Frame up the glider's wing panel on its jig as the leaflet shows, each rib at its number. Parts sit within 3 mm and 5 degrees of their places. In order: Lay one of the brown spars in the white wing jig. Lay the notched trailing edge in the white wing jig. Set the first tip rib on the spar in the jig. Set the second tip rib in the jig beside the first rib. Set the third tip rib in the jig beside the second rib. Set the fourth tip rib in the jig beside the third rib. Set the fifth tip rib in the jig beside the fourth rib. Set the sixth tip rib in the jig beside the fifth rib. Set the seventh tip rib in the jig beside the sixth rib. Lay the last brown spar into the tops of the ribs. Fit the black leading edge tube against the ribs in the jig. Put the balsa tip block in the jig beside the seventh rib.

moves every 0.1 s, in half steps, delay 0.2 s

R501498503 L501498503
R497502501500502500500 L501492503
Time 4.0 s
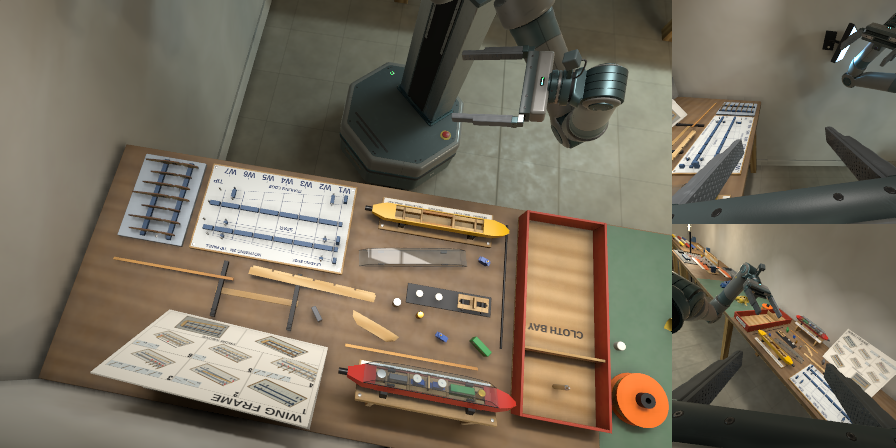C572 R511661461540540418417478449128e433699532 L570690385409534526519477596128e663741394

R493506496500504500500 L501482503
R484514487502508501500 L500460504
R472522476504512500500 L500438504
R460532465506518501500 L500420504
R451540456506524501500 L501410503
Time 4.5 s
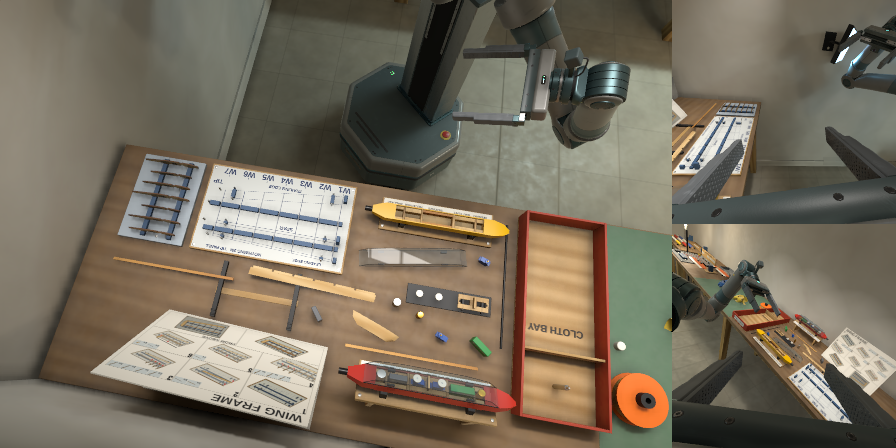C572 R509662459538541417416478451128e434700532 L570687385409534526519477595128e664737390

R447546451507526499500 L500418504
R443548449509528500500 L500436504
R441550448509528500500 L502458505
R441548448509528500500
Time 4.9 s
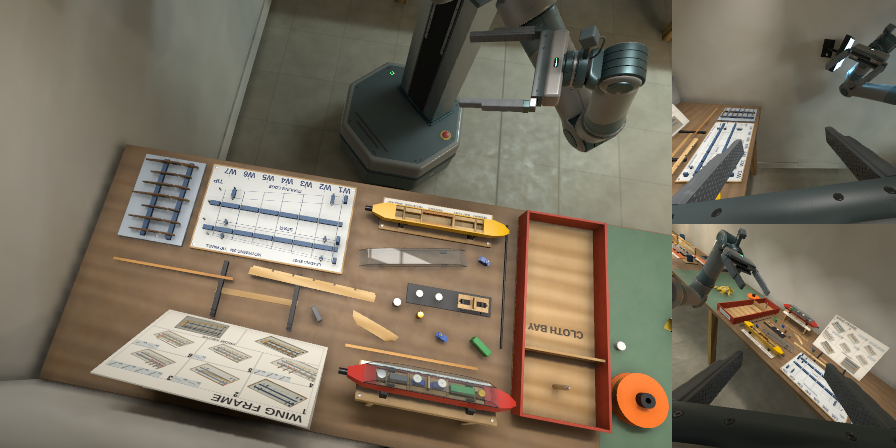C572 R501669451527544415410480461128e434704532 L570674385410534526518477595128e664726383

R441548448508528498500 L501490503
R441548448508528498500
R441550448508530498500
R443550449508530498500
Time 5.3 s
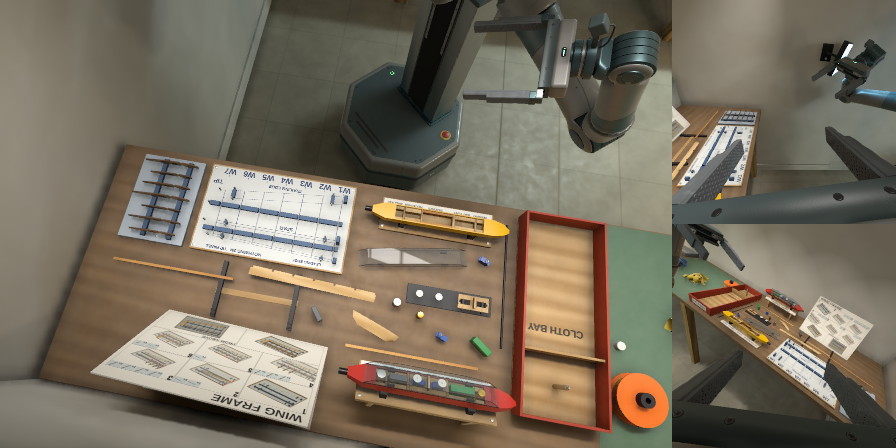C572 R493676443516548414406482472128e435707531 L570670385409534526519477596128e664724381

R443552449509530496500
R443556449507528495500
R441562448507528495500
R440568450507528495500
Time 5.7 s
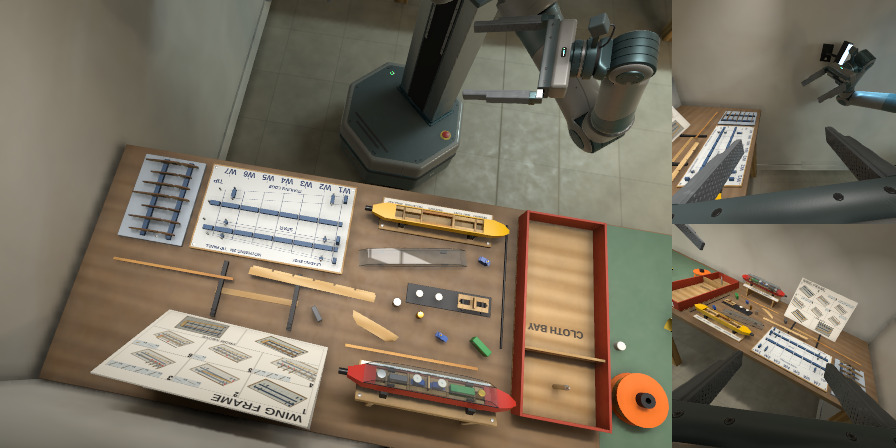C572 R482685433502553415402486489128e438712528 L570670385409534526519477595128e664724381

R440572450506530494500
R442576451506530494500
R443576449506530494500
R443578449506530494500
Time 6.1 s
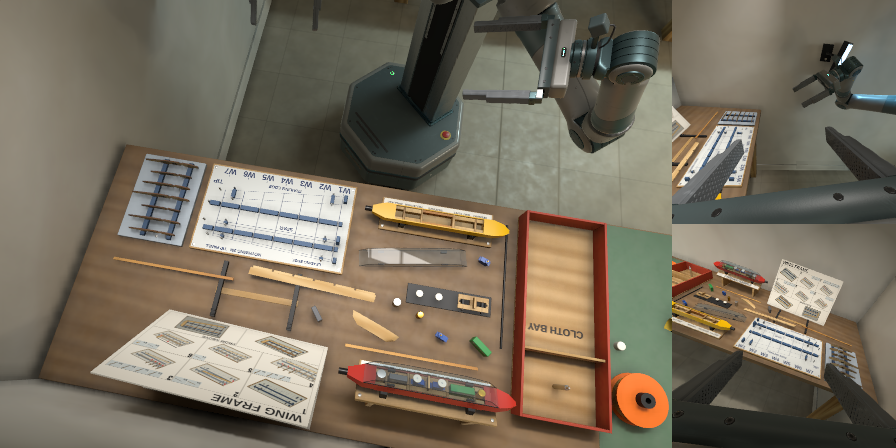C572 R474695426492556418401489502128e440716527 L570670385409534526519477595128e664724381

R443576449505528491500
R444578452505528491500
R444576452505530491500
R445578450505530491500
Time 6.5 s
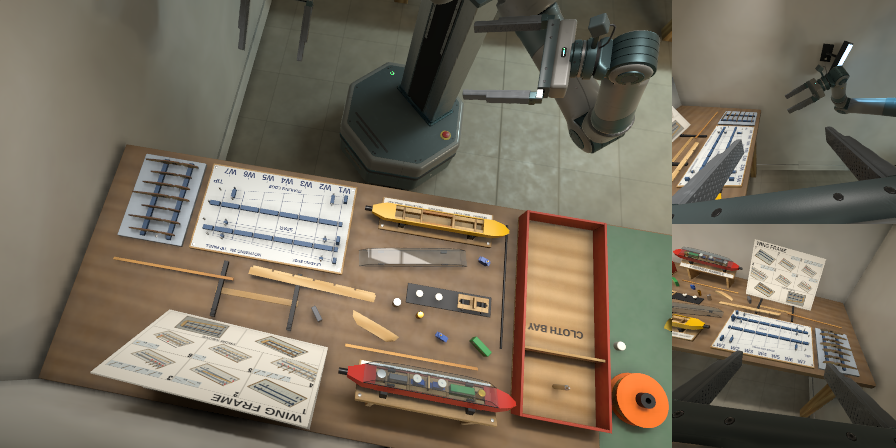C572 R463709416480560422402493520128e445725523 L570670385409534526519477595128e664724381

R446572453502528492500
R452566459502526492500
R461552468501520494500
R472538476500516496500
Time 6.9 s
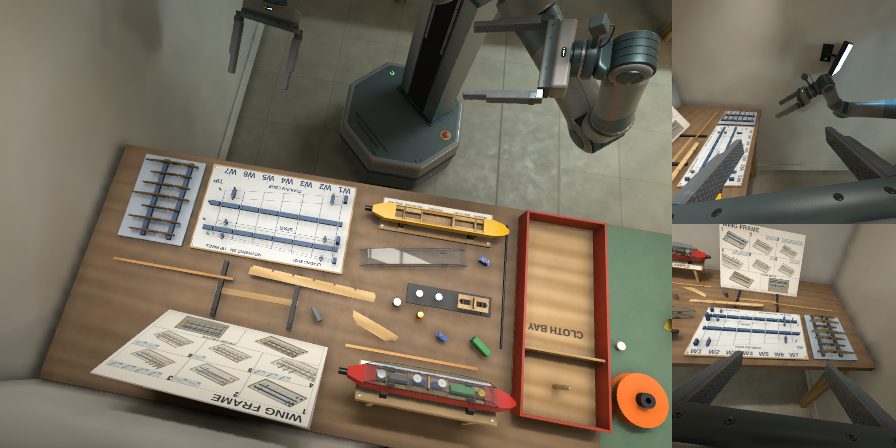C572 R454722407471563428406498535128e449730519 L570670385409534526519477595128e664724381

R482524486
hold
hold
hold
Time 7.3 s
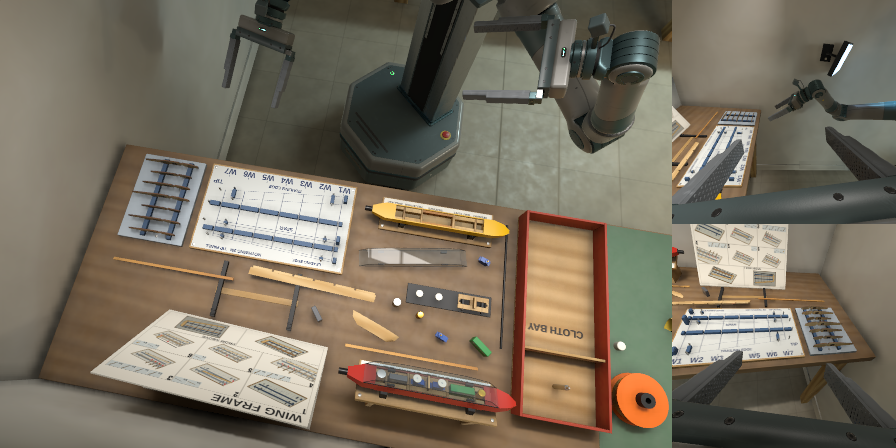C572 R450728403467564431409500542128e451732518 L570670385409534526519477595128e664724381

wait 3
R500496504 L502496505
R502494505
hold
L502496505
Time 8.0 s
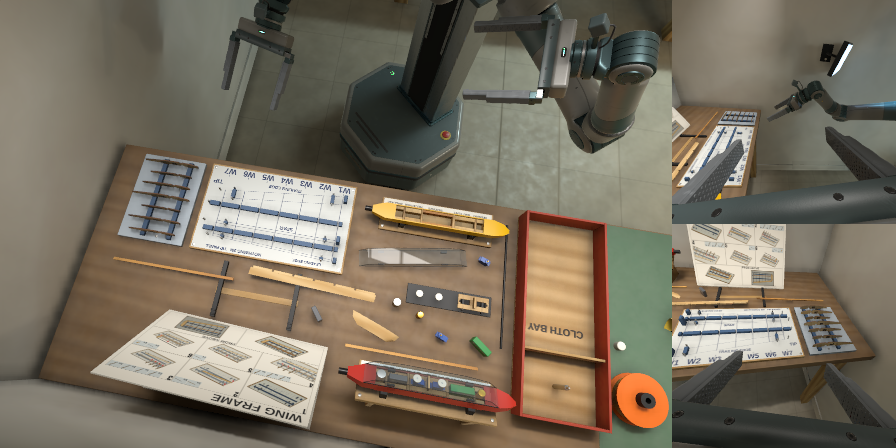C572 R449729403467564431410500543128e451732518 L570670385409534526519477595128e664724381

hold
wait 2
B502501502
B509503506
B517507511
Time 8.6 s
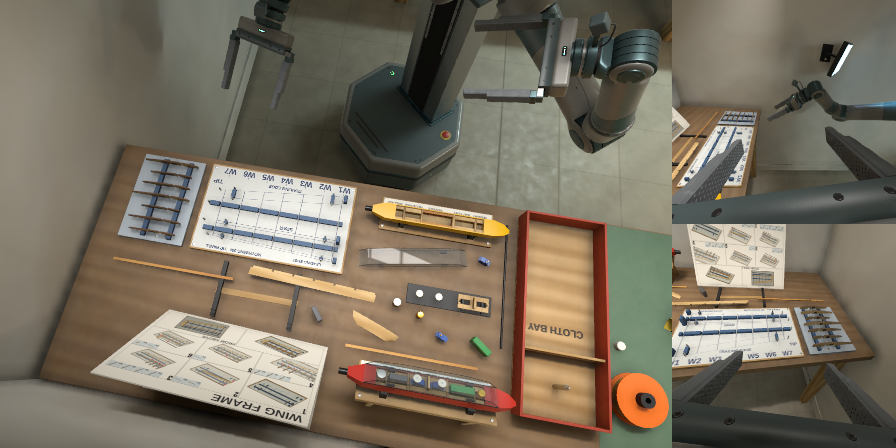C572 R450728403467564431410500543128e451732518 L570670385409534526519477595128e664724381

B526511517
B534514522
B541517527
B547519531
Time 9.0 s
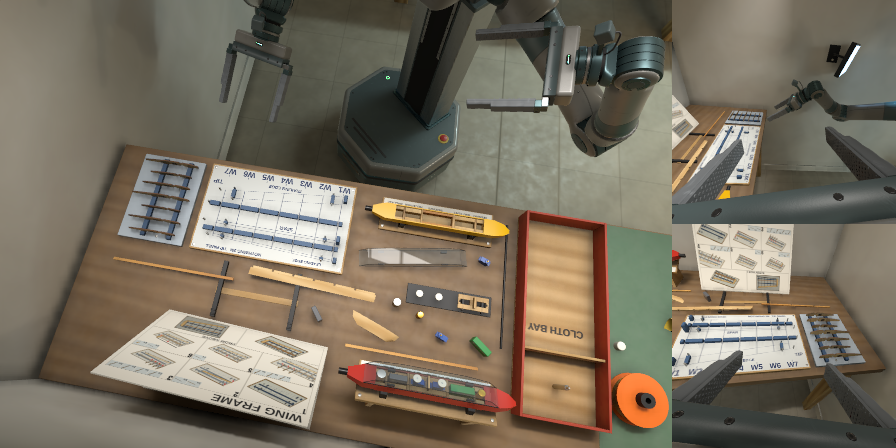C572 R449728390470564429408500539128e447732507 L570670377408534522515477596128e665724378

B551521535
B555523538
B558525539
B559526540
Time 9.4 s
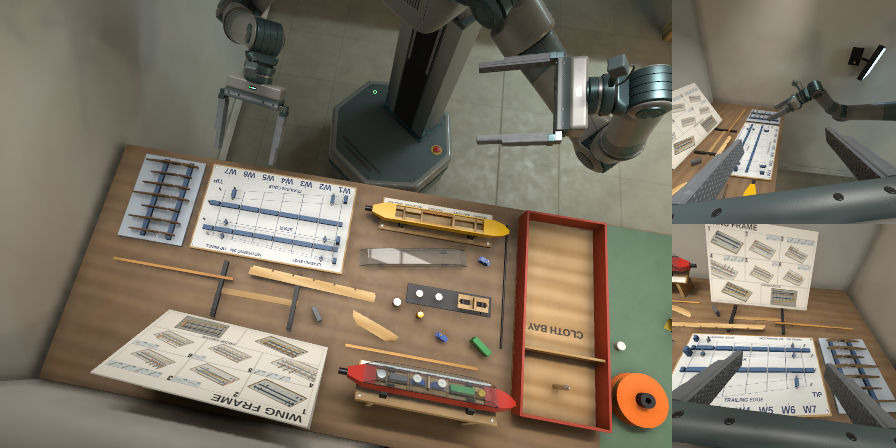C572 R451728353478564427404500529128e435732466 L572670354407534511504477597128e666724365

B559526541
B558525540
B556524538
B553522536
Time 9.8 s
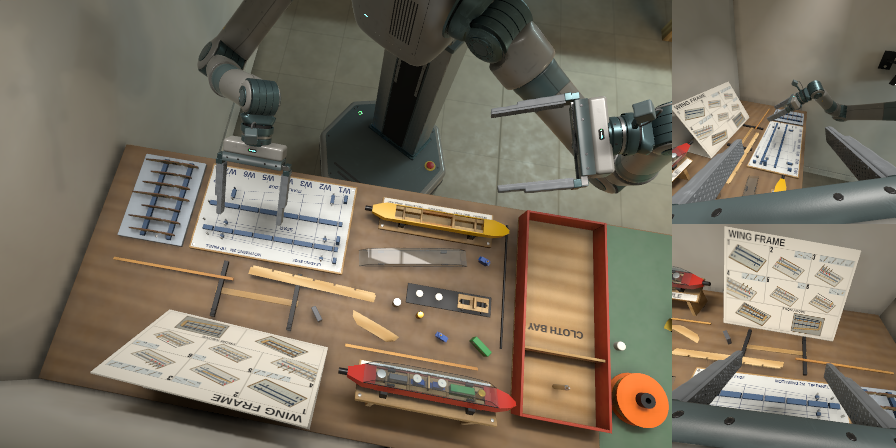C572 R458728313487564425401500517128e427732424 L578670329406534500492477597128e670724352

B548520533
B543518529
B536515524
B529512519
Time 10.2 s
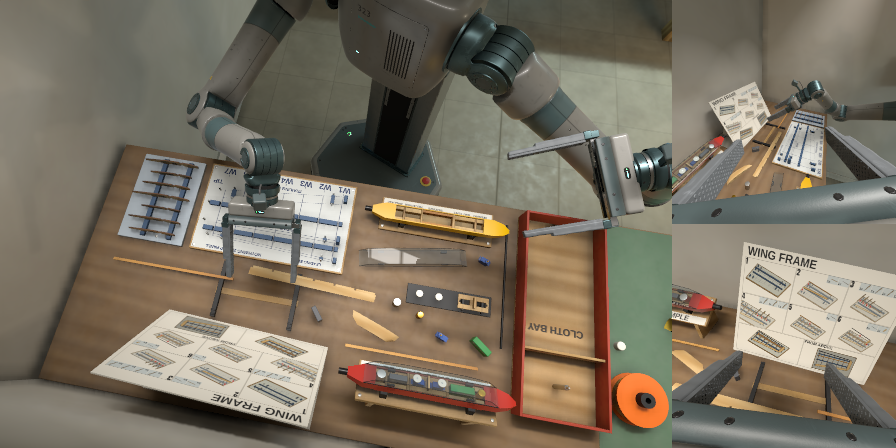C572 R466729282495564424400500507128e425732389 L585670310406534490482477596128e674724341

B520508514
B512505509
hold
hold
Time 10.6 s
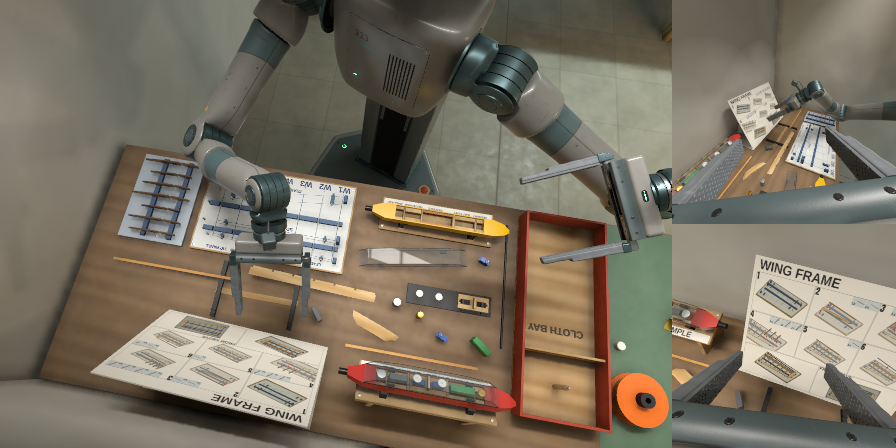C572 R471729268498564424400500502128e425732375 L588670302407534486478477595128e676724337

hold
hold
hold
R500498500 L500498500
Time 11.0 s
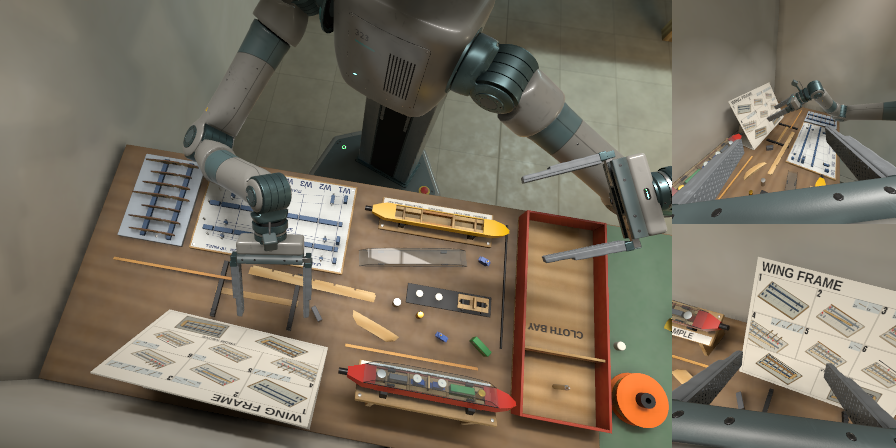C572 R472728269498564423400500502128e426732373 L589670302407534486477477595128e676724337

R500486504e501488498 L500486504e500490500
R500470504e501474498 L499470506e500474500
R498452504e501456498 L499452506e501456498
R498438504e500444496 L498438504e502440496
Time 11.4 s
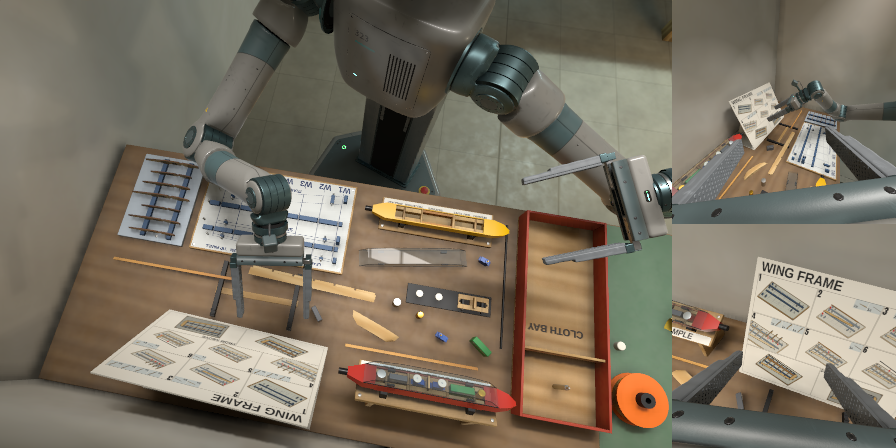C572 R472727268498564423400500502128e426730373 L589668302407534486477477595128e676722337

R498434504e500440496 L498434504e502438496
R498434504e502440496 L499436502e502438496
R501440503e502442496 L500440504e500444500
R501442503e501444498 L500442504e500444500
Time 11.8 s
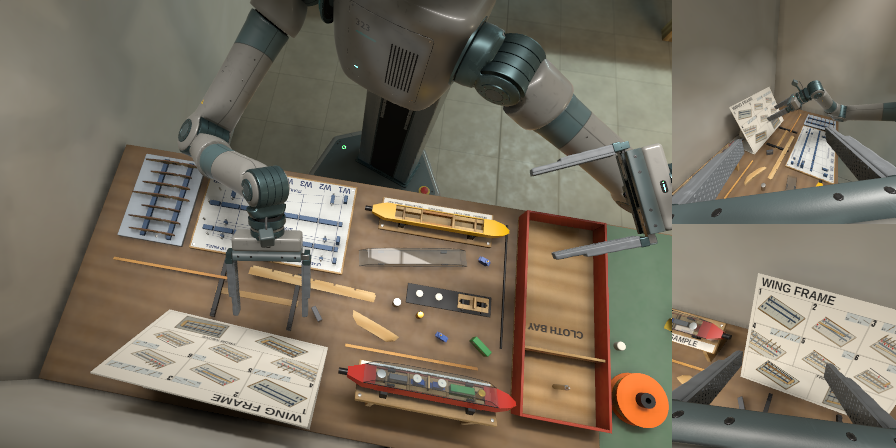C572 R472717268498564423400500502128e426721372 L588658302407534486477477595128e676712336

R501446503e501446498 L500444504e500446500
R498446504e501448498 L500446504e500448500
R498448504e503450499 L498448504e500450500
R498456504e503454504 L498456504e497458505
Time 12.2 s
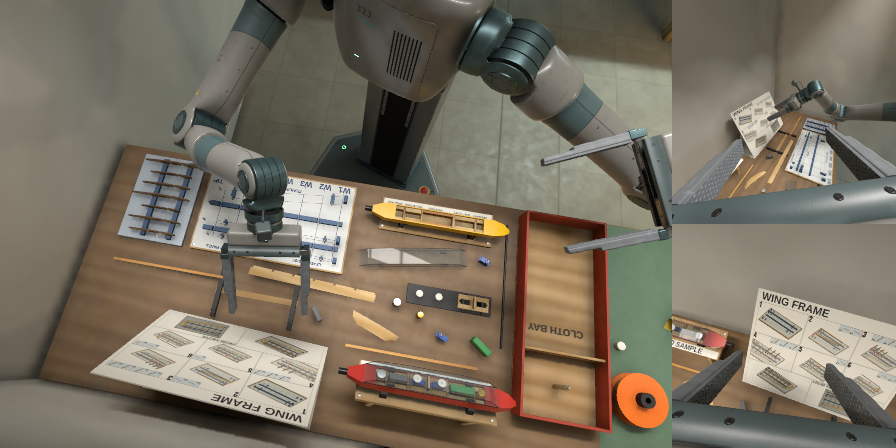C572 R472708268498564423400500502128e426712372 L589650302407534486477477595128e677703336

R498470504e503466504 L498470504e496472507
hold
hold
hold
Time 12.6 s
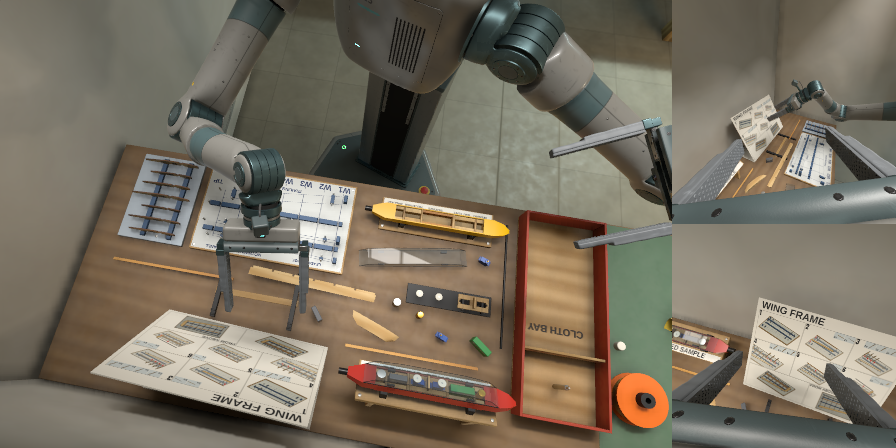C572 R471703268498564423400500502128e426706373 L588644302407534486477477595128e676698337

hold
R501486503 L497506496500502500460
R501472503 L492518489499502497460
R501450503 L485540472500504496460
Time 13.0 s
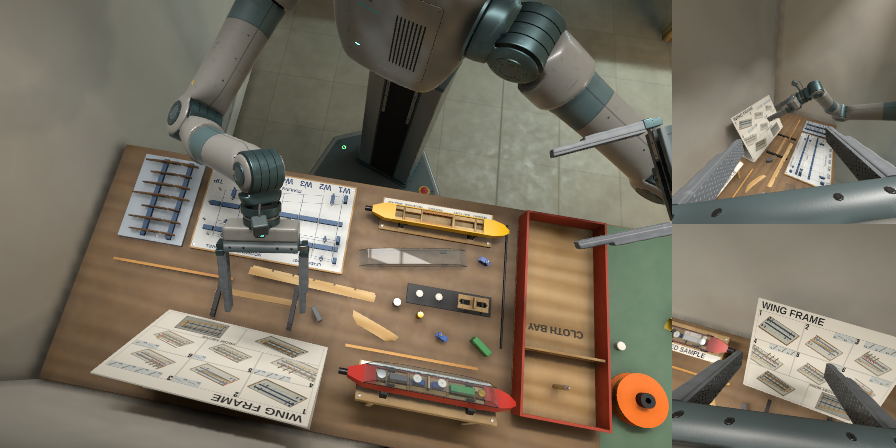C572 R471702268498564423400500502128e426706373 L588644301407534486478477595127e676698337

R500428504 L478560457499506493460
R498406504 L471582439500508491460
R501388503 L465596429500510491465
R501378503e483396459 L460604427499510488500
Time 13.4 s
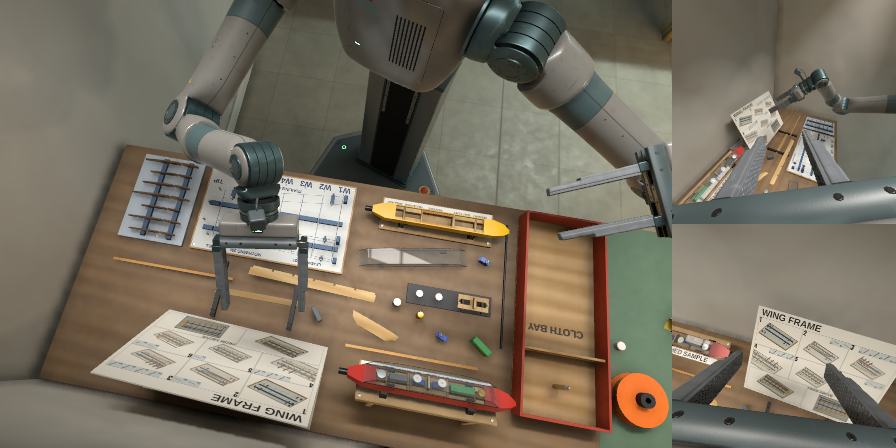C572 R472695268498564423400500502128e425702371 L586651296407536489480477595047e675699337

R500376504e481388463 L454604425499510488500
R497384505 L442598431497510489500
R497396505 L426592436497508489500
R500420504e497432480 L409582440496508491500
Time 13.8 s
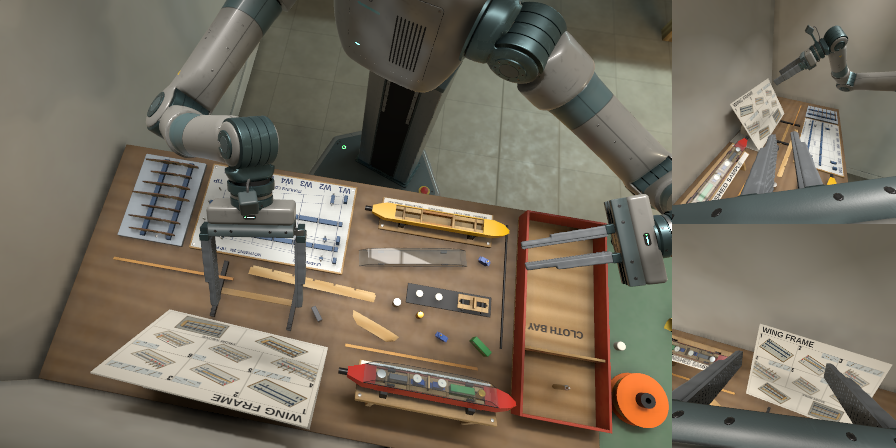C572 R472676268498564423400500502128e423688364 L579668284409541495485478596022e674701337

R500442504e495446488 L398574446498506492500e495444445
R500466504e494462494 L392568452498506492500
Re496482498 L392562456498506492500
L398558457497504494500e472450429
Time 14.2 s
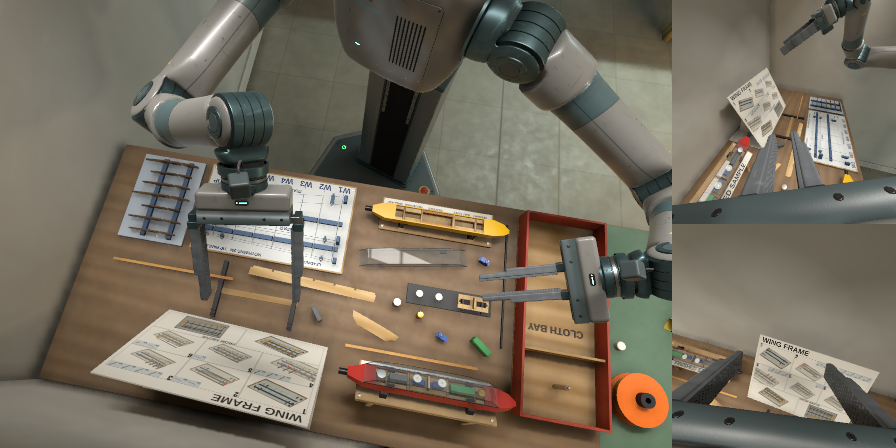C572 R472663268498564423400500502128e422674361 L563683273411546500489480597022e673693328

L406554459497504494500e454478428
L408552460496504495500e429526428
L400554458496504495500e405556427
L389558461497506494500e388570425
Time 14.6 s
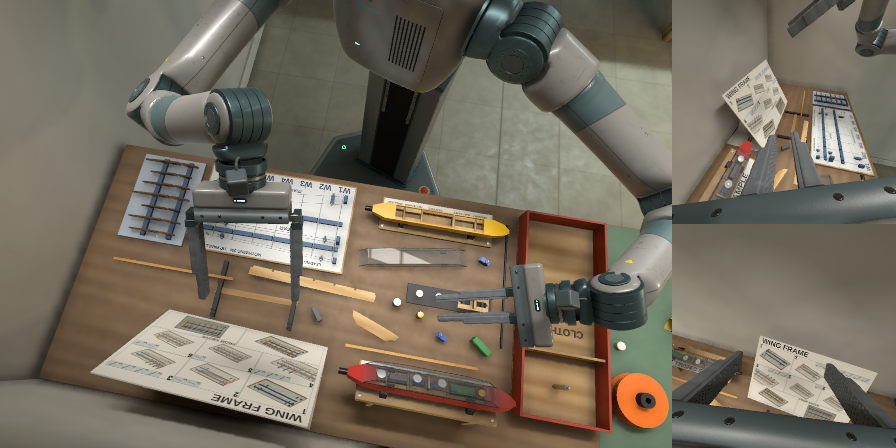C572 R472663268498564423400500502128e422673361 L547693266413549502492481598022e667688316

L379558467495506493500
L373556480495506493500
L370554497494506494500
L368552509496506495500
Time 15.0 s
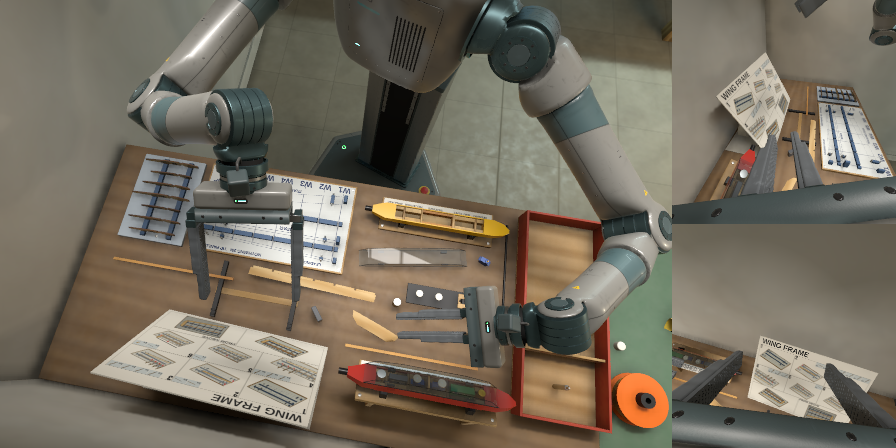C572 R472663268498564423400500502128e422673361 L531702260415552504495483598022e654697307

R500496504 L369550521496506495500
L367550524496504495500
L367550529496504495500
L367550529496504495500
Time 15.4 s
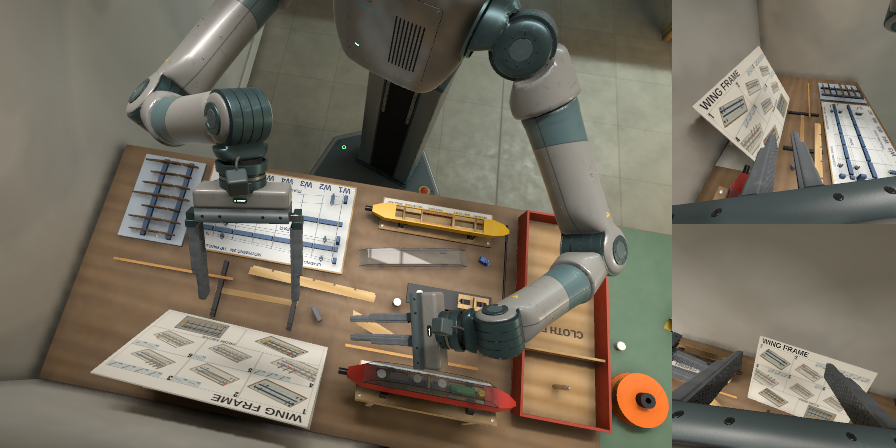C572 R472663268498564423400500502128e422673361 L510711261416554507498485599022e636705300

L369550530496506495500
L369550530494506494500
L369550530494506494500
L368550532494506494500
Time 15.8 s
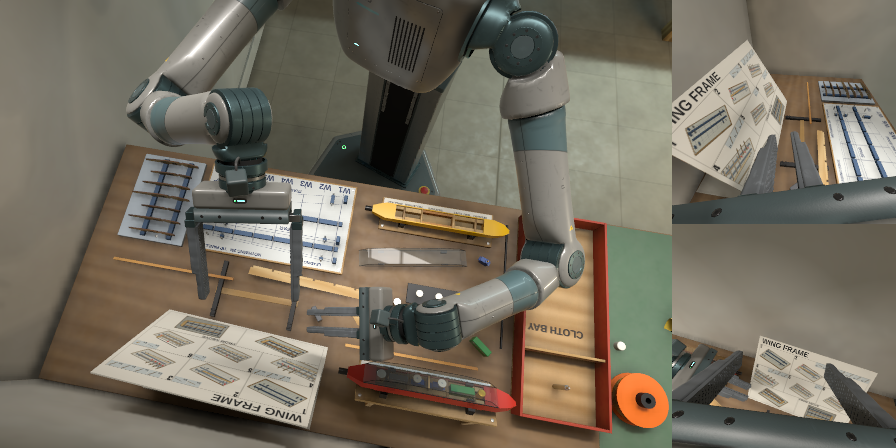C572 R471663268498564423400500502128e422673361 L489720265418557508501487599022e617712296

L368552532496506495500
L370552535496506495500e374522508
L374556542494506494500e379522515
L379558549494506494500e383520519
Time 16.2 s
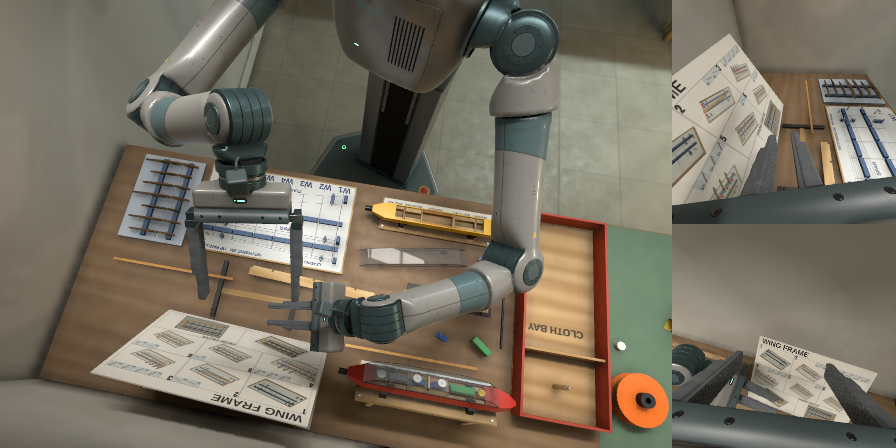C572 R471663268498564423400500502128e422673360 L465730270420560510505489599022e593717295

L385562559494506494500e391518526
L388562565494508494500e395518531
L391562569493508496500
L393564570491508495500
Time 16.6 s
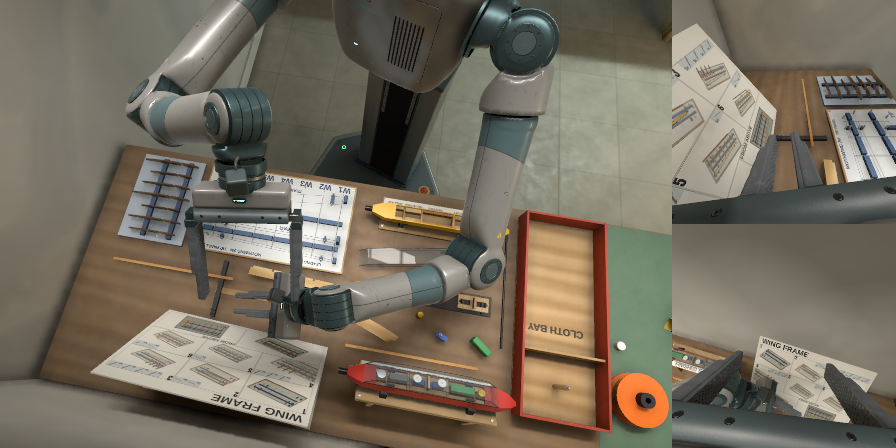C572 R471662268498564423400500502128e422673361 L446740278423562512508492599022e575720298

L393564570491508495500
L393564570491508495500
L394564571493508496500
L398564568493508496500
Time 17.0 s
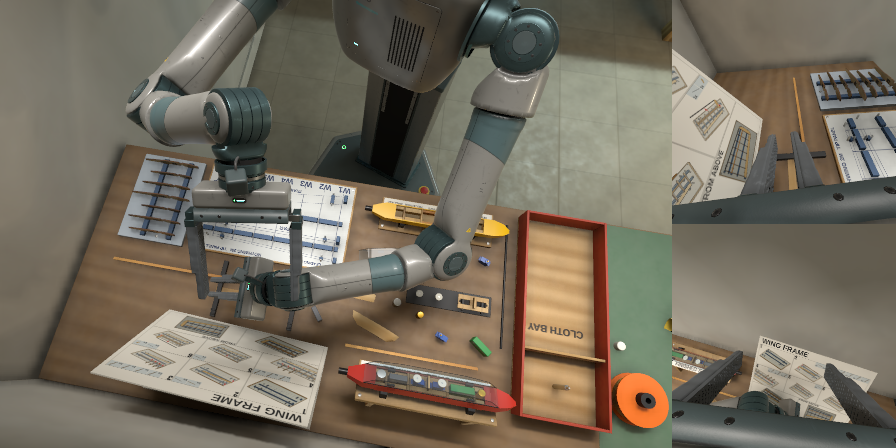C572 R471663268498564423400500502128e422673361 L428750289425565513513496599022e559722304

L411558561493506496500
L426548549495504497500
L452536535495502497500
L470522523
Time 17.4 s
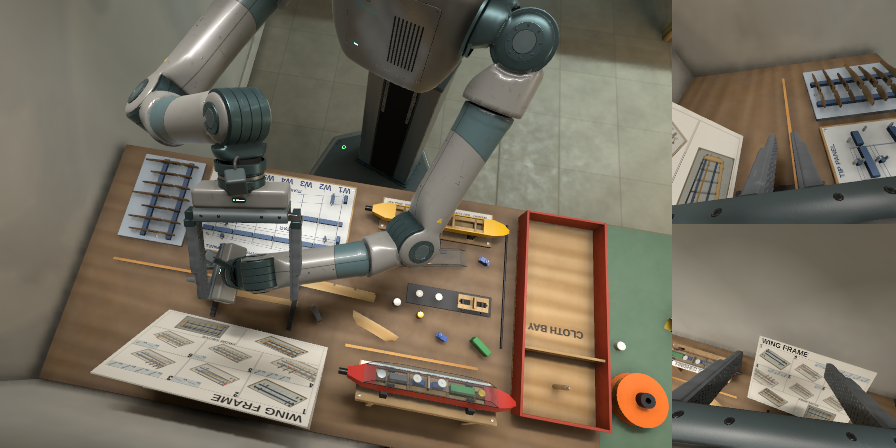C572 R471663269498564423400500502128e422673361 L413761299427567514517499598022e544721311

L486512513
L495506504
hold
hold
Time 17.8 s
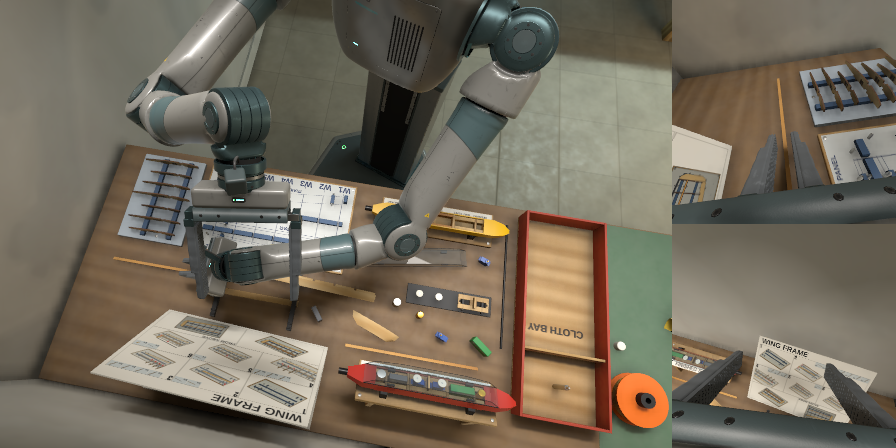C572 R471662269499564423400500502128e422673361 L409764302427568513518500598022e541721314

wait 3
R504498502 L504496502500502500500
hold
L504496500
R504498502
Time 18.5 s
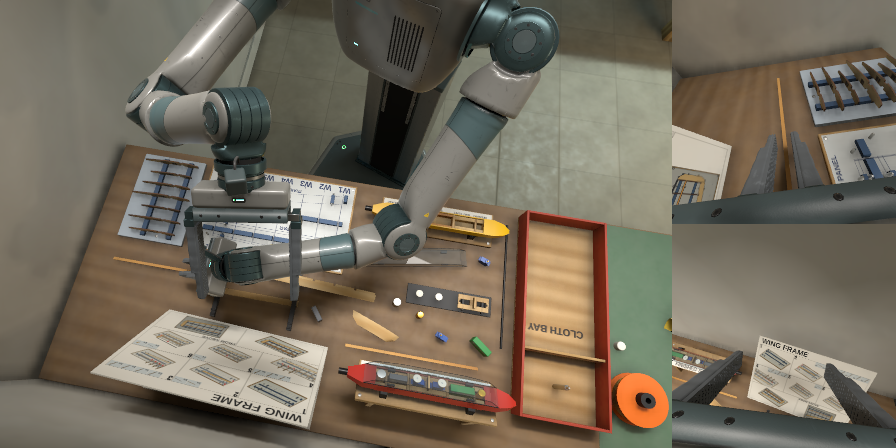C572 R471663269499564423400500502128e422673361 L409764302427568513518500598022e540721314

R504498502
hold
hold
L502504501
L502510501
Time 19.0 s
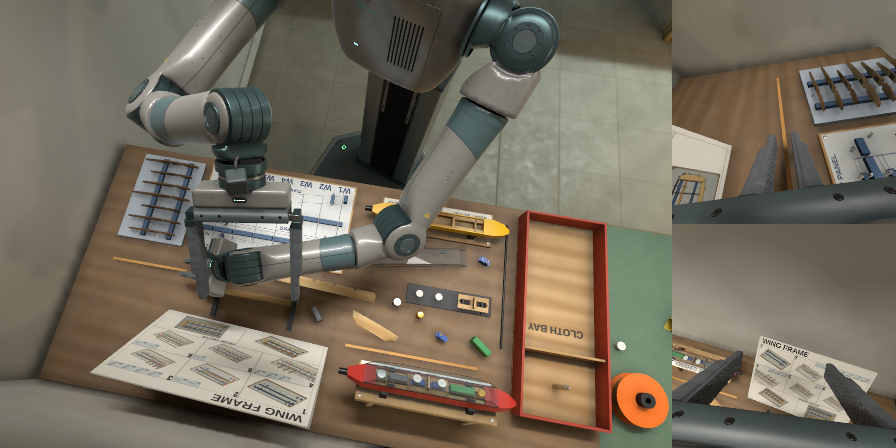C572 R471663269499564423400500502128e422673360 L409764302428568513518500598022e541721314

L501522503502498501500
L501530503
L502532501
L504528502
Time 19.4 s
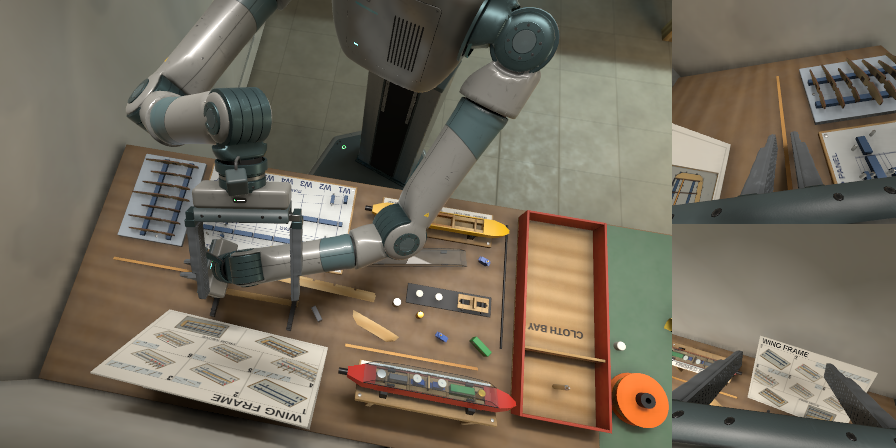C572 R471663268499564423400500502128e422673360 L409767302427567513518500598022e540722315

L504520502
L504512502
hold
hold
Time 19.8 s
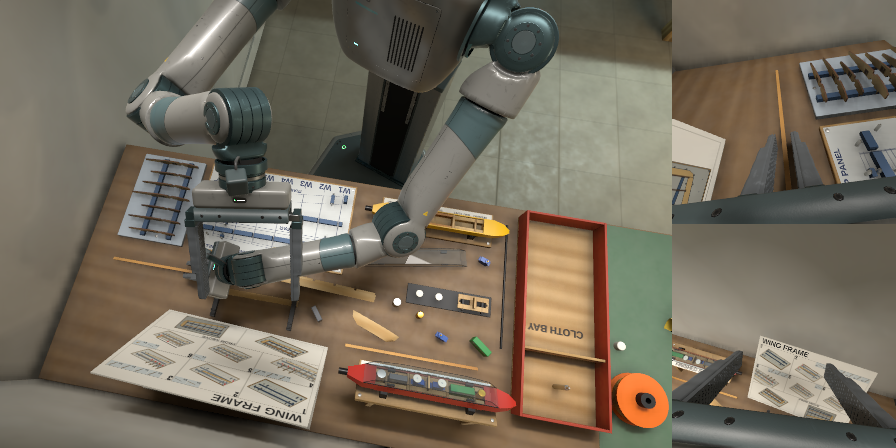C572 R471663268499564423400500502128e422673360 L409771302427567513518499598022e540723316

hold
L502498501499500502478
hold
hold
hold
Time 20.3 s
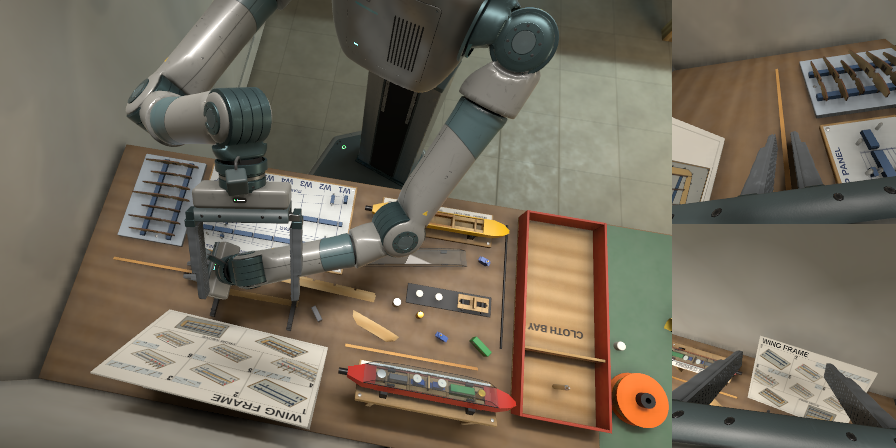C572 R471663268499564423400500502128e422673360 L409771302427567513518500598014e540723316

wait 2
L502490501
L504482502
L511466506
L523456512
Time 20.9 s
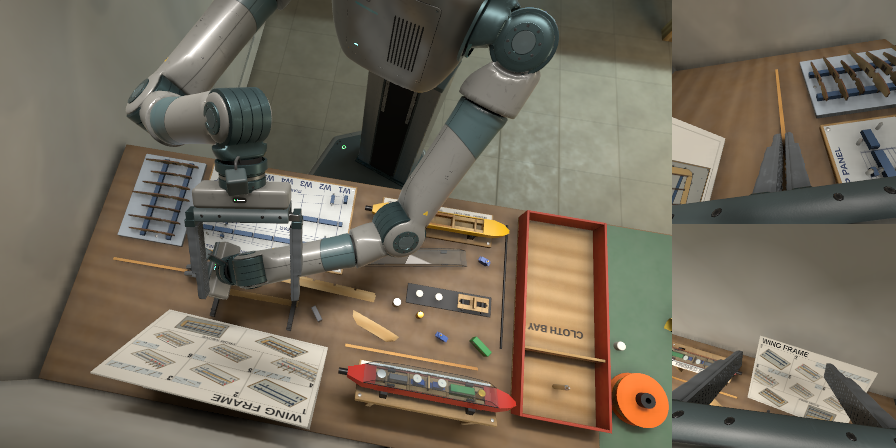C572 R471663268499564423400500502128e422673360 L409771301427567513518500598006e541723316

R504498502 L546448520e544514485
L571448529
L596450537
L612456546501502503500
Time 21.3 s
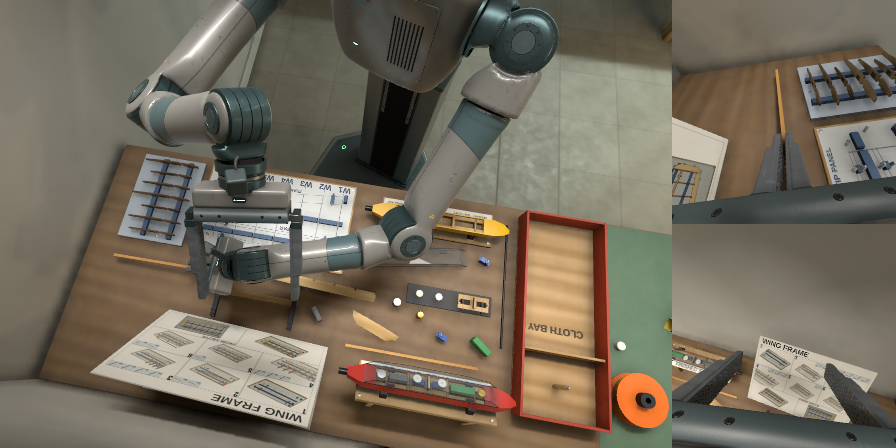C572 R471663268499564423400500502128e422673360 L413765303427567513517500599006e544724314

L622462551
L627470554
L629478555
L632490554501500503500
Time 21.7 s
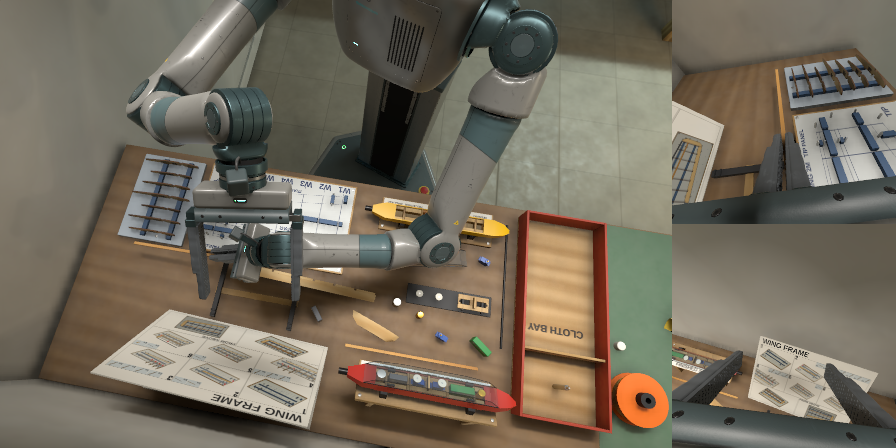C572 R472663268499564423400500502128e422673360 L433757311426566513517501598006e566731311

L632500554
L632512554
L627518551502502501500
L619524549502502501500
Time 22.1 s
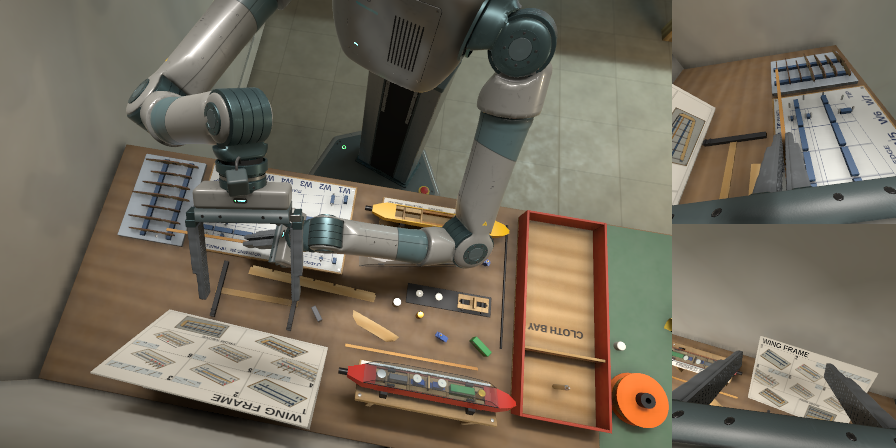C572 R472663268499564423400500502128e422673360 L454756319425565512517501599006e586736313

L600526542
L579528535
L549524524501500503500
L526520514
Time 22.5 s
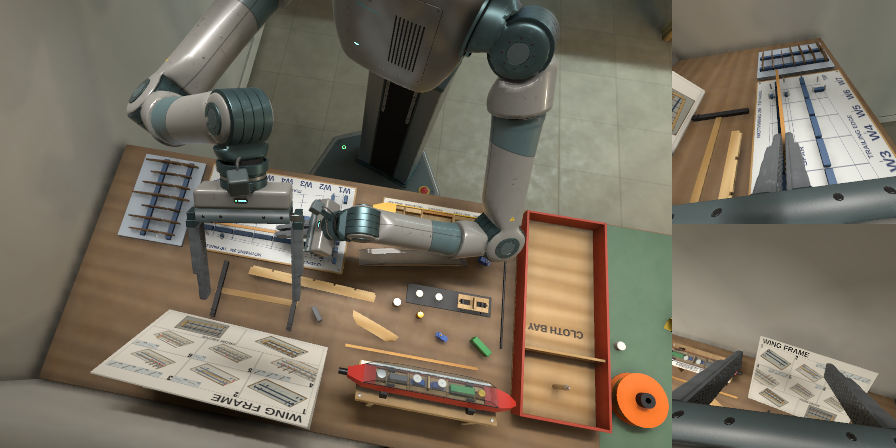C572 R472663268499564423400500502128e422673360 L471761326425565513517500598006e604738318

L512514507
L504508505
L501504503
hold
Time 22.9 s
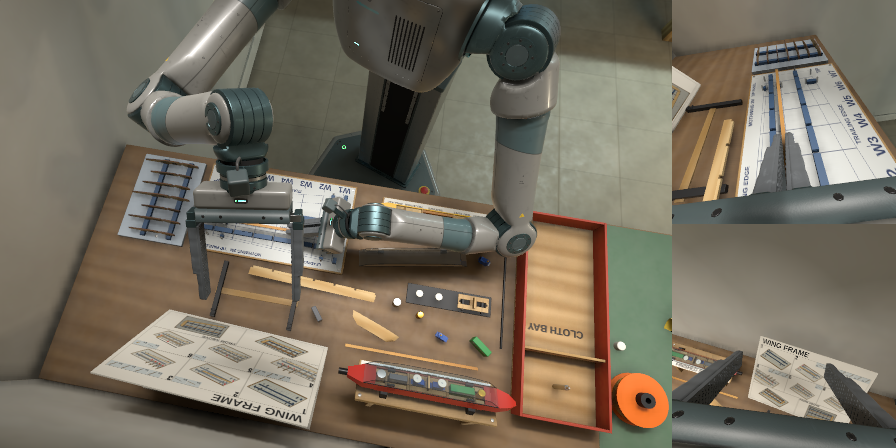C572 R472663268499564423400500502128e422673360 L475763327424564513517500598006e609739320

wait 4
L498498504
hold
hold
L499500502
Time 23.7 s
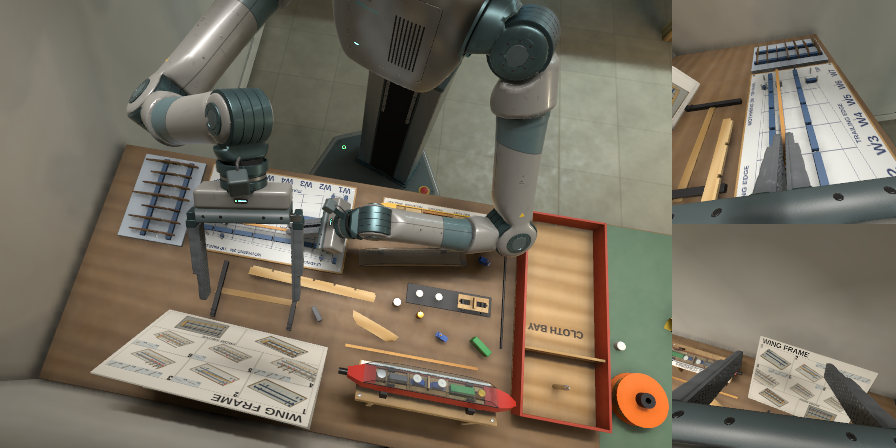C572 R472663268499564423400500502128e422673360 L475764327424564513517500598006e609739320

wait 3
L502500501
L504502500
L507506499
L507510499500502500500
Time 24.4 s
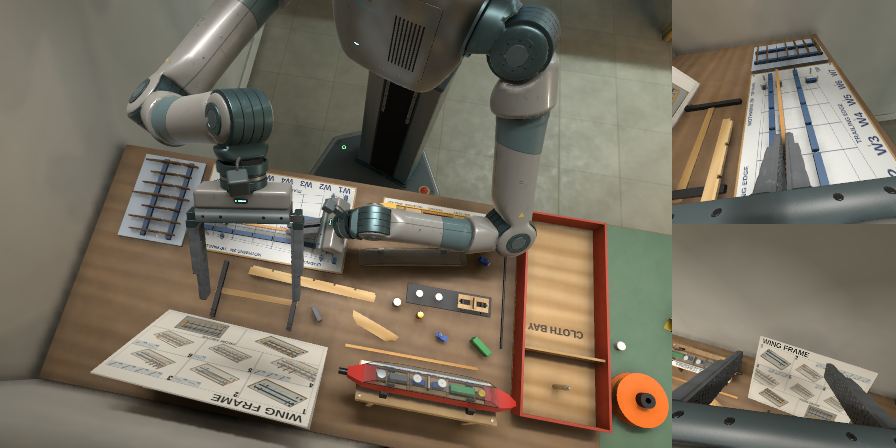C572 R472663268499564423400500502128e422673360 L475764327424564513517500598006e609739320

L504512500
L502512501
L502514501
L501514503
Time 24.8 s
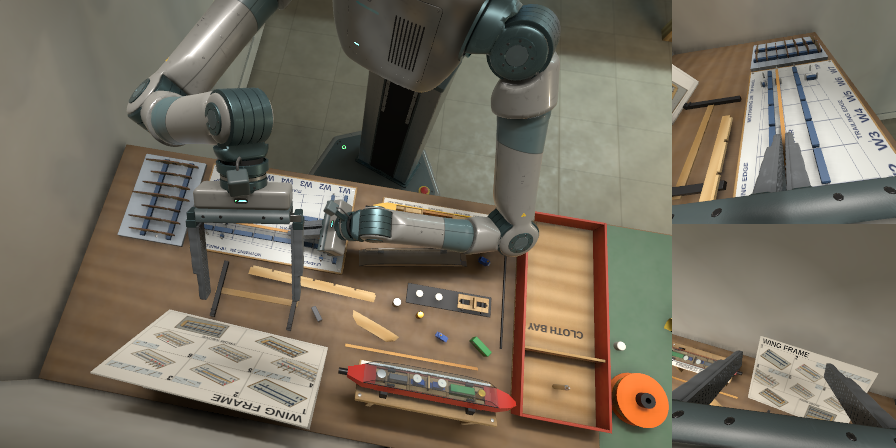C572 R472663268499564423400500502128e422673360 L475766327424564514518500598006e610739320

L501512503
L501508503
hold
hold
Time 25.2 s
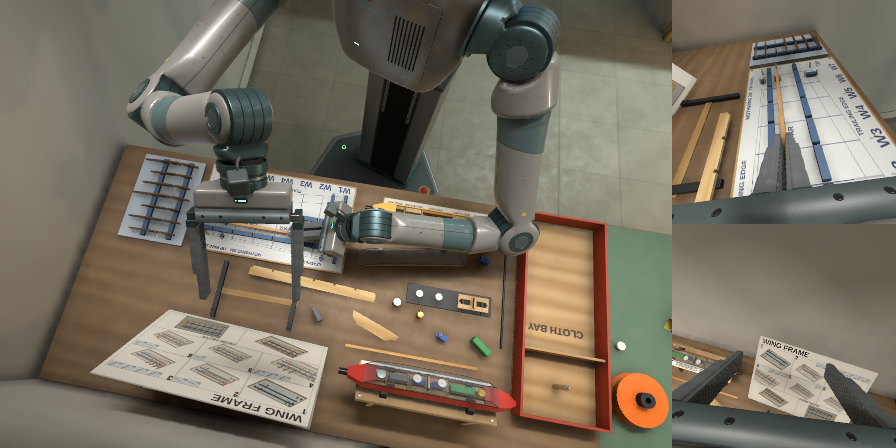C572 R472663268499564423400500502128e422673360 L476768327424563514518500598006e610739321

L501502503499500497510
L501502503499500497508
R500498504500500500460 L499498502
R502504505502498501460 L499492502500500500500
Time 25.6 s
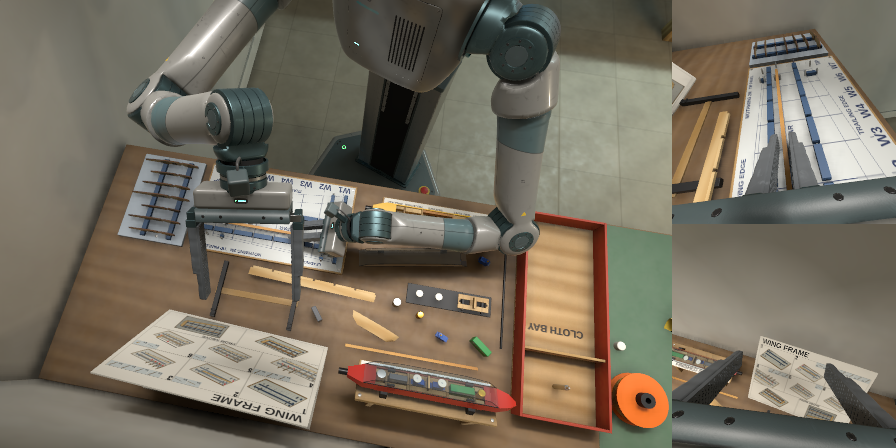C572 R472663268498564423400500502128e422673360 L476769327425564514518500598014e610739321

R505514507504494500460 L499484502
R510534510509488500460 L504472500
R518554514513480500460 L512460495
R524576519520472501460 L529452484
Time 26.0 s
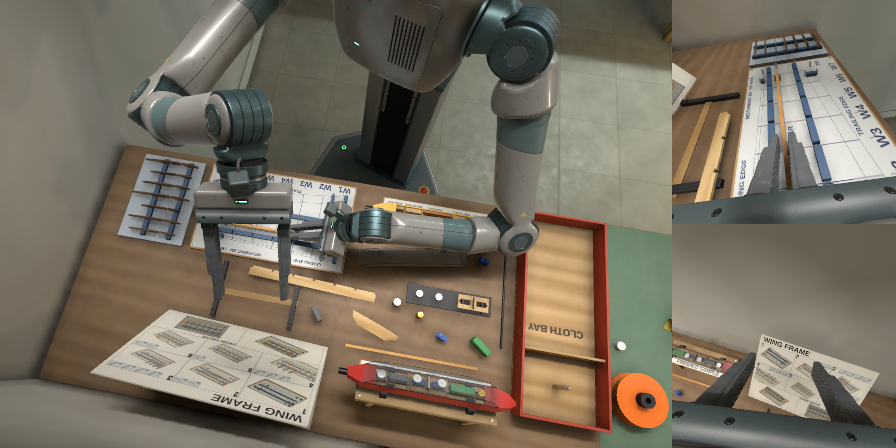C572 R472664269500565424400500500088e422674361 L476767327425564514518500598014e610739321

R528592524523464503487 L550450470
R531602528525460504500 L576456454
R534606529527458505500 L599464442
R532606529528458506500 L614470434
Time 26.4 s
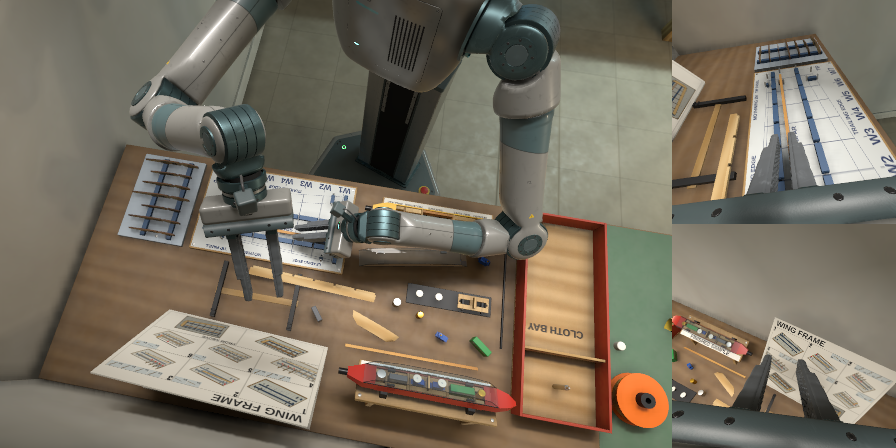C572 R477679272512574434402499481039e421680363 L482760322425564514518500598014e616734316

R531608530528458508500 L621474431
R530608529527458510500e512532502 L623476427
R529608531526458511500e516532500 L623476427
R526608532525458513500e522528493 L623476427
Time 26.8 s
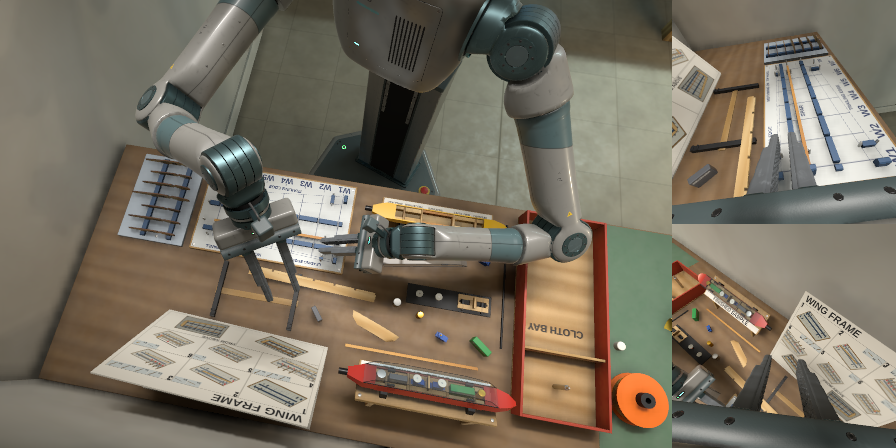C572 R482696276522584450409500459039e421685365 L501755311424564514518500598014e636721313

R524604531524460515500 L623476427
R524604531523460517500 L623476427
R524606531522458518500 L623476427
R523606530521458520500 L615478432
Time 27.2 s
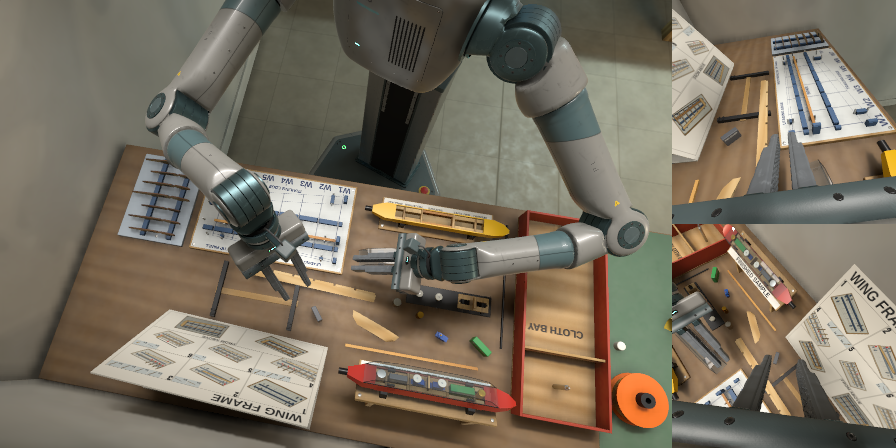C572 R486712280525591466419500441039e423688364 L519752300424564514518500598014e650709312

R521606529521458520500 L605478438
R521604529518460521500 L583482451
R519604528517460523500 L562486465
R519602528515458524500 L536490479
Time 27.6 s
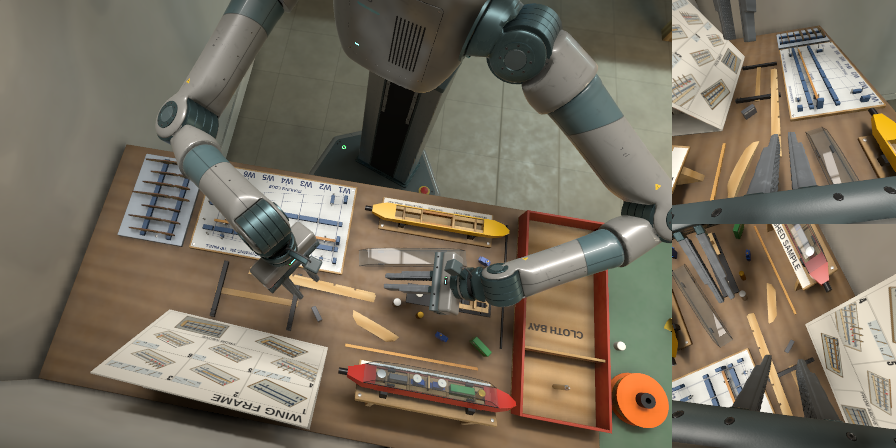C572 R490729284520596482435500424039e428691362 L538749289424564514518500598014e664693315

R520602526515458524500e550520479
R518602526512458524500e553526481
R518602526512460524500
R516594522508464523500
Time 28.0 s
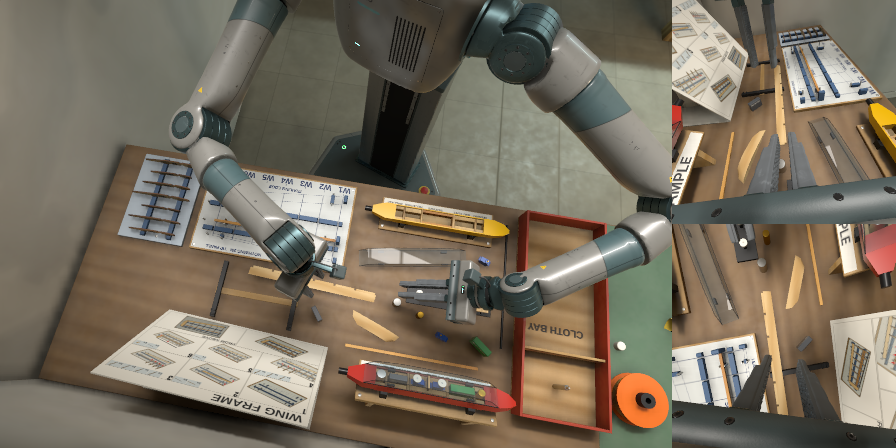C572 R493749288509600496457500410039e436695358 L544748285424564514518500598014e668686316

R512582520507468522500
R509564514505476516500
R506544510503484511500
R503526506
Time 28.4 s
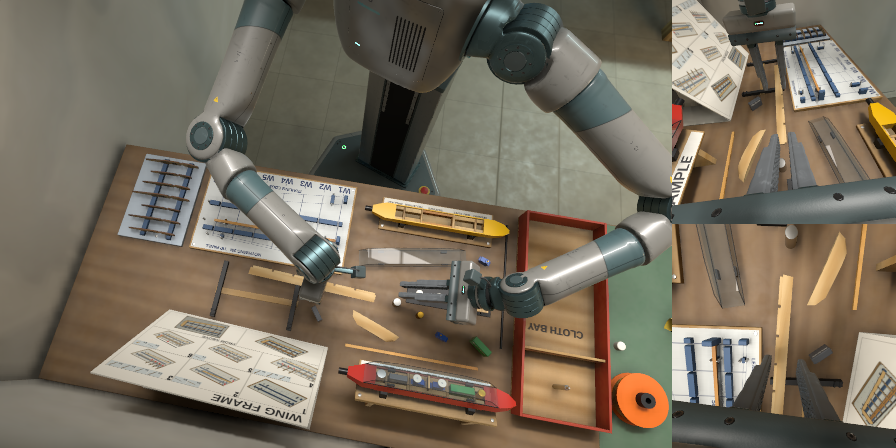C572 R496763291497600501475500403039e443698356 L544748285424564514518500598014e668686316

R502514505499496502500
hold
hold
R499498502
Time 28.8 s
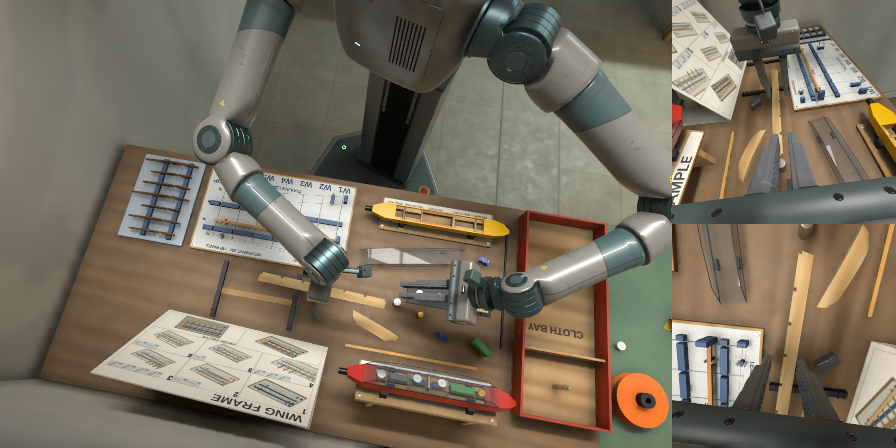C572 R496767292494600501478500402039e445699356 L544748285424564514518500598014e668686316

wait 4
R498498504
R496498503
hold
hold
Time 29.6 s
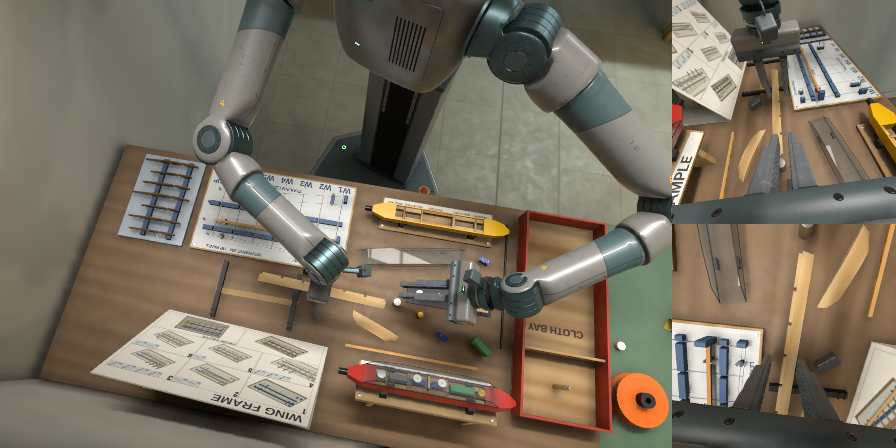C572 R496767292495600501478500402039e445699356 L544748285424564514518500598014e668686316

hold
R493494501
R487492500
R480490496
R478492495
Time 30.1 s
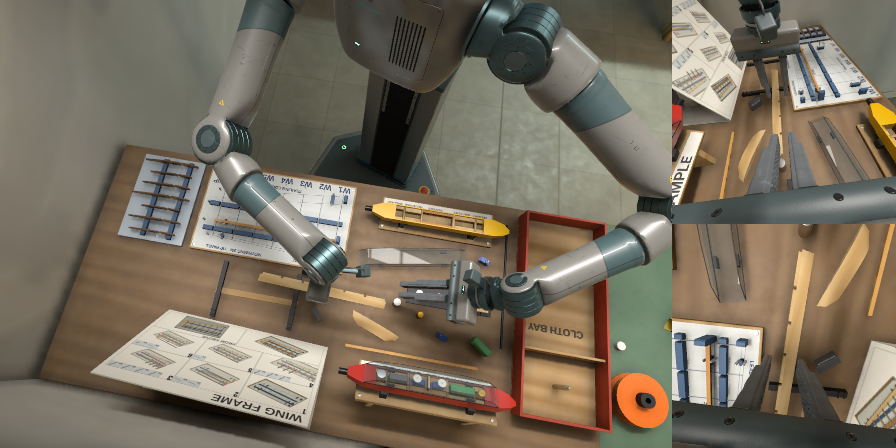C572 R495767291494600501478500402039e444699356 L544748285424564514518500598014e668686316

R482494495
R488498498
R493500501
R495502502
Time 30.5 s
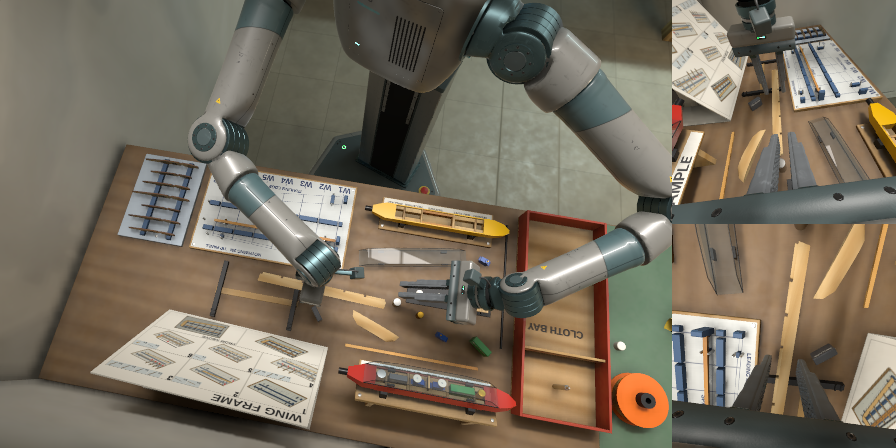C572 R492766290495600501478500402039e443698356 L544748285424564514518500598014e668686316

hold
hold
hold
R501498503
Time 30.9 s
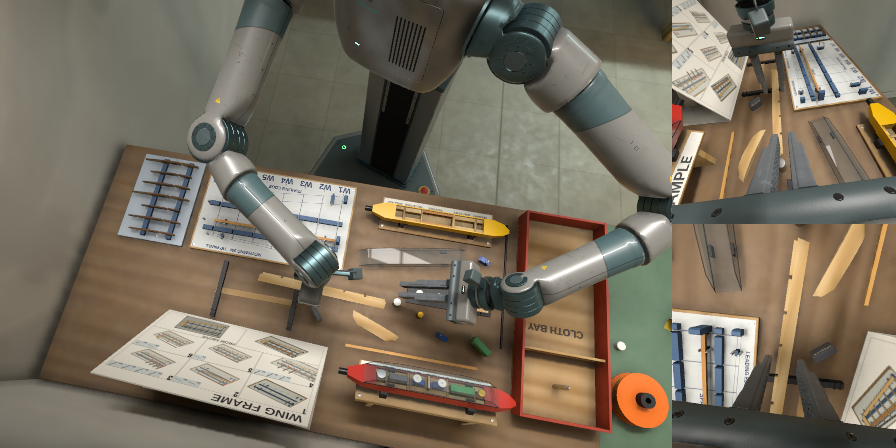C572 R491766290494600501478500402039e442698357 L544748285424564514518500598014e668686316

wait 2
R501504503500498500500
R499510502
R498522504
R498532504
R498534504
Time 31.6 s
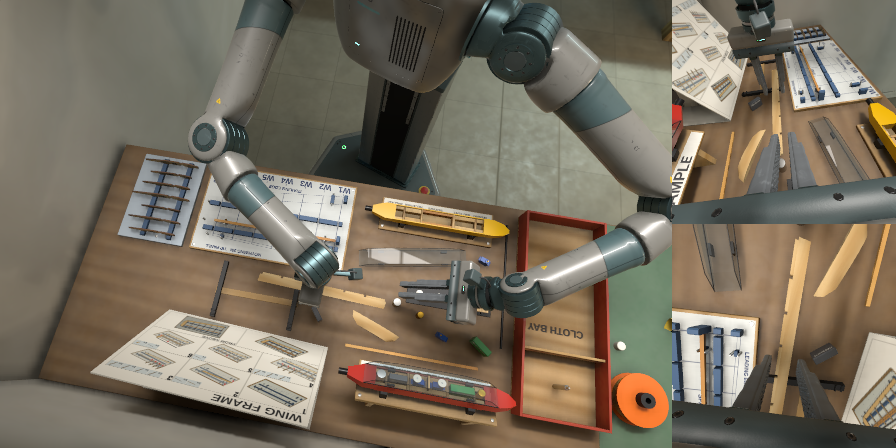C572 R491768290494600501479500402039e443698357 L544748285424564514518500598014e668686316

R498528504
R499518502
R499510502
hold
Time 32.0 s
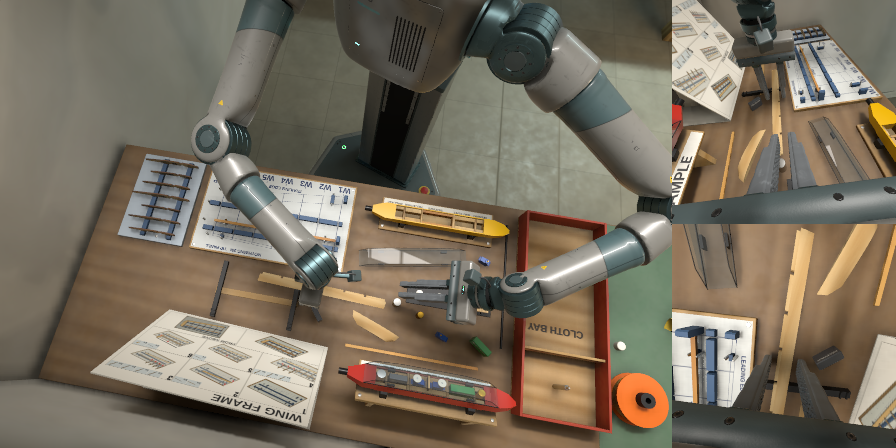C572 R491773290494600501479500402039e444700357 L544748285424564514518500598014e668686316

hold
hold
R498500504500500500492
hold
R501498503500500500492
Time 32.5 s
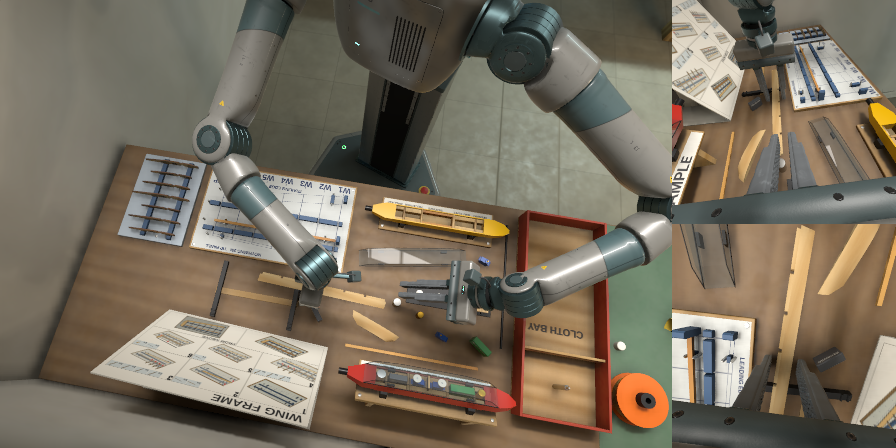C572 R491774290494600501479500402039e444701358 L544748285424564514518500598014e668686316

R501498503
R501498503498500499492
hold
hold
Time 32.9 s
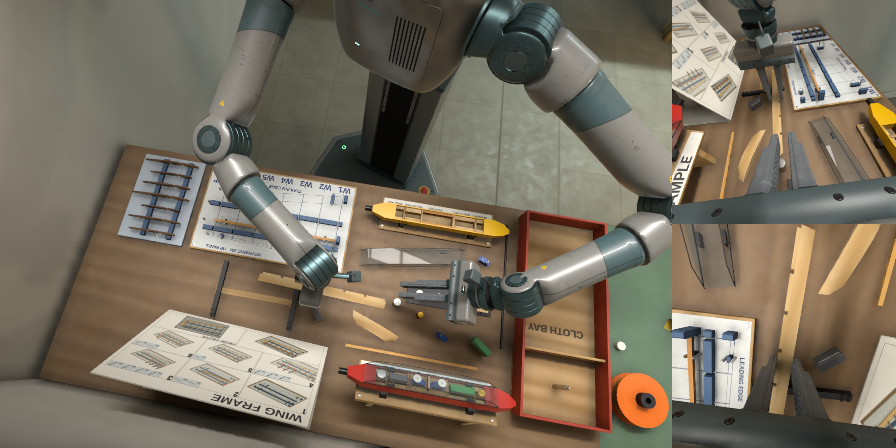C572 R491774290494600501479500402023e444701358 L544748285424564514518500598014e668686316

hold
R498498504500500500492
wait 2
R499490502
R499482502
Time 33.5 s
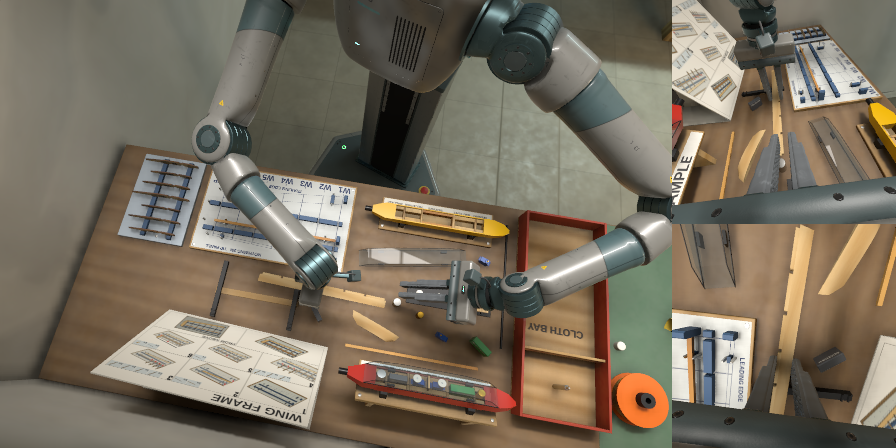C572 R491774290495600501479500402023e443701358 L544748285424564514518500598014e668686316

R500468504500504500500
R499460511500510500500
R495458518500520500500
R491462525501528498500
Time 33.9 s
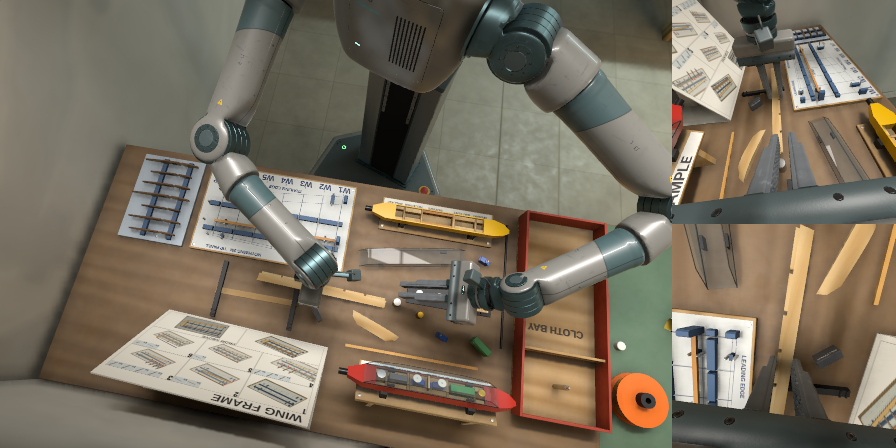C572 R491771290495600501478500402023e443700358 L544748285424564514518500598014e668686316

R490470531501538498500e484510514
R489478537501546498500
R490484540500550500500
R489486542500552500500
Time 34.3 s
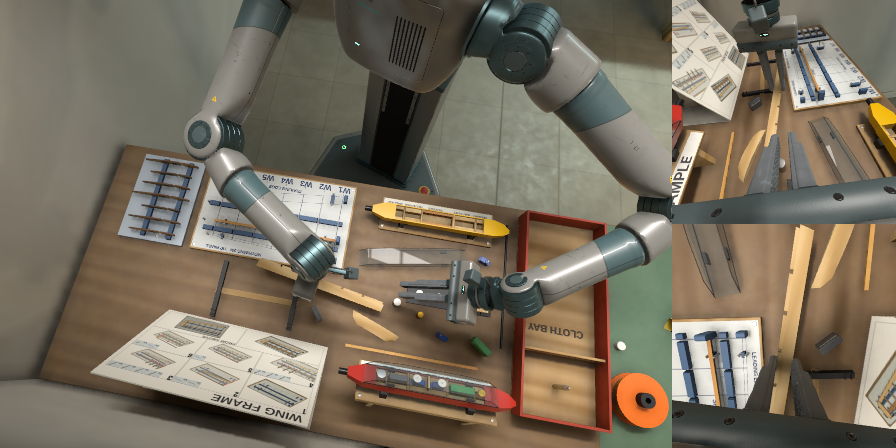C572 R490765295496600502460500409023e439700360 L544748285424564514518500598014e668686316

R489486542500552500500
R489486542500552500500e472498519
R489488542500552500500e470496518
R489488542498552499500e465486515
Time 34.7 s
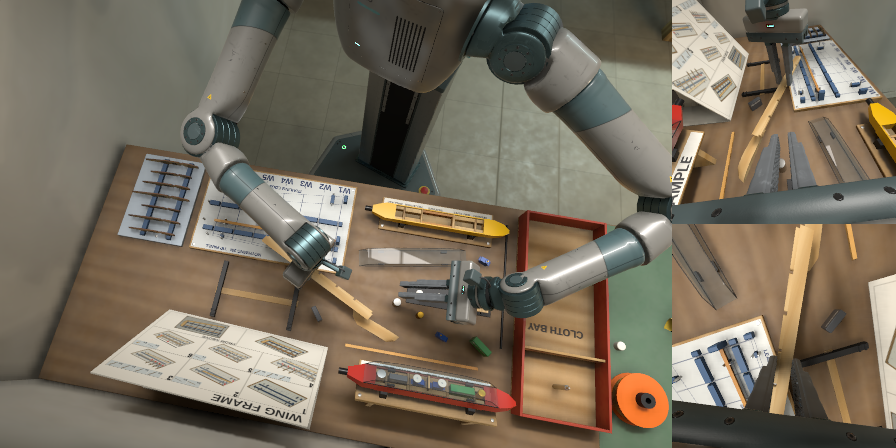C572 R488763301497600503435500424023e435703364 L544748285424564514518500598014e668686316

R489488542500552500500e465486515
R487486541500552500500e468490517
R489486542501552498500e470492518
R489488542498552499500e467488519
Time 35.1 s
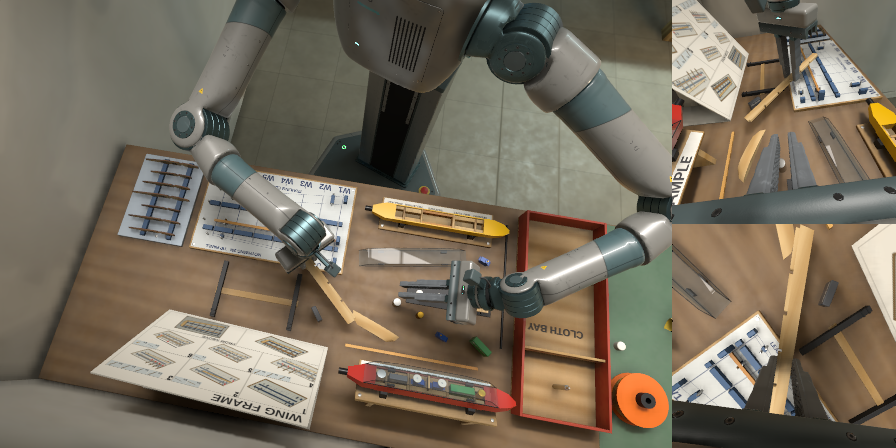C572 R486761307497600503416500446023e429701366 L544748285424564514518500598014e668686316

R489488542498552499500e469490520
R489488542500552500500
R489488542500552500500e475500521
R489488542500552500500e470488518
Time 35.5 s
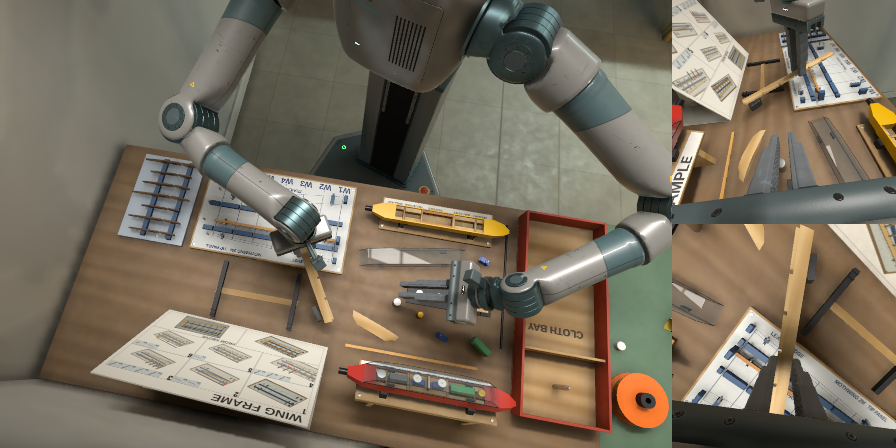C572 R485760314499600503404500473023e424700370 L544748285424564514518500598014e668686316

R487488541500550500500e470488518
R487488541500552500500e474498523
R490492540500552500500e480510525
R490496540498552499500e475500525
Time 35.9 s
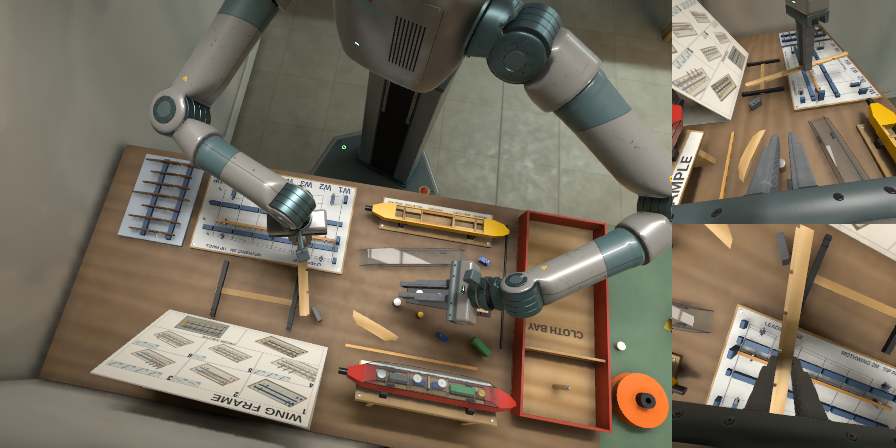C572 R483758320500600503400500501023e419699373 L544748285424564514518500598014e668686316

R490500540498552499500e473490522
R487502541500552500500
R487504541500552500500
R487504541500552500500
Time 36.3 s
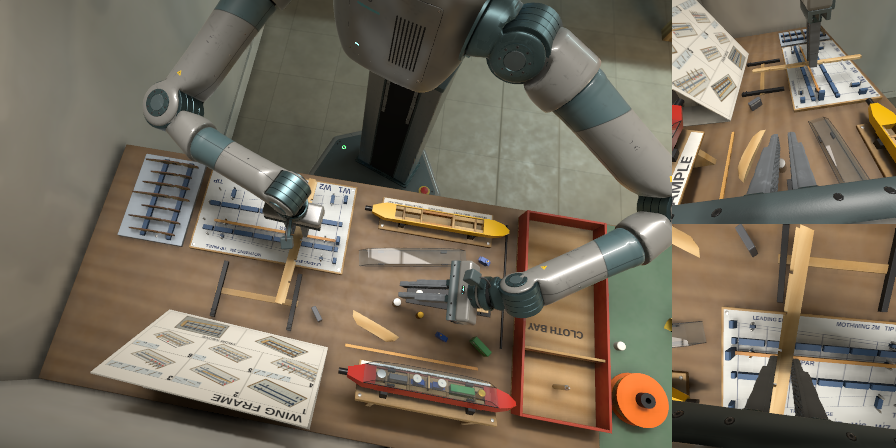C572 R481758326501600502405500531023e415698378 L544748285424564514518500598014e668686316

R487506541500552500500
R489506542499552502500
R489506542499550502500e484514530
R489506542499550502500e478494525
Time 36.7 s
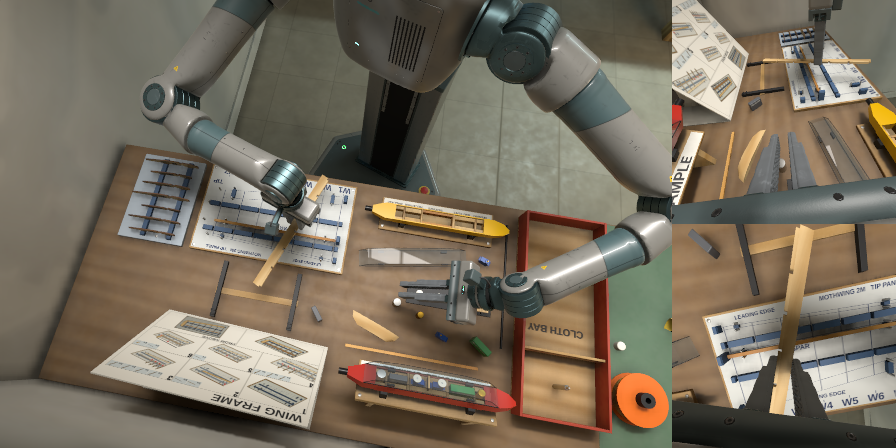C572 R479759332501600502418500557023e412702383 L544748285424564514518500598014e668686316

R487504541500552500500e478492525
R487504541500552500500e481502528
R487506541500552500500e485514533
R487506541500552500500
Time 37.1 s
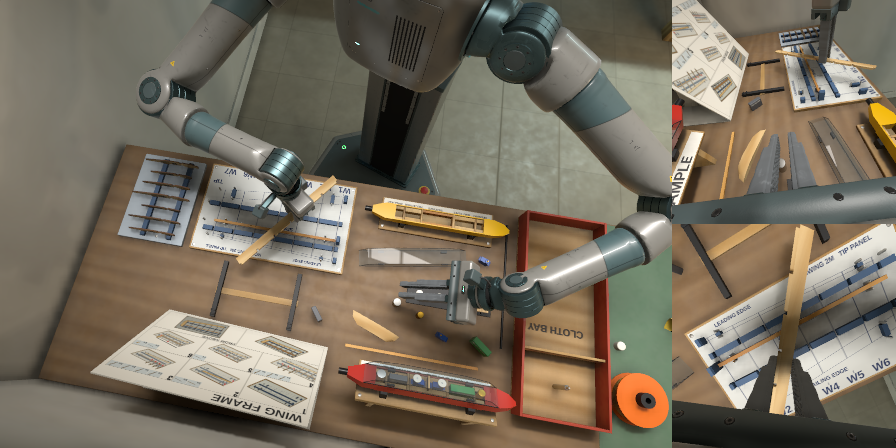C572 R478760337501600501434500576023e410701386 L544748285424564514518500598014e668686316

R487506541500552500500
R489506542499552502500
R487504541499552502500
R489506542501552503500
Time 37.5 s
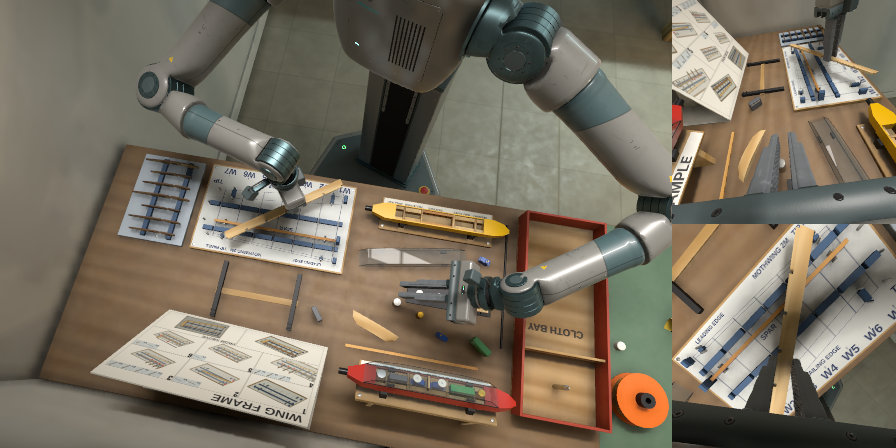C572 R476761344501600500463500593023e407705394 L544748285424564514518500598014e668686316

R488508539501550503500
R489510537502548501500
R489514533500540500500
R492518528500532500500
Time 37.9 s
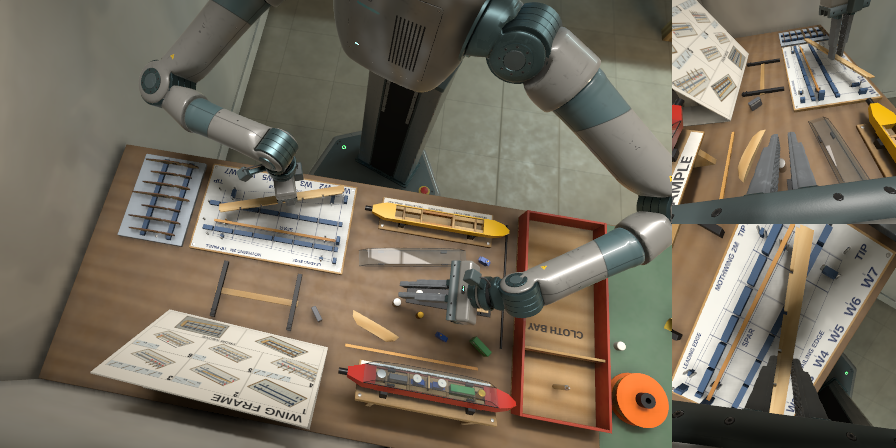C572 R474762350500600501490499600023e406709400 L544748285424564514518500598014e668686316

R495520518499520502500
R499518511499512502500
R499512506
R498508504
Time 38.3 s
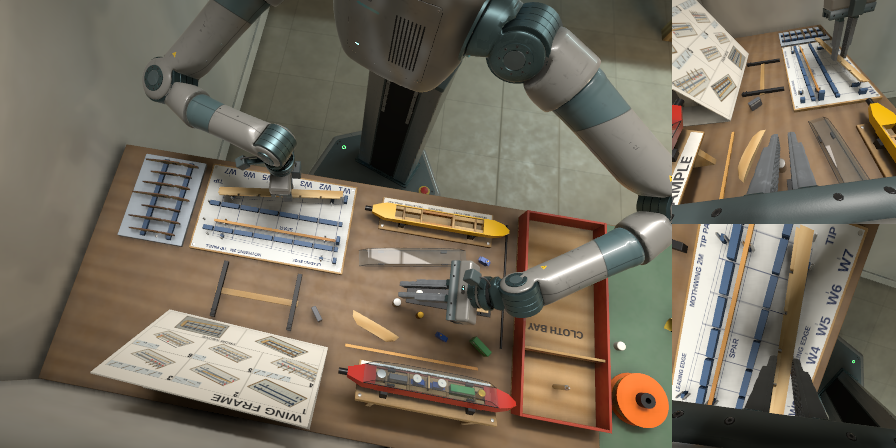C572 R473766354500600501505499600023e406712404 L544748285424564514518500598014e668686316

hold
hold
hold
hold
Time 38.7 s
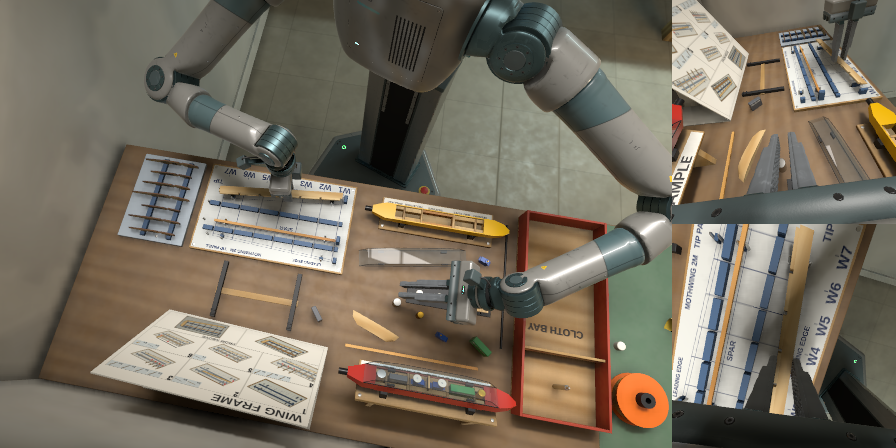C572 R473767354499600500506500600023e407713404 L544748285424564514518500598014e668686316

hold
R501500503
R502504501
R504508502498502499500
R504510502
R504512502
R501514503
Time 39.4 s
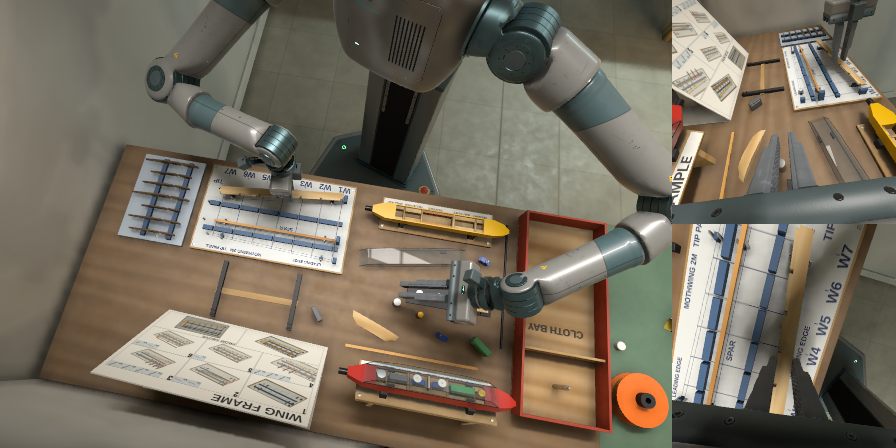C572 R473767354500600500506500600023e407713405 L544748285424564514518500598014e668686316

R499514502
R499514502
R499512502
hold
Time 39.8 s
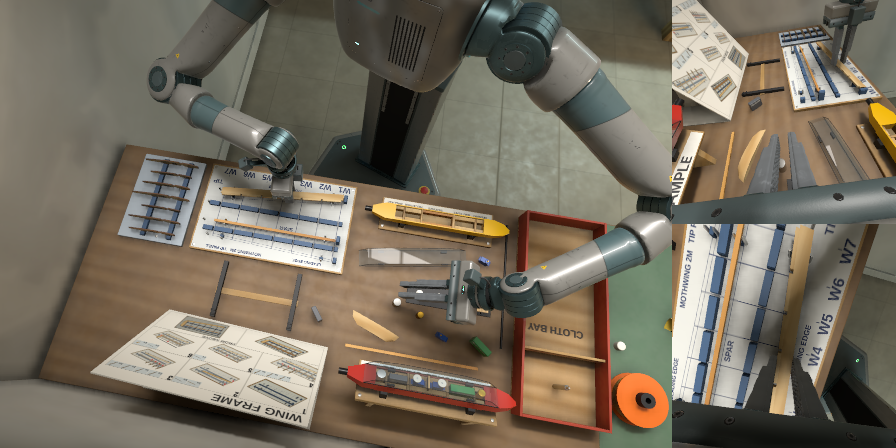C572 R474770354500600500507500600023e407715405 L544748285424564514518500598014e668686316

hold
hold
R499498502
hold
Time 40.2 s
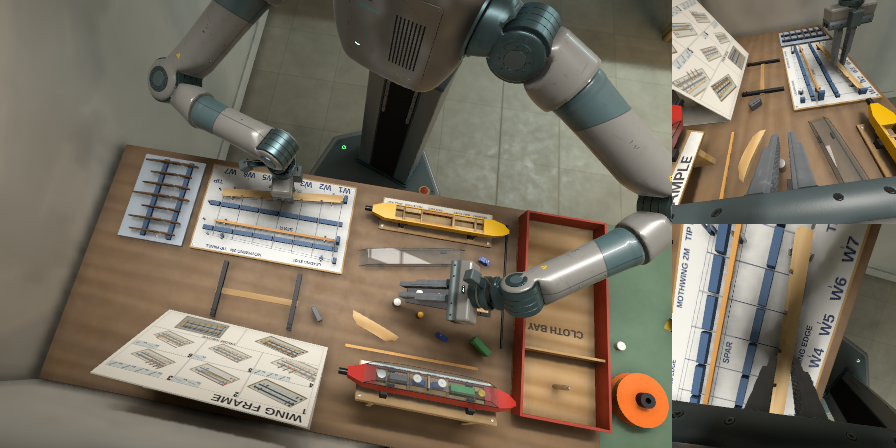C572 R474771354500600500506500600023e407715406 L544748285424564514518500598014e668686316

hold
hold
R501498503500500500510
R501498503500500500509
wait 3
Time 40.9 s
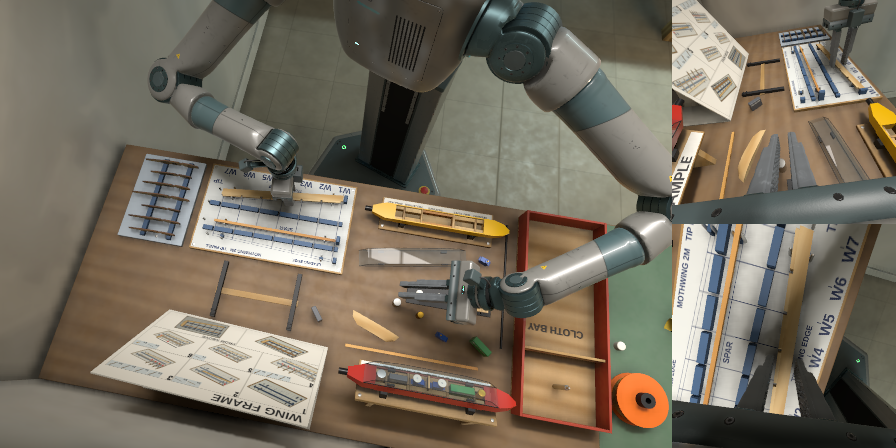C572 R474771354500600500507500600032e408715406 L544748285424564514518500598014e668686316

R498494504
R498486504500498500500
R494474503500494500500
R485466503500486500500
R474466502500476500500
R465470502500466500500
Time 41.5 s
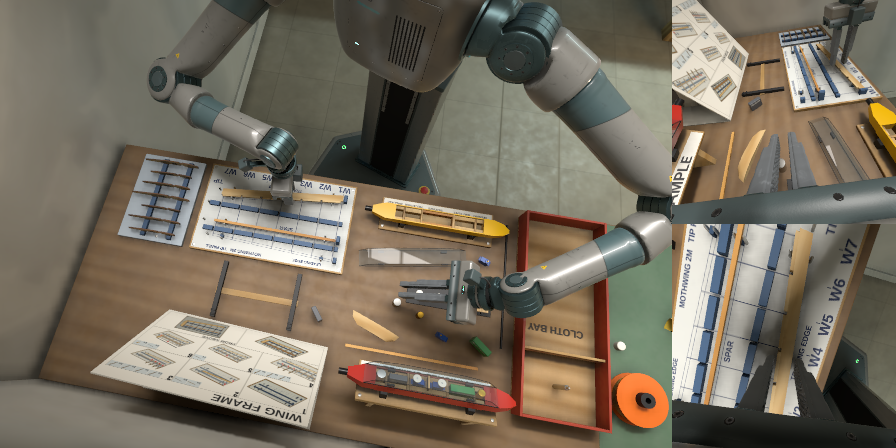C572 R473769354500600500505500600032e406713405 L544748285424564514518500598014e668686316

R458478503500458500500
R452482501500452500492
R449486502500450500500
R447486501500448500494
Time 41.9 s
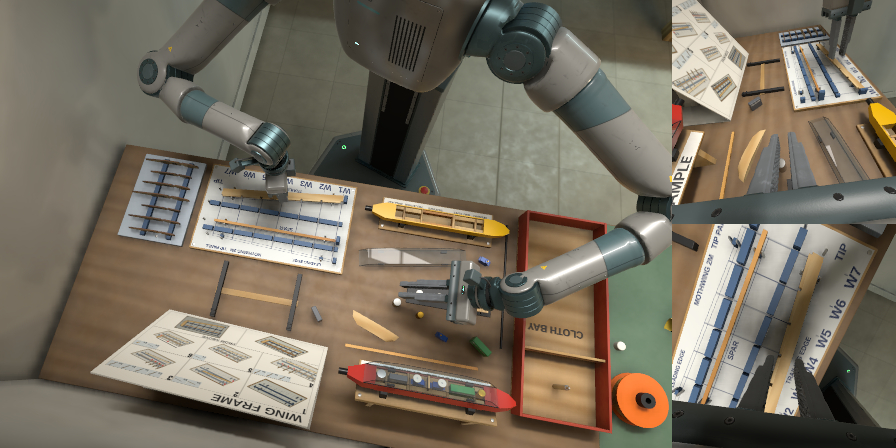C572 R468764354500600500486500599031e402707407 L544748285424564514518500598014e668686316

R448488504501448498500
R448488504500448500500
R447488501500450500500
R447488501500450500500
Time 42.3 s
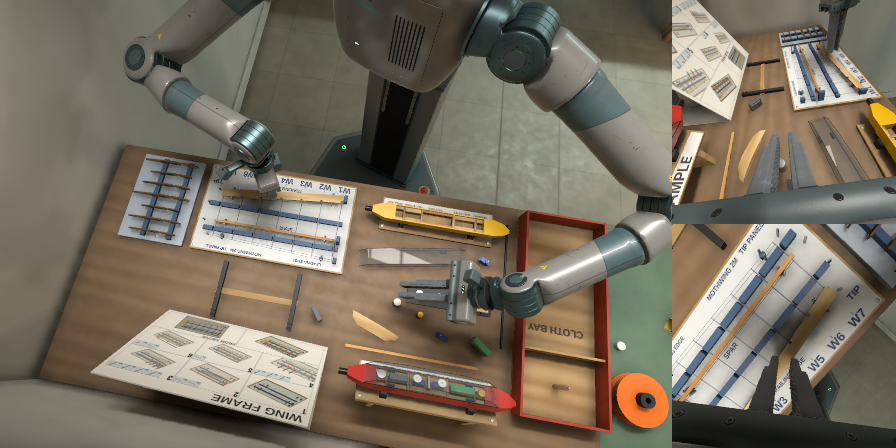C572 R459762354500600500458500591018e396701411 L544748285424564514518500598014e668686316

R447486501500450500500e472456523
R449486502500448500500
R449486502500448500500
R449488502500448500500
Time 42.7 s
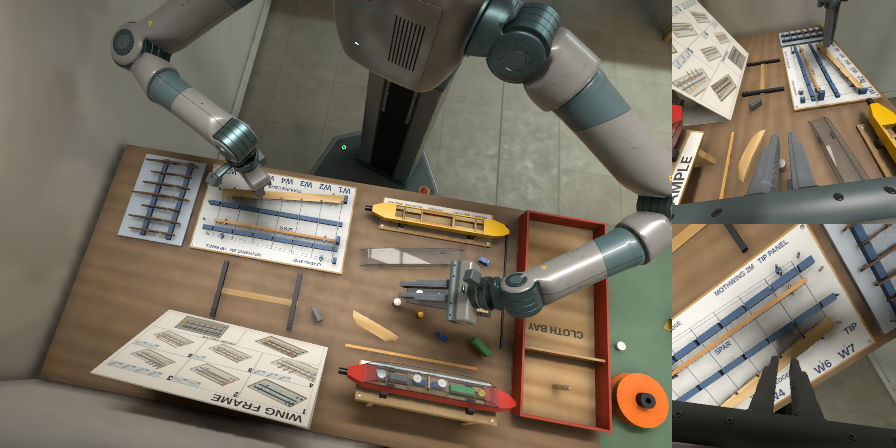C572 R451760354500600500434500575018e392694415 L544748285424564514518500598014e668686316

R447488501500448500500
R447488501500448500500
R447488501500448500500
R446488503500450500500 L501498503
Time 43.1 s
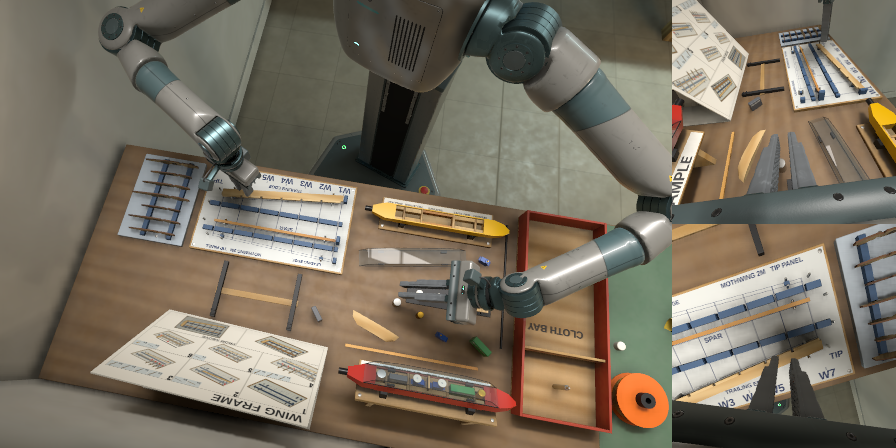C572 R443759354500600501415500553018e388689420 L544748285424564514518500598014e668686316

R449488502500450500500
R449490502500448500500
R449492502500448500500
R449496502500448500500
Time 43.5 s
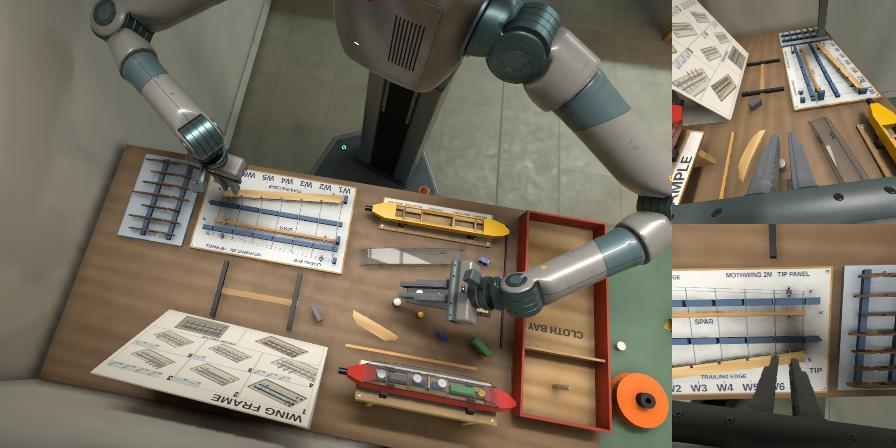C572 R434757353500600501404500527018e386685424 L544748285424564514518500598014e668686316

R447500501498448499500
R447502501498448499500
R447504501500448500500
R449504502500450500500
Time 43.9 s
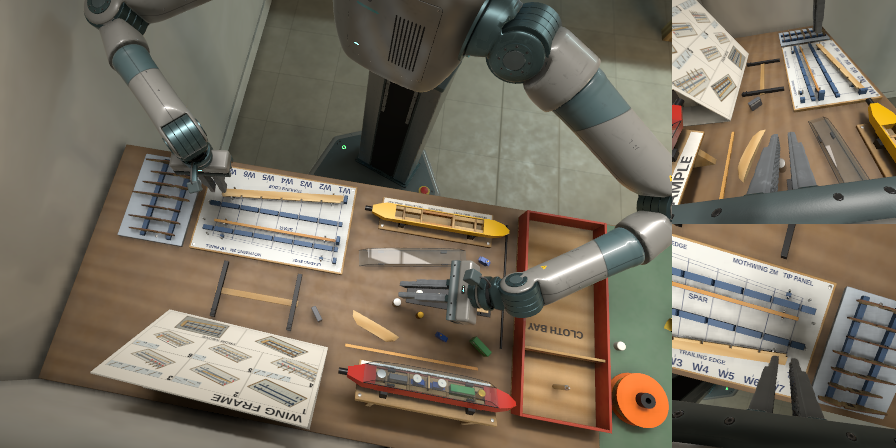C572 R426757353500600500400500498018e384682428 L544748285424564514518500598014e668686316

R449504502500448500500e492478514
R449506502500448500500e493484517
R447506501500448500500e494486515
R447504501500448500500e496488512
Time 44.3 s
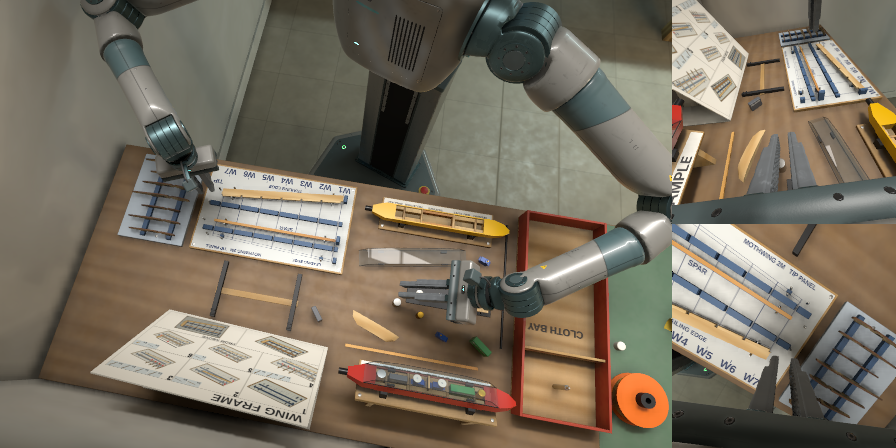C572 R417758353500600501405500469018e383679431 L544748285424564514518500598014e668686316

R447504501500450500500
R449504502499450502500
R449506502499448502500
R449506502500448500500
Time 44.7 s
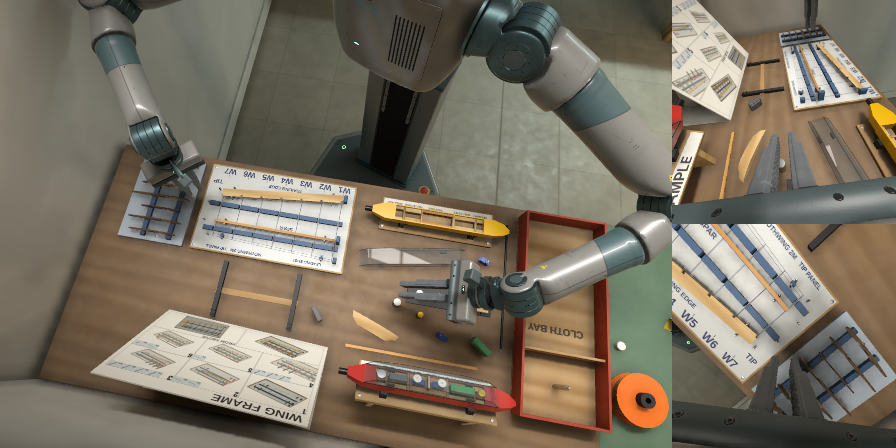C572 R409759353500600501417501444018e383677433 L544748285424564514518500598014e668686316

R450506501500448500500
R448504500500448500500
R449504502500448500500
R449504502500448500500
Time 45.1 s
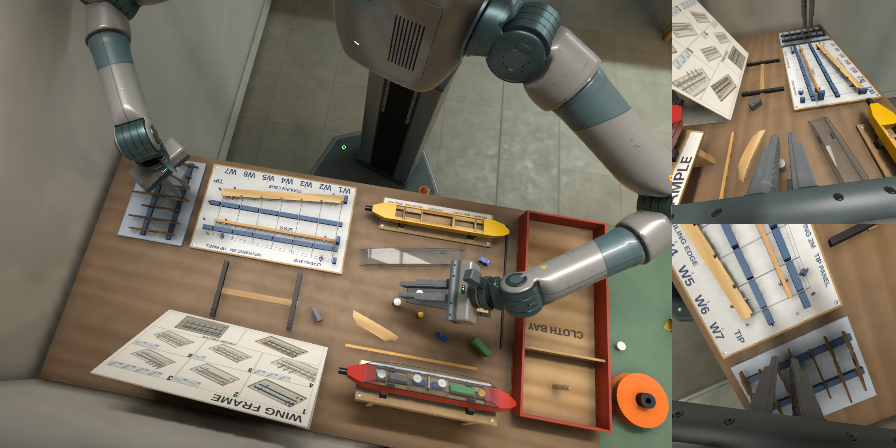C572 R401760353500600501437501422018e382676435 L544748285424564514518500598014e668686316

R449504502498450499500
R450506501498452499500
R456506502499456502500
R464508504499464502500
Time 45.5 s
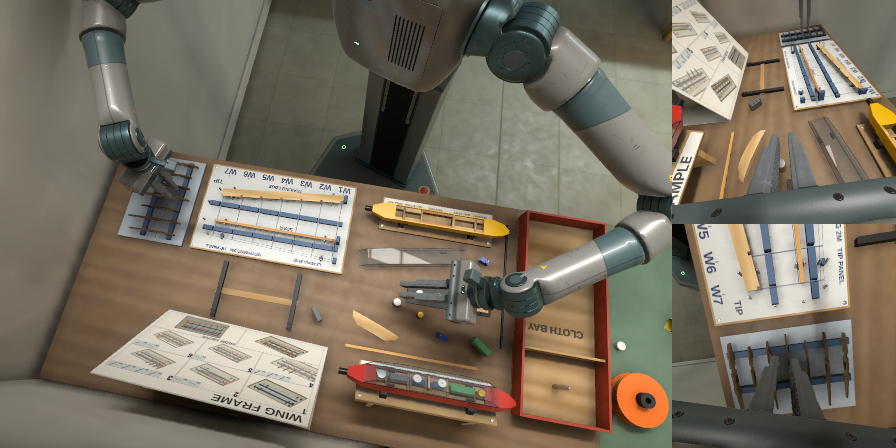C572 R393761353500600501459501409018e382675435 L544748285424564514518500598014e668686316

R476508503499474502500
R485508503500484500500
R493506501
R497504501500496500500
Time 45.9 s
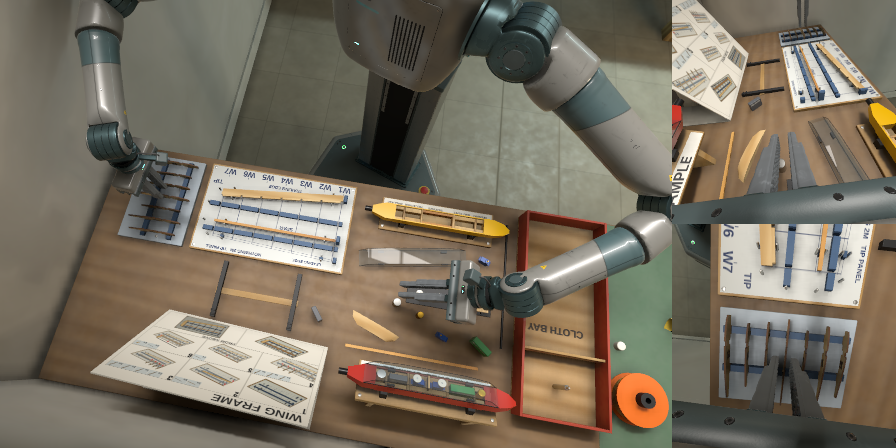C572 R387762353500600500479500402018e382675436 L544748285424564514518500598014e668686316

hold
hold
hold
hold
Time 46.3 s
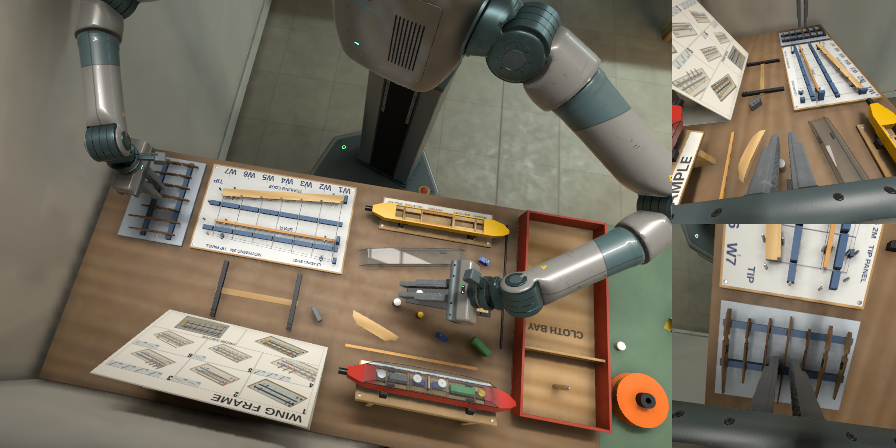C572 R386763353500600500483500401018e382675436 L544748285424564514518500598014e668686316

R502504501
R502510501
R503522499
R502530501
R502532501
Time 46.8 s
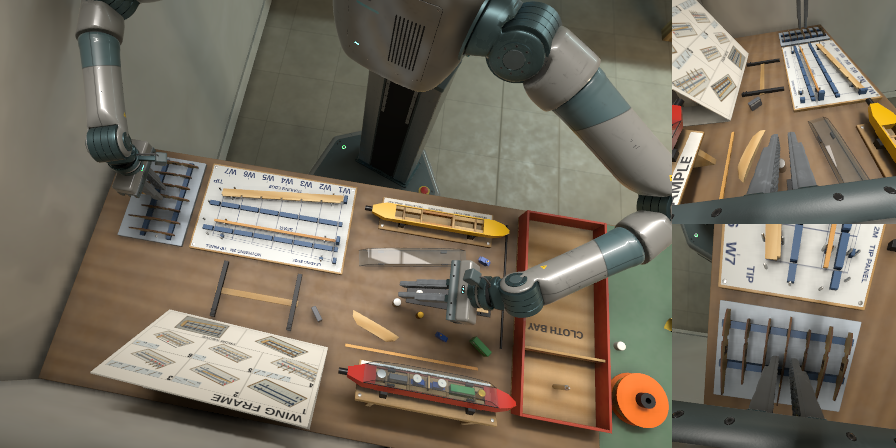C572 R386765353500600500483500401018e382676435 L544748285424564514518500598014e668686316

R500528500
R500518500
R500510500
hold
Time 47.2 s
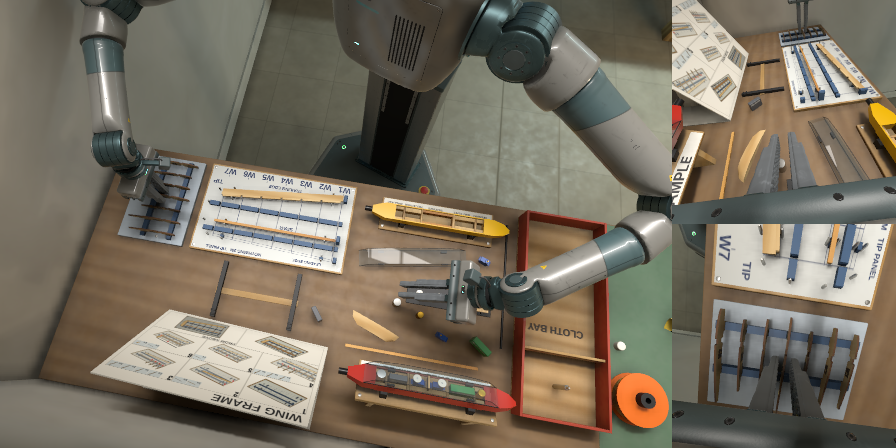C572 R386770353500600500483500401018e383678435 L544748285424564514518500598014e668686316

hold
hold
R501498503500502500482
hold
hold
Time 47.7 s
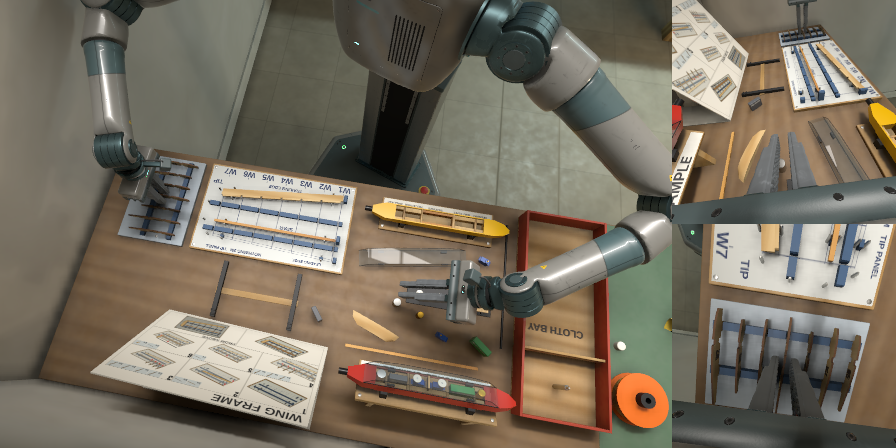C572 R386770353500600500483500401018e383678434 L544748285424564514518500598014e668686316

hold
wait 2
R501490503
R502482501
R504466500
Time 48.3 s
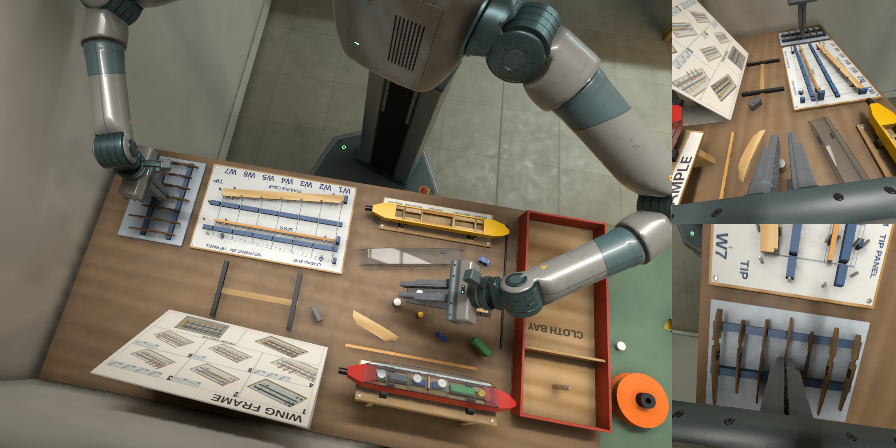C572 R386770353500600500482500402002e383678434 L544748285424564514518500598014e668686316

R509452500500502500500e495476497
R527446496500510500500
R549450492500518500500
R580464486500530500500
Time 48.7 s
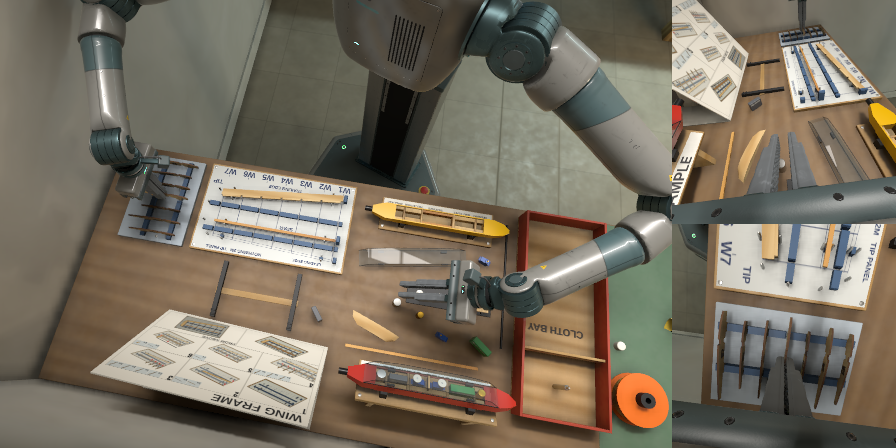C572 R388764352500600500481500402002e382675435 L544748285424564514518500598014e668686316

R603478480500538500500
R621488476500546500500
R631496475498550499500
R636498475498552499500
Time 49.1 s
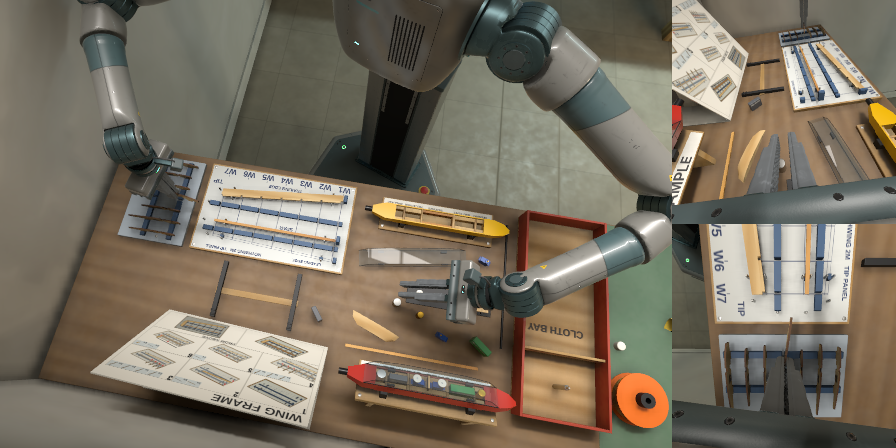C572 R402759349499600500462500407002e383676431 L544748285424564514518500598014e668686316

R638500474498552499500
R638498474501552498500e525530418
R639500472501552498500e531532412
R638500474501554498500e537534409
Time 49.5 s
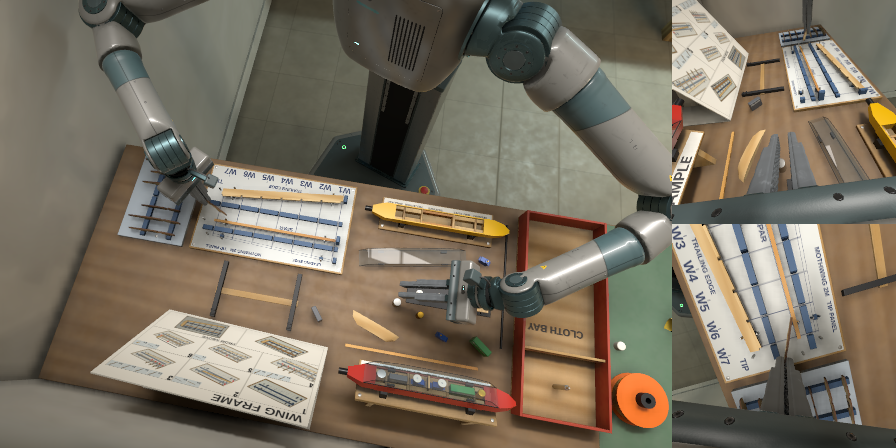C572 R424759345500600500437500422002e386681420 L544748285424564514518500598014e668686316

R638500474498554499500
R637500476498554499500
R638500474498552499500
R637498473498552499500
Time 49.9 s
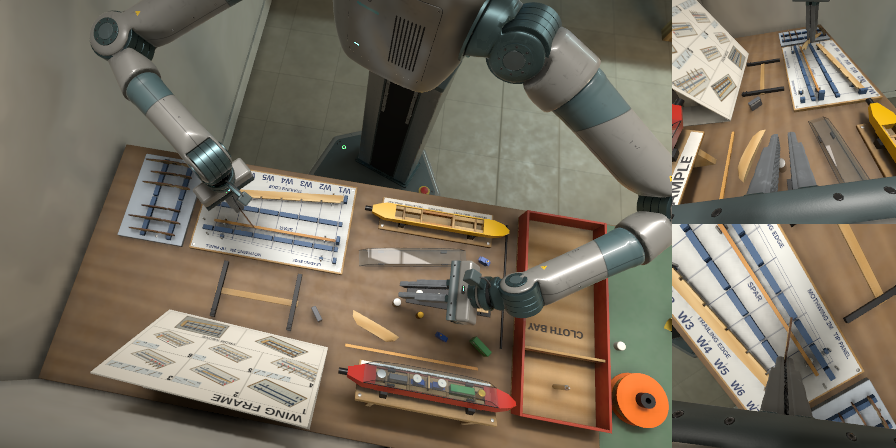C572 R447760340500600500417500444002e392687405 L544748285424564514518500598014e668686316

R637498473500552500500
R638498474500552500500
R638500474498552499500
R637500476498554499500
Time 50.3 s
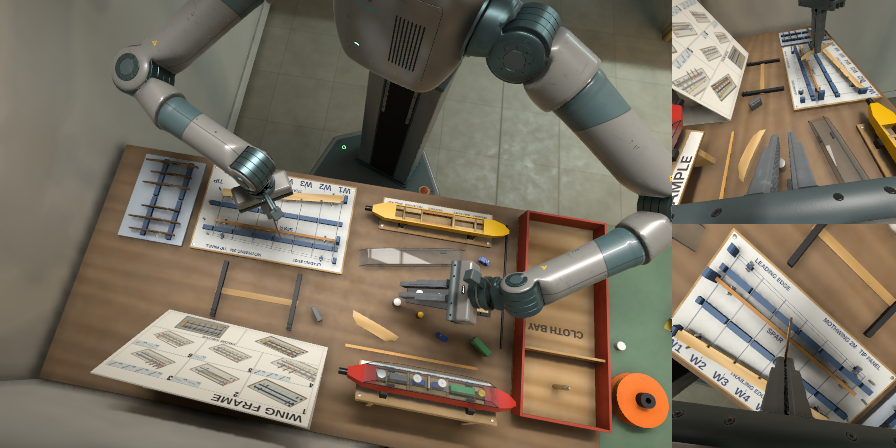C572 R469759335500600500405500470002e404694390 L544748285424564514518500598014e668686316

R636500475498554499500
R629504475498550499500
R618510479498544499500e590520428
R593518484498536499500e569500439
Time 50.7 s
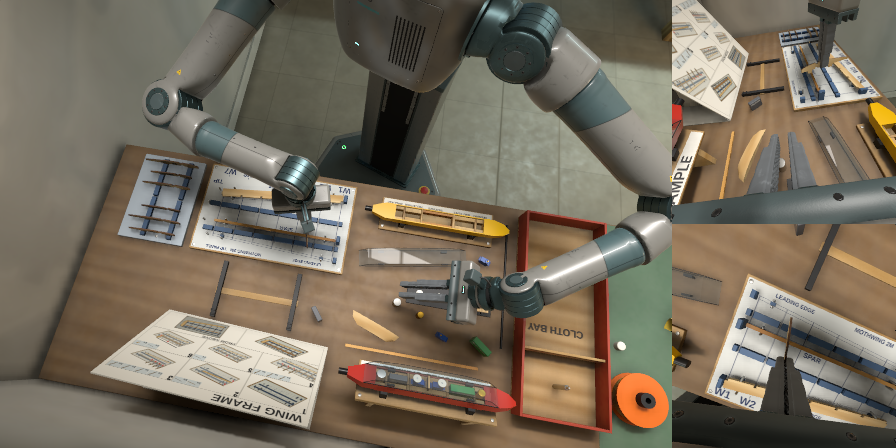C572 R491760331500600500400500499002e419702376 L544748285424564514518500598014e668686316

R567526488500526500500e550498457
R539528496500516500500
R519524499
R506518501
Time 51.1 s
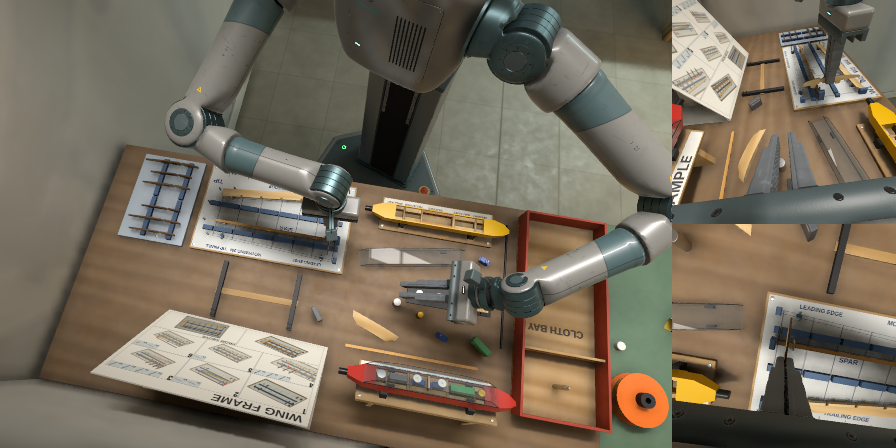C572 R504764328500600500401500516002e429703368 L544748285424564514518500598014e668686316

hold
hold
hold
hold
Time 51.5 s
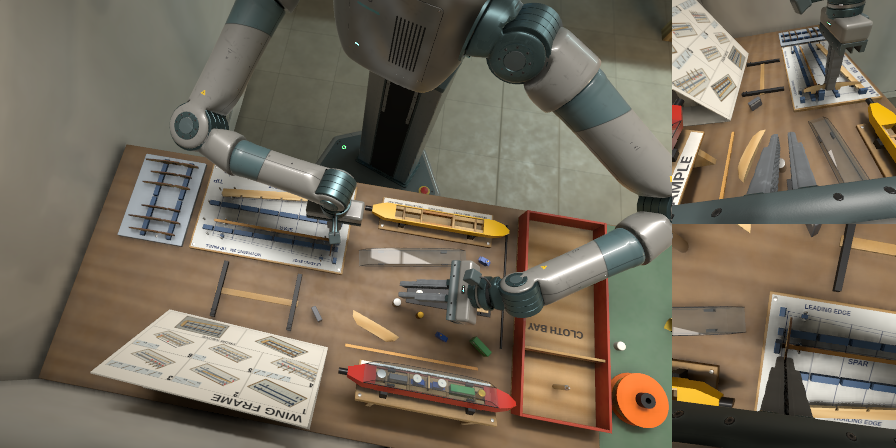C572 R505766328500600500401500517002e430704368 L544748285424564514518500598014e668686316

R499500502
R502502501
R505506498500502500500
R508508498
R505510498
R502512501
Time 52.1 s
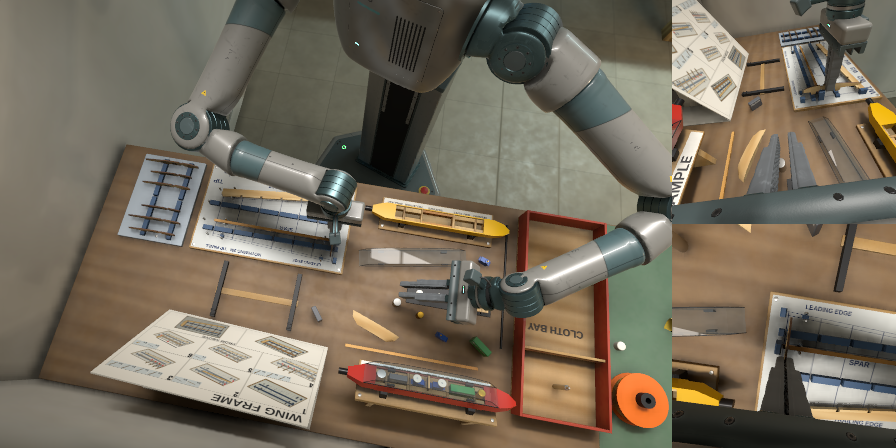C572 R505767328500600500402500517002e431704368 L544748285424564514518500598014e668686316

R499514502
R498514504
R499512502
hold
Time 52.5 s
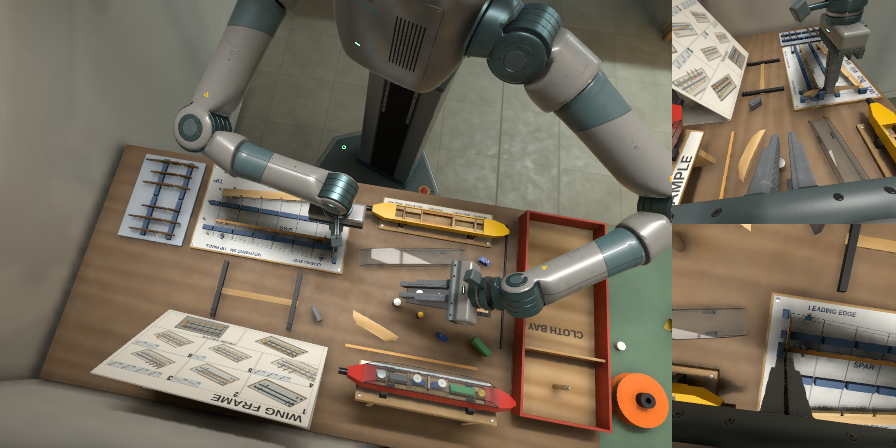C572 R506769327500600500402500518002e431706368 L544748285424564514518500598014e668686316

hold
R499498502
hold
hold
hold
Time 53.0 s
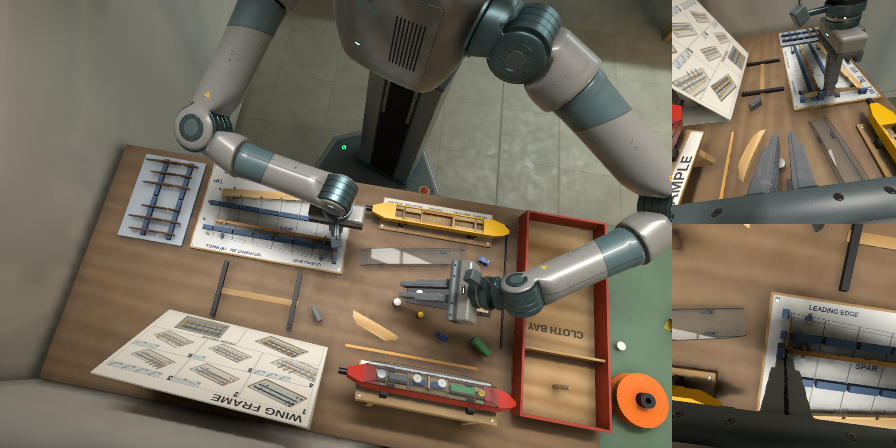C572 R506770327500600500402500518002e431706368 L544748285424564514518500598014e668686316

hold
R499498502500500500516
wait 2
R501498503
R501496503
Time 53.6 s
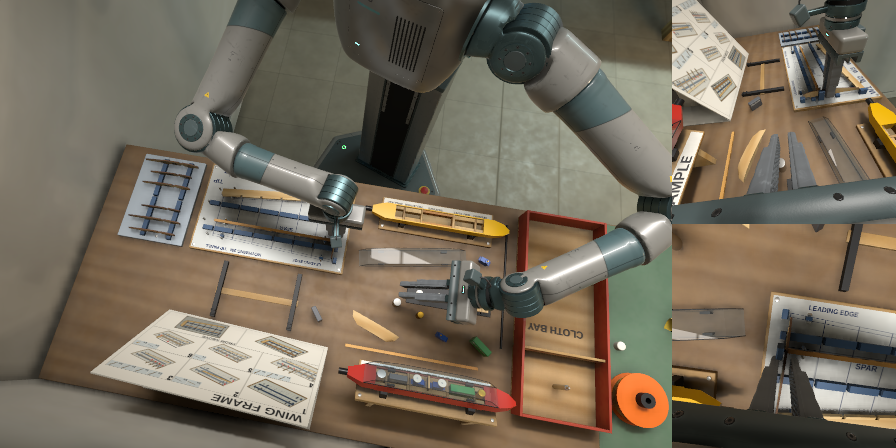C572 R505770327500600500402500518018e431706368 L544748285424564514518500598014e668686316

R500490504
R497478505
R493464505498498499500
R481456510498492499500
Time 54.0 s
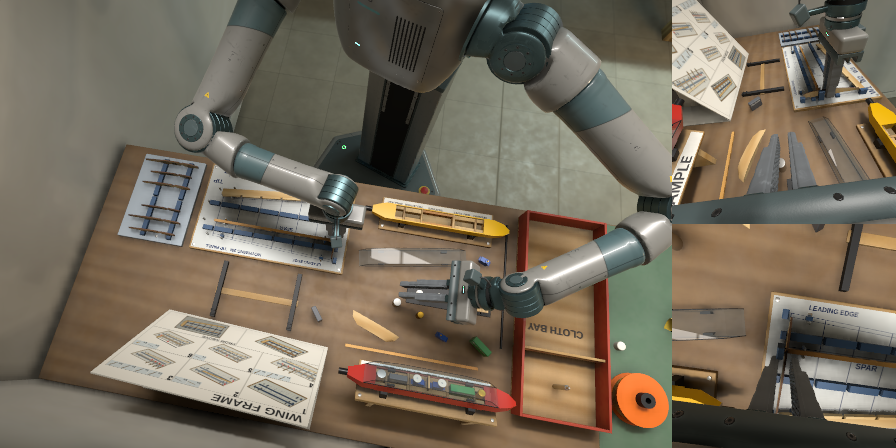C572 R506770327500600500402500518018e431706368 L544748285424564514518500598014e668686316

R463454519500484500500
R438462531500476500500
R410474541500466500500
R392486549500458500500
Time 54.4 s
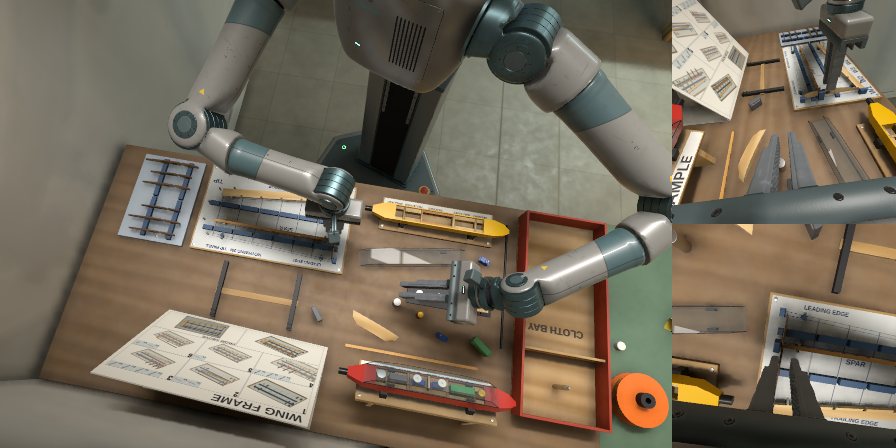C572 R502763329500600500401500512018e426701369 L544748285424564514518500598014e668686316

R381494554500454500500
R377498557502452501500
R375500560502452501500
R376500559502450501500
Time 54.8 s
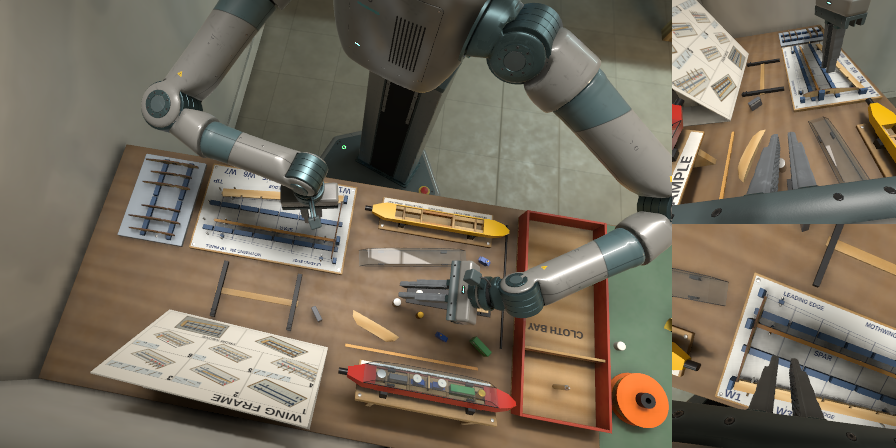C572 R485761336500600499401500490018e410695382 L544748285424564514518500598014e668686316

R374500558500450500500
R374500558500450500500
R373500559500450500500e430450615
R373500559500450500500
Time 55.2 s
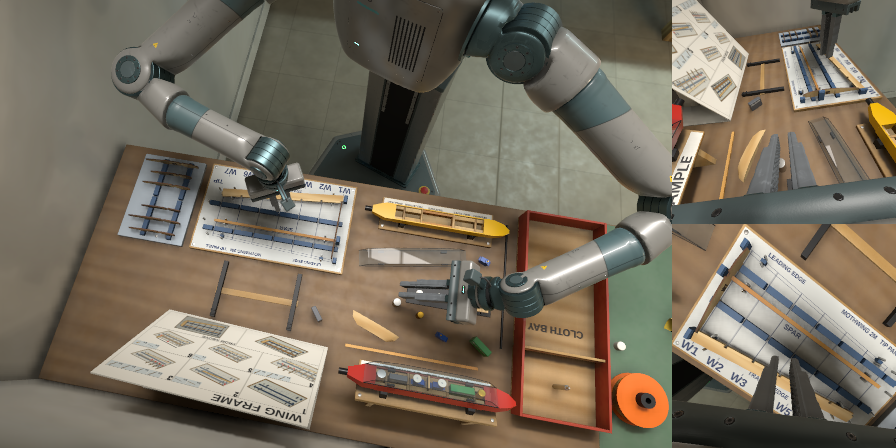C572 R465761345500600499407500463018e396689399 L544748285424564514518500598014e668686316

R374500558500450500500
R376500559500450500500
R374500558502450501500
R374500558502450501500
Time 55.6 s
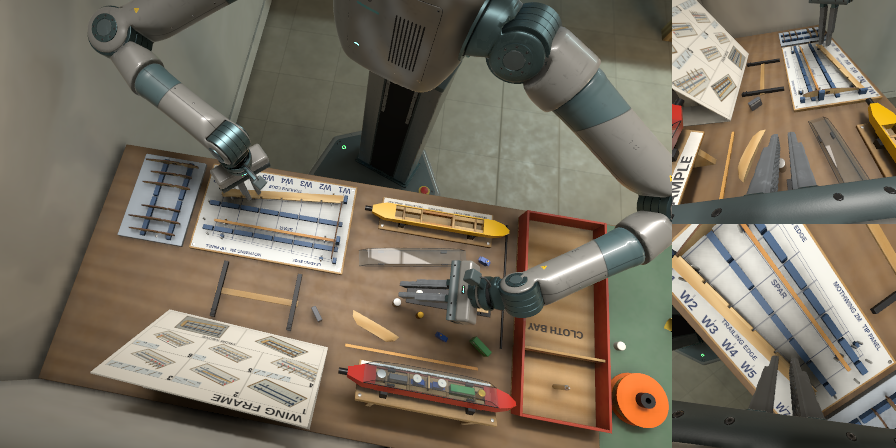C572 R445761354500600499421500439018e386681419 L544748285424564514518500598014e668686316

R374500558500452500500
R374500558500450500500e482460606
R374500558500450500500e487456597
R374500558499450502500
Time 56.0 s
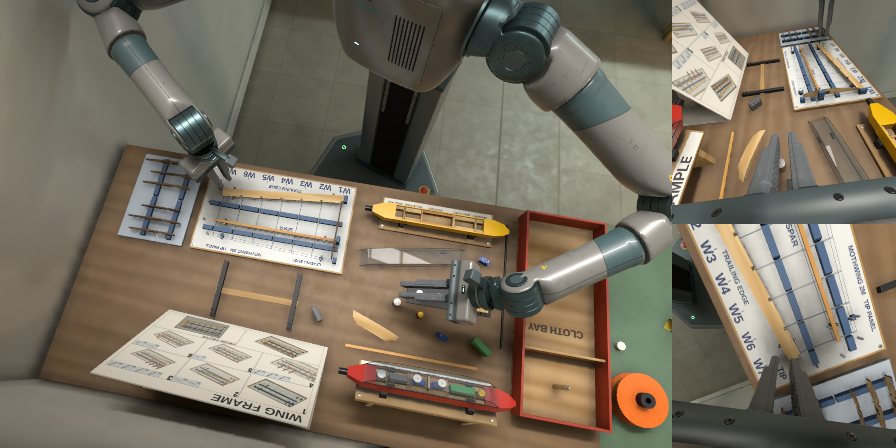C572 R424762363501600500441500419018e382675437 L544748285424564514518500598014e668686316

R377500557499452502500
R385502554499454502500
R399502549500460500500
R421504537502468501500
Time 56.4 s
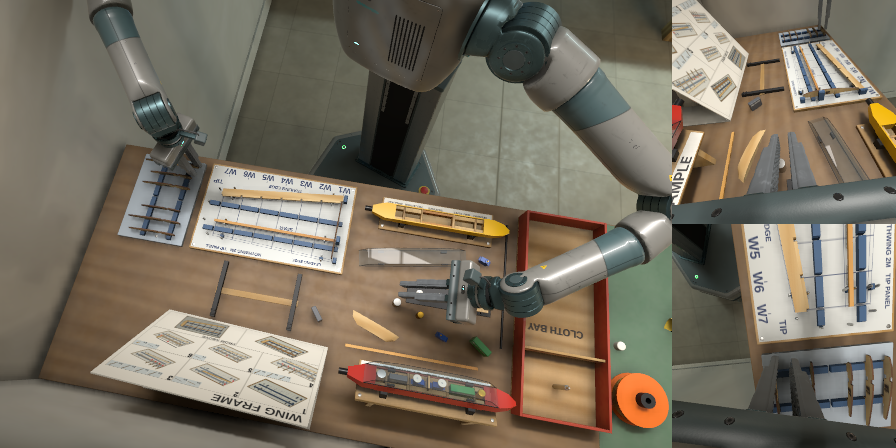C572 R404762372501600499465500406018e381669452 L544748285424564514518500598014e668686316

R447506524502478501500
R470506514
R487504507499494502500
R495502504
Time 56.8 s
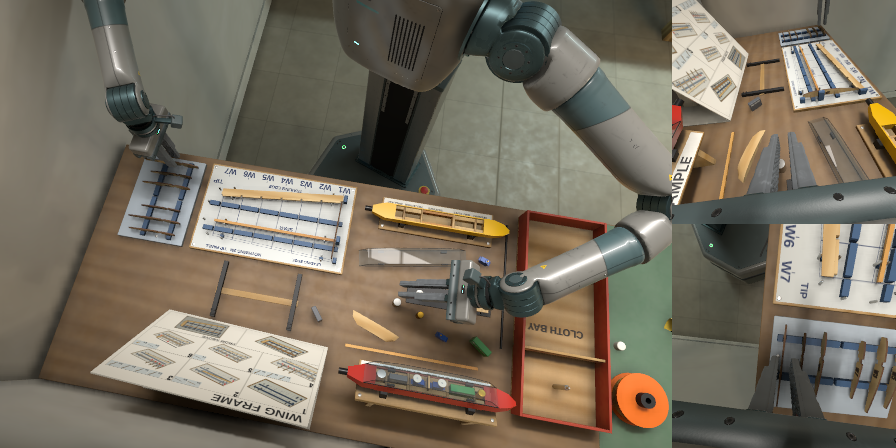C572 R392763377501600500481500402018e381668457 L544748285424564514518500598014e668686316

hold
hold
hold
hold
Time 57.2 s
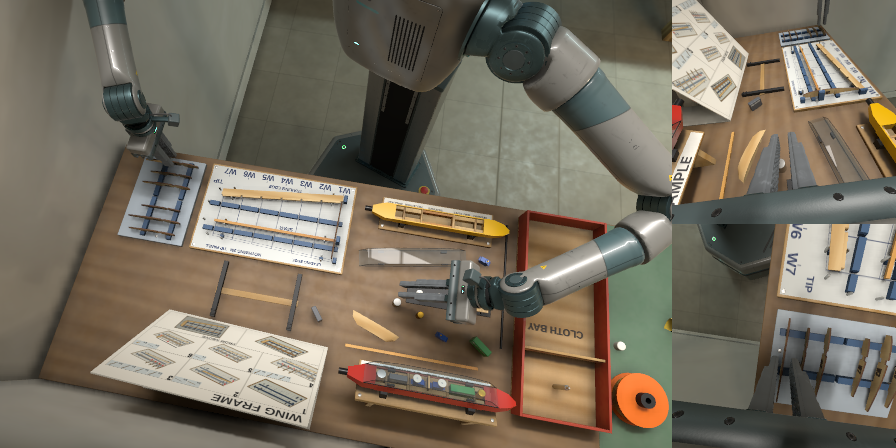C572 R390764378500600500483500401018e381668458 L544748285424564514518500598014e668686316

hold
R502500501
hold
R502500501
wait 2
R502504501
R502510501
R501520503
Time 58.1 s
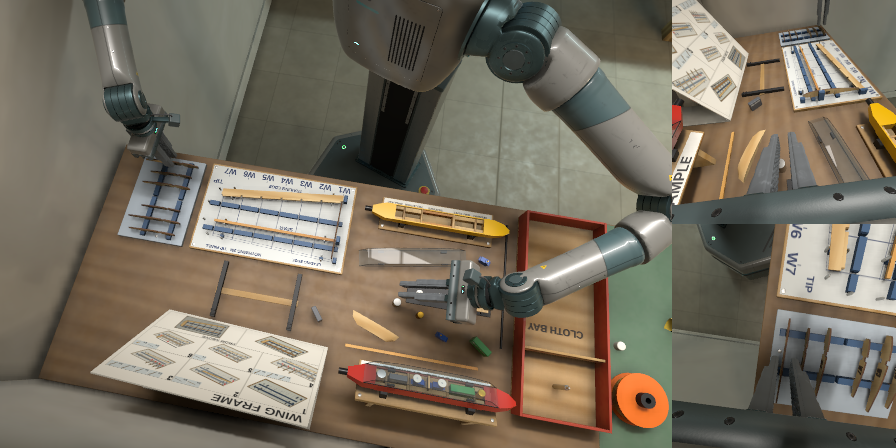C572 R391764378500600500483500401018e381668458 L544748285424564514518500598014e668686316

R501528503502502501500
R501528503
R502524501
R502516501500500500500
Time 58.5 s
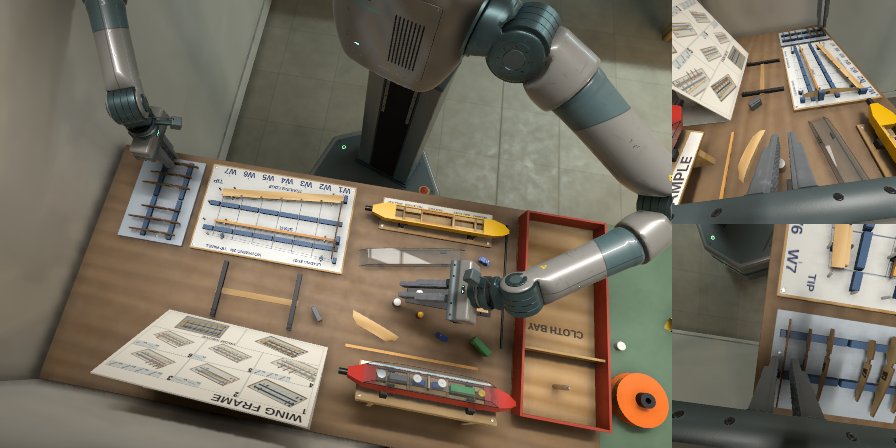C572 R391768378500600500482500402018e381670457 L544748285424564514518500598014e668686316

hold
hold
hold
R502498501500500500482
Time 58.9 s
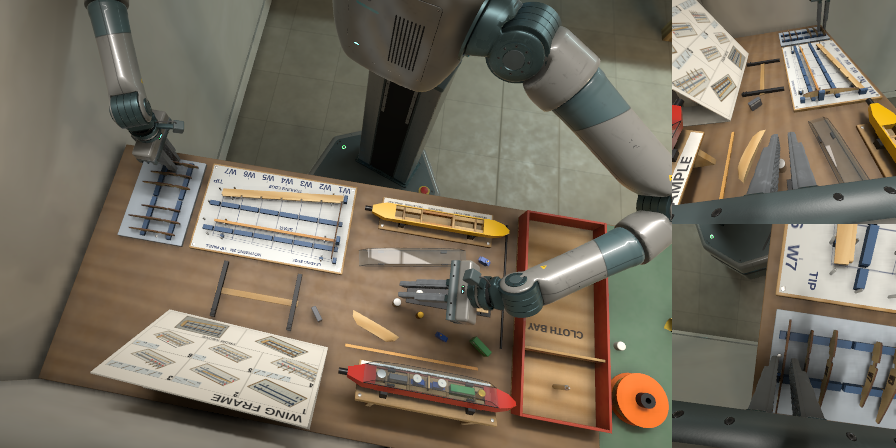C572 R391770378500600500482500402018e381670456 L544748285424564514518500598014e668686316

hold
hold
hold
hold
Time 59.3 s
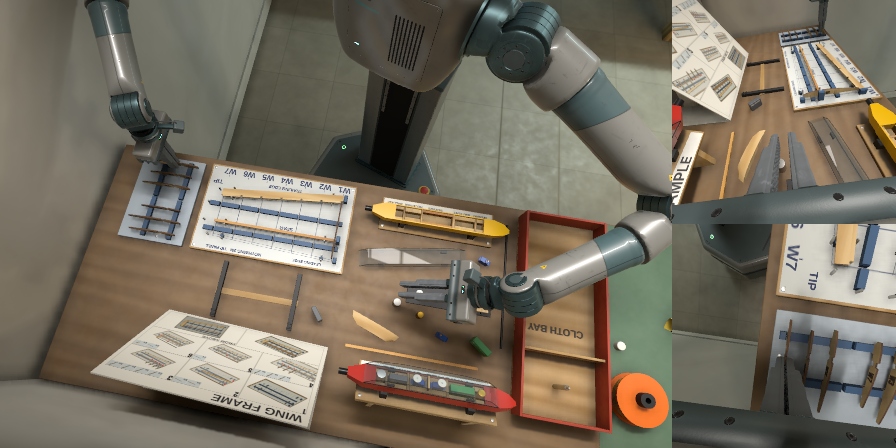C572 R391770378500600501482501402002e381670456 L544748285424564514518500598014e668686316

hold
R499492502
R499482502
R502466501
R508452498500504500500
R525448491500510500500
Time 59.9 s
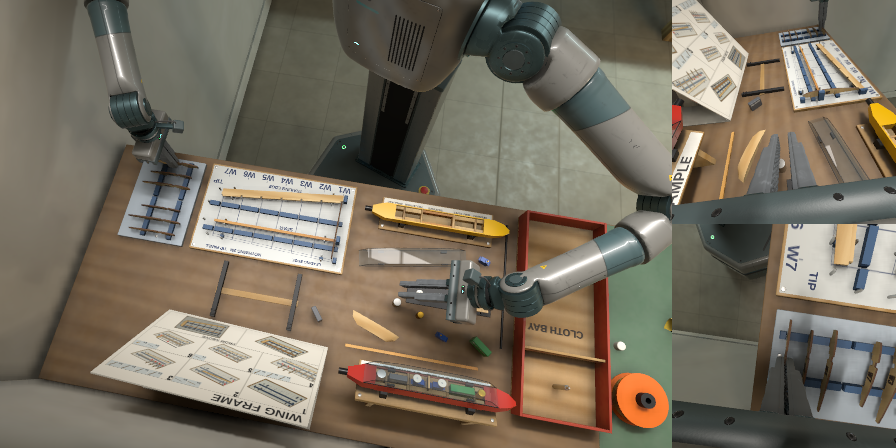C572 R391769378500600501482501402002e381670456 L544748285424564514518500598014e668686316

R543450482500518500500
R568462470500530500500e496496461
R590476459500538500500e495504445
R605488452498546499500e498514427
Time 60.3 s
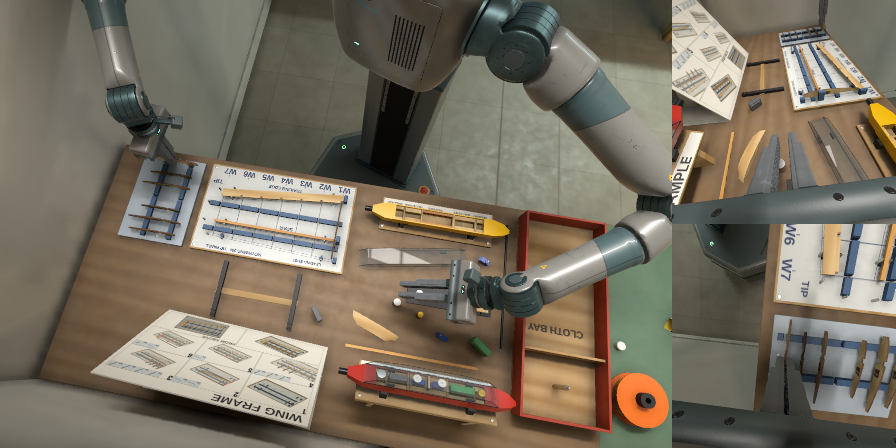C572 R394762376500600500478500402002e381668456 L544748285424564514518500598014e668686316

R614494447498550499500
R617498447498552499500
R619500446500552500500
R619500446500552500500
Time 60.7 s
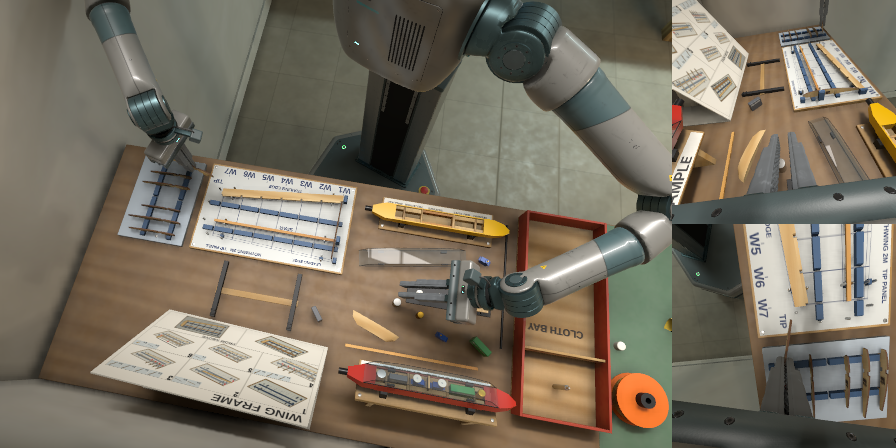C572 R411759368500600500453500412002e381671443 L544748285425564514518500598014e668686316

R619500446498552499500
R619498446498554499500e526534387
R617498447498554499500
R619498447498552499500
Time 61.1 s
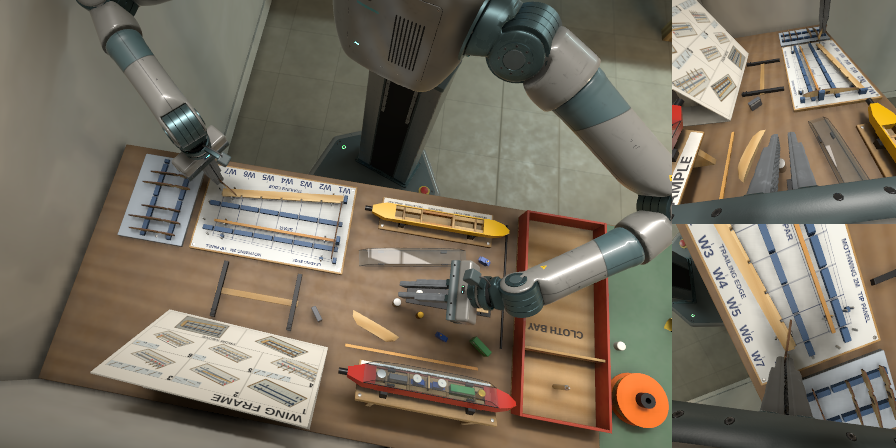C572 R430759359500600500429500429002e384677426 L544748285425564514518500598014e668686316

R619500447498552499500
R619500447498552499500
R617500447500554500500
R618498445500554500500
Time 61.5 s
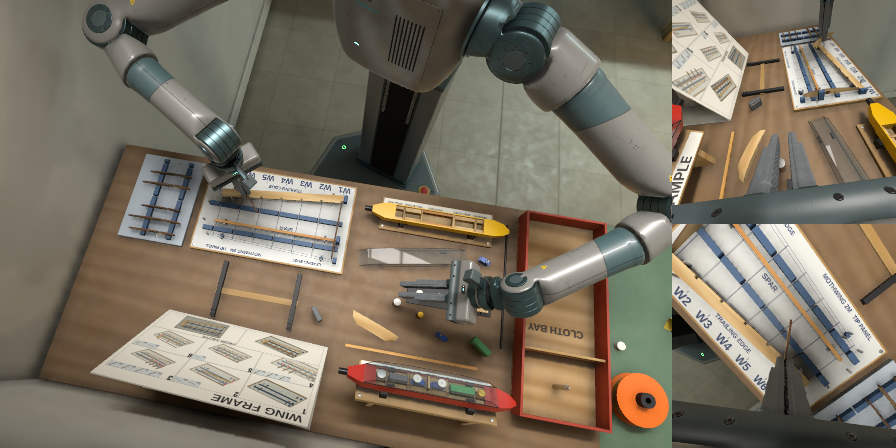C572 R450759350500600500412500453002e390684407 L544748285424564514518500598014e668686316

R619498446498554499500e575538388
R619500447498552499500
R617500447498552499500
R609504452498550499500
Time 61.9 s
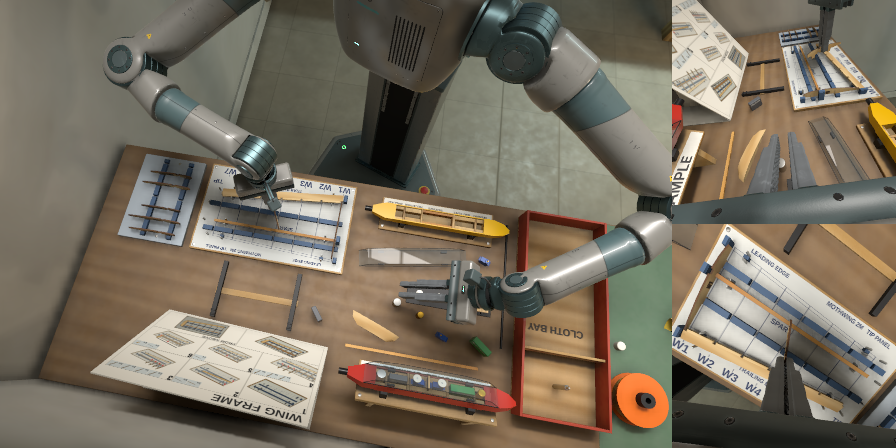C572 R469759340500600500402500481002e402690389 L544748285424564514518500598014e668686316

R600510456498544499500
R580520465498536499500
R559526475498526499500
R533526486500516500500
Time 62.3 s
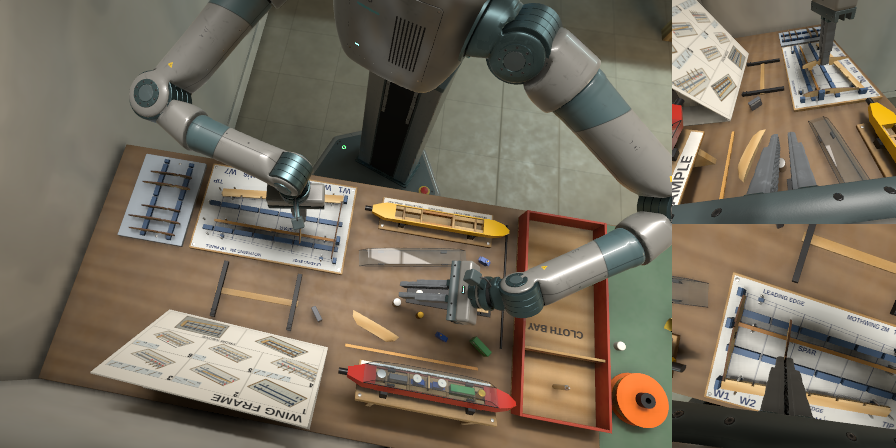C572 R486761332500600500400500508002e415697376 L544748285424564514518500598014e668686316

R516524495
R505516498
R502510501
hold
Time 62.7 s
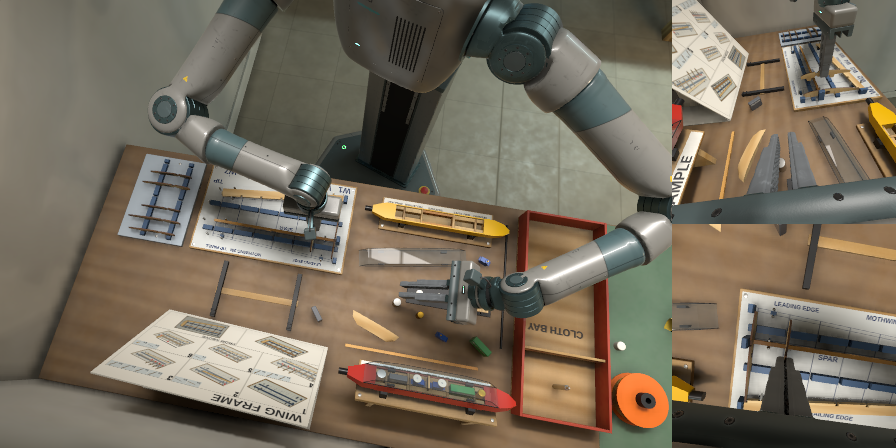C572 R492765330500600500401500517002e420700374 L544748285424564514518500598014e668686316

hold
hold
hold
hold
R498498504
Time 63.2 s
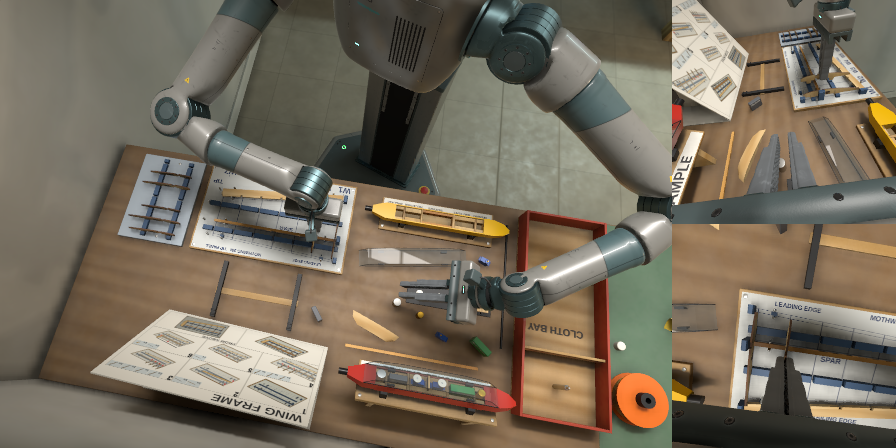C572 R492766329500600500401500517002e420700374 L544748285424564514518500598014e668686316

R497498505
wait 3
R499500502
R499504502
R500508500500502500500
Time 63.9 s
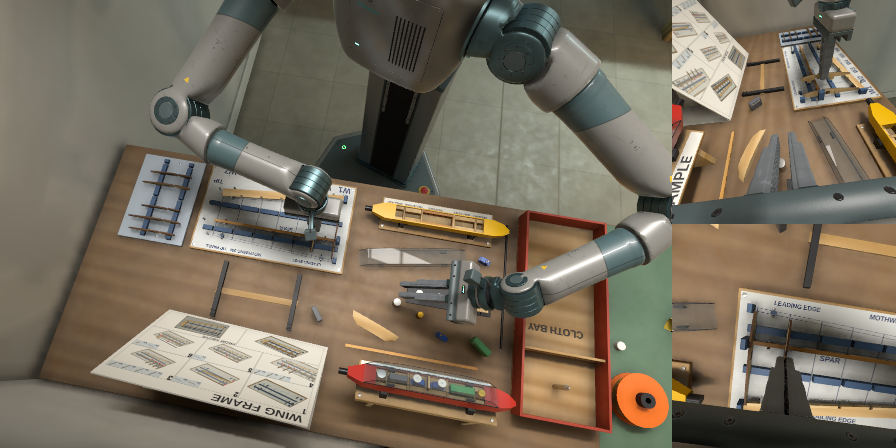C572 R492766330500600500401500517002e419700374 L544748285424564514518500598014e668686316

R502512501
R501514503
R501514503
R499514502
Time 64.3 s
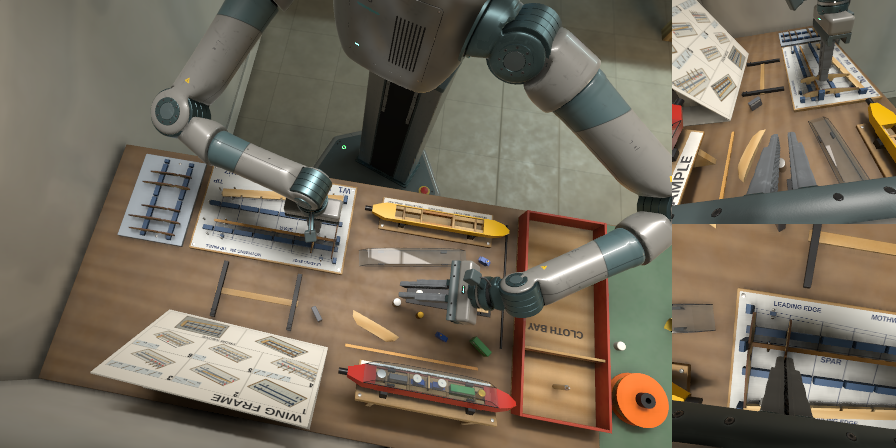C572 R492768329500600500402500518002e420701374 L544748285424564514518500598014e668686316

R499512502
R499510502
hold
hold
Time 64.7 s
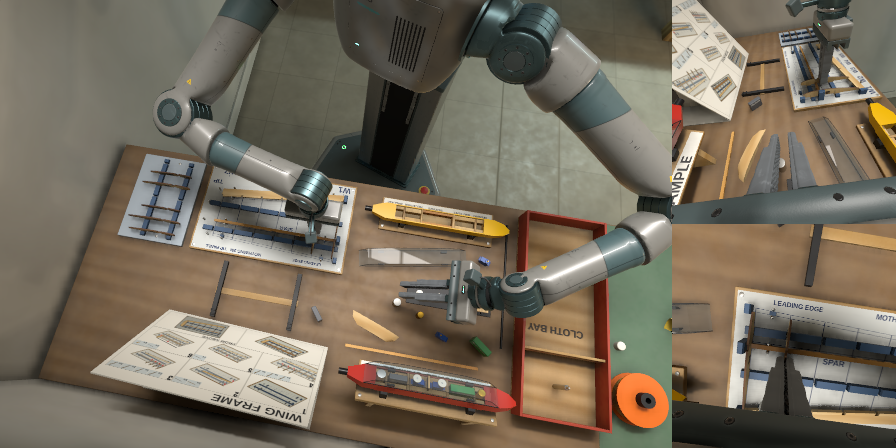C572 R492770329500600500402500518002e420703375 L544748285424564514518500598014e668686316

R499498502
hold
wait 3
R501498503500500500516
hold
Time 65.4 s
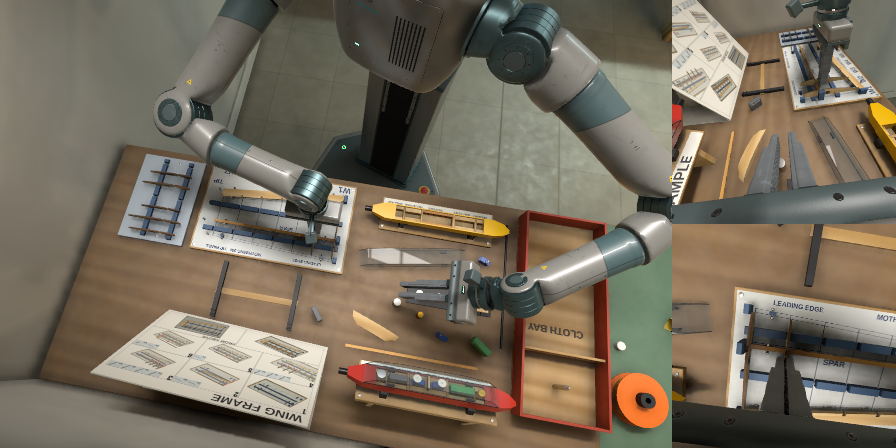C572 R492770329500600500402500518002e420703375 L544748285424564514518500598014e668686316

hold
hold
R498496504
R498490504
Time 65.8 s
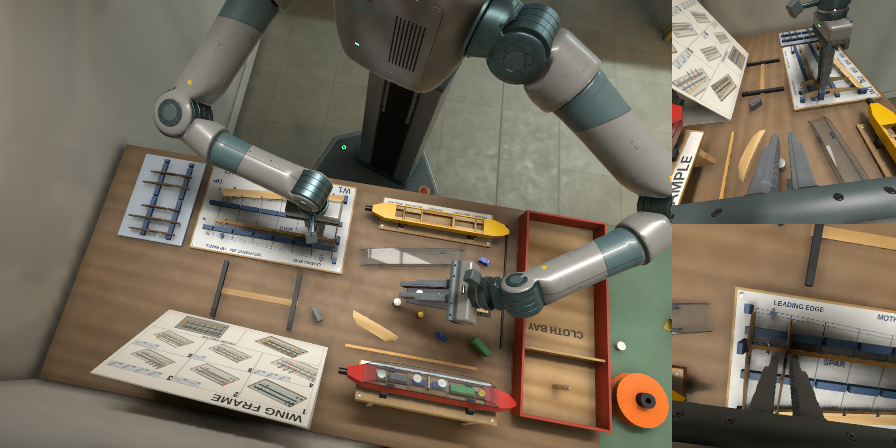C572 R492770329500600500402500518018e420703375 L544748285424564514518500598014e668686316

R491478500498496499500
R481466497498492499500
R464454492500484500500
R444448486500472500500
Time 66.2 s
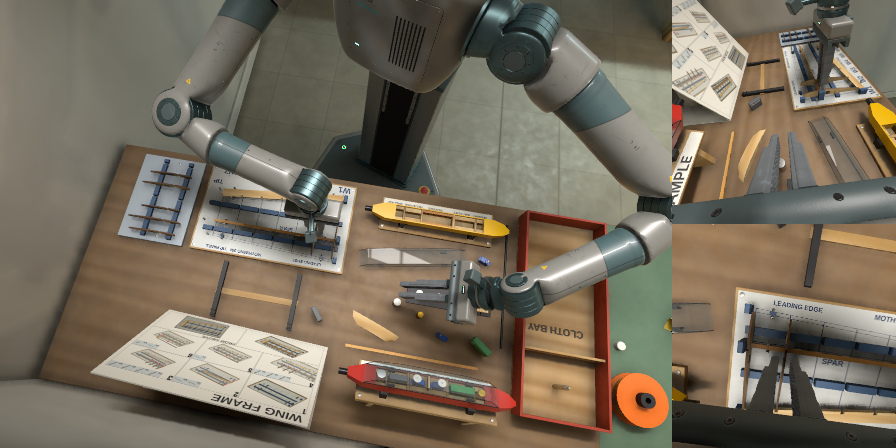C572 R491768329500600500401500516018e419701375 L544748285424564514518500598014e668686316

R423446479500464500500
R408448474500456500500
R397454472500452500500
R391458476500450500500
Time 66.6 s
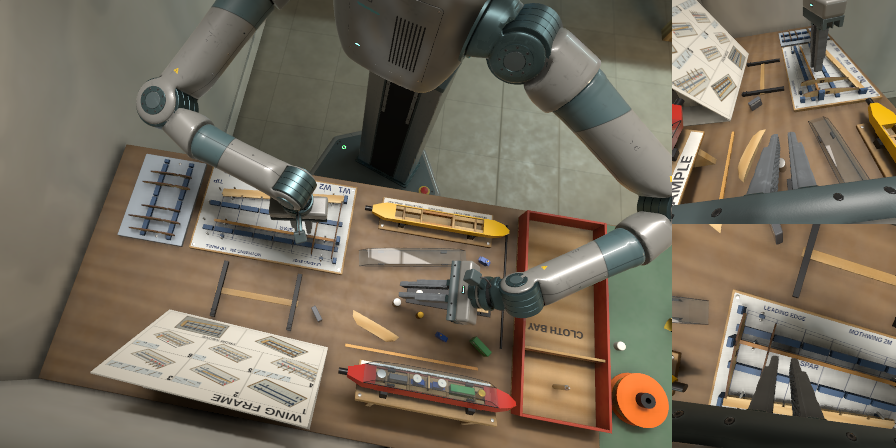C572 R480760326500600500400500498018e412693377 L544748285424564514518500598014e668686316

R383464481500450500500
R379470485499448502500
R376476491499448502500
R373480496499448502500
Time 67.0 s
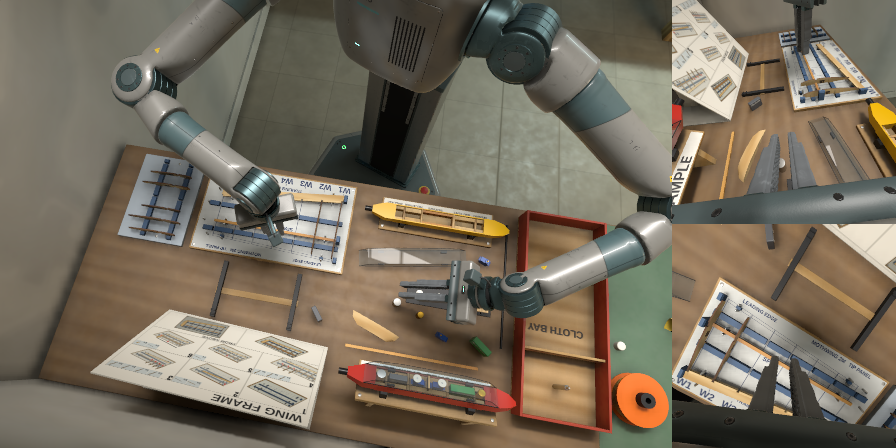C572 R465754322500600500403500474018e405686382 L544748285424564514518500598014e668686316

R370484501500448500500
R368490505500448500500
R369496512500448500500
R366502517500448500500
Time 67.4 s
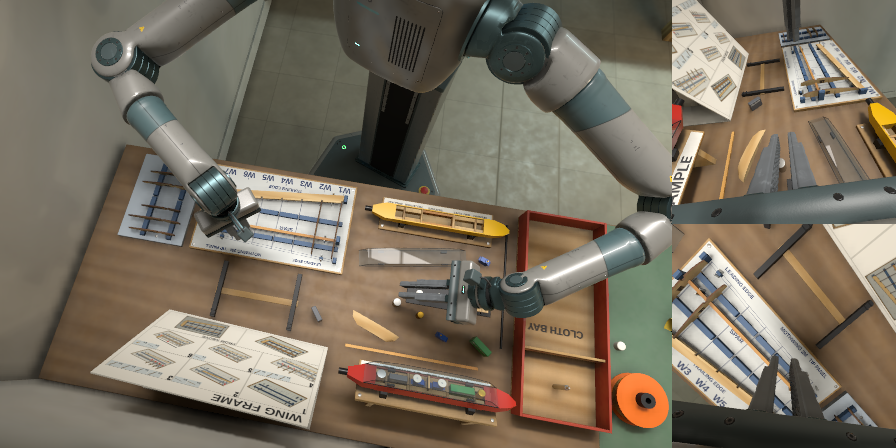C572 R444751321500600500415500447018e397679390 L544748285424564514518500598014e668686316

R365506524499448502500
R367512529499448502500
R369516534499448502500
R369522537500448500500
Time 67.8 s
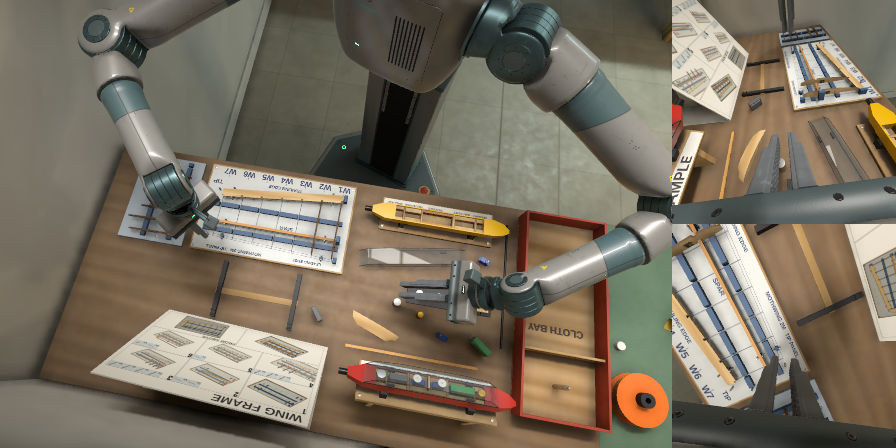C572 R420752324500600500436500423018e390675403 L544748285424564514518500598014e668686316

R371528542500450500500
R374532546500450500500
R383534546499452502500e485496544
R399532541499458502500
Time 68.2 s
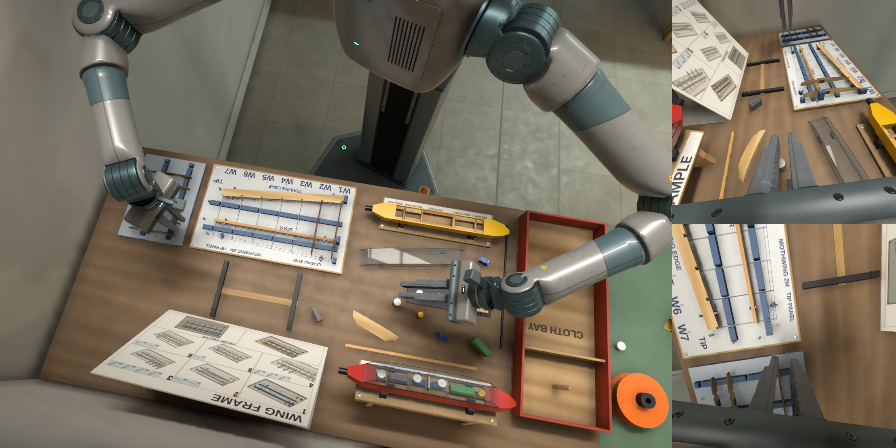C572 R402756329500600500457500410018e387675411 L544748285424564514518500598014e668686316

R421528533499466502500
R447522524499476502500
R467516514
hold
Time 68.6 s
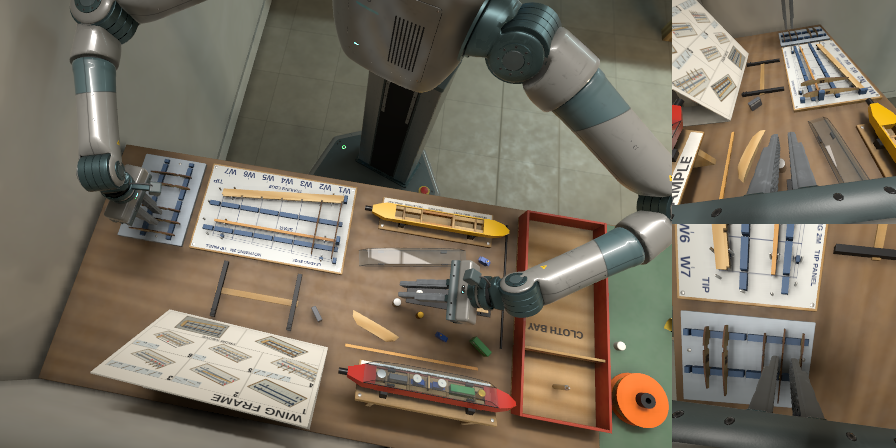C572 R385762335500600499480499402018e384674419 L544748285424564514518500598014e668686316

hold
hold
R501500503
hold
hold
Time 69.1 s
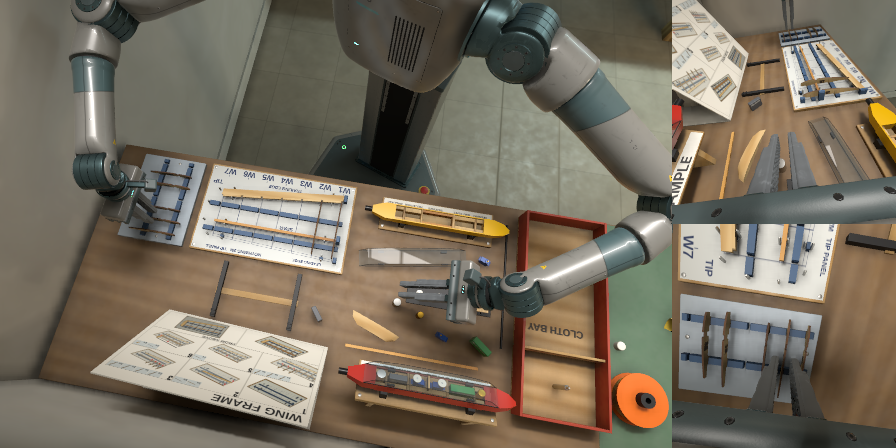C572 R383763336500600499483499402018e384675420 L544748285424564514518500598014e668686316

hold
hold
R502498501
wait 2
R502504501
R502510501
R502522501501500498500
R500530500
R500532500
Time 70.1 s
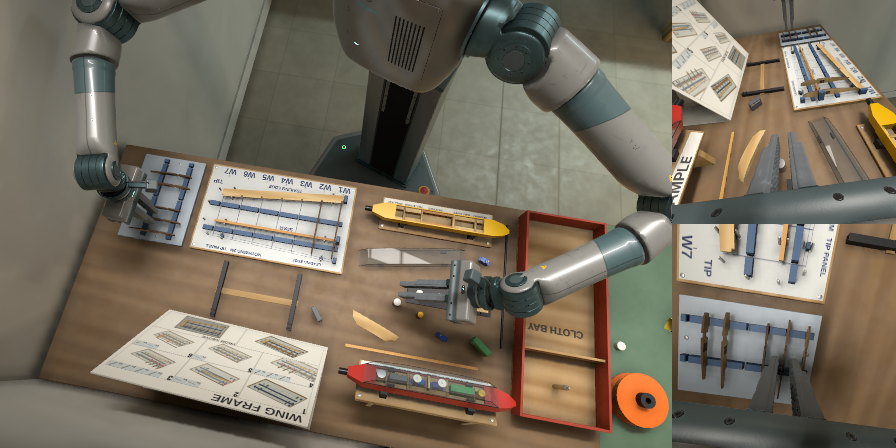C572 R383764336500600499483499402018e385676419 L544748285424564514518500598014e668686316

R502528501
R501518503502500501500
R501510503
hold
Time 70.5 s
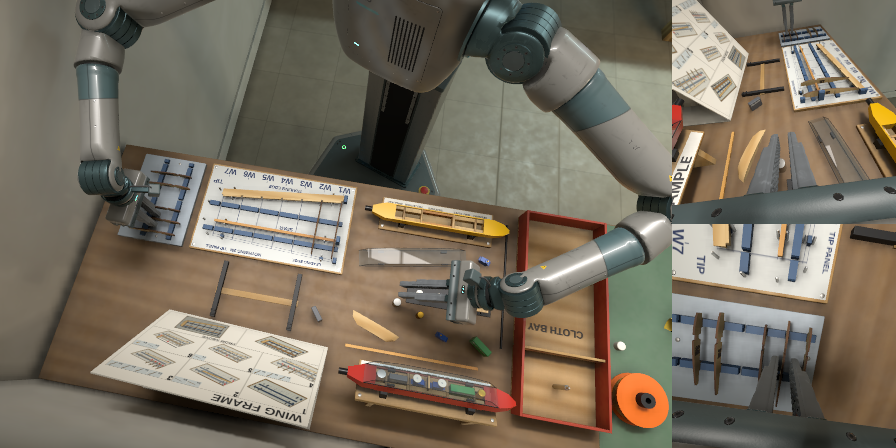C572 R383769336501600500483500402018e385678418 L544748285424564514518500598014e668686316

hold
hold
R501500503500500500482
hold
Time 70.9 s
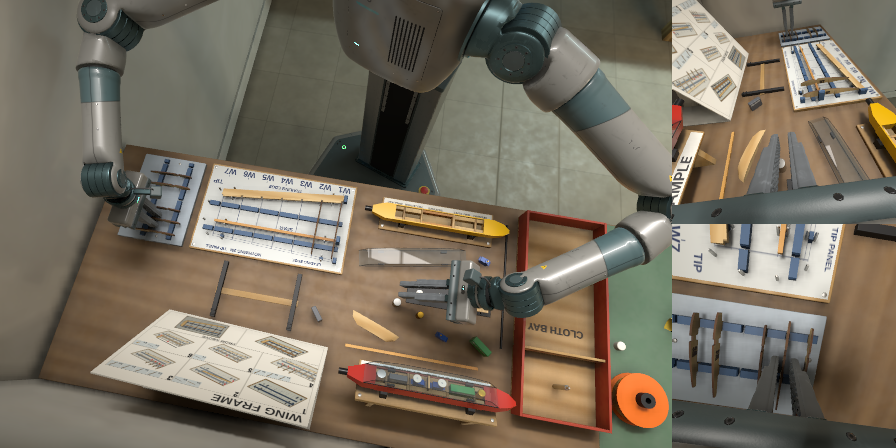C572 R383770336500600501483501402018e386678417 L544748285424564514518500598014e668686316

hold
hold
R500498500
hold
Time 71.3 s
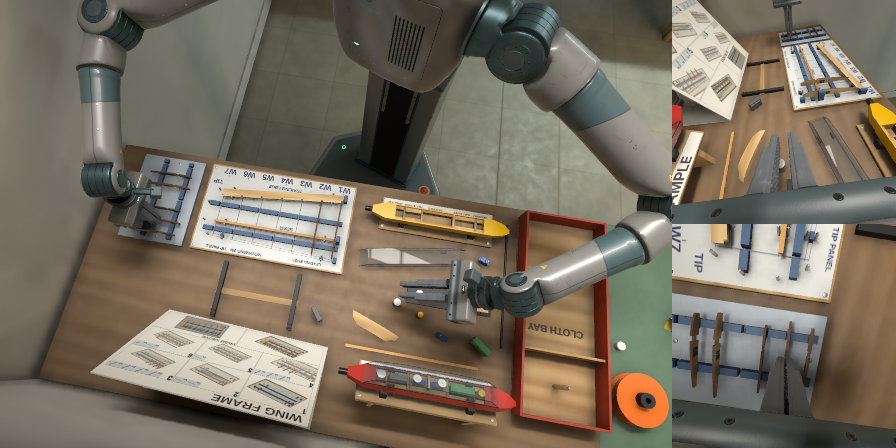C572 R383770336500600501482501402002e386678417 L544748285424564514518500598014e668686316

hold
R500490500
R502482501
R502464501
R508452502497502501500
R522446501497510501500
R539450503498518499500
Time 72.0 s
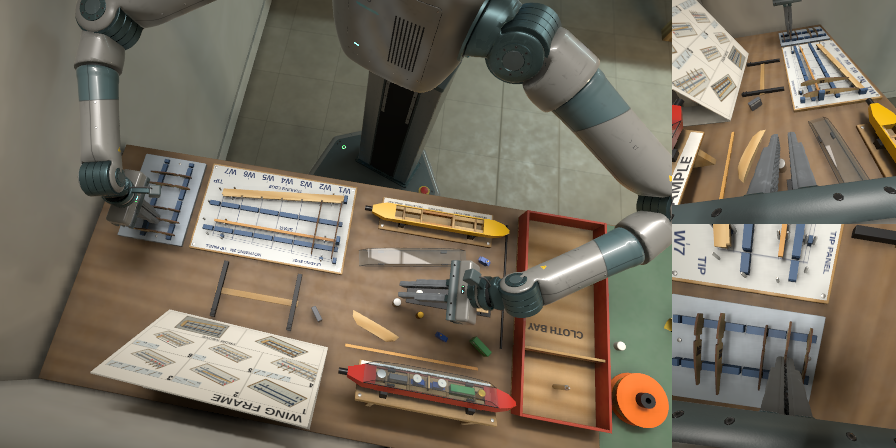C572 R384767336500600501482501402002e385677417 L544748285424564514518500598014e668686316

R564462500500530500500
R582476498501538498500
R598488498501546498500
R607496498501550498500
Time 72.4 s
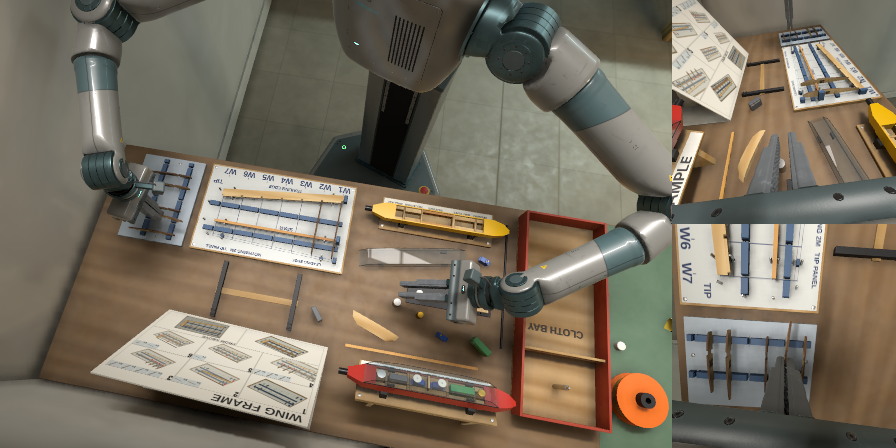C572 R392760335500600500469500405002e384674419 L544748285424564514518500598014e668686316

R609500499498552499500
R612500498498552499500
R612500498498552499500
R612500498500552500500
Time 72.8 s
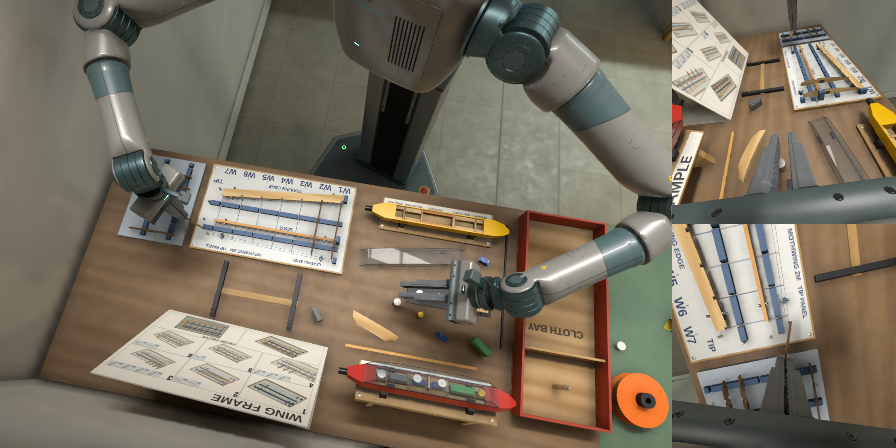C572 R407759335500600500447500415002e385676417 L544748285424564514518500598014e668686316

R610500497500554500500e519518456
R612500498500554500500
R609498499499554497500
R611500500499552497500
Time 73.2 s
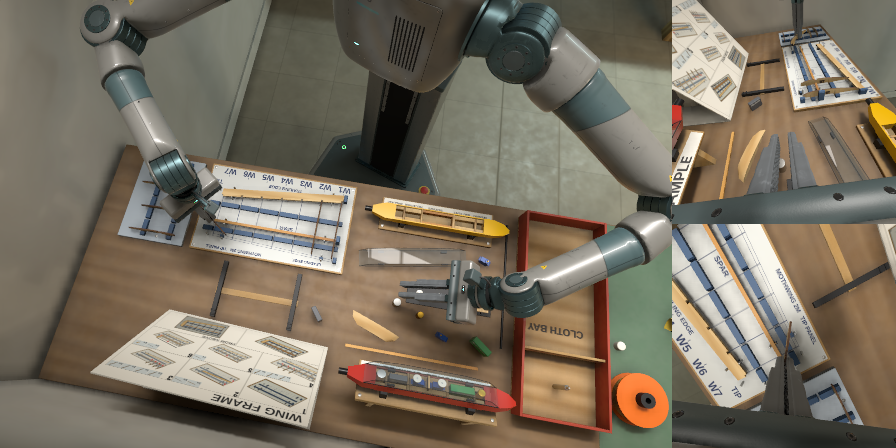C572 R427759334500600499422499437002e389680409 L544748285424564514518500598014e668686316

R609500499498552499500
R610500497500552500500
R610500497500554500500
R610498497500554500500
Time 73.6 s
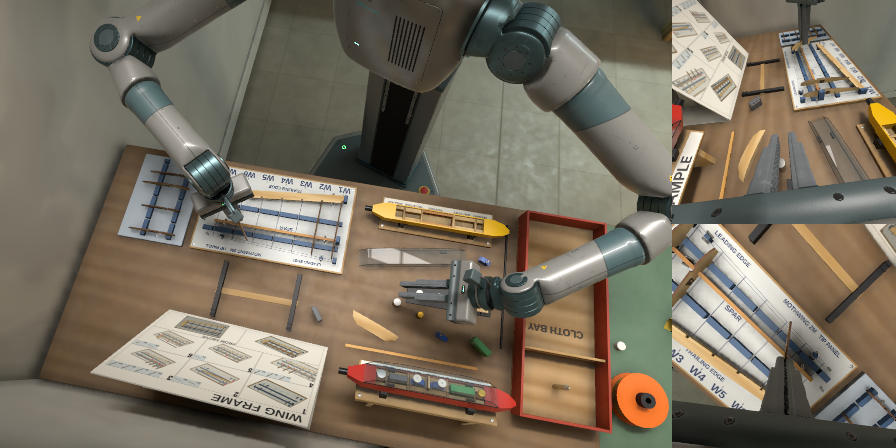C572 R443760334500600499409500459002e392683403 L544748285424564514518500598014e668686316

R611500500498552499500
R609500499498552499500
R603504498499550497500e555534439
R594510498501546498500
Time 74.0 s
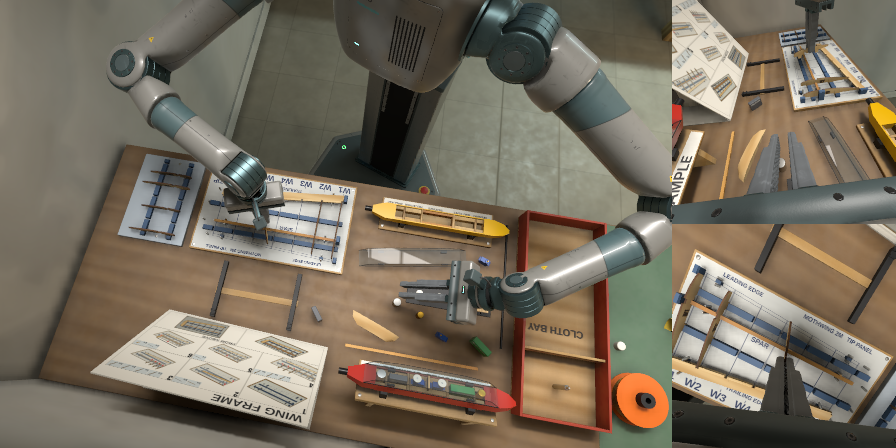C572 R461760333500600499401500488002e399689394 L544748285424564514518500598014e668686316

R575520499500536500500
R555526502500526500500
R532528503500516500500
R514526503
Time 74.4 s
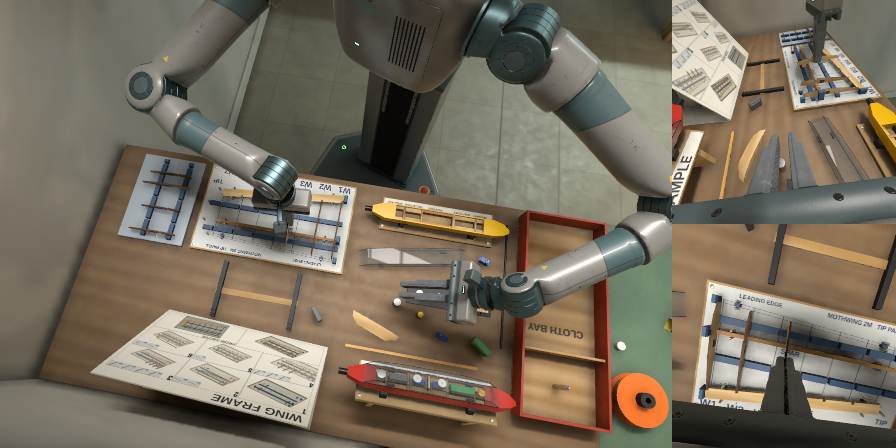C572 R477763332500600500401500513002e409696384 L544748285424564514518500598014e668686316

R505518503
hold
R499504502
hold
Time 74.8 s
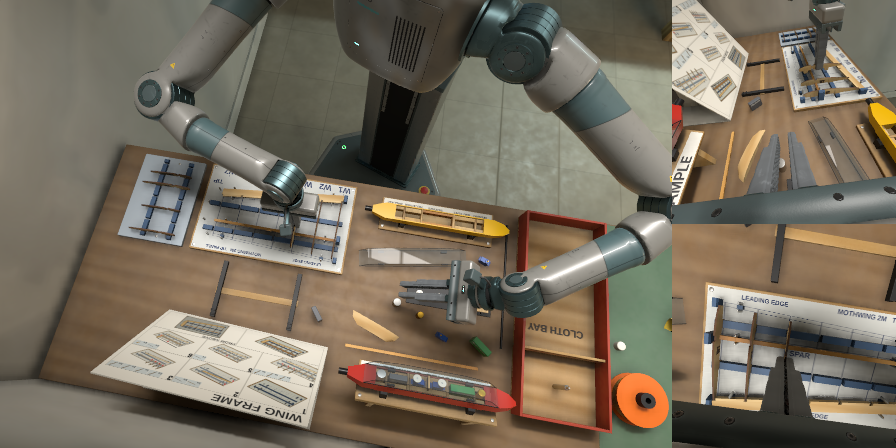C572 R479766332500600500401500517002e410699383 L544748285424564514518500598014e668686316

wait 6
R499500502
R499504502
R499508502
R501510503
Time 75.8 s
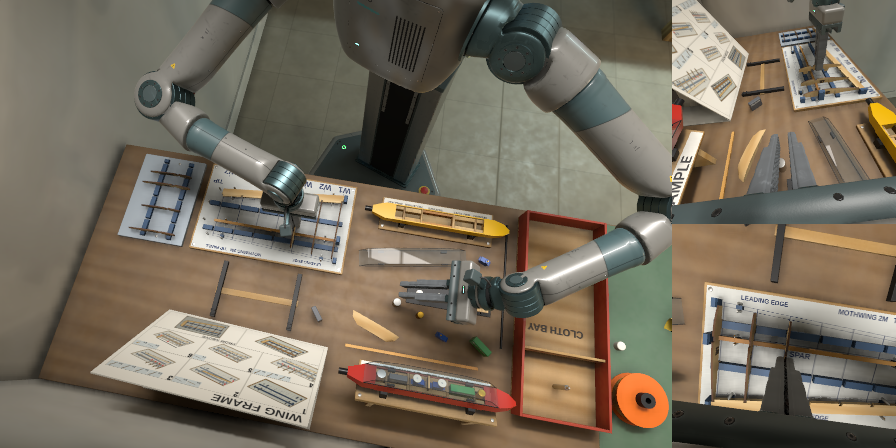C572 R478766332500600500401500517002e410699383 L544748285424564514518500598014e668686316

R501512503
R501514503
R499514502
R499512502
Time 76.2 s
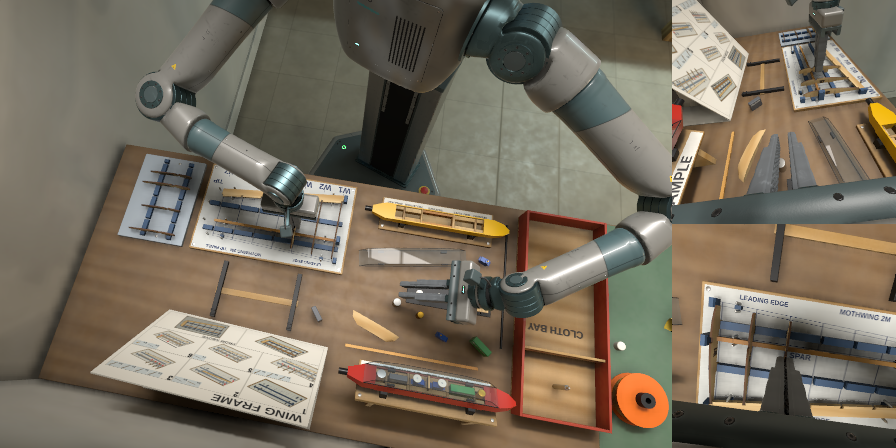C572 R479768332500600500401500517002e411700384 L544748285424564514518500598014e668686316

hold
hold
hold
R499500502498502499516
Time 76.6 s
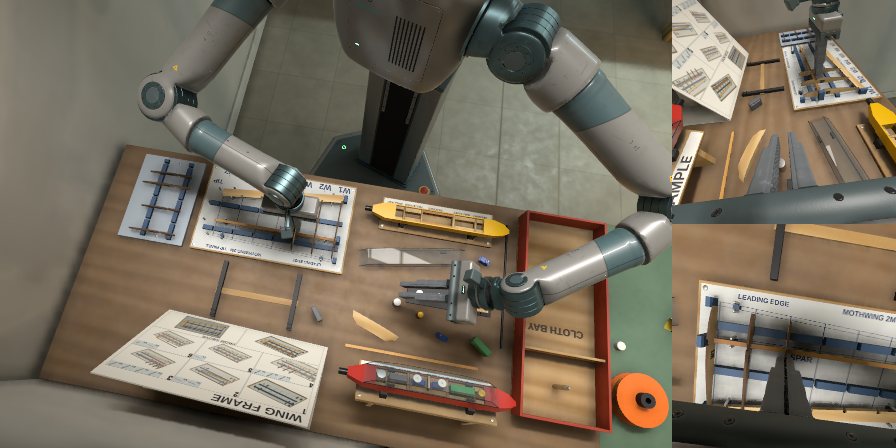C572 R479770332500600500401500517002e411701384 L544748285424564514518500598014e668686316

hold
hold
hold
R498496504
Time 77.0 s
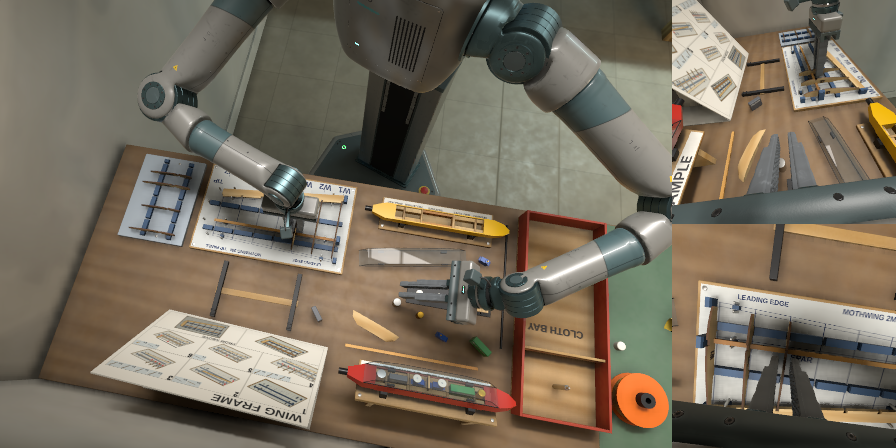C572 R478770332500600499402500518018e411701384 L544748285424564514518500598014e668686316

R498488504
R493478505500496500500
R485464508500492500500
R468456513500484500500
R449450520500474500500
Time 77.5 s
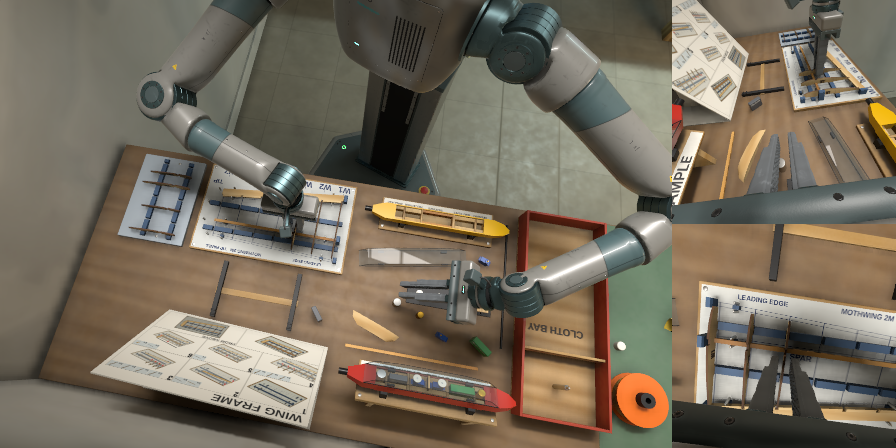C572 R478769332500600499401500517018e410700385 L544748285424564514518500598014e668686316

R428450525500464500500
R413450531500456500500
R403454534500452500500
R399454537502450501500
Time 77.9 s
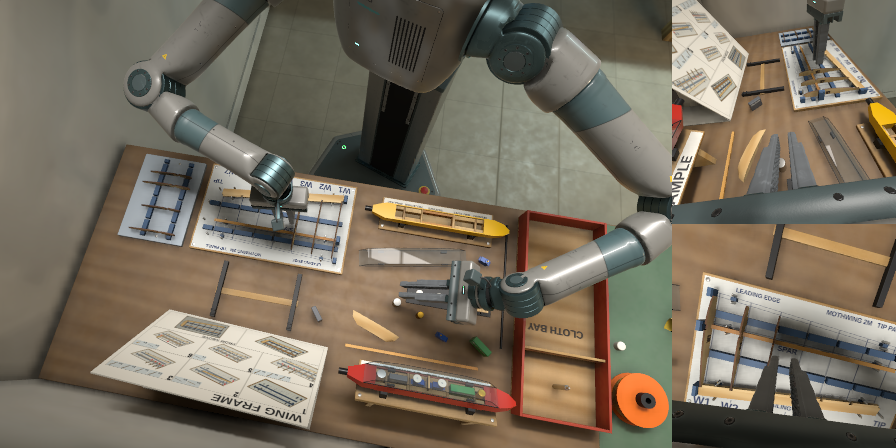C572 R469761335500600499400500502018e402692391 L544748285424564514518500598014e668686316

R398456539502450501500
R397456536500450500500
R397458536500450500500
R397460536500450500500e455444580
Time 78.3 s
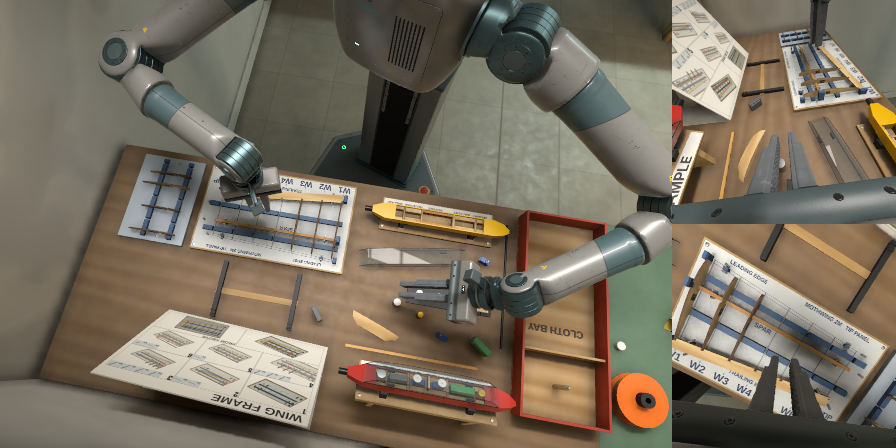C572 R455755340500600499402500478018e394685399 L544748285424564514518500598014e668686316

R396468538499448502500
R396480538500448500500
R396496538502448501500
R396512538502448501500
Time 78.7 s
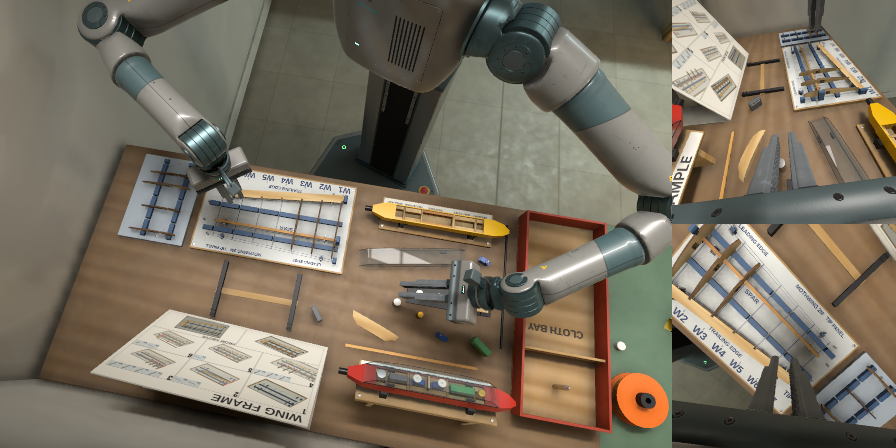C572 R437748346500600499414500448018e385675417 L544748285424564514518500598014e668686316

R397526536499448502500
R397532536499450502500
R397534536499450502500
R397534536500448500500
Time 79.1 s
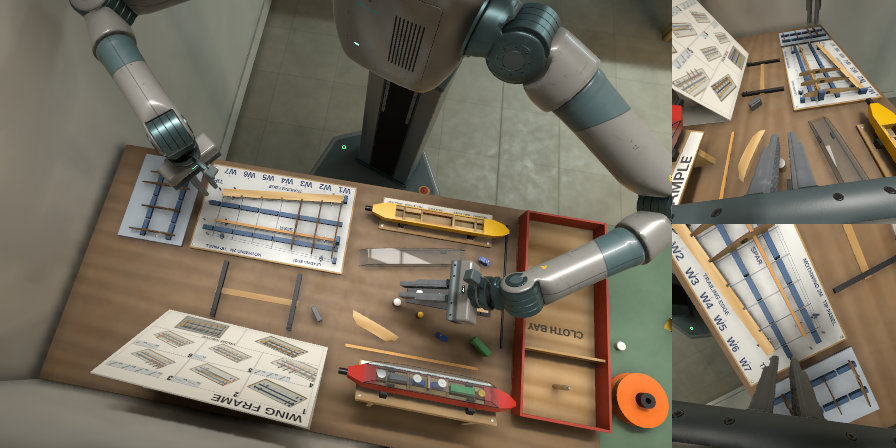C572 R422749350500600499430500428018e383673426 L544748285424564514518500598014e668686316

R395534535500448500500
R397536536499448502500e496492546
R403534534499452502500
R415532532499458502500
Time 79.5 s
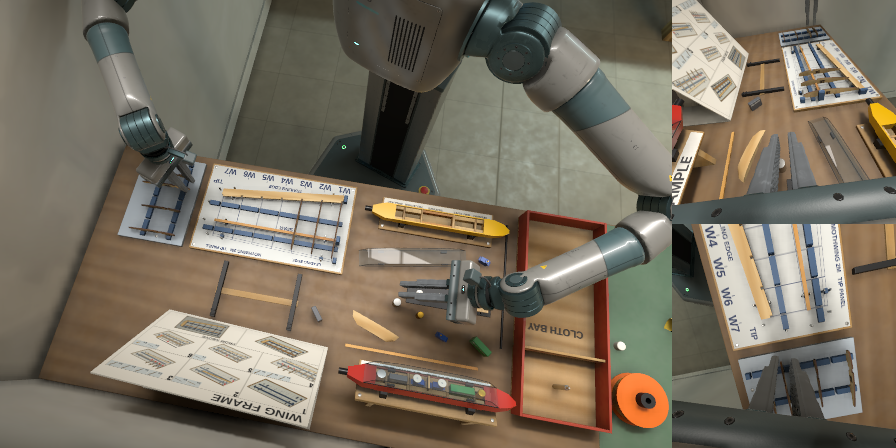C572 R403756356501600499456500410018e381672439 L544748285424564514518500598014e668686316

R432526525499466502500
R454522519501476503500
R472516510
hold
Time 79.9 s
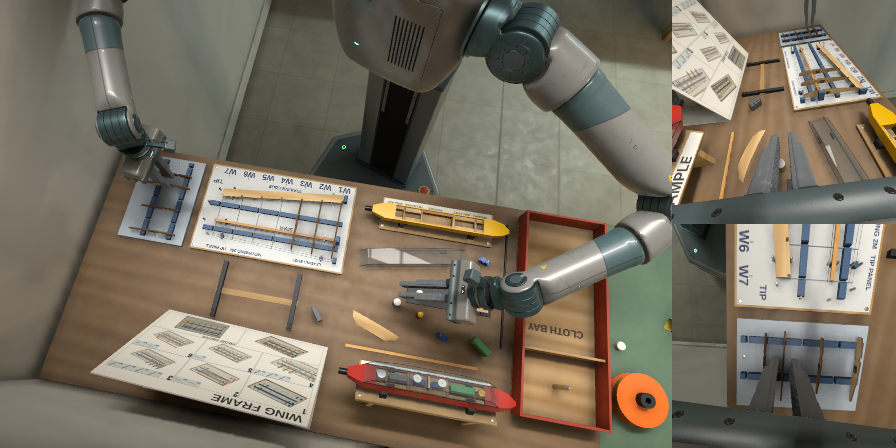C572 R390761361500600499478499402018e381672444 L544748285424564514518500598014e668686316

R496504503500498500500
hold
hold
hold
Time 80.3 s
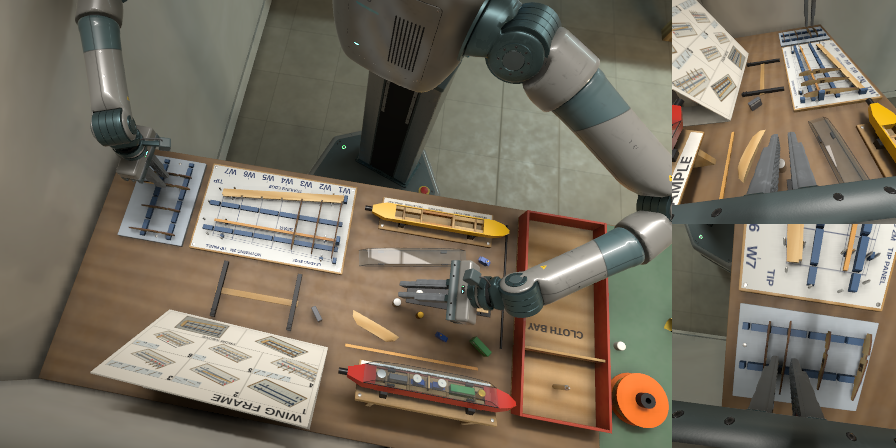C572 R387763362500600499482499402018e381672444 L544748285424564514518500598014e668686316

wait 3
R502498501
hold
hold
R503504499
R501510498500498500500
R501522498
R501530498502498501500
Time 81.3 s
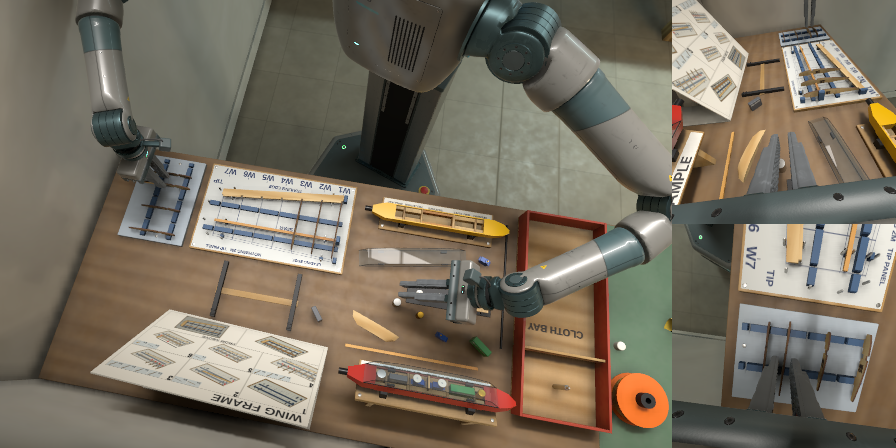C572 R388764361500600499482499402018e381673444 L544748285424564514518500598014e668686316

R503532499
R503528499
R502518501
hold
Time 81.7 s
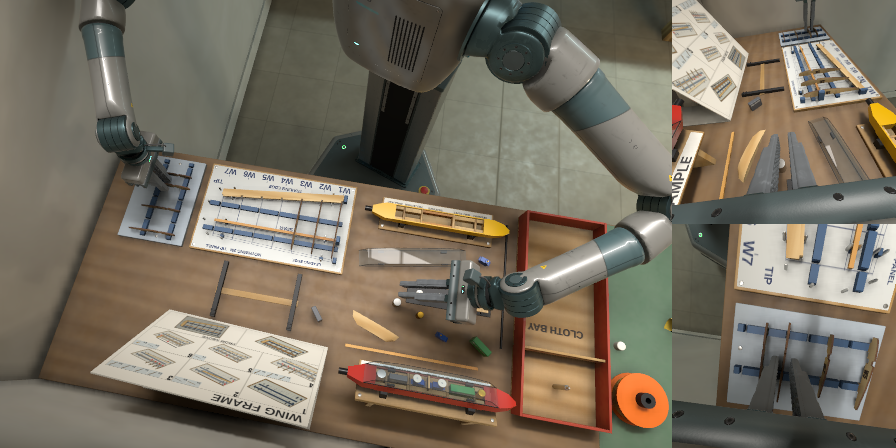C572 R388768361500600500483500401018e381674442 L544748285424564514518500598014e668686316

hold
hold
R499500502500500500482
hold
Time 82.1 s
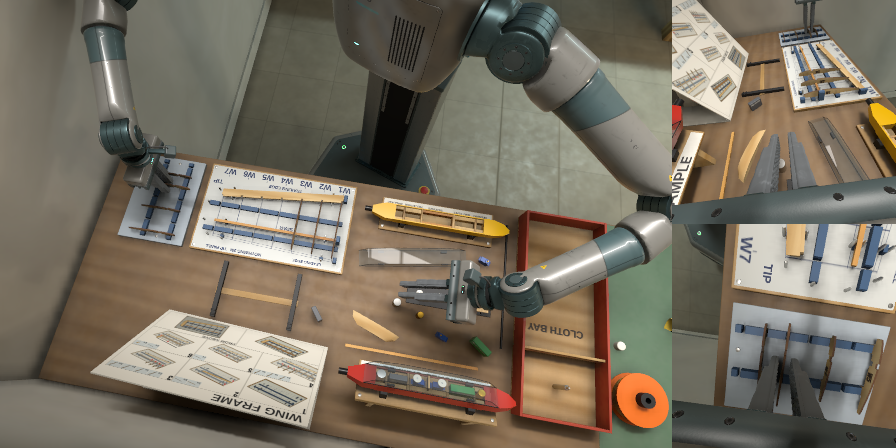C572 R388770361500600500483500401018e382675441 L544748285424564514518500598014e668686316

hold
R500500500
hold
hold
R502492501
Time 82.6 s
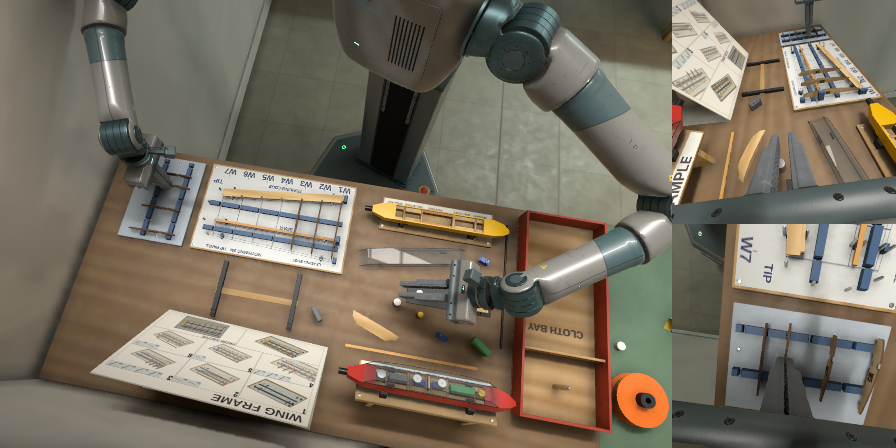C572 R388770361500600501483501401002e382676441 L544748285424564514518500598014e668687316

R502482501
R503464499498500499500
R507450499498504499500
R518446496498510499500
R533452493500518500500
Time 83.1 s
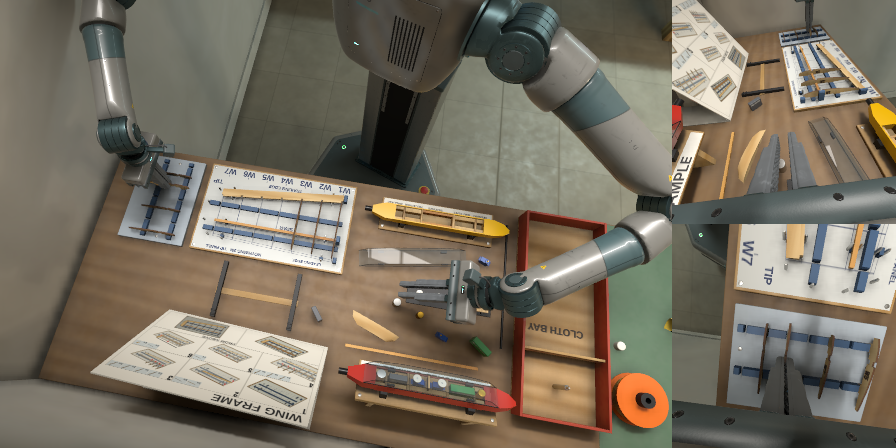C572 R388766361500600500482500402002e381674442 L544748285424564514518500598014e668686316

R551464484500530500500
R569476478500538500500
R579488474500546500500e503504456
R587496474500550500500
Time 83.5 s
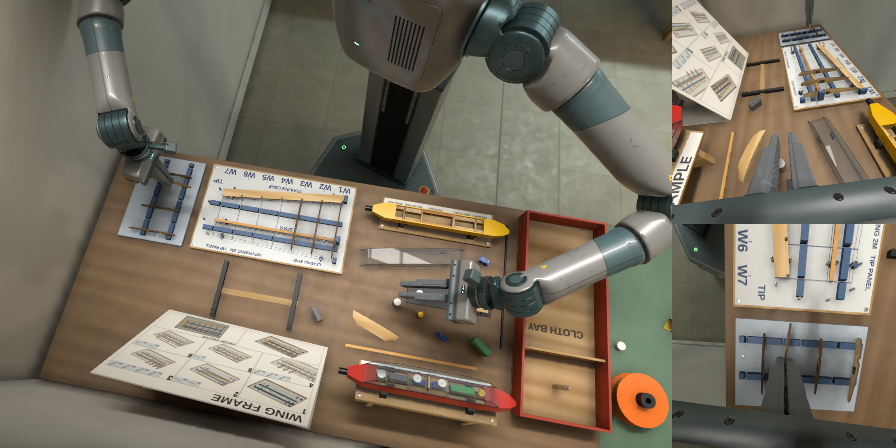C572 R395759358500600500469500405002e381673440 L544748285424564514518500598014e668686316

R589498473500552500500
R590498471501552498500
R590500471499552497500
R590500471498552499500
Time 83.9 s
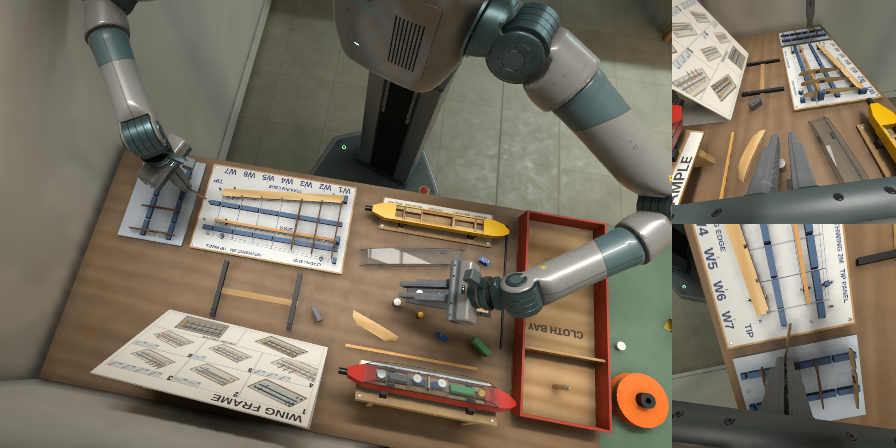C572 R409759354500600500443500417002e382674433 L544748285424564514518500598014e668686316

R590500471498554499500
R592498472500554500500
R592498472500552500500
R590498471500552500500
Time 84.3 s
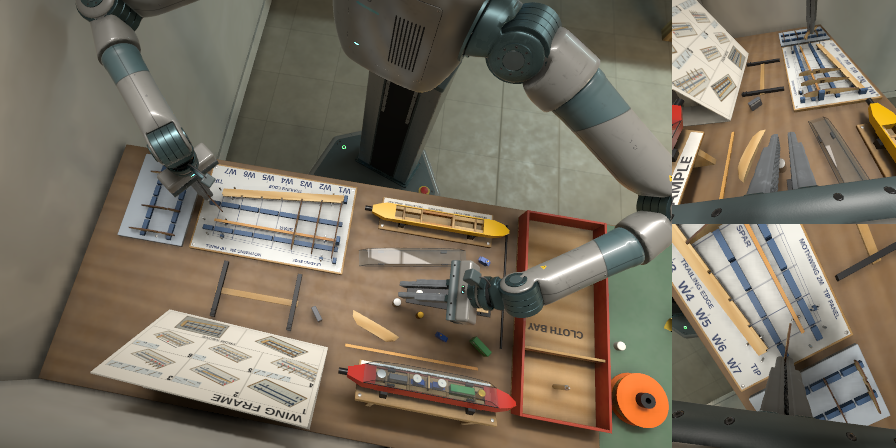C572 R424759349500600500422500438002e384679423 L544748285424564514518500598014e668686316

R590500471498552499500
R590500471498554499500
R589500473498554499500e533526429
R589500473500554500500
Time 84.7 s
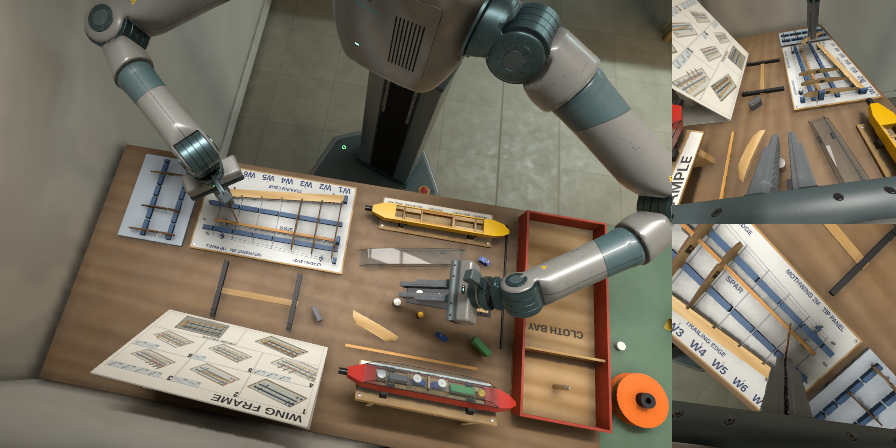C572 R438759344500600500407500463002e389684413 L544748285424564514518500598014e668686316

R589498473500552500500
R589500473500552500500
R585504473498550499500
R576510477498544499500
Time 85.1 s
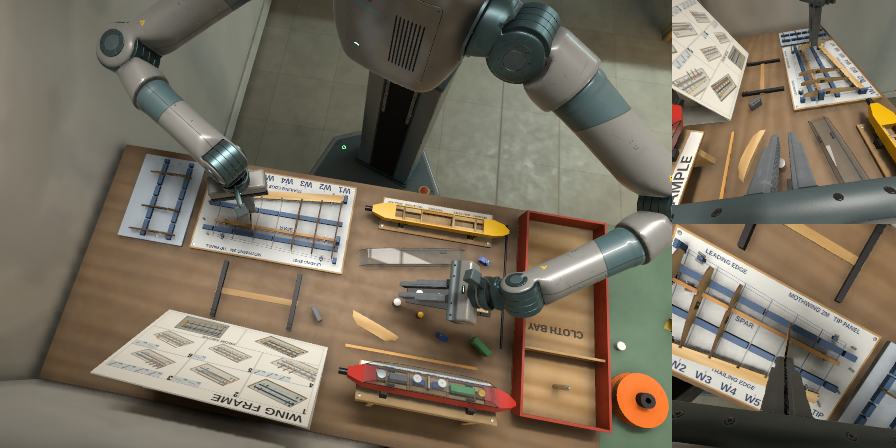C572 R453759339500600500400500492002e395688401 L544748285424564514518500598014e668686316

R560520482500536500500
R543526487500526500500
R526528493500516500500
R514526499
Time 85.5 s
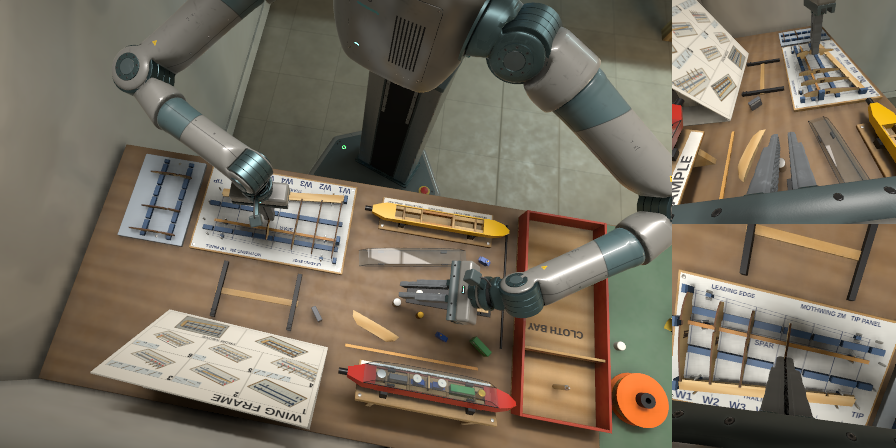C572 R463762335500600500401500514002e401694393 L544748285424564514518500598014e668686316

R504518502
hold
R499504502
hold
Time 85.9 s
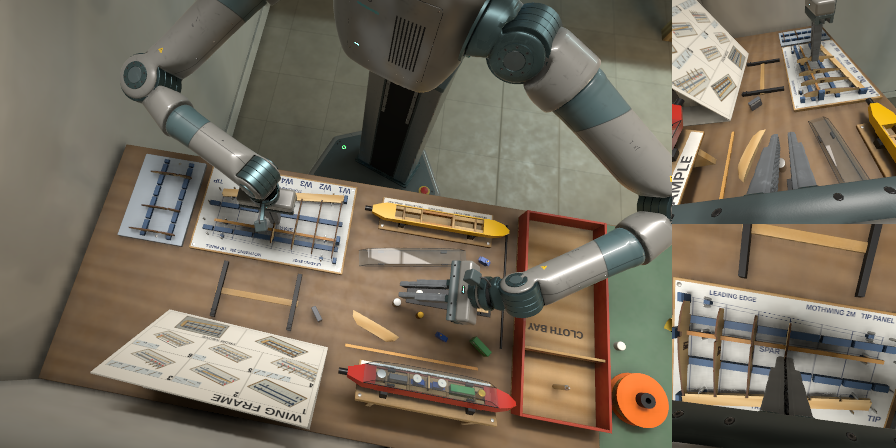C572 R465766334500600500401500517002e403697393 L544748285424564514518500598014e668686316

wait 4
R498498504
hold
hold
R498500504
R498506504500502500500
R498510504
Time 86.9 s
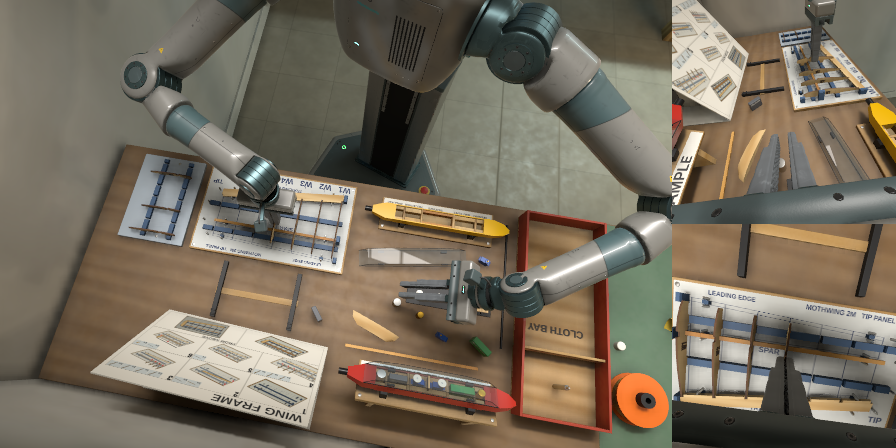C572 R465766334500600500401500517002e403697393 L544748285424564514518500598014e668686316

R498514504
R499514502
R499514502
R499514502
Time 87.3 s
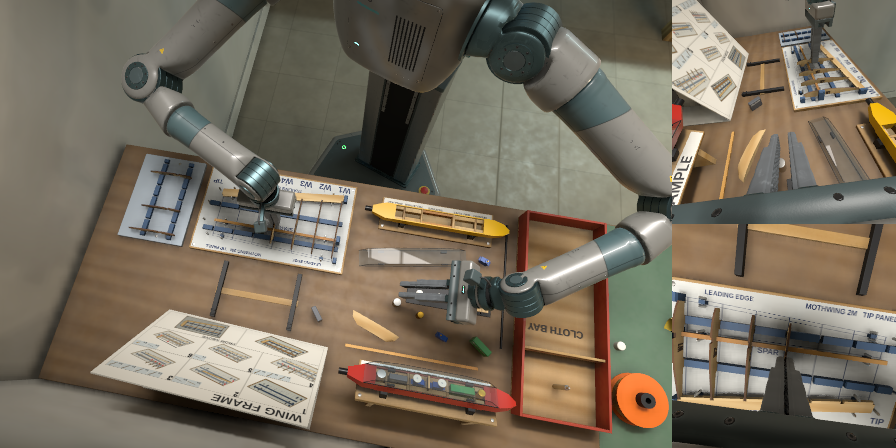C572 R465768335500600500402500518002e403698393 L544748285424564514518500598014e668686316

R498512504
R498510504
hold
hold
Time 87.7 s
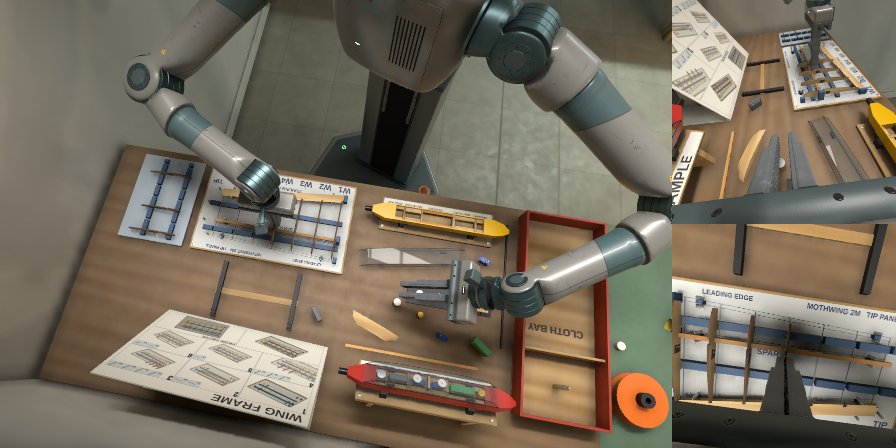C572 R465770334500600501402500518002e403698393 L544748285424564514518500598014e668686316

R499498502500500500500
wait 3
R499498502500500500516
hold
hold
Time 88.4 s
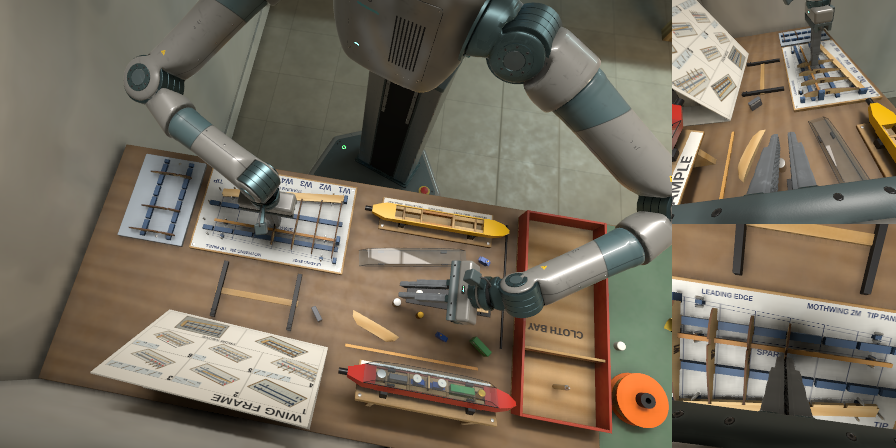C572 R465770334500600501402500518002e403699393 L544748285424564514518500598014e668686316

hold
R501498503500500500482
R499498502
R497498501499500502500
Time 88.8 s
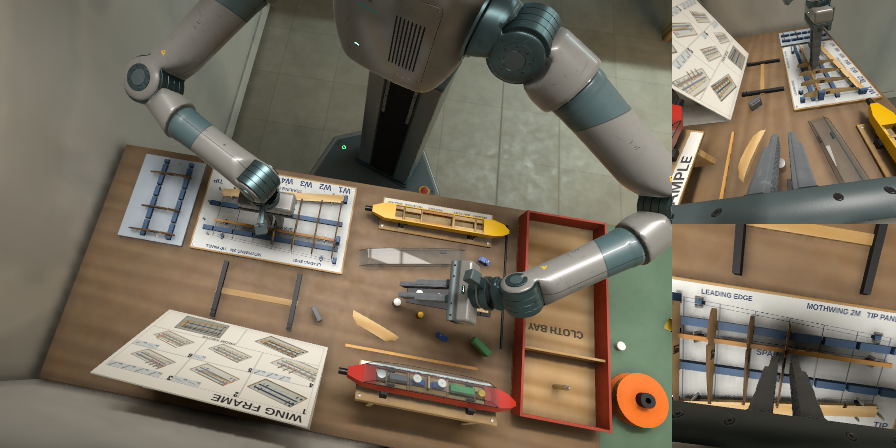C572 R465770334500600501402500518016e403699393 L544748285424564514518500598014e668686316

R497500501495500502500
R497502501489500503500
R498506504
R498510504493500501500
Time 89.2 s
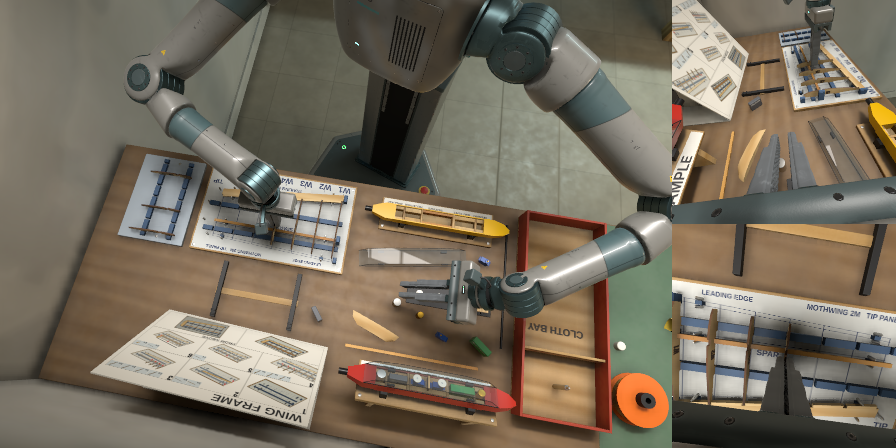C572 R465770334500600498402500518002e403699394 L544748285424564514518500598014e668686316

hold
hold
hold
R498500504499500502516
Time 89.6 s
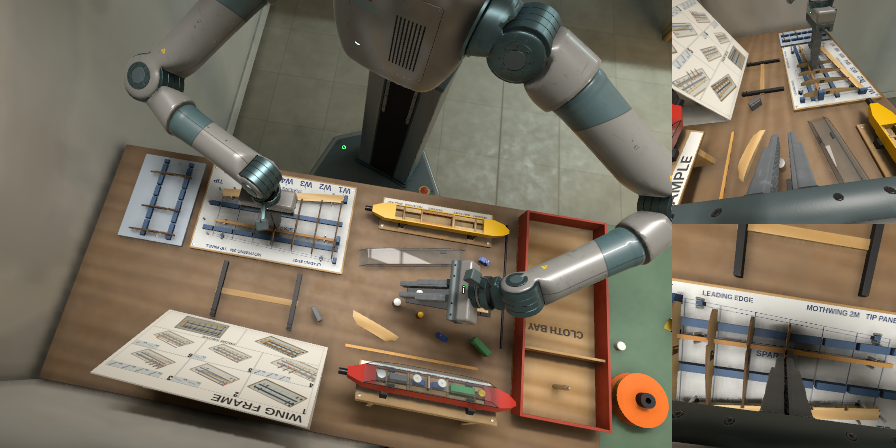C572 R465770334499600496402500518002e403699395 L544748285424564514518500598014e668686316

R498492504
R498474504
R494456503498496499500
R481450501500488500500
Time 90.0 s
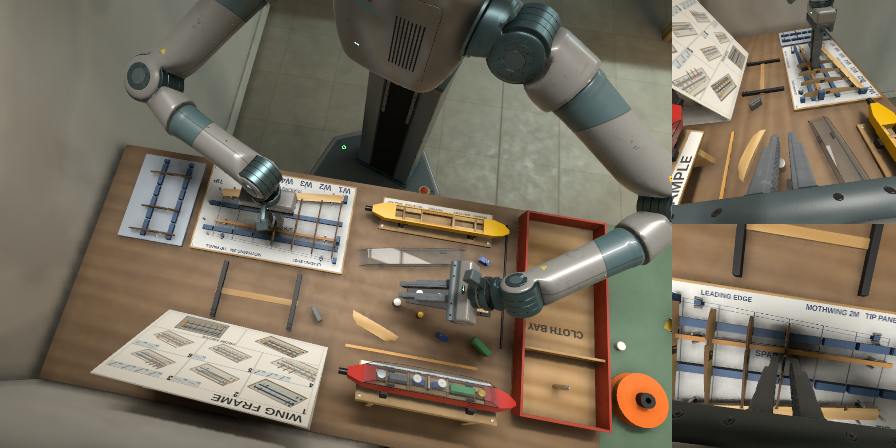C572 R465769334499600496402500518018e403699395 L544748285424564514518500598014e668686316

R466454500500480500500
R445468498500470500500
R429482496502462501500
R416490496502456501500
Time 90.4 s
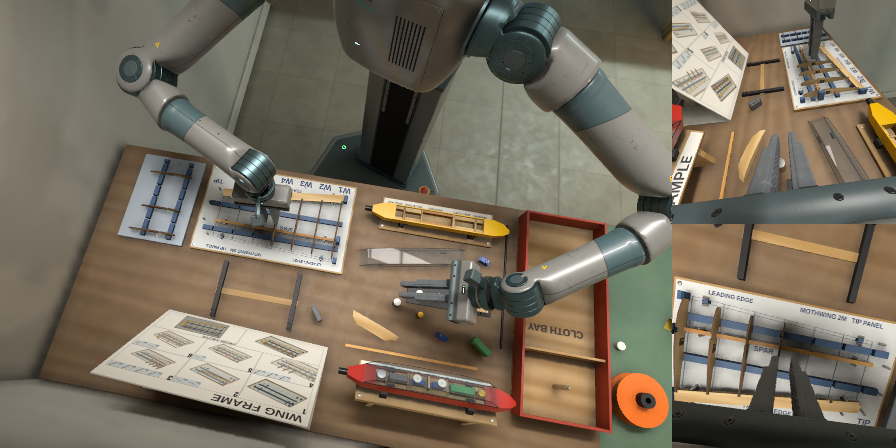C572 R460762334499600495400500508018e399694396 L544748285424564514518500598014e668686316

R413496497503452499500
R410498495501452498500
R409498497500452500500
R409498497500450500500
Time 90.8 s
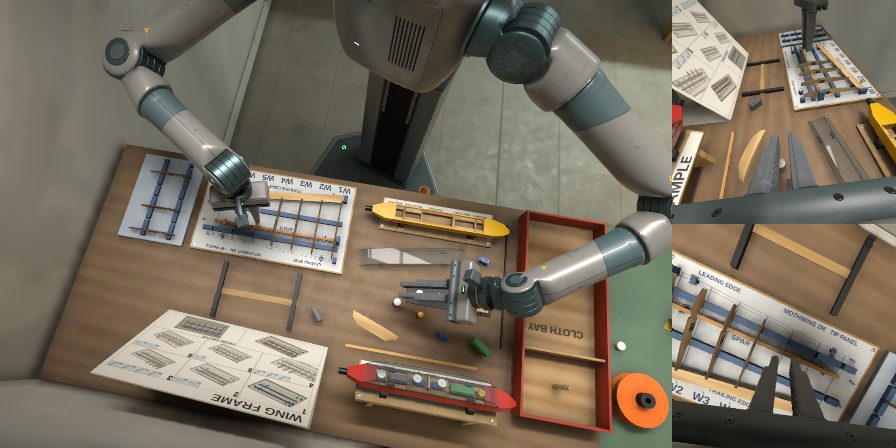C572 R446761333500600497401500483018e394688402 L544748285424564514518500598014e668686316

R407498496501450503500
R407498496502450501500
R410500495502450501500
R408500494502450501500
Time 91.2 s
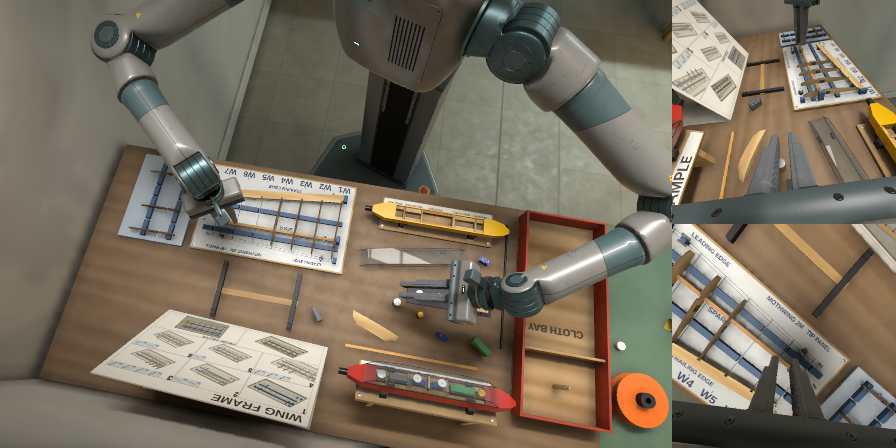C572 R434761332501600497408500460018e391685407 L544748285424564514518500598014e668686316

R410500495501450503500
R407500496501450503500
R409500497499450502500
R407498496499450502500
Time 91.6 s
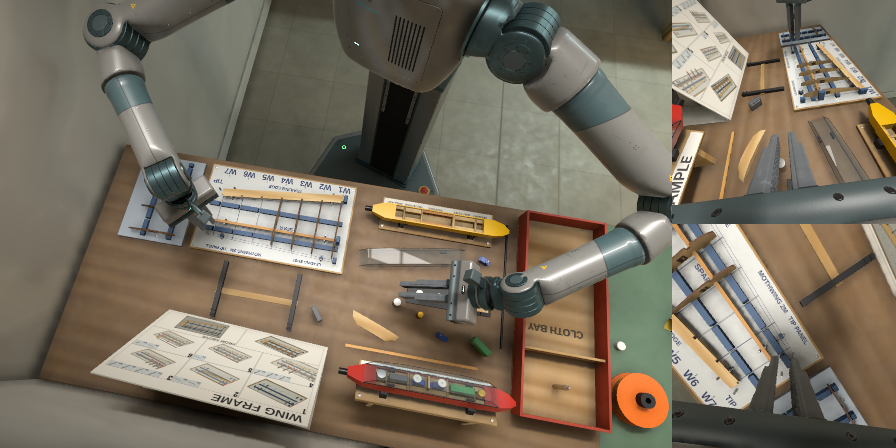C572 R417762331501600499425500433018e388680411 L544748285424564514518500598014e668686316

R409498497499450502500
R409498497501450503500
R410498495501450503500
R410498495501452503500
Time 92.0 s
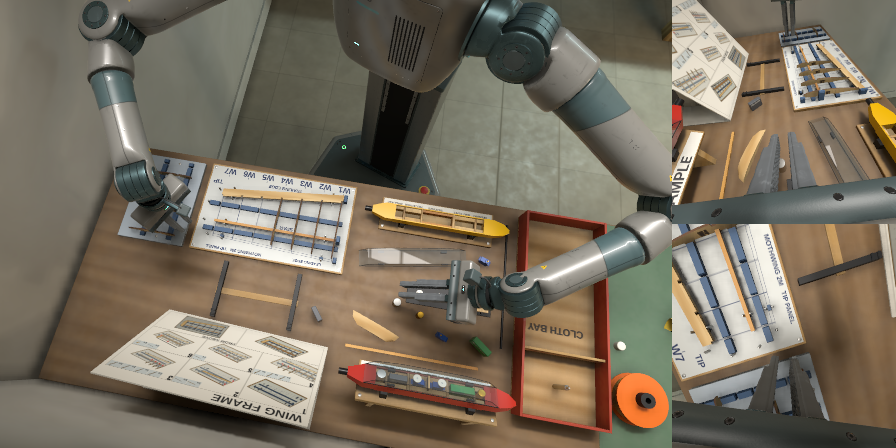C572 R402762330501600499447499415018e387678413 L544748285424564514518500598014e668686316

R412498494501452503500
R420500496499458502500
R434502497499464502500
R453504500500474500500
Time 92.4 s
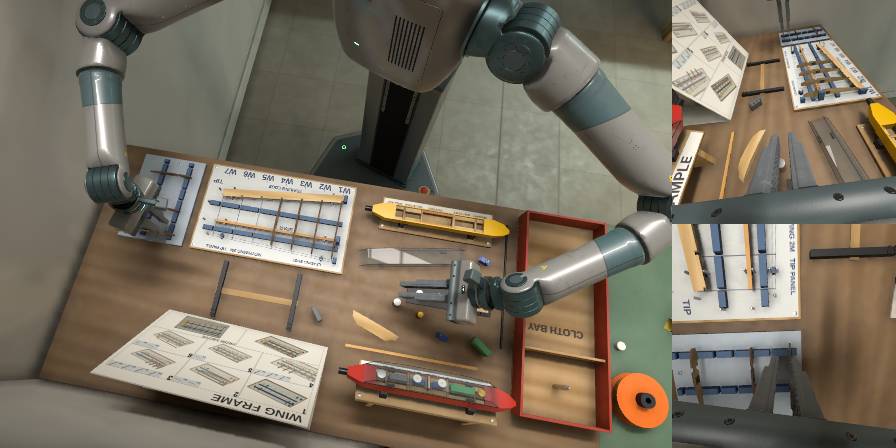C572 R388762328500600500471500404018e387676412 L544748285424564514518500598014e668686316

R469506499499482502500
hold
R493504501
hold
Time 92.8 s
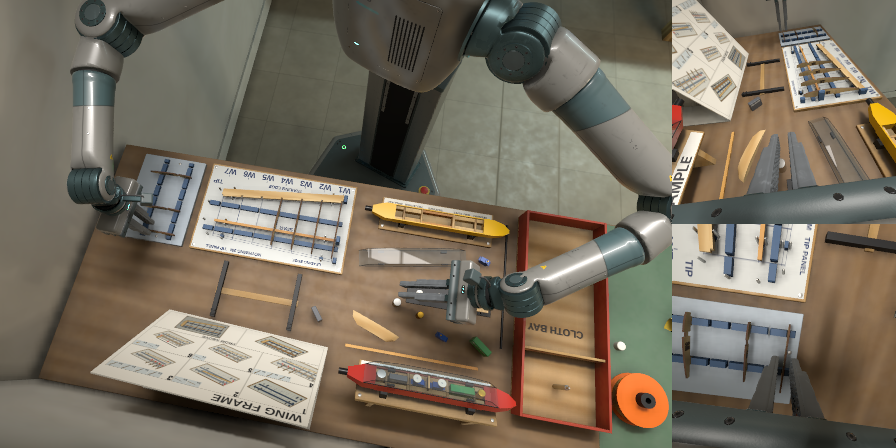C572 R382763328500600499483499402018e387676412 L544748285424564514518500598014e668686316

hold
hold
R501504503
R502510501503502499500
R504522502e508506481
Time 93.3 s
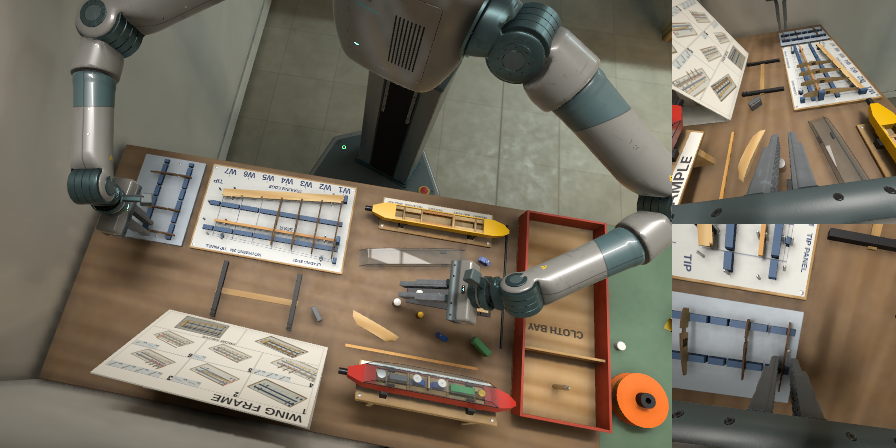C572 R381764328499600499483499401018e387677412 L544748285424564514518500598014e668686316

R504530500
R502530501
R502526501
R501516503
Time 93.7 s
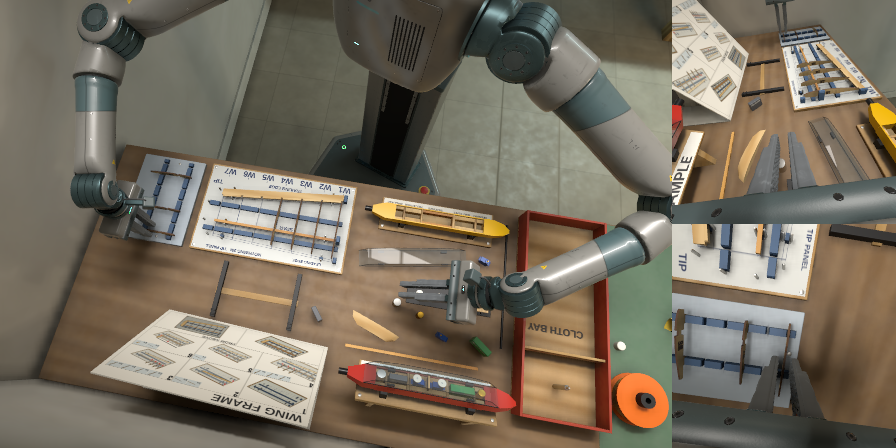C572 R382767328500600500482500402018e388677410 L544748285424564514518500598014e668686316

R501510503
hold
hold
hold
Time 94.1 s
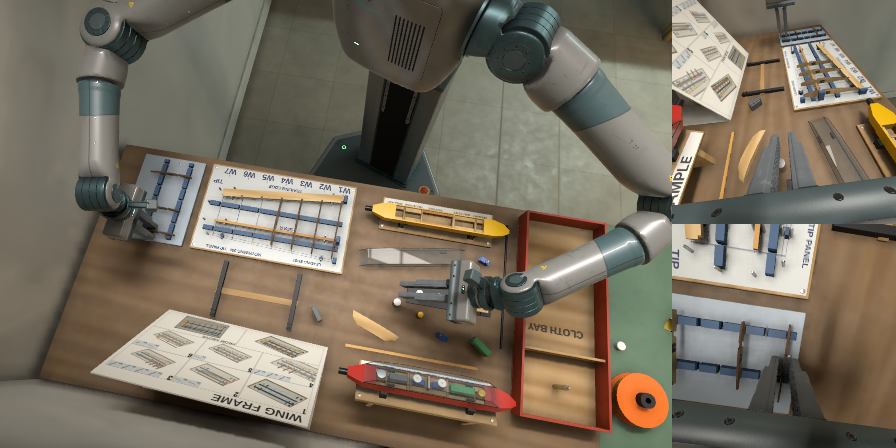C572 R382770328500600500482500402018e388679409 L544748285424564514518500598014e668686316

R501498503500500500482
hold
hold
hold
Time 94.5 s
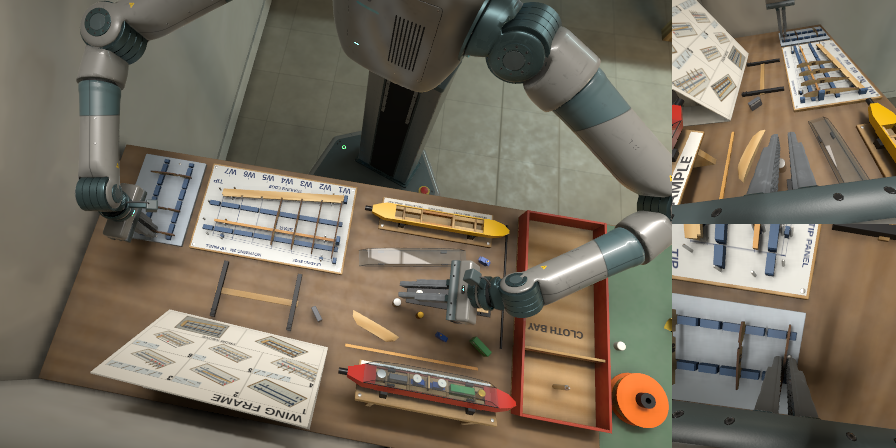C572 R382770328500600500482500402002e388679409 L544748285424564514518500598014e668686316

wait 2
R499492502
R501482503
R502466501
R505452503500504500500
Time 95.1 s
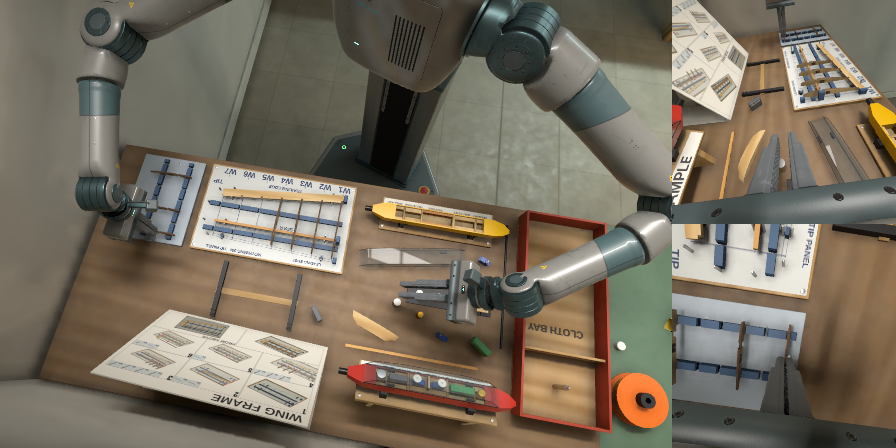C572 R382770328500600500482500402002e388679410 L544748285424564514518500598014e668686316

R516446504500510500500
R528448506500518500500
R547462509501530498500
R561478510501540498500
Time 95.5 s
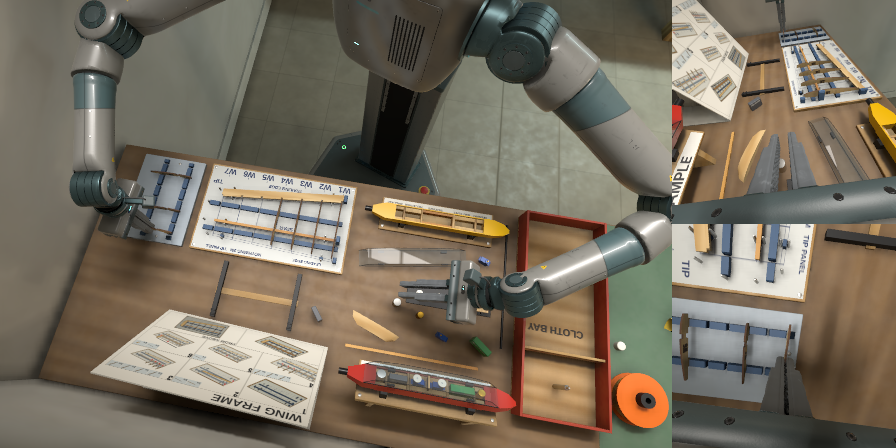C572 R383763328500600500479500402002e387676411 L544748285424564514518500598014e668686316

R571488511501546498500
R578496512500550500500
R581498514500550500500
R581500514500552500500
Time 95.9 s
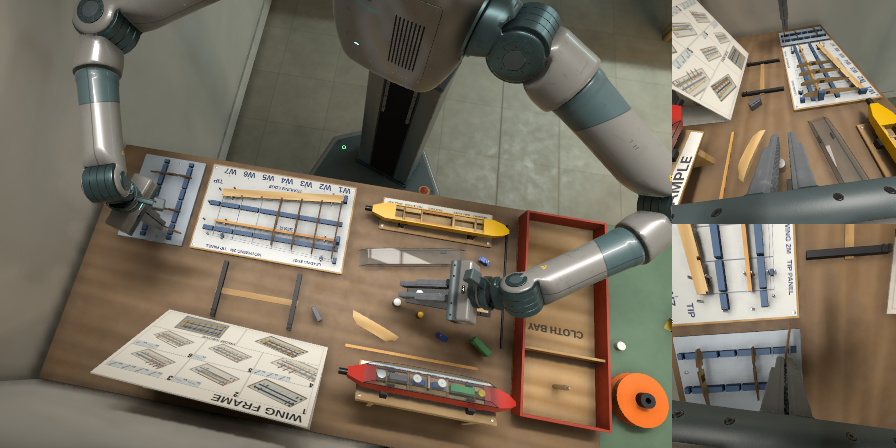C572 R394759329500600501455501410002e386675412 L544748285424564514518500598014e668686316

R581500514500552500500
R581500514498552499500
R582500512498552499500
R582498512498554499500
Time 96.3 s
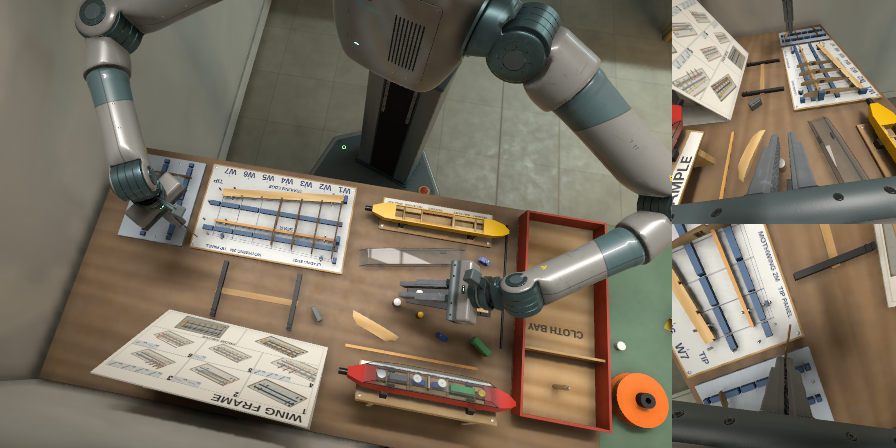C572 R407759331500600501432500427002e387677412 L544748285424564514518500598014e668686316

R582498512501554498500
R581500514501554498500
R581500514500552500500e511514479
R581500514500552500500
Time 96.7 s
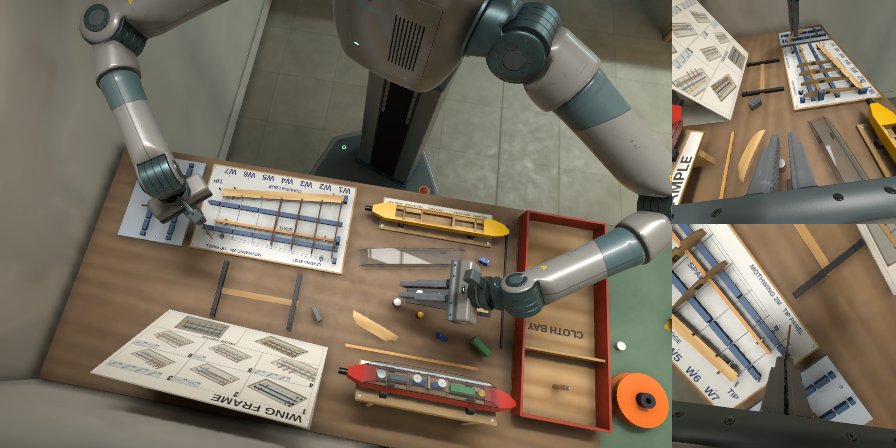C572 R420759333500600500413500450002e388680411 L544748285424564514518500598014e668686316

R581498514500552500500
R581500514501552498500
R581500514500552500500
R579500513500552500500
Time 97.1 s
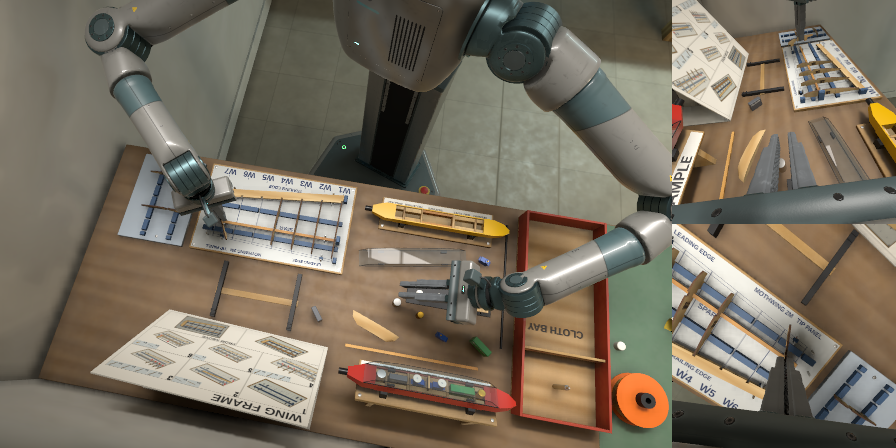C572 R434760334500600500403500477002e390682407 L544748285424564514518500598014e668686316

R575504513500550500500
R569510512500546500500
R553520510500536500500
R539526507500526500500
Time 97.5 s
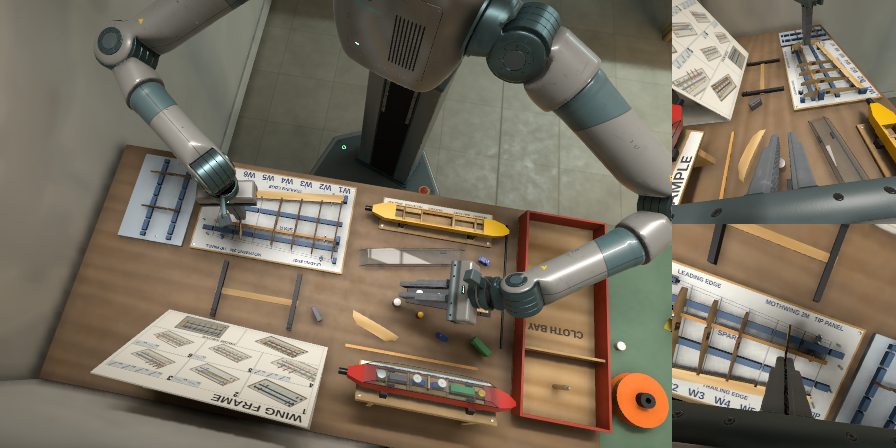C572 R446760336500600501400500505002e394687403 L544748285424564514518500598014e668686316

R524528506498516499500
R513526505
R505518503
hold
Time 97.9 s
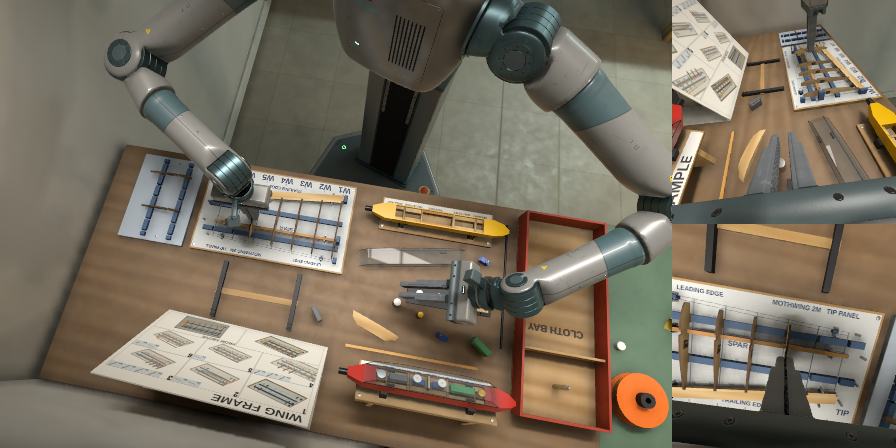C572 R451764337500600501401500517002e396690401 L544748285424564514518500598014e668686316

R499504502500500500500
hold
hold
hold
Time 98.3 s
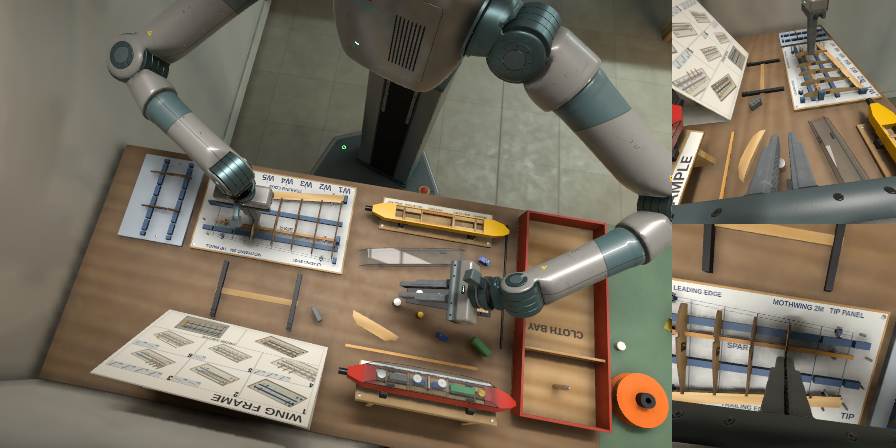C572 R451766337500600500402500517002e396692401 L544748285424564514518500598014e668686316

R498500504
R498506504
R500510504
R501514503
R501514503499500502500
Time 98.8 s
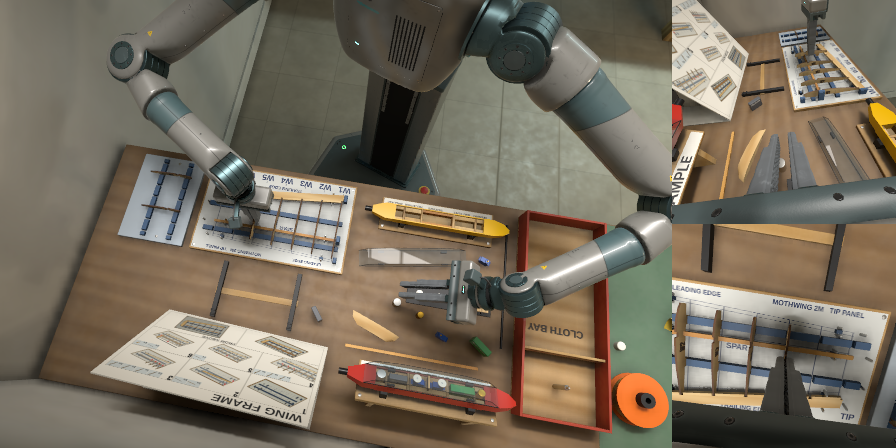C572 R451767337500600500402500517002e396693402 L544748285424564514518500598014e668686316

R499514502
R499514502
R499512502
hold
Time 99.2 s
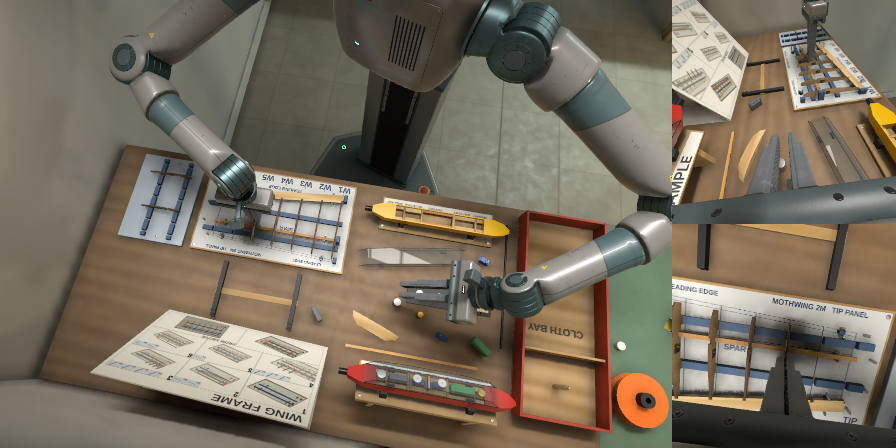C572 R451770337500600500402500517002e397694401 L544748285424564514518500598014e668686316

hold
hold
R498502504500500500516
hold
hold
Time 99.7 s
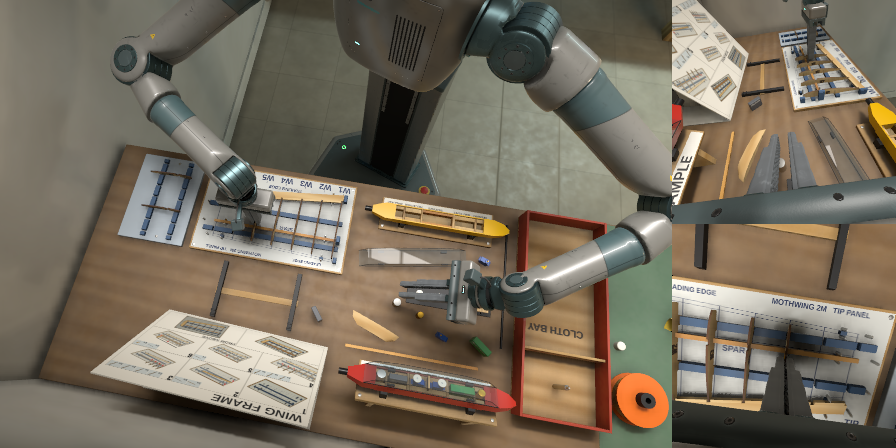C572 R451770337500600500402500517002e397694401 L544748285424564514518500598014e668686316

hold
R501494503
R501488503
R497478505500498500500
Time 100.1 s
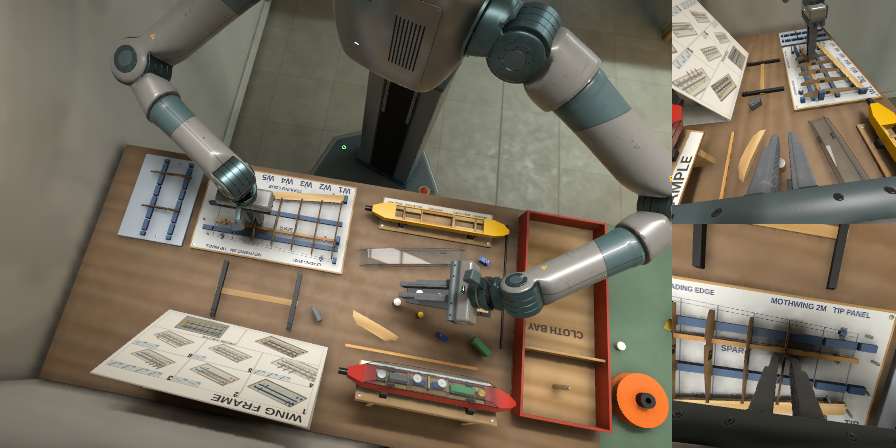C572 R451771337500600500402500517018e397694402 L544748285424564514518500598014e668686316

R489470508500492500500
R477468513500484500500
R462470521500474500500
R451476528500464500500e469462538
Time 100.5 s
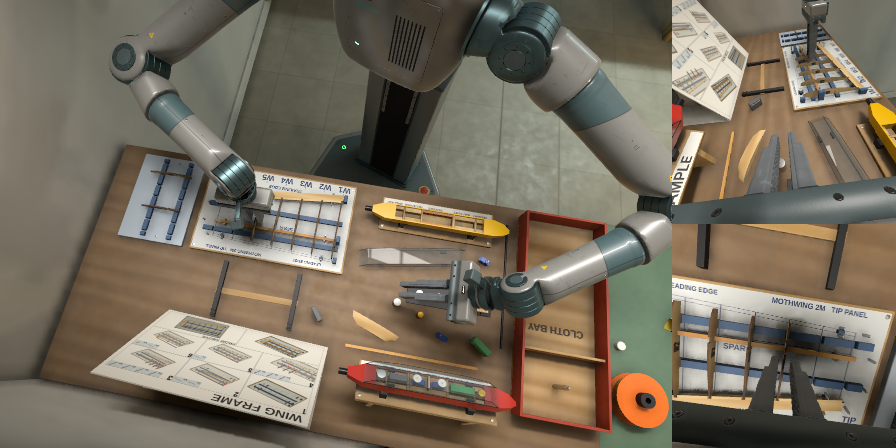C572 R450768337500600500401500515018e396692402 L544748285424564514518500598014e668686316

R440484536500458500500
R435490538500452500500
R430494538500450500500
R429496539501450498500
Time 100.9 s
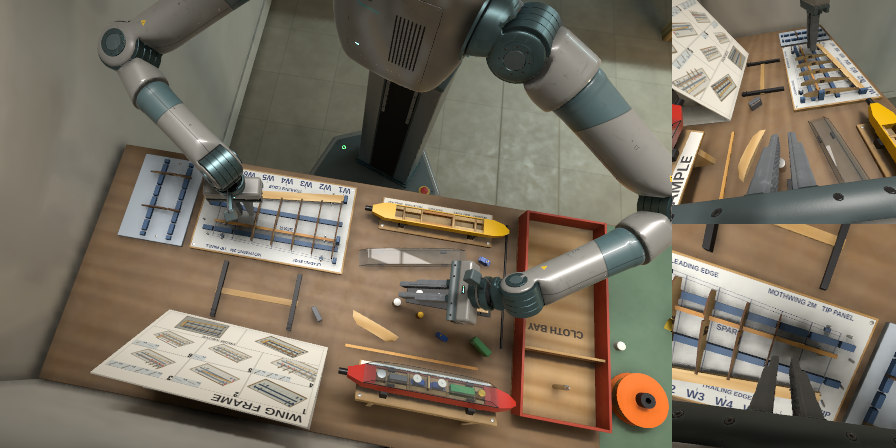C572 R443764341499600500400499495018e390686410 L544748285424564514518500598014e668686316

R429496539501450498500
R427496540500450500500
R429496539500448500500
R429496539500448500500
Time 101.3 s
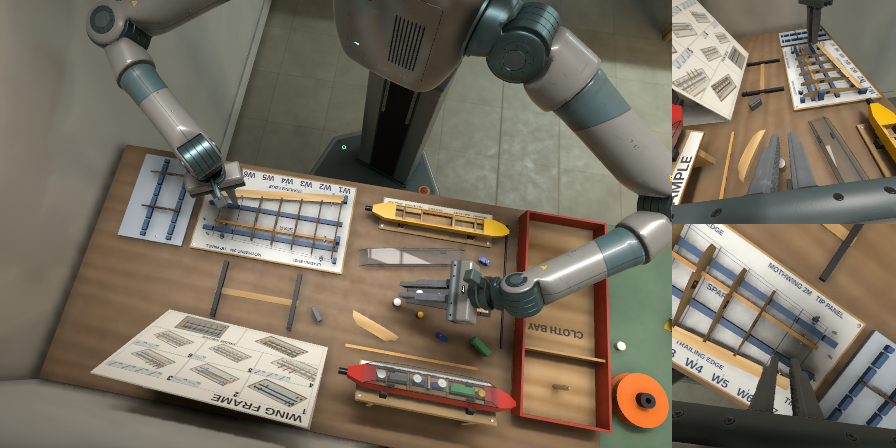C572 R433764347500600500404500471018e387683417 L544748285424564514518500598014e668686316

R429496539500448500500
R429496539500448500500
R428496541500448500500
R429494539500448500500
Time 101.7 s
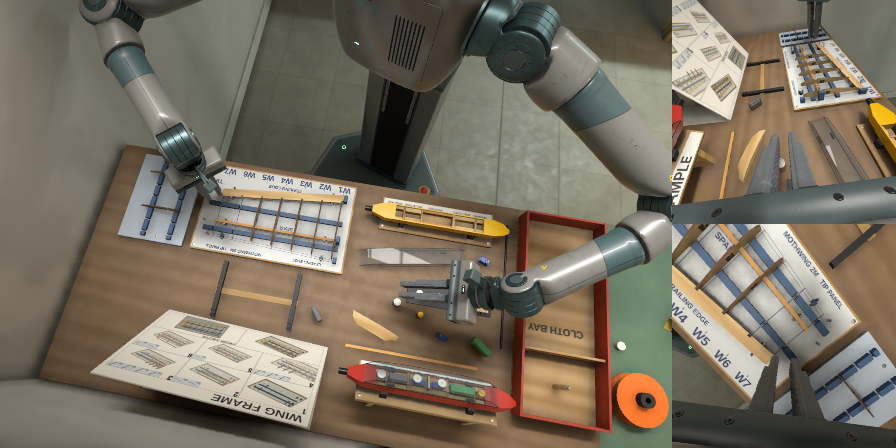C572 R420763353500600500419500442018e383678430 L544748285424564514518500598014e668686316

R429494539500450500500
R429496539500450500500
R429496539500450500500e493474548
R431496540500448500500
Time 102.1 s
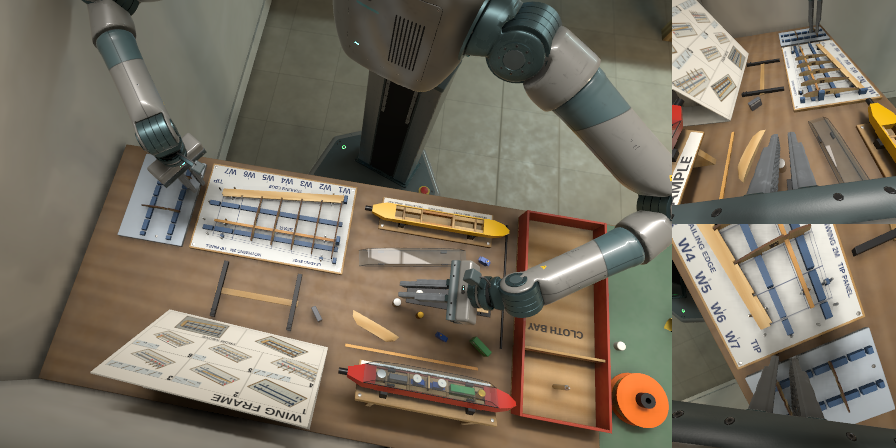C572 R410763359500600500436500423018e382675437 L544748285424564514518500598014e668686316

R429494539500448500500
R435496538500452500500
R442498533500458500500
R455502526500466500500
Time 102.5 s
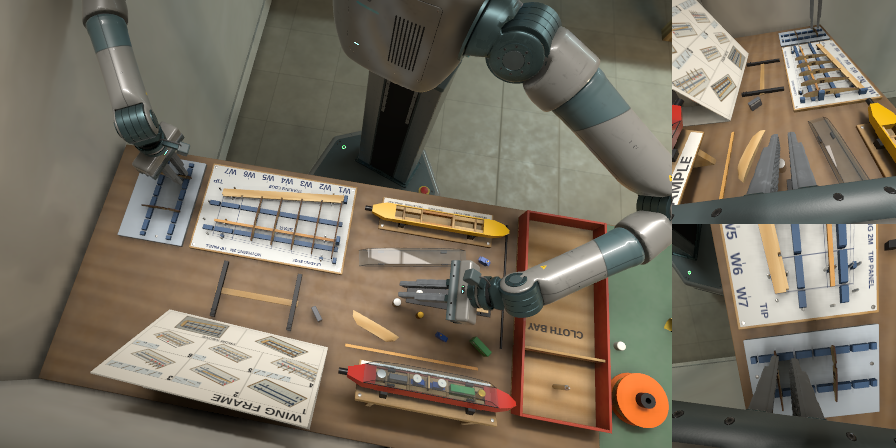C572 R397762365500600500463500407018e381670447 L544748285424564514518500598014e668686316

R467504519500476500500
R482506513500486500500
R492504507
R498502504
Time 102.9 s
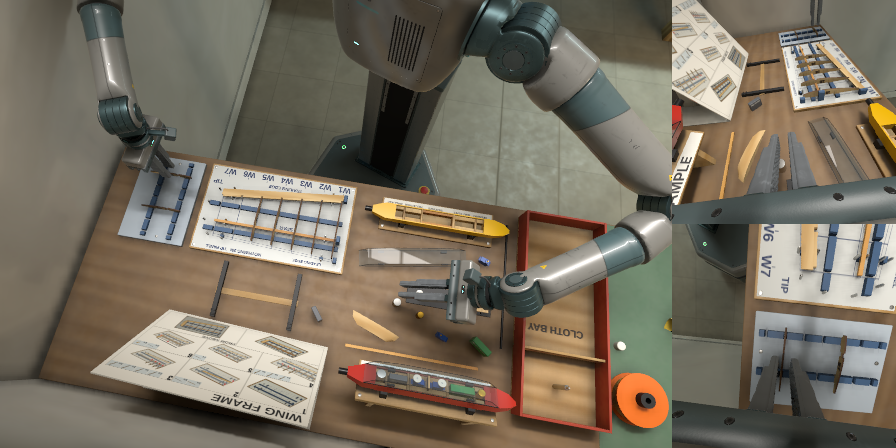C572 R389763369501600500481500402018e381670451 L544748285424564514518500598014e668686316

hold
hold
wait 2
R502500501
hold
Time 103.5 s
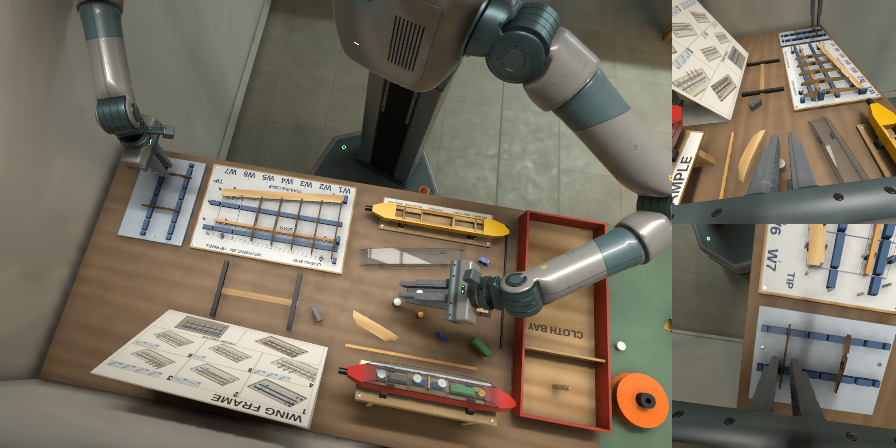C572 R389763370501600500483500402018e381670451 L544748285424564514518500598014e668686316

hold
R502498501
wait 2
R502504501
R502510501
R502520501499498502500
R503528499
R503530499
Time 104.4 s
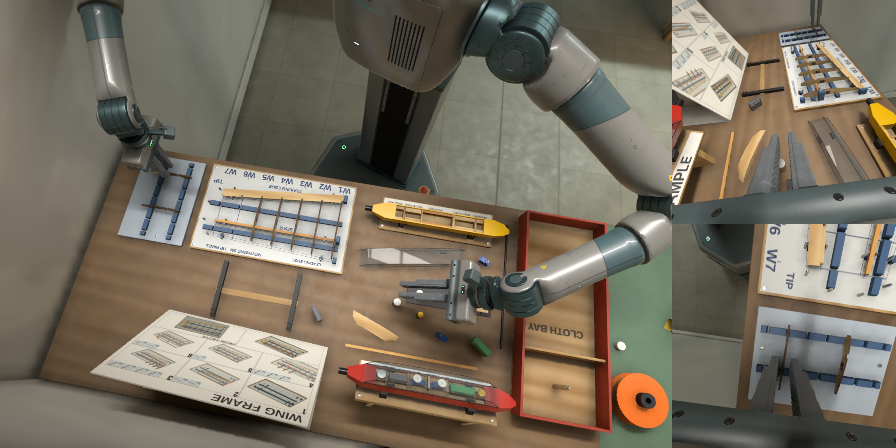C572 R389765370501600500483500402018e381671450 L544748285424564514518500598014e668686316

R502526501
R501518503
R501510503
hold
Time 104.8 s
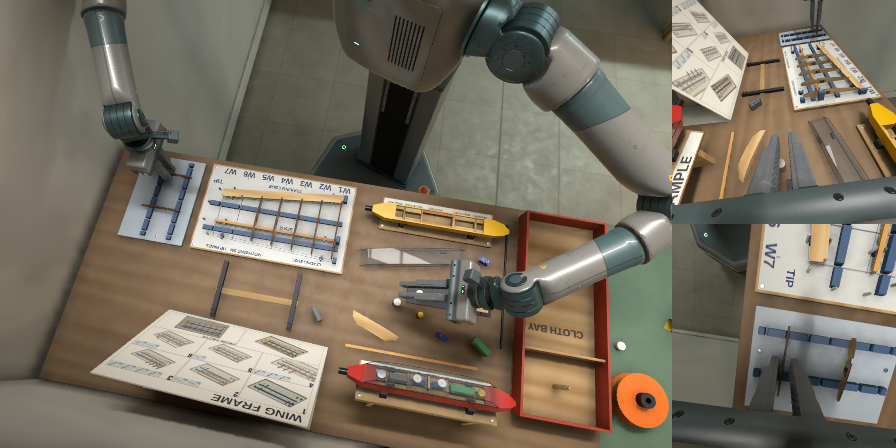C572 R389769369500600500483500401018e381672449 L544748285424564514518500598014e668686316

hold
hold
R500498500500500500482
hold
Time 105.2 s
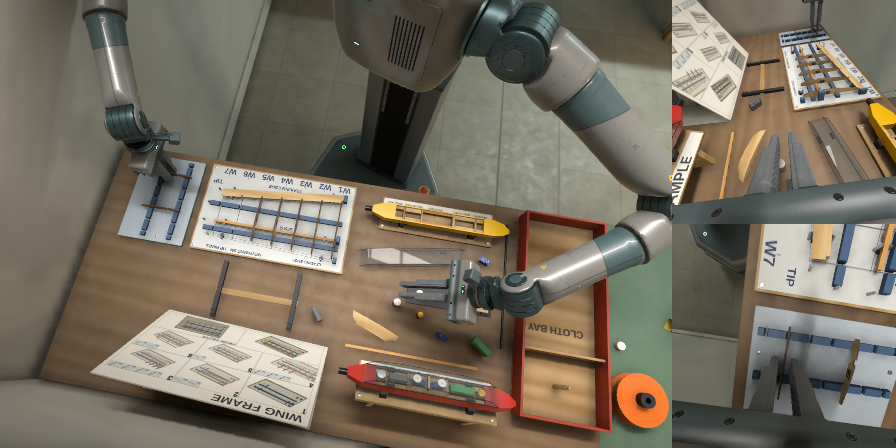C572 R389770369500600500483500401018e381673449 L544748285424564514518500598014e668686316

hold
hold
hold
hold
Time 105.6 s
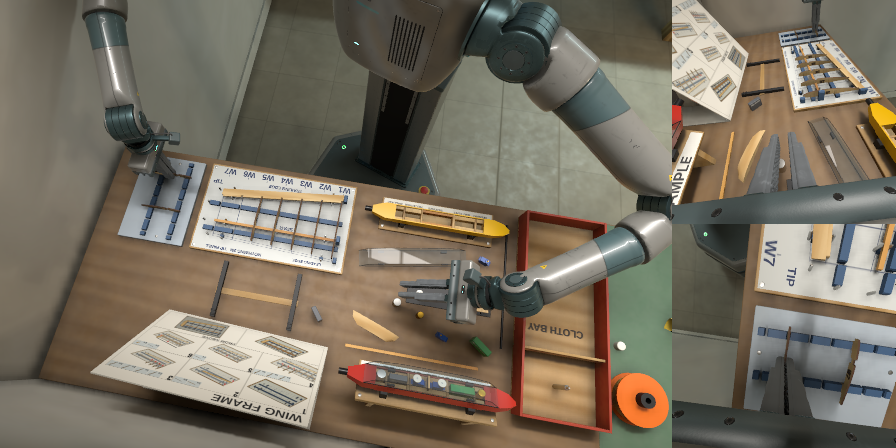C572 R389770369500600500483500401002e381673449 L544748285424564514518500598014e668686316

R500490500
R502480501
R502464501500502500500
R505452498500504500500
R512446495500510500500
R522450489500518500500
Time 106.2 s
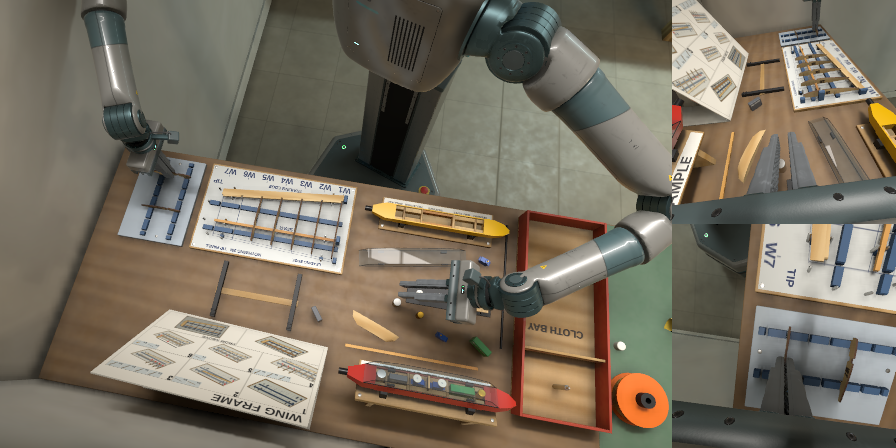C572 R389768369500600500483500401002e381672449 L544748285425564514518500598014e668686316

R533462481500530500500
R543478475500540500500e498496470
R552490471500546500500
R555496468500550500500
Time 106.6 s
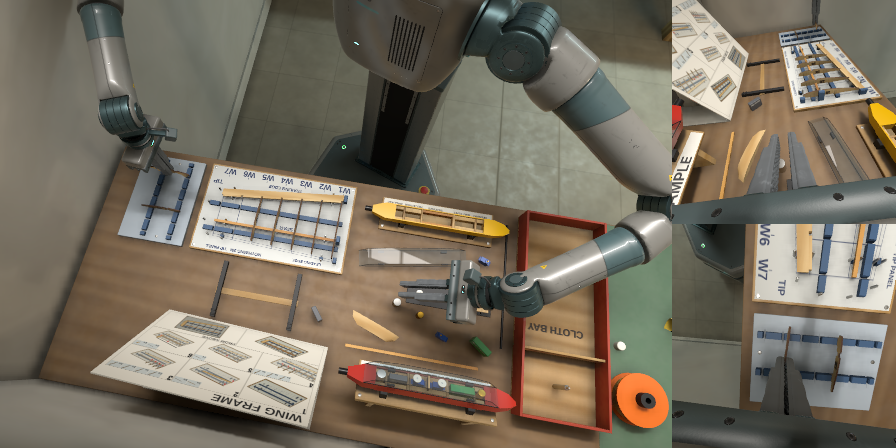C572 R393760367500600500472500404002e381670448 L544748285424564514518500598014e668686316

R556498467500552500500
R556498467500552500500
R556500467500552500500
R556500467498552499500
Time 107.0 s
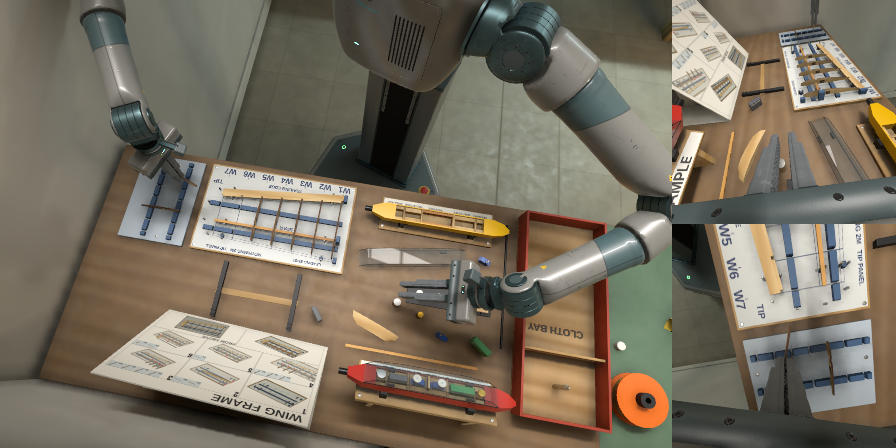C572 R400759362500600500449500414002e381671443 L544748285424564514518500598014e668686316

R558500467498552499500
R558500467498552499500
R558500467500552500500
R556500467500554500500
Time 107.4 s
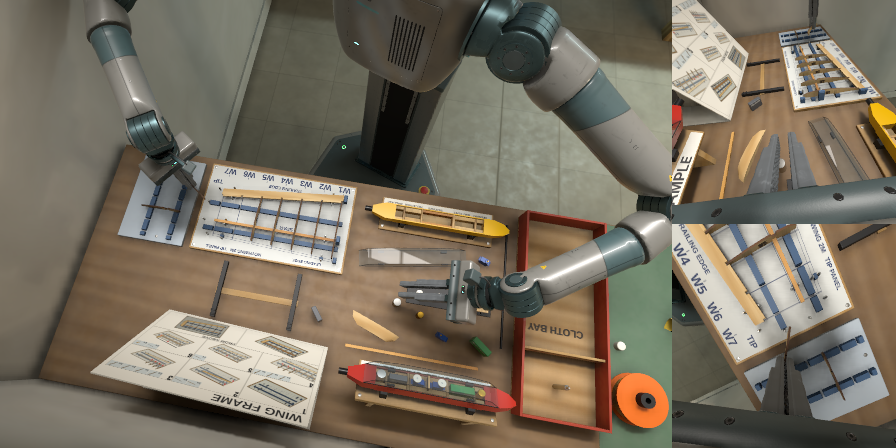C572 R410759356500600500424500435002e382674433 L544748285424564514518500598014e668686316

R556498467500554500500
R556498467500554500500e514516444
R556500467500552500500e515516442
R556500467499552502500e517516443
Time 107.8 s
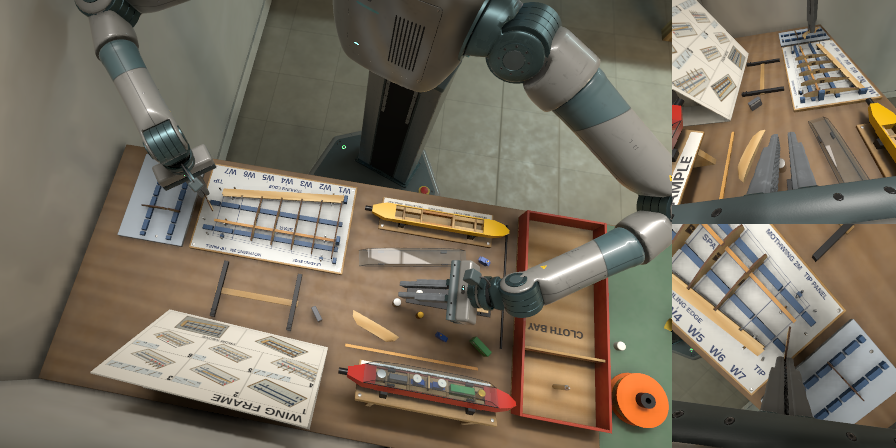C572 R420759350500600500408500460002e384678425 L544748285424564514518500598014e668686316

R556500467499552502500
R556500467498552499500
R554506470498550499500
R549512472498546499500
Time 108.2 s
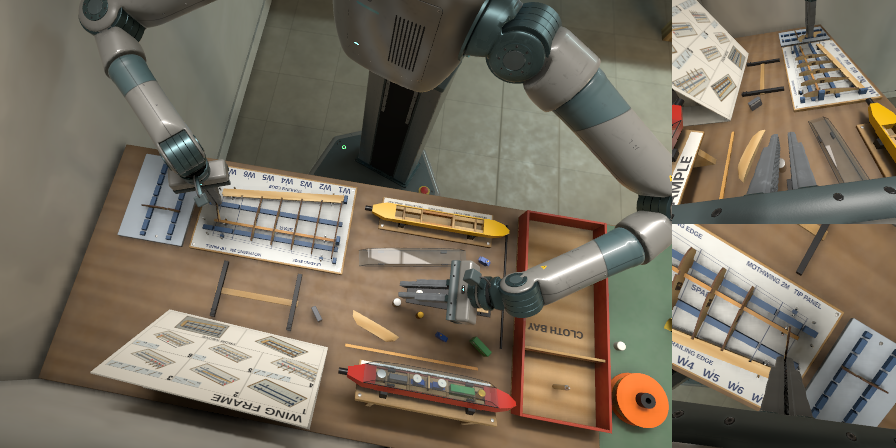C572 R429760344499600500401499488002e387681416 L544748285424564514518500598014e668686316

R539518478500536500500
R527526483500526500500
R517528493500516500500
R508526498
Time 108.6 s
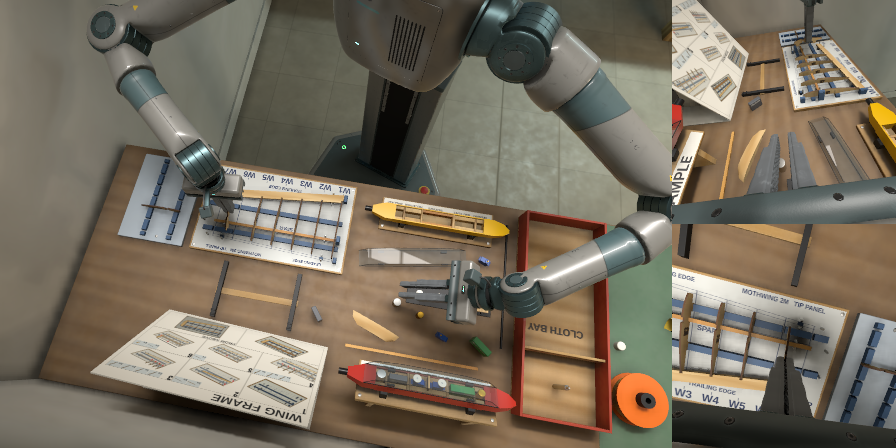C572 R436761340500600500401500511002e389684411 L544748285424564514518500598014e668686316

hold
R499510502
hold
hold
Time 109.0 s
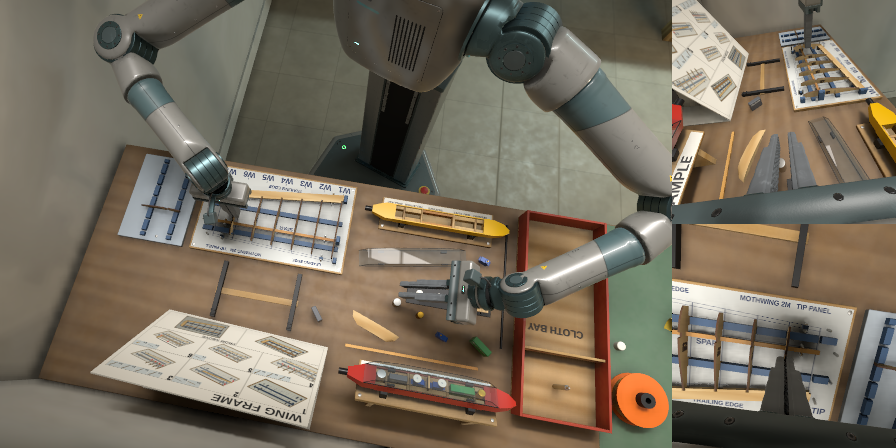C572 R438766339500600500402500517002e391687409 L544748285424564514518500598014e668686316

R501500503
hold
hold
R501500503
R500504504
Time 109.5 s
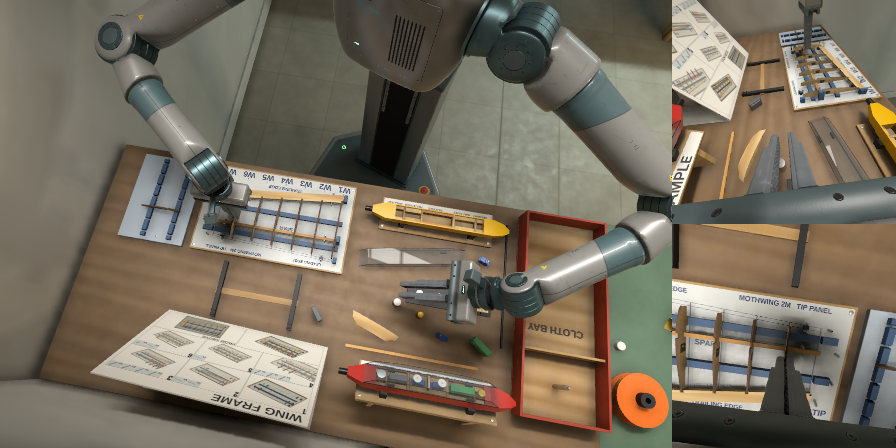C572 R438766339500600500402500517002e391687409 L544748285424564514518500598014e668686316

R500508504
R500512504
R498514504
R499514502
R499514502
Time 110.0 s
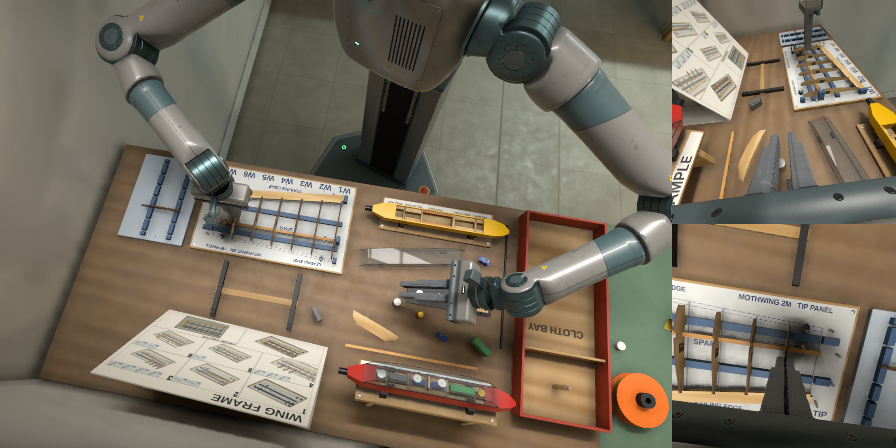C572 R438768339500600500402500518002e391688409 L544748285424564514518500598014e668686316

R501512503
hold
hold
hold
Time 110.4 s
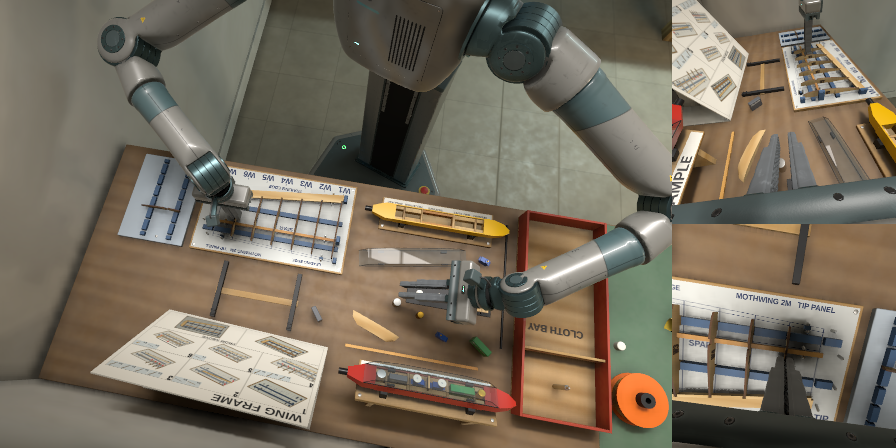C572 R438770339500600500402500518002e392689409 L544748285424564514518500598014e668686316

R499502502498500499516
hold
hold
hold
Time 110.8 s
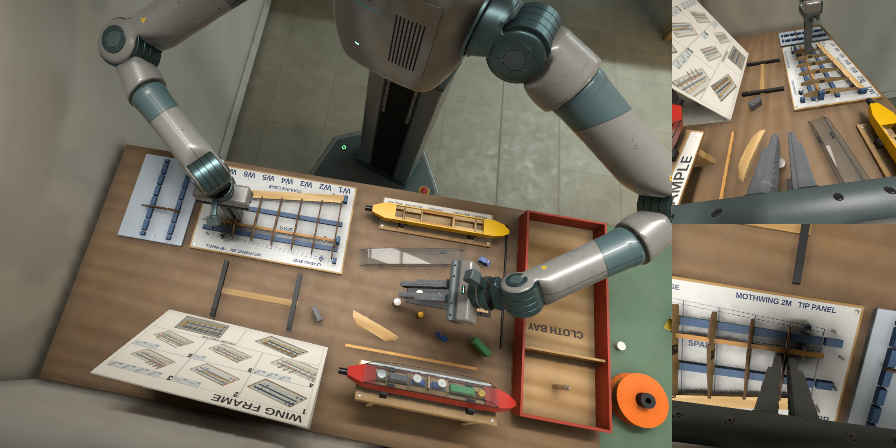C572 R438771339500600500402500517018e392690409 L544748285424564514518500598014e668686316

R501494503
R501488503
R496478503500498500500
R491470504500492500500
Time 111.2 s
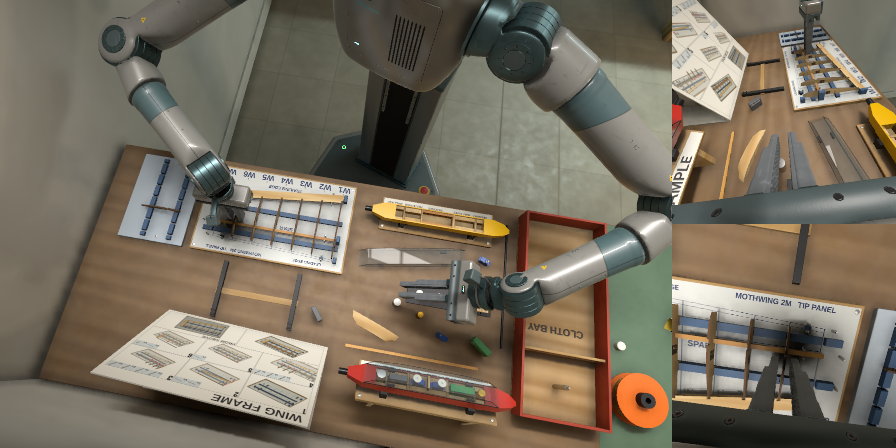C572 R438770339500600500402500517018e392690410 L544748285424564514518500598014e668686316

R481468506500484500500
R469470506500474500500
R458476507500464500500
R449484507500458500500
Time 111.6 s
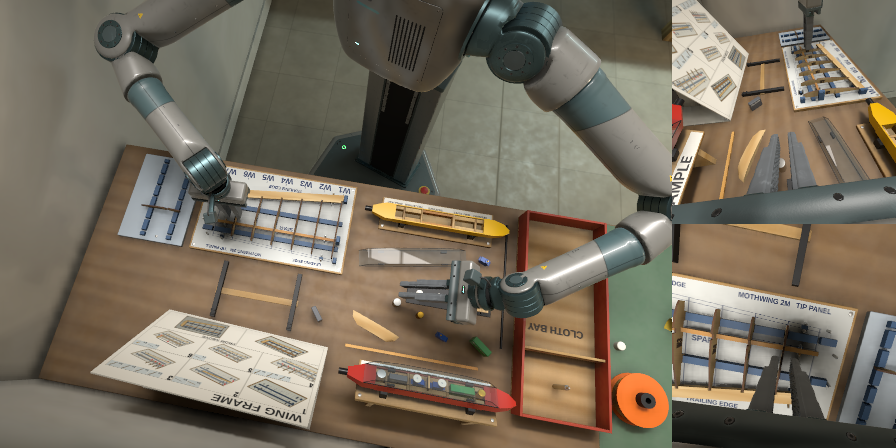C572 R436766339500600500401500510018e390686411 L544748285424564514518500598014e668686316

R442490508500452500500e484470521
R440494507500450500500
R439494508499450502500
R438496510499450502500
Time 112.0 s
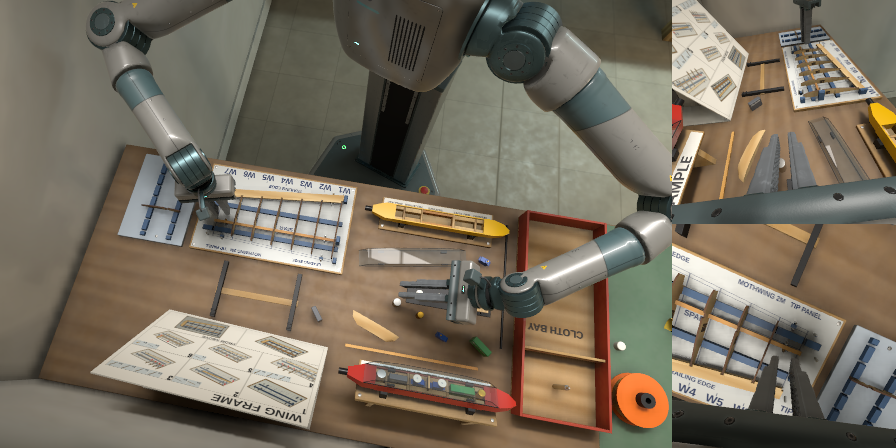C572 R427764340500600500401500485018e387682415 L544748285424564514518500598014e668686316

R441494509500448500500
R438496510500448500500
R439496508500448500500
R439496508500448500500
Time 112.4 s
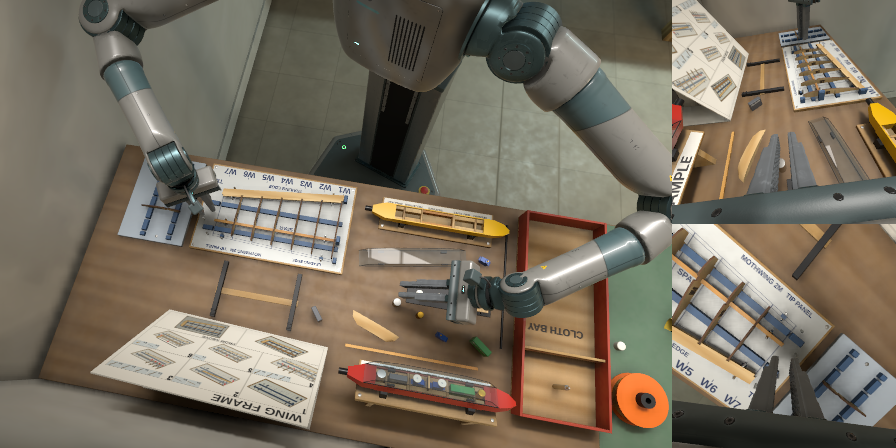C572 R417763341500600500410500457018e385679419 L544748285424564514518500598014e668686316

R439494508500448500500
R439494508500448500500
R439494508499450502500
R441496509499450502500
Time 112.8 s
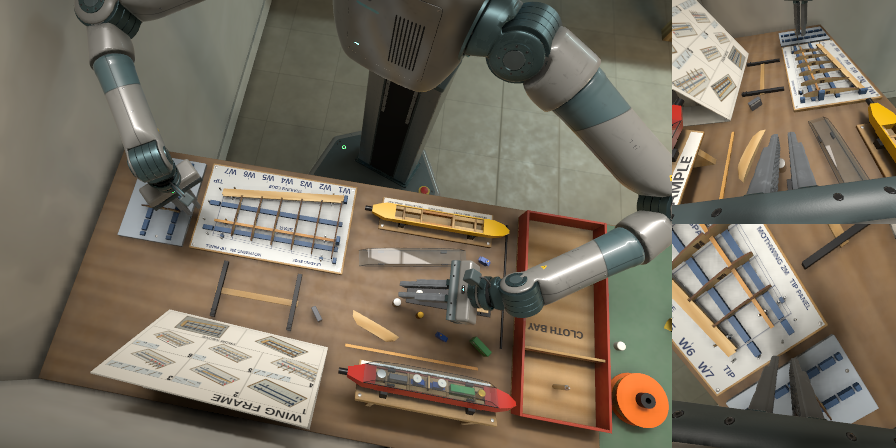C572 R407763342500600500426500433018e384676423 L544748285424564514518500598014e668686316

R442496508499448502500
R439496508500448500500
R439494508500448500500
R439494508500450500500
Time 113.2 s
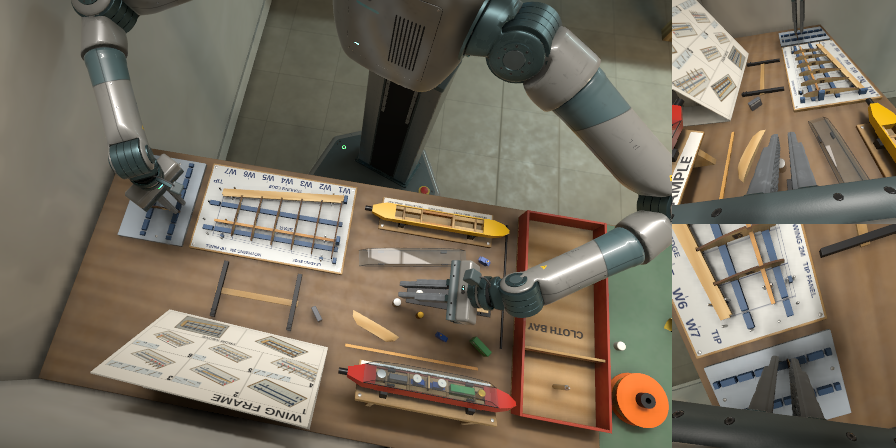C572 R397762343500600499448499415018e383674425 L544748285424564514518500598014e668686316

R444496507500452500500
R451498508500458500500
R460502506500466500500
R472504506499476502500
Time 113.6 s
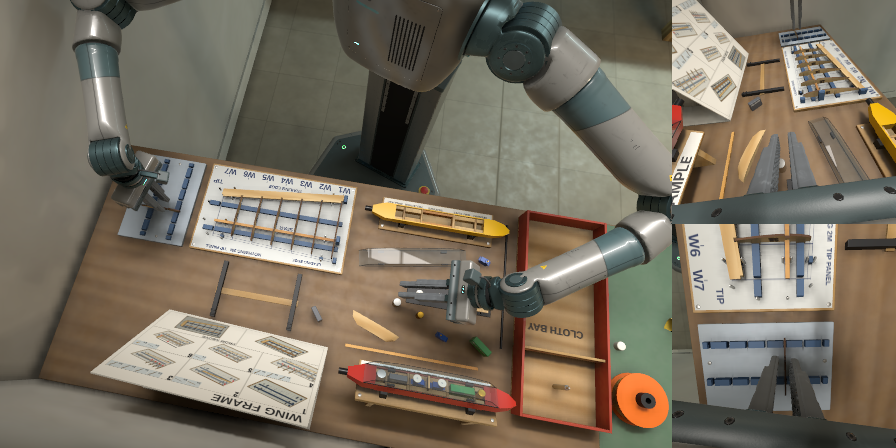C572 R388762344501600500472500404018e383673427 L544748285424564514518500598014e668686316

R485504503499486502500
R492504502
hold
hold
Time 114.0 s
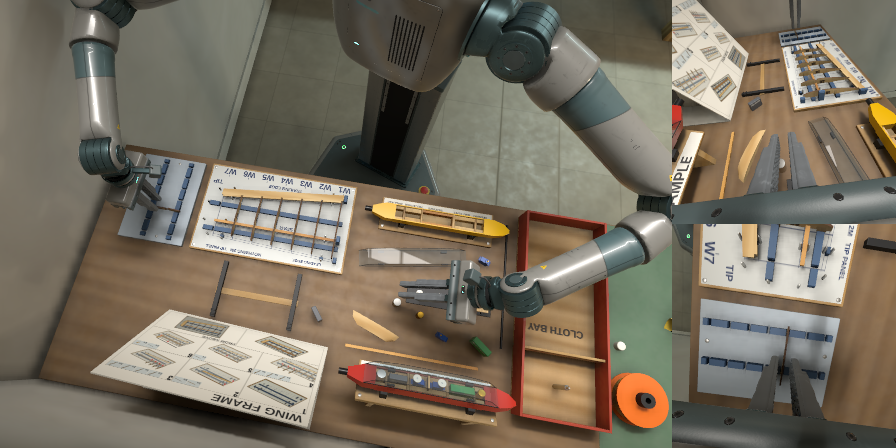C572 R385763345500600499482499402018e382673428 L544748285424564514518500598014e668686316

R501500503
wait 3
R502504501
R502510501
R503522499502500501500
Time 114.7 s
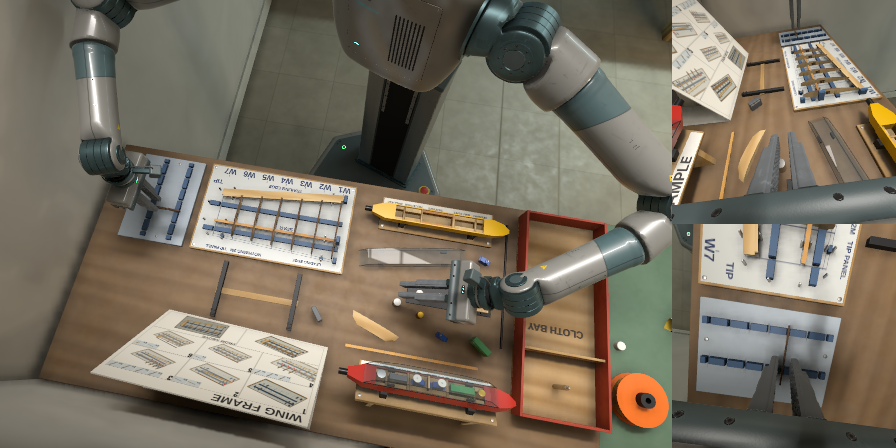C572 R384763345500600499483499402018e383673428 L544748285424564514518500598014e668686316

R503530499
R502532501e505512482
R502528501e504510488
R501518503e502504492
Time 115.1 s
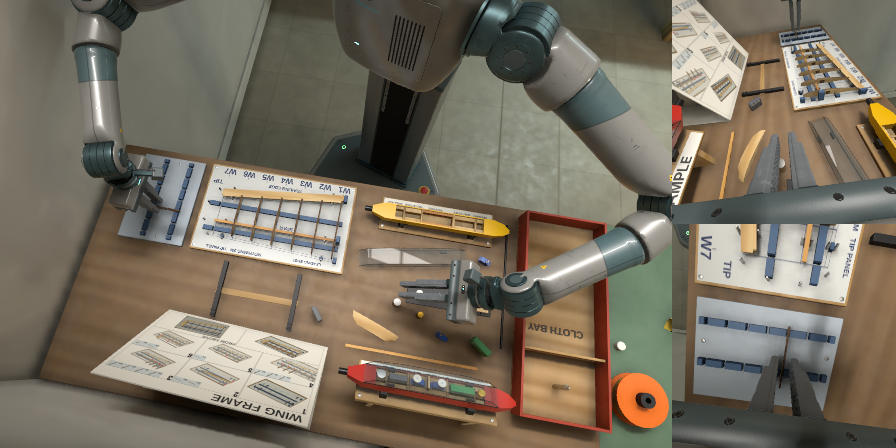C572 R385767344500600500483500402018e383675426 L544748285424564514518500598014e668686316

R501510503
hold
hold
hold
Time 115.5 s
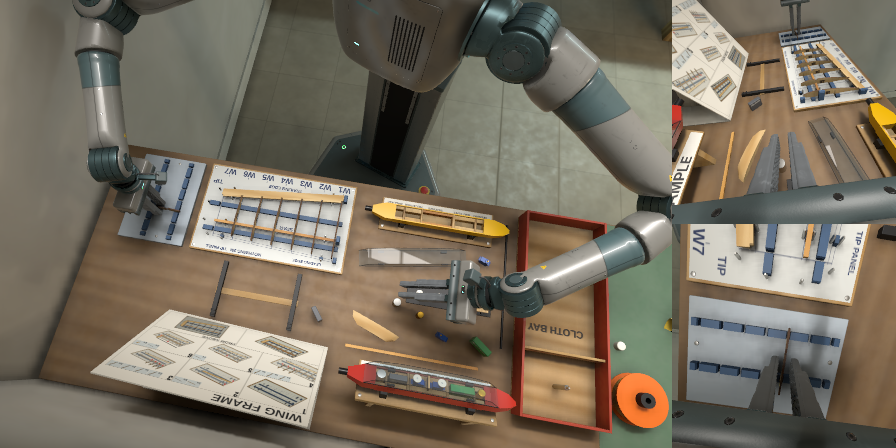C572 R385770344500600500483500402018e383676425 L544748285424564514518500598014e668686316

R502498501500500500482
hold
hold
hold
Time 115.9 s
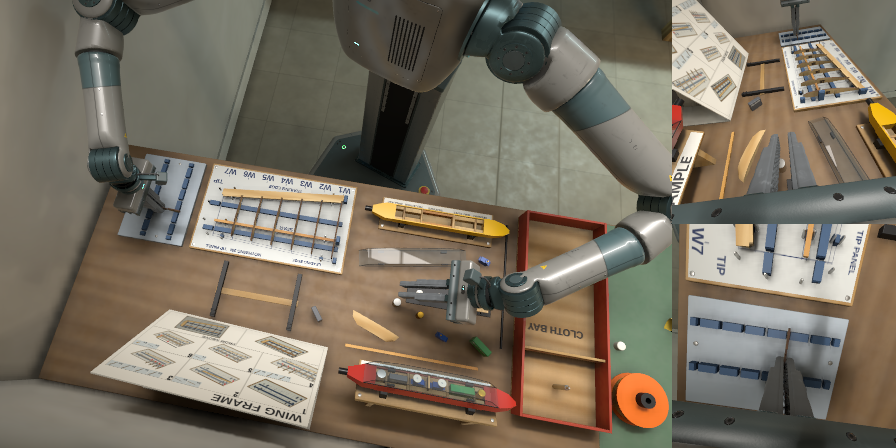C572 R385770344500600500483500402002e383676425 L544748285424564514518500598014e668686316

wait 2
R499490502
R499482502
R501466503
R504452502498502499500
R511446501500510500500
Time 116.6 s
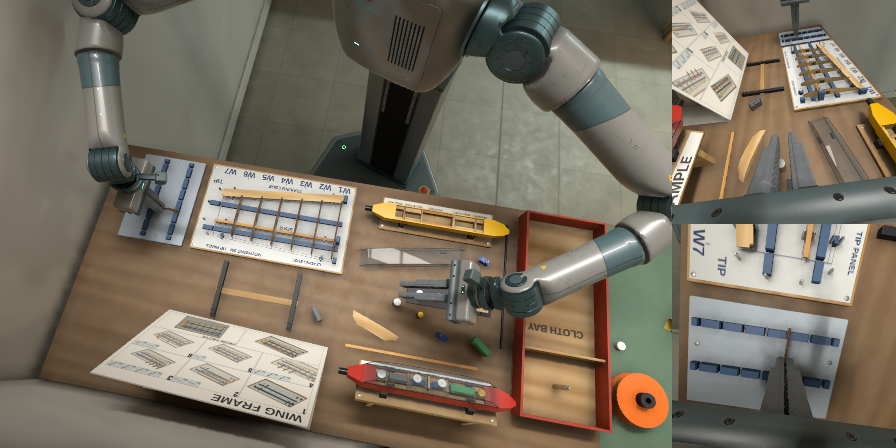C572 R385769344500600501483500402002e383675425 L544748285424564514518500598014e668686316

R518450500501520498500
R527462501501530498500
R534476500500540500500
R541488499500546500500
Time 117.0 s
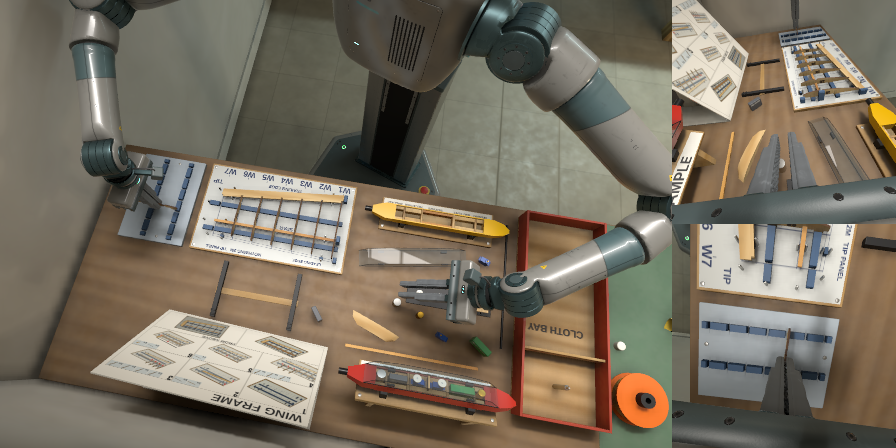C572 R386761344500600500476500403002e382672427 L544748285424564514518500598014e668686316

R544496498500550500500
R546498499500550500500
R546500499500552500500
R547498498500552500500
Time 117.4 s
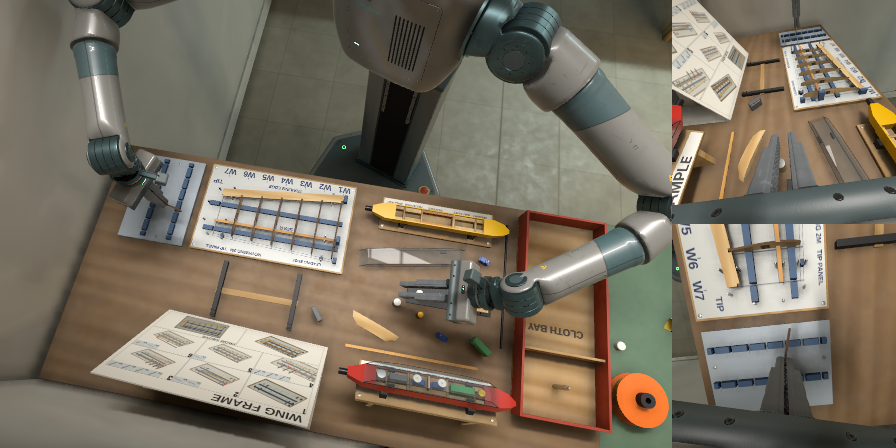C572 R393759344500600500452500412002e383672426 L544748285424564514518500598014e668686316

R547500498500552500500
R547500498500552500500
R546500499500552500500
R546500499498552499500e504504484
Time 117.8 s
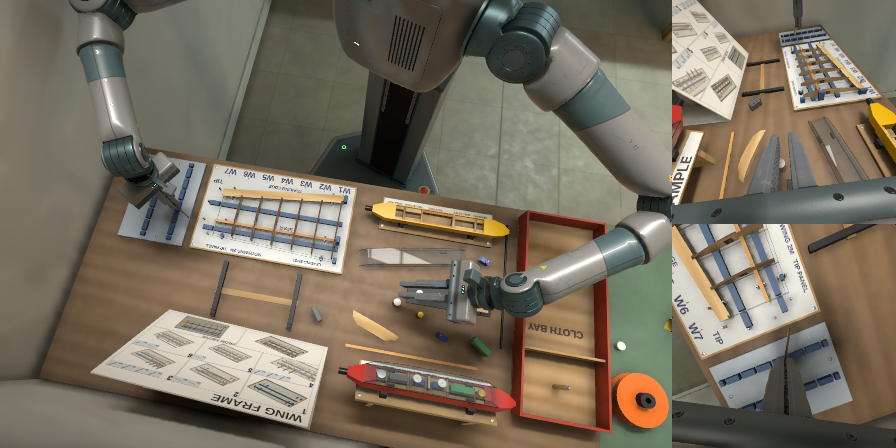C572 R400759343500600501429500429002e383674424 L544748285424564514518500598014e668686316

R546498499498554499500e505506482
R546498499500554500500
R547500500501552498500
R547500500500552500500
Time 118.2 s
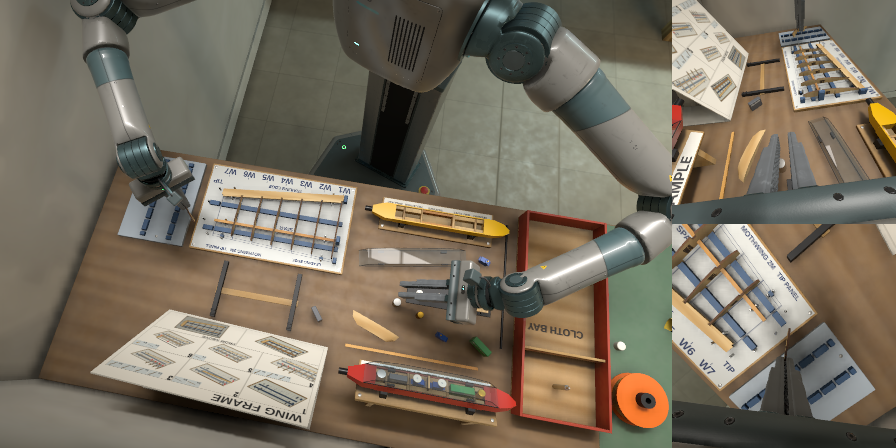C572 R407759343500600500412500453002e384675422 L544748285424564514518500598014e668686316

R546500499500552500500
R546498499500552500500
R546500499500552500500
R544504498500550500500
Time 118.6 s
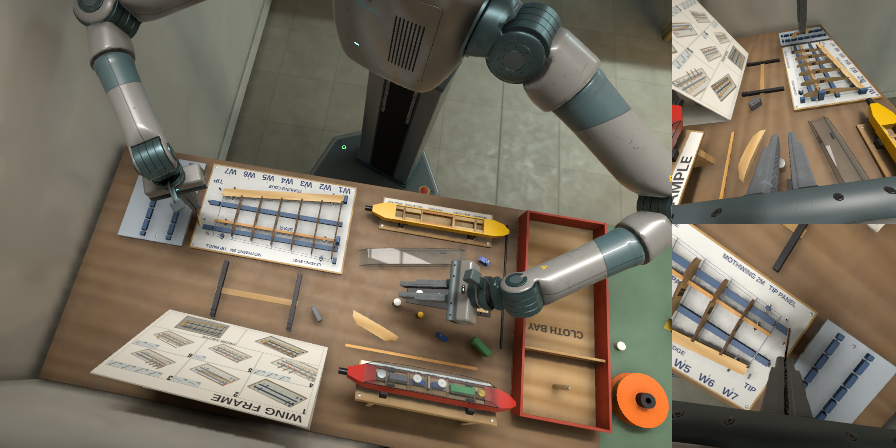C572 R414759342500600501403500477002e384676421 L544748285424564514518500598014e668686316

R539512498500546500500
R530520500500536500500
R522526501500526500500
R515528501
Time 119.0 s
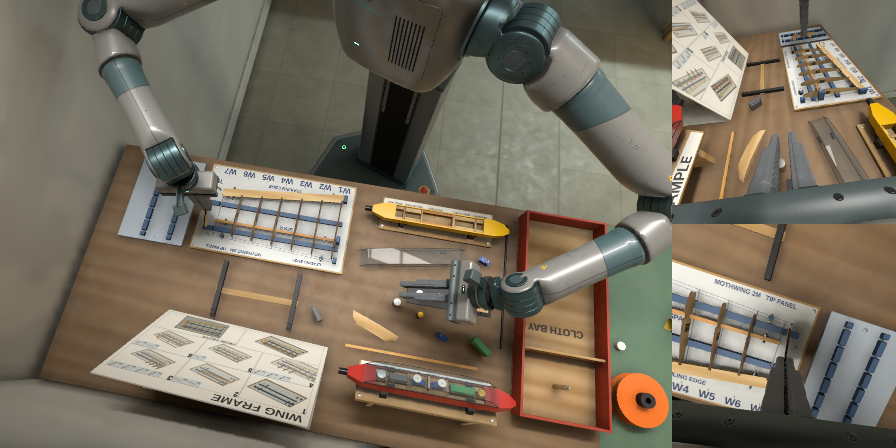C572 R422761342500600501400500508002e386680417 L544748285424564514518500598014e668686316

R508524502498508499500
R504516502
R501510503
hold
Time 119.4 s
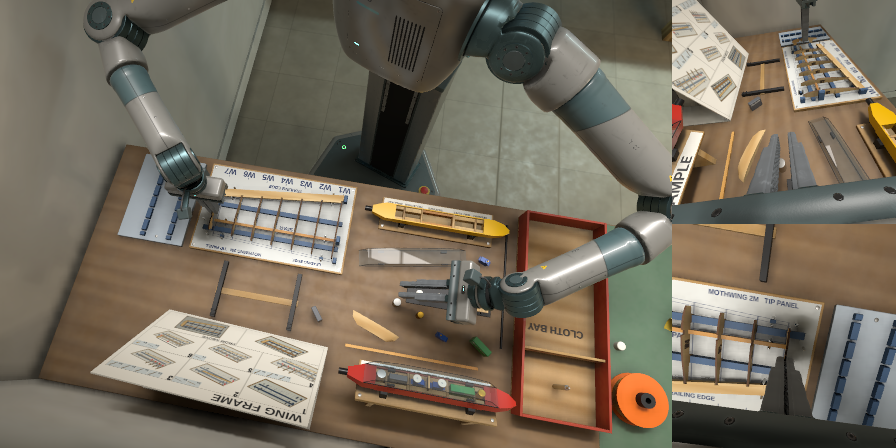C572 R424765341501600501401500517002e387683417 L544748285424564514518500598014e668686316

hold
hold
hold
R499502502
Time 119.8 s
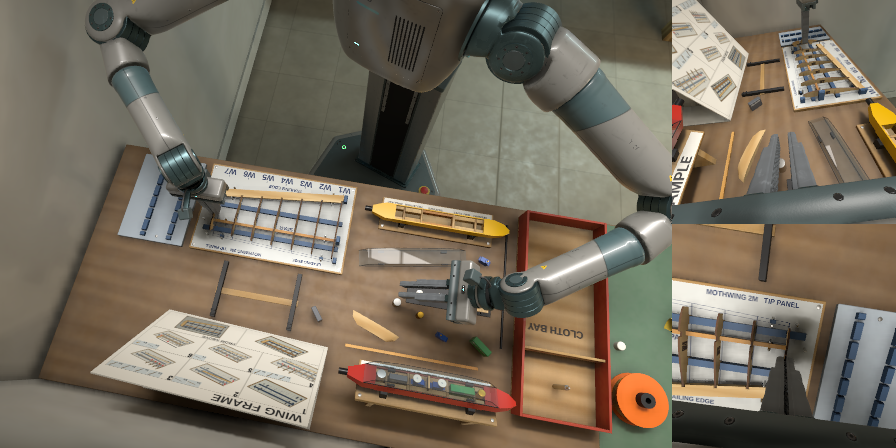C572 R424766341501600500401501517002e387683417 L544748285424564514518500598014e668686316

R499506502501500503500
R501510503
R501512503
R501514503
R499514502
R499514502
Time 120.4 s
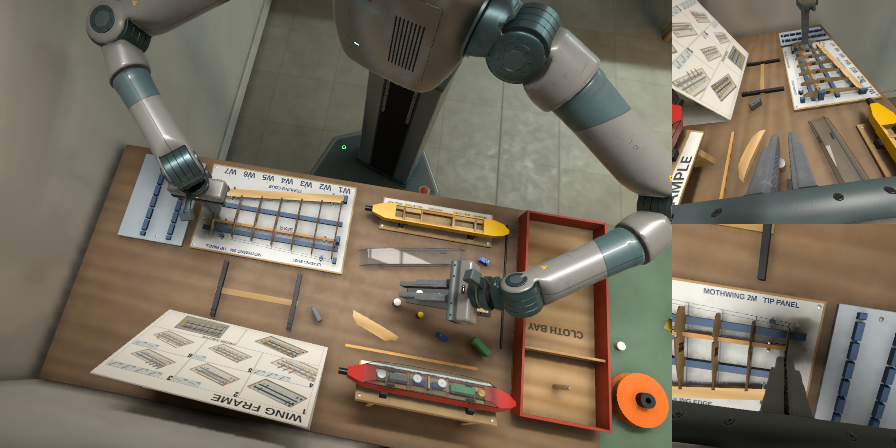C572 R424768341500600501402500517002e388684416 L544748285424564514518500598014e668686316

R498514504
hold
hold
hold
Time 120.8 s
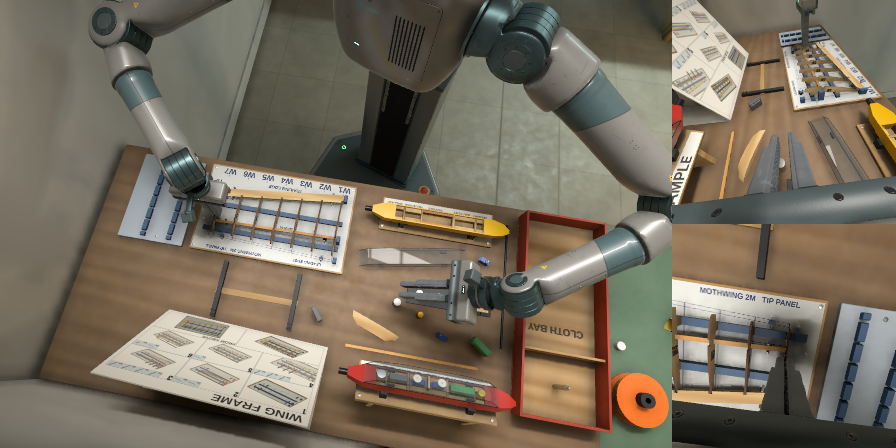C572 R424770341500600501402500517002e388685416 L544748285424564514518500598014e668686316

hold
hold
R500502504
hold
hold
hold
R499502506
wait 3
R499498502500500500500
hold
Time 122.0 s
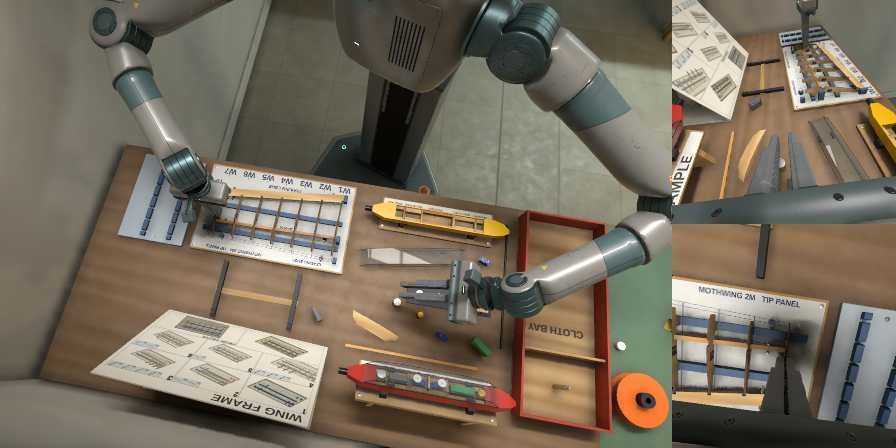C572 R424770342500600501402500518002e388685416 L544748285424564514518500598014e668686316

hold
hold
R499498502500500500516
hold
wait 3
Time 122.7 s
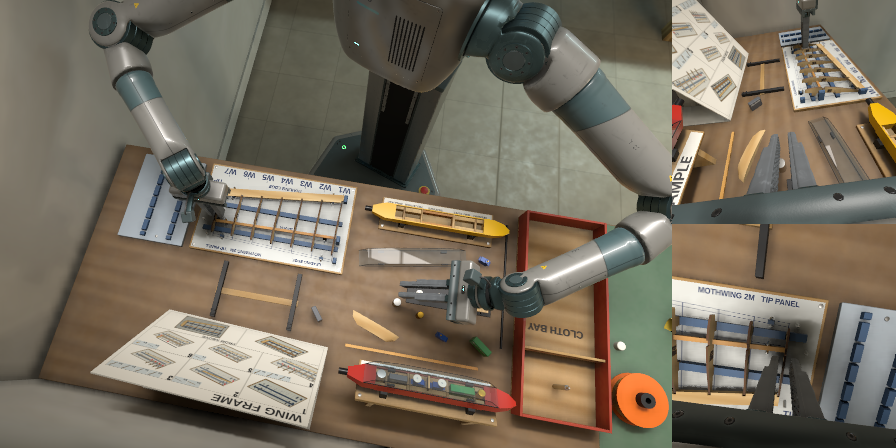C572 R424770342500600501402500518018e388685416 L544748285424564514518500598014e668686316

R502494505
R502488505
R507476504499494502500
R515466501499488502500
R527462496500478500500
R540462492500470500500
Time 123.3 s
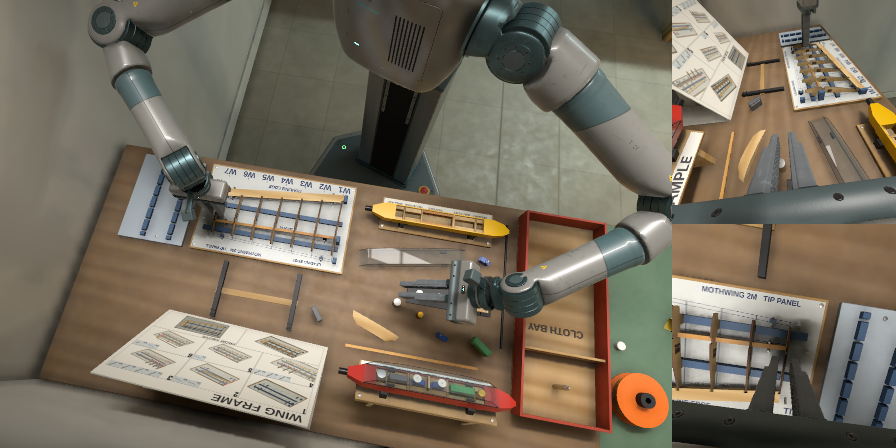C572 R425767342499600500401499515018e388684416 L544748285424564514518500598014e668686316

R554466488500460500500
R562472485500454500500
R565474485500450500500
R567476486500450500500
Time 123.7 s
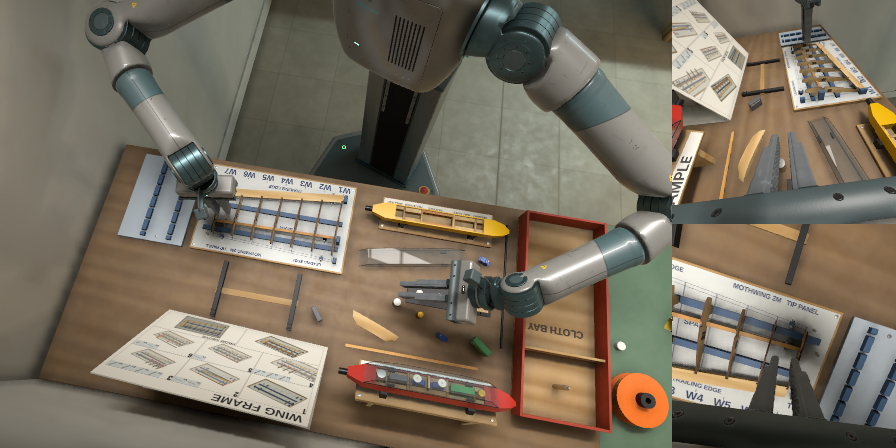C572 R431762340499600500400499499018e388682413 L544748285424564514518500598014e668686316

R567478486498448499500
R568478484498448499500
R567478486498448499500
R567480486500448500500
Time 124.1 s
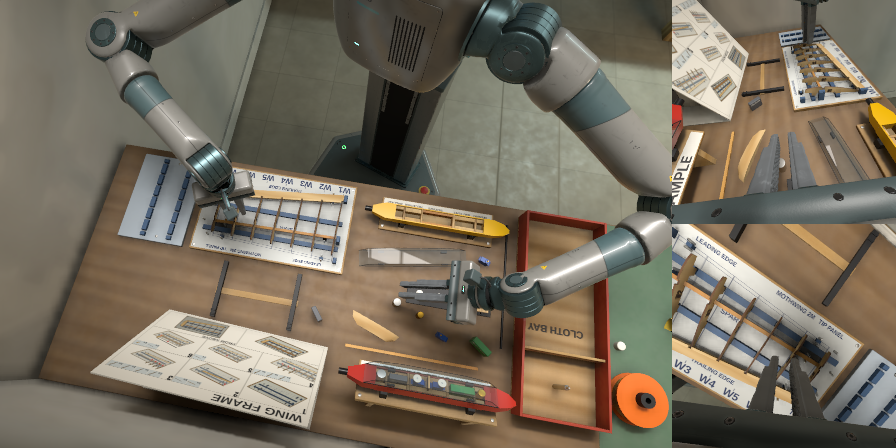C572 R443758337499600500406499467018e391681404 L544748285424564514518500598014e668686316

R568486486500448500500e526492443
R567492486500448500500e528494443
R568498484498450499500e529496445
R567504486499450497500
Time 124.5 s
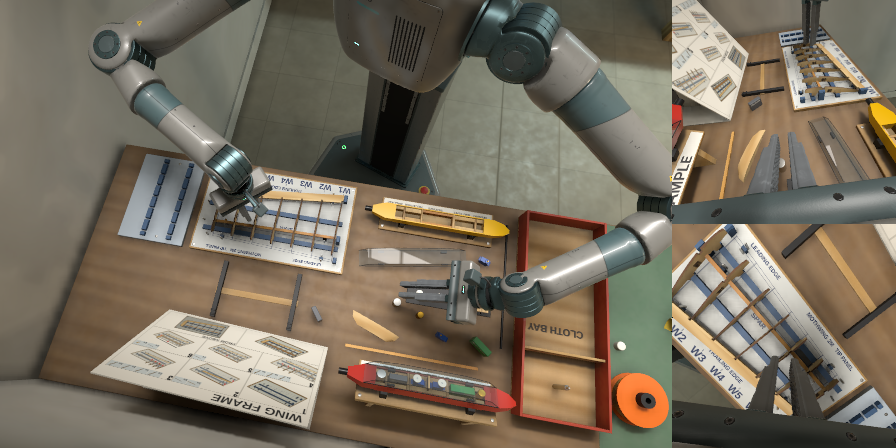C572 R453756335499600499417499444018e394680397 L544748285424564514518500598014e668686316

R568508486499448497500
R568510486499448497500
R569512485498448499500
R567512486498450499500
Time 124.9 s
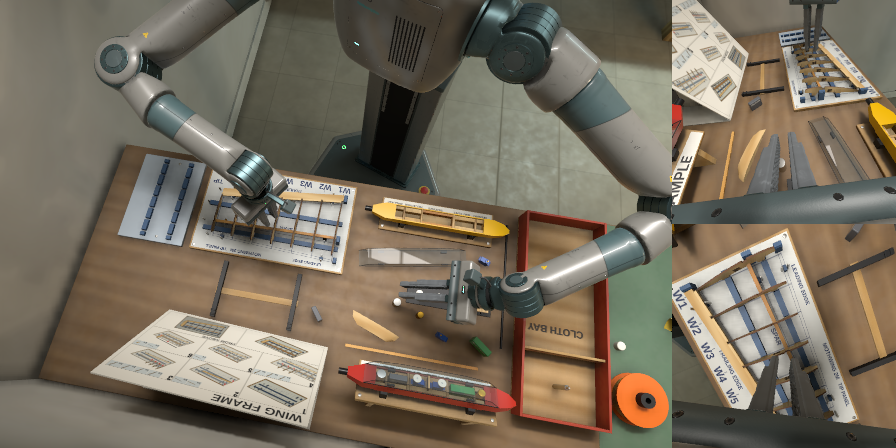C572 R464757332500600499436499423018e399680389 L544748285424564514518500598014e668686316

R567512486500450500500
R565510485500450500500
R559512486500454500500
R550512491498460499500
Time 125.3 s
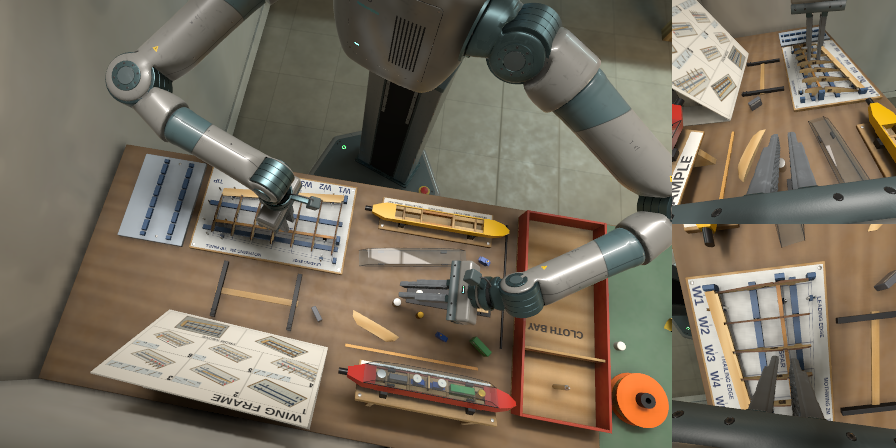C572 R476759329501600499464499407018e407682378 L544748285424564514518500598014e668686316

R537512495498472499500
R524510497499482497500
hold
R506504501
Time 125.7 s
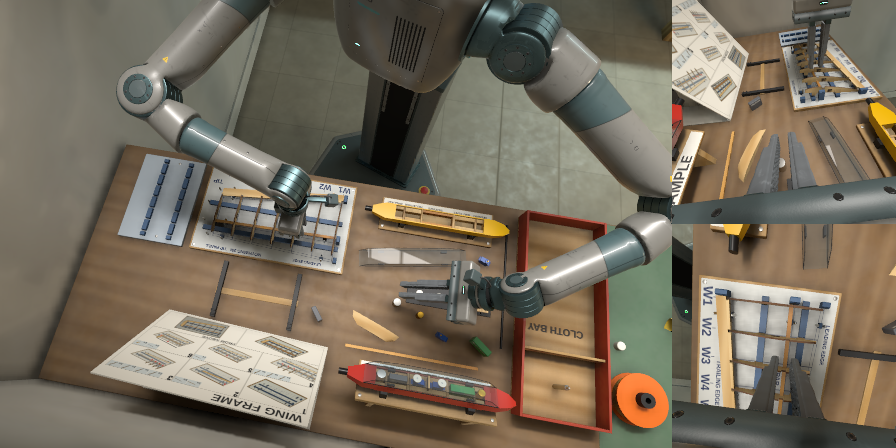C572 R483761327501600499481499402018e411683374 L544748285424564514518500598014e668686316

R502502501500498500500
hold
hold
hold
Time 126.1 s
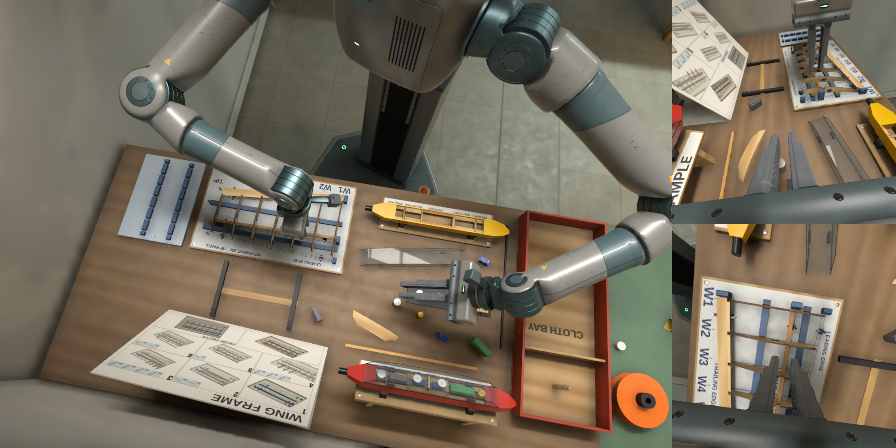C572 R484762327502600499484499401018e412683373 L544748285424564514518500598014e668686316

hold
hold
R497498505
hold
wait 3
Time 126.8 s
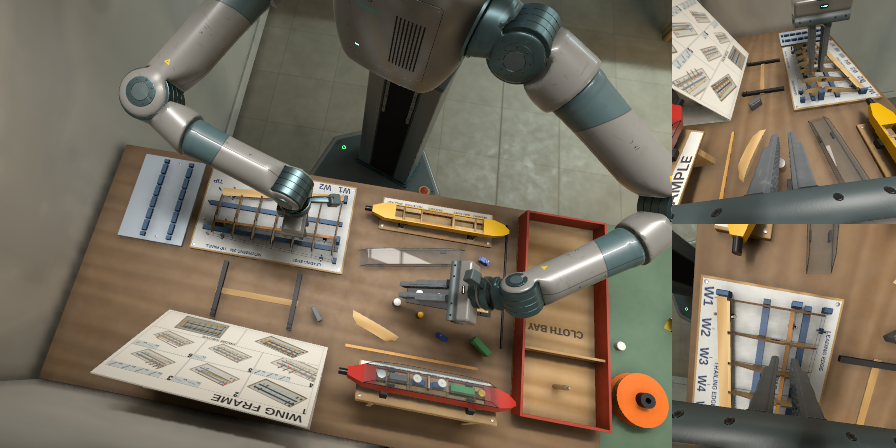C572 R484762327502600499484499401018e412683373 L544748285424564514518500598014e668686316

R500504500
R501510498
R504520497501500498500
R504528497
R501530498
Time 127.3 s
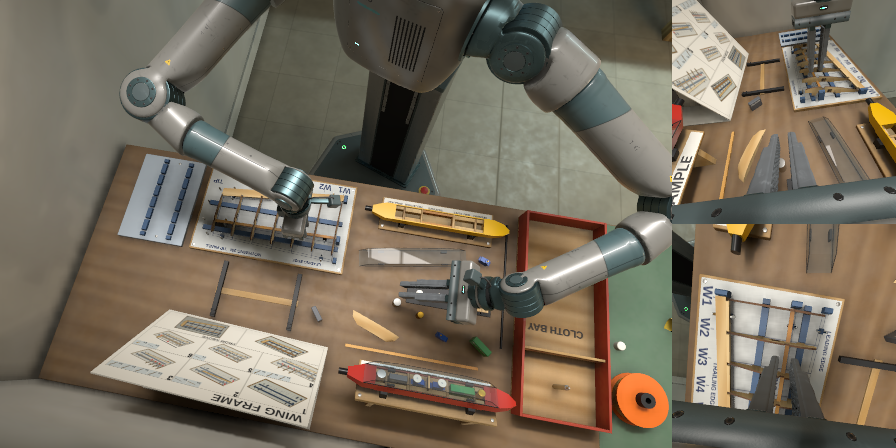C572 R484764326502600499484499401018e412684373 L544748285424564514518500598014e668686316

R500526500
R499518502
R501510503
hold
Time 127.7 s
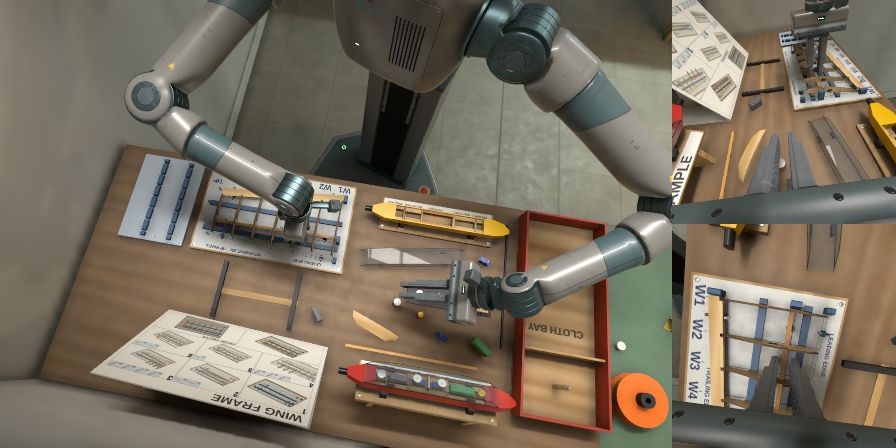C572 R484768326502600500484500401018e413687373 L544748285424564514518500598014e668686316

hold
R499500502
R499500502500500500482
hold
hold
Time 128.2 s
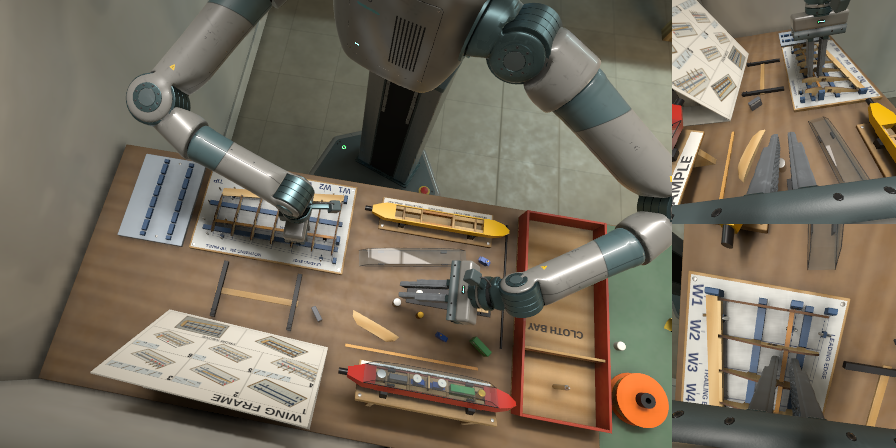C572 R484769326503600500484500401018e413687373 L544748285424564514518500598014e668686316

hold
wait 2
R499498502
R500496500
R499496497500502500500
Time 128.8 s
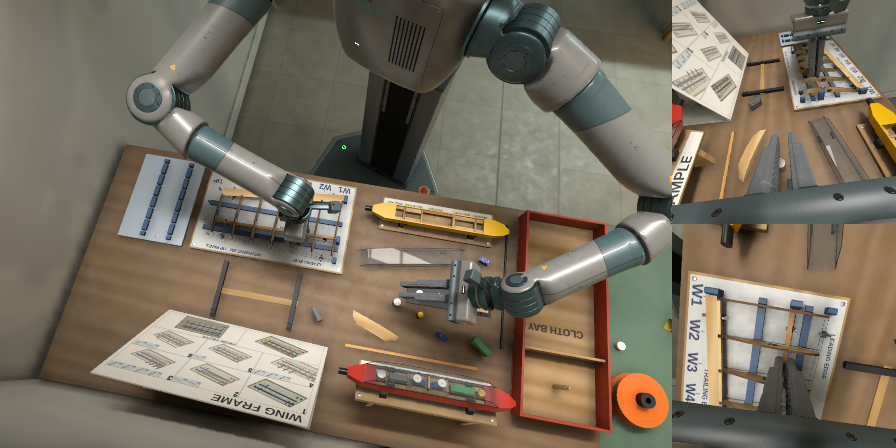C572 R484769326502600500484500401006e413687373 L544748285424564514518500598014e668686316

R499498497
hold
R500502500499500502500
R499504502
R499504502499500502500
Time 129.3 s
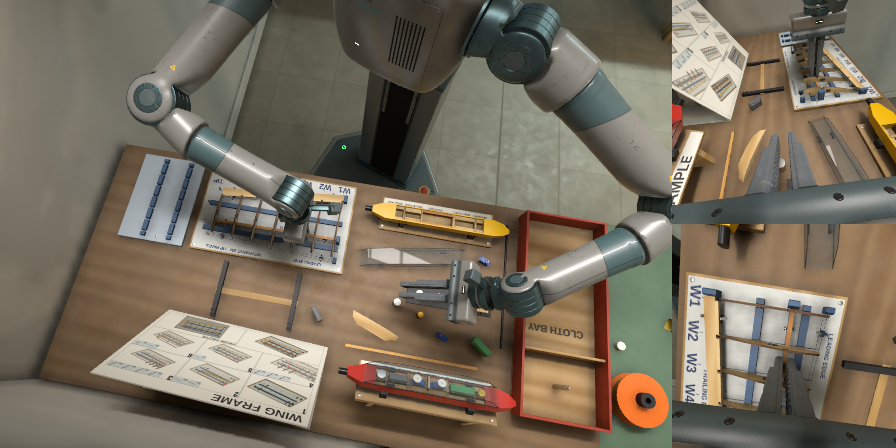C572 R484769325503600500483500402006e413687373 L544748285424564514518500598014e668686316

R499504502501500503500
R501506503
hold
R499502502499498502500
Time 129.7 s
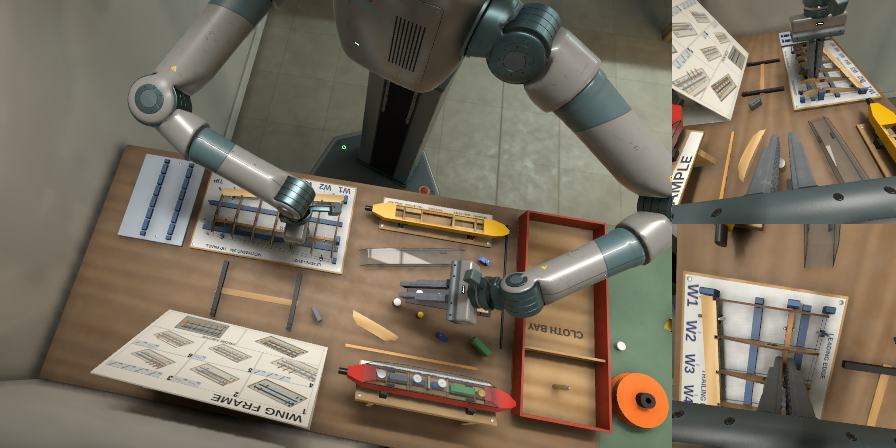C572 R484770325501600500483500402006e414688372 L544748285424564514518500598014e668686316

hold
R498500504
hold
hold
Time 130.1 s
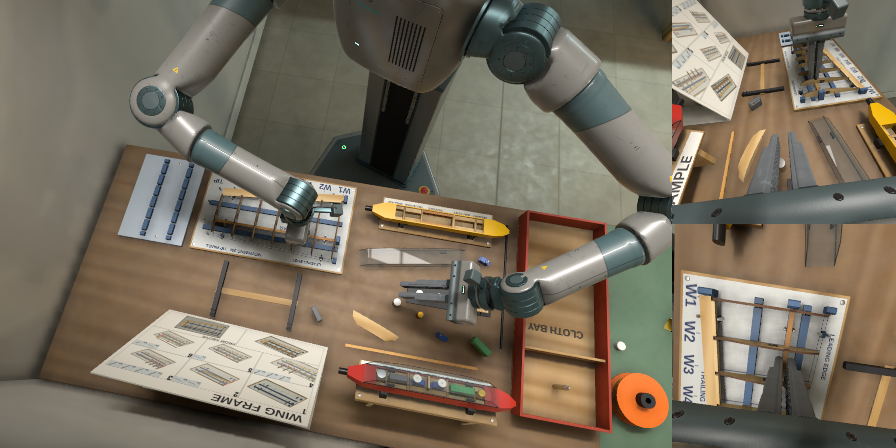C572 R484771325500600500483500402006e415688372 L544748285424564514518500598014e668686316

R499498502500500500510
R499498502500500500508
L499498502500500500504
R501496503 L505500498
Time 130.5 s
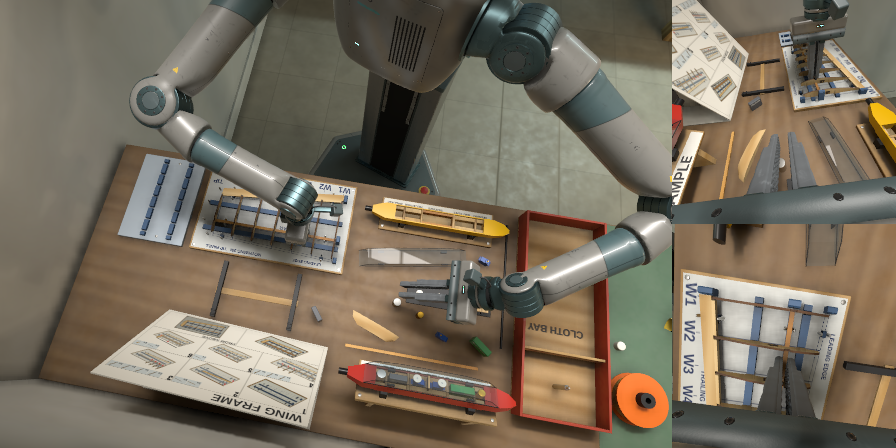C572 R484770325500600500483500401016e415688372 L544748285424564514518500598014e668686316

R501488503 L515500492
R500476504 L536504479
R498462508 L559506461
R495452522 L582510444498500499500
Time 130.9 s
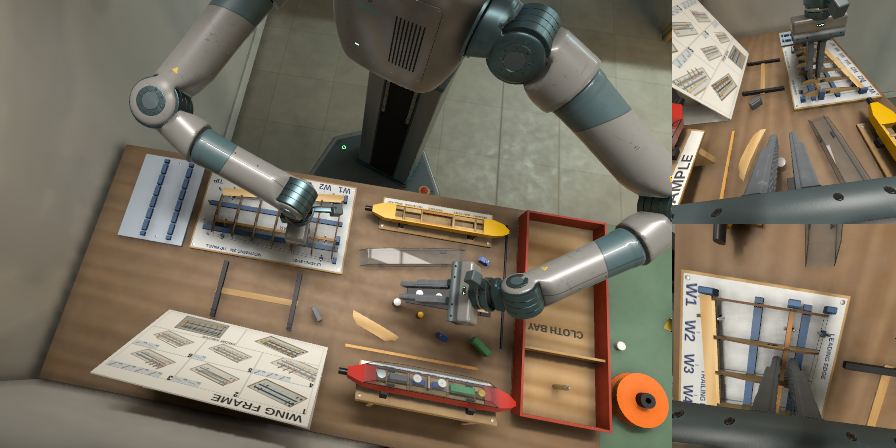C572 R484770325500600500483500401014e415687372 L545748284424564514518500598018e668685316

R490446540 L601512429
R484448564 L612514421499498497500
R478450588 L618516418
R475456607e448474551 L619516416
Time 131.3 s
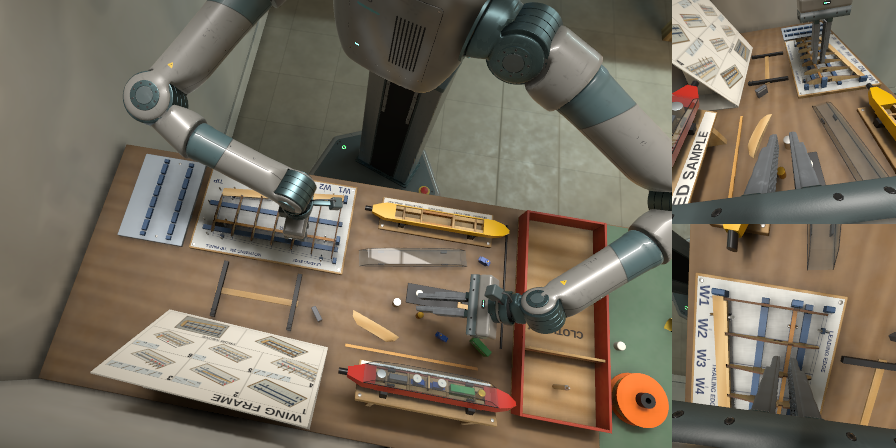C572 R483763329500600500483500401014e411683374 L559750275425564514518500598018e672681318

R472458617 L619516416
R471462614 L611520419
R474466604 L596526422499500497500
R479472586 L571534431
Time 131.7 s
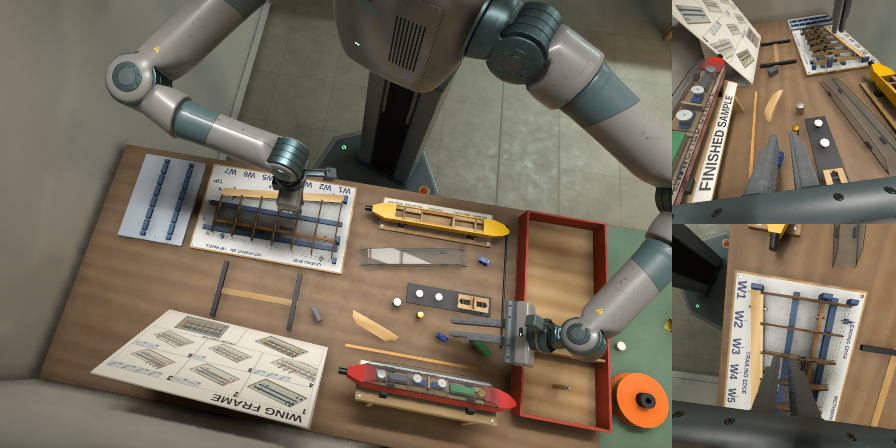C572 R480756343500600499483499401014e404680380 L575753262425565513517500598018e672680319

R486480565 L544544439
R489488542 L521548452
R495494522 L505546464
L497536476
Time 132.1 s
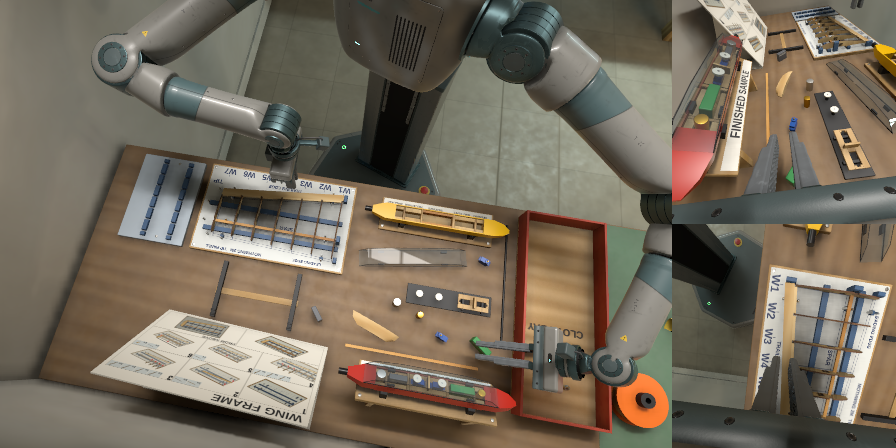C572 R476751358500600499483499401014e397678390 L589759249425565513517500598018e666689316

L495526484
L495518493
L496510495498498499500
hold
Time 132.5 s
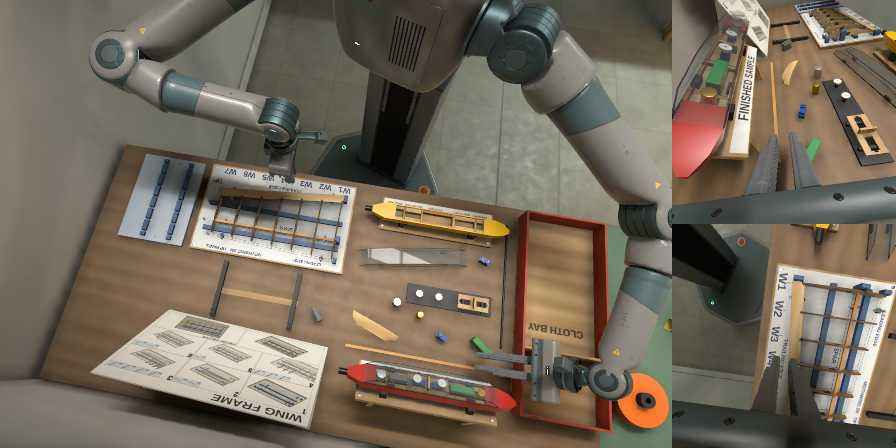C572 R476751359500600500483500401014e397678390 L589765245425565514518500598018e662694314

hold
hold
L499500502
L498504499
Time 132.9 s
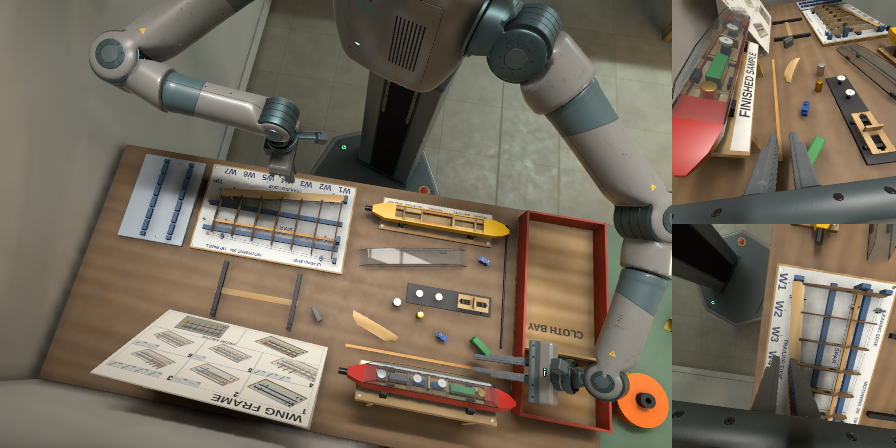C572 R476751360500600500483500401014e397678390 L589766244425565513517500599018e661695314

L496510498
L494520494
L491530491
L491532491
L492530494500502500500
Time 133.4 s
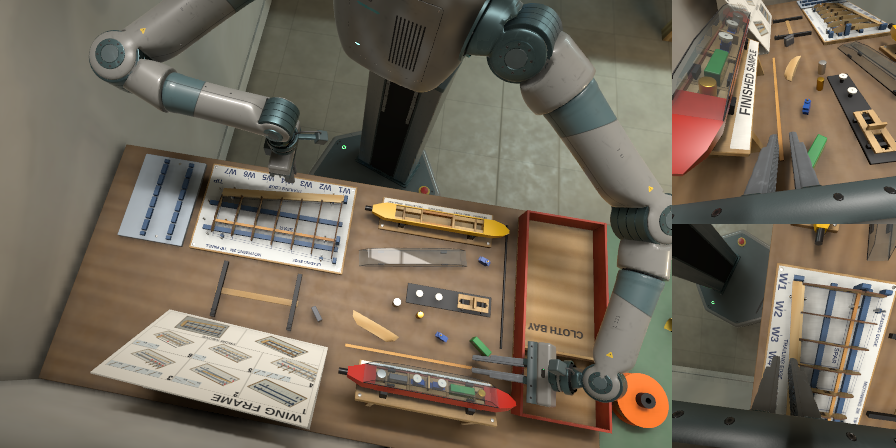C572 R476751359500600500483500401014e397678390 L588769243425565513517500599018e658698313

L496520495
L496512498
hold
hold
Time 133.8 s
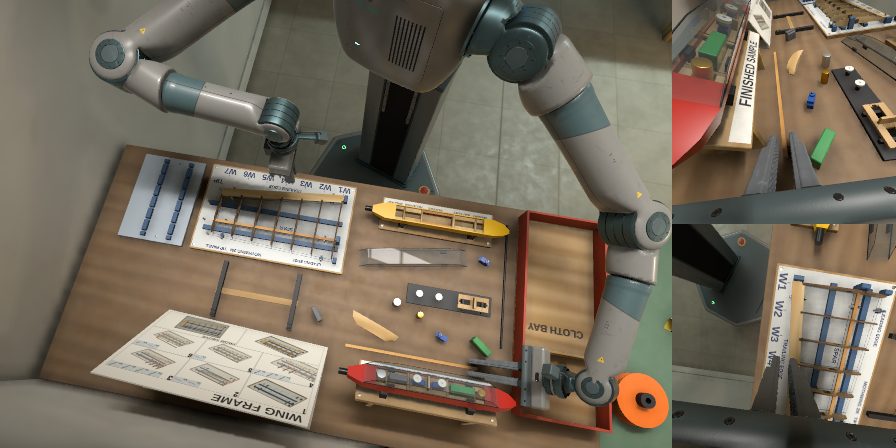C572 R476751359500600500483500401014e397678390 L587773241425565513517500598018e655701311

hold
hold
L499500502498500499482
hold
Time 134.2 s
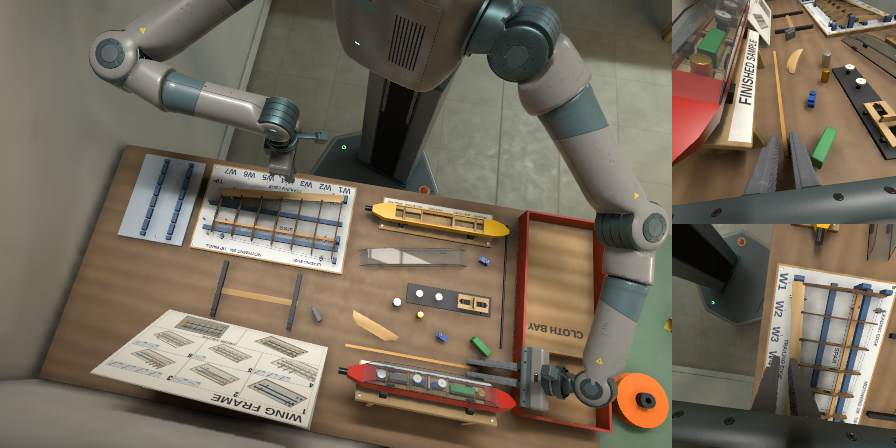C572 R476751360500600500483500401014e397678390 L587774241425565514518500598018e654701311

hold
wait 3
L500496504
L499488506500498500500
L502474510
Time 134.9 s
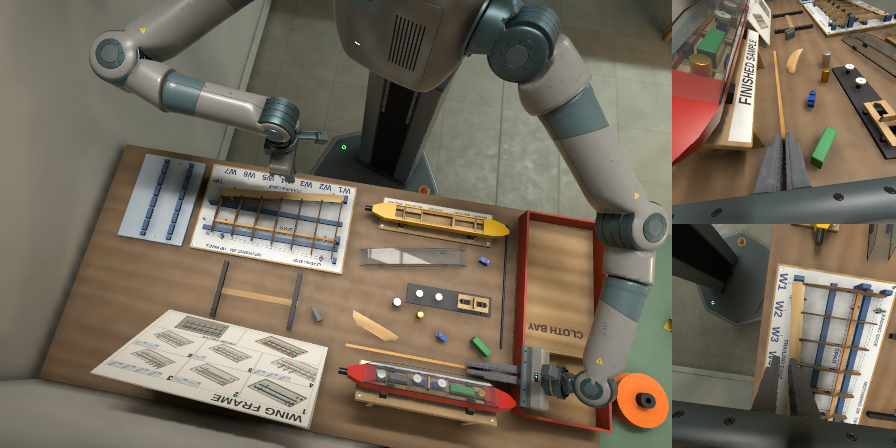C572 R476751360500600500483500401014e397678390 L587774241425565513518500598006e654701311

L503458515501500503500
L503446529
L498438542502500505500
L487436559
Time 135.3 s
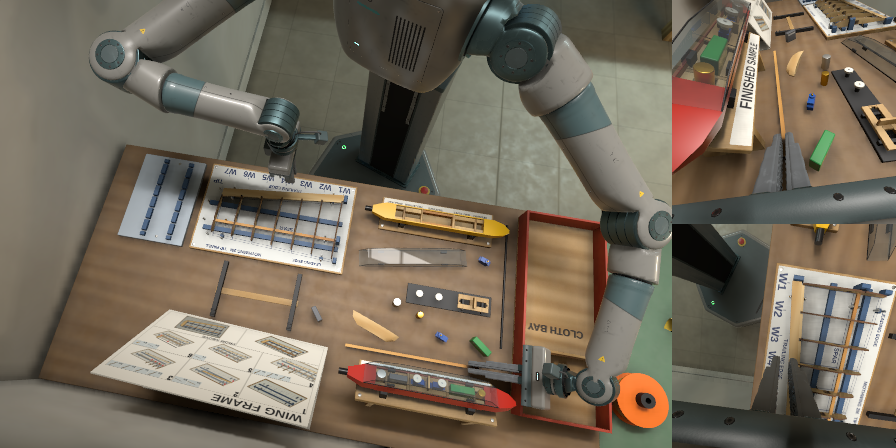C572 R476751359500600500483500401014e397678390 L588770242425565513517500598006e659698313

L472440574502500505500
L450452586
L428464593
L406476595
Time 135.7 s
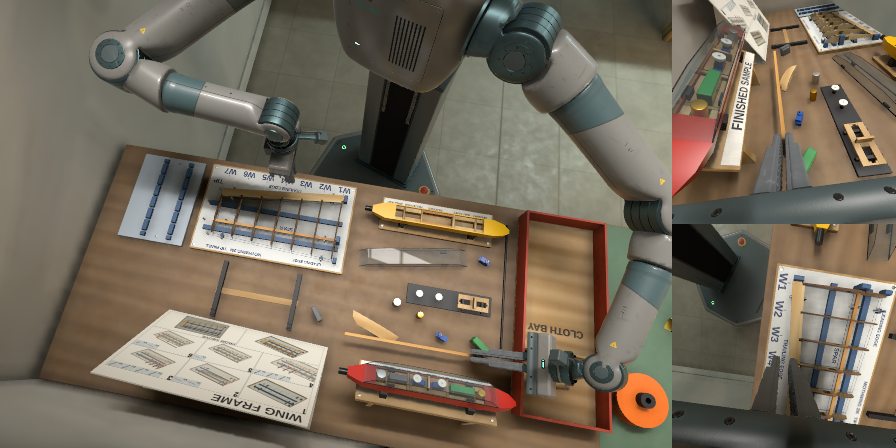C572 R476751359500600500483500401014e397678390 L586762250424564513517500599006e666691317

L393484595
L386490596
L383492596
L381492595
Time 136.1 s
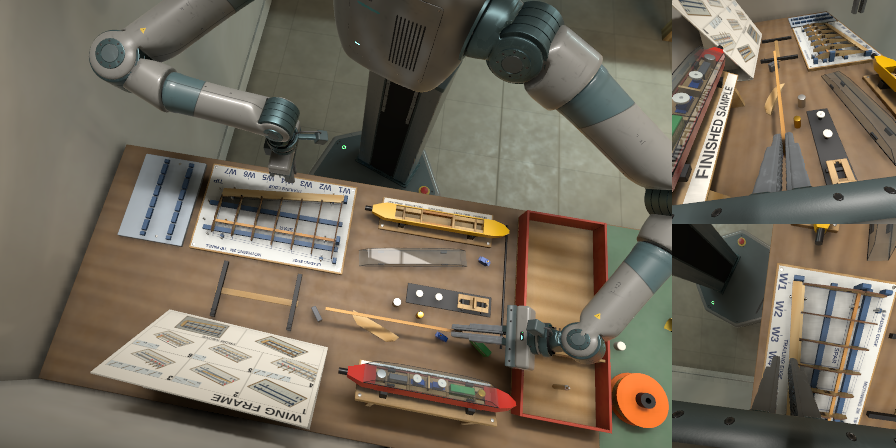C572 R476751360500600500483500401014e397678390 L570757266424563513517500599006e671685320

L380492595
L380492593
L380492593
L380492595
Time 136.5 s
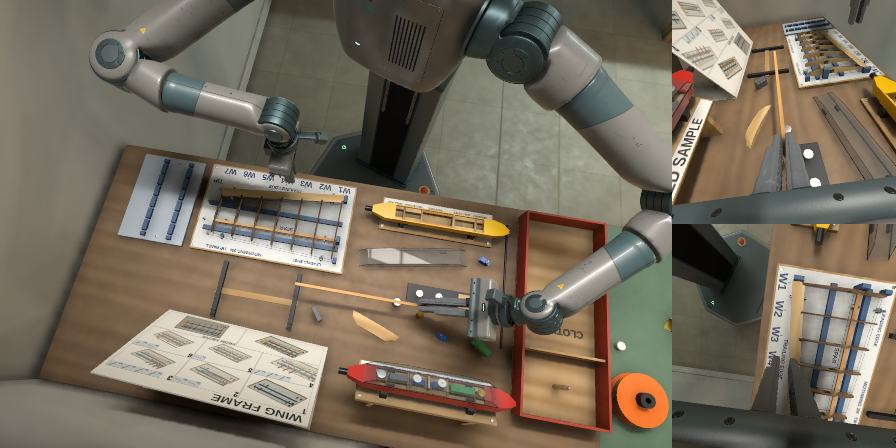C572 R476751360500600500483500401014e397678390 L551757281424563514517500599006e668689319

L380492595501500503500
L380492595
L380492593
L380492593499500502500
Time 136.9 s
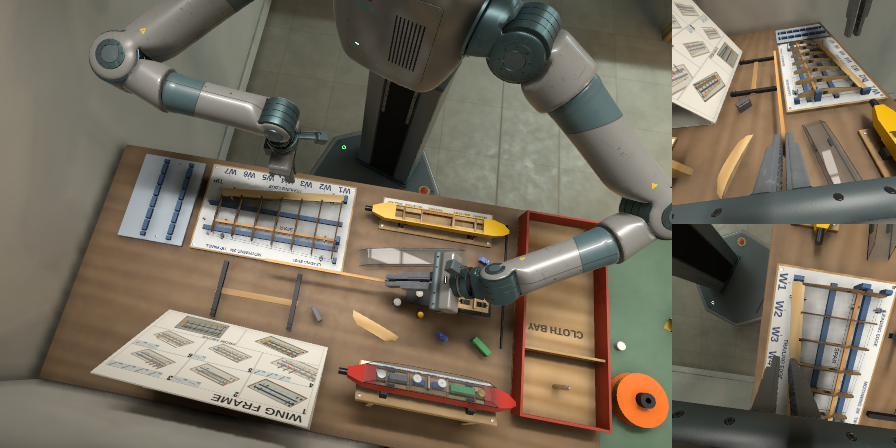C572 R476751359500600500483500401014e397678390 L532756296423563514517500598006e661699316

L383494592
L387496589
L395500582
L412508567499500497500
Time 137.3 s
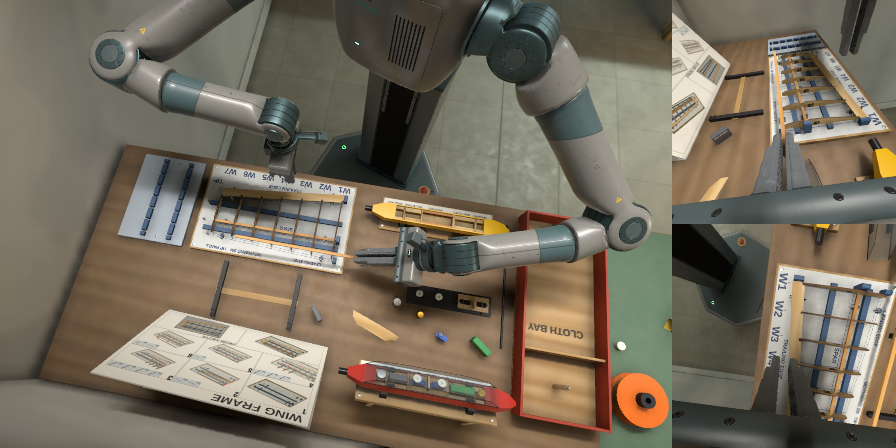C572 R476751359500600500483500401014e397678390 L513756310423562514518500598006e647716316

L434516551
L460522533
L481522519
L493518510
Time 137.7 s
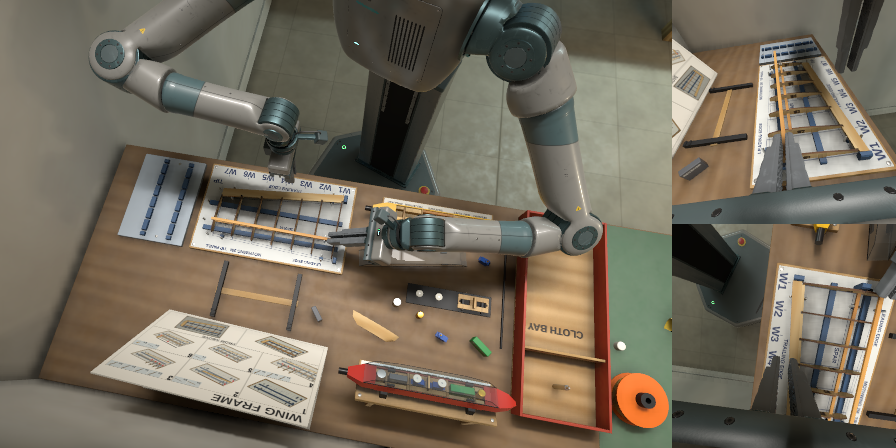C572 R476751360500600500483500401014e397678390 L499757321424563514518500598006e634727318

hold
hold
hold
hold
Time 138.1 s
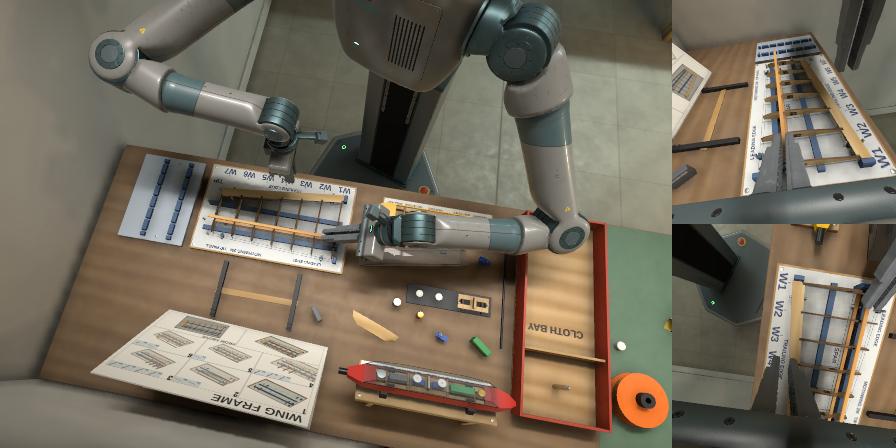C572 R476751360500600500483500401014e397678390 L498760322424563514518500598006e633729319

L504502502499500497500e498496490
L508506502
L510508503498500495500
L510508503
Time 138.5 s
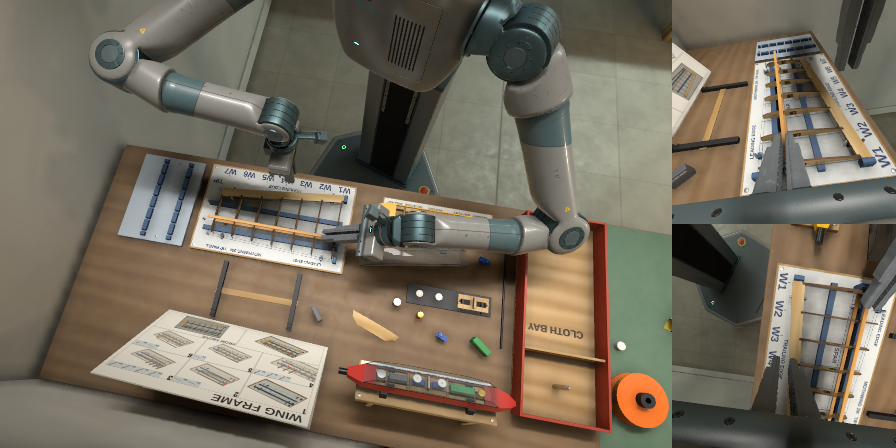C572 R476751360500600500483500401014e397678390 L498761322424564514518500598006e633728318

L507506504
hold
hold
hold
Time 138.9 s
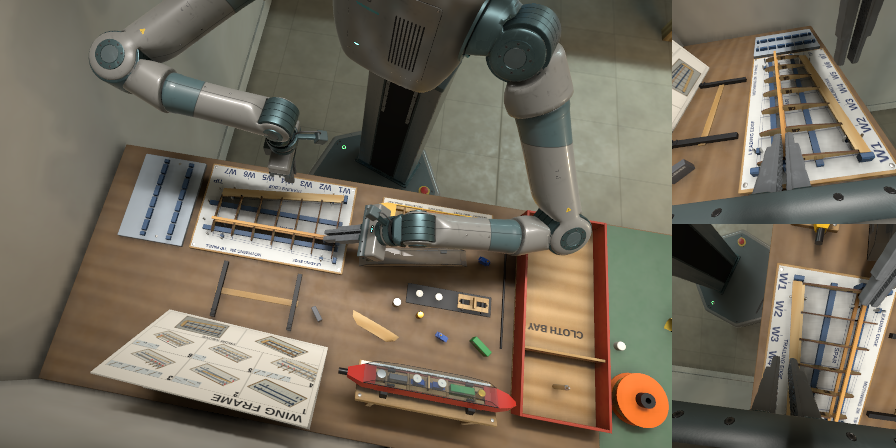C572 R476751360500600500483500401014e397678390 L499762322425565513518500598006e634728318

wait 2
L501502503501500498500
L500504504
L498508504
L499508502
L499508502499500497500
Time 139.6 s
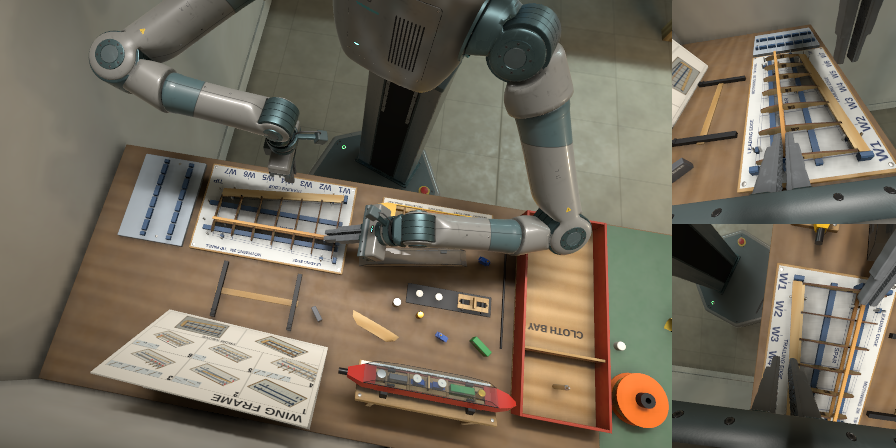C572 R476751360500600500483500401014e397678390 L499763323426566514518499598006e633728318

hold
L501502503
L501502503499500497500
hold
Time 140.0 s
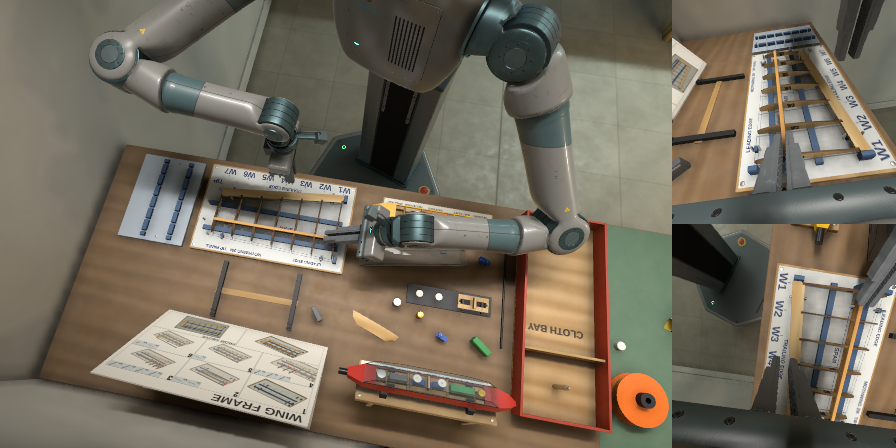C572 R476751360500600500483500401014e397678390 L499764323426566514518499598006e633729319

hold
hold
hold
hold
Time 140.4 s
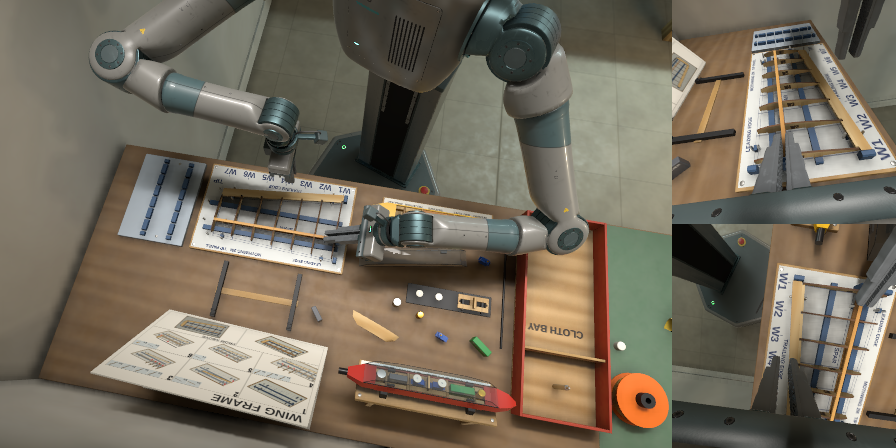C572 R476751360500600500483500401014e397678390 L499765323427567513518500598006e633729318

hold
L502500501
hold
hold
hold
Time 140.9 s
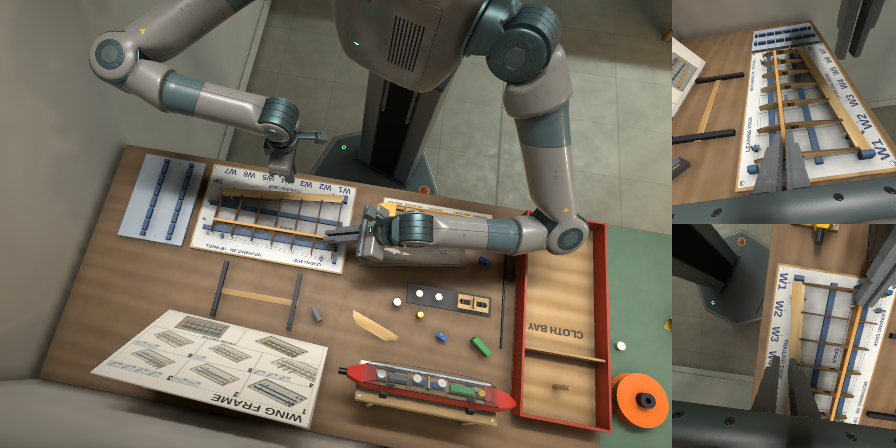C572 R476751360500600500483500401014e397678390 L499765323427567513518500598006e633729318

hold
L499500502500500500510
L499500502500500500508
hold
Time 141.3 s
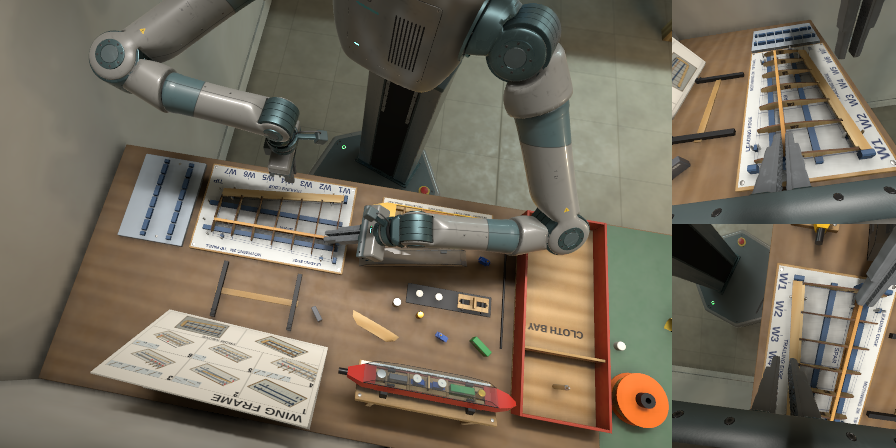C572 R476751360500600500483500401014e397678390 L499765323427567513518499598006e633729318

L501492503
L501486503
L511476501498504499500
L523468499498510499500
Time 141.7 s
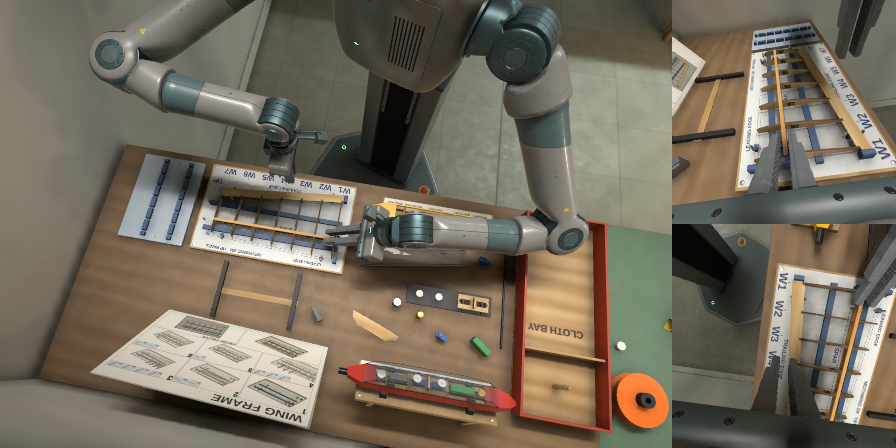C572 R476751360500600500483500401014e397678390 L499765323427567514518499598014e633729318

L548466494499520497500
L574468489499530497500
L598474486499538497500
L615480484499544497500
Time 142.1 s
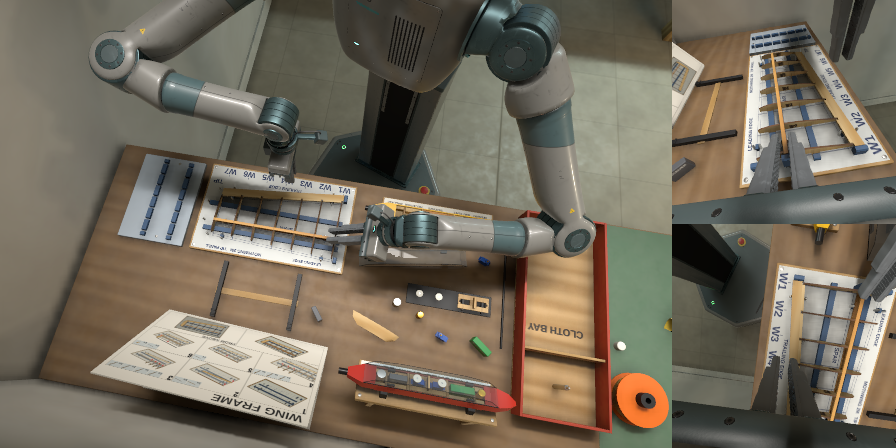C572 R476751360500600500483500401014e397678390 L502761322428568516522500598014e635725315

L625484483499548497500
L630486481499550497500
L630486481499552497500
L630486481498552499500
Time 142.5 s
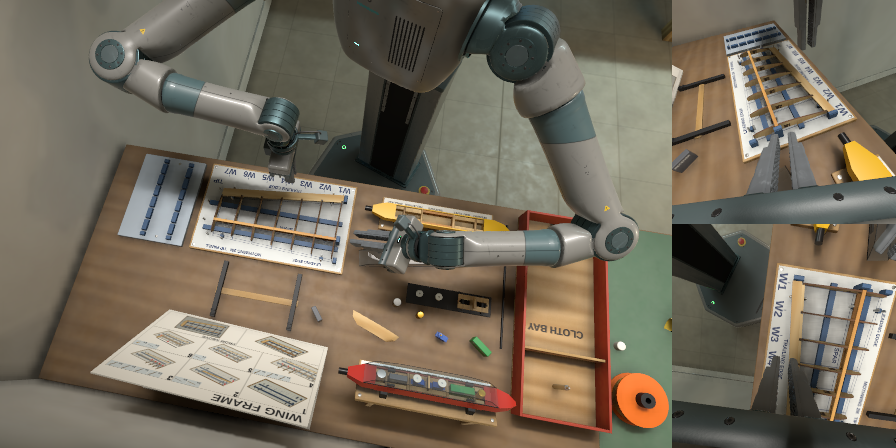C572 R476751360500600500483500401014e397678390 L522757319436569534547500588014e650705310

L632486482498552499500
L632488482499552497500
L633494480499554497500
L633500480499554497500
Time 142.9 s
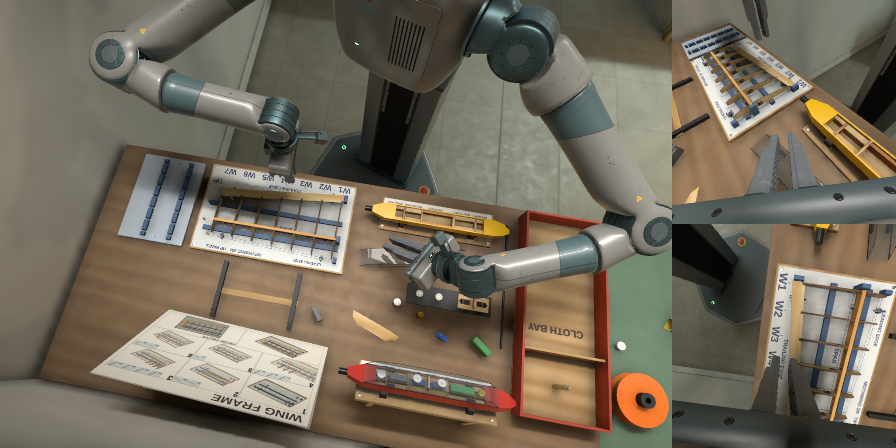C572 R476751359500600500483500401014e397678390 L544756315449570549570500572014e658694310

L636508479497554496500
L636514479496552498500
L637520477496552498500
L637522477496552498500
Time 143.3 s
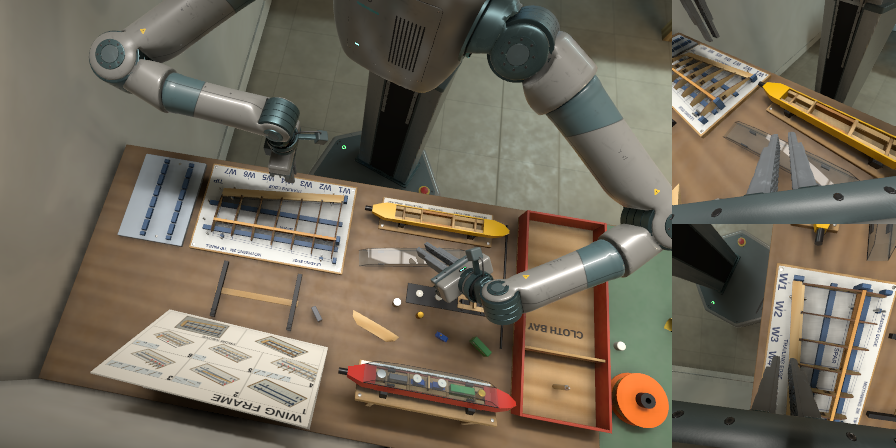C572 R476751359500600500483500401014e397678390 L562756312463571560585500552014e661689310

L637524476497552496500
L638524474497554496500
L637526473496554495500
L635524472495552497500
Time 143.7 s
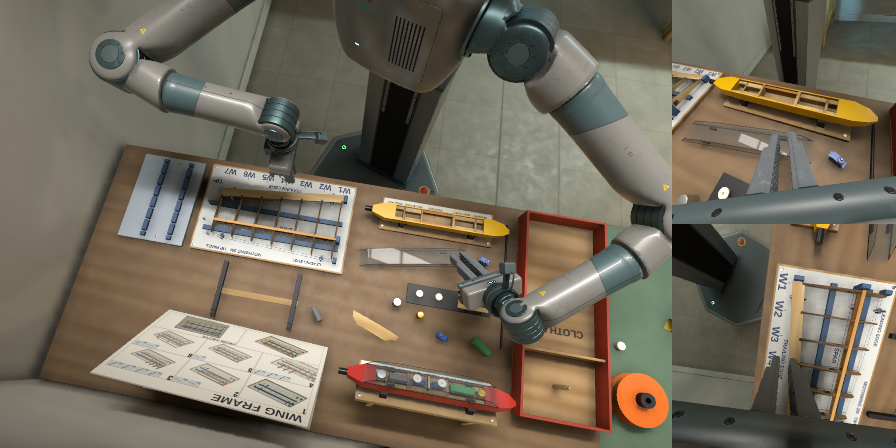C572 R476751359500600500483500401014e397678390 L584759308481572566597501526014e663686311

L624524475496548498500
L611522479496542498500
L583520485496532498500
L556516489496522498500
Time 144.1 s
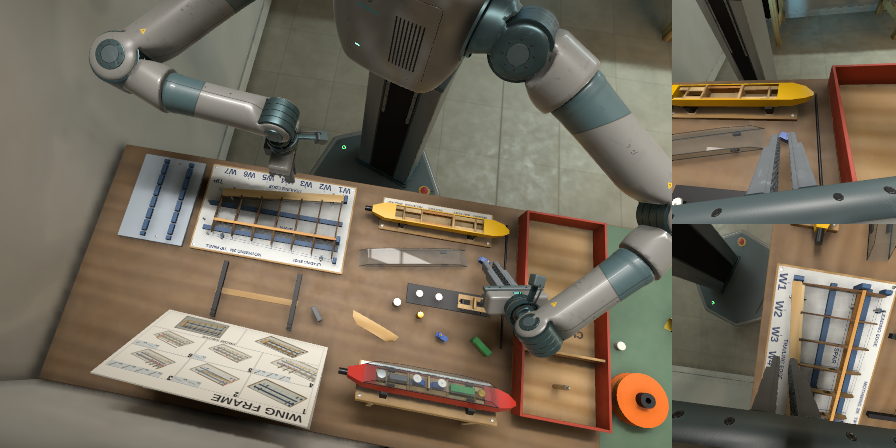C572 R476751359500600500483500401014e397678390 L608763302503574568600501495014e665683311

L531512494498514499500
L514508499
hold
hold
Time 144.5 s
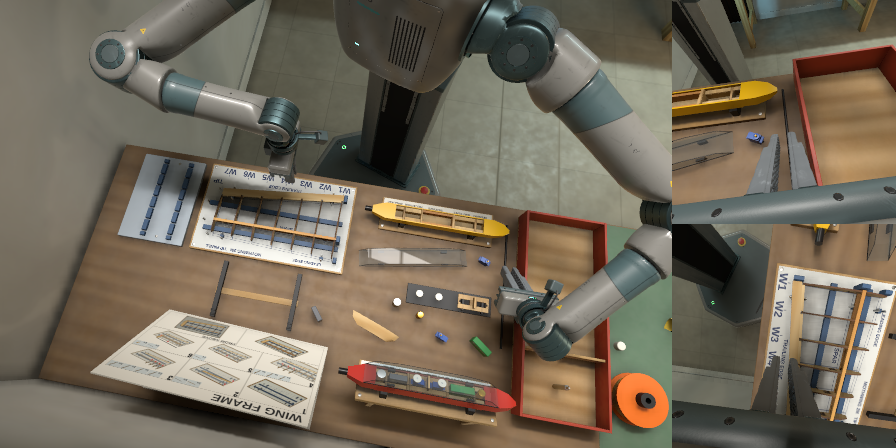C572 R476751359500600500483500401014e397678390 L617766300511574566599500483014e665683312

hold
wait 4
L498496504
hold
hold
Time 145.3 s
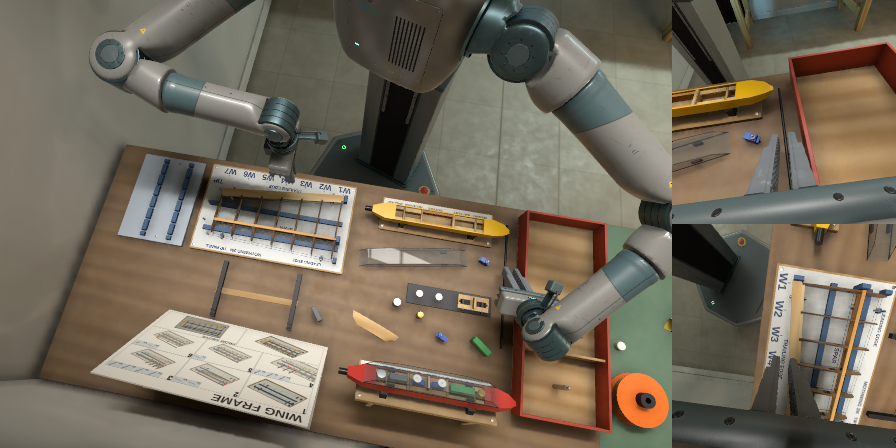C572 R476751359500600500483500401014e397678390 L617767300512574566598500482014e665683312

hold
L501504503
L502510501
L501522503
L501532503
L501534503
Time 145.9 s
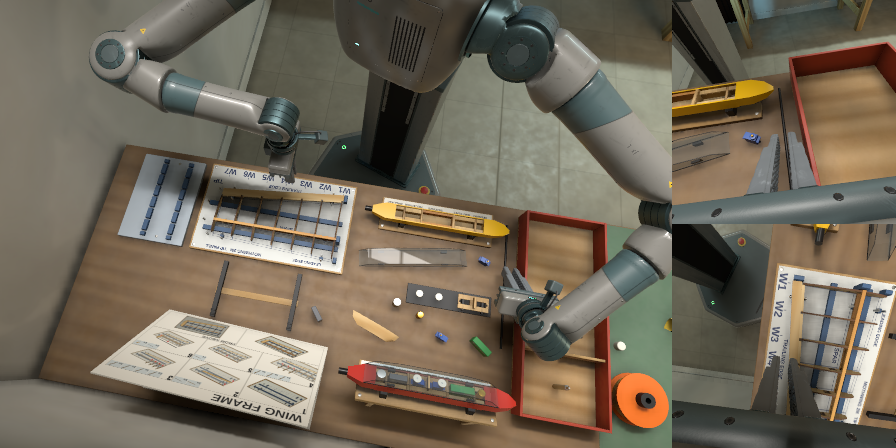C572 R476751359500600500483500401014e397678390 L618767300512574566598500482014e665683312

L501528503
L499518502
L499510502
hold
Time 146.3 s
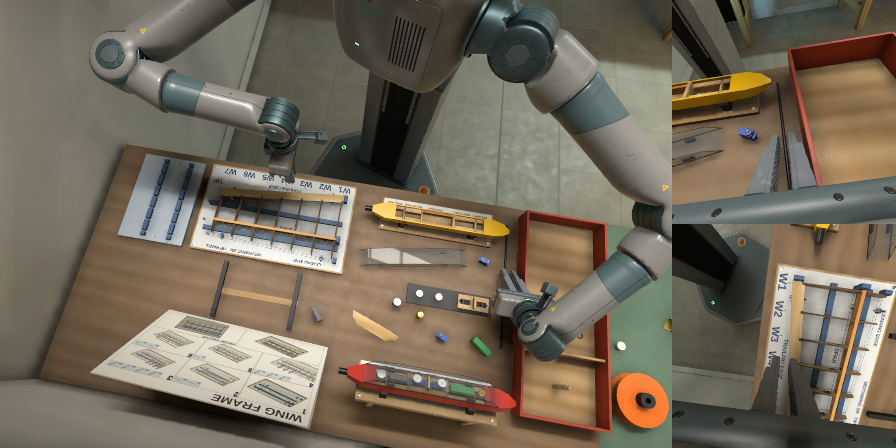C572 R476751359500600500483500401014e397678390 L618773300512574566598500482014e664687312

hold
hold
L499498502500498500486
hold
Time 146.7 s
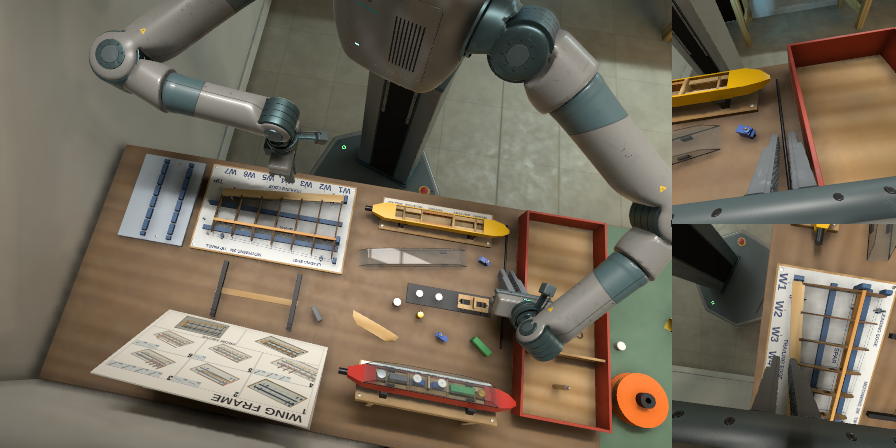C572 R476751359500600500483500401014e397678390 L618774300512574566598500482014e663687312

hold
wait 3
L501490503
L501482503
L501462503
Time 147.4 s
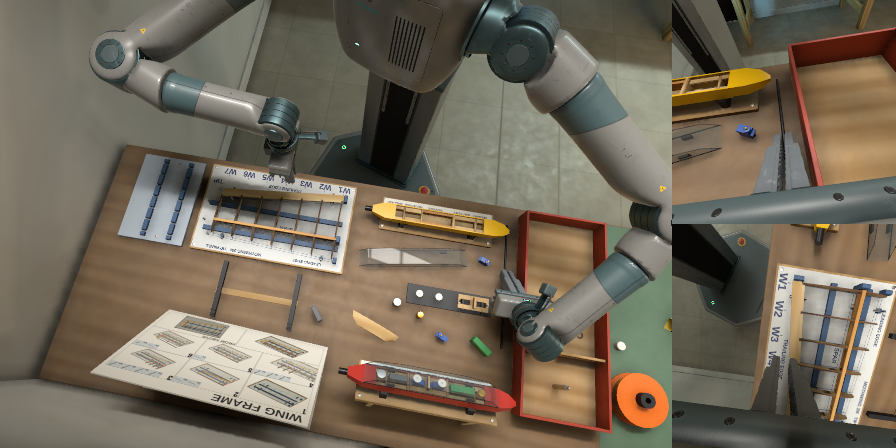C572 R476751359500600500483500401014e397678390 L618774300511574566599500483005e663687312

L498446504
L498428504
L498416504
L494414503
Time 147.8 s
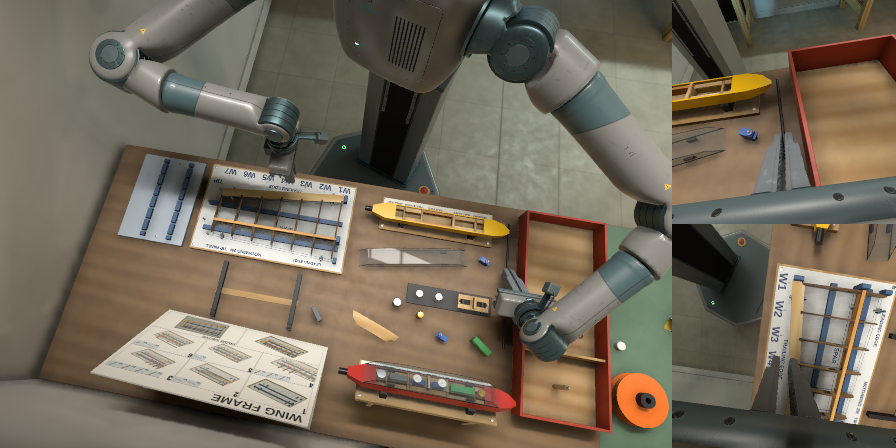C572 R476751359500600500483500401014e397678390 L618770300511575566599500483005e665685312

L486416506501496498500
L463430510501490498500
L437448512500482500500
L403470516502474501500
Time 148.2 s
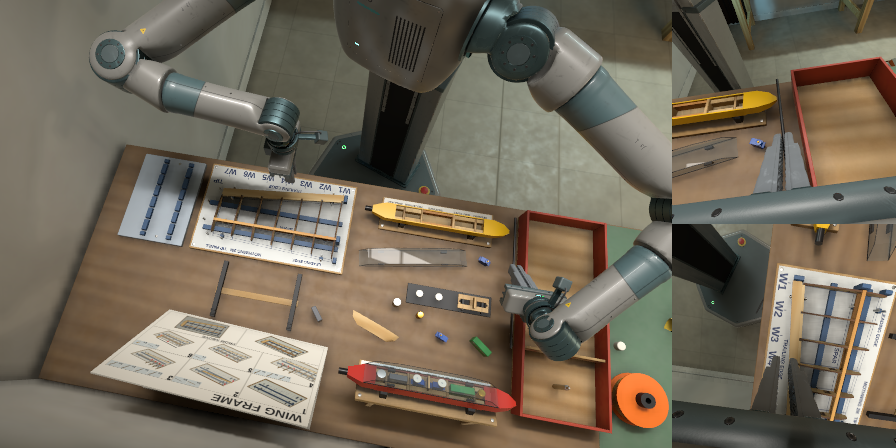C572 R476751360500600500483500401014e397678390 L616755300511575566599500484005e668677312

L376488520502468501500
L358500524502462501500e459548476
L348504526500460500500e456550477
L345506524499458502500e453552477
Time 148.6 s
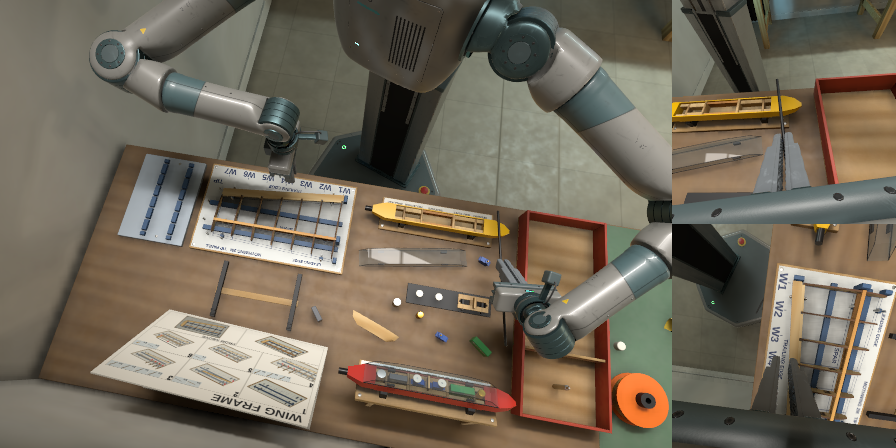C572 R476751360500600500483500401014e397678390 L601751303502574567600500498005e663682309

L342508525499458502500e450554478
L343508523499458502500
L343508523499458502500
L343508523499458502500
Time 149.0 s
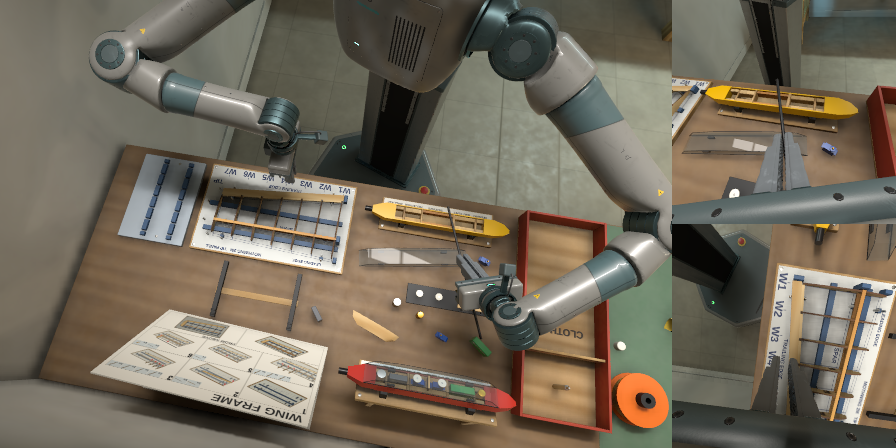C572 R476751359500600500483500401014e397678390 L579752306489574566598499517005e658688306

L343508523499458502500
L344508521499456502500
L344508521499456502500
L345508519499458502500
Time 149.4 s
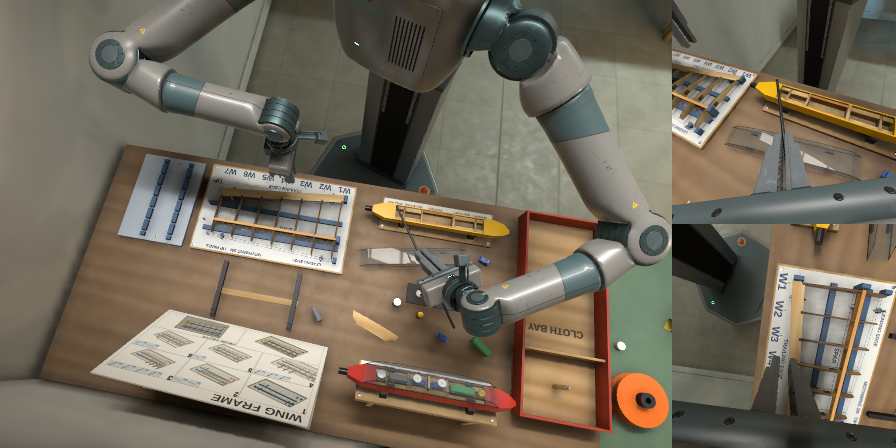C572 R476751359500600500483500401014e397678390 L551754309473575561591499542005e646700303

L345508519499458502500
L345508519499458502500
L345510519499458502500
L345508519499458502500
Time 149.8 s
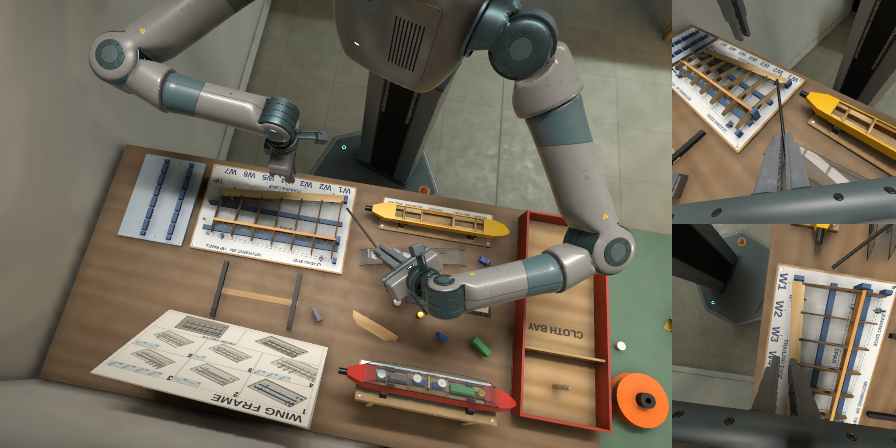C572 R476751359500600500483500401014e397678390 L526756312459575552579499562005e633709301

L346508518499458502500
L347508519499458502500
L348508517499456502500
L348510517499456502500
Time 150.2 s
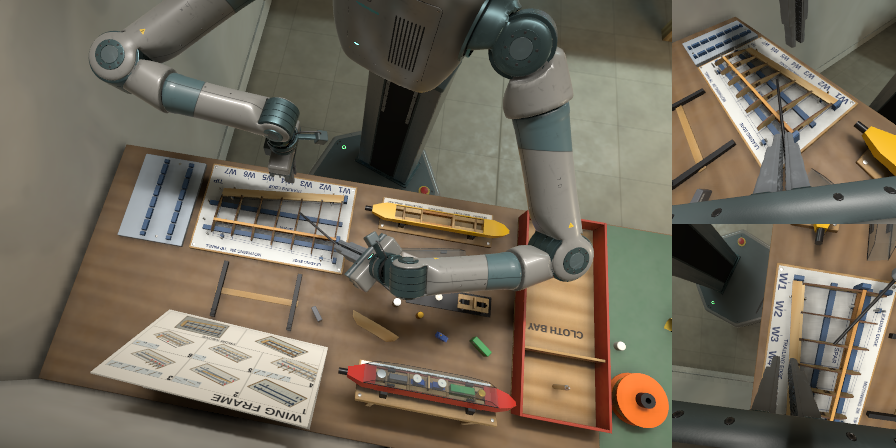C572 R476751360500600500483500401014e397678390 L504757315449575543565499576005e621716300

L348510517499458502500
L351510516497458501500
L361512514497460501500
L382516512498466499500
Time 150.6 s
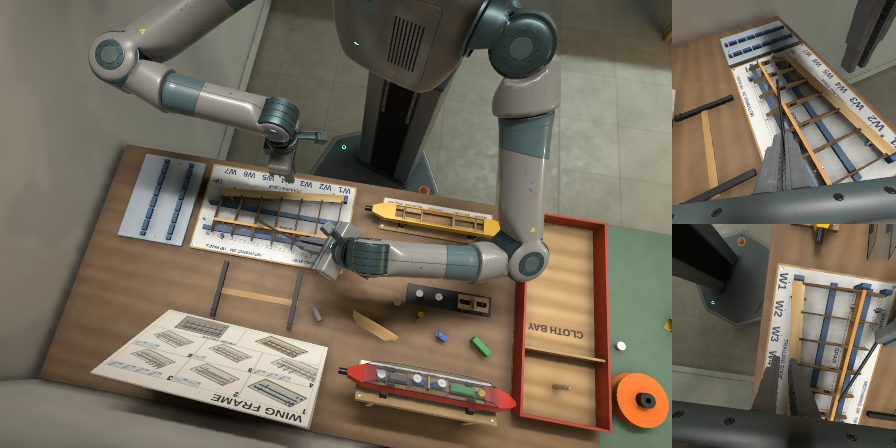C572 R476751360500600500483500401014e397678390 L476759318440574529542499591005e598727304

L407520509498472499500
L441522505
L469520504499490502500
L487516502
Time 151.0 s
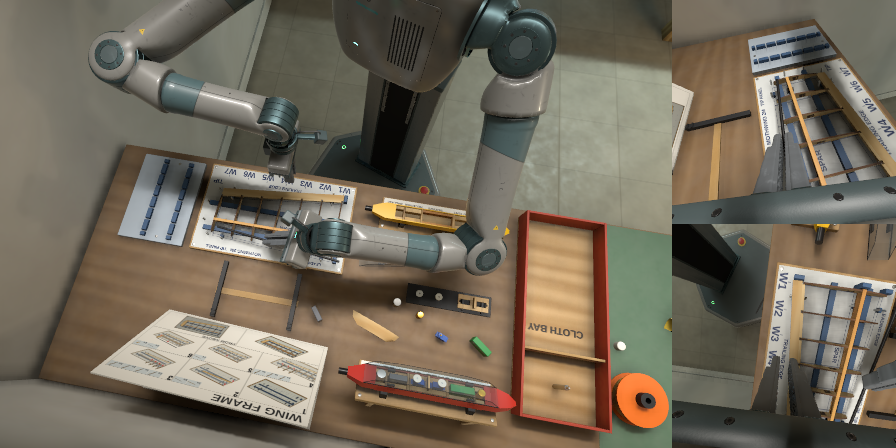C572 R476751360500600500483500401014e397678390 L457762320436575517525500597005e582732309

hold
hold
hold
hold
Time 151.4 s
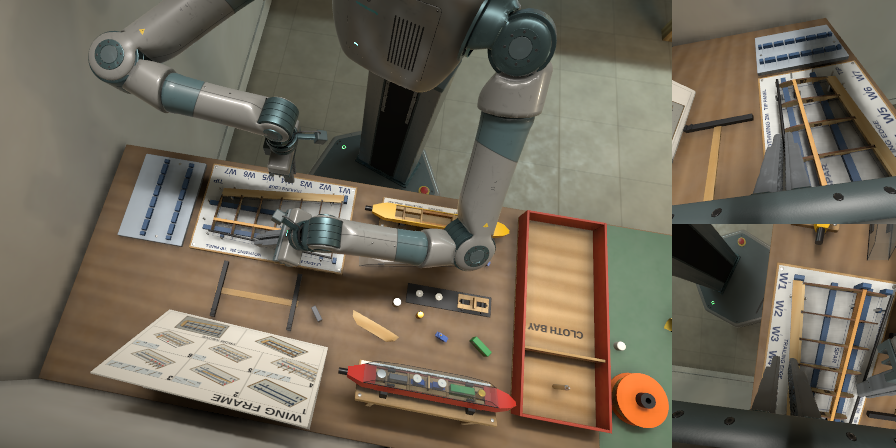C572 R476751360500600500483500401014e397678390 L455765320435574515522500597005e582734310

hold
hold
L503498499
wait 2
L504500500
L506504497
L506508497
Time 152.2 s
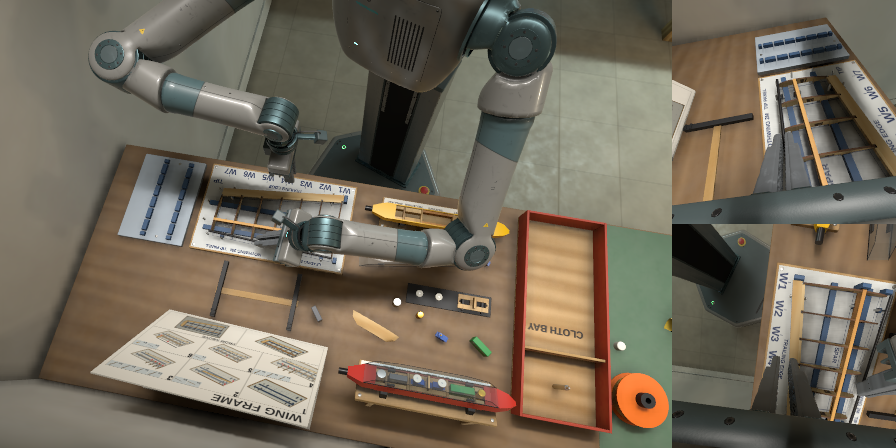C572 R476751360500600500483500401014e397678390 L455765320435574515523500597005e582734310

L506510497
L503512499
L503514499498500499500
L502514501
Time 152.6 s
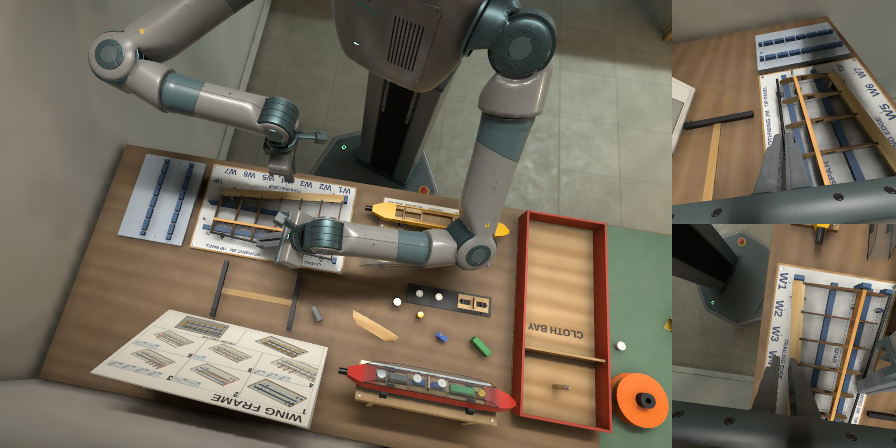C572 R476751360500600500483500401014e397678390 L455767319435574515523500597005e583734311

L502512501
hold
hold
hold
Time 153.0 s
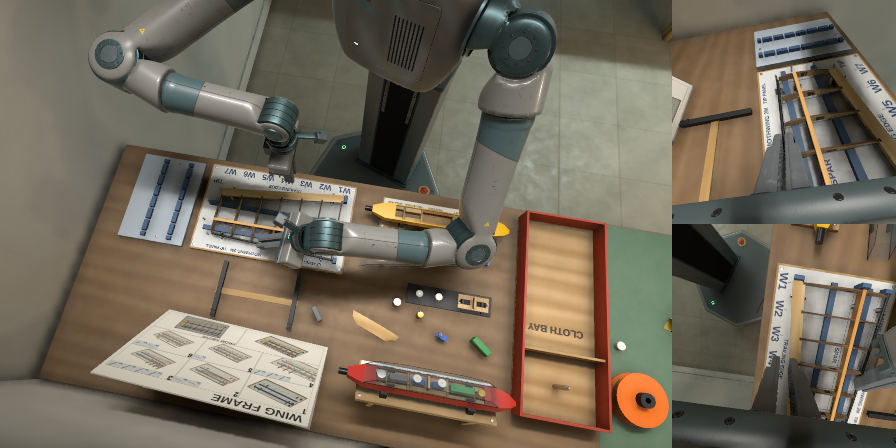C572 R476751360500600500483500401014e397678390 L455769319435574515523500597005e583734311

L503500499500500500510
L503500499500500500509
hold
hold
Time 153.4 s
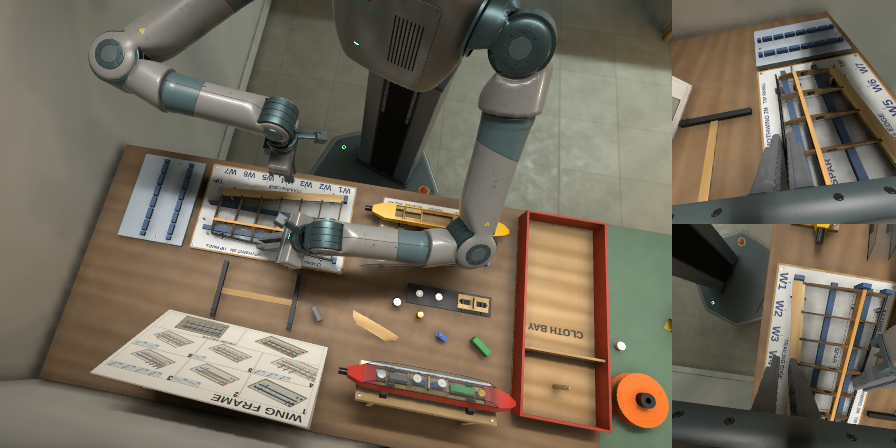C572 R476751360500600500483500401014e397678390 L456769319435574515523500597014e583734311

L500496500
L500490500
L500476500
L498458499
L497438494
L491416484
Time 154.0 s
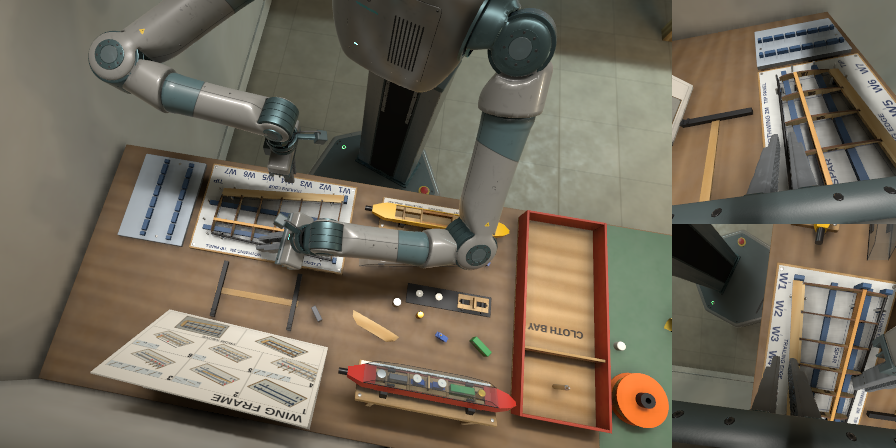C572 R476751360500600500483500401014e397678390 L455768319435574515523500597014e583734311

R505498498499500497530 L483400473
R514500491500502496500 L475386462
R529504479498504490500 L473378454
R552510462497506485500 L470374450
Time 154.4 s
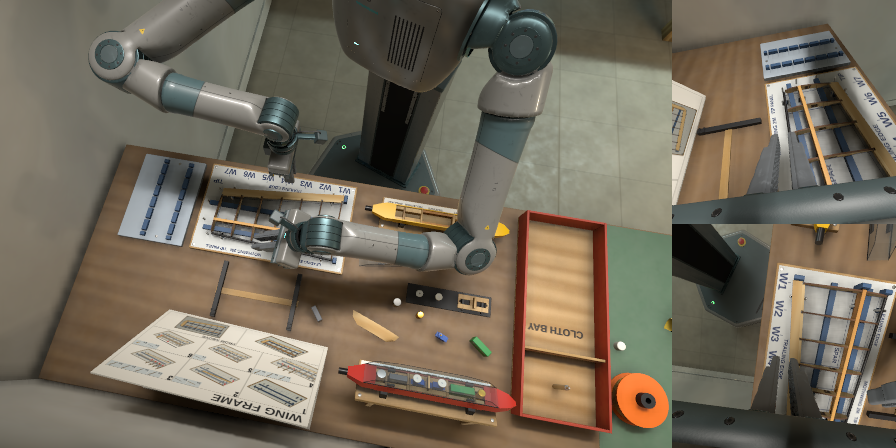C572 R476751359501600500483500401042e397678390 L454754315435574515522500597014e578727304

R577514446494510477500e527530474 L468372449
R598516427493512471500 L470372450
R612518417491514466500 L475374457
R619518412489516465500 L485374476
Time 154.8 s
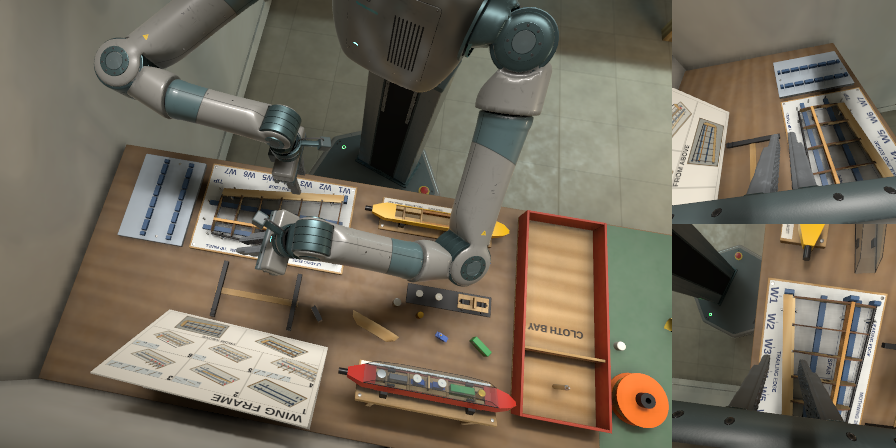C572 R484753353510600498479500402044e401682386 L448734307435575515523500597014e569716296

R620518407488516462500 L498376499
R615518403487516464500 L514376525500500500500
R604516394487516466500 L528378545e475448478
R590516387486516467500 L536380560
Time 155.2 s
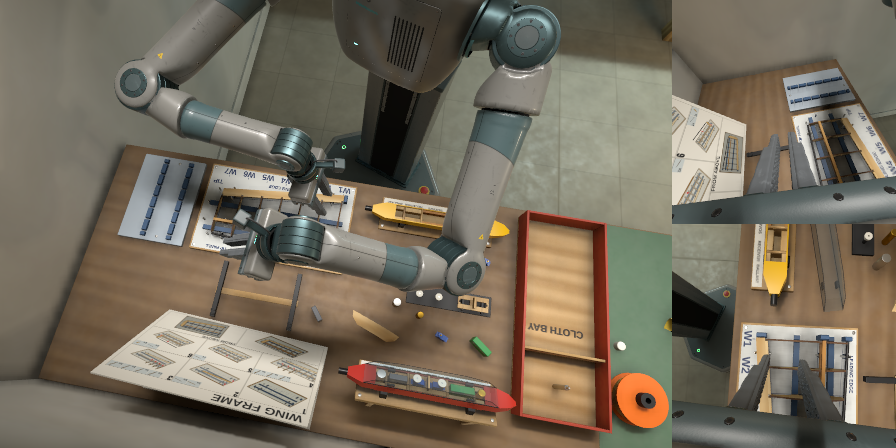C572 R503756338528596492471501404044e409692381 L446714303435574515523500597014e563704290

R575514377487514468500e548544478 L539386564
R559512368486514470500 L537394563
R546510362487512473500 L532410555
R541512359486512475500 L523432542
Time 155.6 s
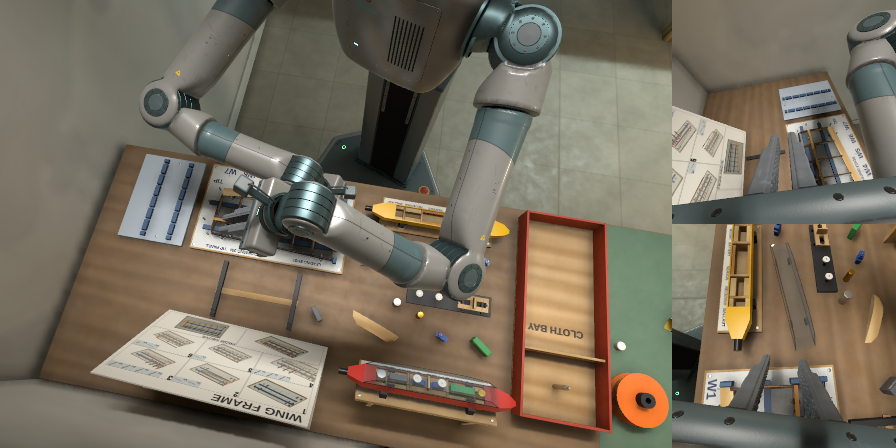C572 R516758323542589485464501407044e416699377 L451697311435574515522500597014e561698288

R538510357486512475500 L516454529
R538510357486514475500
R538510357486514475500
R538510357484512475500 L503494504
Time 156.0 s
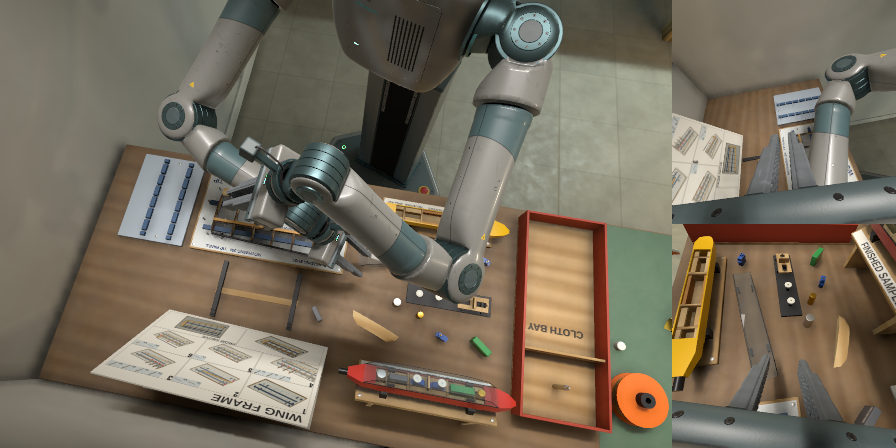C572 R523760300553581477459501409044e424704373 L455685318435575515522500597014e558691286

R534510364484512478500
R530510380485512481500
R522510403488510484500
R514510435492508489500
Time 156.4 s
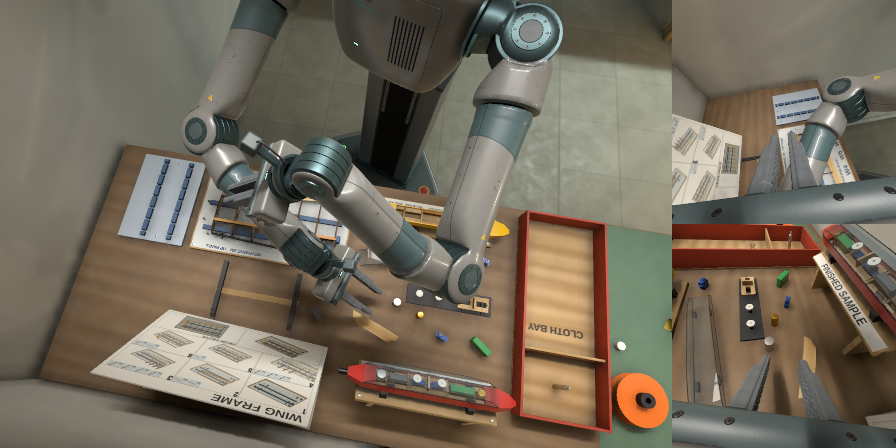C572 R530763277562571468453501412044e437709367 L455684319435575515523500597014e557690286

R507508461
R505504482
R501502494496502498500
hold
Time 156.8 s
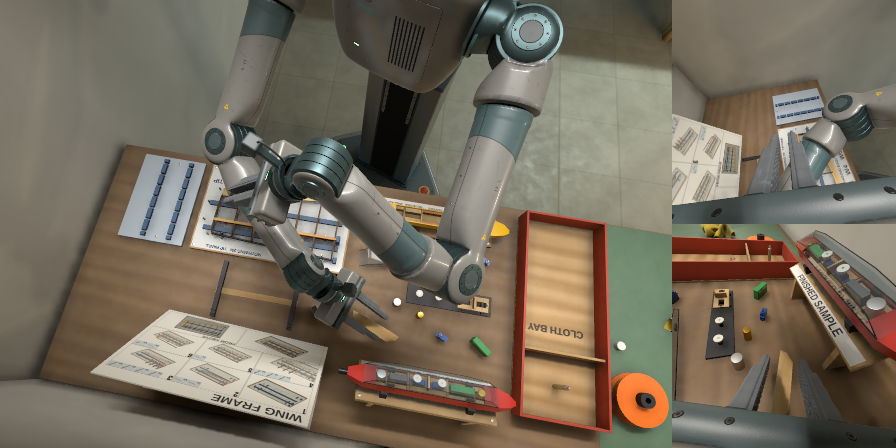C572 R533765264566565462449501414044e447711363 L455684318435575515523500597014e557690286

hold
hold
hold
hold
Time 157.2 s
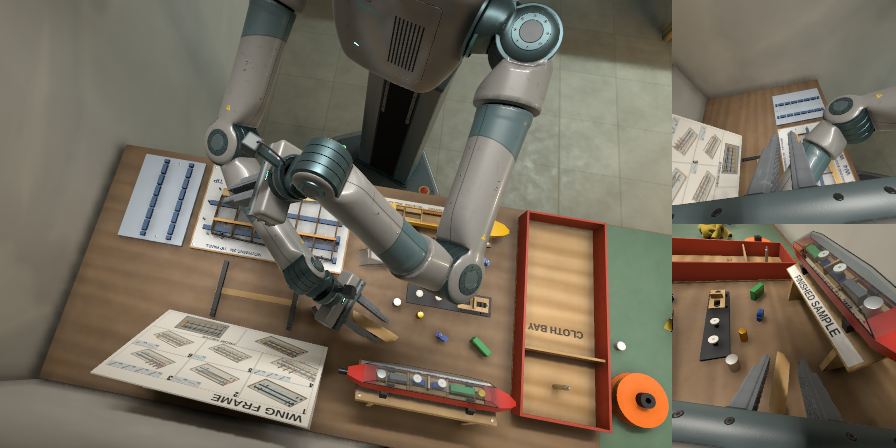C572 R533765263566564461449500414044e447712363 L455684318435575515523500597014e557690286

hold
L498498504
hold
hold
L500498504
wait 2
R501504503
R501512503
R501522503
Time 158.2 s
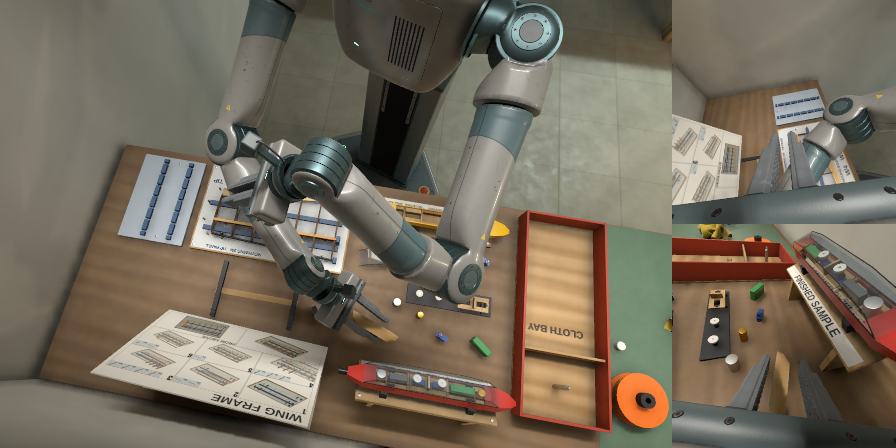C572 R533765263566564461449500414044e447712363 L455684319435575515523500597014e557690286

R499530502
R499532502501500503500
R501528503
R501520503
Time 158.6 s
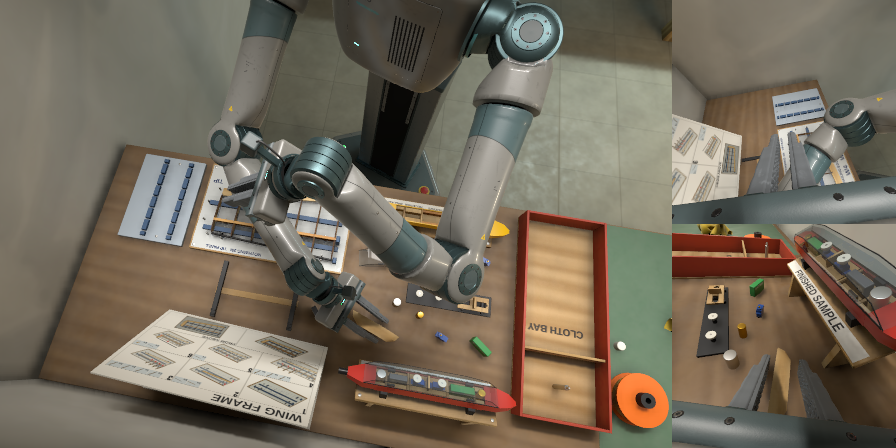C572 R533770263566564461449500414044e449714364 L455684319435575515523500597014e557690286

R498512504500500500500
hold
hold
R499498502
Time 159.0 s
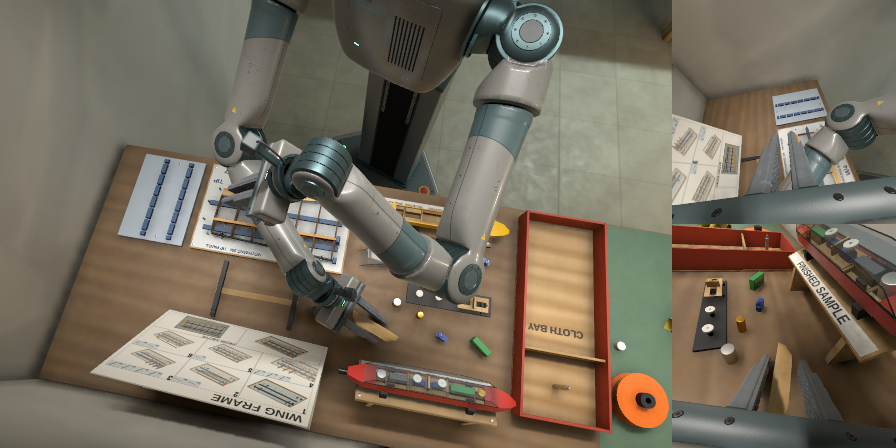C572 R533773263566565461449500414044e450715364 L455684319435575515523500597014e557690286

hold
R501498503500500500494
hold
R501496503500500500494
hold
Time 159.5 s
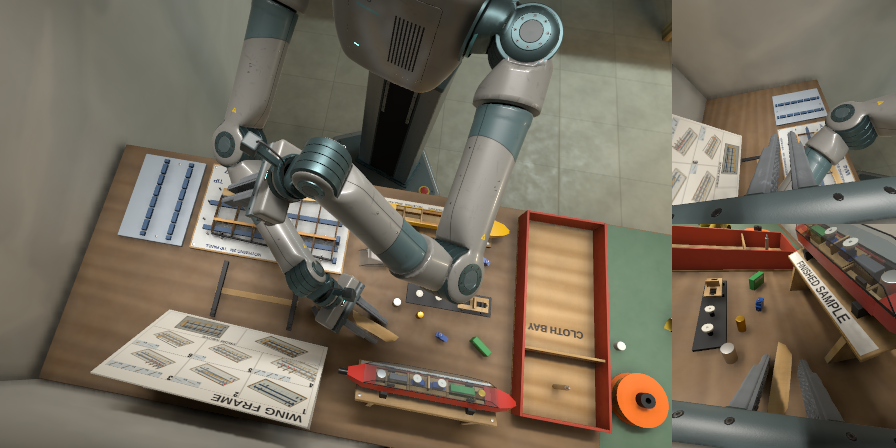C572 R533773263566565461449500414038e450715364 L455684319435575515523500597014e557690286

R501496503500500500494
hold
R501498503500500500494
hold
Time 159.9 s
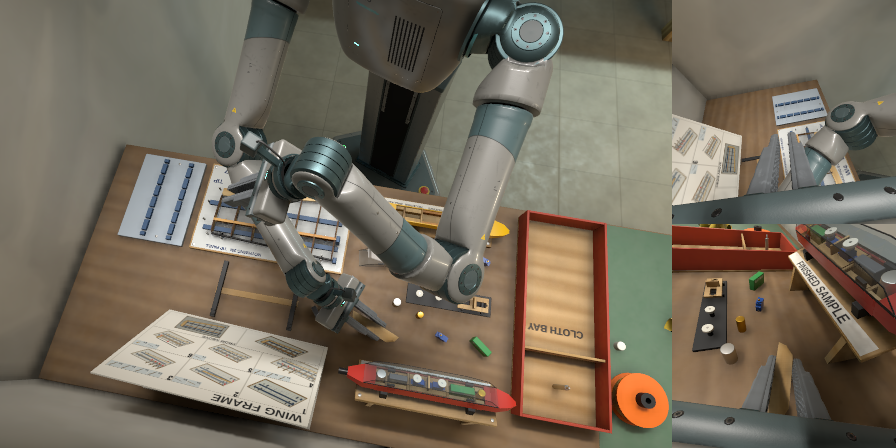C572 R533773263566565461449500414027e450715364 L455684319435575515523500597014e557690286

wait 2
R498490504
R498482504498500499504
R491468509500502500500
R483460516500504500500
R465456527503510499500
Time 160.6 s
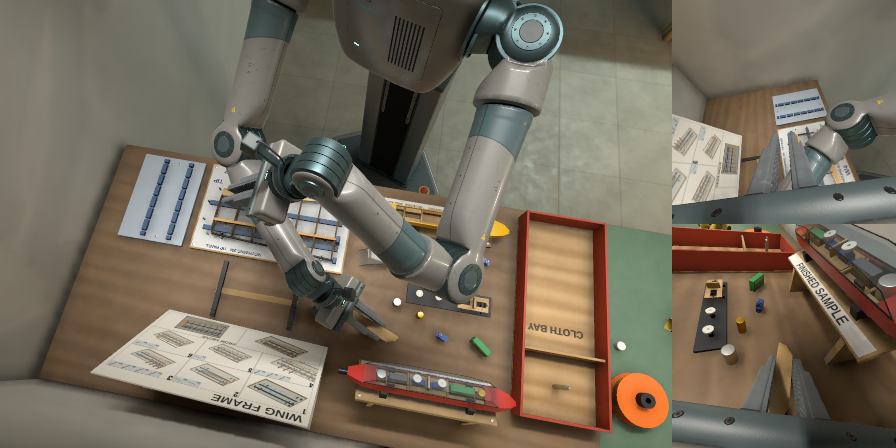C572 R532771263566564461449500414026e449714364 L455684319435575515523500597014e557690286

R448458538504516497500
R427464552506522497500
R414472560507524495500
R406476566507526495500
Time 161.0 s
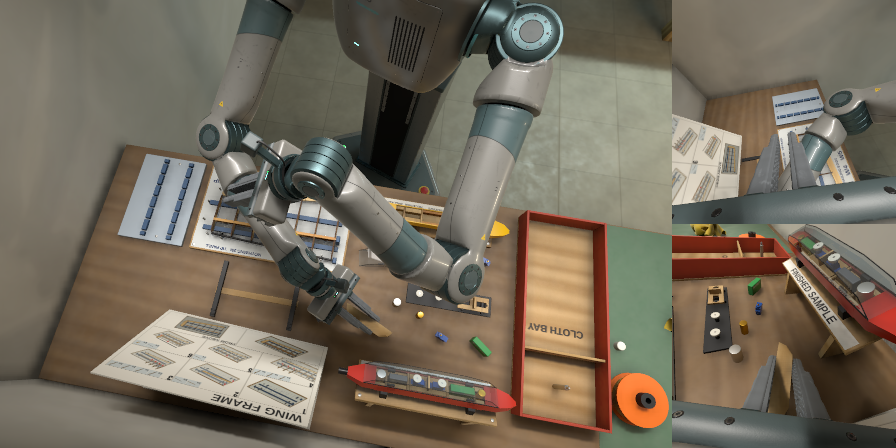C572 R525764268563565457442502419026e438713369 L455684319435574515523500597014e557690286

R405480567507528495500
R404480569507530495500
R403480568508530493500
R403480568508530493500
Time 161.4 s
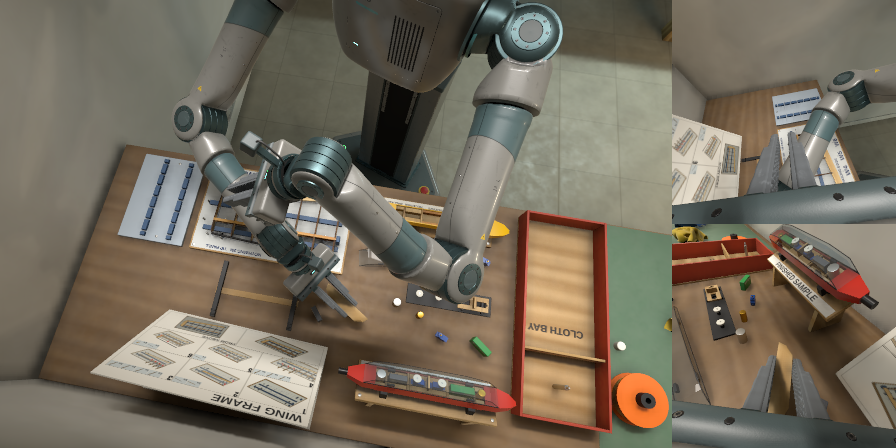C572 R512761277558565451432506427026e426713378 L455684319435575515523500597014e557690286

R404480567506528492500
R403482568506528494500
R403480568506530494500e442498596
R403482568506530494500e446496598
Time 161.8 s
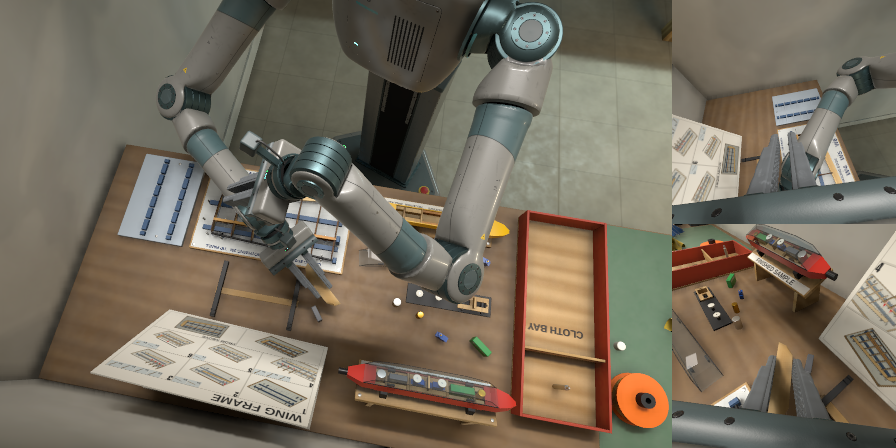C572 R494758289551565444420513442026e412715398 L455684319435575515523500597014e557690286

R404482567505530491500e450494598
R404488567505530491500e455494601
R404492567503530490500e461492604
R404498567503530490500
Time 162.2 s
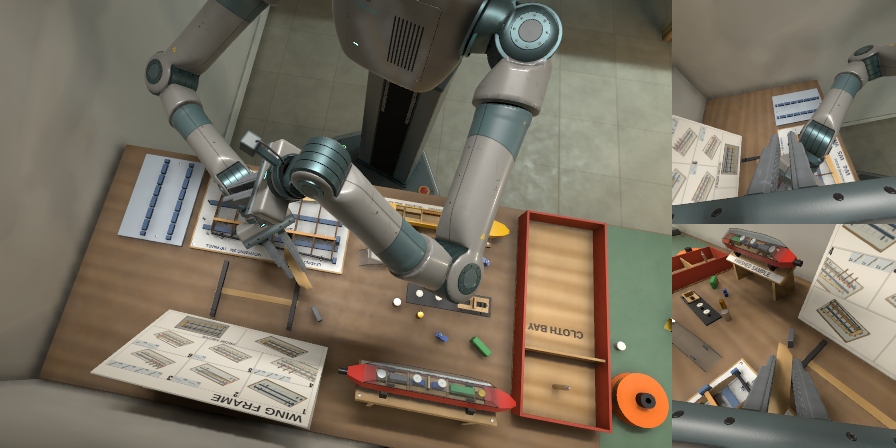C572 R477756300544565438412518457026e404715414 L455684319435575515523500597014e557690286

R403502568503530490500
R403504568502530492500
R403506568502530492500
R403506568502530492500e480478602
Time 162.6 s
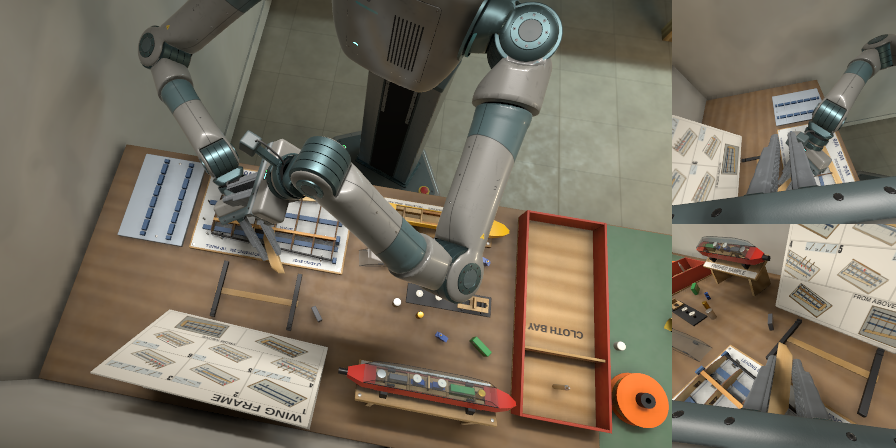C572 R461756310536564432407523472026e398713432 L455684319435575515523500597014e557690286

R401506567500530491500e481472601
R402506566500530491500
R404506567500530491500
R403504568498530490500
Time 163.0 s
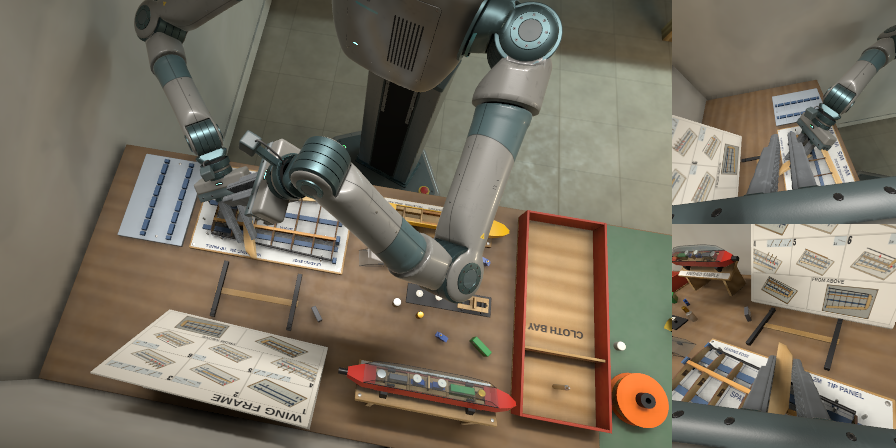C572 R447757320529563428405528487026e396711445 L455684319435575515523500597014e557690286

R403504568498530490500
R404506565498530490500e495460586
R411510561498528492500e498462576
R424514553498524495500
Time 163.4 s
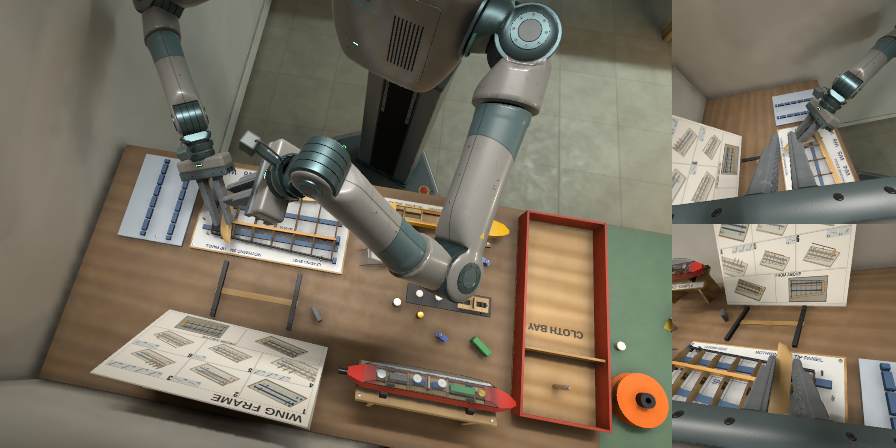C572 R429758332519561423406534504026e394704465 L455684319435575515523500597014e557690286

R441518543498518495500
R461518527499512497500
R478518516
R493512505500504500500
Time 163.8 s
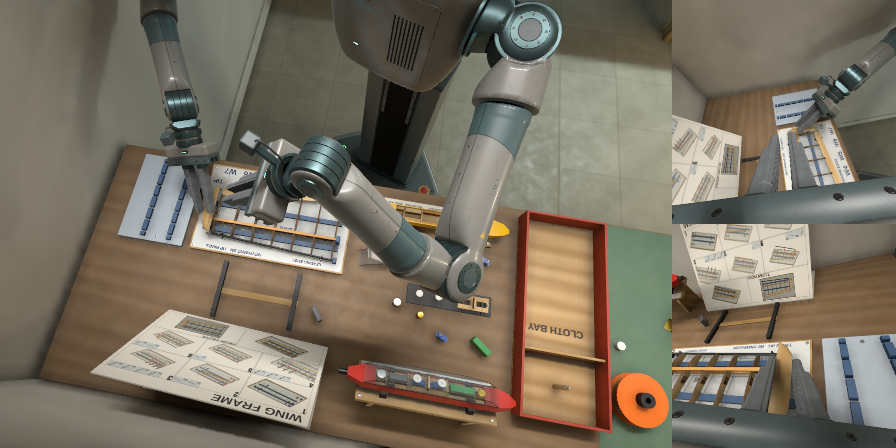C572 R418761339512560421408537514026e394700473 L455684319435575515523500597014e557690286

R499506502
R502502501
hold
hold
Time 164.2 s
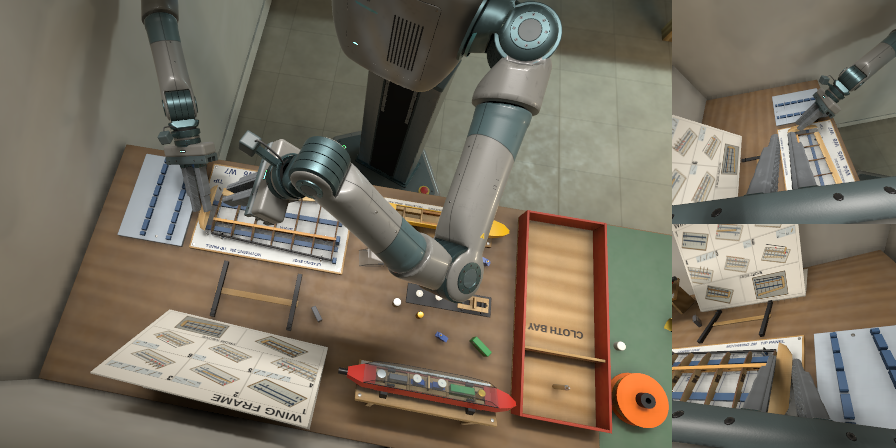C572 R416763340511560420409538516026e395700475 L455684319435575515523500597014e557690286

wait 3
R504498500
R507498499
hold
hold
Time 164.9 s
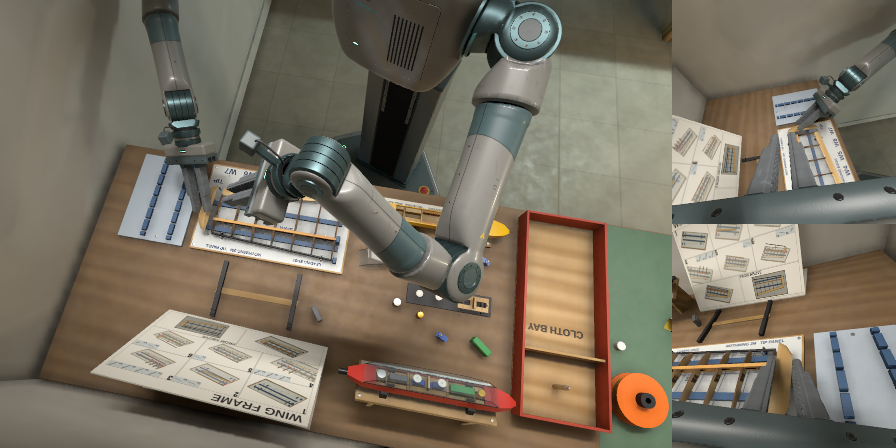C572 R417763340511560420409537516026e395701475 L455684319435575515523500597014e557690286

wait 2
R504498500
R509500500
R514500499
R514504499
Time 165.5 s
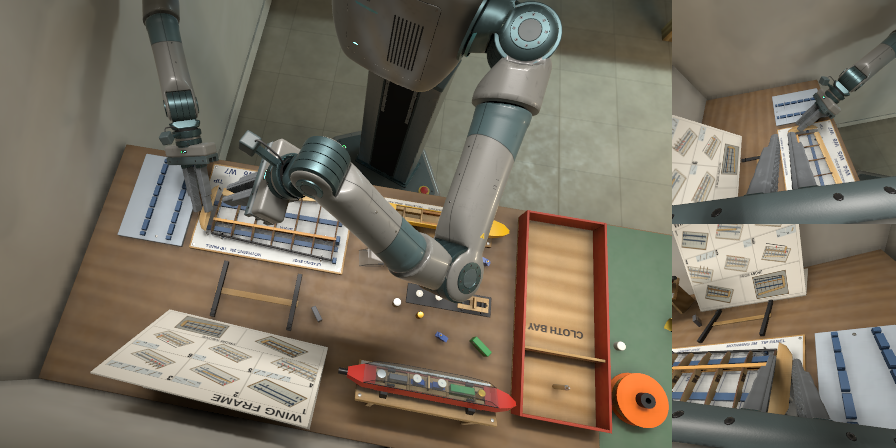C572 R417763340511560420409537516026e396701475 L455684319435575515523500597014e557690286

R509508500
R504510500
R502512501
R502510501
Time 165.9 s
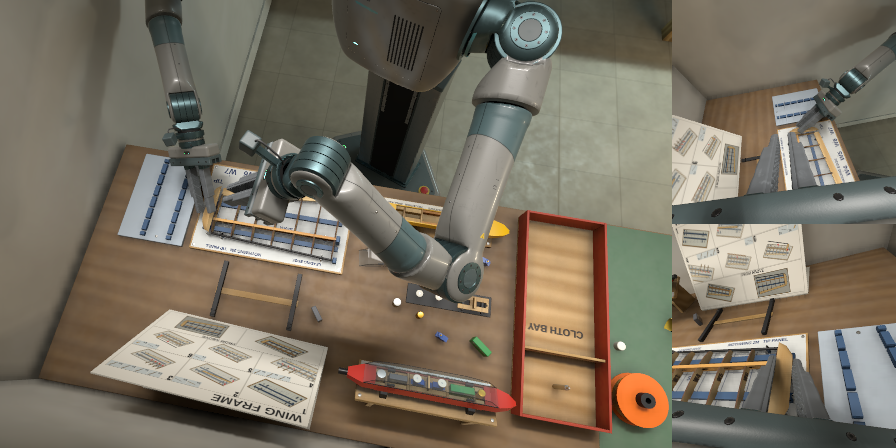C572 R419765340511560420409538516026e397703474 L455684319435575515523500597014e557690286

R504506500
R504502500
hold
hold
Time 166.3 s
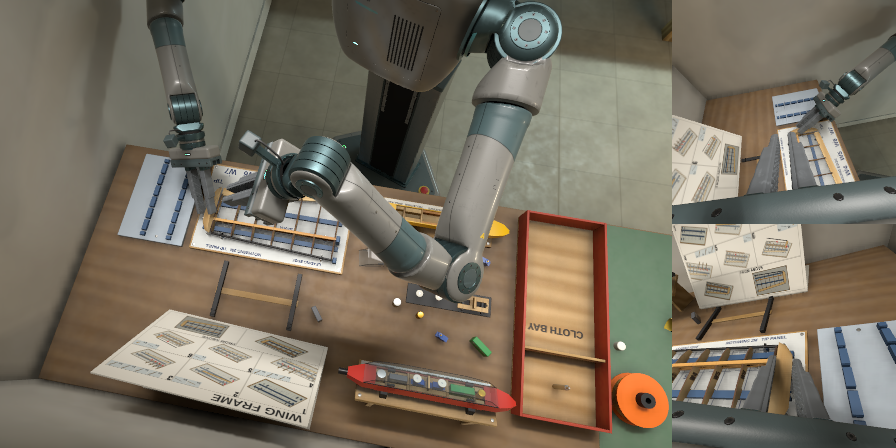C572 R419766339511560420409537516026e397704474 L455684319435575515523500597014e557690286

R502498501500500500510
R502498501500500500508
hold
hold
R504496502
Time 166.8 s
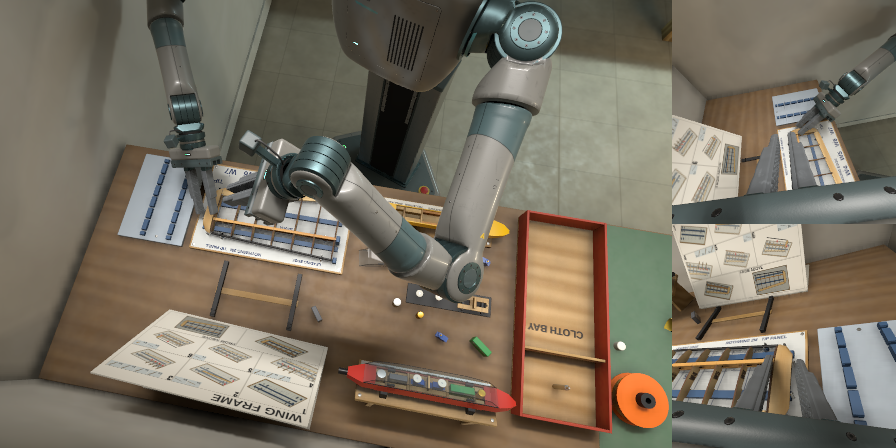C572 R418766340511560421409538516036e397704474 L455684319435575515523500597014e557690286

R504490502
R504480500
R503462499
R503440499
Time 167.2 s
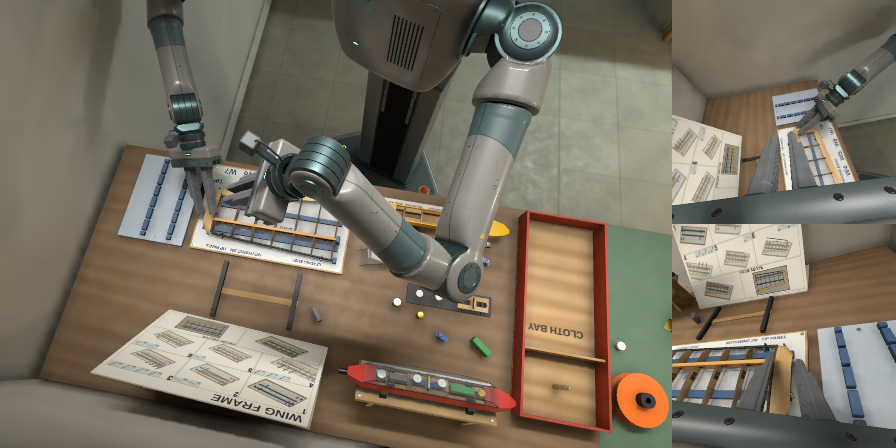C572 R419766340511560420409538516034e397703474 L455684319435575515523500597014e557690286

R502414501e478456499
R504394502e473446499
R504386502e473442499
R504390502e476444499
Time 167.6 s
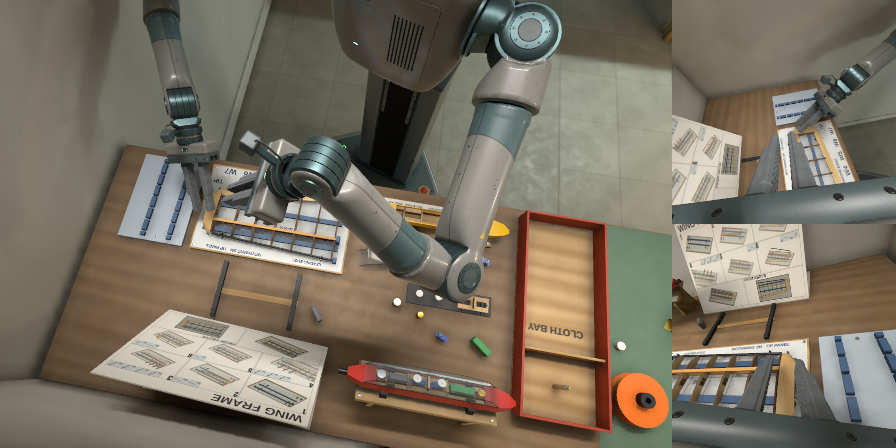C572 R418758339510560420409537516034e395700475 L455684319435575515523500597014e557690286

R504410502
R504434502
R504460500
hold
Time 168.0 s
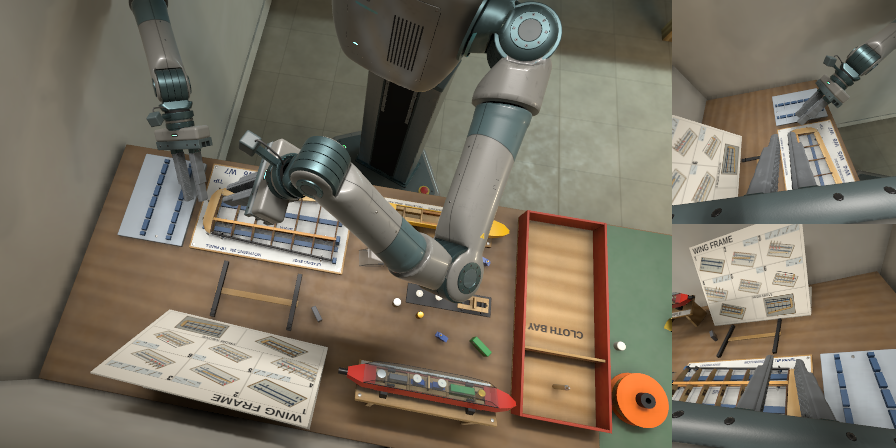C572 R419740340510560421409537516034e391690475 L455684319435575515523500597014e557690286

hold
hold
hold
hold
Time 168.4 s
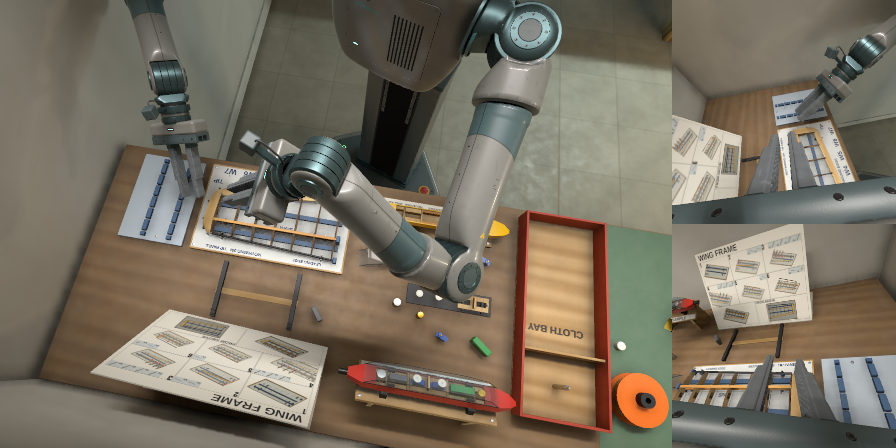C572 R419736339511560421409538516034e390689475 L455684319435575515523500597014e557690286

hold
hold
hold
hold
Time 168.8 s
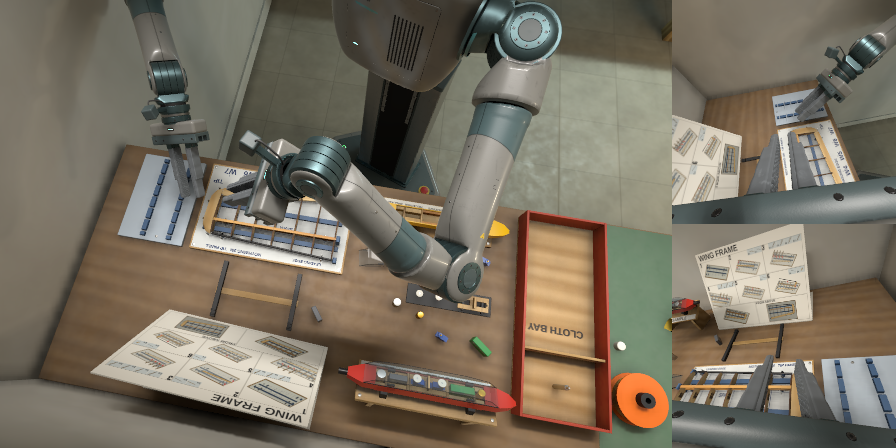C572 R419736339511560420409538516034e390689475 L455684319435575515523500597014e557690286

hold
hold
hold
hold
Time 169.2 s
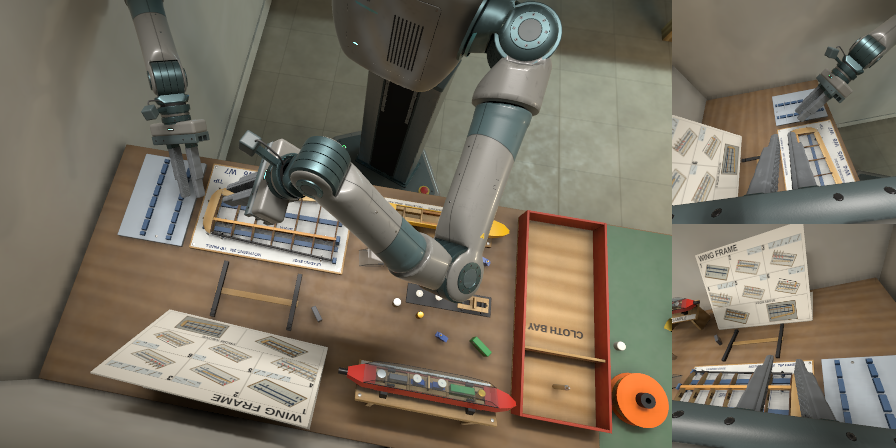C572 R419736339511560420409538516034e390689475 L455684319435575515523500597014e557690286

done
